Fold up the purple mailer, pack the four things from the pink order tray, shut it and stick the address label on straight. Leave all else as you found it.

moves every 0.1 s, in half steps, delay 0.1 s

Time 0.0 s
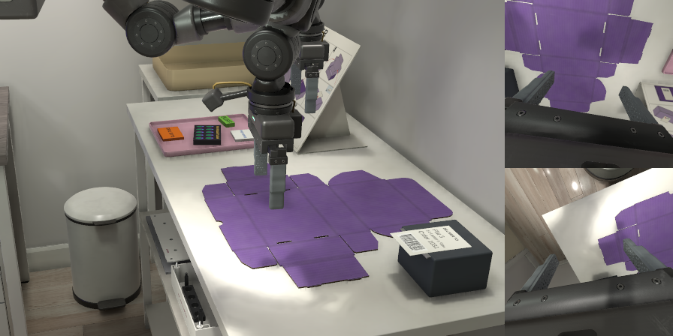C524 R510617489500600500482500598110e498527434 L529613582500600500482500598110e454578593

hold
L502498500500502498500
L515494506505508493500
L537486510514520484500
L563474516523536473500
L583462516531552463500
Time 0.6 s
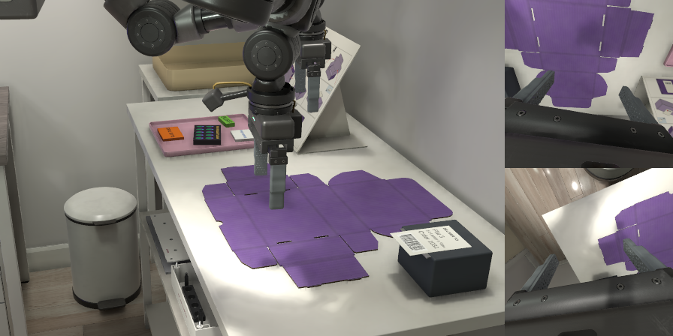C524 R510617489500600500482500598110e498527434 L533611583508600506491495599110e456577596

L600452510537570458500
L605446500543586457500e534464556
L600444490549600460500e536456569
L583454484552612466500e535450579
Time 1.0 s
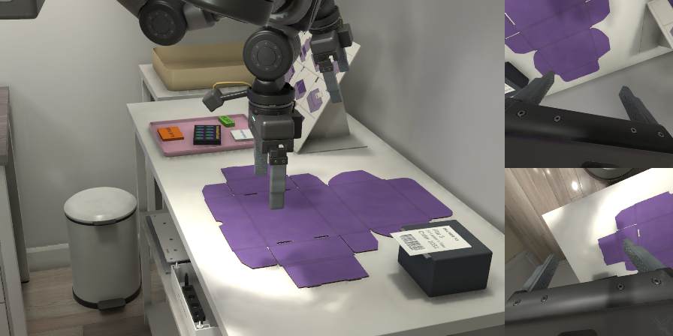C524 R510617488500600500482500598110e498527434 L553601585542589519535464587110e463570607

L556470485557620479500e530446588
L527488497559624491500e525438596
L496504518562624503500e518432601
L468518545561620513500e510430604
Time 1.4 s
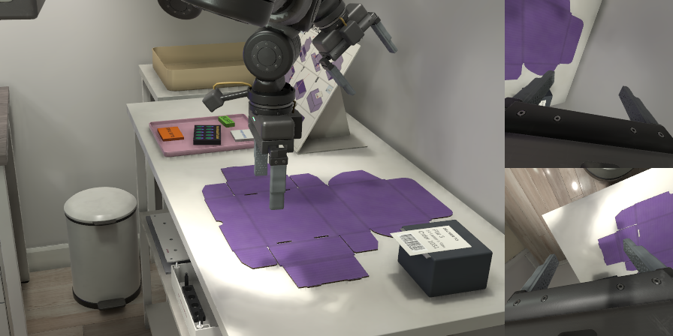C524 R510617488500600500482500598110e498527434 L563596582565576506574435516110e469557625

L443524570558614521500e501428607
L427524588551604524500e492430602
L416518599547596528500e484428597
L412512596537584527500e482434582
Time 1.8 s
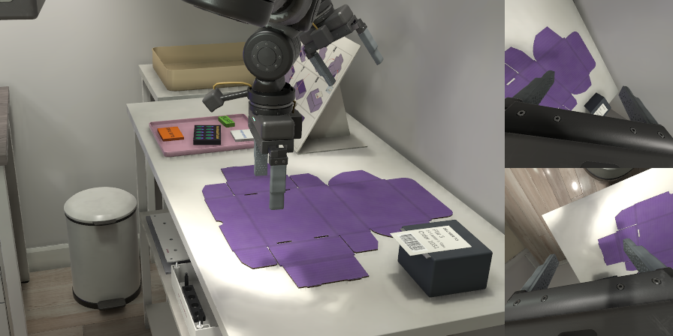C524 R510617489500600500482500598110e498527434 L552601597553584492562455436110e467544645

L415508587527570525500e480444570
L425506574519556524500e479456554
L441502555514540520500e486466537
L461500536509526513500
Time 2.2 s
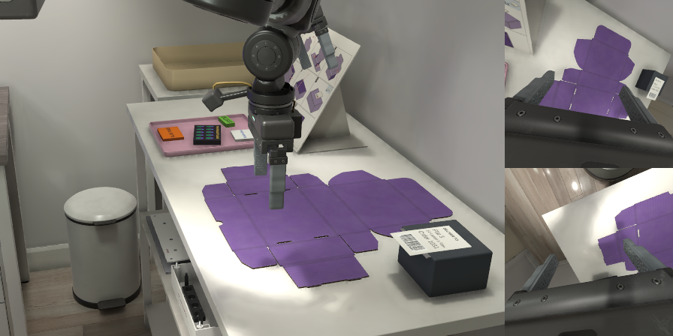C524 R510617489500600500482500598110e498527434 L536602614534593488532477408110e463534657

L480500516
hold
hold
R513494510500472500500e512474516 L498500498502500504489
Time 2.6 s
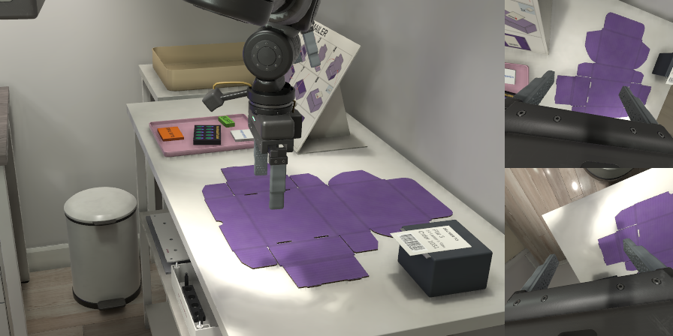C524 R510617489500600500482500598110e498527434 L533602617529595488525481405110e463533659

R528490521500444500490e521466531 L498500498501500506477e511484491
R539486527500430500500e522470537 L498498500501500506500e513478491
R537488529500428500481e518480534 L498498502503500506484e511476493
R537486529500428500500 L496498500503500506500e513482490
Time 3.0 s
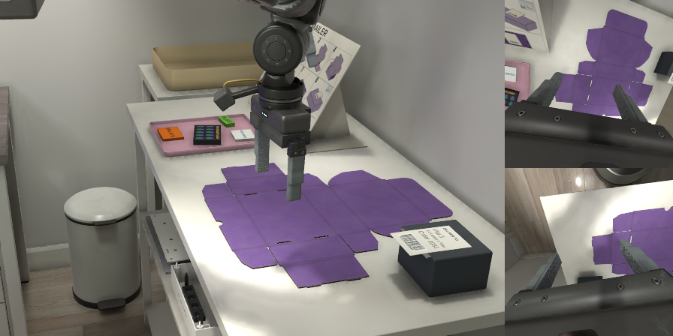C524 R515615492500600500447500585093e501521440 L532602617526596489526482405080e465530657

R537486527500428500486 L496498498503498506489e511482489
R535488524500428500500 L496498498501498506500
R535488526500430500485 L496498500501500506489e511480491
R537488527500430498500 L496500500503500506500e511482489
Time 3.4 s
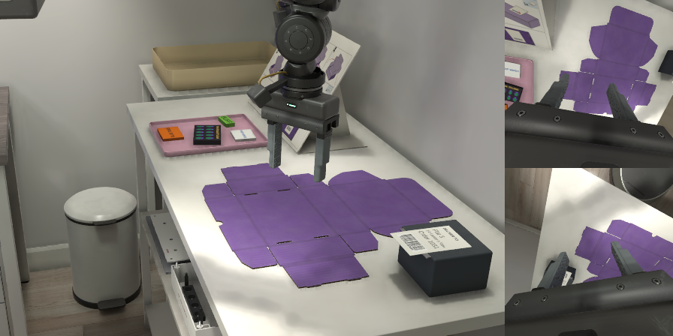C524 R523613498499600500413500549065e504518448 L531602616521597491527485405058e467527655

R537486529500428498485 L498498502503500506489e514480488
R535486526500428500500 L496498500503500508500e512484485
R537486527500428500486 L496498500503500506492
R537488527500430500500 L496498498503500506500e510484487
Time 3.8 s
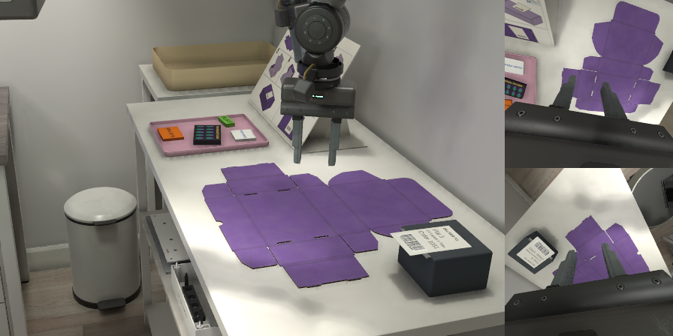C524 R530610503500600500400500501036e507513456 L531602616516598493528489405036e470523652

R535488526500430498486 L498498500501498506494e512480487
R537486527500428498500 L498498500501498506500e514478486
R537488527500428500490 L496500500503500506494e514484484
R537488527500428500500 L496498500503500506500e508486487
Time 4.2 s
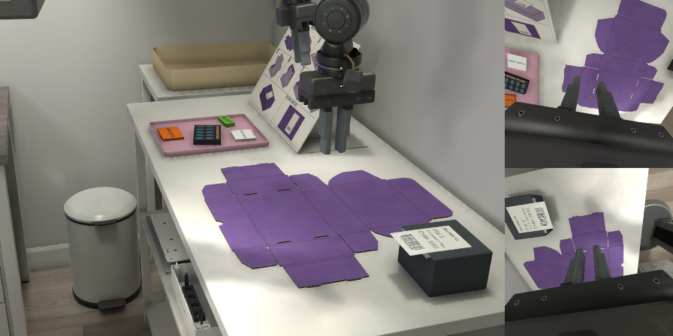C524 R538608509500600500412500453009e508510465 L530601616512599495529491405023e472519650

R535486526500428500495 L496498500503500506495e512486483
R537486527500428498500 L496496500503500506500e512484483
R535488526500430498500 L496498500501500506494e512486485
R537488527500428500500 L496498500501498506500e510486485
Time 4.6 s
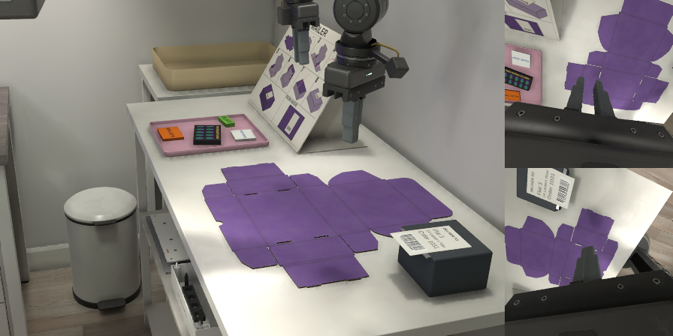C524 R545605514500600500445500416000e509506475 L530601616508600497529495405012e474517647

R537486527500428500500e498496554 L496498498503498506496e510488481
R537486527500428500500e498502554 L496498498503500506500
R535490526500428500500e494512552 L496500500503500508495e510488481
R537486527500428498500e493516558 L496498500
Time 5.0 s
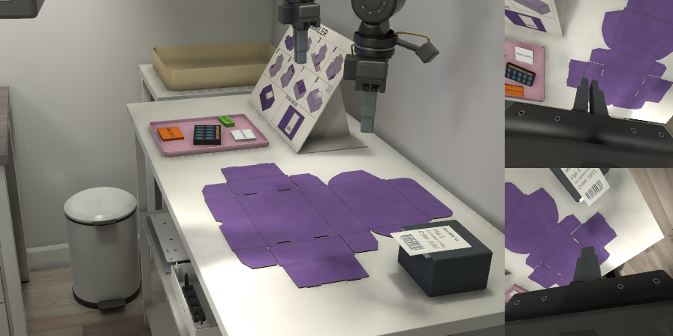C524 R553603519499600500493500400000e508506486 L529601616503600498530498405000e476514643

R533488524500434498500e491520557 L496498500503500506500
R522490517500458498500e495510540
R505500507500482500500
R502498500
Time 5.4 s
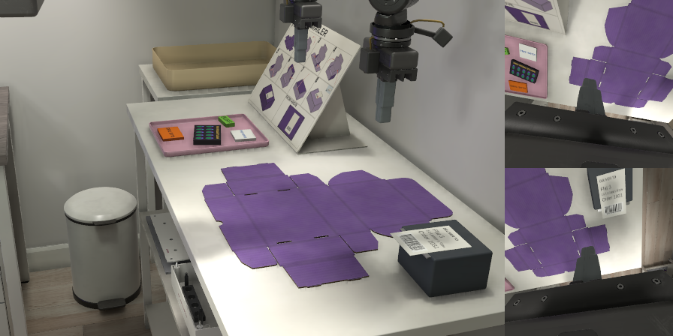C524 R558601524500600500530500405000e507509494 L528601616500600500530500405000e477513640

hold
hold
R500502500 L500502500
R500510500e500510498 L500508500e500508500
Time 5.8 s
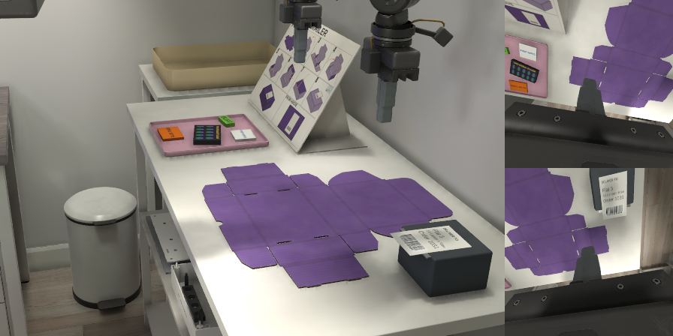C524 R558600523500600500530500405000e507509495 L528601616500600500530500405000e477513640

R498520500e500520498 L500520500e500520500
R498532498e500532498 L500532500e500530502
R502540498e500538502 L500540500e500538500
R500550500e500546504 L498548500e500544498
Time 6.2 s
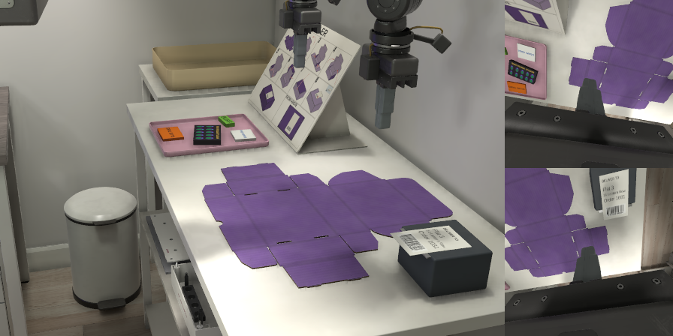C524 R558605523500600500530500405000e507515494 L529605616500600500530500405000e477518640

R500540502e500540502 L500540500e500538498
R498538500e500538500 L500538500e500536500
R500532500e500534500 L500532500e500534500
R500536500e500536500 L498536500e500538502
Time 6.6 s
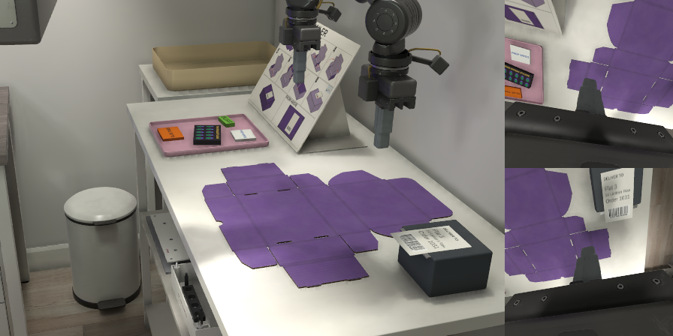C524 R558614523500600500530500405000e506523495 L529614616500600500530500405000e477526640

R500542500e500544500 L498542500e500544500
R498542500e500542500 L500542502e500540502
R500538500e500536500 L502538502e500536500
R500538500e500536500 L500538500e500538500
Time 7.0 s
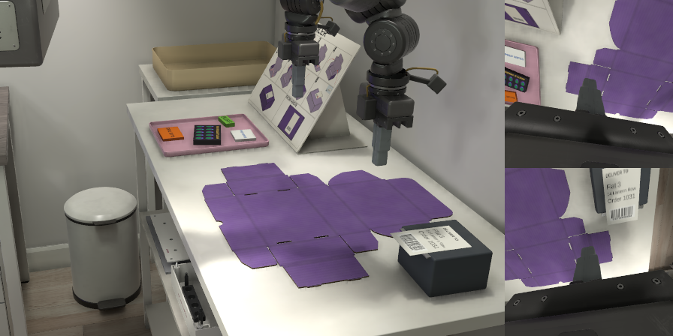C524 R558622524500600500530500405000e506531495 L529622616500600500530500405000e477534640

R498538500e500540500 L498538498e500540500
R500534500e500538500 L498534500e500536500
R500536500e500536500 L500536500e500536500
R500538500e500538500 L500538500e500538500
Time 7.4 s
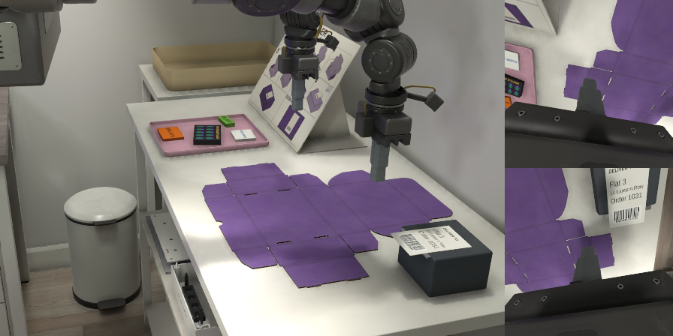C524 R558629523500600500530500405000e506539495 L528629616500600500530500405000e477542640

R498538500e502540498 L500538500e502538500
R500540500e500540500 L500540500e500542500
R500540500e500538500 L500540500e500542500
R500540500e500540500 L498540500e500542500
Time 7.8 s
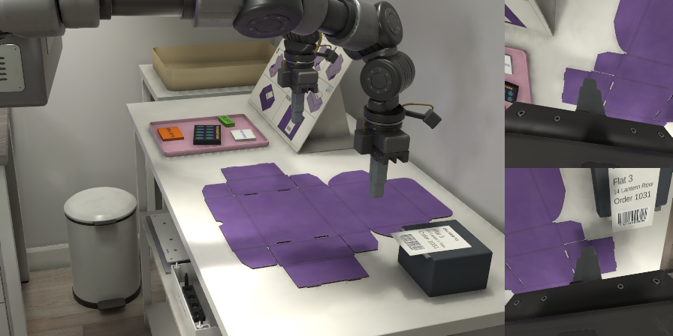C524 R558638523500600500530500405000e506547495 L529638616500600500530500405000e477550640

R500540500e500542500 L500540500e500540500
R500542500e500542500 L500542500e500542500
R498542500e500542500 L500542500e502542502
R500540500e500540500 L498540500e500542500
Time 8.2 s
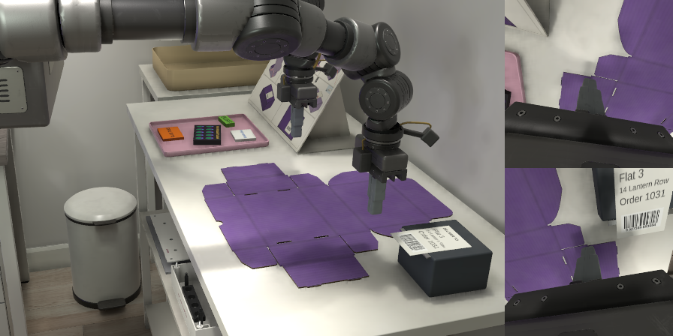C524 R558646524500600500530500405000e506555495 L529646616500600500530500405000e477558640

R500538498e500538500 L500538500e500538502
R500536500e500538500 L500536500e500536500
R500530500e500534496 L500530500e500534502
R500518500e500522498 L500518500e500524504
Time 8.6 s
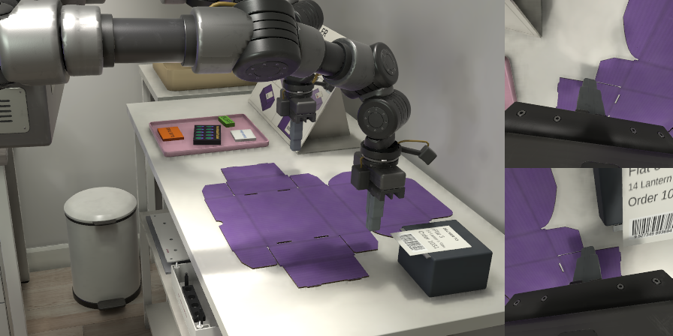C524 R558654524500600500530500405000e507563495 L529654616500600500530500405000e477566640

hold
hold
hold
hold
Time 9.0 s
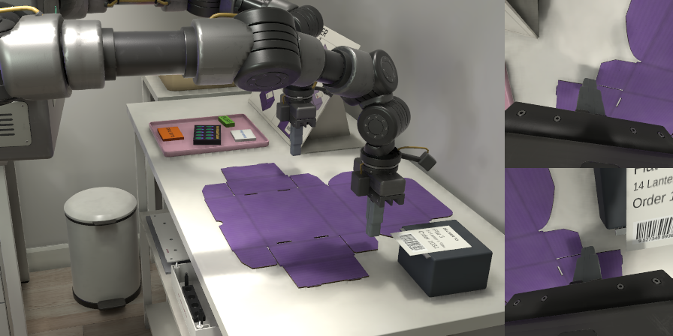C524 R558655523500600500530500405000e507564494 L528655616500600500530500405000e477567641

R500502500
L500502500
R500512500 L500512498
R500528502 L502528498e507508489
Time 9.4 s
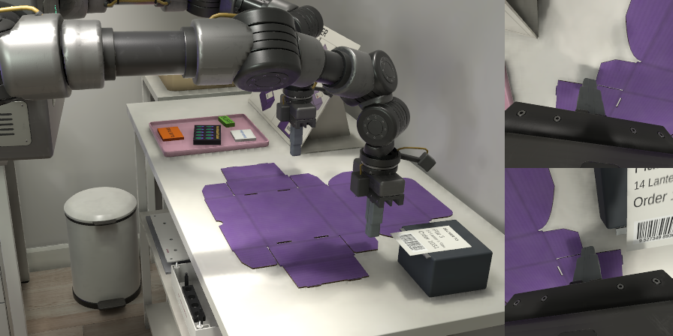C524 R558655524500600500530500405000e507564495 L529656616500600500530500405000e477567640

R500542502 L506540499e508514483
R500546502 L508544499e506520483
R500536502 L504538497e504518486
R498526502 L500526498e499516494
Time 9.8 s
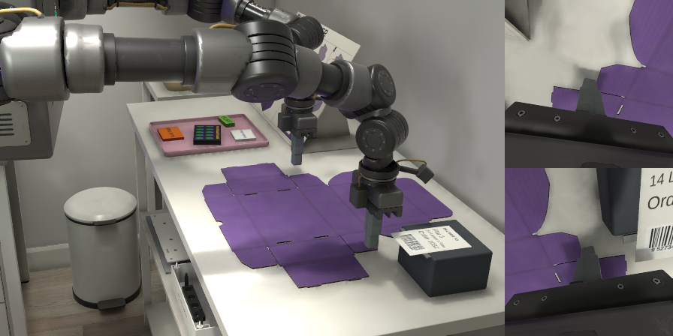C524 R559663524500600500530500405000e506571497 L530663616499600500530500405000e478571637

R500516502 L500514500
R498516500 L498514500
R500510500 L500512500
hold
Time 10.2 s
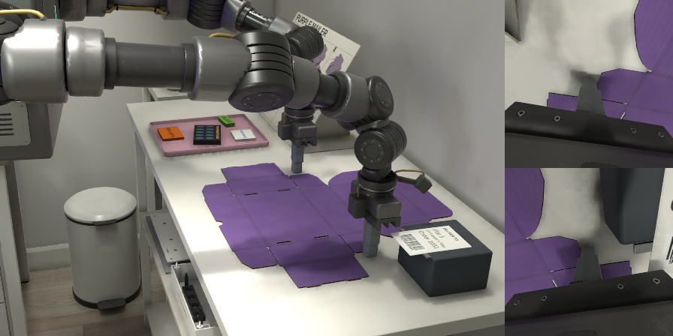C524 R558667524500600500530500405000e505573498 L530667615500600500530500405000e478573636

hold
R497504508 L503504492
R496504516 L506504485
R496504516 L506504483
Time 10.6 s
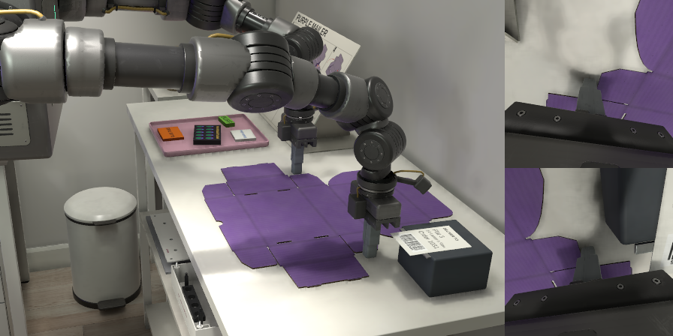C524 R558667525500600500530500405000e505573499 L530667615500600500530500405000e479573635

hold
R497498506 L503498490
R497490506 L503490490
R499482508 L503482490
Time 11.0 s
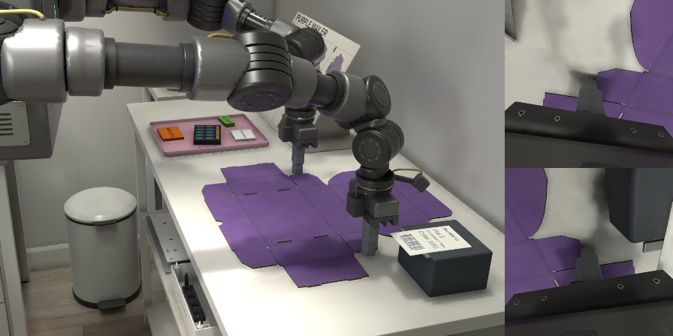C524 R558666525500600499530499405000e505573499 L530666614499600501530501405000e479572635

R497474510 L503474488
R494470513 L504470486
R494466515 L504466482496500500500
R493466523506500503500 L507464477492500499500
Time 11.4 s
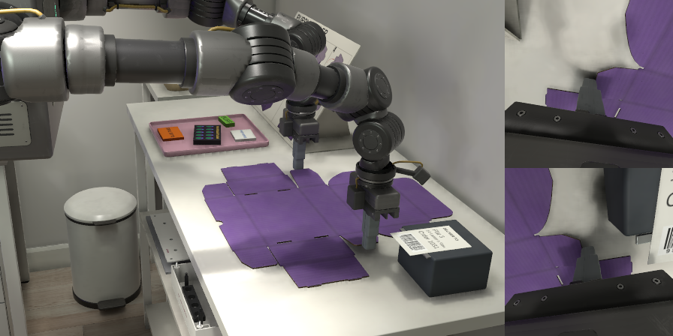C524 R558661526501600499530499405000e506568499 L530662613500600501530501405000e479569635

R490466529510500503500 L510464469488500497500
R488468537521500507500 L510468463479502493500
R487474543529500510500 L513472457469502490500
R484482546537498512500 L514482451463502490500
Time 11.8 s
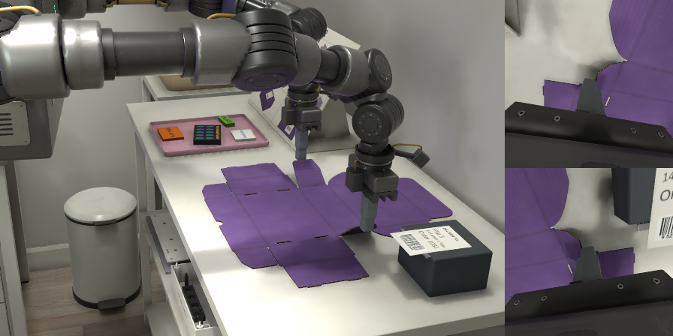C524 R556654531498600508529508405000e507563494 L532654609502600492530492405000e477566640

R484490552539498515500 L516490448461500489500
R486500549539500513500 L516502448461500487500
R484512548533500510500 L516512448467500488500
R484520546515500506500 L514522449483500494500
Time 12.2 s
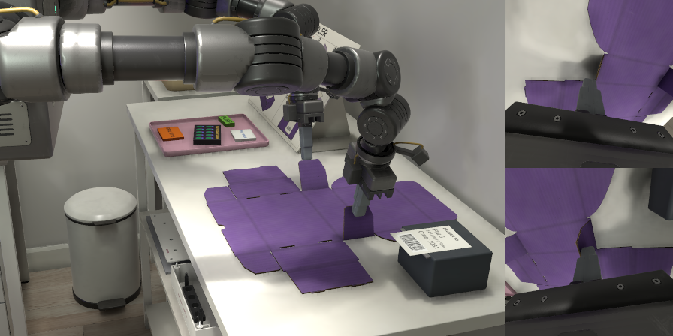C524 R553653541490594532528534410000e508568486 L535653599510594467528466410000e474572647

R484526546498500500500 L516528452502500500500
R487532543481500494500 L513534455519500506500
R490538535471500490500 L512538465529500510500
R493538525467500490500 L509534473533500510500
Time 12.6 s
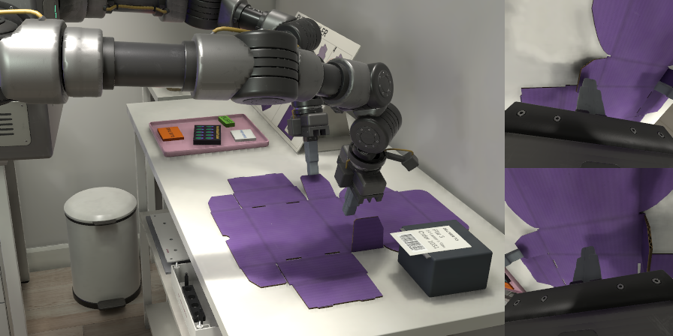C524 R550659550490595529529530409000e505571500 L538659589509595471529469409000e480574632

R494534517469500488500 L506532483533500510500
R495526511475500491500 L503526490525500507500
R500520504485500494500 L501520494516500504500
R500512502492500497500 L500514500
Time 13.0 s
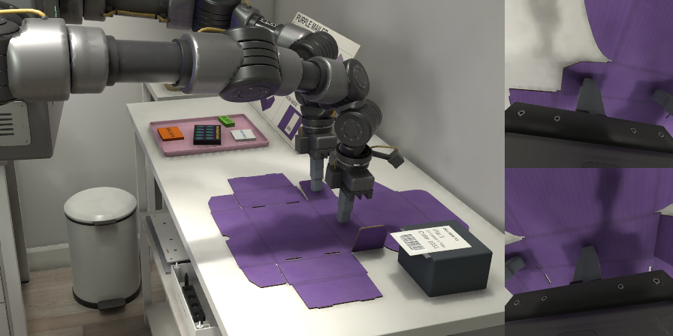C524 R549665553496599510530511405000e498576516 L539665586503599489530489405000e484575614

R500500496 L498500502
R497470475 L484468518502500500500
R490440450498500500500 L464440534
R472434430496500498500 L437438539504500500500e482442603
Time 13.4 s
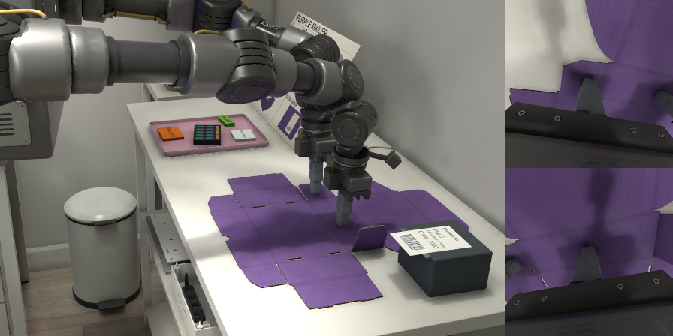C524 R549663550497600508530508405000e502570508 L537662588502600492530491405000e483571621

R449456421494500497500 L413458536506500503500e476448596
R435482418492500497500 L398484530510500503500e476460580
R429500417490500499500 L394500526509500505500e476472564
R427508421492500499500 L395510522507500505500e477484556
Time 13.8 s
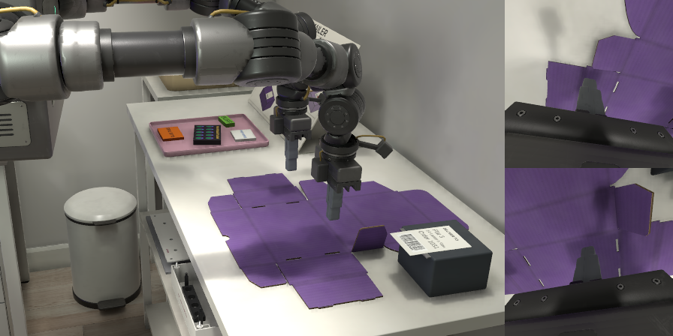C524 R539655535500600503530503405000e508561483 L520655595502600497530497405000e478563638

R423512422 L393514519
R420516424498500502500 L391514515502500502500
R420518428498500502500 L392514513
R420518428 L394516511
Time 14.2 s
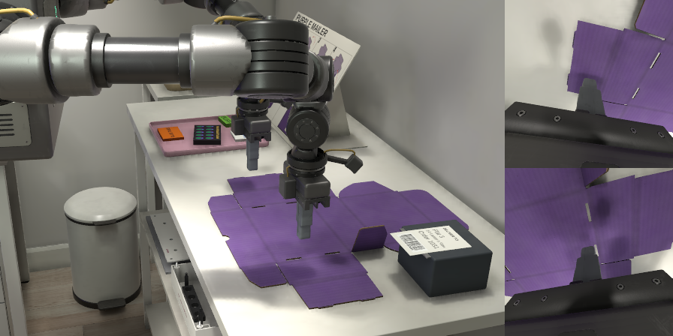C524 R523658520501600500530500405000e508562465 L499658599500600500530500405000e473564649

R425516433e490504430 L400518510
R451510456 L435510506
L473504503
hold
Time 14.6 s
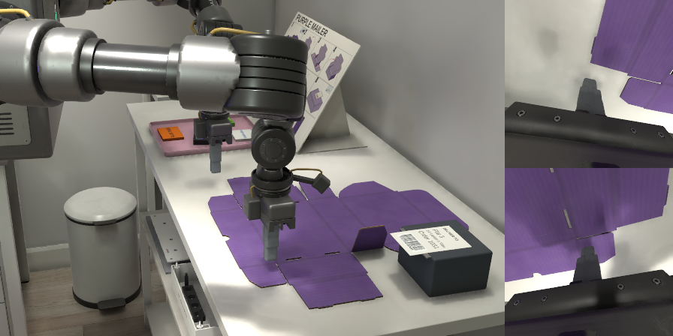C524 R511660509501600500530500405000e507563455 L482660601500600500530500405000e469566654

R502500502
hold
R512494514500500500531 L510494503
R537488541 L529486510
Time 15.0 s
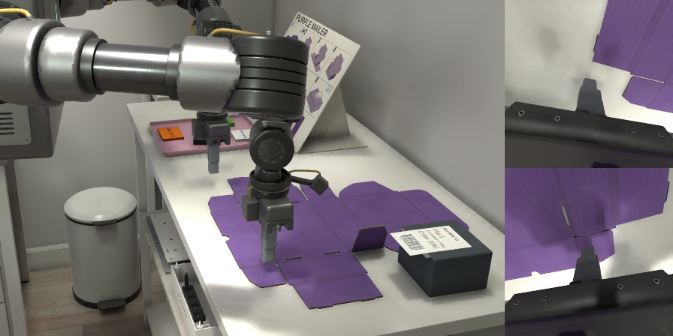C524 R511660509500600500530500405000e507562456 L482660601500600500530500405000e469566654

R559488563500500500540 L547482514
R566492574500502500540 L556488517
R562502574500502500540 L556494517
R560508574500500500540 L555496515
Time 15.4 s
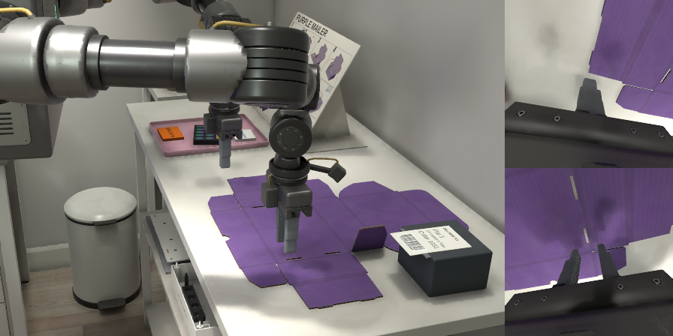C524 R522658521500600500529500404045e509562471 L492658604499600500530500405000e470564654

R558518571500500498540 L555498513
R552530567500500498528 L557502515e512492485
R538534549 L557504515
R519528524 L557504513
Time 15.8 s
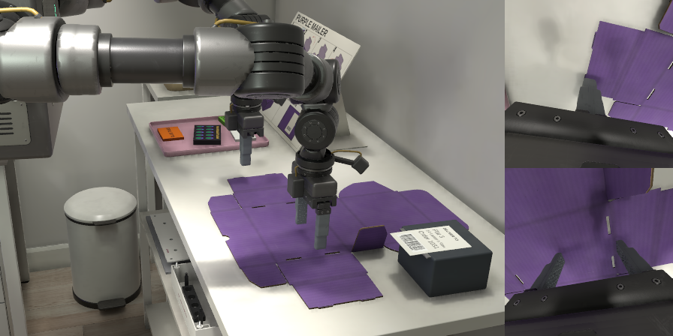C524 R533663535499600500529500404094e508567488 L503658607499600500530500405000e472563651

R505520505 L555504513
R500514498 L555502513
R500508498 L555502513
L557504515
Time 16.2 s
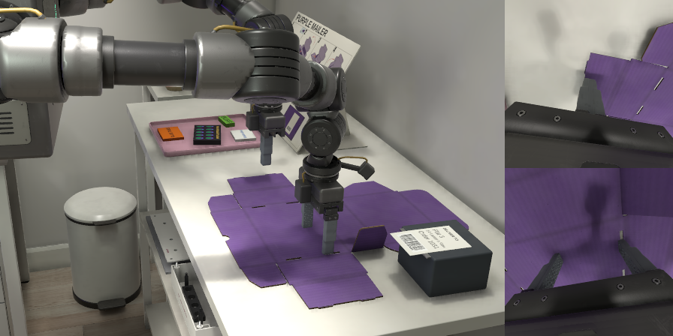C524 R535666537500600500529500404094e507569490 L514658609499600500530500405000e475563646

R496508503 L559506515
R489508511 L559504513
R479508524 L545502509
R469508539 L524500505
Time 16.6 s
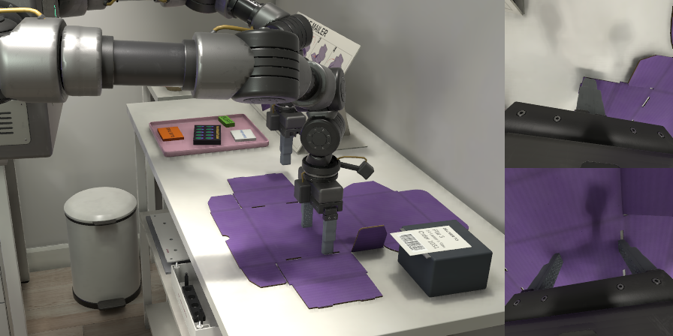C524 R534666538500600500529500404095e507569491 L526659612499600500530500405000e478565638

R462508546
R462508548
R465508540
R504502498
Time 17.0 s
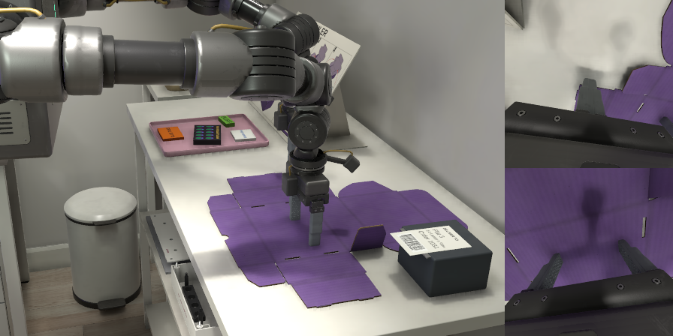C524 R529666545500600500530500404094e506570495 L527659612500600500530500405000e478565638

hold
hold
hold
hold
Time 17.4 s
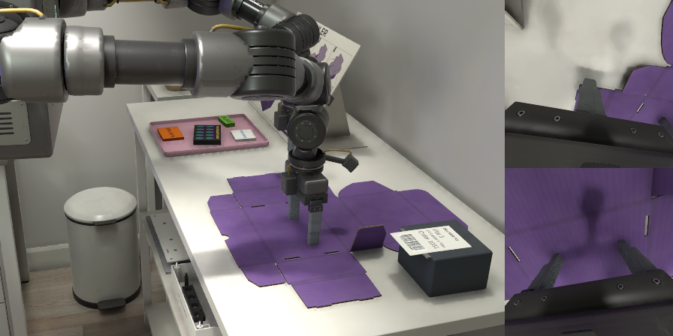C524 R529666545500600500530500404094e506570495 L527659612500600500530500405000e478565638

R502494498 L507502491
R502488496 L517504478500502500500
R513488479 L527510457
R521496462 L535514444
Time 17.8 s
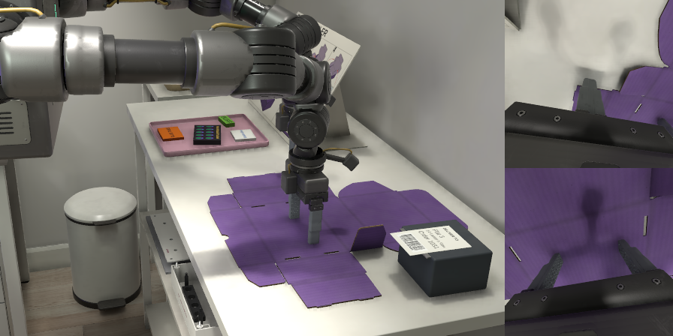C524 R529664545500600500530500404094e507568494 L529660610500600500529500404000e480566633

R518506468 L528522451
R508514487 L518528470
R500518500 L505530491
R498514504 L500526500
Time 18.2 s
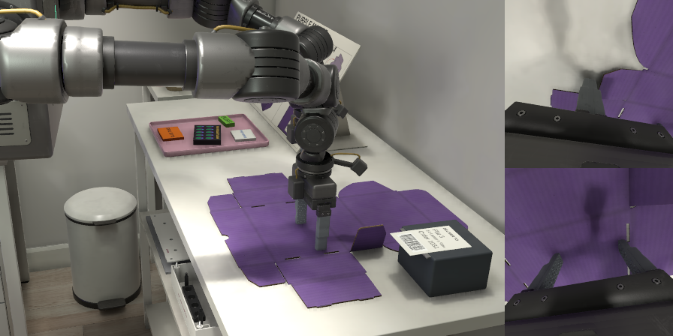C524 R532666539500600500529500404094e507569491 L534664601499600500529500404000e483571622

R498514502 L502516500
hold
L505504489
L506502481
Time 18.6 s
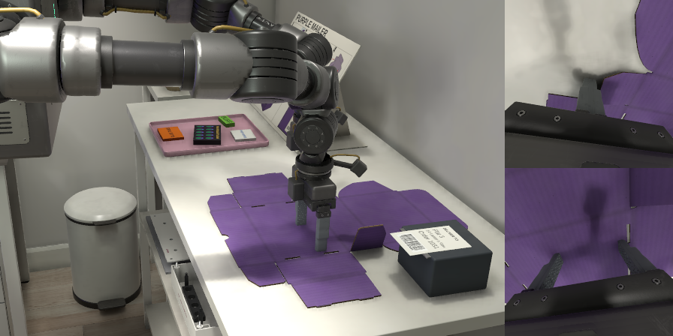C524 R532666540501600500529500404094e507570491 L534667601500600500529500404000e483572621

L506502483
hold
L504496497
L504490497
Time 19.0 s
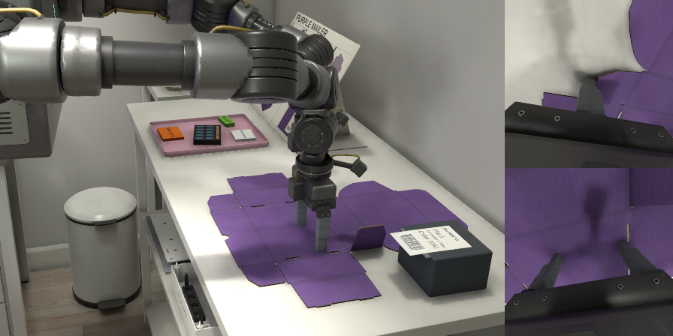C524 R532666540500600500529500404094e507570491 L534667599500600500529500404000e483572620

L505482495
L505478495
L505472493
L505468491
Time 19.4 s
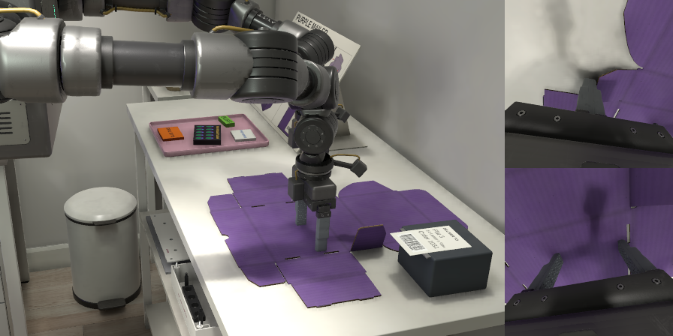C524 R532666540500600500529500404094e507570491 L535663598500600500529500404000e483569620

L506466485496500500500
L509466479492500497500
L511470473483500494500
L512474467473500493500
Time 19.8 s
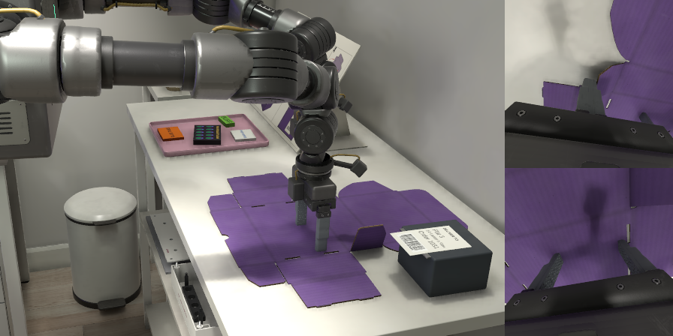C524 R532666540500600500529500404094e507569491 L536656595501600496529496404000e483565623

L515478461465500490500
L515484456461500489500
L518500454463500490500
L518512452467500490500
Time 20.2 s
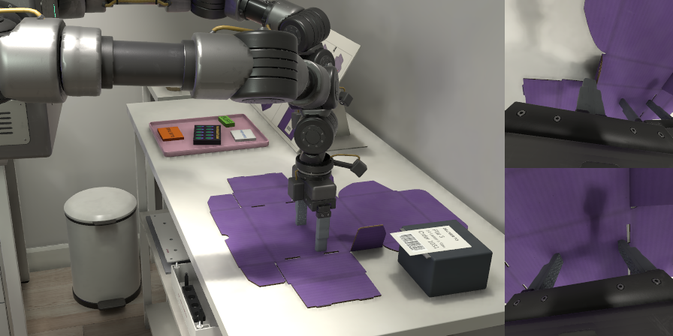C524 R532666540500600500529500404094e507570491 L538652587508596473528472408000e480568633

L518524450485500494500
L516530454502500500500
L513538457519500506500
L512542467529500510500
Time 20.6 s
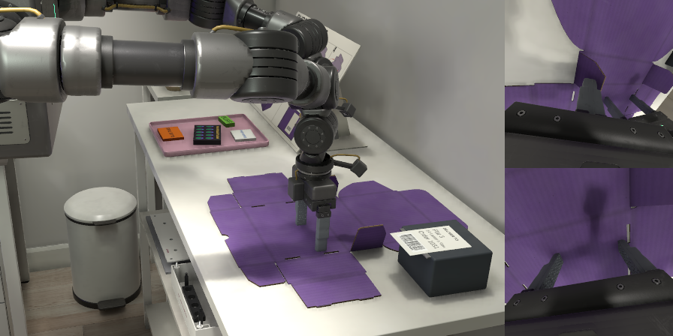C524 R532666540500600500529500404094e507569491 L541656577510593466527464411000e482572624

L509540477531500510500
L508536487529500510500
L505530495521500507500
L504520498
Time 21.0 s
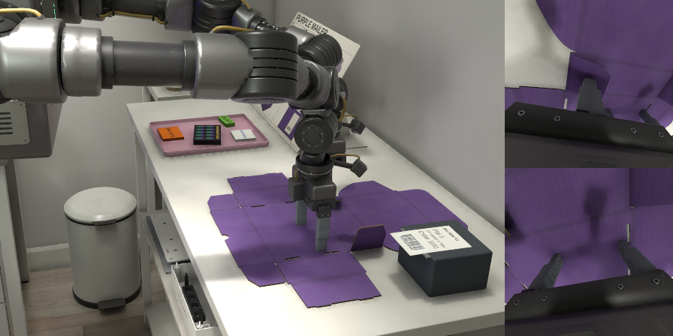C524 R532666540500600500529500404094e507569491 L543664573504599485529485405000e484575599

L502512502504500500500
L500506504502500500500
L484476516504500502500
L464446532508500503500
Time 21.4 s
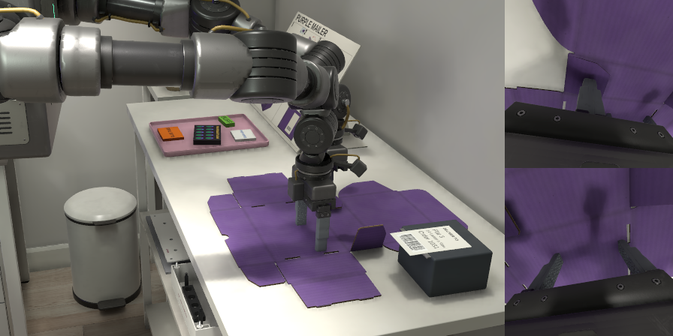C524 R532666540500600500529500404094e507569491 L542664573503599488529488405000e484574600

L439440539510500503500
L415462536510500503500e489456607
L402486531510500503500e487464593
L398500526510500503500e485472575
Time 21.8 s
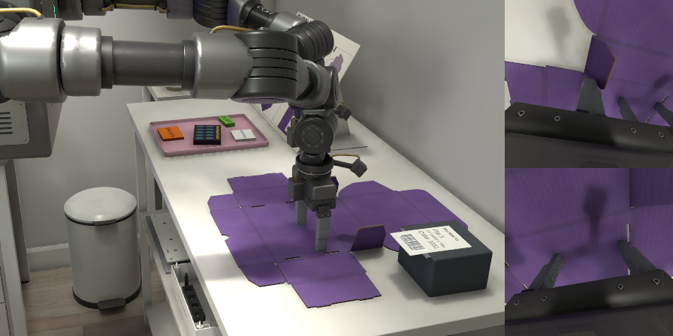C524 R532666540500600500529500404094e507569491 L529655580502600495529494404000e483564622

Re500508504 L395510522507500505500e484486563
L393514521505500505500
L395514520
L393518515
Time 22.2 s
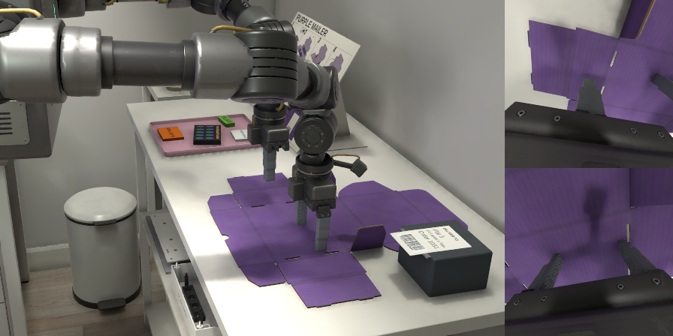C524 R532666540500600500529500404094e507569491 L508656584501600500529500404000e480564634

L396518514
L404516513
L437512509
hold
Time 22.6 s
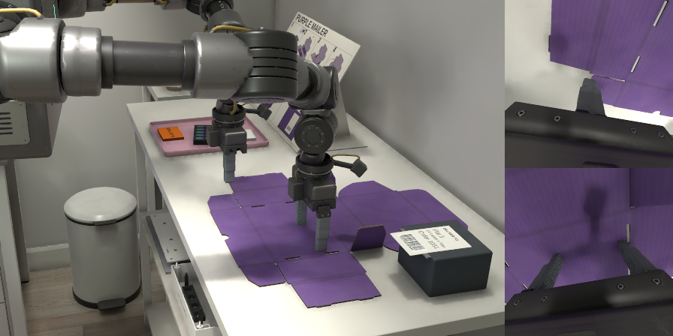C524 R532666540500600500529500404094e507569491 L487660587501600500529500404000e477567641

hold
hold
hold
hold
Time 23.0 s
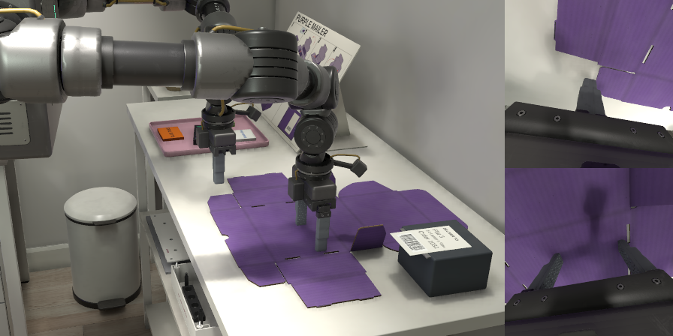C524 R532666540500600500529500404094e507569491 L486660587500600500529500404000e477567641

L504502500
hold
hold
hold
L504518500
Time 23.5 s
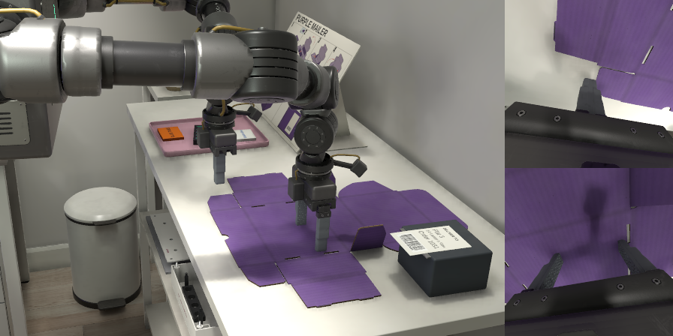C524 R532666540500600500529500404094e507569491 L486660587500600500529500404000e477567641

L506534501
L506540501
L504530500e500516496
L502516500e500504498
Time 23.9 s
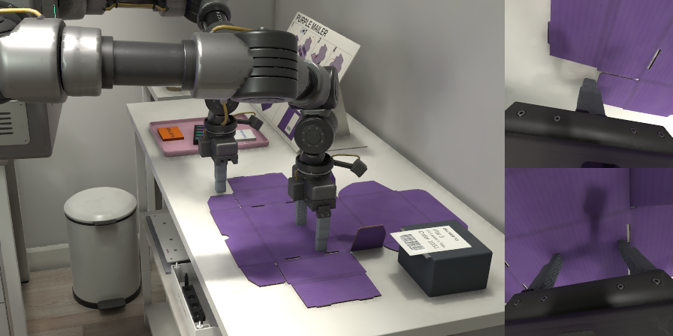C524 R532666540500600500529500404094e507569491 L487666587500600500529500404000e477572640

hold
L505504491
L508504483
L508504481
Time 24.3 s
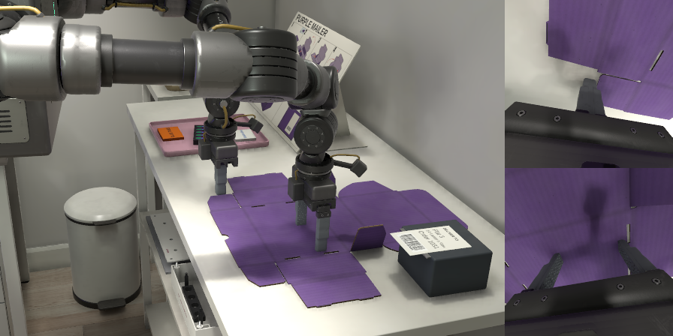C524 R532666540500600500529500404094e507569491 L487667586500600500529500404000e477571639

L505502491
L505498491
L505490491
L505482491
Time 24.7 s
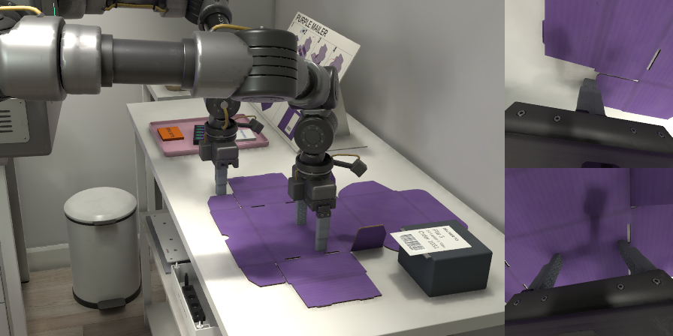C524 R532666540500600500530500404094e507569491 L487666585499600501529501404000e478571638

L507476491
R498514502 L507472489
L508468485e505464493
L511464479494500497500e505462495
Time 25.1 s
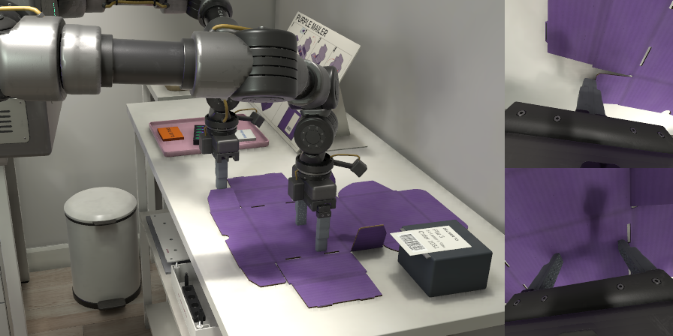C524 R532666540500600500530500404094e507569491 L488661584499600501529501404000e478566637

L511464473490502497500
L514468465479500493500
L517474460469500490500
L518482454463500488500
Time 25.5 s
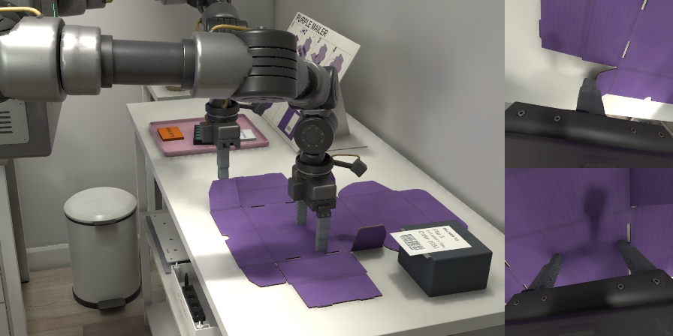C524 R532666540501600500530500404094e507569491 L489654578503599488529488405000e477563642

L518488454463500490500
L518498452463500490500
L518510452467500490500
L516522452483500494500
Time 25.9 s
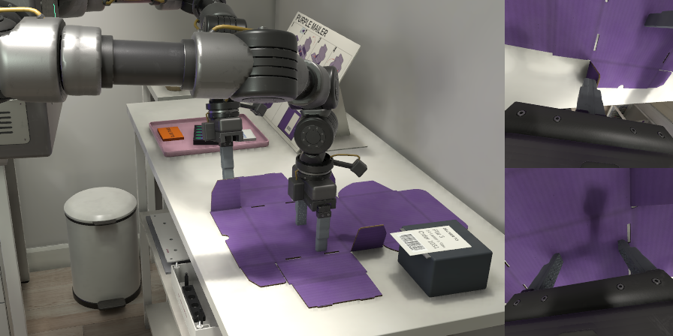C524 R532666540500600500530500404094e507569491 L492653569510593465527464411000e472570650

L516528454502500500500
L513536457519500506500
L512540467527500509500
L509538479531500510500
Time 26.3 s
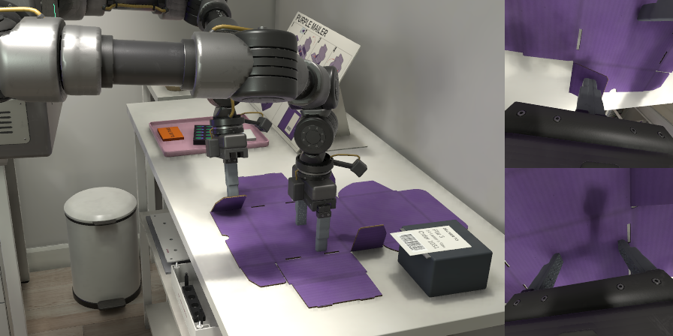C524 R532666540500600500530500404094e507569491 L495659560508596473528472408000e479573635

L505536489529500510500e529494409
L503530492519500506500e518496436
L502522498510500503500
L502512500504500500500
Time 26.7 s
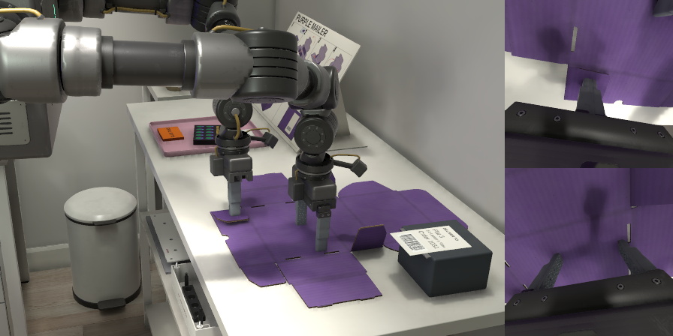C524 R532666540501600500530500404094e507569491 L495665558503599488529487405000e483572622

L502506502
R500508502500502502500 L498484514504500500500
R502504502 L495456526506500503500e501456512
R502498502e500504500 L492434533506500503500e498434518
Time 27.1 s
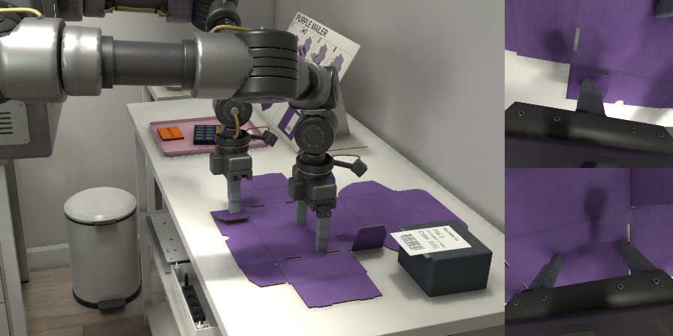C524 R532666540500600500529500404094e507569491 L495661561503599490529490405000e483568622

R504490498500502500472e500494496 L496434532508500503512e500436514
R509470479 L526454515510500503500e503454488
R515454458500500498460 L558478501512500503540
R522456438500500498460 L579500497512500503534
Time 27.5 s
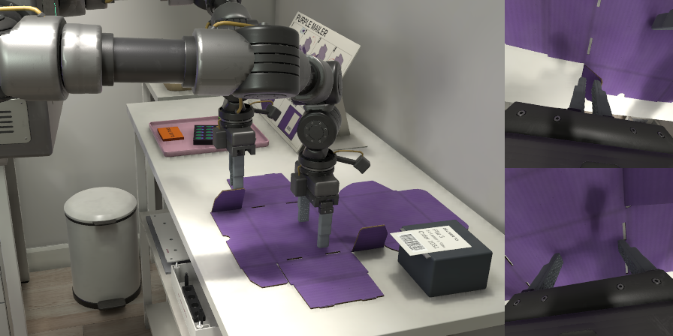C524 R534660536500600500529500404079e508565487 L500651565501600496529496404026e483558620

R527472425500500500460 L580516504508500503540
R534482421500500502460 L579526511504500500539
R537486428500500502460 L575532517500500498539
R544490433500500500464 L572538519
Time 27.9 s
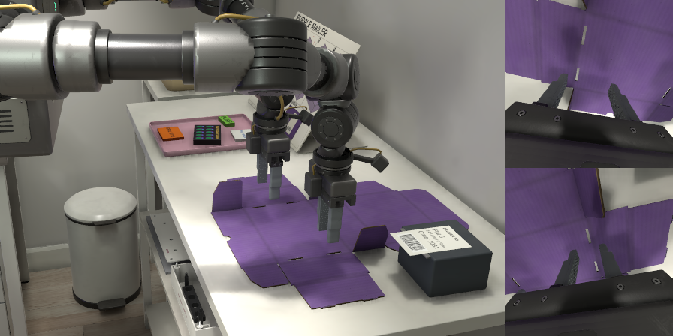C524 R540656521500600500529500404021e509561475 L516656566499600500529500404084e485561612

R550492439 L564540518
R537496460 L543530511
R516500486
hold
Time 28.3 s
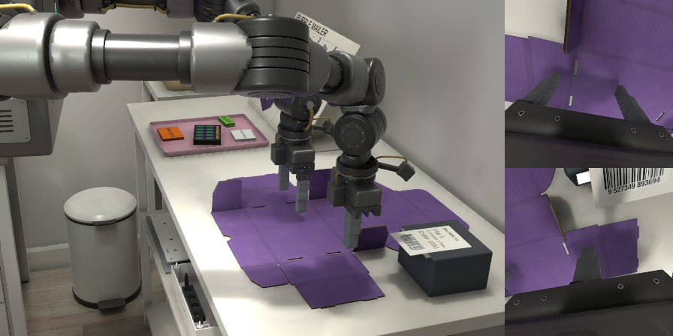C524 R548655512500600500528500404000e509561472 L525661568500600500529500404094e485566607

hold
hold
hold
hold
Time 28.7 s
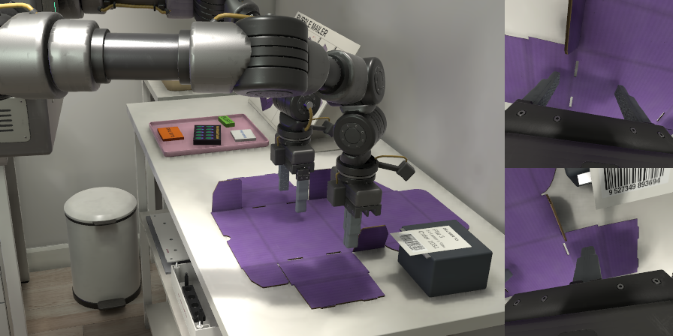C524 R547655513500600500529500404000e509561472 L525661568500600500529500404094e485566607

R500500500 L498502498
R500500500
hold
hold
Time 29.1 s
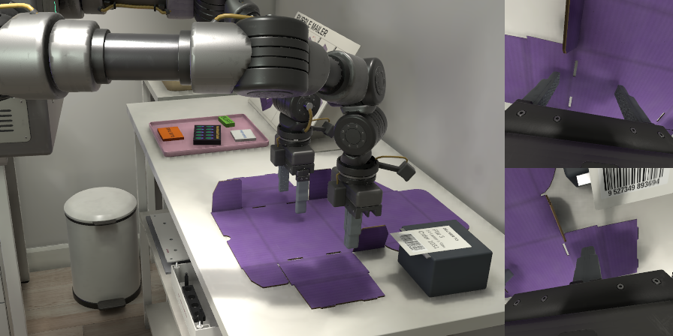C524 R547655513500600500529500404000e509561472 L524661568500600500529500404094e485566607

R523500511500498500500
R546500524
R550500538500498500500
R537500545
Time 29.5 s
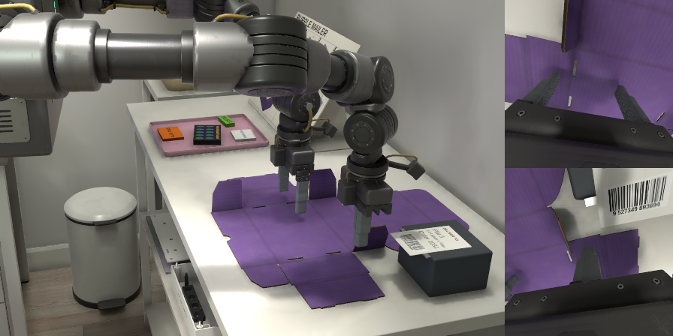C524 R554655517500600500530500404000e508563482 L524661568500600500529500404094e485566607

R515500544
R499500540
R490500537
R489500539
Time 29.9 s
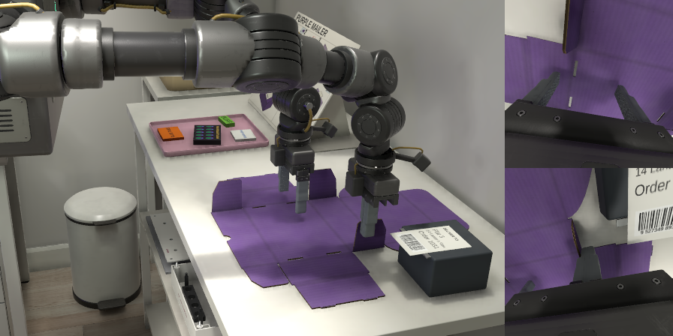C524 R556655525500600500530500405000e507564493 L524661568500600500529500404094e485566607

R489500541
R489500541
R487500539
R488500535
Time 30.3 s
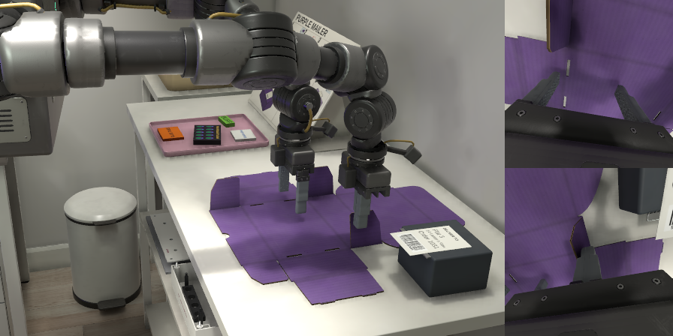C524 R553655533500600500530500405000e505565499 L524661568500600500529500404094e485566607

R491500523
R497500510
hold
hold
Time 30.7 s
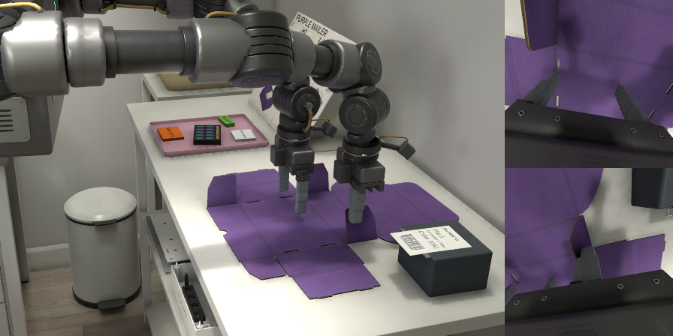C524 R552655536500600500530500405000e505566502 L524661568500600500529500404094e485566607

hold
L499512488500496500500
L501524478500492500500
L500528482
R502500500502498500500 L501522494500496500500
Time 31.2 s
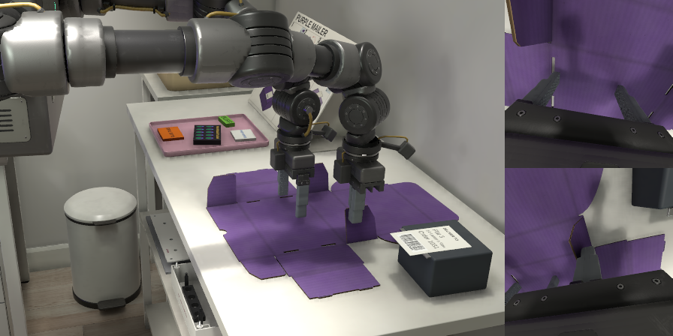C524 R552655536500600500530500405000e505566502 L525664565500600500532500405094e485569604

R505500507510496503500 L500518500
R509500513519494506500 L500518500
R510508521521496509500
R509518529517498506500
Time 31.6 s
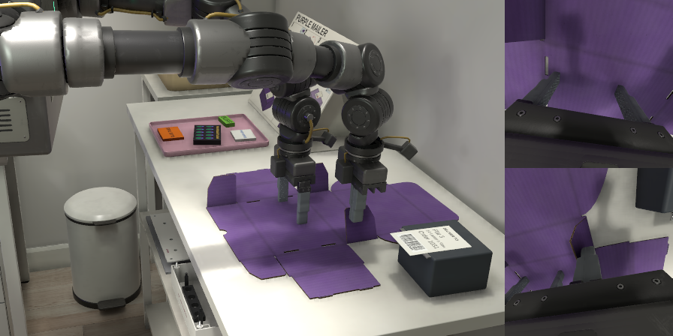C524 R553655538497600509533509406000e505567500 L525666565500600500533500406094e485570603

R502530532510500503500
R496534530
R496536520500500500500
R498534514496500500500
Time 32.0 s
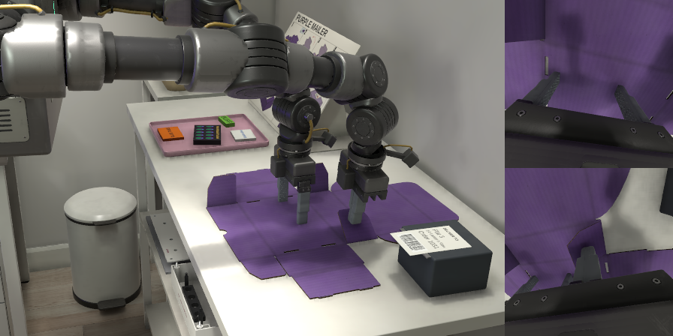C524 R553660544495599515532515407000e503573506 L525666565500600500533500406094e485570603

R501530506494500499500
R503524506
hold
R502504496498500500500
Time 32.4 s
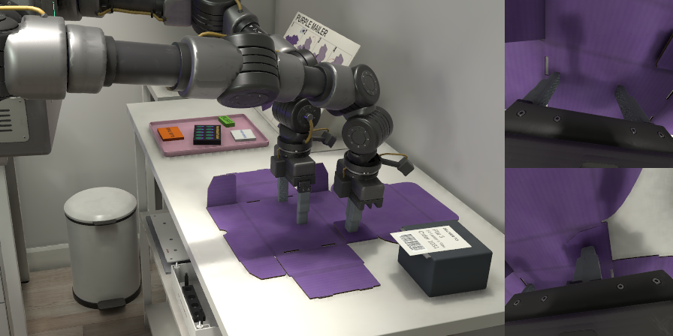C524 R552665545496599512533513406000e500577511 L525666565500600500533500406094e485570603

R497476477496500500500
R489444454492500497500
R474438432490500497500
R453460420490500497500
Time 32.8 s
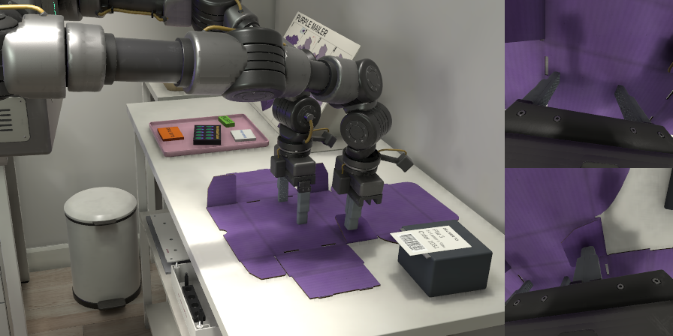C524 R551658539497600508533509406000e506567495 L525666565500600500533500406094e485570603

R440486416490500497500
R435500418490500497500
R429510419492500499500
R429514421e496494401
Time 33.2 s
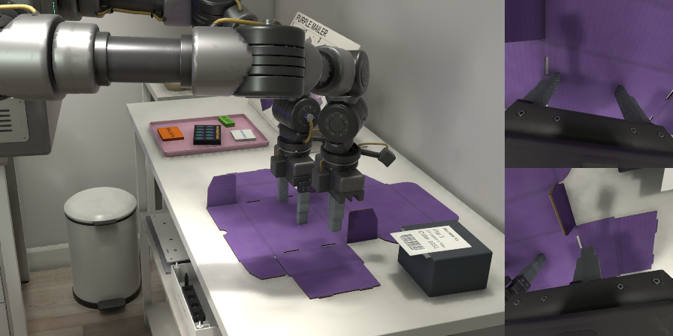C524 R538655523501600502533501406000e509564471 L525666565500600500533500406094e485570603

R427518423498500502500e493498407
R424518424e489506410
R424516426
R428520431
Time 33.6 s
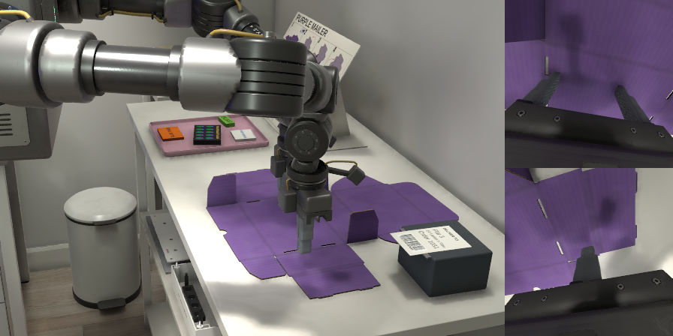C524 R523658508501600500533500405000e506565452 L525666565500600500533500406094e485570603

R457512457
R484506482
hold
hold
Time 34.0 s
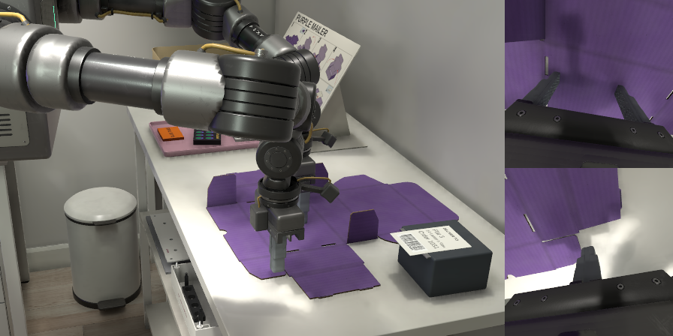C524 R515660500501600501533500405000e504566446 L525666565500600500533500406094e485570603

hold
hold
hold
R504502502
hold
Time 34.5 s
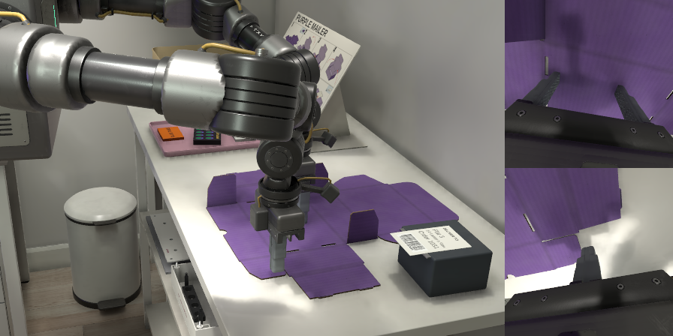C524 R515660500500600500533500405000e504566446 L525666565500600500533500406094e485570603

R504502500
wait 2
R504520502
R505536505
R503540504500498500500
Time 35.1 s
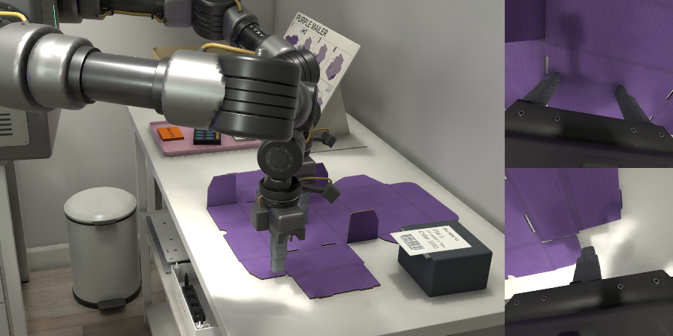C524 R515662500500600500533500405000e504568447 L525666565500600500533500406094e485570603

R504528502
R502516500
R502506502
R499502512
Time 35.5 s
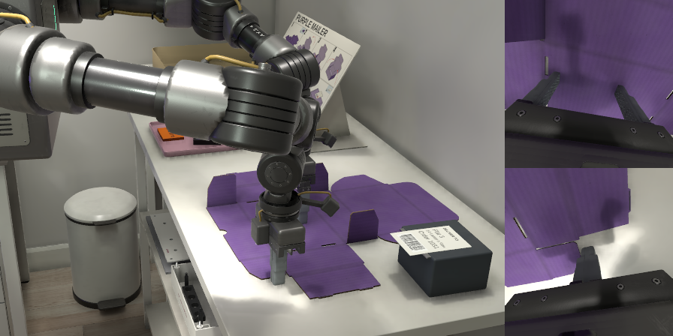C524 R515667501500600500533500406000e505571448 L525666565500600500533500406094e485570603

R496502518
R498502516
hold
R501496508
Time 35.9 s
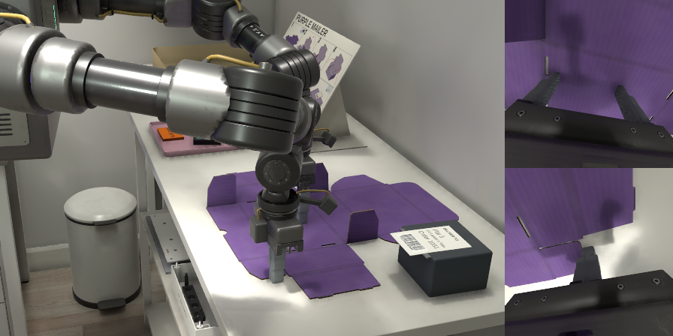C524 R515667502501600500533499406000e505571449 L525666565500600500533500406094e485570603

R501490508
R501482510
R499476512
R498472514
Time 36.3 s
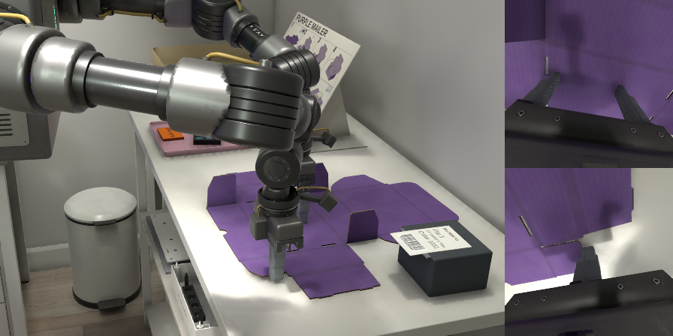C524 R515664502501600499533499406000e505569449 L525666565500600500533500406094e485570603

R498470516
R495468522506500503500
R493466527509500505500
R492470535519500508500
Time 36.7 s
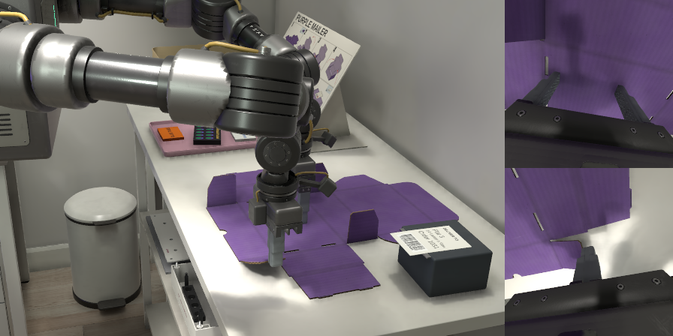C524 R514657505500600501533501406000e505565449 L525666565500600500533500406094e485570603

R489474541529500512500
R486482547537500512500
R486488549539500515500e483516454
R486500549537500514500
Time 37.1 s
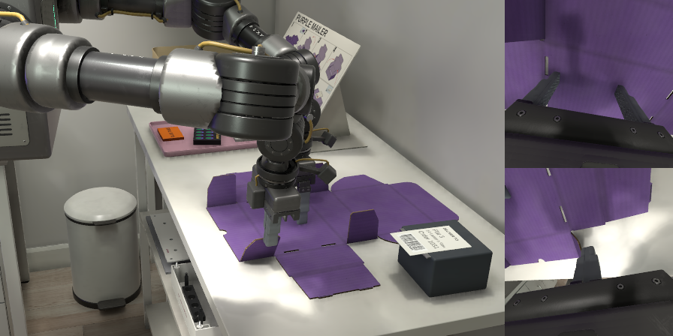C524 R511652513493598520532521408000e503566441 L525666565500600500533500406094e485570603

R486512549533500512500
R486524549515500506500
R488530547498500498500
R489534543483500494500
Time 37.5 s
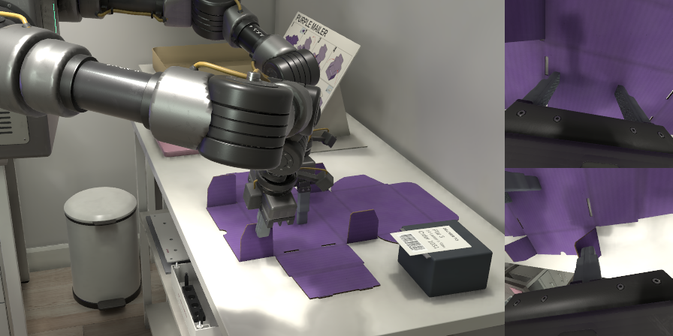C524 R508654522487593536531538413000e503572443 L525666565500600500533500406094e485570603

R490540533473500491500
R495540522469500488500
R499536512471500488500
R499530506481500494500
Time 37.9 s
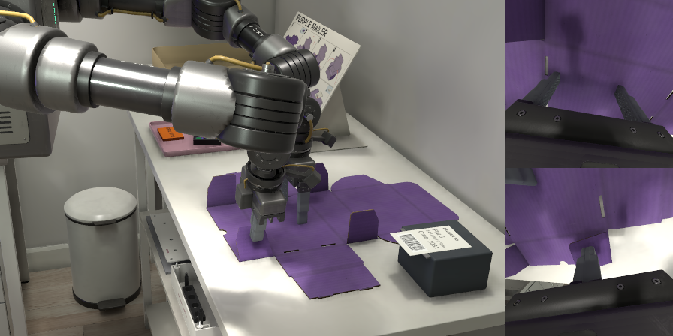C524 R506662528494598518533519408000e507573461 L525666565500600500533500406094e485570603

R500522502490500497500
R502514500
R502506498498500500500
R506482487496500500500
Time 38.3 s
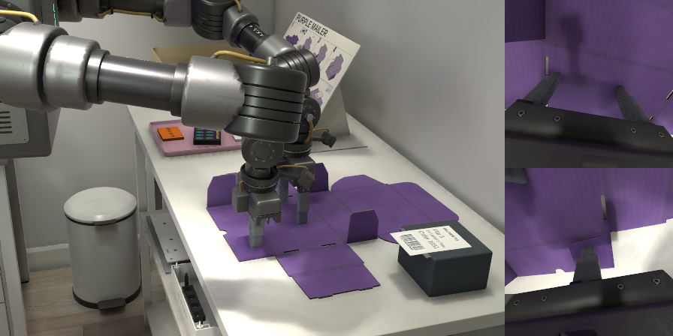C524 R506665529496599512533512406000e508574465 L525666565500600500533500406094e485570603

R511456475494500499500
R516436468494500497500
R514436469494500497500
R509450479495500491500e499448492 L498520500e500512502
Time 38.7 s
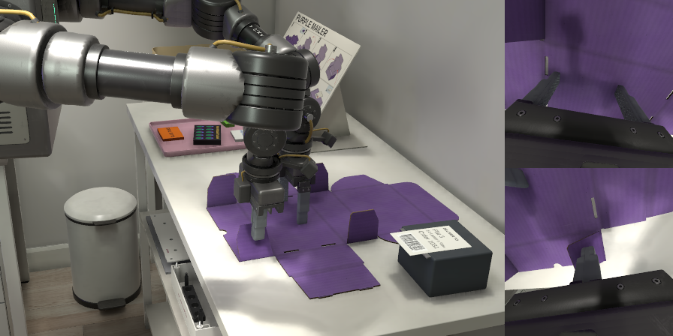C524 R507655524498600508533509406000e508565461 L525666565500600500533500406094e485570603

R499470490498500486510e500452500
R497482496498500482506e499464508 L498522500
R496484498500500482509e499468508 L498524500
R493486493500500482500e499470510
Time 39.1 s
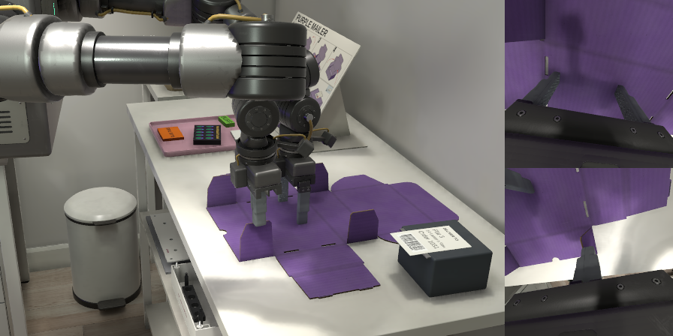C524 R507649522509599507534503406002e508557462 L525666565501600500533500406094e485570603

R489484489502502482524e497464506 L498526500
R481494478502502486500e496478498 L498528500
R475500471501500490500e497496490
R485502478
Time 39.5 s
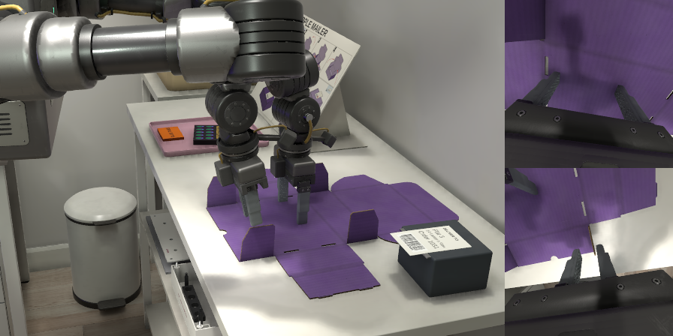C524 R503646518520598508533501406026e507552461 L525666565501600500533500406094e485570603

R495504491
hold
hold
L498528500500500502500
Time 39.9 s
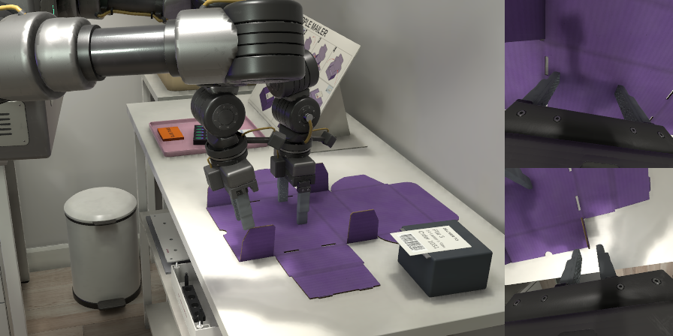C524 R501646516521597508533500406026e507553460 L525666565501600500533500406094e485570603

hold
hold
R506516503
R507528507500500500496
R509536507
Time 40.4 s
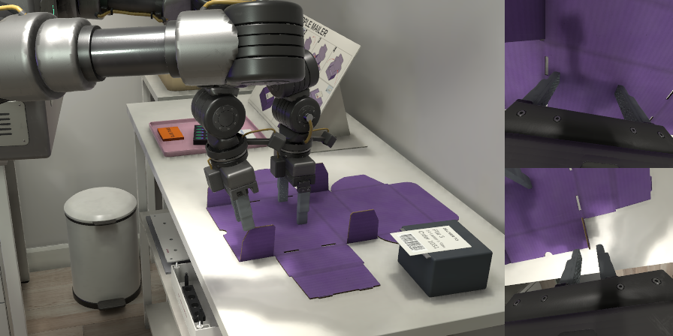C524 R501649517521597508533500406026e507555461 L525666565501600500533500406094e485570603

R512536503500500500494
R512538497500500500494
R513534495500500500494
R510522497500500500495
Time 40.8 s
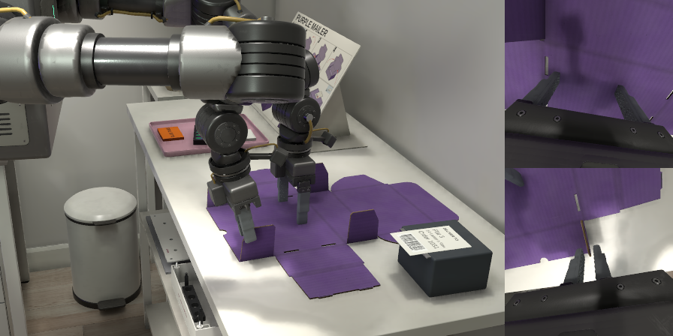C524 R503655517522597508534500406014e508561461 L525666565500600500533500406094e485570603

hold
hold
R504502500500500502496
hold
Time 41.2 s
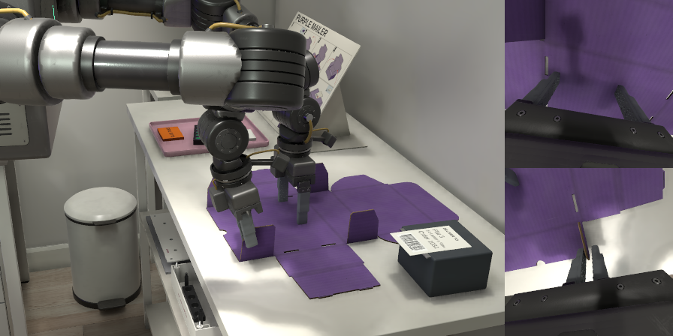C524 R503656517522597508533500406006e508562461 L525666565501600500533500406094e485570603

R504502500500500500497
hold
hold
R507500495
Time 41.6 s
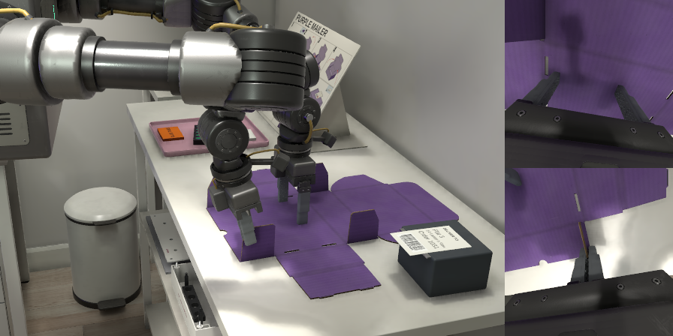C524 R503656518521597509533501406002e508562461 L525666565500600500533500406094e485570603

R510498497
R516492502498500500504
R525486507 L498528502
R535480514
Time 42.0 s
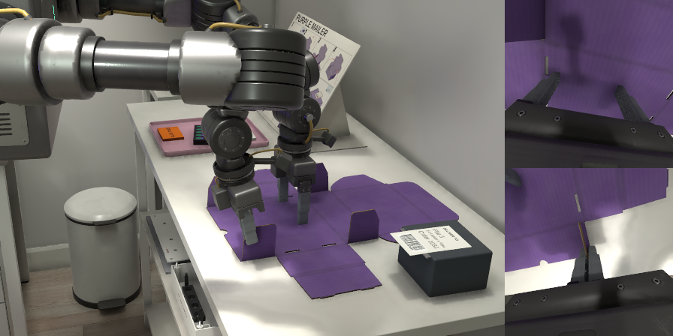C524 R505655518519598508534501406003e508561461 L525666565501600500534500406094e485570603

R540478521
R548480524
R553486527
R557496525
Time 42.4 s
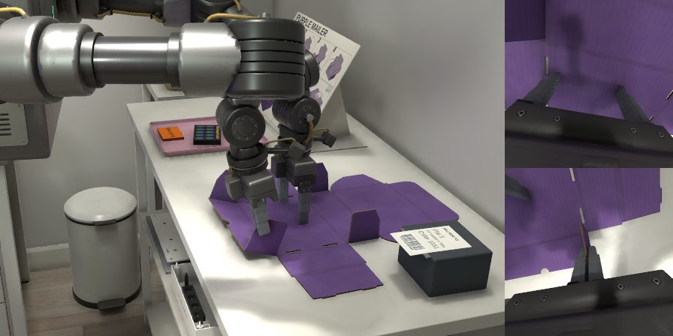C524 R511652521520598507534500406003e508558462 L525666565501600500534500406094e485570603

R555504525503502494500e501496510
R552512522
R550518522
R546526522
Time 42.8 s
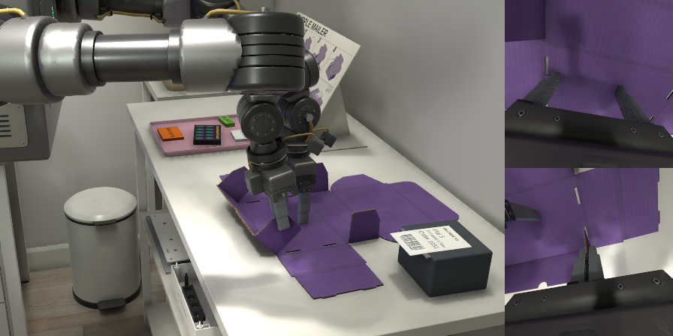C524 R520652524521598507535499406003e508558465 L525666565501600500534500406094e485571603

R542532517504504497504
R539536515
R535540512502502496504
R527542509
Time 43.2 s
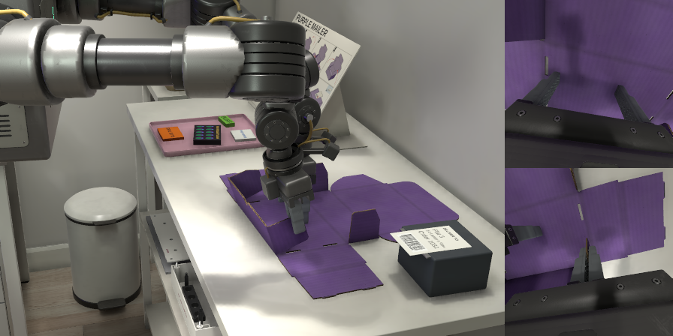C524 R527656526522597508534500406003e508562466 L525666565501600500534500406094e485570603

R521544509
R515542506
R510540503
R502530502
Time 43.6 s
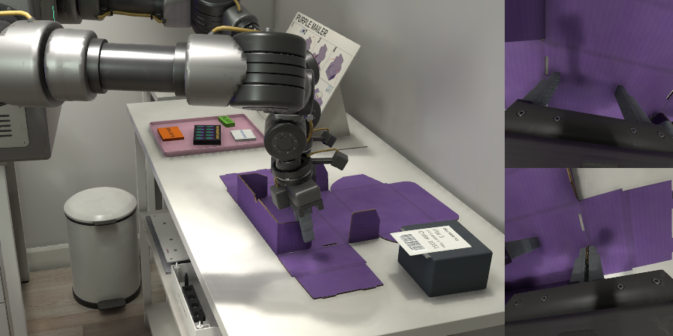C524 R530661527523597508534500406003e509565468 L525666565501600500534500406094e485570603

hold
hold
L503488510500502502486
L512448522500500500464
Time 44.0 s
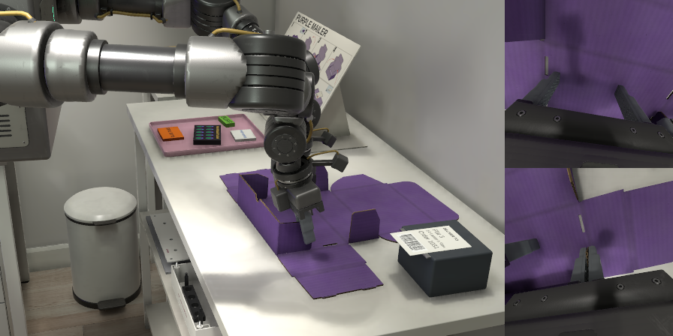C524 R530661527524597509534500406002e508566468 L525665565500600500534500406094e485570603

L523416541
L529414558500500496460
R498522498 L540428573503500494462
L547444580503500494465
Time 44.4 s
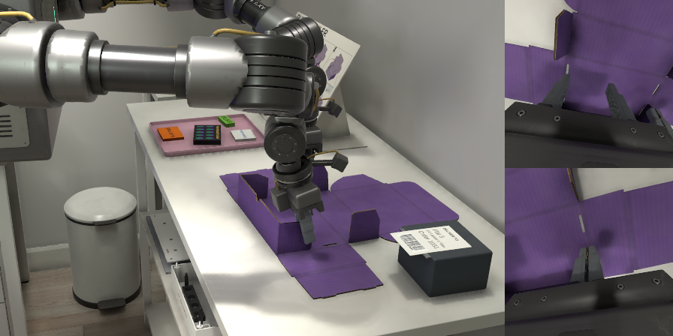C524 R530661527524597509534500406002e508565468 L530649576503600501534500406047e484558612

L558466586503500494500
L563486580
L544498552
L522500521
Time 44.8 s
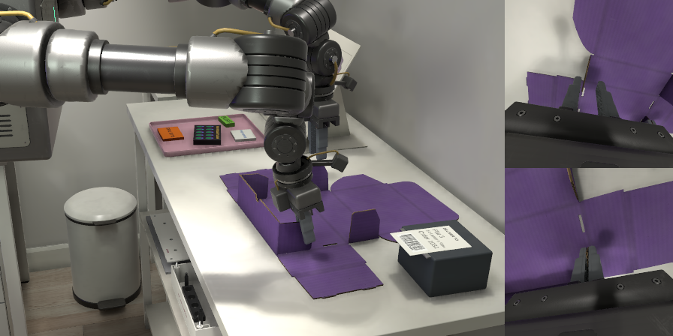C524 R530661527524597509534500406002e508565468 L541644591506600502534500406026e484556614

hold
hold
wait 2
L502504500
L504506500
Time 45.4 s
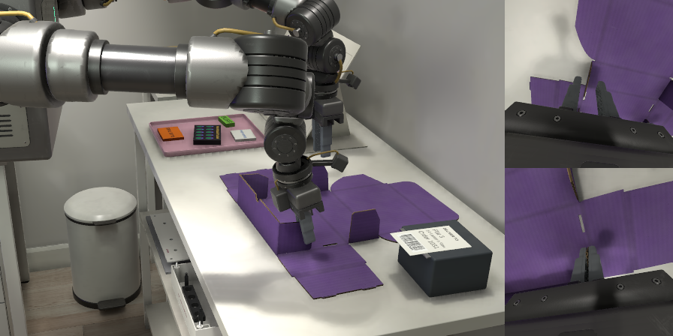C524 R530661527524597509534500406002e508565468 L541644591506600502534500406026e484556614

hold
hold
hold
L504518497
L507532493500500500496
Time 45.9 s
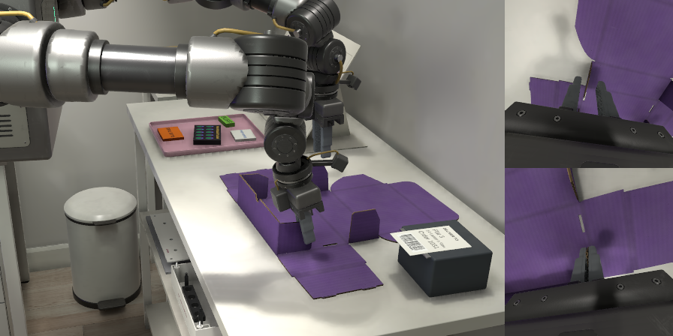C524 R530661527524597509534500406002e508565468 L541644591506600502534500406026e484557614

L507542495
L506542499500500500495
L503542506500500500495
L503536508
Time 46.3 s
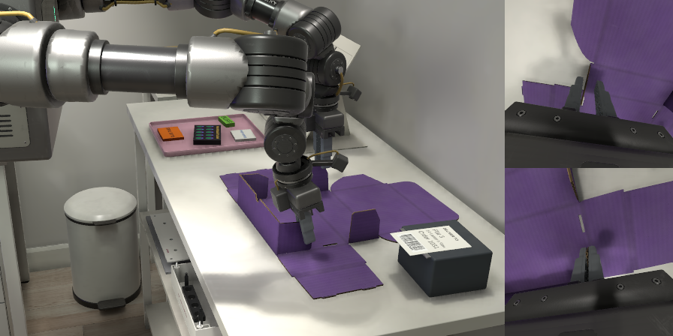C524 R530661527524597509534500406002e508565468 L542652590506600502534500406017e485563611

L503522508500500500495
L502510504
L502504500500500500497
hold
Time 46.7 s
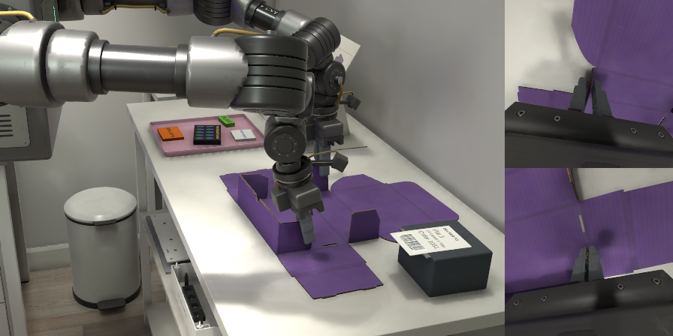C524 R530661527524597509534500406002e508565468 L542656592506600502534500406008e485565612

L504502500500500500497
hold
hold
L502502504502498500497
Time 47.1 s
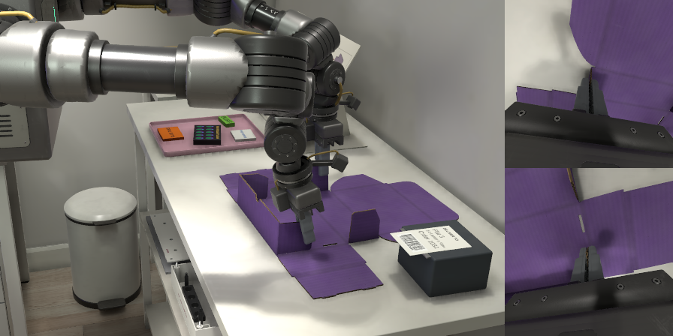C524 R530661527524597509534500406002e508565468 L542656591507600502534499406003e485565612

L500500504504498497500
L498498504507500491500
L492494499510500481505
L489488495511500473500
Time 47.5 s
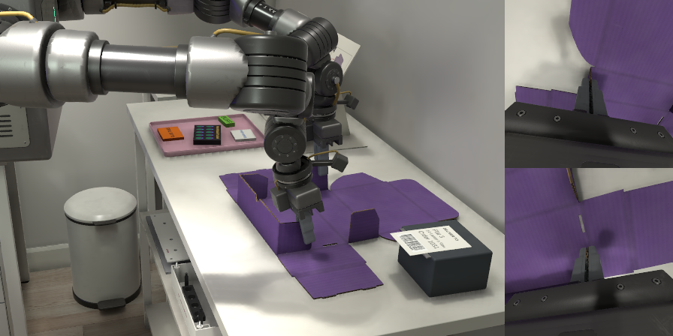C524 R530661528524597509534500406002e508565468 L541655590511599504534500406002e484563617

L483486492514500467500
L481486488512500465500
L480488485512502463500
L478488483512502463500e500486500
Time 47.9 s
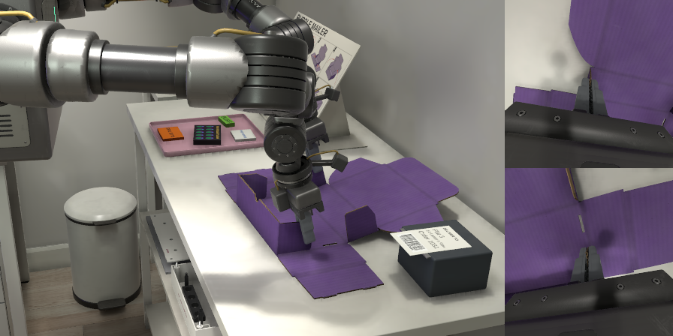C524 R530661528524597509535500406002e508565468 L538652589535593514536501407003e483559623

L474492483512502465500
L474496483512502467500
L472500483512502467500
L470502480510504471500
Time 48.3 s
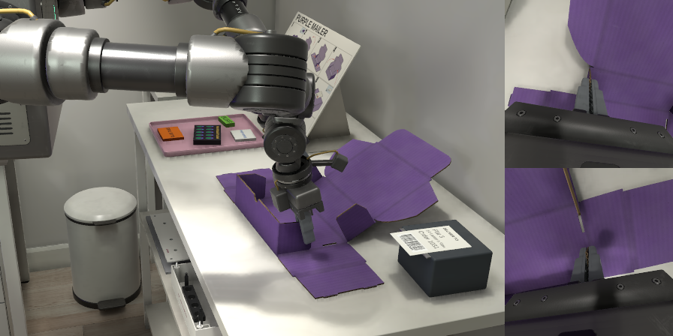C524 R530661528523597509535500406003e508565468 L533650588557579523536501407003e484560618

L468506480504504482500
L468512478
L466518478497504506505e503496478
L464524478494504513500e501492488
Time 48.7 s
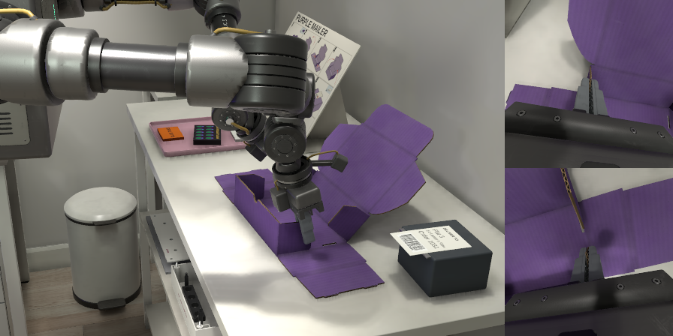C524 R530661528523597509535500406003e508565468 L528650586567569526536500407003e484561612

L464532480491504523500
L464536482486504533500
L468540484486504537500
L475540487486504535500
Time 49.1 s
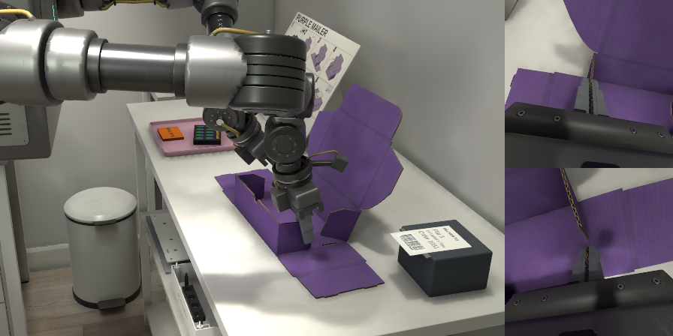C524 R530661528523597509535501406003e508565468 L521654583558578522536500407003e484560615

L489540491491504525500
L502542496
L510544501
L512544503
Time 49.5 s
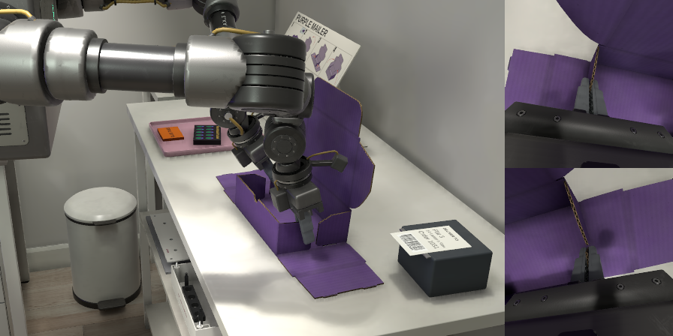C524 R530661528524597509534500406003e508565468 L518659582548586518535500406003e484563618

L512548503
L512556503
L510550503
hold
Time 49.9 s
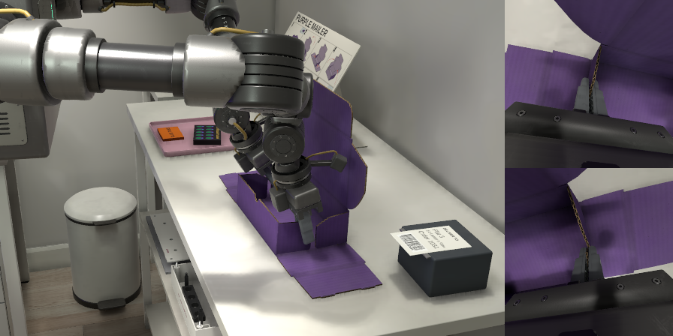C524 R530661528524597509534500406002e508566468 L519662582548586517534500406003e484566619

L504540500
hold
hold
R504510498500500502518
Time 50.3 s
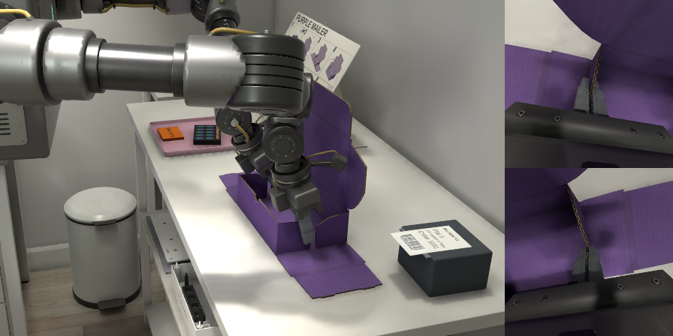C524 R530661528524597509534500406002e508566468 L520662582547586517534500406003e484566619

R504500498500500500500
R504498498
R504490500
R497458496500500504500
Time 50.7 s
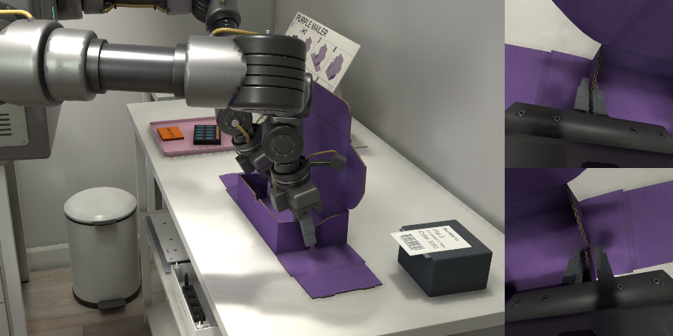C524 R530660527524597509534500406020e508565468 L520663582547587517534500406003e483566619

R491424487497500508492
R507424461495500511500
R530448435494498513487
R555476414494500515500e489470442
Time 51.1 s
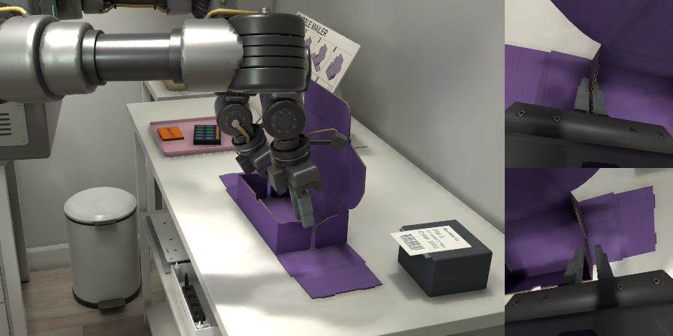C524 R529647522520598507534500406009e507555461 L520663582547587517534500406003e484566619

R565498409496500516495
R566518407494500515500
R557536410494500515500
R547556413492500517500
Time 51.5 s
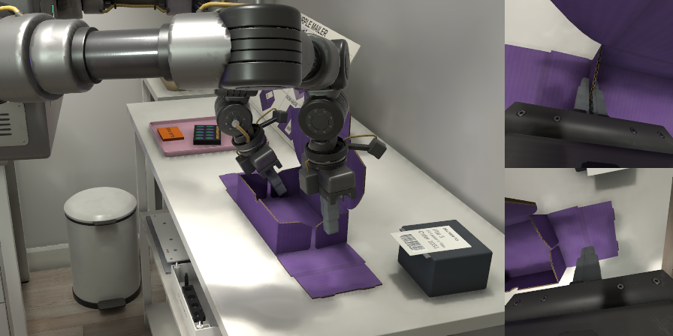C524 R540647504509599504535500406000e506555453 L520663582547587517534500406003e483566619

R540564418494500517500
R524546451
R512520481498500504500
hold
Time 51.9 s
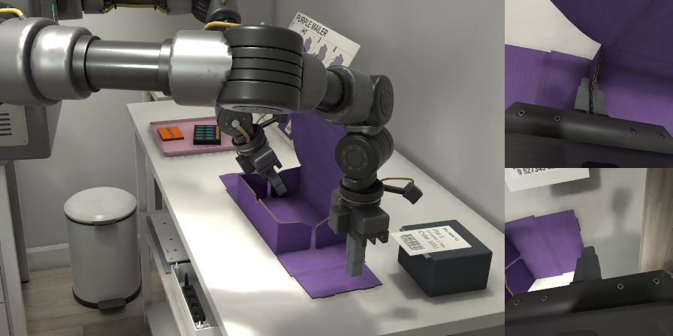C524 R546656490500600501535501406000e506560453 L520663582547587517534500406003e483566619

R504504502
hold
hold
hold
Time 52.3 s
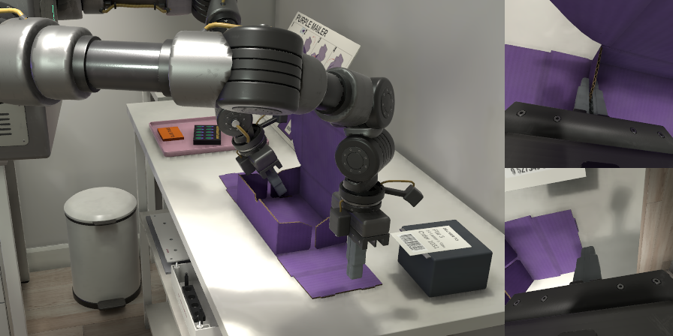C524 R546656490500600500535500406000e506560453 L520663582547587517534500406003e483566619

R506506503
hold
hold
hold
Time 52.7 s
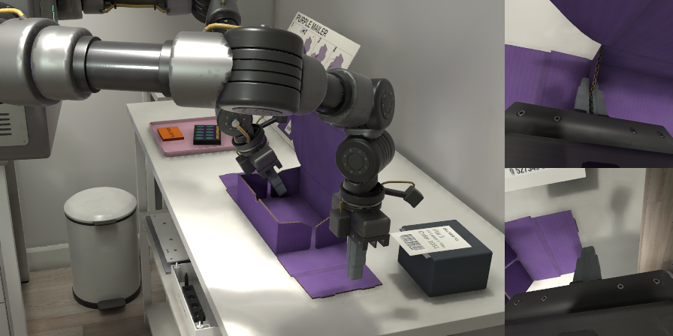C524 R546656490500600500535500406000e506560453 L520663582547587517534500406003e483566619

R504536502
R504562502
R502564502
R506538501
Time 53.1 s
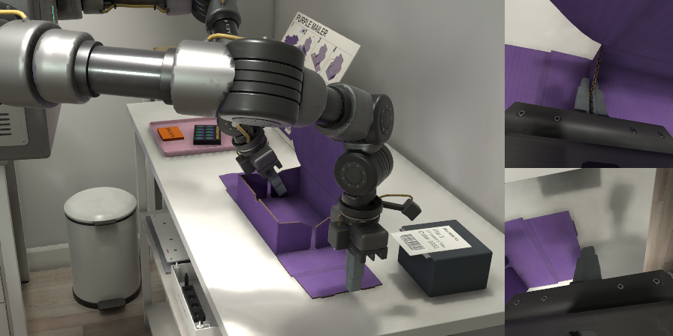C524 R546665490500600500534500406000e507566455 L520663582547587517534500406003e483566619

R504520500
R504508502
R501506510
R498504520
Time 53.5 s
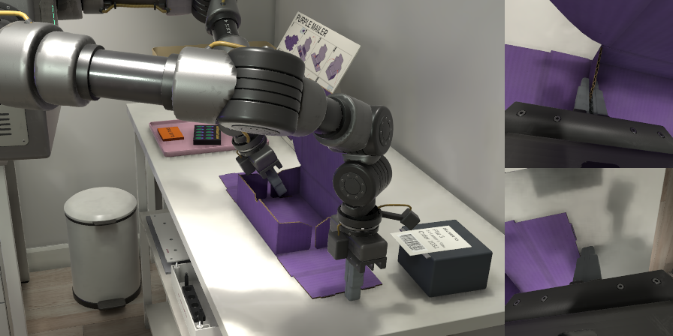C524 R546667491500600500534500406000e507567455 L520663582547587517534500406003e484566619

R498504518
hold
R501498508
R501490510504500502500
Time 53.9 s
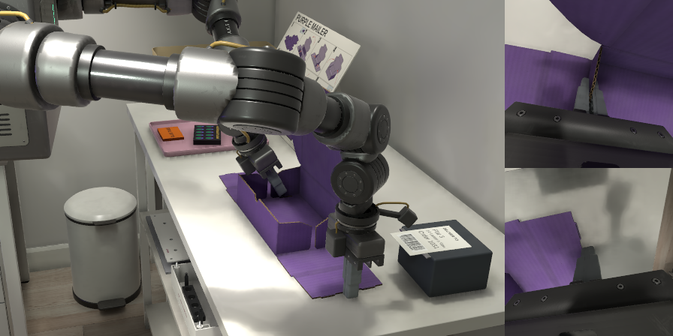C524 R545666492501600500534499406000e507567456 L520663582547587517534500406003e484566619

R501482512517500508500
R498478516533500514500
R495474524544500517500
R492474531548500518500
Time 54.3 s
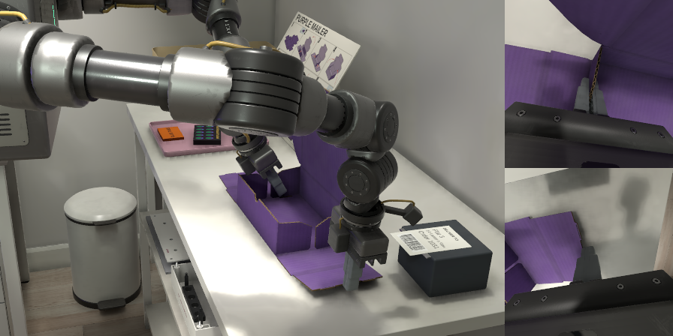C524 R545662493494598517533518407000e505567448 L520663582547587517534500406003e484566619

R489480543550498518500
R485488555548498518500
R480490564542498517500
R485482557531500512510
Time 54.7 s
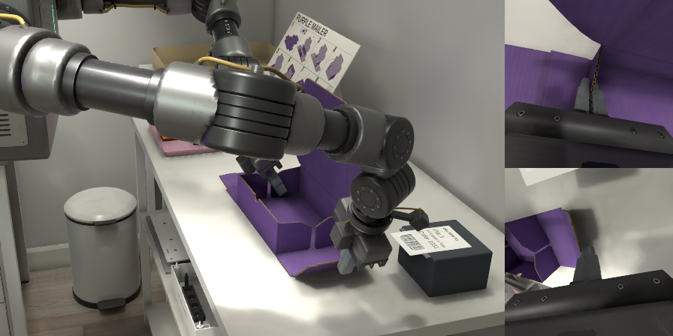C524 R542657501483587546530549418000e503571442 L520663582547587517534500406003e483566619

R490468549520504502508e491496477
R494460550511506493528e493488475
R498464552508510485500e484494466
R504474551509514479540
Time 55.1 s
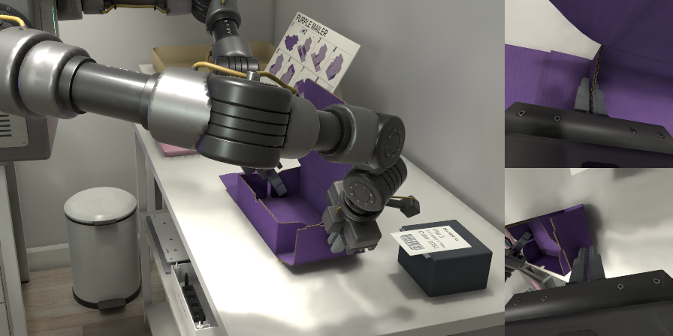C524 R539650511488583555529556422018e501570437 L520663582547587517534500406003e483566619

R506488549513518477534
R506496549519520478539
R506506551521522478500
R504512553519520478500
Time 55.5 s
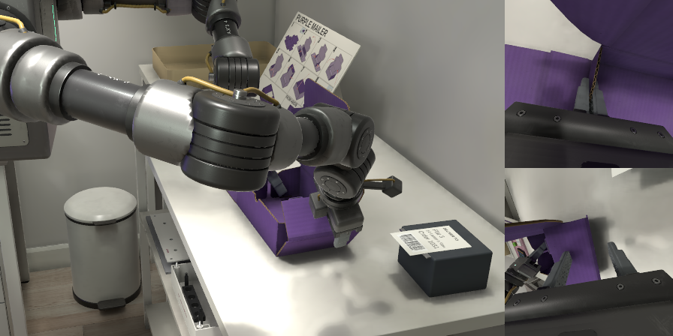C524 R540648520509577564528559424072e497576430 L520663582547586517534500406003e483566619

R501510557511518479491
R497506556500514482476
R494504550488508484500
R493510539475504487479
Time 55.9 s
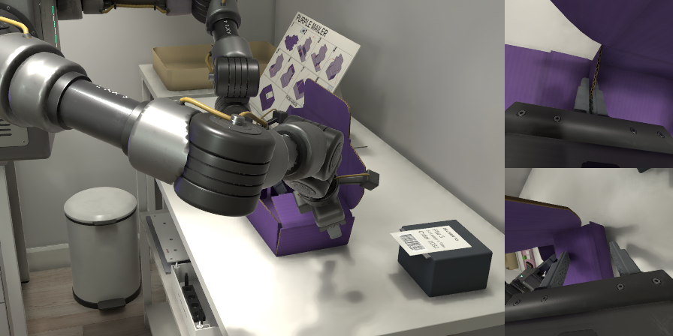C524 R538648531525573563528557423053e497580432 L520663582547586517534500406003e483566619

R497520526465500488500
R500530516457500487500
R503536508458500485500e532472584
R504536502459500485497
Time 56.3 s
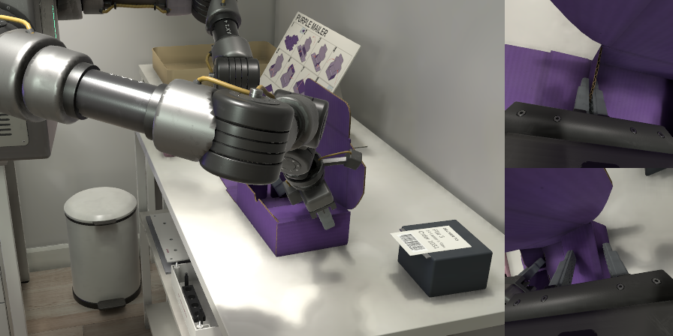C524 R537652534534584543532532411047e504575446 L520663582547586518535500406003e484566619

R504540498461500487500
R507544495463500490496
R509546493469500490500
R509548493473500493484
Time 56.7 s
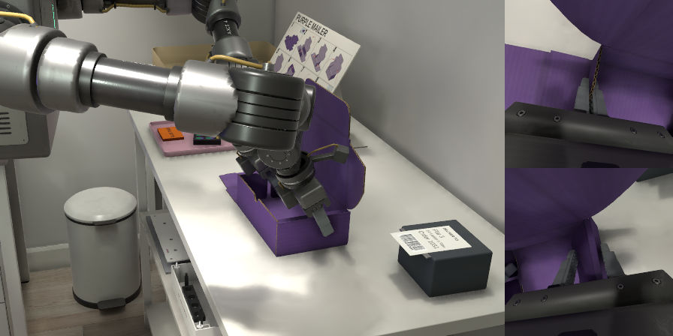C524 R537659534541588522534508406040e507574461 L520663582547586518534500406003e484566619

R507532491
R505516493494500499472
R507508491
R504504498
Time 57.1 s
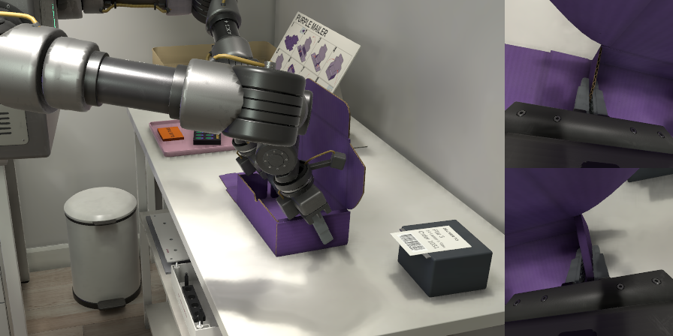C524 R539662531544589516534500406009e507575464 L520663582547586518535500406003e484566619

R504504500500500502500
hold
hold
R504504500500500502508
R504508500
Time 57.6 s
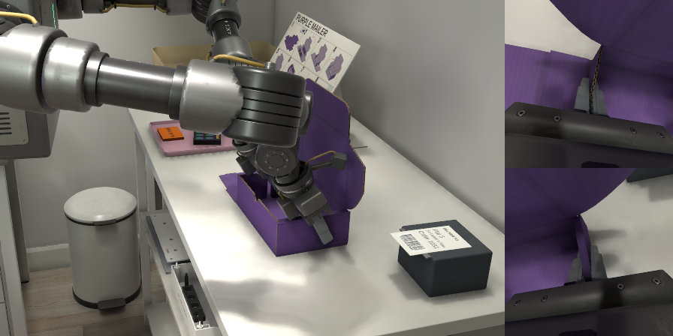C524 R539662531544589516534500406009e507575463 L520663582547586518535500406003e483566619

R504514500
R504518500
R504524500
R504528500
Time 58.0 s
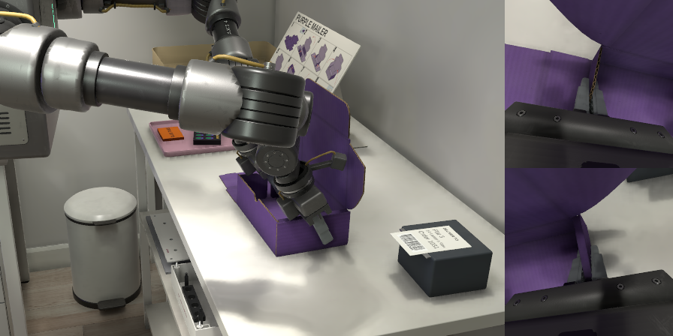C524 R539662531544588516534500406009e507575463 L520663582547586517534500406003e484566619

R504530500
R504532500
R504534500
hold
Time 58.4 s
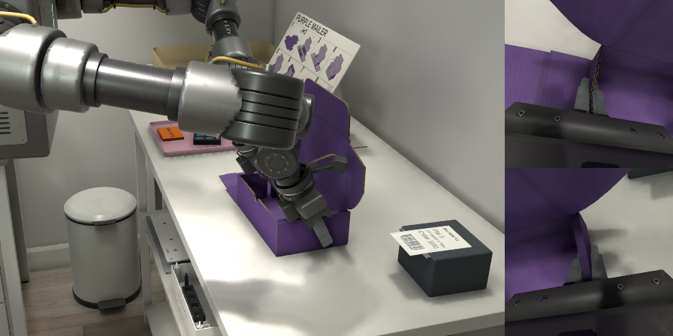C524 R538663531542589515534500406009e507576464 L520663582547586517534500406003e484566619

hold
hold
R506520501500500496513
R506510501
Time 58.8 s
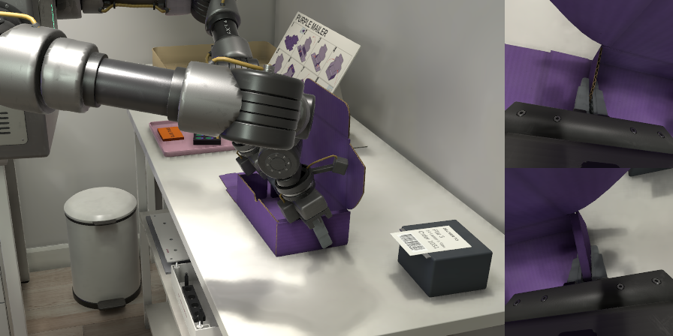C524 R538664531541590515534500406009e507576464 L520663582547586517534500406003e484566619

R506500503
R506492503502500496493
R506492503502500496477
R506494501
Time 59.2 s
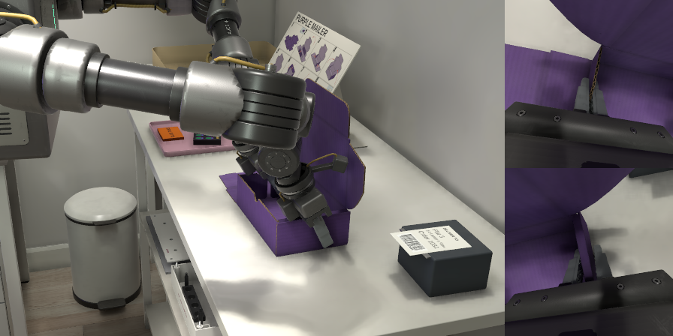C524 R538662531542589516534500406009e507575463 L520663582547587517534500406003e483566619

hold
R506498503
hold
R506500501502500498508
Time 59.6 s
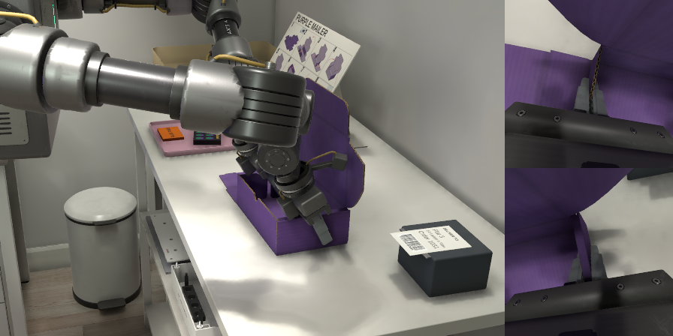C524 R538662531542589515534499406009e507575464 L520663582547587517534500406003e483566619

R506506501
R506512501
R506516501
R504518500 L500530500500500500500
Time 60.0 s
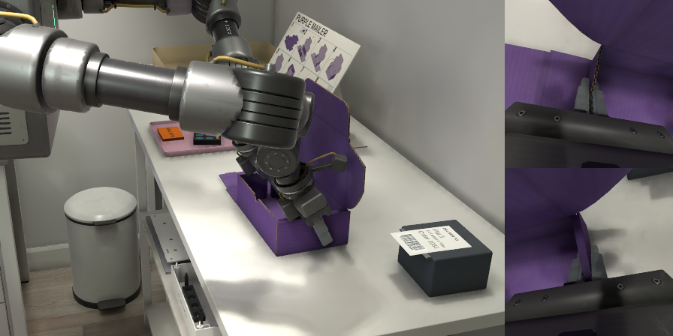C524 R538663531543589516534500406009e507576464 L520663582547587518535500406003e484566619

R504522500
R504526500
R504532500
R504534500
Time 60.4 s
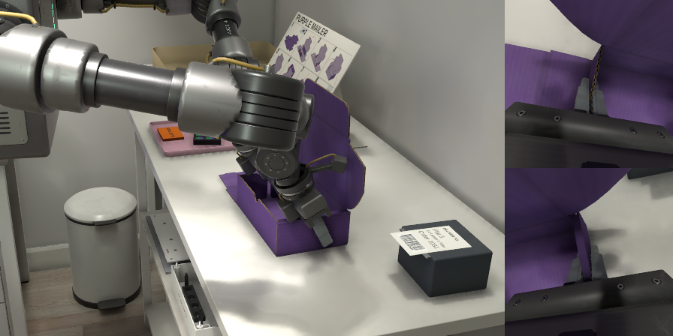C524 R538663531543589516534500406009e507576464 L520663582547587517535500406003e484566619

R504534500
hold
hold
R506512501e500502502
R506496501500500496515e502488500
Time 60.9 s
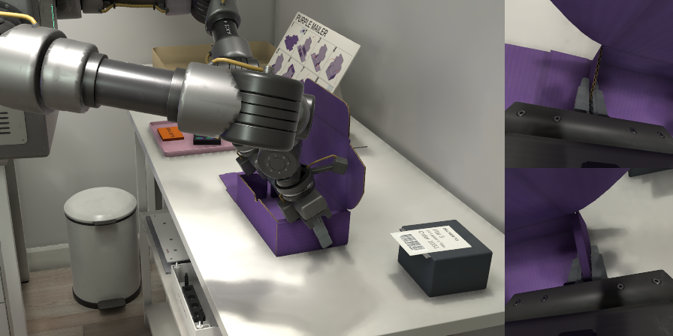C524 R538664531542590515534500406009e507576464 L520663582547587517535500406003e484566619

R506492503
R506494503502500496500
hold
hold
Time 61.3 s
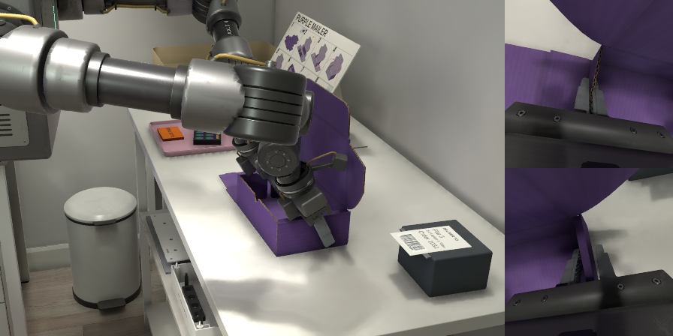C524 R539662531543589516534500406024e507575464 L520663582547587517535500406003e483566619

hold
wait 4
R502504498
hold
hold
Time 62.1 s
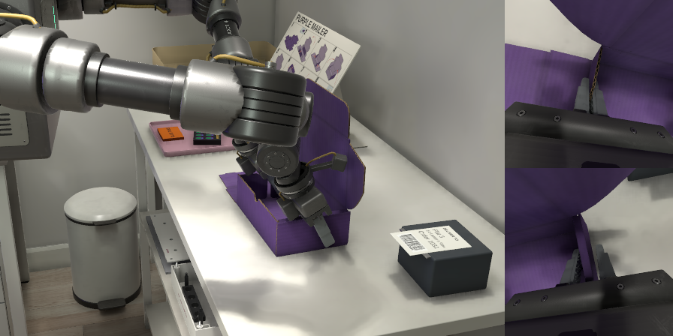C524 R538662531543589516534500406024e507575463 L520663582547587517535500406003e484566619

hold
R504502500498500502475
R504502498
R504500500500500500500
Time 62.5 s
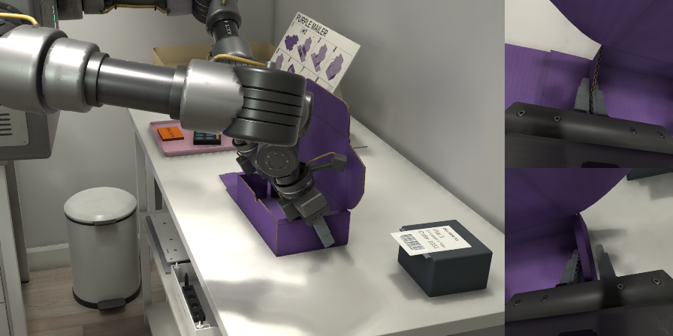C524 R538662531543589515534500406015e508574464 L520663582547587517535500406003e484566619

hold
hold
R506506499500500500497
R506512499
R506516499
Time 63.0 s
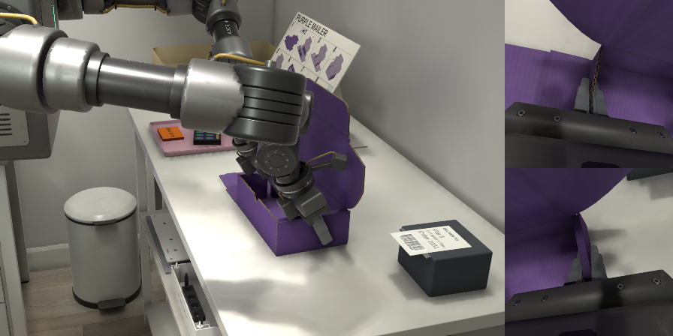C524 R538662531543589515534500406009e507575464 L520663582547587517535500406003e484566619

R504520498
R504528498
R504536498
R504544498500500500508
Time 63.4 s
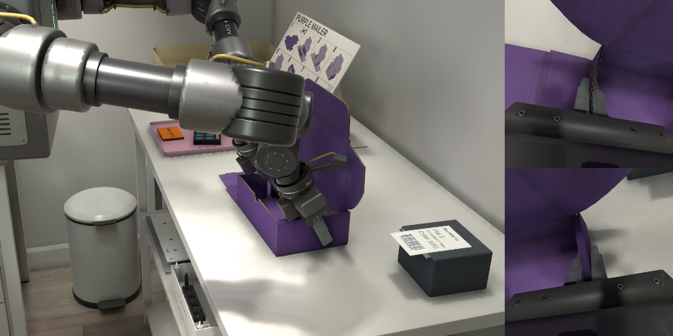C524 R538662531543589516534500406009e507575464 L520663582547587517535500406003e484566619

R504550498
R506544499
hold
hold
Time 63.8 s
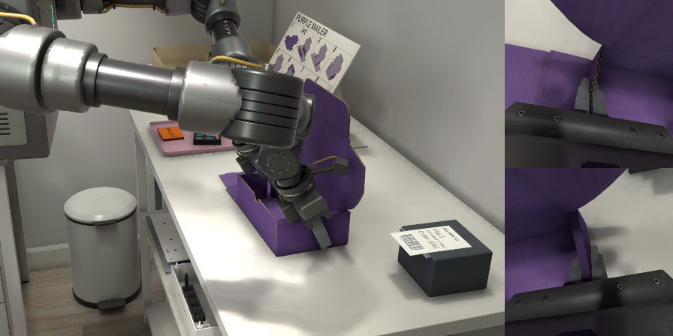C524 R538664530540591515534500406009e507576464 L520663582547587517534500406003e484567619

hold
R510534499503500492490
R510532497
R513532493
R513530491
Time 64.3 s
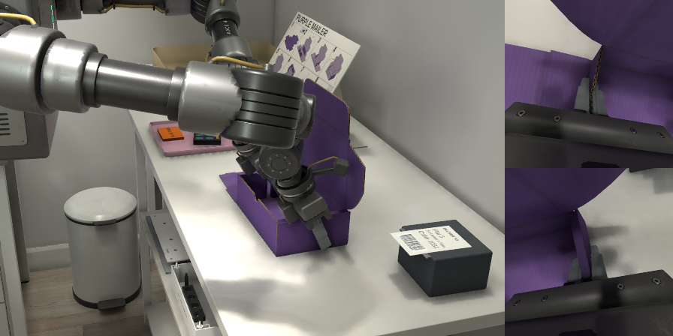C524 R538664530540591515534500406009e507576464 L520663582547587517534500406003e483567619

hold
hold
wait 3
R511518495503500492510
R508504497503500492505 L500530500500500502500
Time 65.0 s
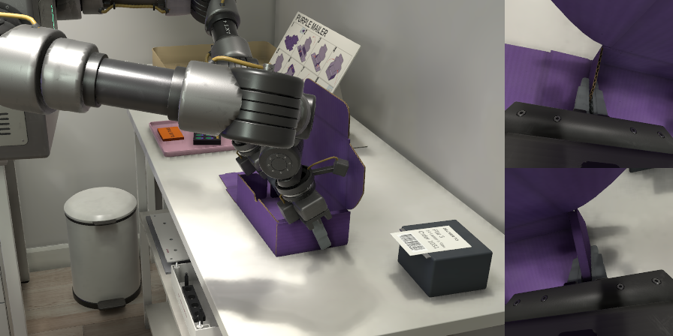C524 R538664530540591515534500406009e507576464 L520663582547586517534500406003e483566619

R508494499 L502526500497500510500
R508490501503500492500 L504522500494502517500
R506492501 L504518500494502515500
hold
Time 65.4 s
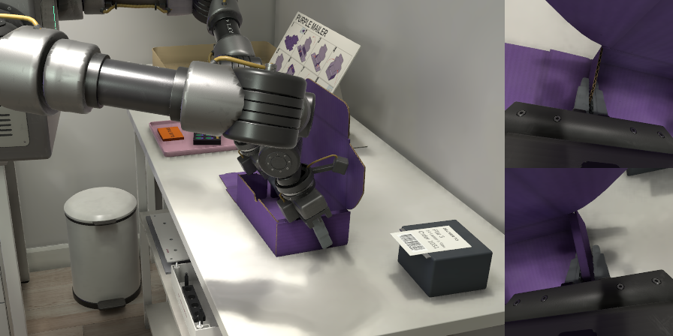C524 R538663530542590515534500406014e507575463 L520664582542589515534500406003e483566621

hold
hold
hold
R504502500500500500486
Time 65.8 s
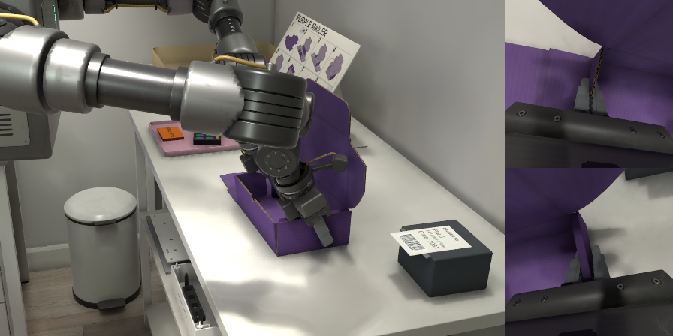C524 R538662530543589516534500406014e507575463 L520664582541590514534500406003e483566621

R506500499
hold
hold
R502506498500500500497
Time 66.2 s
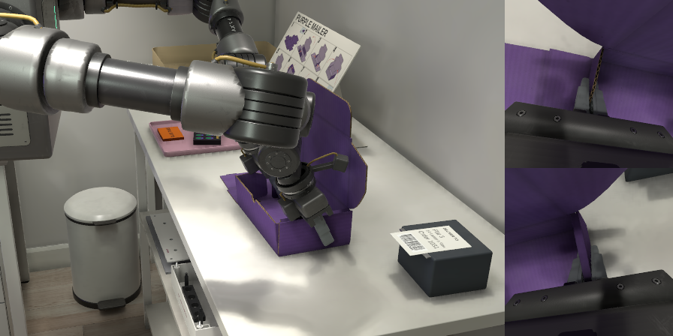C524 R539662530543589515534500406009e507575463 L520664582541590514533499406003e483566621

R502512498
R502516498
R502520498
R502526498
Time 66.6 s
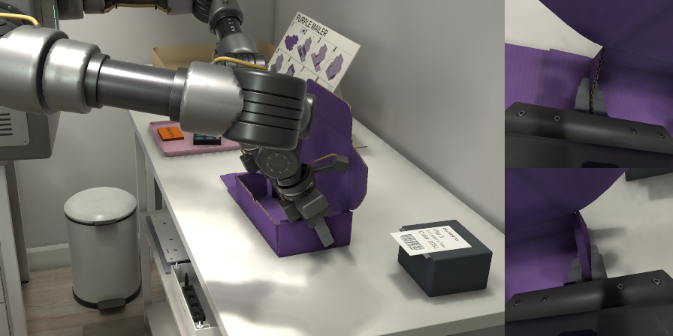C524 R539663530543589516534500406009e507575463 L520664582541590514533500406003e483566621

R502532498
R502536498
R502542498500502500508
hold
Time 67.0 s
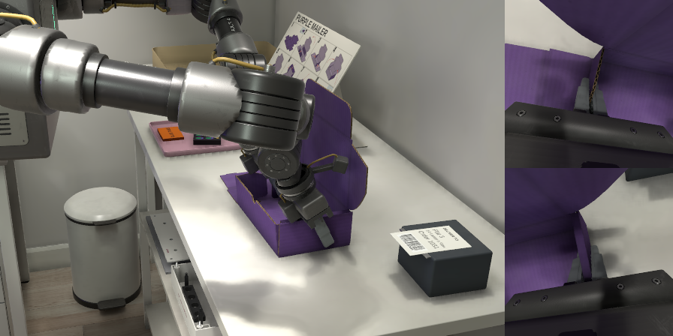C524 R539663530543589516534500406009e507576463 L520664582541590514533500406003e483566621

hold
hold
R504534498
hold
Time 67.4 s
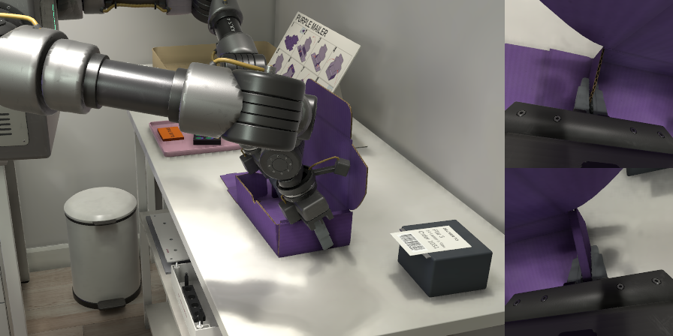C524 R539664530540590515534501406009e507576463 L520664582541590514533500406003e483566621

R506532499501500494500
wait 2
R508512499501500490500
R512496499499500488500
R512486497498500484500
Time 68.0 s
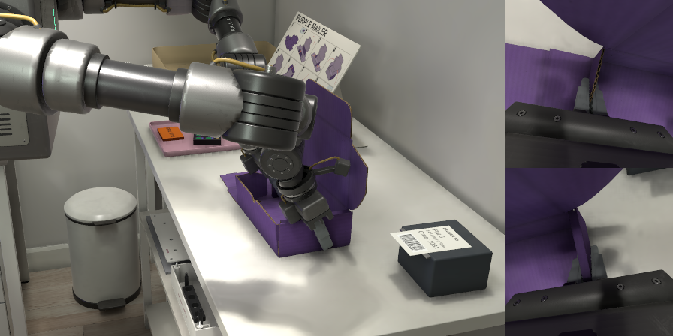C524 R539664530541590515534500406010e507576463 L520664582541590514533500406003e483566621

R512484497498500482500
R508496497
R508510497
R507520495499502492500
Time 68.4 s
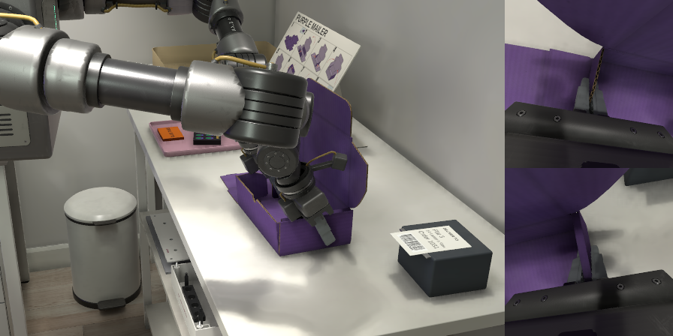C524 R540662530545588515535498407010e507575463 L520664582541590514533499406003e483566621

R507522495
R507528495
R507536495
R507542495
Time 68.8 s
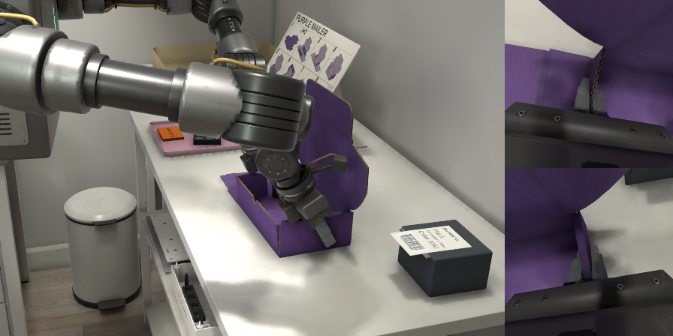C524 R540663530545588516535498406010e507576463 L520664582541590514533500406003e483566621

R507548493
hold
hold
R509544495
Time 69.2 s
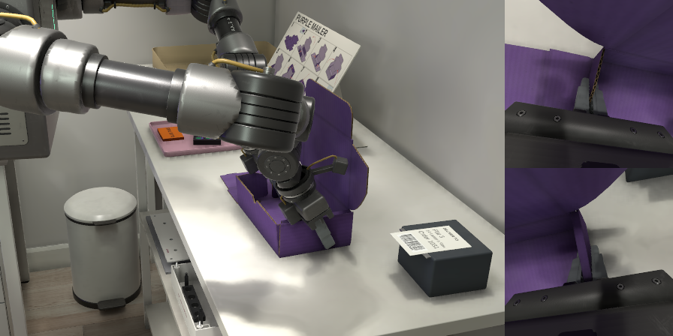C524 R539664530544589515535499406010e507576463 L520664582541590514533499406003e483566621

hold
hold
R508520497499502488500e500508502 L502508500
R508500499501502488500 L504504500500500500500
R508492501505502491500 L504502500
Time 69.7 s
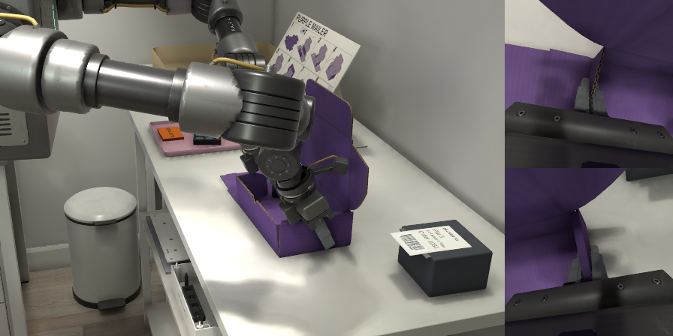C524 R539664530543589515535499406010e507575463 L520664582541590514533500406003e483566621

R508488501507502491510 L504502500500500500518
R504492500503500492503
L500504502
R500500502500500496497
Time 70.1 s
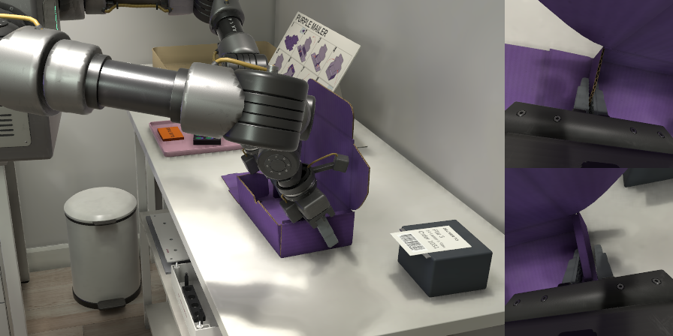C524 R540662530546587517535500406018e507575461 L521664582541590514533500406018e483566621

R500500502500502498497
R500502500
R500502500500500498497
hold
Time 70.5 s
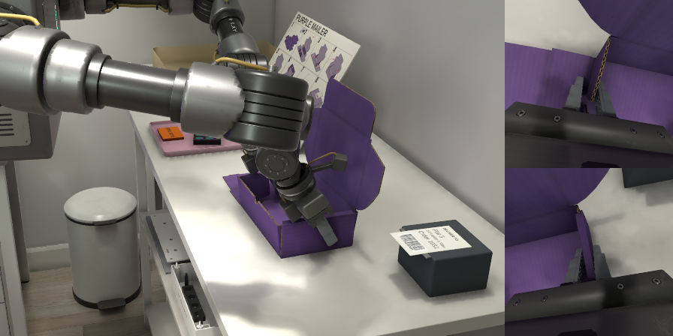C524 R540662530547587518534500406015e507575461 L521664582541590514533500406021e483566621

L498500500500500502500
L494494499497498508500
L486490498497496512500
L474492495497498510500
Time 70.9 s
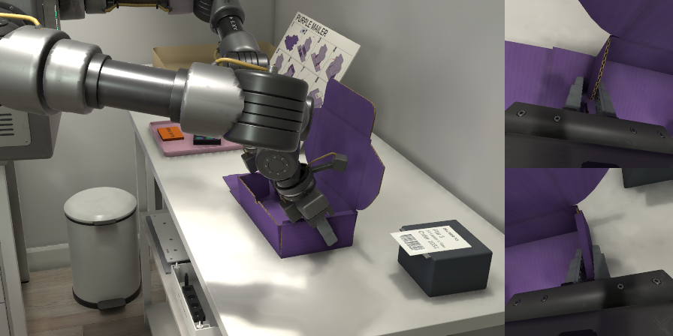C524 R540662530547587518534500406014e507575461 L520663582537592513534500406021e483565622

L467498490497500508500
L475502491500500504500
hold
hold
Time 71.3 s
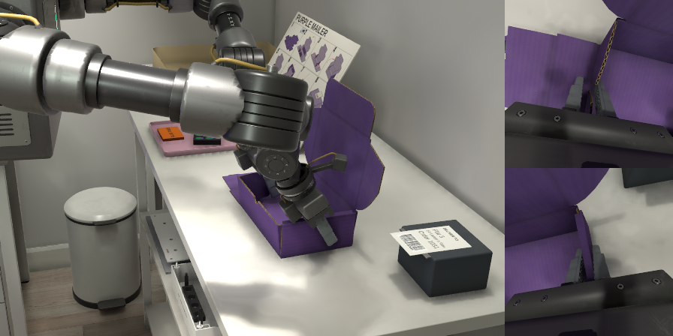C524 R540662530547587518534500406014e507575461 L515663580534593512534500406021e483565622

hold
hold
hold
L500500500
L498498500
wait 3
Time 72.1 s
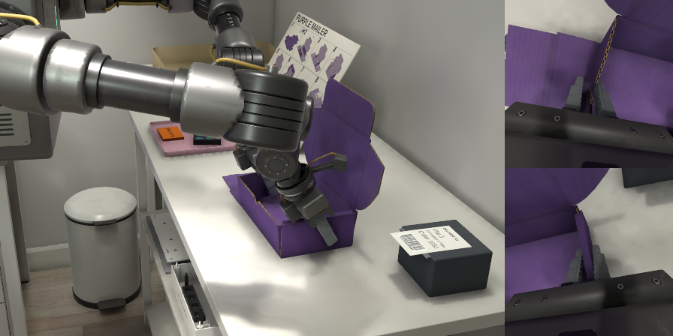C524 R540662530547587517534500406014e507575461 L515663580534593512534500406021e483565622

R502502496496500498497 L504498498500500500495
R507502493492500497500 L508496499
L508496499
R504500497498500498497 L504500498500500500495
hold
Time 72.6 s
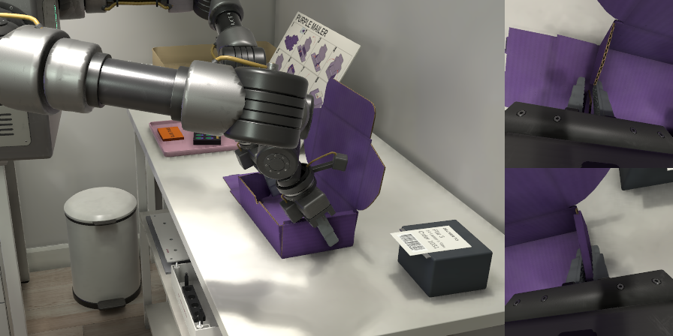C524 R541662529548587515534497406011e507575462 L516662580534593512534500406011e483564621

L500500500500500500497
R500500498498502498497
L500500500500500500497
R502502500
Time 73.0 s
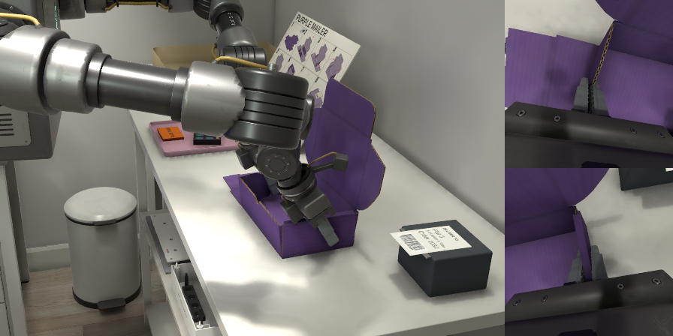C524 R541661529548587515534498406009e507574462 L516662580534593513534500406004e483564621

hold
R502504498 L500504500
R502504498 L500506500e500500498
R502506498 L500510500498502500505e502502500
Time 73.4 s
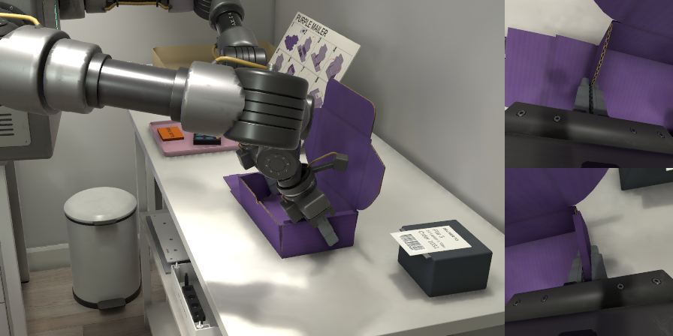C524 R541662529547587516534498406009e507575462 L516662580533593513535501406003e483564621

R502510498496500498500 L498514500
R502514498 L498518502
R502518498 L498520502500500500500
R502522498 L498522502
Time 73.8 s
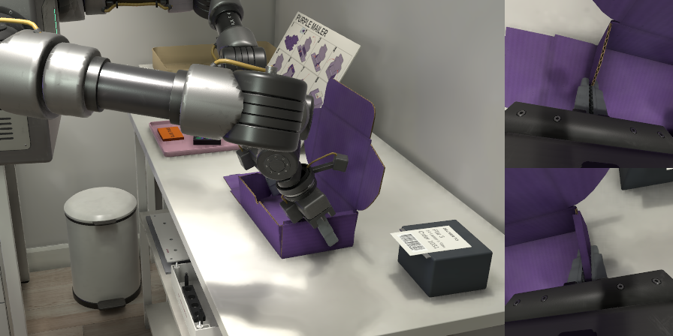C524 R541662529547587516535498406009e507575461 L517662580533593512534500406003e483564620

R502526498
R502532498
R502536498
R502540496
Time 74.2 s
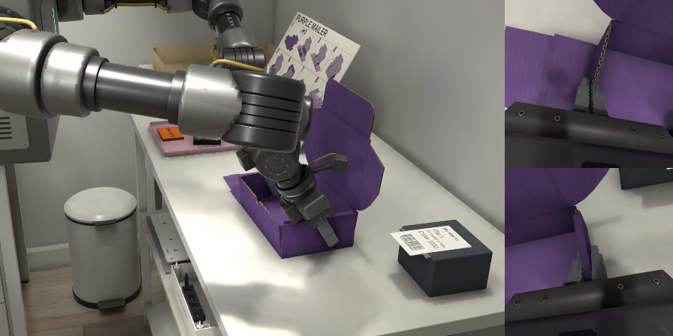C524 R541662529548586516534498406010e507576461 L517663579534593513535500406003e483564620

R502542496
hold
hold
hold
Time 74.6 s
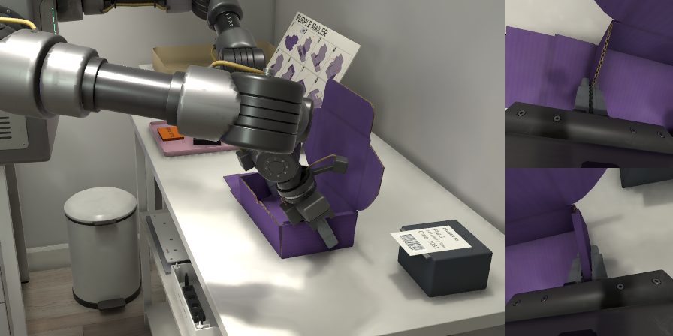C524 R541663529547587516534499406010e507576462 L516663580534593513535500406003e483564620

R504538497
hold
hold
R504530497
R504522498
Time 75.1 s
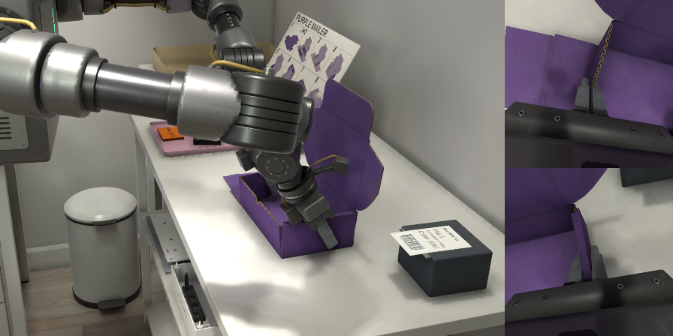C524 R541663529546587515534498406009e507576462 L516663580534593513535500406003e483565620

R504512498
R504504498 L498518502
hold
R504502498
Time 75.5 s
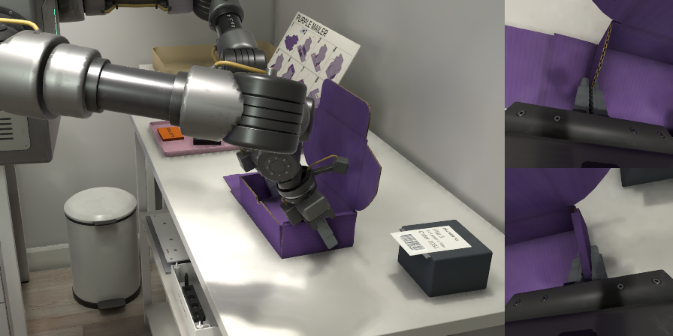C524 R541663529546587515534498406009e507576462 L517663579533594512535500406003e483565620

hold
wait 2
R504500498502500498506
R504498500504502500500
hold
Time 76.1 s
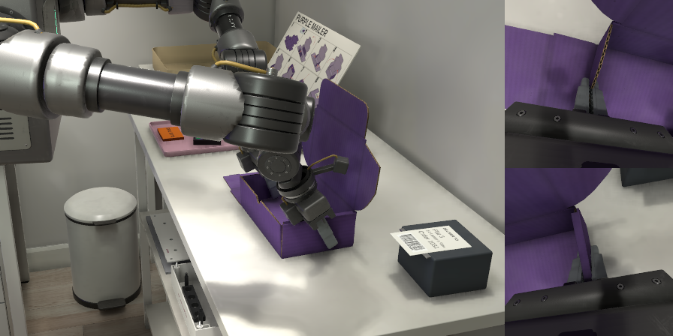C524 R541663529545588516534500406014e507576461 L517664580533594512535500406003e483565620

R504500502 L498516502
L498516504
R502500502500498500500
hold
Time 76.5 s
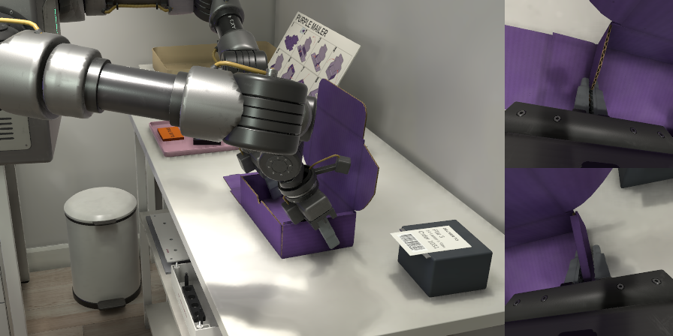C524 R541662529546587516534500406015e507576461 L517664579533594512535500406003e483565620

L498514504
hold
hold
hold
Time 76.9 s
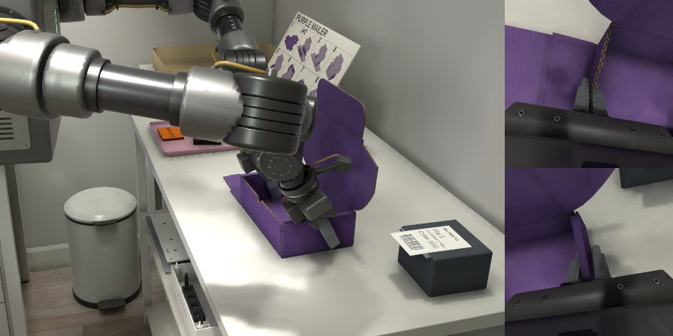C524 R541662529545587517534500406015e507576461 L517664579533594512535500406003e483565620

R500502502
R498502502
hold
R498500502
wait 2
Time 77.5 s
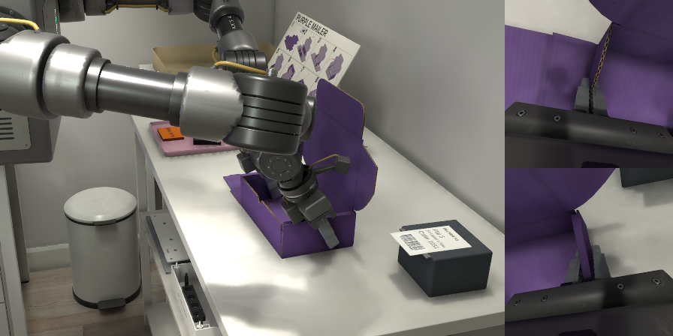C524 R541662529545588517534500406015e507576461 L517664579533594512535500406003e483565620

hold
R502504500500500504497 L498514504500502500490
R500504500497500506485 L498516504
R500504500497500506500
hold
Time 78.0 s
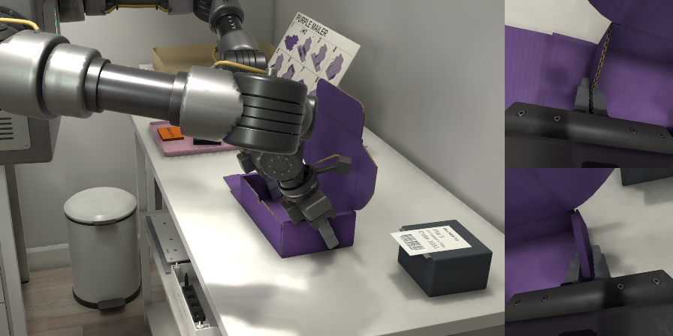C524 R540662529543589516534500406009e507576462 L517664579533594512534500406003e483565621

hold
L498514504500500500515
R502504500 L498508502
R502506502 L502494498
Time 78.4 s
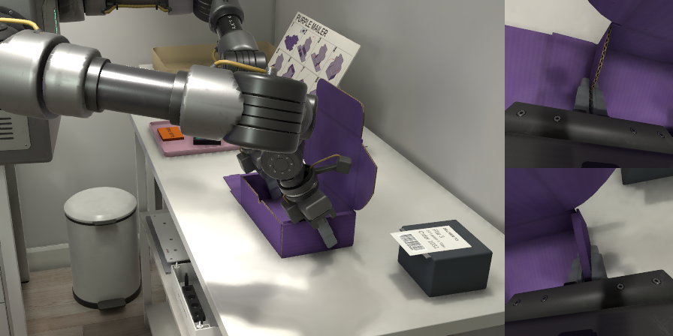C524 R540663529543589516534500406009e507576461 L516665580533594512535500406014e483566621

L500482496
L495470495
L483444494
L475420493500500500494
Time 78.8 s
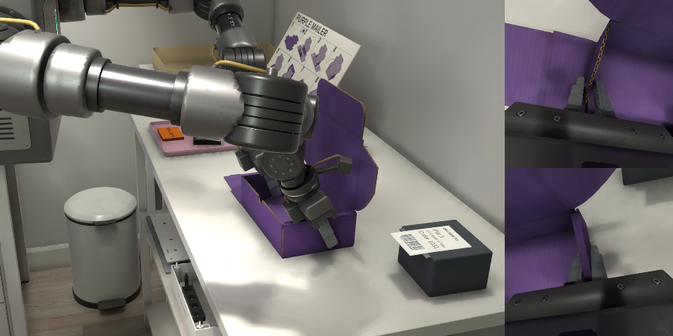C524 R541663529543589516534500406009e507576462 L515661579533594512534500406018e483561621

L469410508e488420515
L472420531500500502489e481410526
L478450562499500510500e473432559
L486478587494500517495e467470587
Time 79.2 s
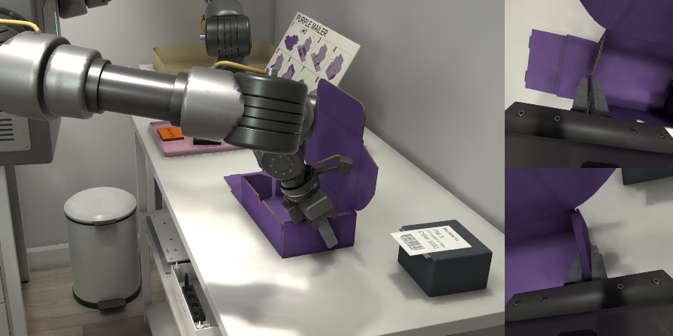C524 R541663529543589516534500406009e507576462 L510644582533594511534499406003e480546627

L487506595491500525500e464500602
L485518589488500531500e465514590
L480534582488500531500e466524581
L478544584490500529500
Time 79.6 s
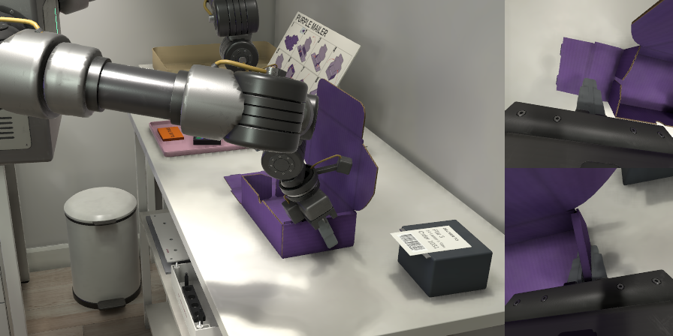C524 R541663529543589516534500406009e507576462 L507645600515599506534500406000e473548646

L474556583491500523500
L475558576494500517500
R500512500 L482540548497500510500
R500518500 L494516517
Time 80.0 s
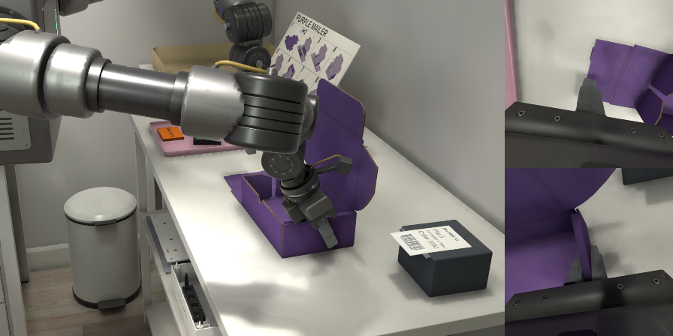C524 R541663529543589516534500406009e507576462 L502656616501600500534500406000e468555656

R498520498
hold
hold
hold
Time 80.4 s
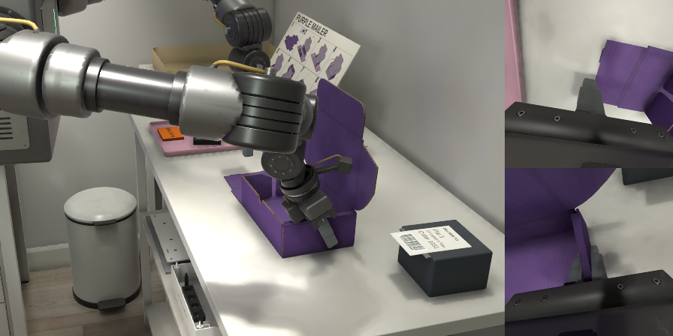C524 R541663529543589516534500406009e507576462 L501657616500600500534500406000e468555656

hold
hold
hold
L506500499
hold
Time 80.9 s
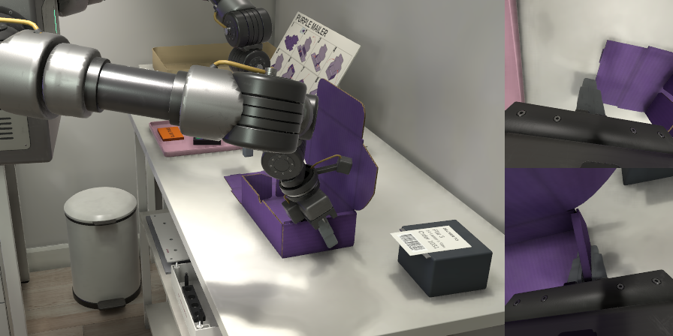C524 R541663529543589516534500406009e507576462 L501657616500600500534500406000e468555656

hold
hold
L506534501
L506560501
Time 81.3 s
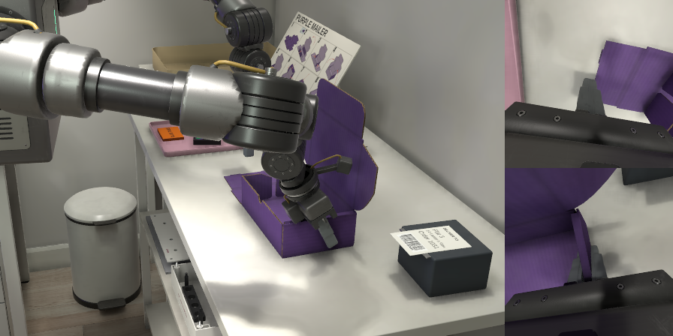C524 R541663529543589516534500406009e507576462 L502658616500600500534500406000e468556655

L504560502
L504536500
L502518500
L504506498
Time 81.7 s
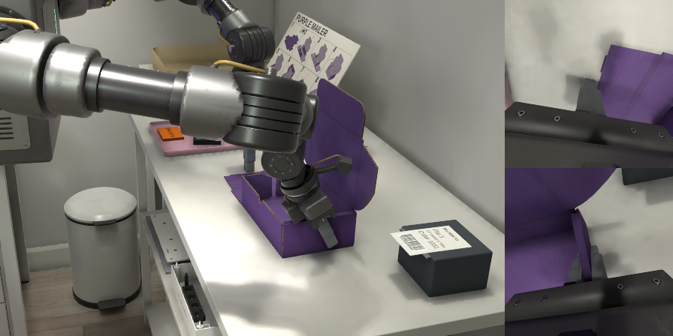C524 R541663529543589516534500406009e507576462 L502667617500600500534500406000e470563654

L507504489
L510504481
L510504481
L507502489
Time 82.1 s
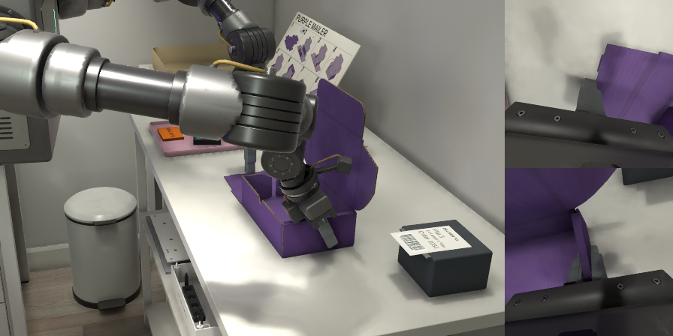C524 R541663529543589516534500406009e507576462 L503667615500600501534501406000e471563653

L507496491
L507490491494500499500
L508480487481500494500
L508474483465500488500e452494567
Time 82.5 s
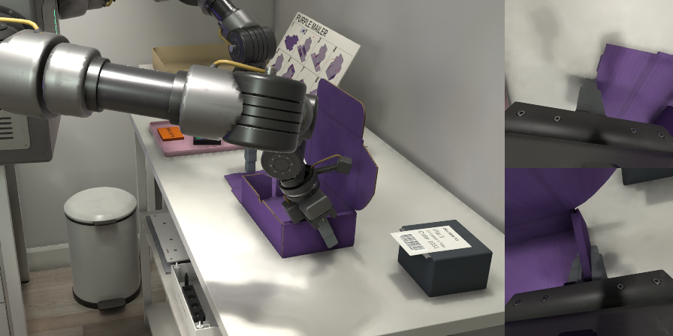C524 R541663529543589516534500406009e507576462 L503665615501600497534497406000e469562655

L511470475456500483500
L516470468452502482500
L520476454450502482500
L525482443450502482500
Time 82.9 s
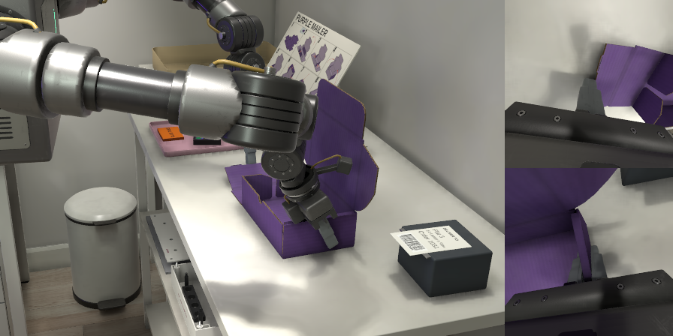C524 R541663528544589515534499406009e507576461 L504659612512594468532466412000e457564670

R497520508 L525482439458500485500
L524480449469500488510
L523466456483496488508
R497520508 L523460458495492487528
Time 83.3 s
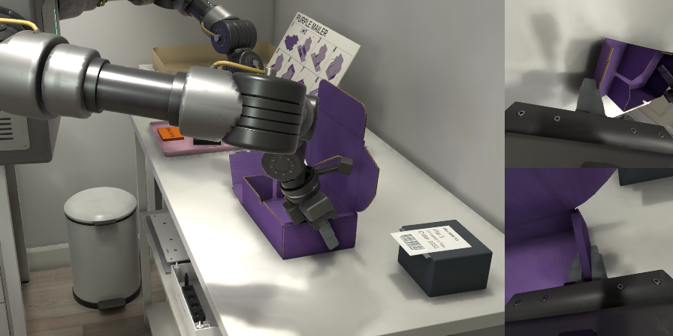C524 R541663528544589515534499406009e507576461 L508654601520584449528445421000e452569674

L529462457502488482500
L533472464507486479540e516488486
L534486466505482474540e513500490
R497520506 L539494464501480472540
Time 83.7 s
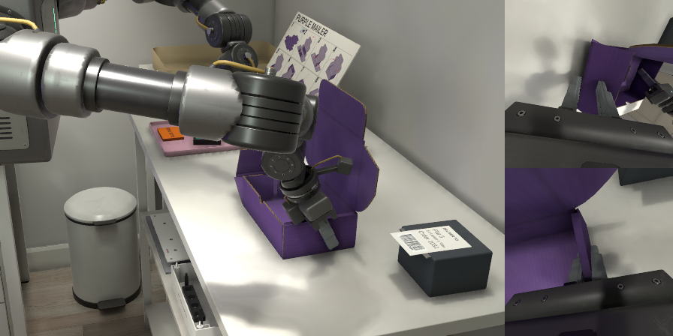C524 R541663528544589515533499406009e507576462 L513648593537581454528444422041e455567672

L537510462499480472531
L539512460501480472507
L535510456507482477500
L532502455512486485475
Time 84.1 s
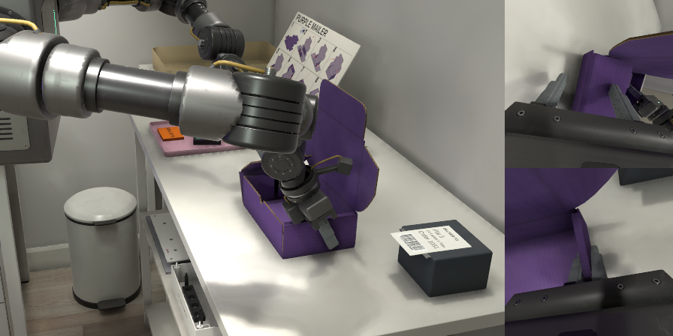C524 R541663528544589515533499406009e507576462 L520649585557573461527439425066e459574667

L525504459521492496500
L520510466528498505500
L515518478535500512500e568452401
L510526487542500517500
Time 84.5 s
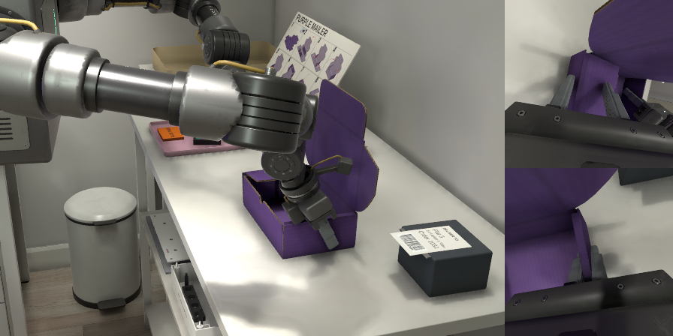C524 R541663528544589515533499406009e507576462 L523650578557579476529453417048e471569651

L507530495544498517500
L504534500542498517496
L501534506539498515500
L499538510535500514496
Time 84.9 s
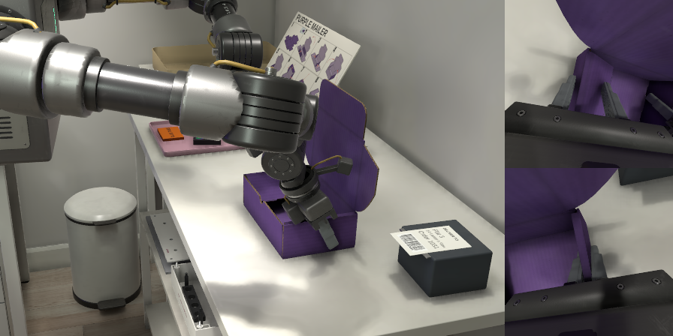C524 R541663528544589515533499406009e507576462 L524655577549587500533481408044e481564630

L499542510531500512500
L499544510525500511483
L499530510515500508500
L499514512506500503473
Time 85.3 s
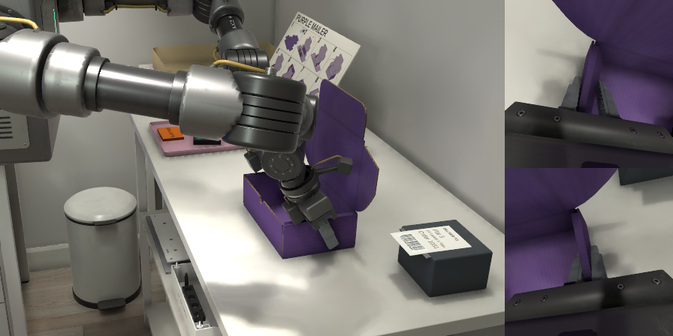C524 R541663528544589515533499406009e507576462 L523661578543589514534499406027e484566619

L498512516
L496510520
hold
L498510514
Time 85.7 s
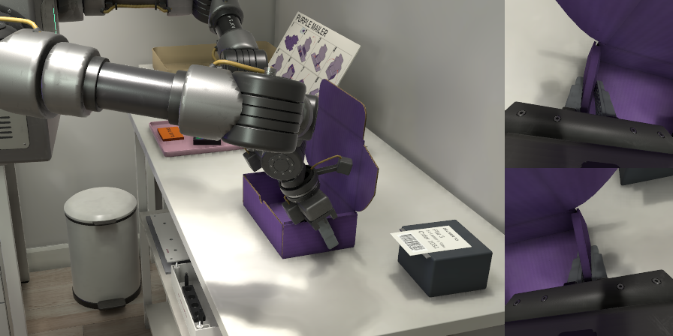C524 R541663529543589515533500406009e507576462 L523660579545589513534497406018e483566621

hold
L501514508505500505492
L504516502
L504522502
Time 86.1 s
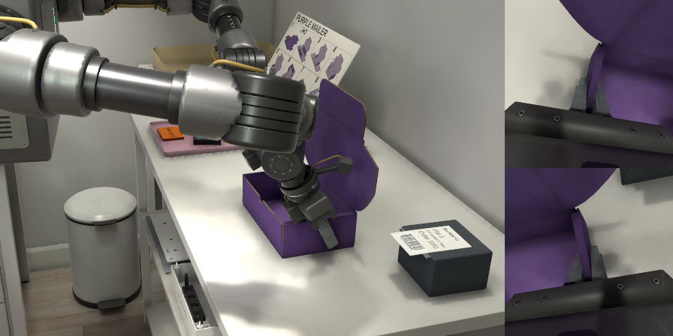C524 R541663529543589515533500406009e507576462 L522660581544589515534500406009e483566620

L504526502
L504530502
L504532502500498502500
L504532502
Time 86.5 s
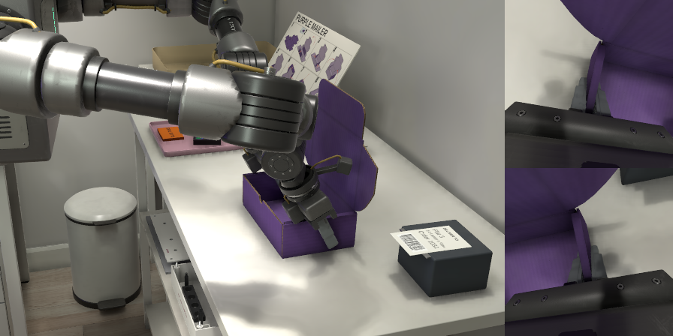C524 R541663529543589515533500406009e507576462 L522663581543589516534500406010e483567620

L504532502
L504532502
L504532502
hold
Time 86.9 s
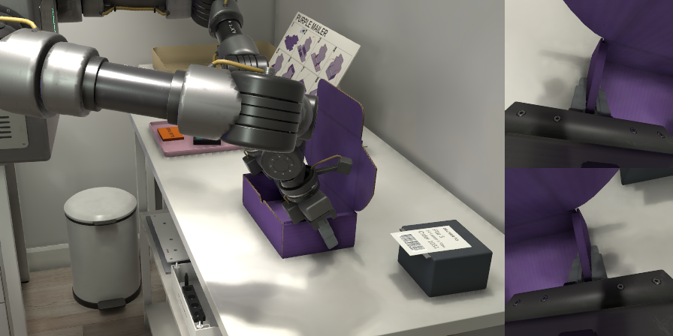C524 R541663529543589515533500406009e507576462 L522664580542589515534500406010e483568620

hold
hold
R502512502500500502500 L510512503500500498495
R504504502500502502500 L511500505500502498495
R499504512 L509496513500502496495
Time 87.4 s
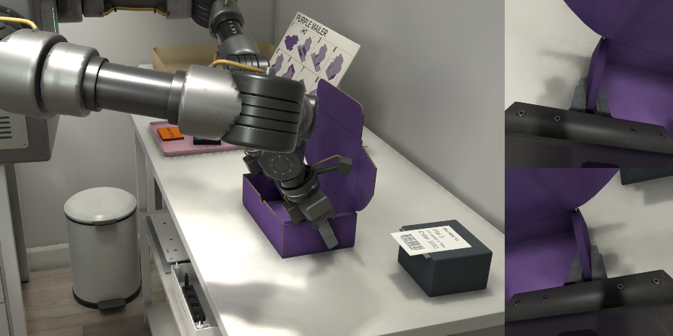C524 R541663529543589515533500405009e507576462 L523664581541590515533500406009e483568620

R489504523 L497496524e498488520
R477504538 L481498538
R470504549 L474498547
R467504554 L473500553
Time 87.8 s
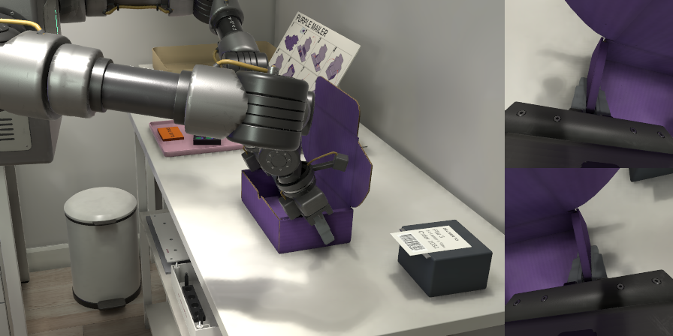C524 R538663535544589515532500405009e508577468 L520663587542590515533500405009e482566627

R469504555 L475500553
R470504553 L473500553
R468504553 L473500553
R468504553 L471500553
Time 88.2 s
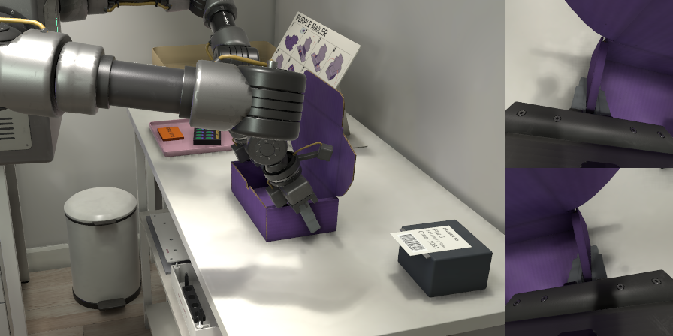C524 R532663546543589515532500405009e508578479 L514664598542590514532500405009e478566638

R470504553e495500556 L474500551
R475504543 L479500544
R480504532 L486500533e489494527
R488504517 L494500517
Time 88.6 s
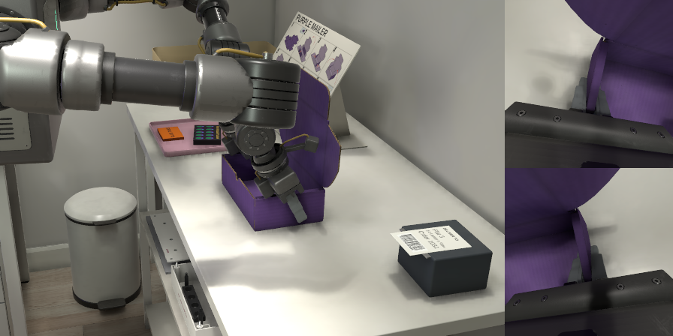C524 R527663555543589514532500405009e507578489 L509664607542590514532500405009e474565646

R493504505500498500513 L499498506502500498513
R498502502
R498500502 L502498500
R498494502 L500492500
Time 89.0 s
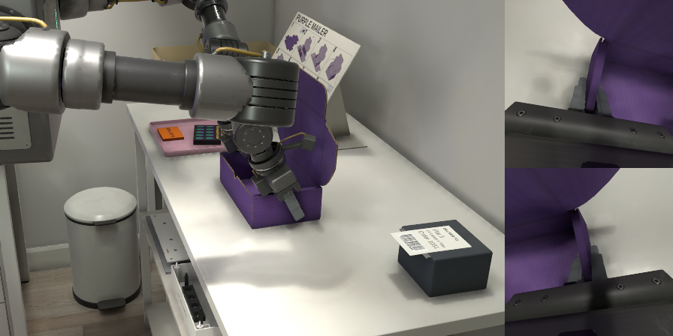C524 R527663556543589515532500405009e507578490 L509663607542590515532500405022e474564647

R496484500 L496480500
R493466495499500506500 L485446494495500507500
R485452492497500510500e506450499 L470414494492500517500
R481444492497500512500e503430504 L463400504491498521500
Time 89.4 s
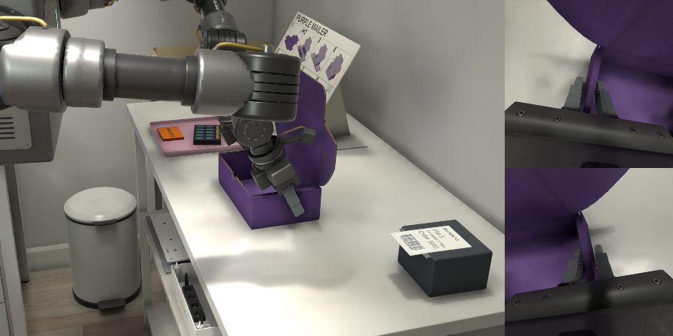C524 R525657555540591514533500405022e507573489 L507653607538592512532499405022e472556649

R481444494494500513500 L459410519494496519500
R483446492494500513500e498428502 L461448544492488515500
R483450490494498513500e496430500 L465486560489476511500
R488456484494494513500e497438488 L468510567487468507500
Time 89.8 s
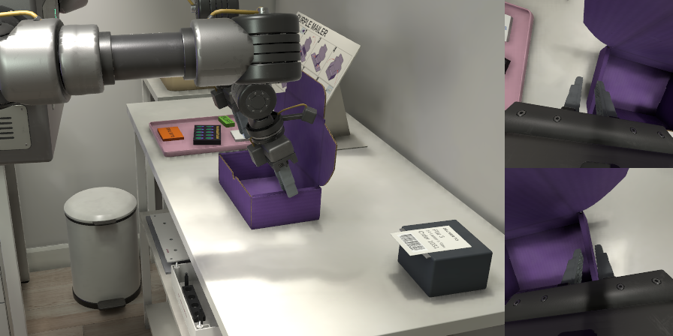C524 R522646553532594511533500406022e507558490 L499642614527596509540498409022e464547659

R490464479494490513500e499450478 L471512561487464505504
R493472471497486512500e500460470 L473510553489464505500
R496482465497484510506 L474512549489464507519
R498486468497482510500 L476510551489464507500
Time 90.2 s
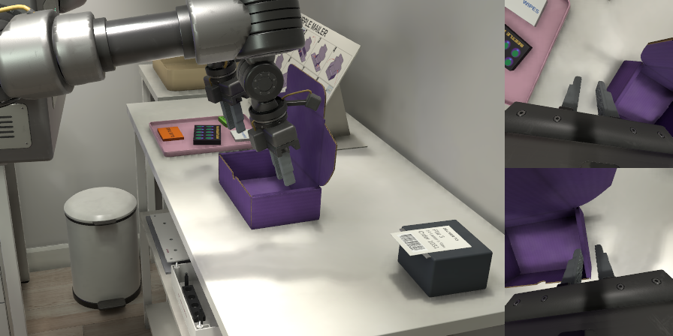C524 R520640548524597511541500409022e507550484 L493644626522597507562492422040e455549670

R498486469497482510511 L475510553489464507518
R498486469497484510500 L473512555491464507500
R498484469499484510504 L473512555491464507520e458506533
R498484468499484510500 L475510553493464507500
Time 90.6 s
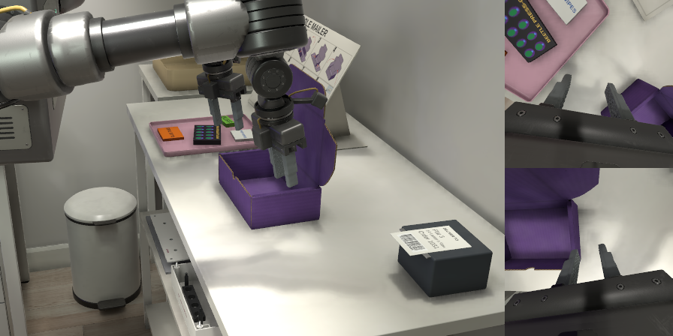C524 R520637542516598512552502415037e507548477 L488646637515599505580491441072e446552678

R498486468499482510503 L476510551493464507516
R498486469499482508500 L474510551493464507500
R498486469499482508500 L473512555493462507500
R498484469499484510500 L473510553493464507500
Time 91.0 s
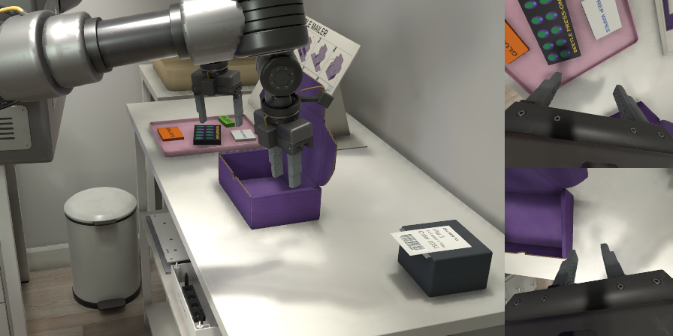C524 R519634535508599513562505422040e506546469 L483648648509600503593493464088e438554684

R498484469499484510500 L475510553495464507500
R498486468501484508500 L476510551495464507500
R498486468501482508500 L475510553495464507503
R498486468501482510500 L471512561497464508500
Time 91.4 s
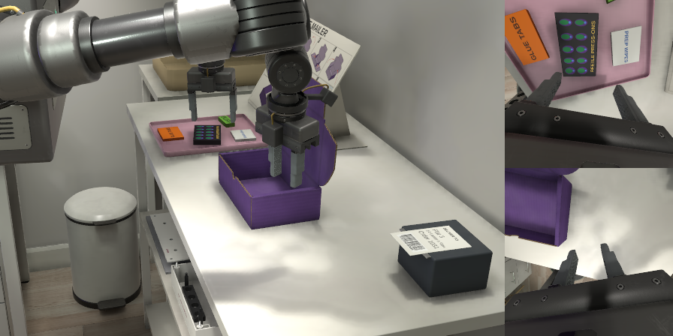C524 R519631529501599513571509430040e505544462 L478651659503600501599497489088e430556688

R497486471499484508500 L470512563497466508500e464504516
R498490482499490506500 L479508544500478504500
L492502519
hold
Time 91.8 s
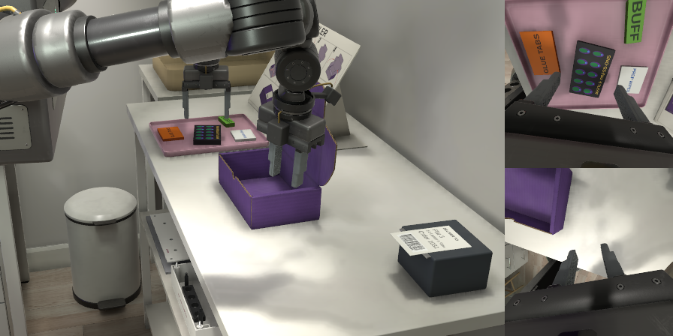C524 R518629525495599513575512435040e505543459 L474652668500600500600500505091e424557691

hold
hold
hold
hold
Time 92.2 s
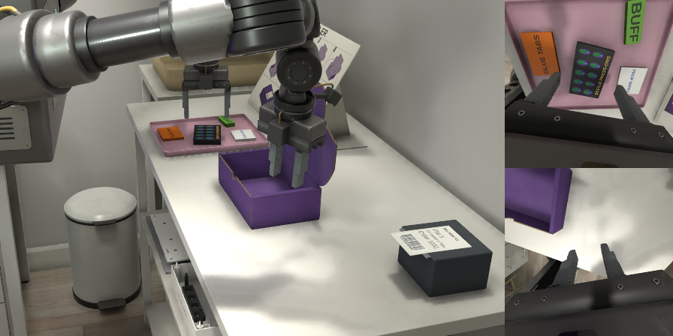C524 R518629525495599513575512435040e505543459 L474652668500600500600500505091e424557690

hold
hold
R500498498 L498498500
hold
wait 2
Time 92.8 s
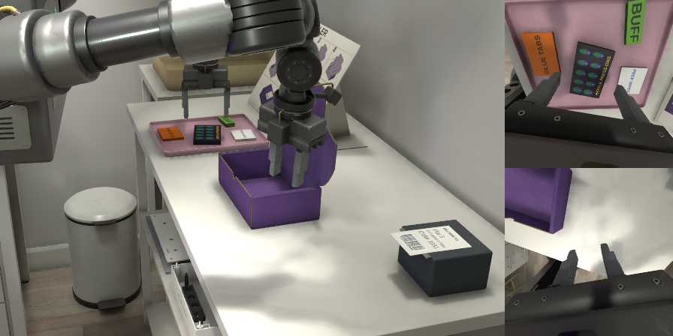C524 R518629525495599513575512435040e505543459 L474652668500600500600500505091e424557691

hold
L504542500500500500493e517512496
L506578501
R500502500 L504574500
L502544500
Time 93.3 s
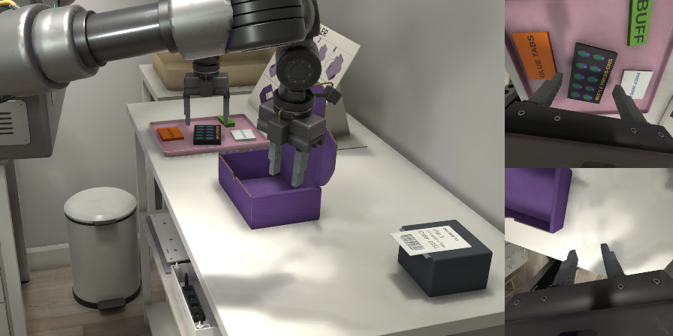C524 R518629525495599513575512435040e505542459 L475662668500600500600500505084e428561689

L502516498
hold
hold
hold
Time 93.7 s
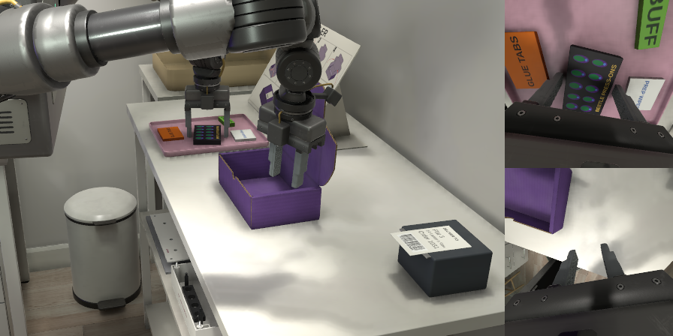C524 R518629525495599513575512435040e505542459 L475665668500600500600500505084e428563689

L500500500498500500479
hold
hold
hold
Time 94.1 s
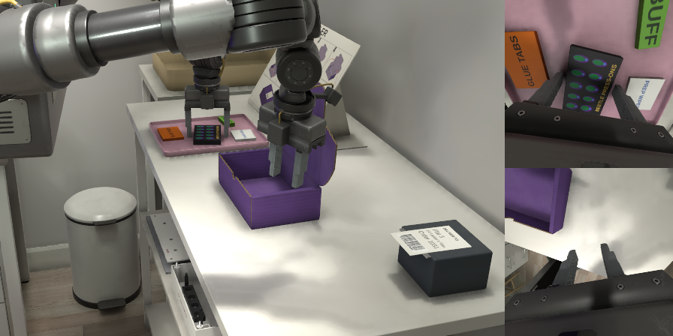C524 R518629525495599513575512435040e505542459 L475665668500600499600500505084e428563689

hold
hold
hold
hold
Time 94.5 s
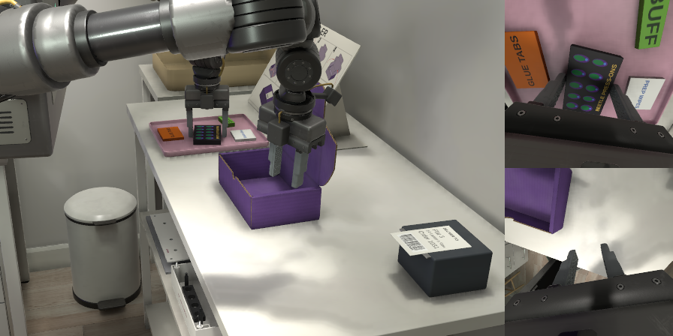C524 R518629525495599513575512435040e505542459 L475665668500600499600500505069e428563689

hold
L500500500502500500493
L500500500502500500504
hold
hold
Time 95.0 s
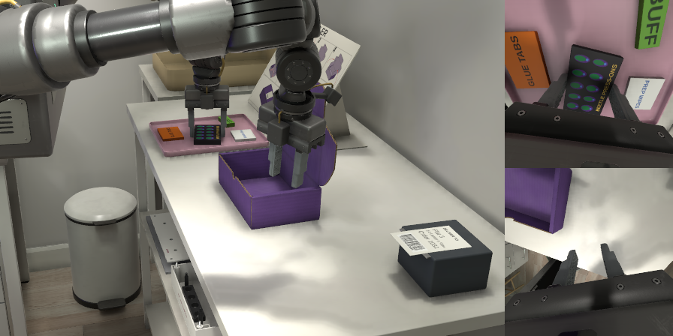C524 R518629525495599513575512435040e505542459 L475665668500600500600500505068e428563689

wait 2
L508460483500498500500
L517424462500496500500
L530418433500492500500
L541438410500490502500e562464467
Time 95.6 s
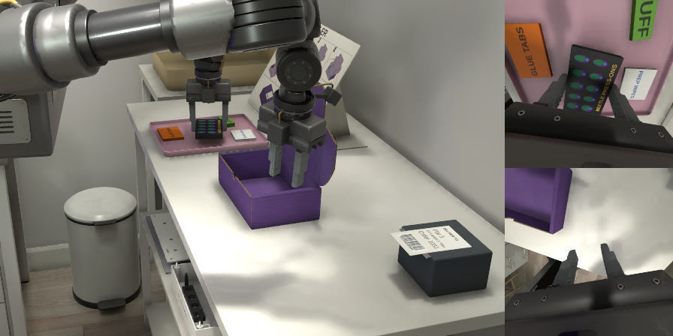C524 R518629525495599513575512435040e505542459 L477656663501600500600499507068e431557688

L547454397500490502500e583466449
L549460395500490502500
L547462395500490500500
L547464395500490500500
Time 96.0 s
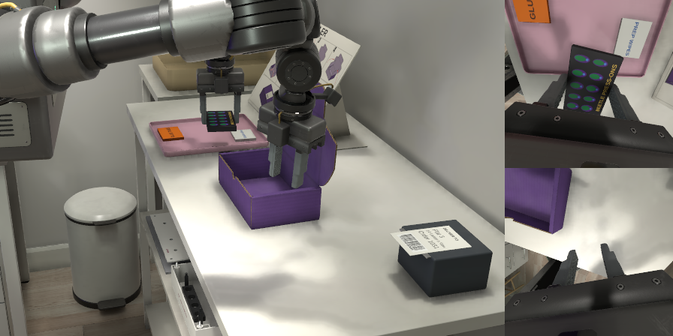C524 R519629525495599513575512435040e505542459 L487646642500600500599500514068e447551677

L547470391498490500500
L548476389498490500500e576482422
L546486389500490500500
L544492386500488500500e571484408
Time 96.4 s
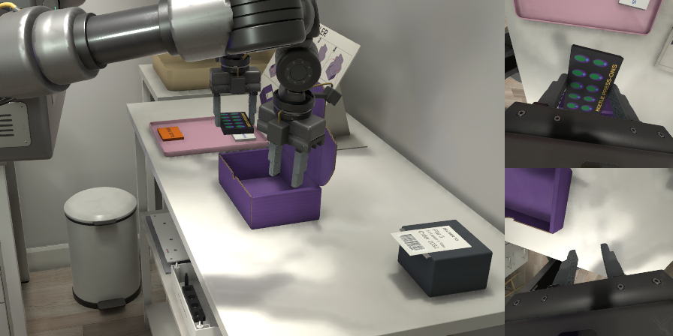C524 R518629525495599513575512435040e505542459 L496640620500600500598500522068e463548662

L542498386500488500500e566482401
L544500386500490498500e561488396
L542504386500492500500e555502396
L541512392498492500500e546514403
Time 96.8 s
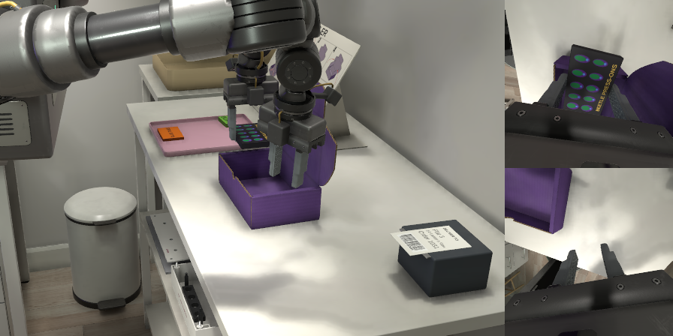C524 R518629525495599513575512435040e505542459 L504640597500600500596500529068e475546641

L535540408
L526574433
L515602461
L505608489
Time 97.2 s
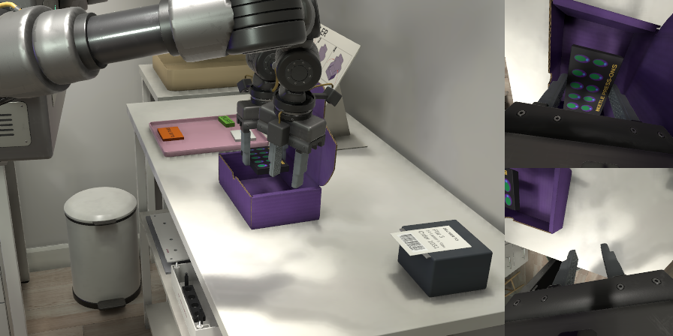C524 R518629525495599513575512435040e505542459 L511650580499600500595501532068e482557625

L500582500
L498546504500500498514
R498498500 L500518502
hold
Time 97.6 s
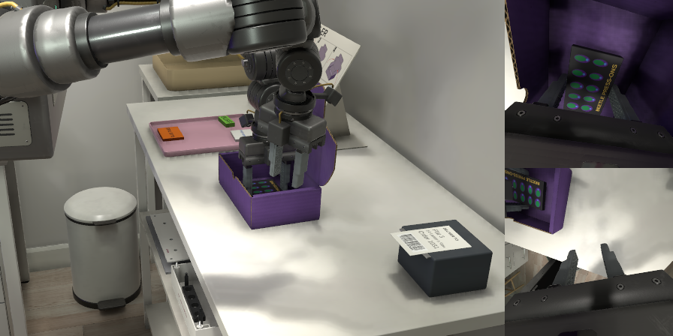C524 R518629525495599513575512435040e505542459 L511665579500600500595500532068e483566624

hold
hold
hold
hold
L498454500
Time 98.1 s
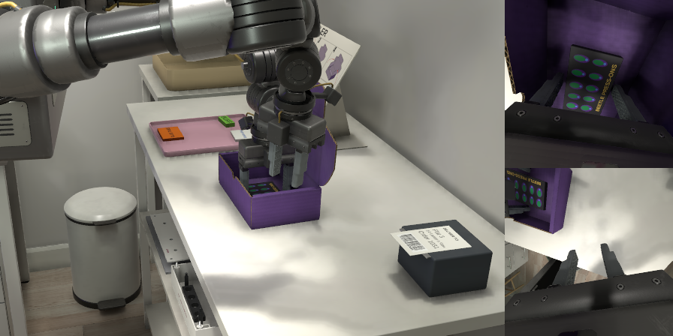C524 R518629525495599513575512435040e505542459 L511665579500600500595500532082e482566624

L498410502
L492386515
L478398532
L461434560
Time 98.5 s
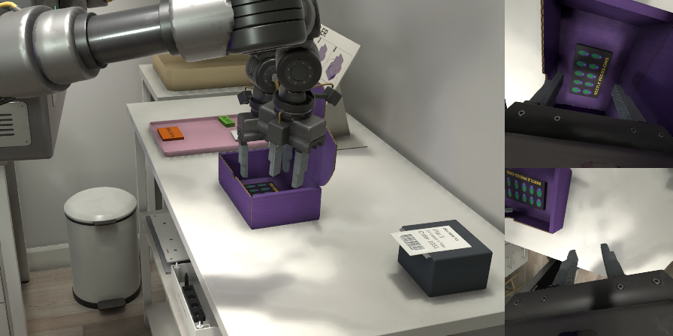C524 R518629525495599513575512435040e505542459 L509646582501600500595500532082e480553630

L446470582
L436498595
L436506597500500502496e450498595
L434512597e445498592
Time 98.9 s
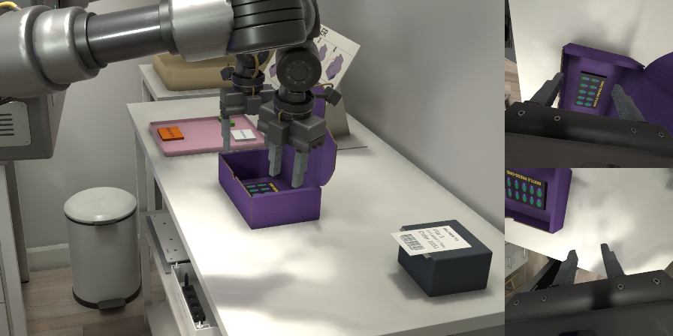C524 R518629525495599513575512435040e505542459 L498643600500600500595500532082e472550649

L434510595500500500493
L434512595
L434512597502502500497
L436514597
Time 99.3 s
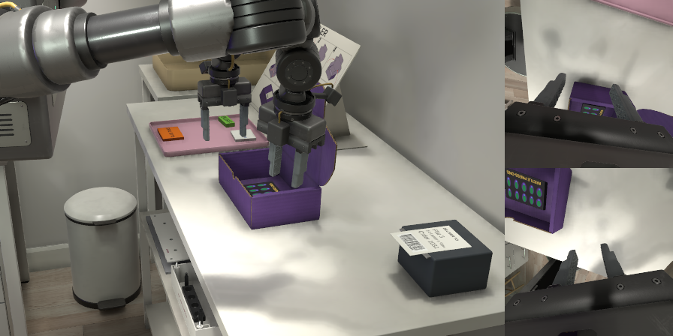C524 R518629525495599513575512435040e505542459 L485645619501600500595499531072e458551668

L436512595
L436512595500500502500e409508572
L434512595e404508565
L436512595e398512560
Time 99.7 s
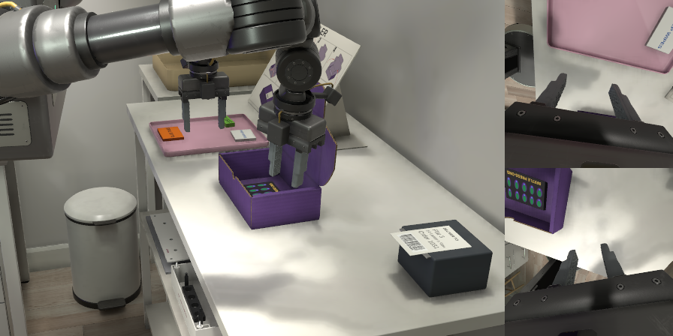C524 R518629525495599513575512435040e505542459 L472648639500600500595500531072e439553683

L436512595500500500497e393516554
L436512597
L434512595
L436510595
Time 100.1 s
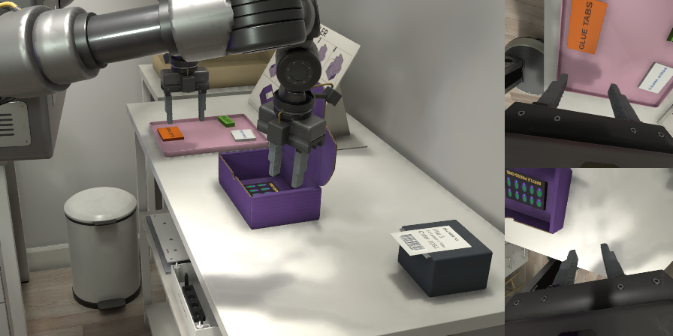C524 R518629525495599513575512435040e505542459 L459651658500600499595500531069e416557694

L439510587
L461506556
L485502522
L502500502502502500500
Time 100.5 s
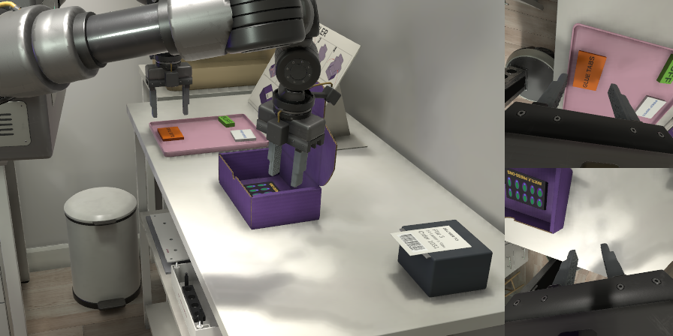C524 R518629525495599513575512435040e505542459 L451652671500600499595500531069e401561697

hold
L500500498
L498522500500500500495
L500562500
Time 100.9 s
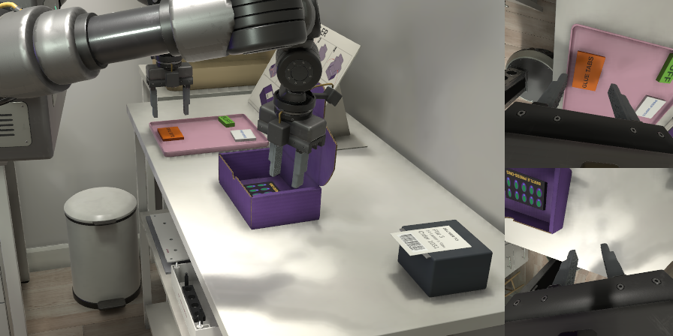C524 R518629525495599513575512435040e505542459 L451653670500600500595500530069e402561697

L502576500
L502556500
L502526500
hold
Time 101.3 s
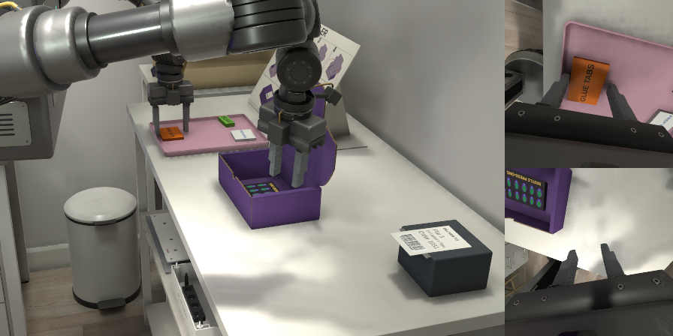C524 R518629525495599513575512435040e505542459 L451665670500600500595500530064e406565696

L498500498500500500484
L494500497
L494500497
hold
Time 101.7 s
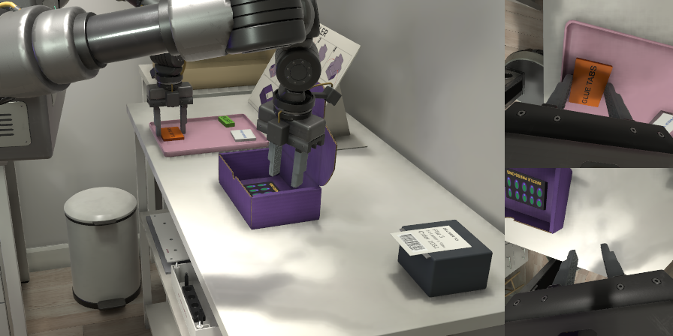C524 R518629525495599513575512435040e505542459 L451665670500600500595500530054e405565696

L498500500500500500493
hold
hold
L510462483
L522426464
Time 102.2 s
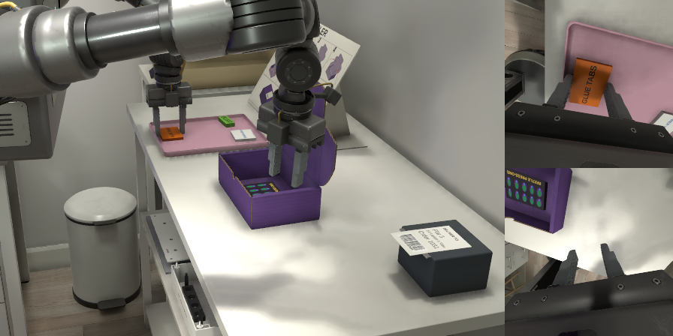C524 R518629525495599513575512435040e505542459 L450665670500600500595500530053e405564696

L542424439
L554444416500498500500
L564460405
L564468405
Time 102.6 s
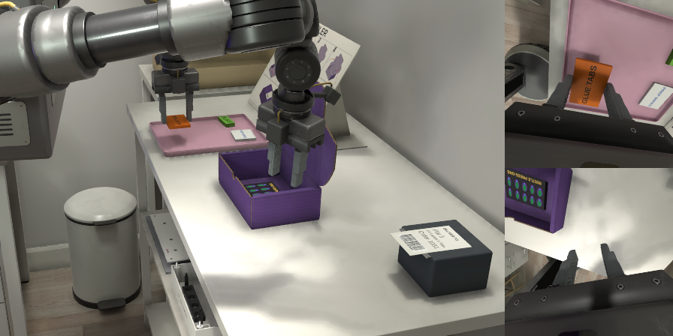C524 R518629525495599513575512435040e505542459 L459651656500600500595500531053e420559692

L564470403
L562468403e610458441
L562468403e607448430
L564470403e600454423
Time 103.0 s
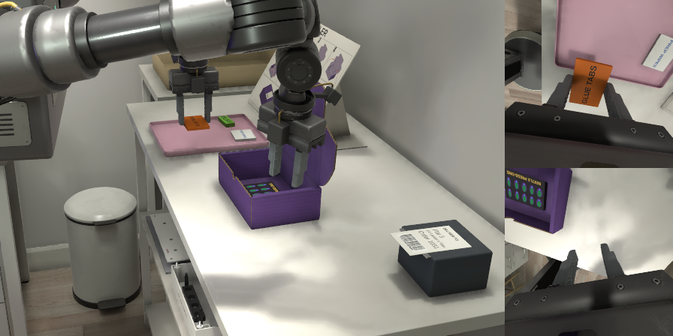C524 R518629525495599513575512435040e505542459 L472645637500600500595500531053e443551680

L564476403
L566482403500498500500
L566488401
L566494401
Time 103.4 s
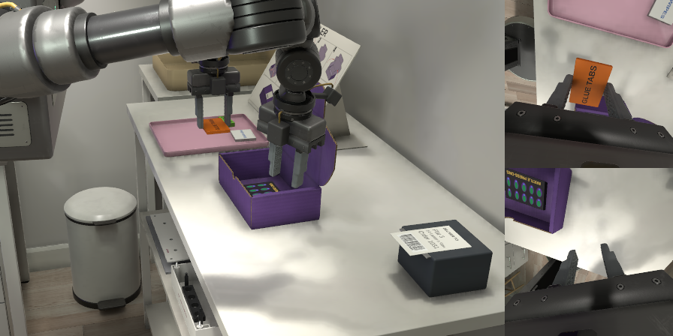C524 R518629525495599513575512435040e505542459 L485640617500600500595500532053e461547663

L568498401e570496406
L568500401
L568500403
L566506405
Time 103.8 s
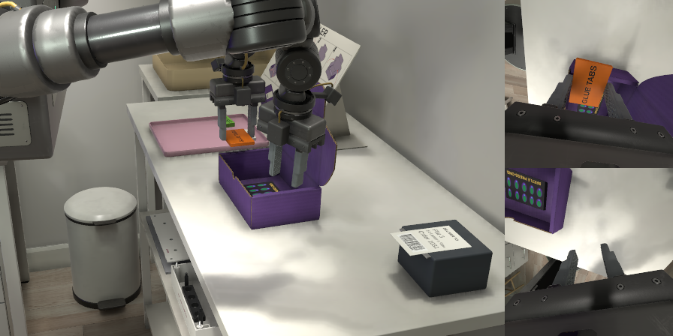C524 R518629525495599513575512435040e505542459 L499640597499600500595500532053e474547643

L559528414
L549554427
L532586453e525558443
L514600482e514568465
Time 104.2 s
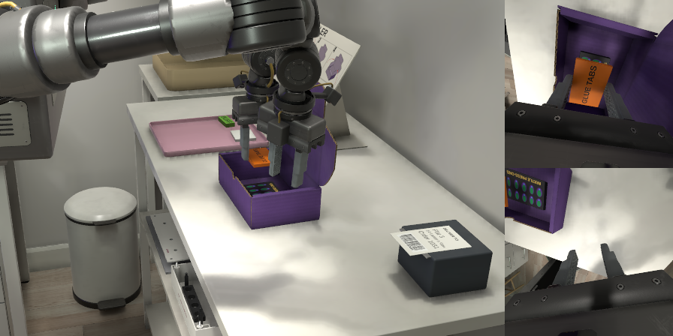C524 R518629525495599513575512435040e505542459 L510647580499600500595501532053e481555626

L502582498e507554489
L500546504500500498514
L500518504
L498508500500500500500
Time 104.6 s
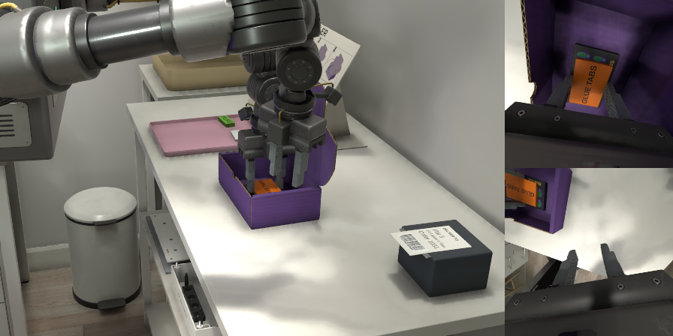C524 R518629525495599513575512435040e505542459 L511661579500600500595500532059e482563624

L500500500
hold
hold
hold
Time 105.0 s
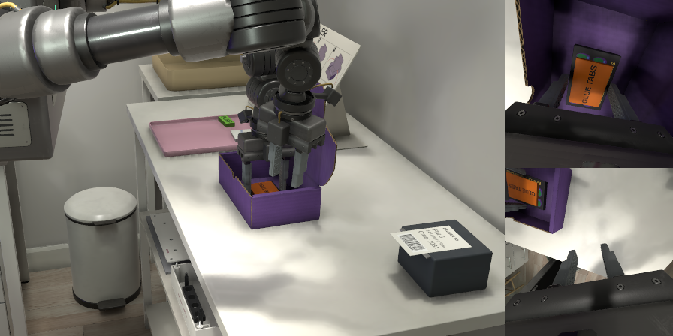C524 R518629525495599513575512435040e505542459 L511662579500600500595500532067e482563624

hold
L500452500
L497408506
L488392531
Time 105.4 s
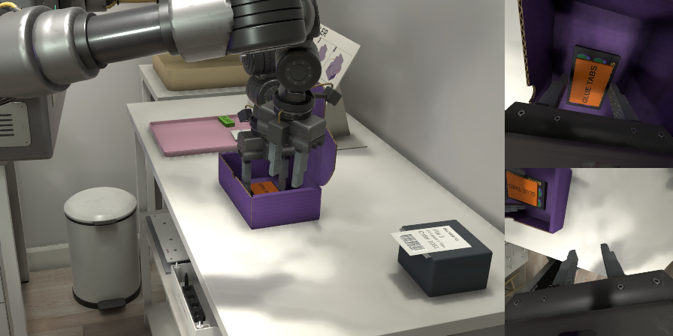C524 R518629525495599513575512435040e505542459 L511656579500600500595500532067e482557626

L475412559
L467446587e461454588
L461478606500502500500e454474597
L458496616500504502500e448486600
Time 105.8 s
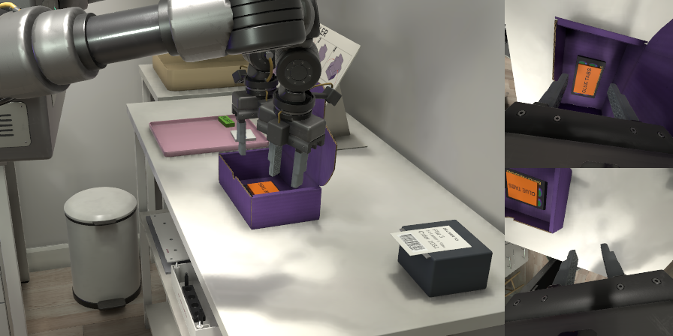C524 R518629525495599513575512435040e505542459 L506641592500600500595500532067e475548642

L456500616500504502500
L456500614500504500500
L460502614500504500503
L470508615
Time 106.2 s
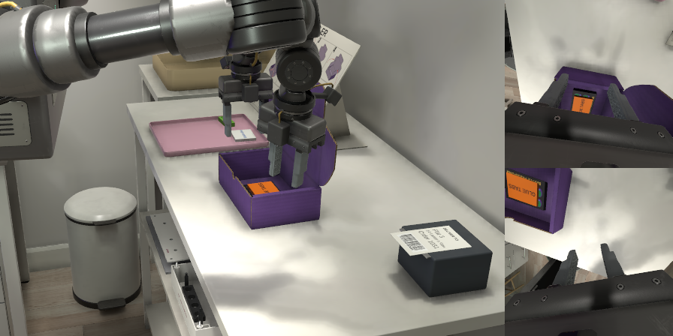C524 R518629525495599513575512435040e505542459 L497641615501600500596500529067e462547662

L480516618502504502500e438506567
L494522618e443510558
L504526617500504500500e452514545
L508530618500504500500e457518539
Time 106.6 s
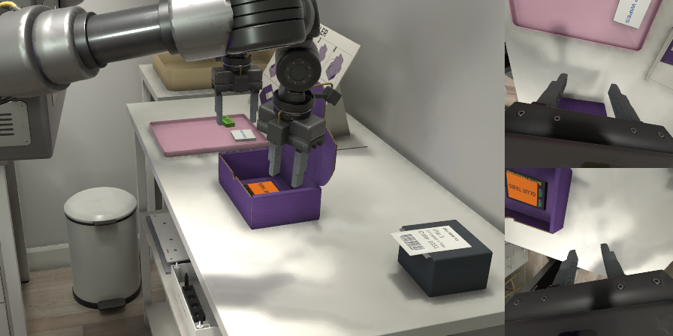C524 R518629525495599513575512435040e505542459 L495644639500600500596500527070e450550674

L510532618e464520532
L508532618502502500500e473520523
L509528608502502498500e480514516
L506518569502502498500e489508509
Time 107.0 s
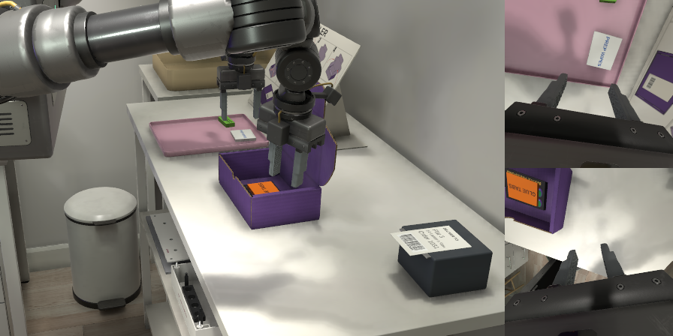C524 R518629525495599513575512435040e505542459 L496650663499600500597501524070e444553679

L503504527e496504503
hold
hold
L500500498500500500500
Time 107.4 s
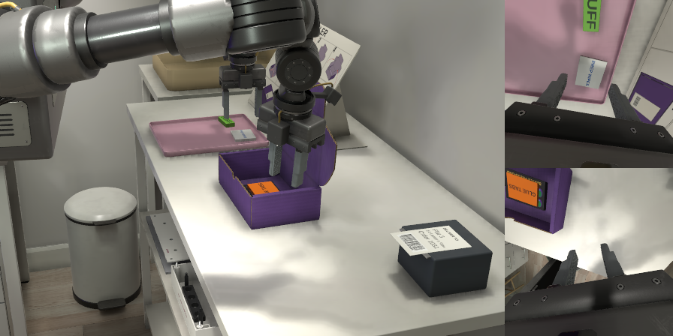C524 R518629525495599513575512435040e505542459 L497652669500600500597500524070e444554680

L500524500500500500495
L498562500
L498576500
L500554500
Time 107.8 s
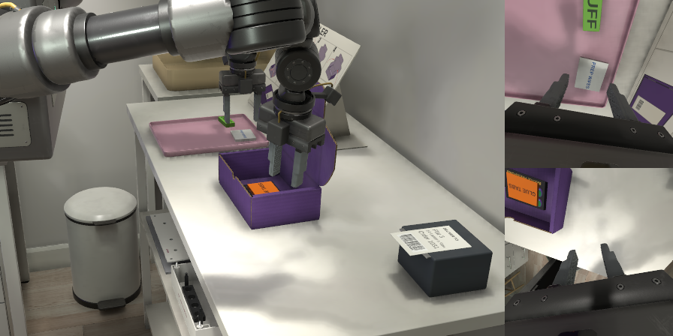C524 R518629525495599513575512435040e505542459 L497660669500600500597500524065e446560679

L500526500
hold
L500502500500500500482
L504500500
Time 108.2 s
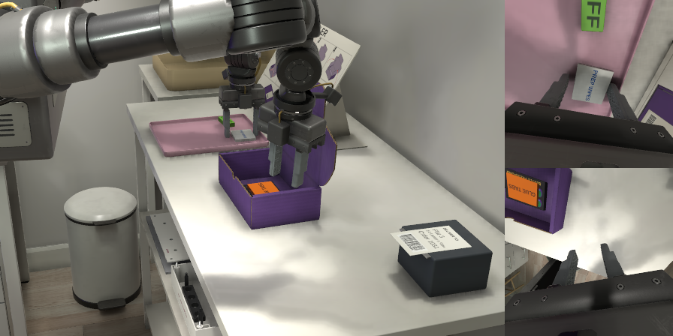C524 R518629525495599513575512435040e505542459 L497665669500600500597500524065e446562679

L506500501
hold
hold
hold
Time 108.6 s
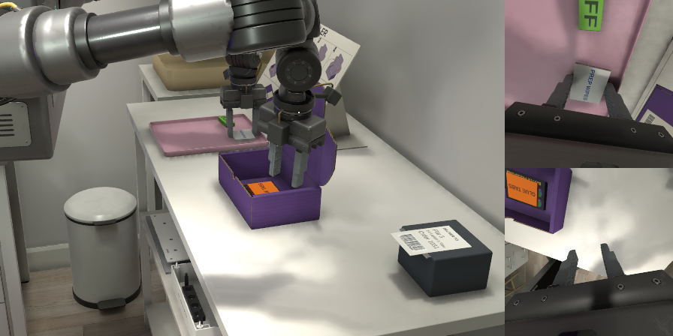C524 R518629525495599513575512435040e505542459 L498665669500600500597500524053e447562678

L500500500500500500493
L500500500500500500504
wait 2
L498462484
L496426463
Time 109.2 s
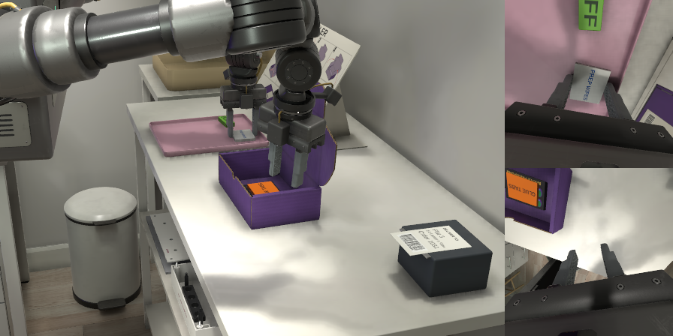C524 R518629525495599513575512435040e505542459 L497663668500600500597500524053e446561679

L494418433500498500500e496450500
L489440410500496500500e509460489
L490454396e523468479
L491460392500498502500
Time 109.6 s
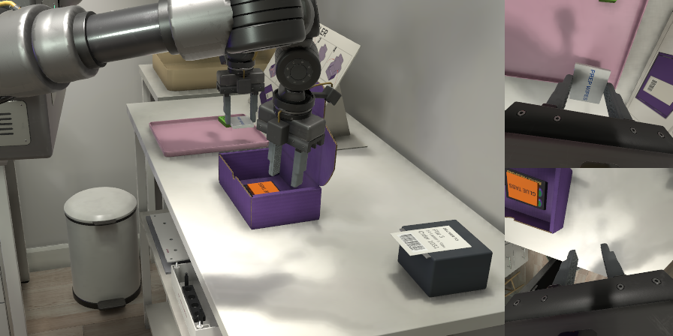C524 R518629525495599513575512435040e505542459 L496649652501600501597499525053e447552677

L491460390498496502500
L493464390
L501468389500496500500
L509476388e558478438
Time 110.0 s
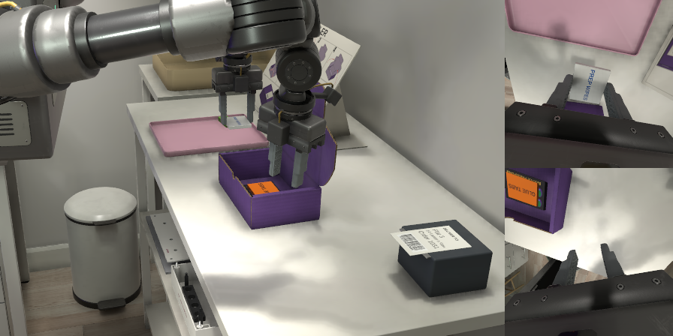C524 R518629525495599513575512435040e505542459 L494642630501600500596499528053e455548670

L521486390500496502500
L531492391
L537496390498496500500
L541498392
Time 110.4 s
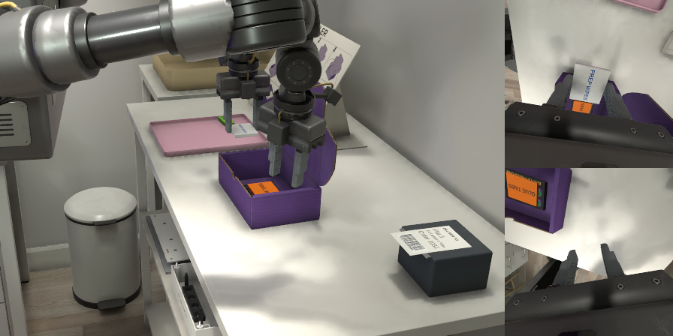C524 R518629525495599513575512435040e505542459 L500640608500600500595500530053e468547654

L541500392500498500500
L539504394500498500500e550506399
L536522402e541512408
L532546415
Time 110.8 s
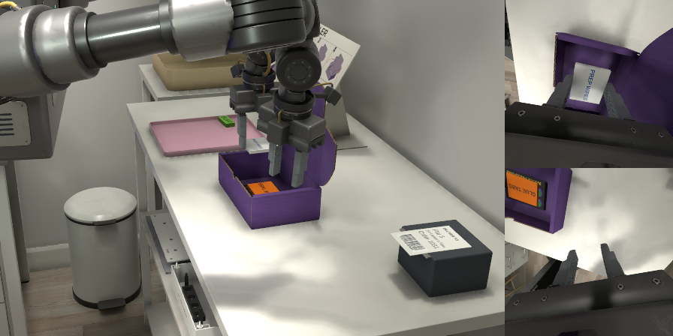C524 R518629525495599513575512435040e505542459 L508641587500600501595500532053e478548634

L521578444
L509594477
L502576496
L500544502500498498514
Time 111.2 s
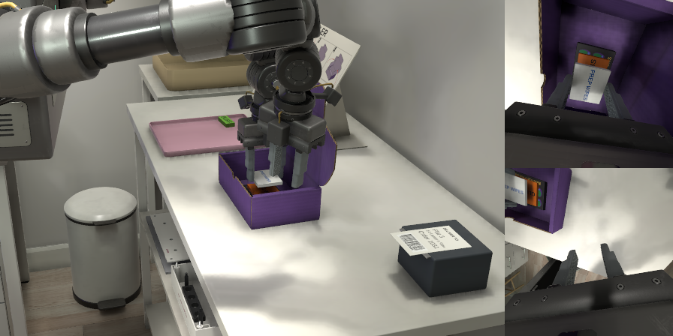C524 R518629525495599513575512435040e505542459 L511657579499600500595500532053e482561625

L500514502
L500504500500500500500
L500500500
hold
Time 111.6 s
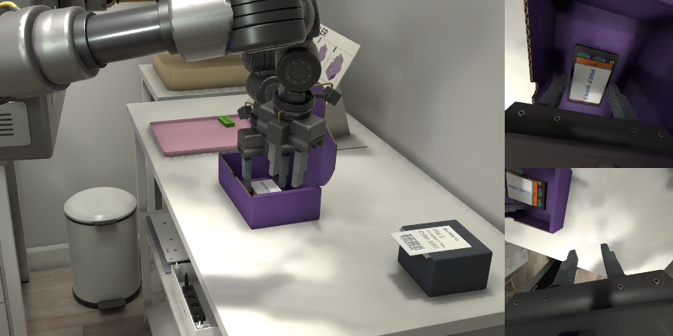C524 R518629525495599513575512435040e505542459 L511659579500600500595500532067e482562625

hold
L500500500
hold
hold
L500454502
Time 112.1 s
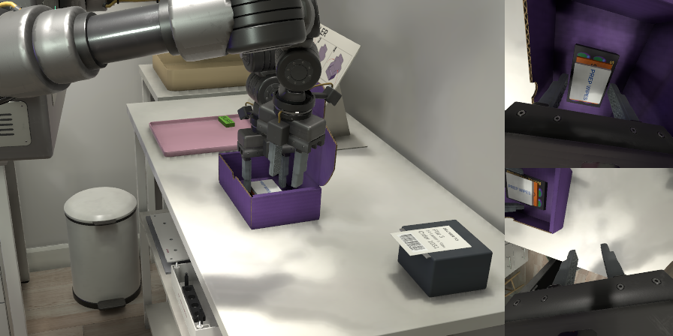C524 R518629525495599513575512435040e505542459 L511659579500600500595500532067e482562625

L497410510e489430523
L488396537
L472424567
L463456592500498500500
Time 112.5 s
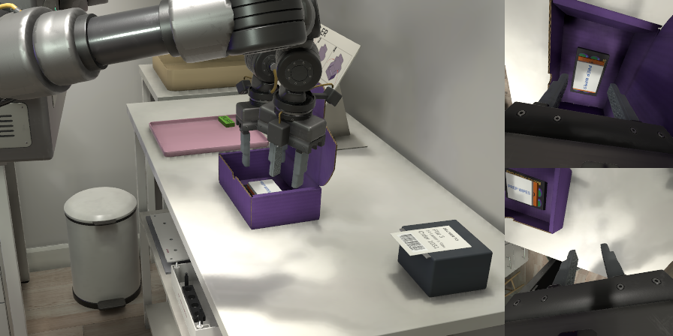C524 R518629524495599513575512435040e505542459 L508643586500600500595500532067e479550633

L461484608
L458498614500498502500
L456500612500496502494e442492596
L456500612
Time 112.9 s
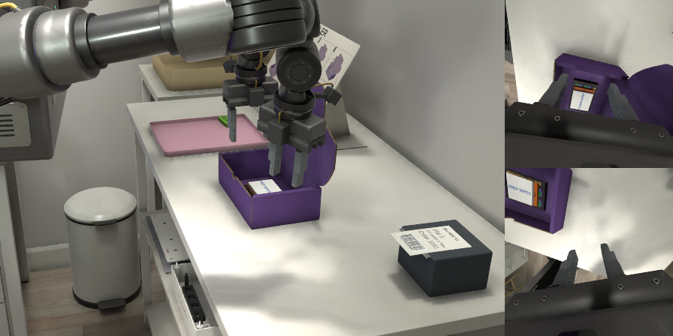C524 R518629525495599513575512435040e505542459 L500640608500600500594500534067e468547654

L460502612500496500489
L466508613
L472510615500498500495
L478514618500498500500e432508562
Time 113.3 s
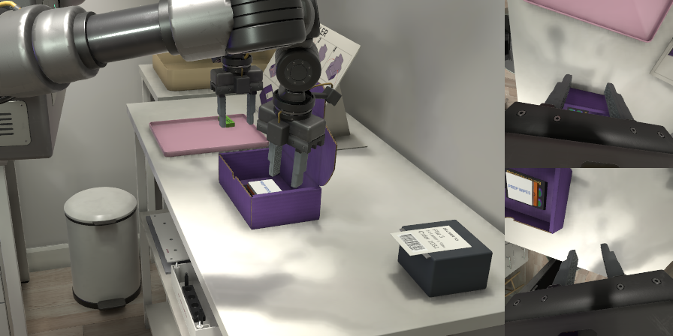C524 R518629525495599513575512435040e505542459 L493642631500600500593500536051e454549671

L482516617502496500497e435506555
L484518617e440512547
L486520617500496500500e443514541
L486520617
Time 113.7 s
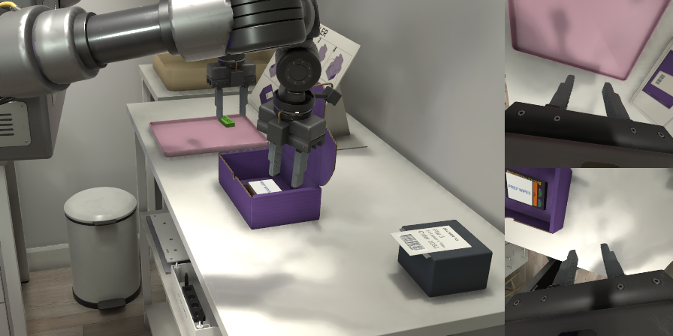C524 R518629525495599513575512435040e505542459 L490645655500600500593500538048e441551681

L486520617500496500500
L486518615
L486520617502498500500
L486520617502498500500
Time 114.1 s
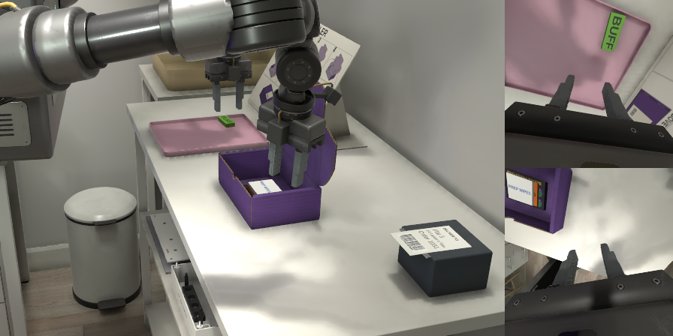C524 R518629525495599513575512435040e505542459 L487649678500600499592500539048e433554687

L487518609
L491512571
L497504528502498498500
hold
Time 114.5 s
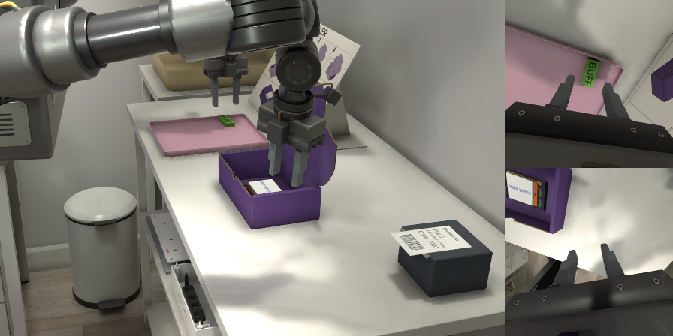C524 R518629525495599513575512435040e505542459 L485652694500600500592500540048e430557688

hold
L502498498500500500500
hold
hold
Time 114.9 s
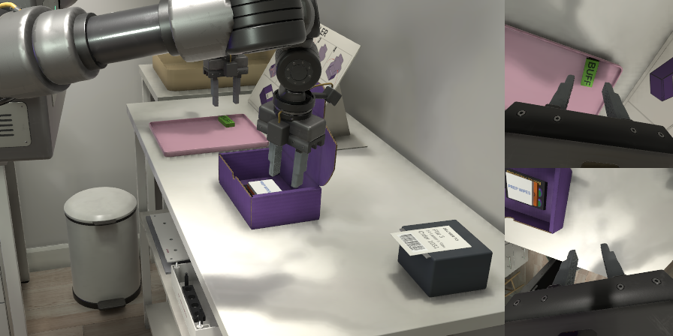C524 R518629525495599513575512435040e505542459 L486652694500600500591500541048e430557688

L500542500500500500494
L500578500500502500500
L498576500
L500542502
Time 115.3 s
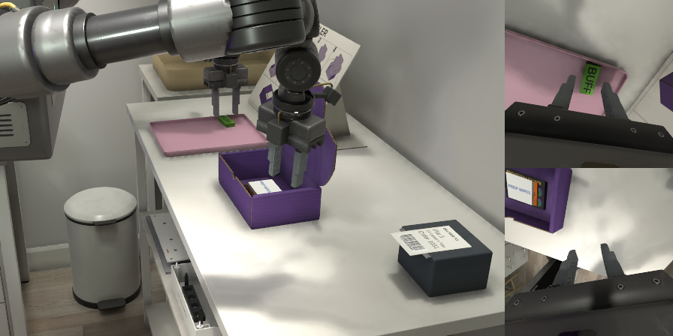C524 R518629525495599513575512435040e505542459 L486663694500600500592500540042e433563687

L500514500
hold
hold
L500500500500500500476
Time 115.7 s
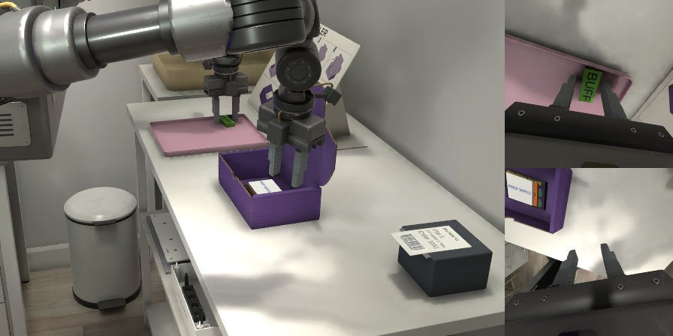C524 R518629525495599513575512435040e505542459 L486665694500600500592500540042e433564687

hold
hold
hold
hold
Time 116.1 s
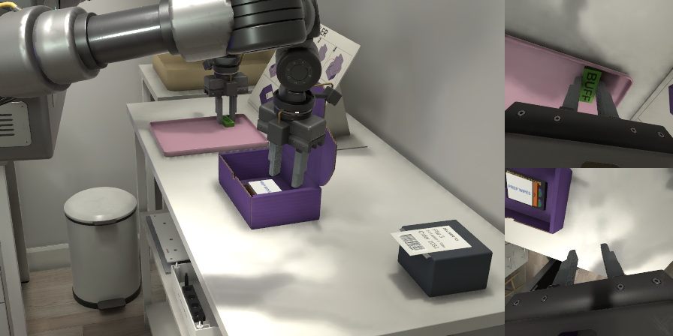C524 R518629525495599513575512435040e505542459 L486665694500600500592500540025e433564687

hold
L502464482500500500492
L505430462
L508426430500502500500
L509450406
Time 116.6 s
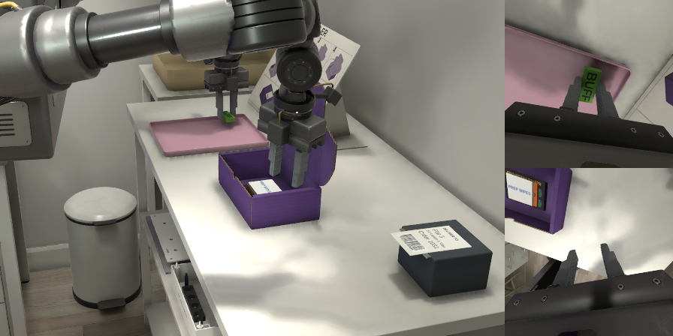C524 R518629525495599513575512435040e505542459 L486656689501600500592499540025e431559688

L513466391500504502500
L515474389
L513476391e539480476
L511476389500502500500
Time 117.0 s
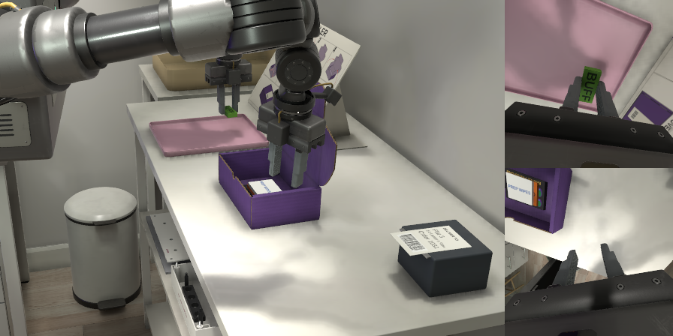C524 R518629525495599513575512435040e505542459 L489649667500600500592500538025e437555684

L511474389500504500500
L511474389
L513476391
L515476389498502500500e561468447
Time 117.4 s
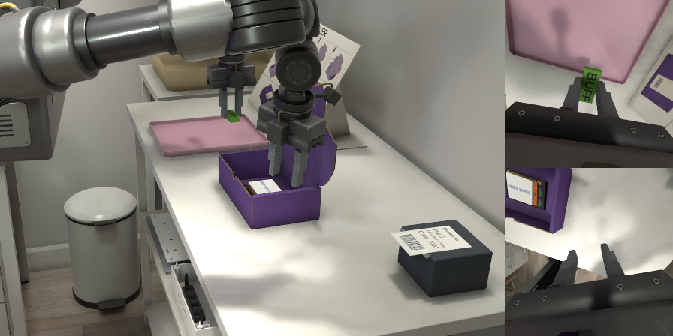C524 R518629525495599513575512435040e505542459 L491644645500600501593500537025e447552677

L517480389498504500500e566462435
L523482390e567470429
L529488391
L535494391500502500500
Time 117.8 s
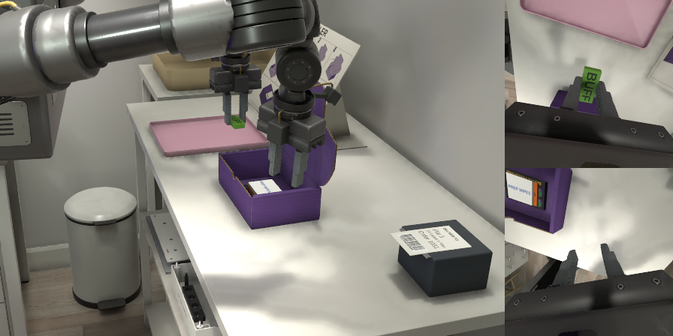C524 R518629525495599513575512435040e505542459 L495640623500600500594500535025e461547663

L537498394500504500500
L539500394
L541500394498502500500e553500408
L539502394500502500500
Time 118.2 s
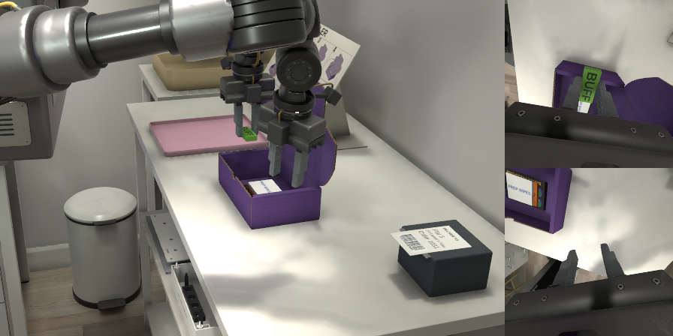C524 R518629525495599513575512435040e505542459 L503640601500600500594500533025e473547645

L538514398500502500500
L533534409
L523566438
L512588471
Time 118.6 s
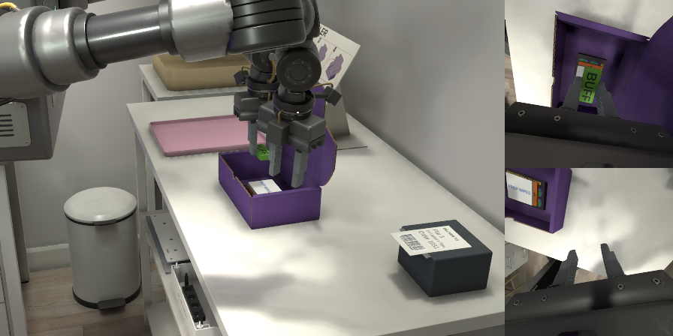C524 R518629525495599513575512435040e505542459 L510645581499600500595501532025e481553627

L503574492
L500542500498500498513
L500516502
hold
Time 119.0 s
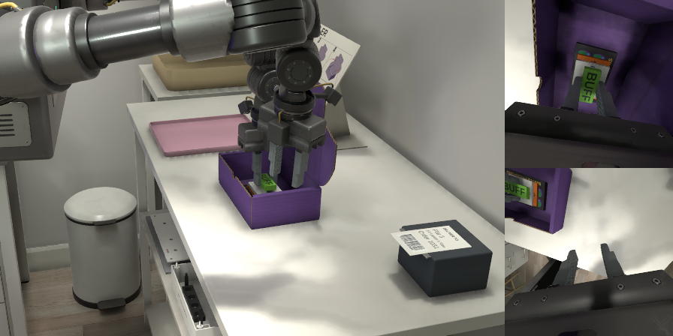C524 R518629525495599513575512435040e505542459 L511657579500600500595500532027e482561626

hold
hold
hold
R503500488 L498452500500502500500e498460504
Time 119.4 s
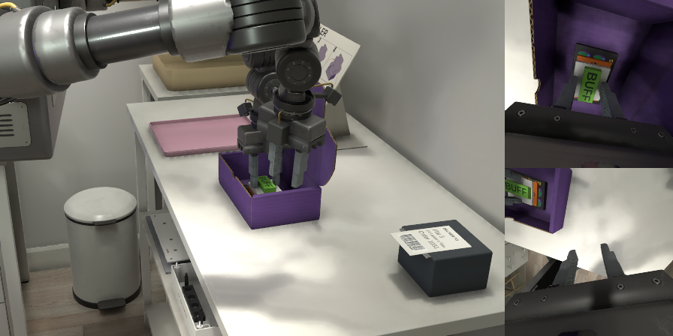C524 R518629525495599513575512435040e505542459 L511658579500600500595500532038e482561626

R507500475 L496408500500510500500e494430503
R510498467 L489400495500532500500e489420507
R508500467 L477428491502554500500
R512498469 L473444491500568500500
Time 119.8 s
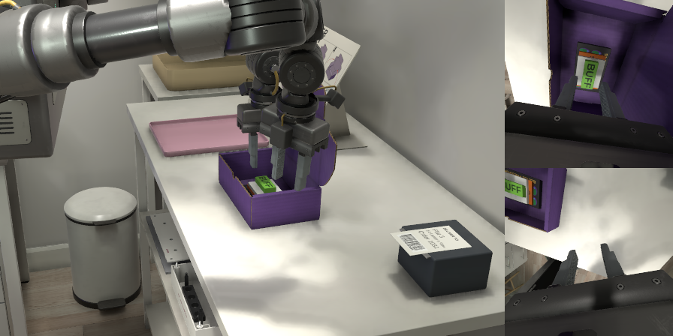C524 R520629520495599513575512435040e504542455 L509643578500600500598500518038e480548627

R512500469 L473454493500574500500
R512500471 L471460492500574502500
R510500469 L471460490500574502500
R510500467 L471458488500574500500e487450494
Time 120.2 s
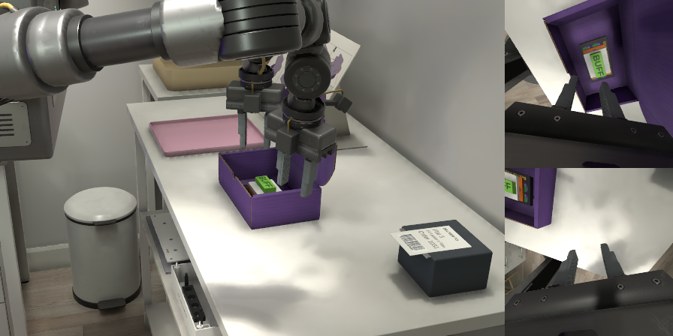C524 R522629514495599513575512435040e503543450 L503633577500600500595500468038e478539627

R510500467 L471458488500574500500
R510500469 L471458490500574500500
R509500473 L473462491500570502500
R508500483 L484476496500546500500
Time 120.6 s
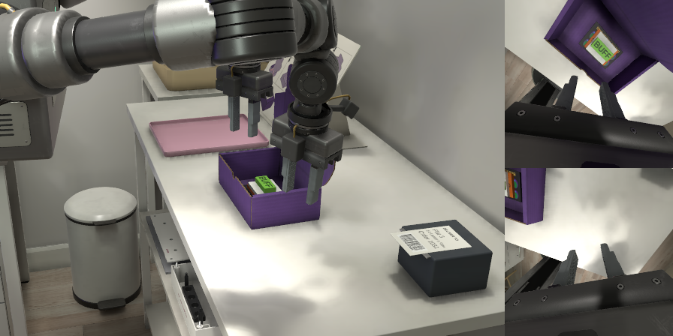C524 R524629507495599513575512435040e501543445 L498625575500600500566500425038e475530627

hold
hold
L500500500
hold
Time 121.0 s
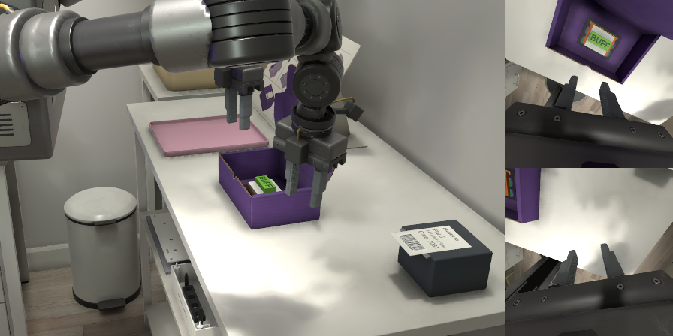C524 R525629506495599513575512435040e501543444 L496623574500600500555500416038e475529627

hold
hold
L498500500
hold
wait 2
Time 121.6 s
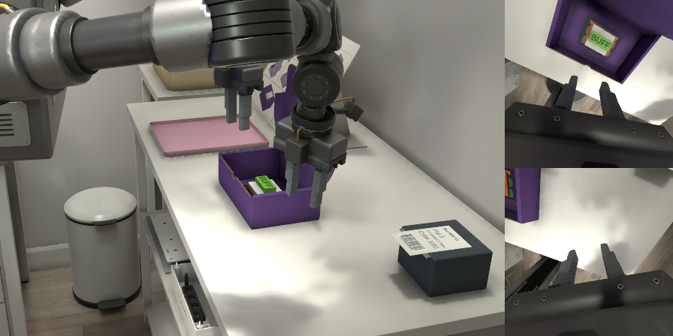C524 R525629506495599513575512435040e501543444 L496623574500600500555500416038e475529627

B498500505
B491500519
R498498502 L498500502 B483499537
L493498505 B478499548
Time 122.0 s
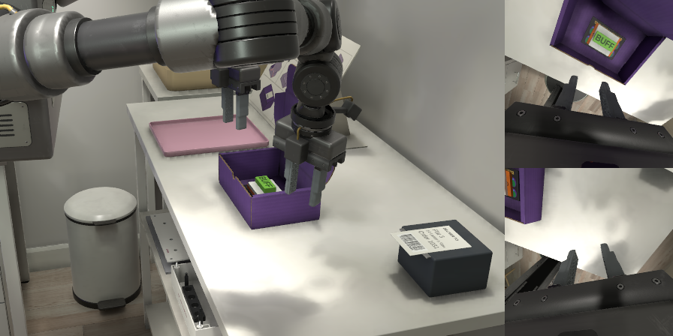C524 R523630512494599513578513439040e502543450 L491623579500600500559500419038e466529631

R493494507 B478499546
B484500533
R502502496
R507506491 L511502493
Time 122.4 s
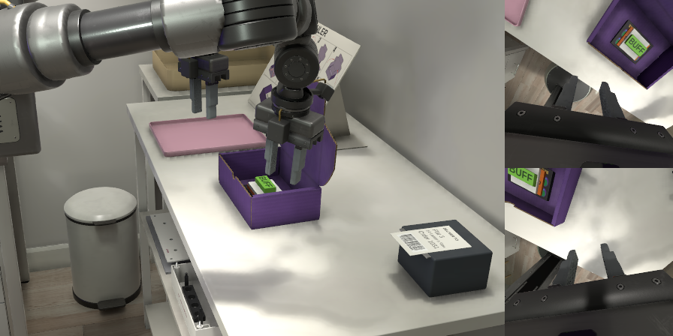C524 R517628526494599512584512448040e504543461 L478622589501600500567499426038e450529637

hold
hold
R496496503
hold
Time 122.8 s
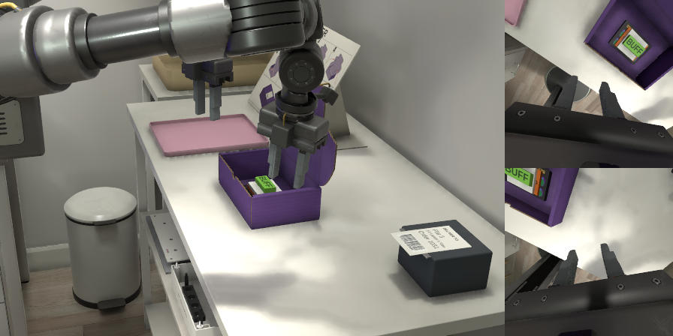C524 R518629524493599512584512447040e504543460 L479623588500600500567500426038e450529637

L498500500
hold
hold
hold
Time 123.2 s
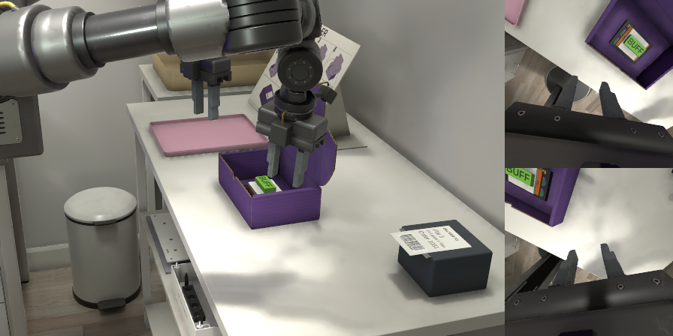C524 R518629524493599512584512447040e504543460 L480623588500600500567500426038e450529637

hold
R504484515502484498500 L514490522496534498500
R511470529504468497500 L529484542494566497500
R513460540507458495500 L538478557493584495500
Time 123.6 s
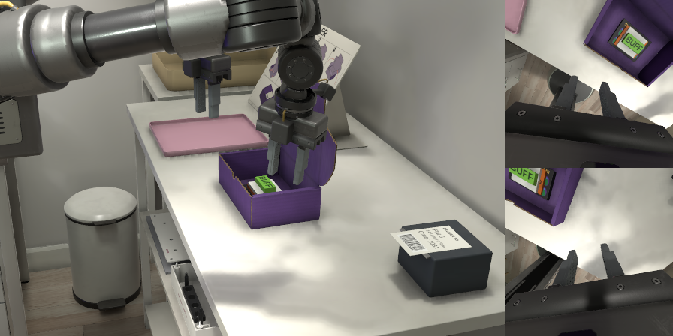C524 R519626527493599513589512456040e504541462 L482621592501600498550498413038e448528640

R513458544507458493500 L535478559493586493500
R513460540507458493500 L533476558493586491500e470480533
R516460538507458493500 L534478552493584491500e473480525
R522466537507458493500 L538478553495584489500e478482519
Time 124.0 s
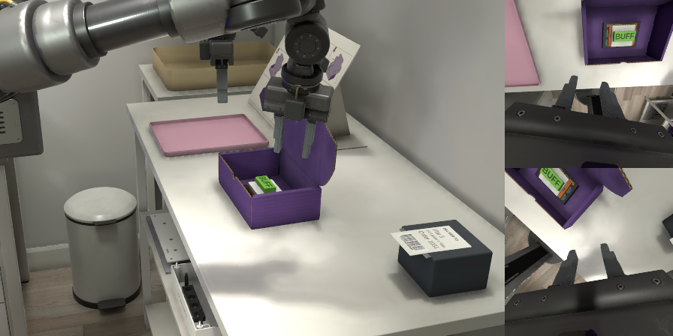C524 R522618535493599516598509485040e503536469 L489617603503600491492492401038e443524646

R526468537507458493500 L540480553495586487500e482486516
R532476536505460493500 L544482554496586485500e487488510
R536482535505460493500 L544486550496584485500e492492503
R544490534507460493500 L551488544496584485500e502506500
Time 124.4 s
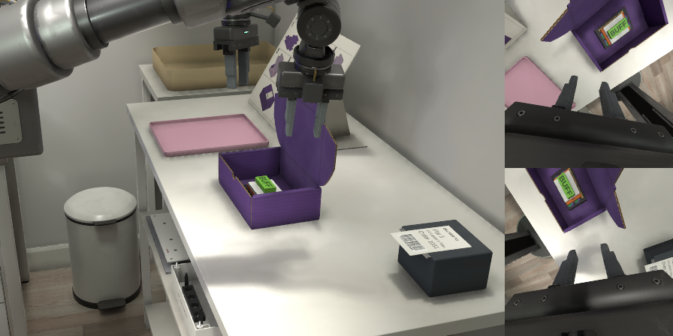C524 R528613543493598518599504514040e502532477 L498613614505599486437492423038e440522649

R551498528507464493500 L558492537496582483500e515518496
R557506527505478495500 L579502534498572486500e535536478
R557508525502490498500 L591510531499556488500e549544458
R538506517500496500500 L566510520499532492500
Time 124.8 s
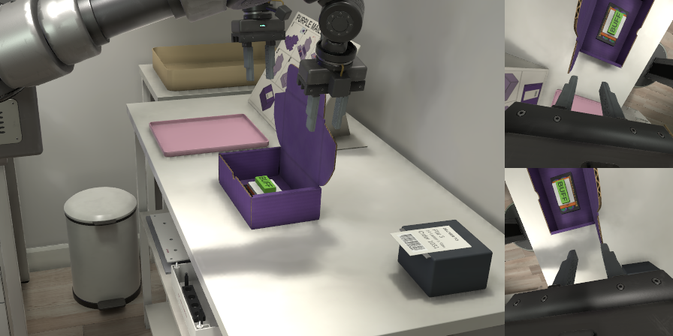C524 R539613548493598520595500532040e502533488 L512613621506598481407498463038e446528644

L529504508
hold
hold
hold
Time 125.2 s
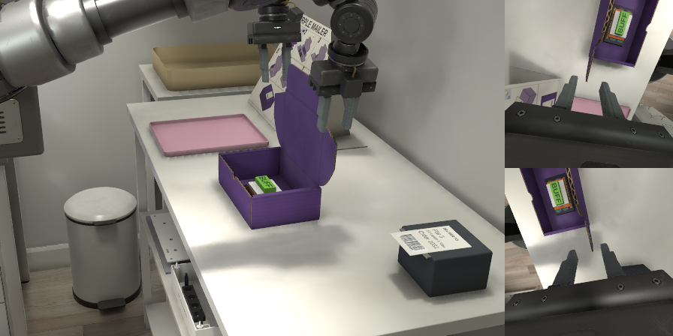C524 R540613549493598520595500533040e502533490 L516613622507598480405500468038e448529642

hold
L502504500500502500500
R502502500 L502504502
R500502500 L500502502500500500500
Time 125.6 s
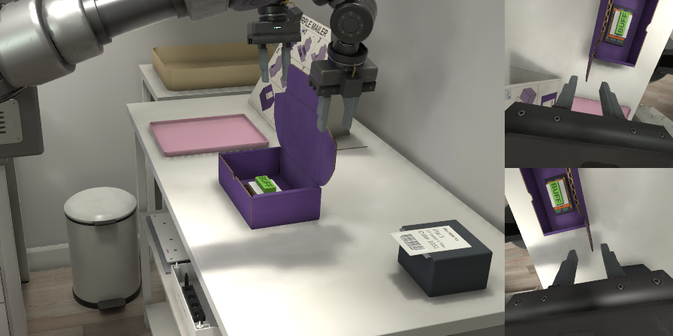C524 R541614549493598520595500532040e502533490 L516614622507598480405500468038e448530642

L500500500
hold
R502500500
hold
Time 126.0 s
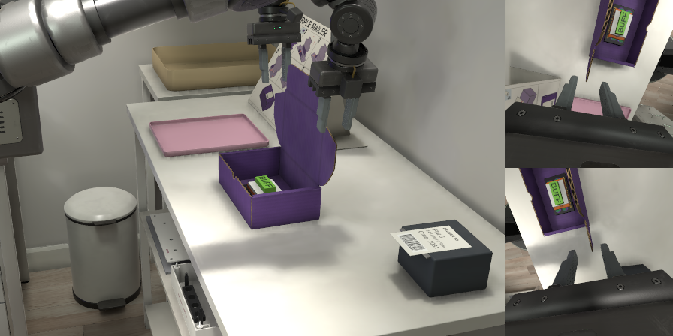C524 R541614549493598520595500532040e502534490 L516614622507598480405500468038e448530642

R500510502500500500484 L502510498500500502486
R501534508498500504500 L507536495499500506500
R503554512497500508469 L509556489497500508471e526552485
R501556512 L507556489e521552494
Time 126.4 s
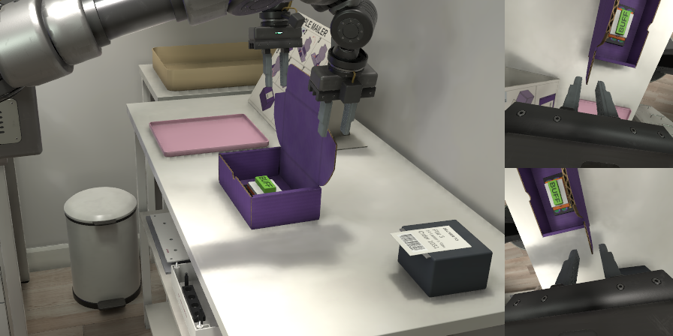C524 R541620550491598519595503532020e502538494 L517620621504598479405497468010e452535639

R499540508 L505540495
R496516503
R496502500500500498492 L496502498502500498492
hold
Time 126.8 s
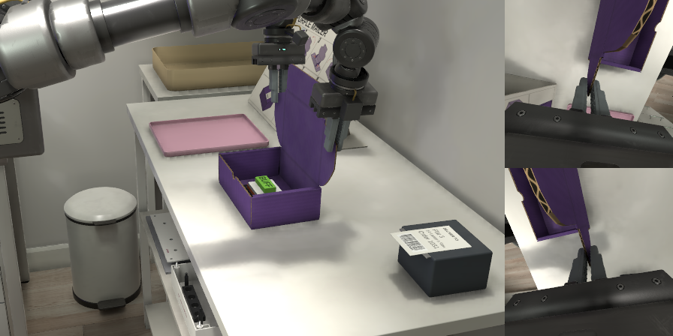C524 R541625551490598518595504532002e503541495 L518625620503598479405496468002e453539640

R500500500500500500500 L500500500500500500500
hold
hold
hold
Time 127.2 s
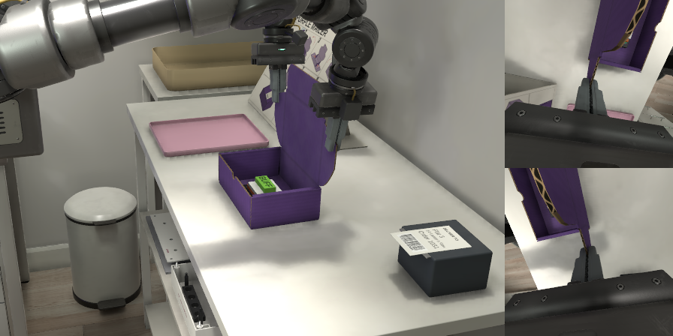C524 R541625551490598518595504532002e503541495 L518625620503598479405496468002e453539640

R496500498500506498500 L496498498500494500500
R490500497500520498500 L491498495502480498500
R482500496500536496500 L483500492502464496500
R474500495503550494500 L477500487503452494500
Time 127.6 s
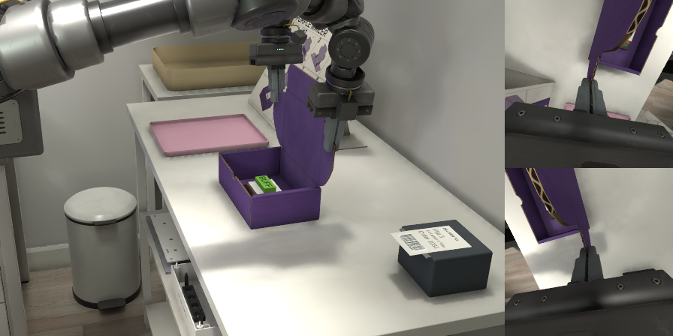C524 R540625551494598519598502520002e504541491 L516625619507598481410498456002e451539644

R472500497503554492500 L476500485501448492500
R476500499505548495500 L480500485501452494500
R480500502504540497500 L486500486498458496500
R482502502504538497500 L487500488498462496500
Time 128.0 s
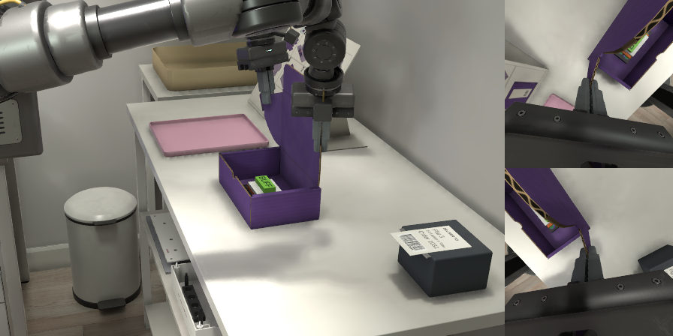C524 R535625550506598521599497486002e505542482 L512625617517598486430503429002e446540652

R482502502504538497500 L488502486498462496500
R481502504504536497500 L488502486498462496500
R481502504504536498500 L488502484498464496500
R481502506504536498500 L488502486498464496500
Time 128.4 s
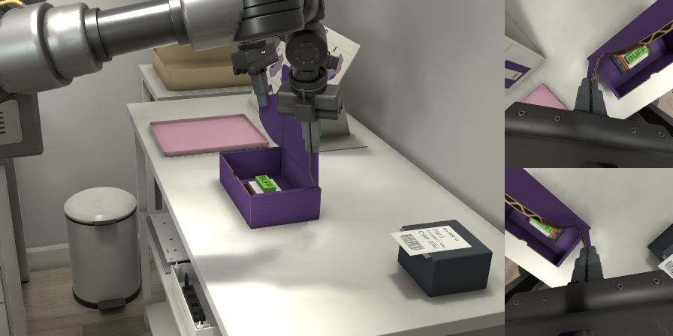C524 R531625551514597521592495461002e506544479 L510625614524597492451505413002e445541654

R483502506504536497500 L490502485498464496500
R483504506504536497500 L492502485498462496500
R485504506504536498500 L492502485497464496500
R485504508504536498500e498496514 L492502485497464496500
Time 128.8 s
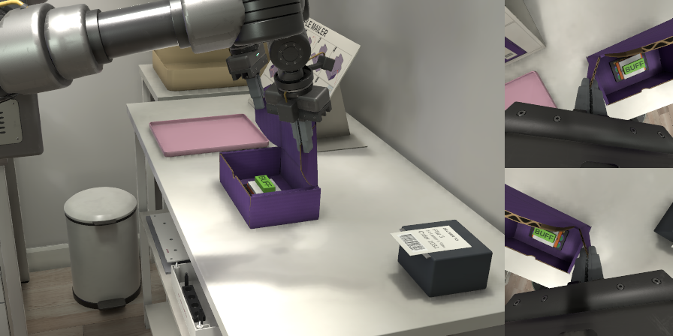C524 R528626552521596519579495439002e506545481 L508626611528596497475505403002e446542653

R485504508504538498500 L494502483497464496500
R485504508506538499500 L496502483497462496500e513496479
R487504510506536499500 L496504483497462496500
R487504510504536498500 L496504483497464496500
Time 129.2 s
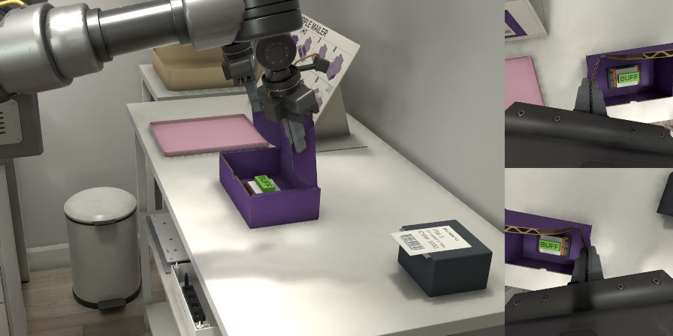C524 R525626554527595516560496420002e505544484 L507627608532595504501503400002e448542650

R487504510504536500500e494488530 L496504483496464498500
R489506511506534501500e492482529 L498504486496466498500
R489506511506532501500e492484529 L497504488496468498500
R491506509504530500500e490482531 L499504488496470498500
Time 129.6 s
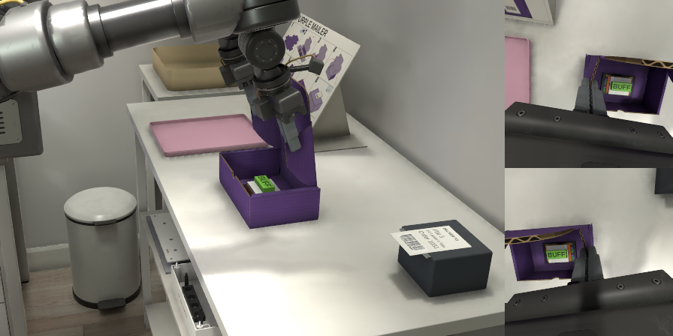C524 R523627556532594513538499408002e504542490 L506627605534594510526501403002e451542646

R489510507504526497500e491486527 L495508487498474496500e511488477
R480518500508516485500e496498518 L485516488504484484500e509486477
R473528493509504475500e501512512 L475526489509494475500e508498487
R469536488510500471500e499516522 L469534490512500471500e512514485
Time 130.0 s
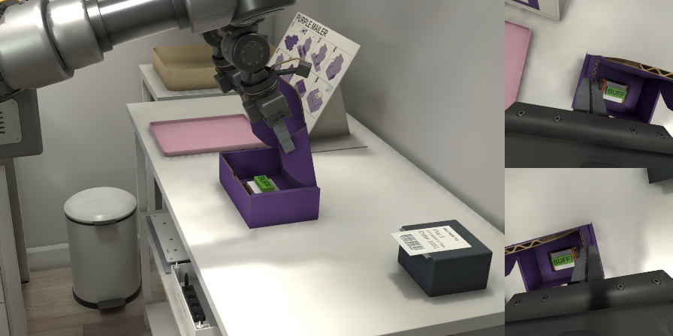C524 R520629556545588514527501404002e503540495 L504629603544588516538498407002e452541642

R469542488509500473500e493514541 L469540490512502471500e522522468
R471546488510500471500e486516563 L471544490512500471500e531520445
R477548491509500473500e481524578 L477544491511500473500e536516422
R481548492509500475500e473528593 L481544494511500475500e536516404
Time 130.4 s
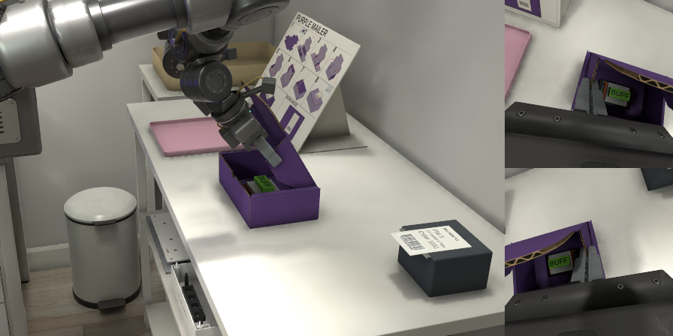C524 R514636554565574521527503404002e500543507 L498636602564574522537497407002e458545631

R489540495506498481500e470524585 L489536495508500481500e529516409
R494528497 L494522497505500493500e517512446
Le504502484
hold
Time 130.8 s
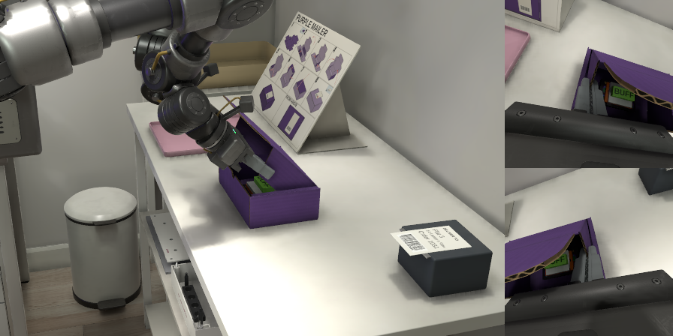C524 R513639554572565523528503404002e496546520 L497640601572565525536496407002e462547618

hold
R498510502498502504516e498494504
R496508503498504504518e492494513
R492504503496500503500e495490507 L502504500500500504500
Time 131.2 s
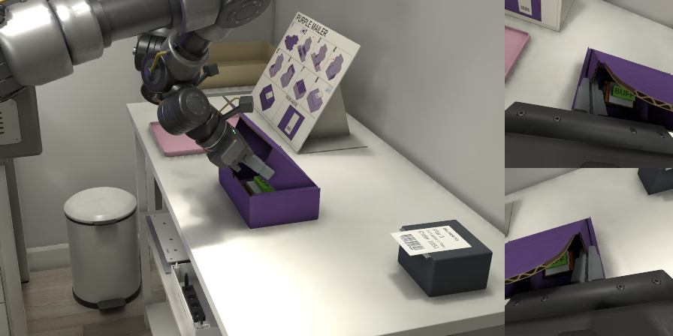C524 R512640554572566522527503404016e494546522 L497640601571565525536496407002e462547618

R488492497496494503506e494478501
R474472479495492509500e496448481
R464456463498496520500e504428450
R473462458512518534500e523438410
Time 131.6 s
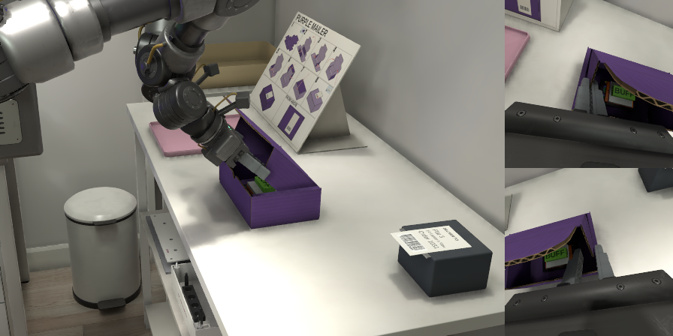C524 R507635551567571523530502405022e494537519 L497640601571566525536496407002e462547619

R491480461525540545504e534460381
R503490460528556550500
R505490460526562549516
R504488464523564547500
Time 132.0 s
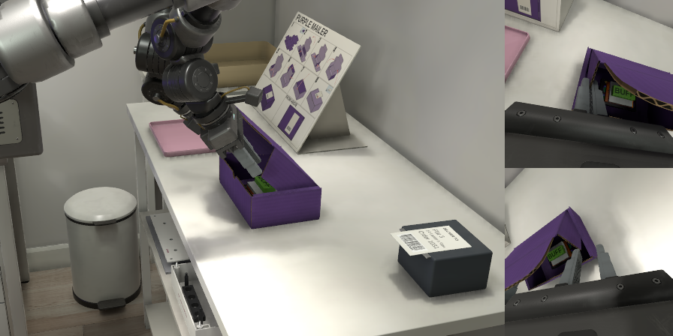C524 R506632542549586517492524403040e500530496 L497640601571566525536496407002e462547619

R504486468519566547523
R509486479515568544500
R511486491511570542528
R511488509505572539500e501500494
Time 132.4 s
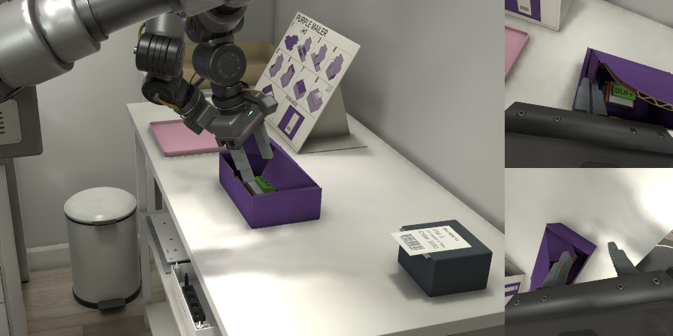C524 R507629538527596510442524422077e501530482 L497640601571566525536496407002e462547619

R509492523501572538528e500504518
R505494539497572538500
R500496554496568534508
R484498581495544522500
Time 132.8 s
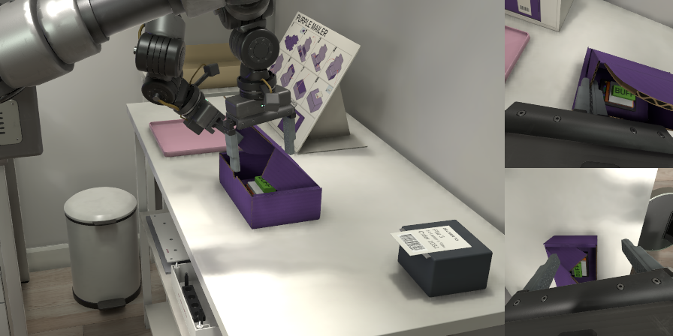C524 R509628545504600501408504461106e501532488 L497640601571566525536496407002e462547619

R469500607497520510500
R459504622e472510617
R462506616e467512609
R475516576e477516572
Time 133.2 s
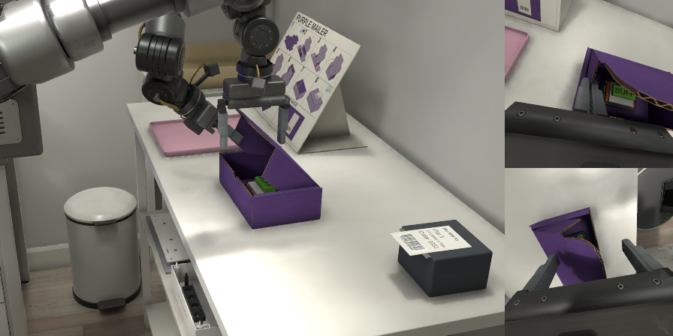C524 R502628567499600499405499470106e497535511 L497640601571566525536496407002e462547618

R490526531e492518531 L500504502500500504516
R500524502 L500504502
R500514496 L500502504500502504518
L498496504502506502500
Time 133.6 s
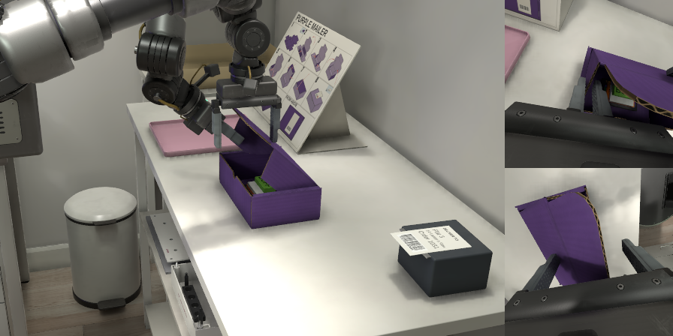C524 R500632571500600500405500469106e496537515 L497641601571567524535497406020e461547620

L490488503502510502500
R498504498 L470472496496520500500
L457458493486528498503
L464466498470522494500e435492655
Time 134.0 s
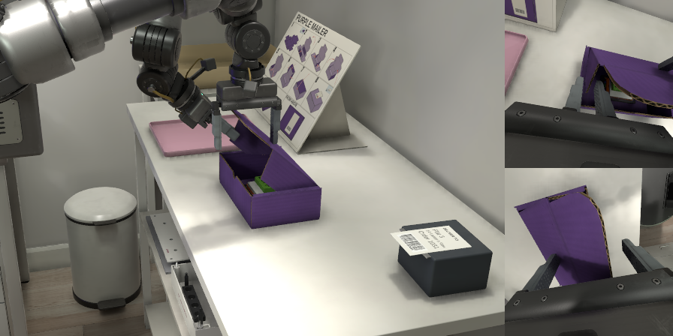C524 R500632571500600500405500469106e496537515 L492636601573567513523494403023e458543630

L482480502457510493500e401548706
L495490507448502494500e366600724
L497490510442500495500
L497484512434502496500
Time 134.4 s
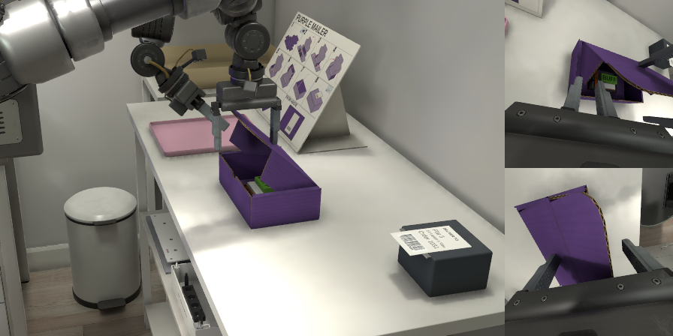C524 R500632571500600500405500470106e496537514 L489633601575565489519462409023e435557669

L496480514426502499506
L496476516419504502500
L494474515414508510508e375546553
L492474515414510516500e407524533
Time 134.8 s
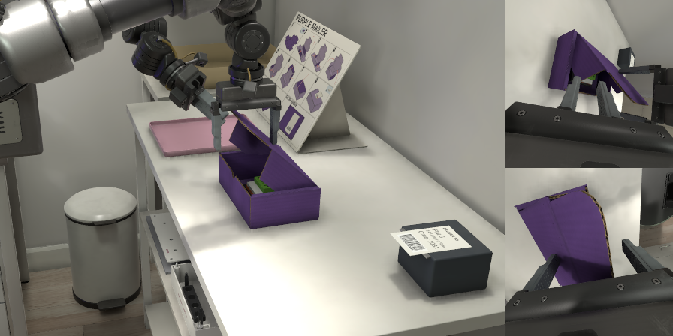C524 R500632571500600500405500469106e496538515 L488629604572553455520422441031e405574687

L492474513415514522500
L495476509418516528500
L499474506419520535500
L502472500425524539500
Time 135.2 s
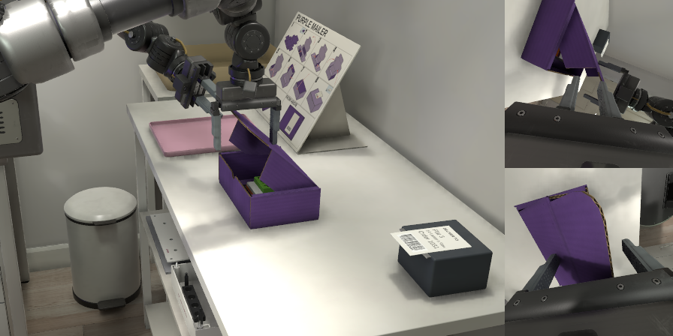C524 R500632571500600500405500469106e496538515 L487624606558530424534407490031e397578690

L505470493429530542500
L508472485432534546500
L508476483442532543500
L505486489465520526500
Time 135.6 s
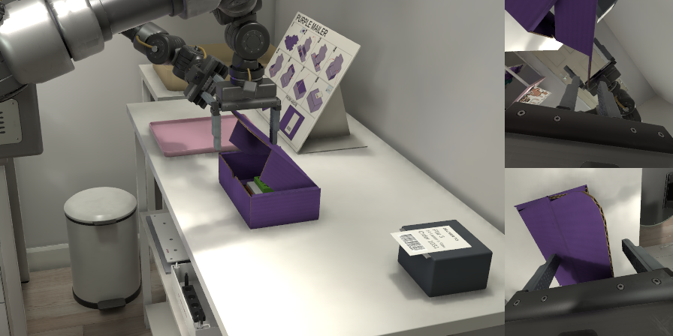C524 R500632571500600500405500469106e496537514 L488618604534504406563425519031e404587686

hold
hold
hold
hold
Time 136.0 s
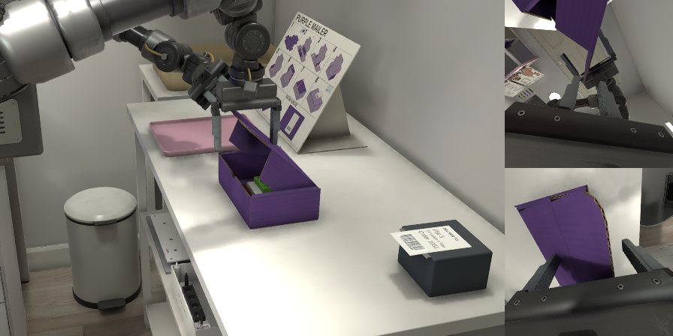C524 R500632571500600500405500469106e496538515 L489618604531500405566428522031e405589685

hold
hold
L498496498
hold
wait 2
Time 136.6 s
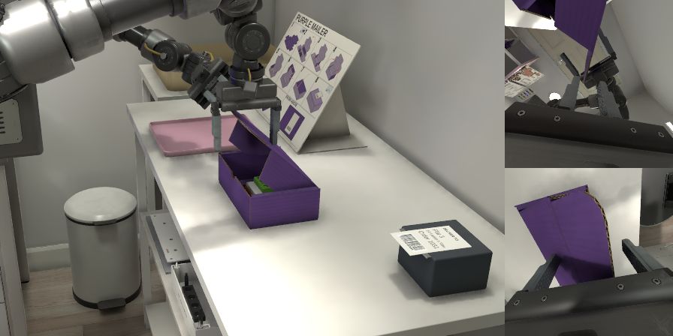C524 R500632571500600500405500469106e496538514 L488617603531500405566428522031e405589685

L504502484500500500497
L506504468500500498495e519500492
L507504459502500496500
L507502461502500496490
L506502468
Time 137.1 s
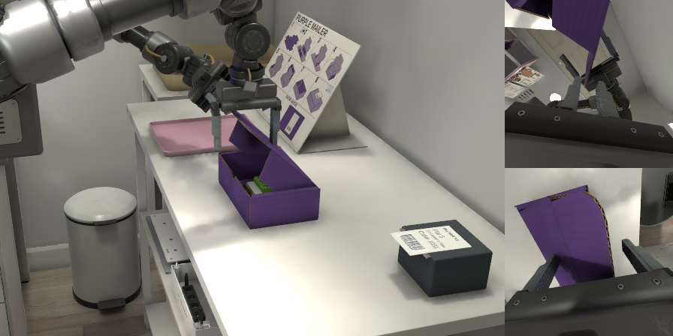C524 R500632571500600500405500469106e496538514 L489618597531500405565427521019e409589683

R500500500500500500500 L505500476500500500484
L503500488
hold
hold
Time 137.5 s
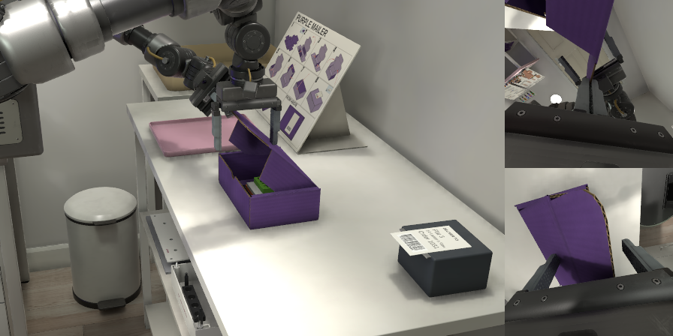C524 R500632571500600500405500469106e496538514 L490618594531500405565427521002e410590682

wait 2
L500502498500500496500
L498506498506500483500
L494510497510500465500
L494514497516500454500
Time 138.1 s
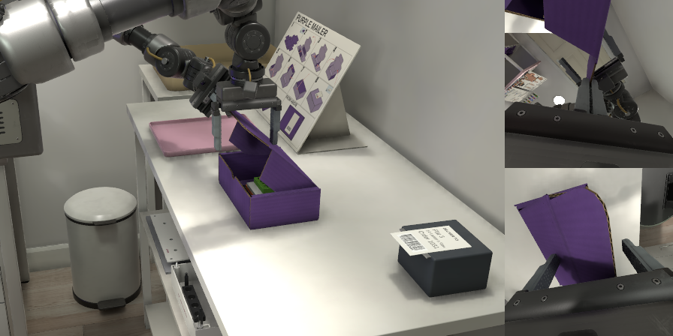C524 R500632571500600500405500469106e496538515 L490619593531500405556419518002e410590682

L494516497516500448500
L496518498519500444500
L496518498519498440500
L500518498520498438500
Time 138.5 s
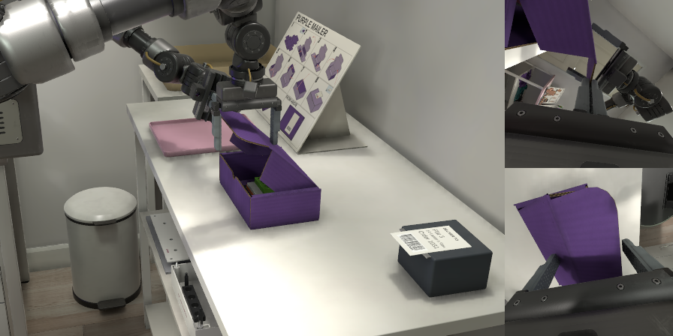C524 R500632571500600500405500469106e496538514 L488623593530500405522403507002e411590682

L502518500520498438500e511498495
L504518500519498440500
L508516501519498444500
L510516501519498442500
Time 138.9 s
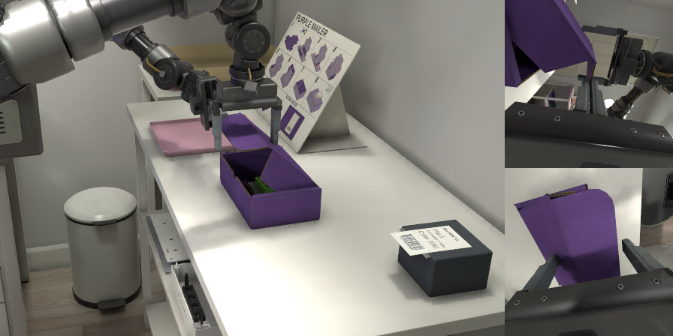C524 R501632571500600500405500470106e496537514 L489627593530500405482402494002e413591680

L510516501519498442500
R496502500 L512516503517498442500
L514516504517498442500
L516514504517498442500
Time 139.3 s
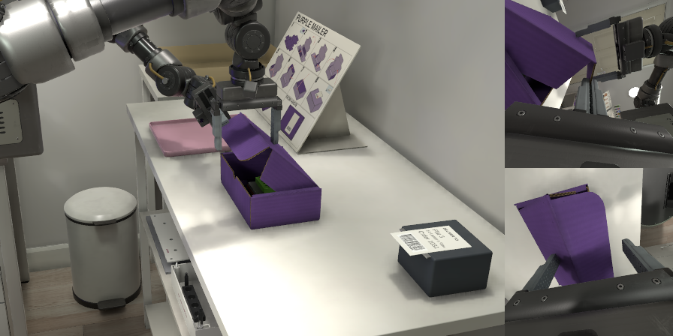C524 R501632571501600500405501470107e496537514 L490631594530500405445418483002e416591678

R498502504500500502475 L516510502516498448500
R503500527 L510504501510498465500
R506500551500498500460
R503500563502496500471
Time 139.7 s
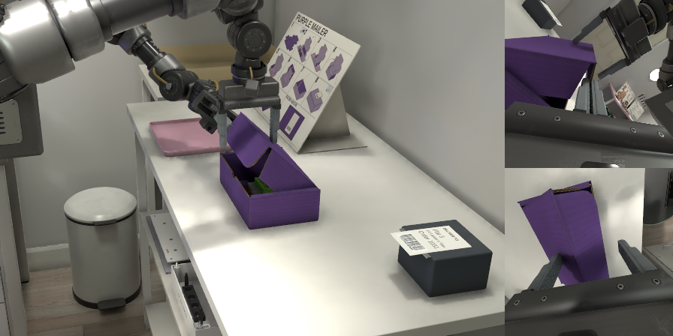C524 R502632575501600500404501471080e494538519 L492633594531500405427436476002e417592677

R501500559502496500484
R500504536502496500500
R502504514502498496500 L505498495500500500514
hold
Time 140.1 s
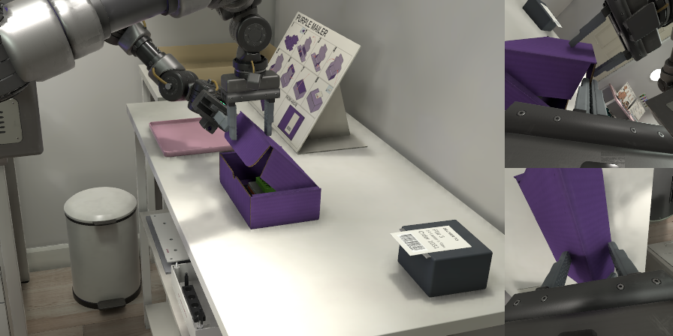C524 R503632583503600500405503469064e491539525 L492632594531500405427436476002e418592677

hold
hold
L500502502
R502502500500500500497 L497500508
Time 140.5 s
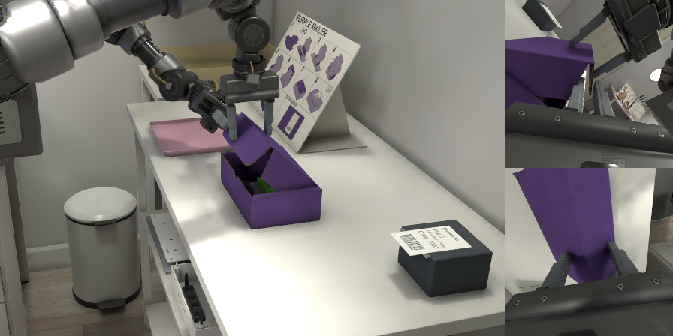C524 R503632583503600501405503469064e491539525 L492632594531500405427436476016e418592677

R502502500500500500496 L494500519
R502502500500500500509 L485500544e478492515
L478500564e469490521
L484500550e476492515
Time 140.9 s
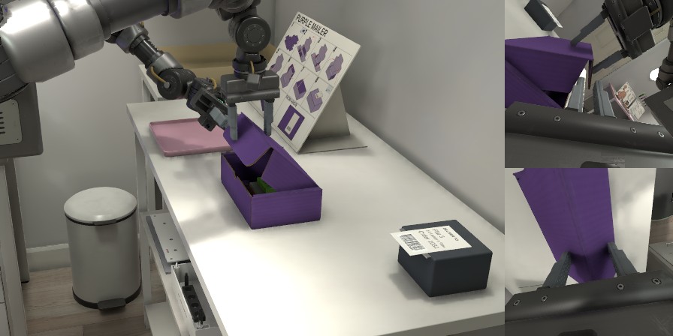C524 R503632583503600501405503469064e491539525 L490632602531500405427436476016e414591680

L493500521e491498505
hold
hold
hold
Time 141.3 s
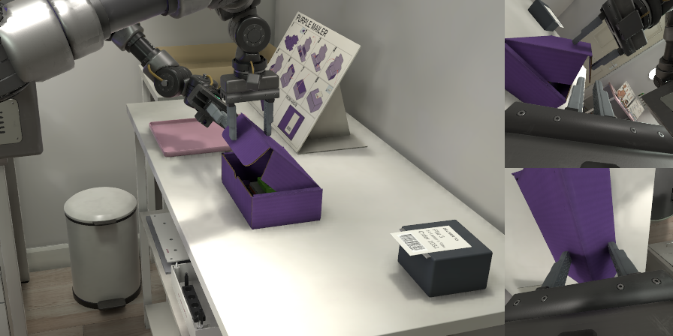C524 R503632583503600501405503469064e491539525 L489632604531500405427436476016e413590681

hold
hold
L538514523514500482497
L573528545526502465491
L596536556535504456500
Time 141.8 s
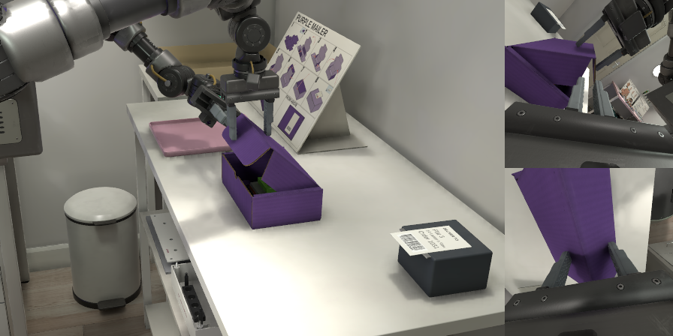C524 R503632583503600501405503469064e491539525 L495635609531505405420447472004e417591678

L595542550535506456495
L594550541536508454500
L587554531535508458500
L573548517528506469500
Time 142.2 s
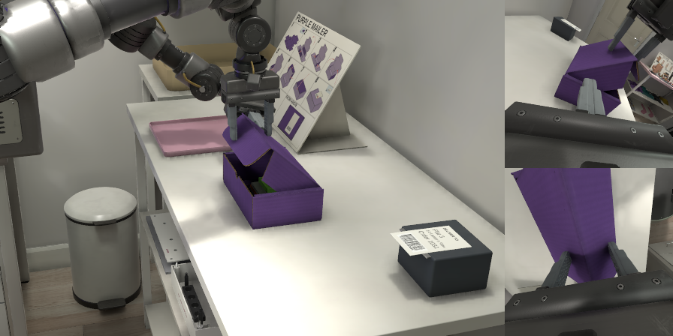C524 R503632583503600501405503469064e491539525 L514644618529518406407482468000e432597664

L554536504519504480500
L541532497512504485500
L540530499512504487500e549534407
L539528480509502489500e547524407
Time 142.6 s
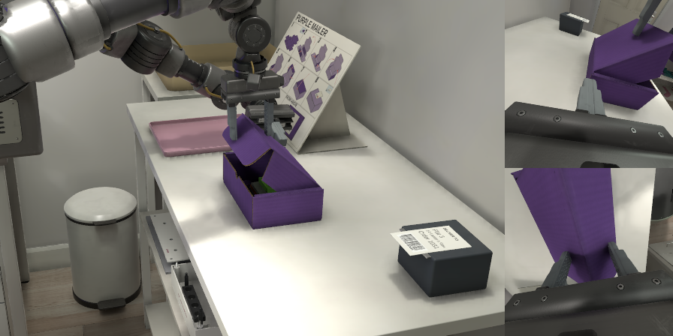C524 R503632583503600501405503469064e491539525 L523651618528525407405497470000e442605647

L537518442e534510436
L535514408e521504456
L535510393e519504460
L529508407e516502466
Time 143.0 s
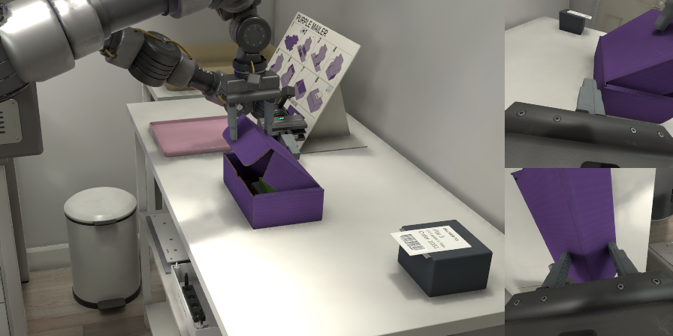C524 R503632583503600501405503469064e491539525 L530654603528526408404500471000e447606635

L509506443
R502502500500500498503 L492502479
R506506501500502498500 L488500501
R508508501502502496497
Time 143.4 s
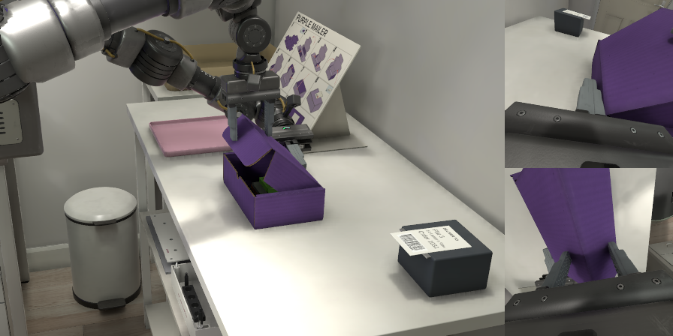C524 R503632583503600501405503469067e491540525 L531654595529526408405500470000e447605638

R508510499505502489500 L498500500
R508510499506502481489
R506512501507502473500
R502514500508500471493
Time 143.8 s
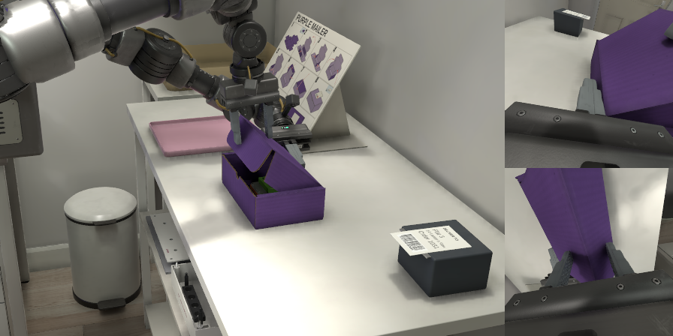C524 R504634583515599505406515471057e492540524 L531654595529526408405500470000e447605639

R500516500510500471495
R496520500509500473496
R496522500509500477500
R494524499507500479494e492506515
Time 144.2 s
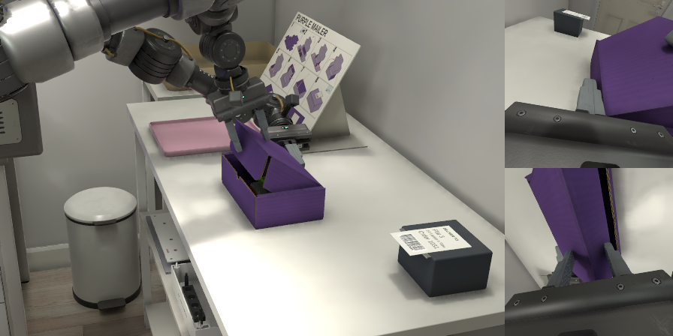C524 R504637582532594510410534472048e492541524 L530654595529526408405500470000e447605639

R494524499504500482500
R494524499503500492500
R492522499499500506500
R492520497493500521507
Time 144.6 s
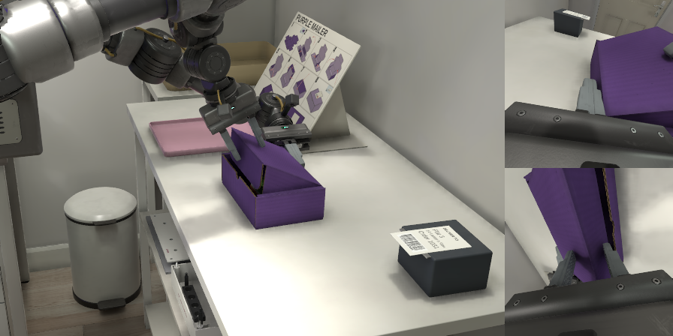C524 R502641582538592512413540473048e491542526 L530654595529526408405500470000e447605639

R488516497488500537500
R486512496486500547514
R485510494484500550500
R483512494487500545500
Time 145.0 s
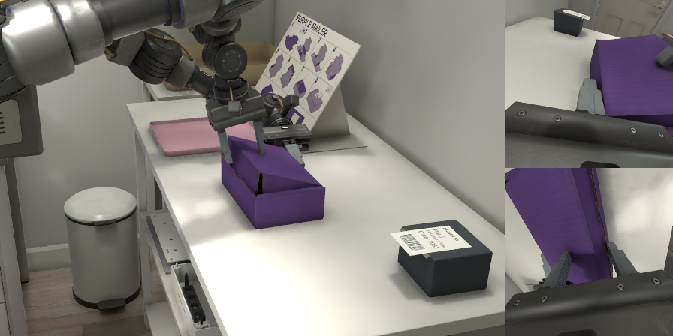C524 R500643581512599504405512471062e493546524 L530654595529526408405500470000e447605639

R484520496493500527500
R486528496
R488530497
R492526499498500500503
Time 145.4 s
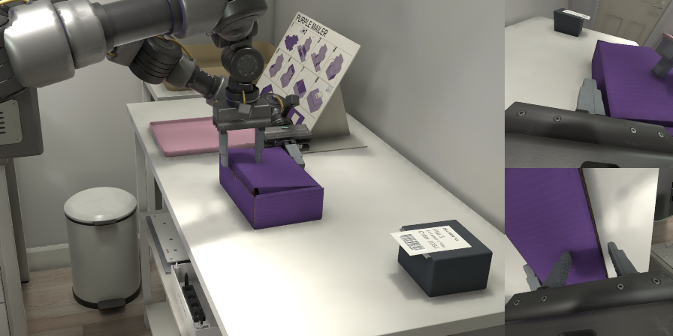C524 R498647580500600501404500470062e494550525 L530654595529526408405500470000e447605639

R496520500
R498512500
R500506500
hold
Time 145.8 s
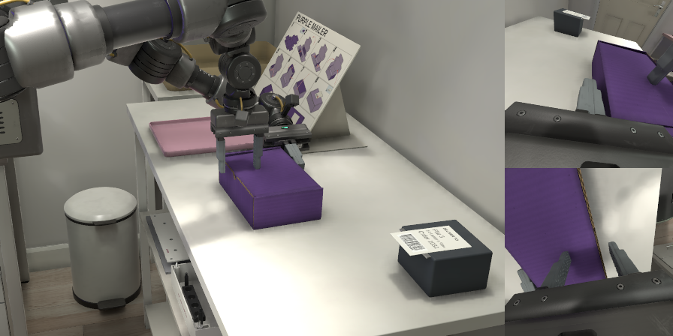C524 R497649580501600500404501470065e493552526 L530654595529526408405500470000e447605639

hold
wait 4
L502502502
hold
hold
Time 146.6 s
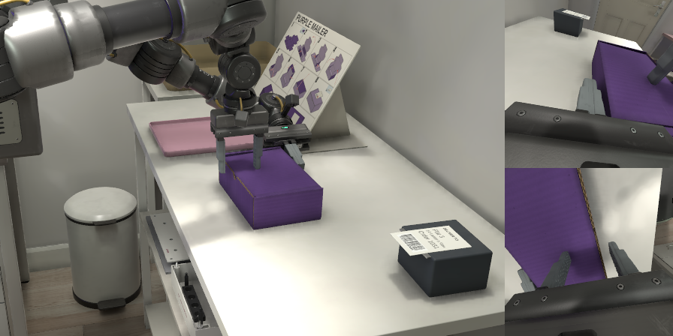C524 R497649580501600500404501470065e493552526 L530654596529526408405500470000e447605638

hold
R520476482506494501500e514472467 L499464506505496513500
R545448463510490497500 L497434510511492529500
R571438444517486492500 L495434511519484547500
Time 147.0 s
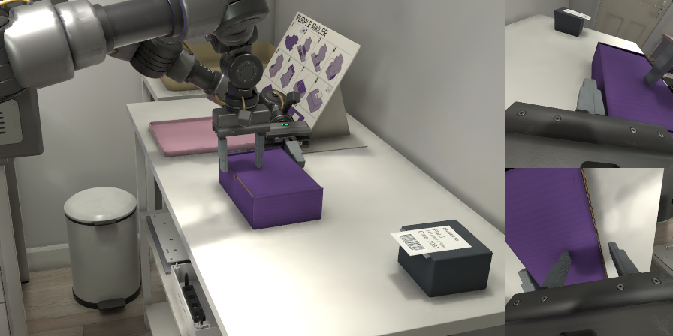C524 R501645577502600503406503467065e496547520 L531648597529531409406493468000e446595647

R581450431520482488490 L490462499523478557510e516372534
R592458424522480486500 L492478499527474562500e519382510
R594462425522480485480 L494484499527470560519e516400500
R591464428520480484500 L494484499528466556500e513414491
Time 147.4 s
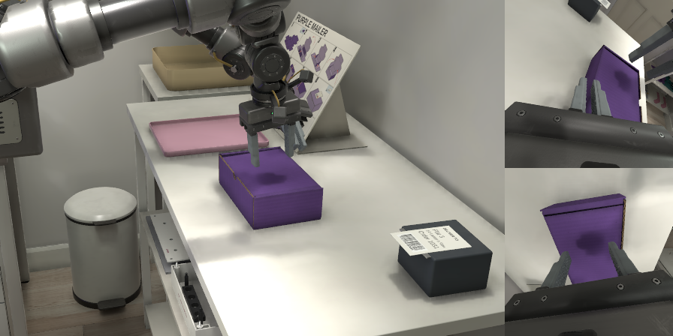C524 R519636563510598519412517457050e503540496 L529642596526557422422464448019e449571652

R589466428520482484486 L492482501528464554509e515422478
R593470427520482482500 L494478499530462552500e522426464
R594480423520482482494 L494484499532458550506e524430452
R596484425519482480500 L498476498531456546500
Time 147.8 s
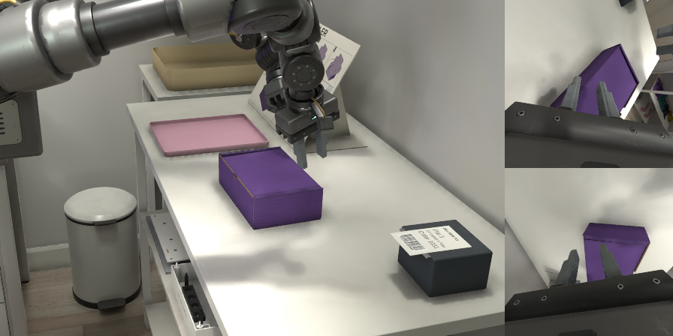C524 R537630548518592534421534449030e504539472 L528639597520579442456454423034e453557646

R594496423519482480500 L496480500531454542500
R592502424519482478500 L498478502534450538500
R594508423519484478500 L500476502536448535500
R592510422517484478500 L504478500537446531500e530480405
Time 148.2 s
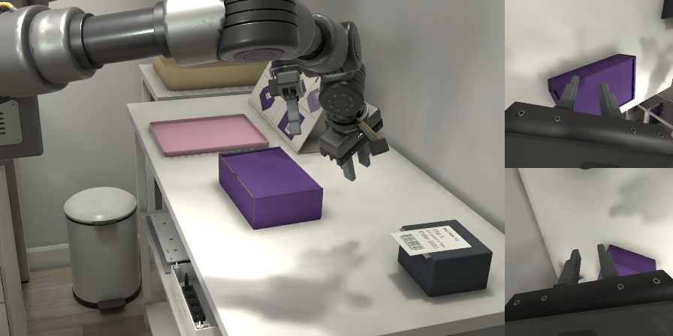C524 R556630533526584548434551445030e503546454 L527634597512594468498468405034e458546632

R594512423517484478500 L506480501537446529503
R594510425517484476500 L508482501537446525500
R587510430517486478500 L510482501536448520500
R556504452510492485500 L508486499525466511500
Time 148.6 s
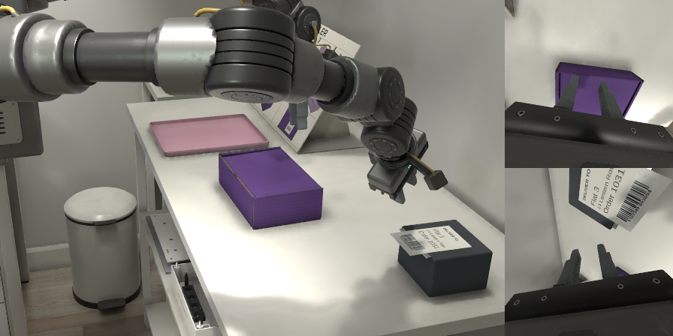C524 R575632517532574560449566445030e502556445 L529631598502600495538495407037e463547608

R522502481505498493500
L498500502502498500500
L496502503
hold
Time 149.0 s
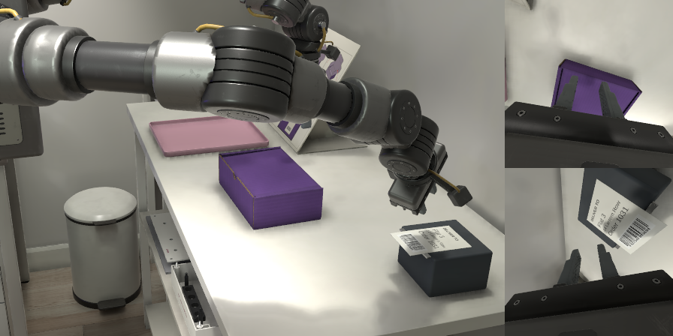C524 R578632515534571562452569446030e501558444 L529630598500600500543500410037e464549602

hold
R500500498 L502500496
hold
hold
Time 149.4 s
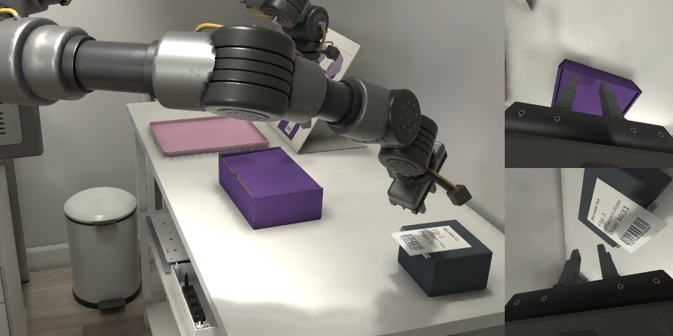C524 R578632514534571562452569446030e501558444 L529630597500600500543500410037e464549602

hold
hold
hold
R498500500
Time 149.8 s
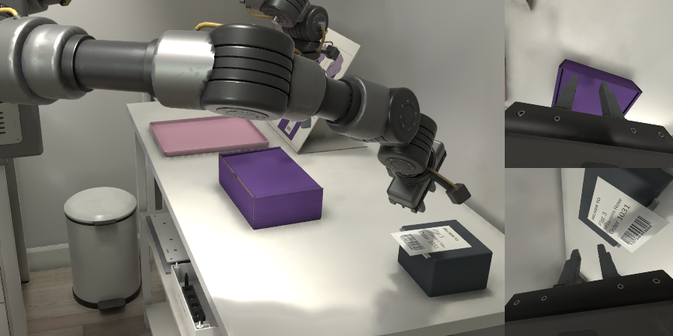C524 R578632515534571562452569446030e501558444 L529630597500600500543500410037e464549602

R498498502 L498498500
hold
L498498500
hold
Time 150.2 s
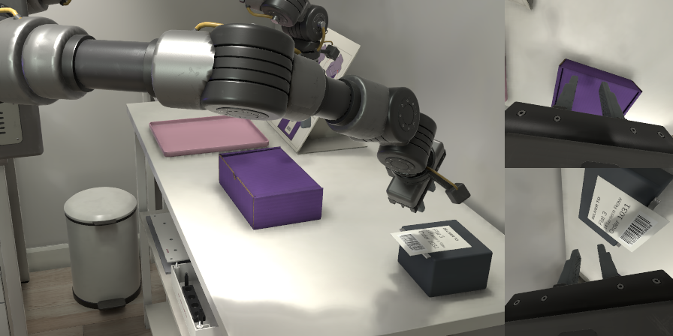C524 R577632515534571562452569446030e501558444 L529630597500600500543500410037e464549602

hold
B499500499
B493500489
B482500474
R495496489 L497496492 B474501466
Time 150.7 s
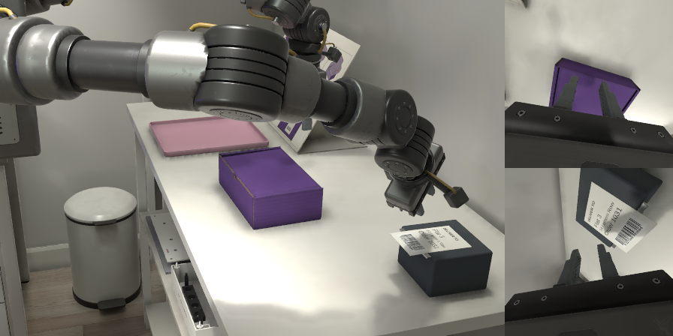C524 R574633505536572559449569448030e494558436 L530631590500600499539499408037e464549597

B476500473
B485500488
R502500514 L502502514
L512514520
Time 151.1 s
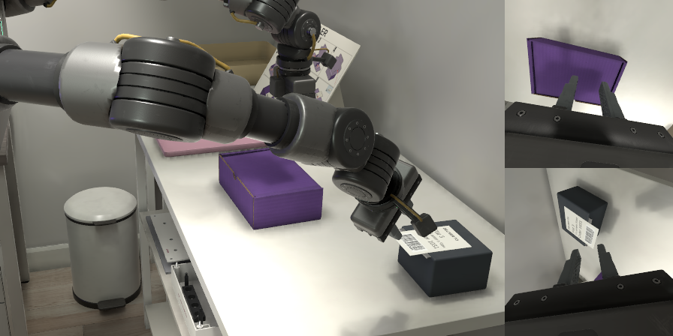C524 R563631491540571558447570452030e482558428 L523628578501600501534500406037e460549589

hold
hold
hold
R495494495500500500500
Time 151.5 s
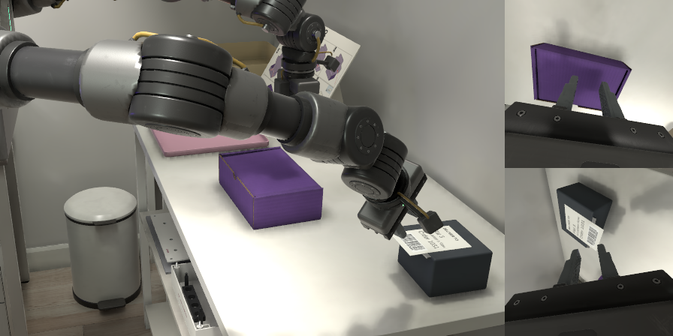C524 R565632491540571558447569451030e482558429 L525629578501600500534500406037e461549590

hold
hold
hold
hold
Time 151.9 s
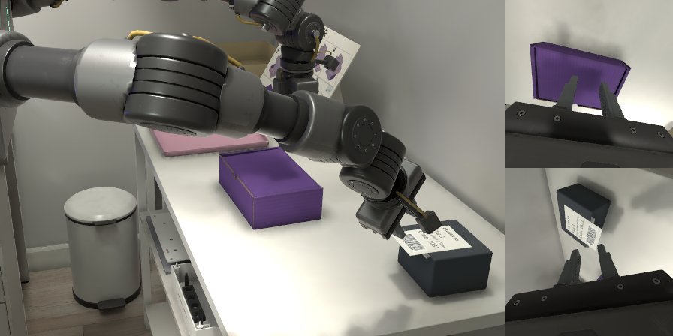C524 R565632492539572558446569451030e482558429 L525630579500600500534500406037e461549590

R495522493511500491500
R495544493520502482497
R497556496529504477500
R503542504534506472500
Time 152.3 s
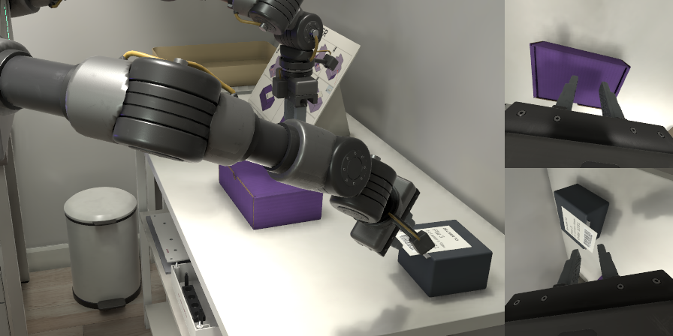C524 R564639491546561565453579460026e479567423 L525630579500600500534500406037e461549590

R505534509536506470500
R509526513536506468495
R512522520536506468500
R513522524534506472500
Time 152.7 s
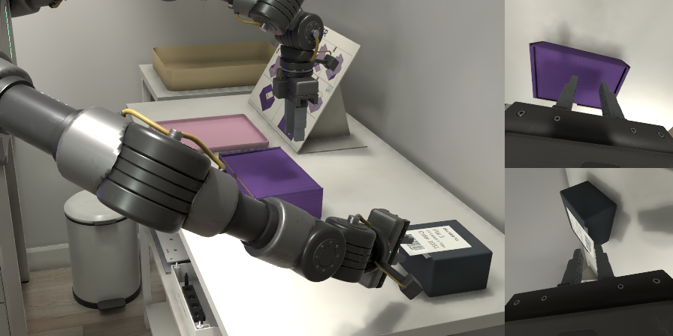C524 R566645494559533574470594482022e476586422 L525630579501600500534500406037e461549590

R514516520523504479500
R512510518514502488494
R512502516
R508502515504502497484
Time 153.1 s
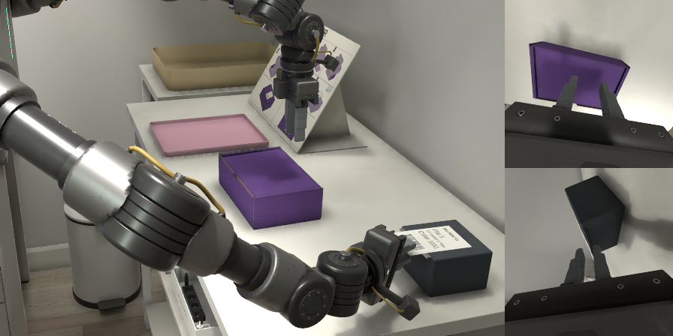C524 R569647497562519576479598493016e475597428 L525630579500600500534500406037e461549590

R507502509
R502504504
hold
hold
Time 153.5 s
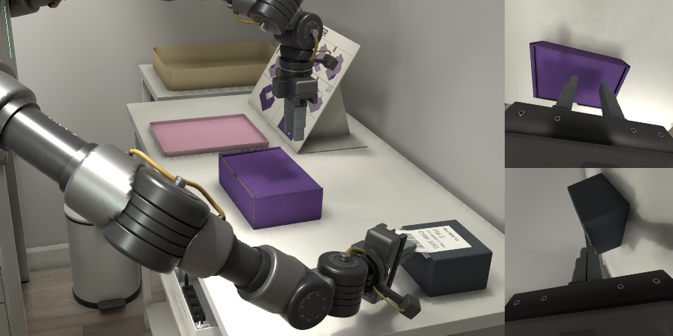C524 R570646498563516576481598495000e475599430 L525630579501600500534500406037e461549590

R502508504 L502502502
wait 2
R502508502
hold
R502504502
R502498504
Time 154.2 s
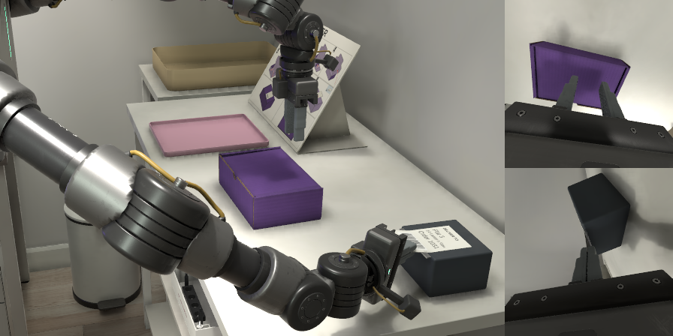C524 R570646498563515576481598496000e475599430 L525630579501600500534500406037e461549590

R499472508
R492428513e508434467
R471410537 L500500500
R440430561498498500500 L498500502
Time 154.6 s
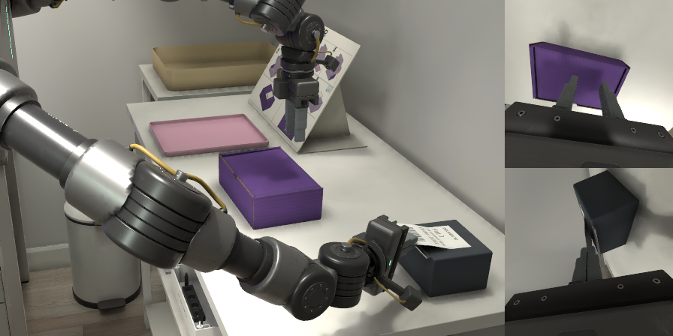C524 R569638500564516575480598495000e476589424 L525630579500600500534500406037e461549590

R417466585500494502500
R414482592 L502502500
R416490595500496500500e507500511
R414496594e510504519 L502504500
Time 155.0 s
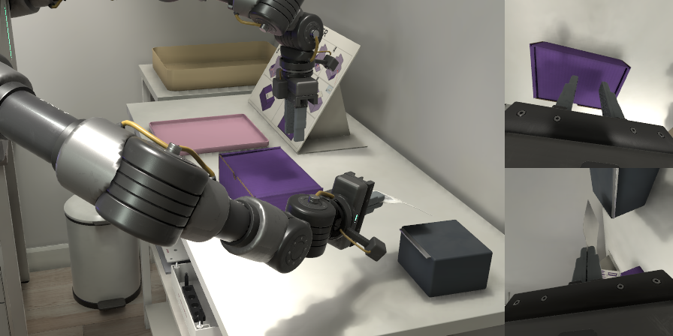C524 R553630517562517577480598495000e476586423 L525630579500600500534500406037e461550589

R410498596500496500500e513510528
R410498594500496500500e514518534 L500502502
R412500594500496500500e515524542
R414500592e516528550 L502502500
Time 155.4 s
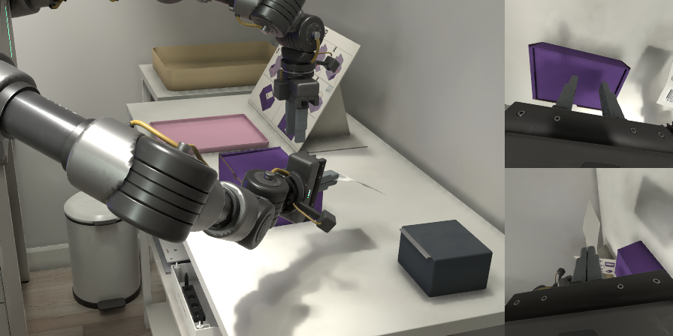C524 R536630536560517578480598494000e479589429 L526631579500600500534500406037e461550589

R414502594500496500500e515534558 L502502498
R412504594e514540568
R412508594502496500500e509546574 L500502500
R412514594e504554581
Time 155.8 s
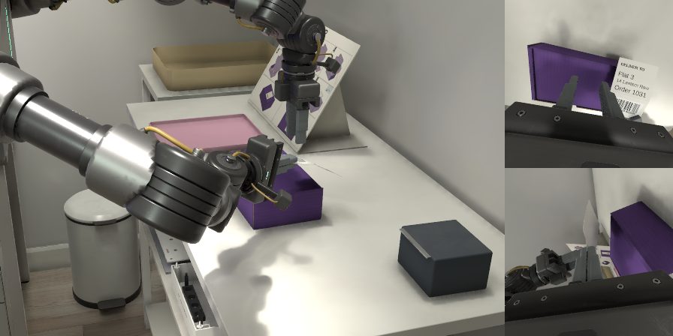C524 R518631555559517579480598493000e482596442 L526631579500600500534500406037e461551588

R431514574500498500500
R463508540 L502500500
hold
hold
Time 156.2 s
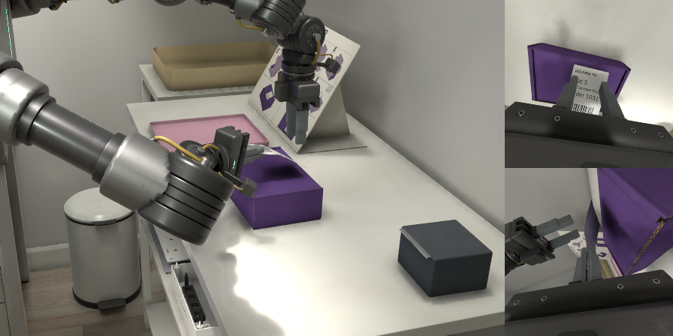C524 R507633567558518580480598493000e482603451 L526631579500600500534500406037e461551588

L500500498500500502500
hold
hold
hold
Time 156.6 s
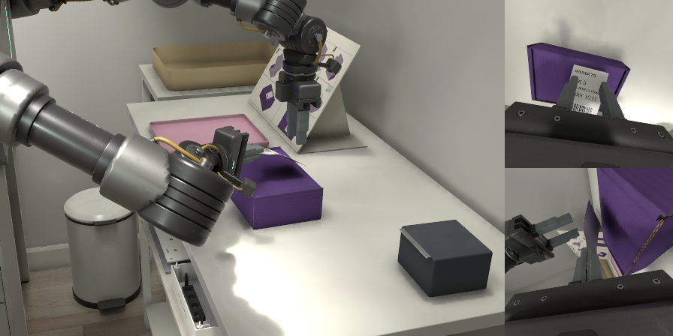C524 R507633567558517580480598493000e482603451 L526631579500600500534500406037e461552587

hold
hold
L498498502
hold
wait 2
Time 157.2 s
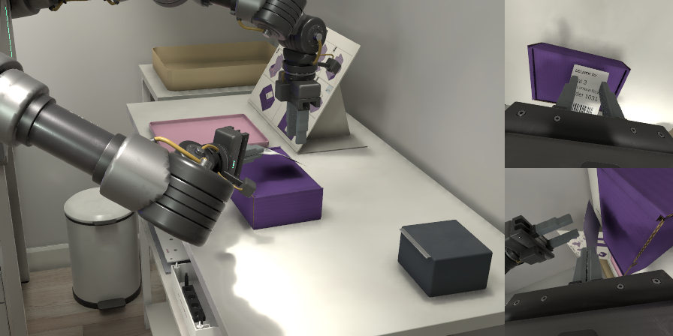C524 R507633567558517580480598493000e482603451 L526631579500600500534500406037e461551588

R500506498500496500500
R500514496500492500500 L500502500
R500520496 L498514500
R498524498 L496528500
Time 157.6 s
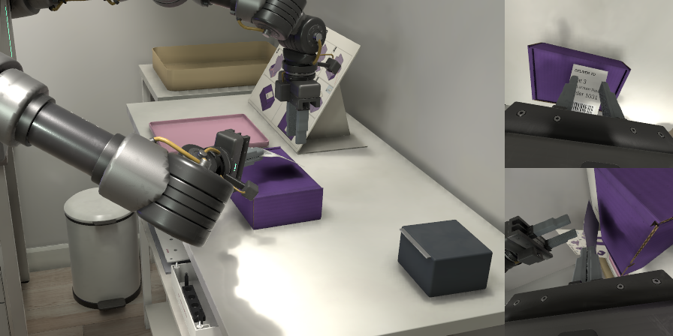C524 R507635566555517582481598492000e481603450 L526632579500600500534500406037e461552588

R496526500 L494536499
R494528499 L494538499
R492530497 L494538499
R491530495 L496538498
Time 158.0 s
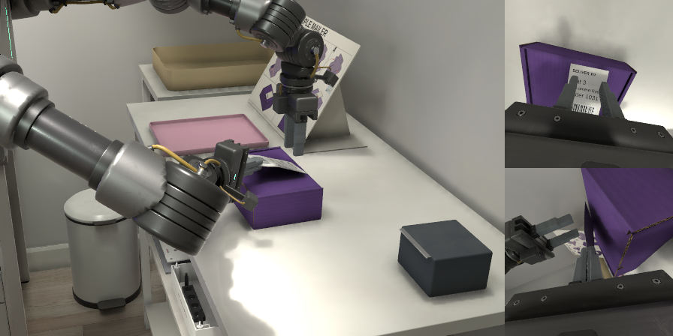C524 R506641566555517582481598492000e480607450 L525640579500600500534500406037e461556589

R489528495e492518503 L496538500
R488524497e494514503 L500536500
Re496510503 L500532502
R498506500 L500524500
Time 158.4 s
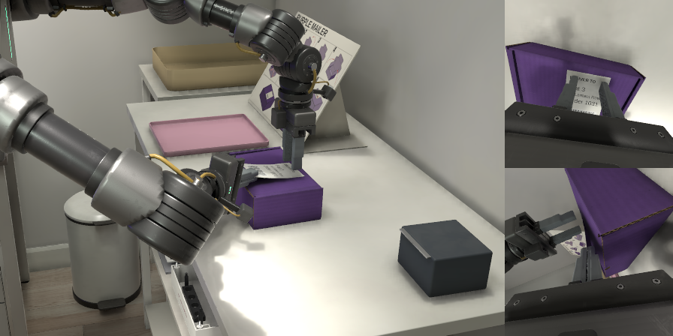C524 R504646565555517582480598492000e478610451 L525647579499600500534500406037e462561589

L500518500
L500514498
L500512500
L500512500500500500500
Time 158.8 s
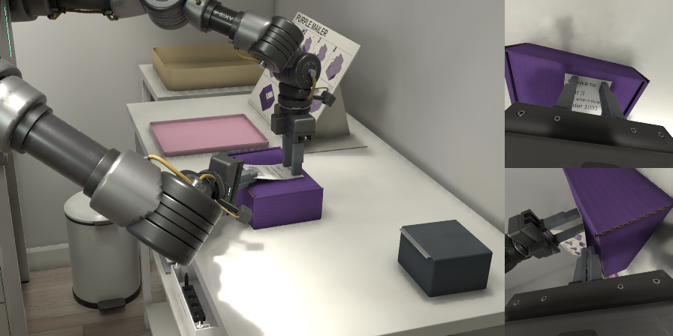C524 R504646565555517582481598492000e478610451 L525649579500600500534500406037e462563589

hold
R500500500500500500510
R500496500
R500494500
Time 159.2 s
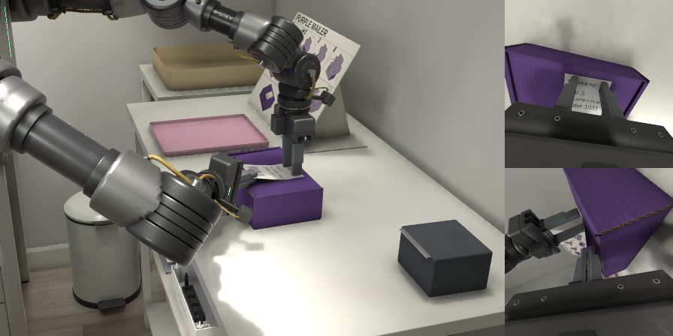C524 R504645565555517582481598492010e478610451 L524649579500600500534500406037e462562589

R500494498
R497498496
R481500474
R465504456498500502500
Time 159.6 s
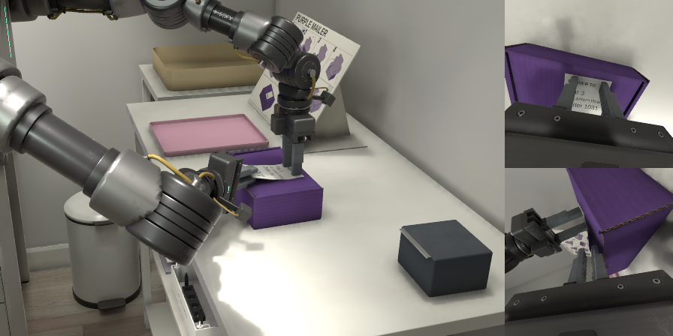C524 R503645563555517582481598492010e478610449 L525649579500600500534500406037e462562589

R458510465489504511503e495496475
R459520493477510521497
R467526524468512528500
R475528539466512530487
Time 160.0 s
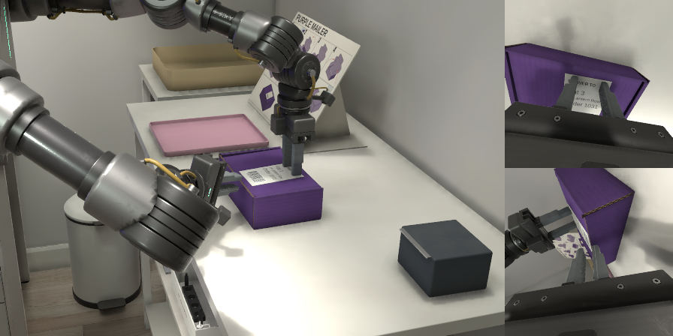C524 R494648561556534576468593481004e479608449 L524649579500600500534500406037e462562589

R497524538478510519500
R513520528 L498512500
R512516516 L490514497
R507506507 L483514494
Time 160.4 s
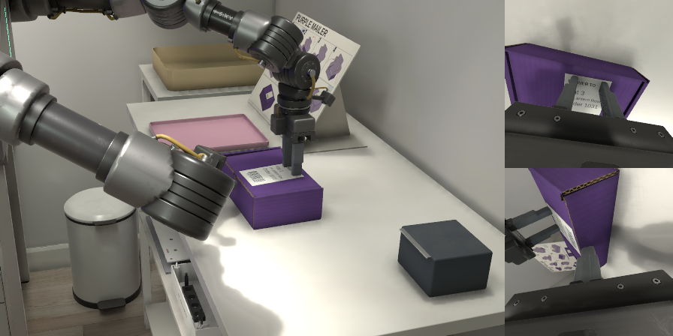C524 R495652567556546569460588474000e482604457 L524649579501600500534500406037e462562590

L475514491e501498522
L469514488e501502524
L469514488
L469512488
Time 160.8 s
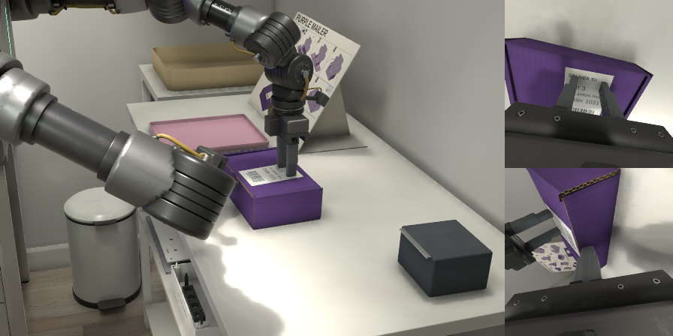C524 R495652567555546569460588474000e482604457 L521649577502600501534500406037e462559595

L469512490
L469512488
L471512490
L469512488
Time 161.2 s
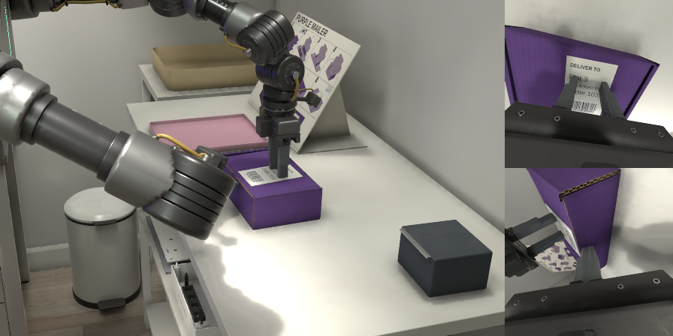C524 R494652567555546569460588474000e482604457 L516649576502600501534500406037e462557600

L471512488
L471512488
L469512488
L471512488
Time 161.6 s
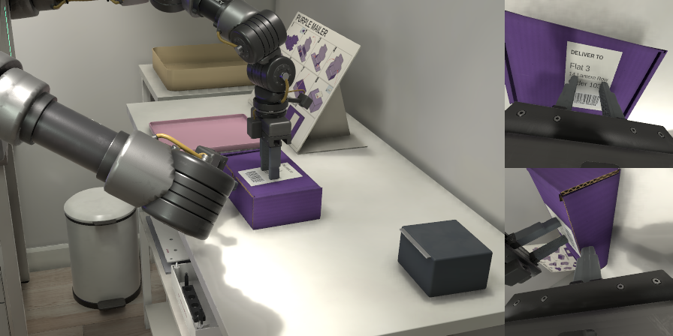C524 R494652567555546569460588474000e482604457 L512649574501600501534500406037e462556603

L473512491
L471512490
L471512490
L471510490
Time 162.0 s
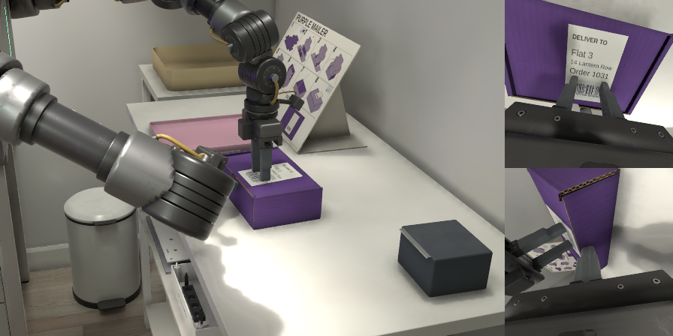C524 R495652566555546569460588474000e482604457 L507649572501600500534500406037e461555607

L473510491
L475510491
L483510494
L489510495
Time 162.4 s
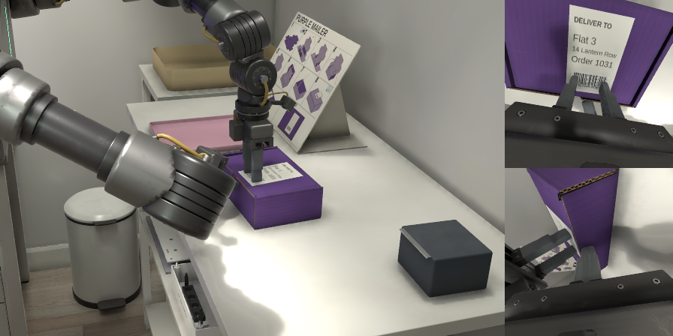C524 R495652567555546569460588474000e482604457 L503649571501600500534500406037e461554609

hold
L494510497
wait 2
R495480471496498503510 L494470515500500500503
R491458441493498507521e515440445 L492432537500500498509
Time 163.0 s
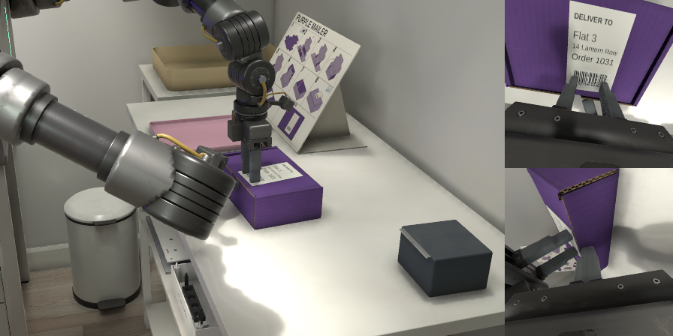C524 R495652566555547569459587473000e483602455 L503649571501600500534500406037e461553610

R499442423489496509500e522402436 L494410566503500492500
R509442423486496512527e525374445 L490416583503500488515
R521442424482496516500 L493426594503500488500
R528444421480498518515 L494430600503500488507
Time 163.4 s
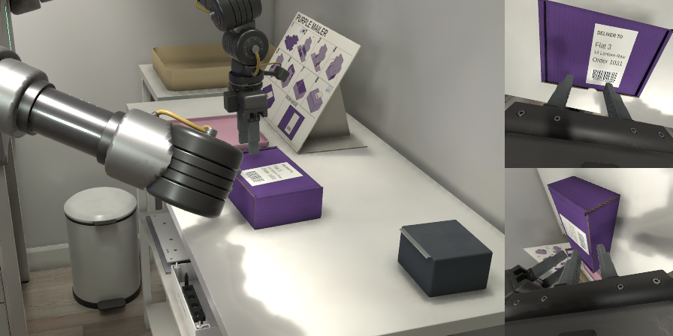C524 R495641552550555567454582467036e487580444 L501633584507600502534500406053e455540625

R530444419480498518500 L494432600506500487500
R527448423482498516500 L491436590506500487500
R516464448489498511500 L493456556
L497482524
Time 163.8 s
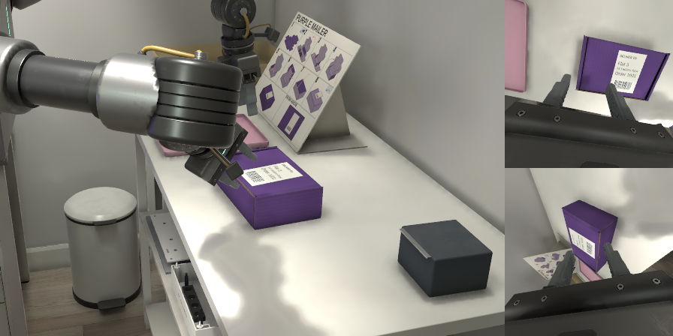C524 R501630537543567560447573457050e485560435 L500620603516599505534499406060e446532640

R500500496498500502500
hold
hold
R498500500
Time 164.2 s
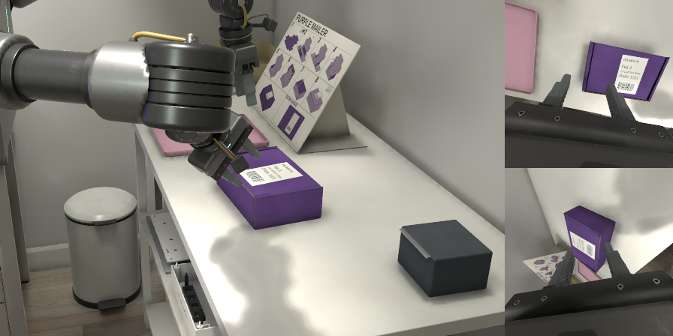C524 R501629535542569559446571456050e485559435 L500619605516599505533500406060e446532640

hold
L498500500
hold
hold
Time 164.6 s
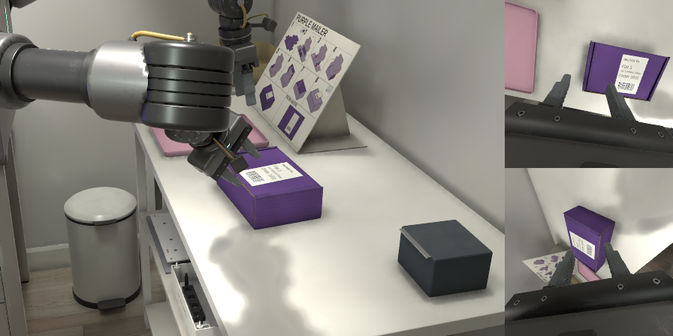C524 R501629535542569559446571455050e485559435 L500619605516599506534500406060e446532640

hold
hold
hold
hold
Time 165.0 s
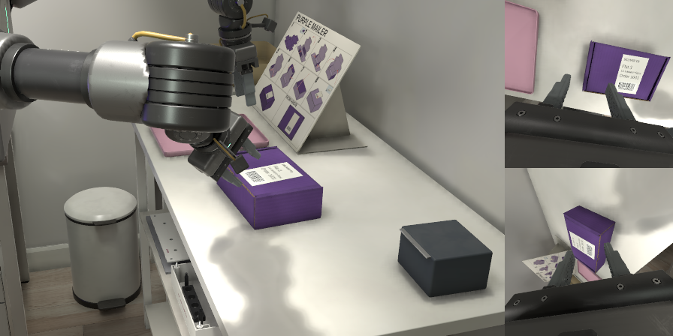C524 R501629535542569559446571455050e485559435 L500619605516599506534500406060e446532640

hold
hold
hold
hold
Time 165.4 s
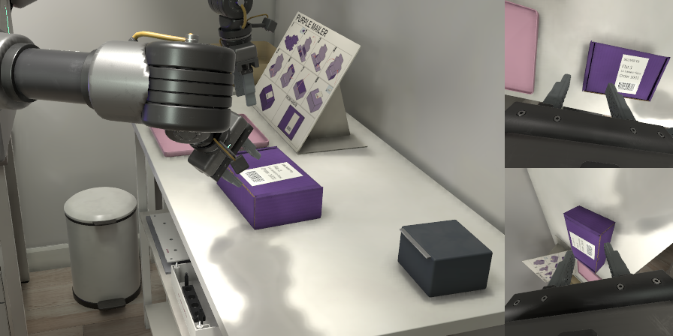C524 R501629535542569559446571455050e485559435 L500619605516599506534500406060e446532640

hold
hold
hold
hold
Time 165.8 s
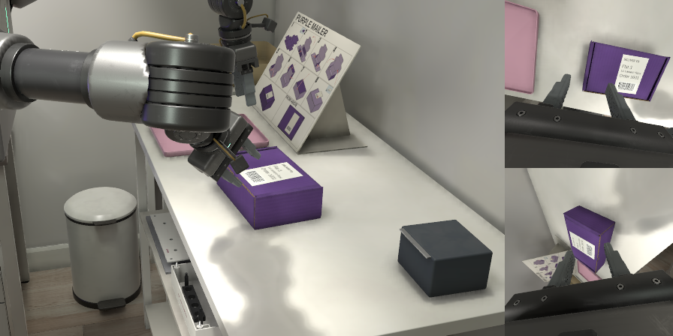C524 R501629535542569559446571455050e485559435 L500619605516599506534500406060e446532640

done
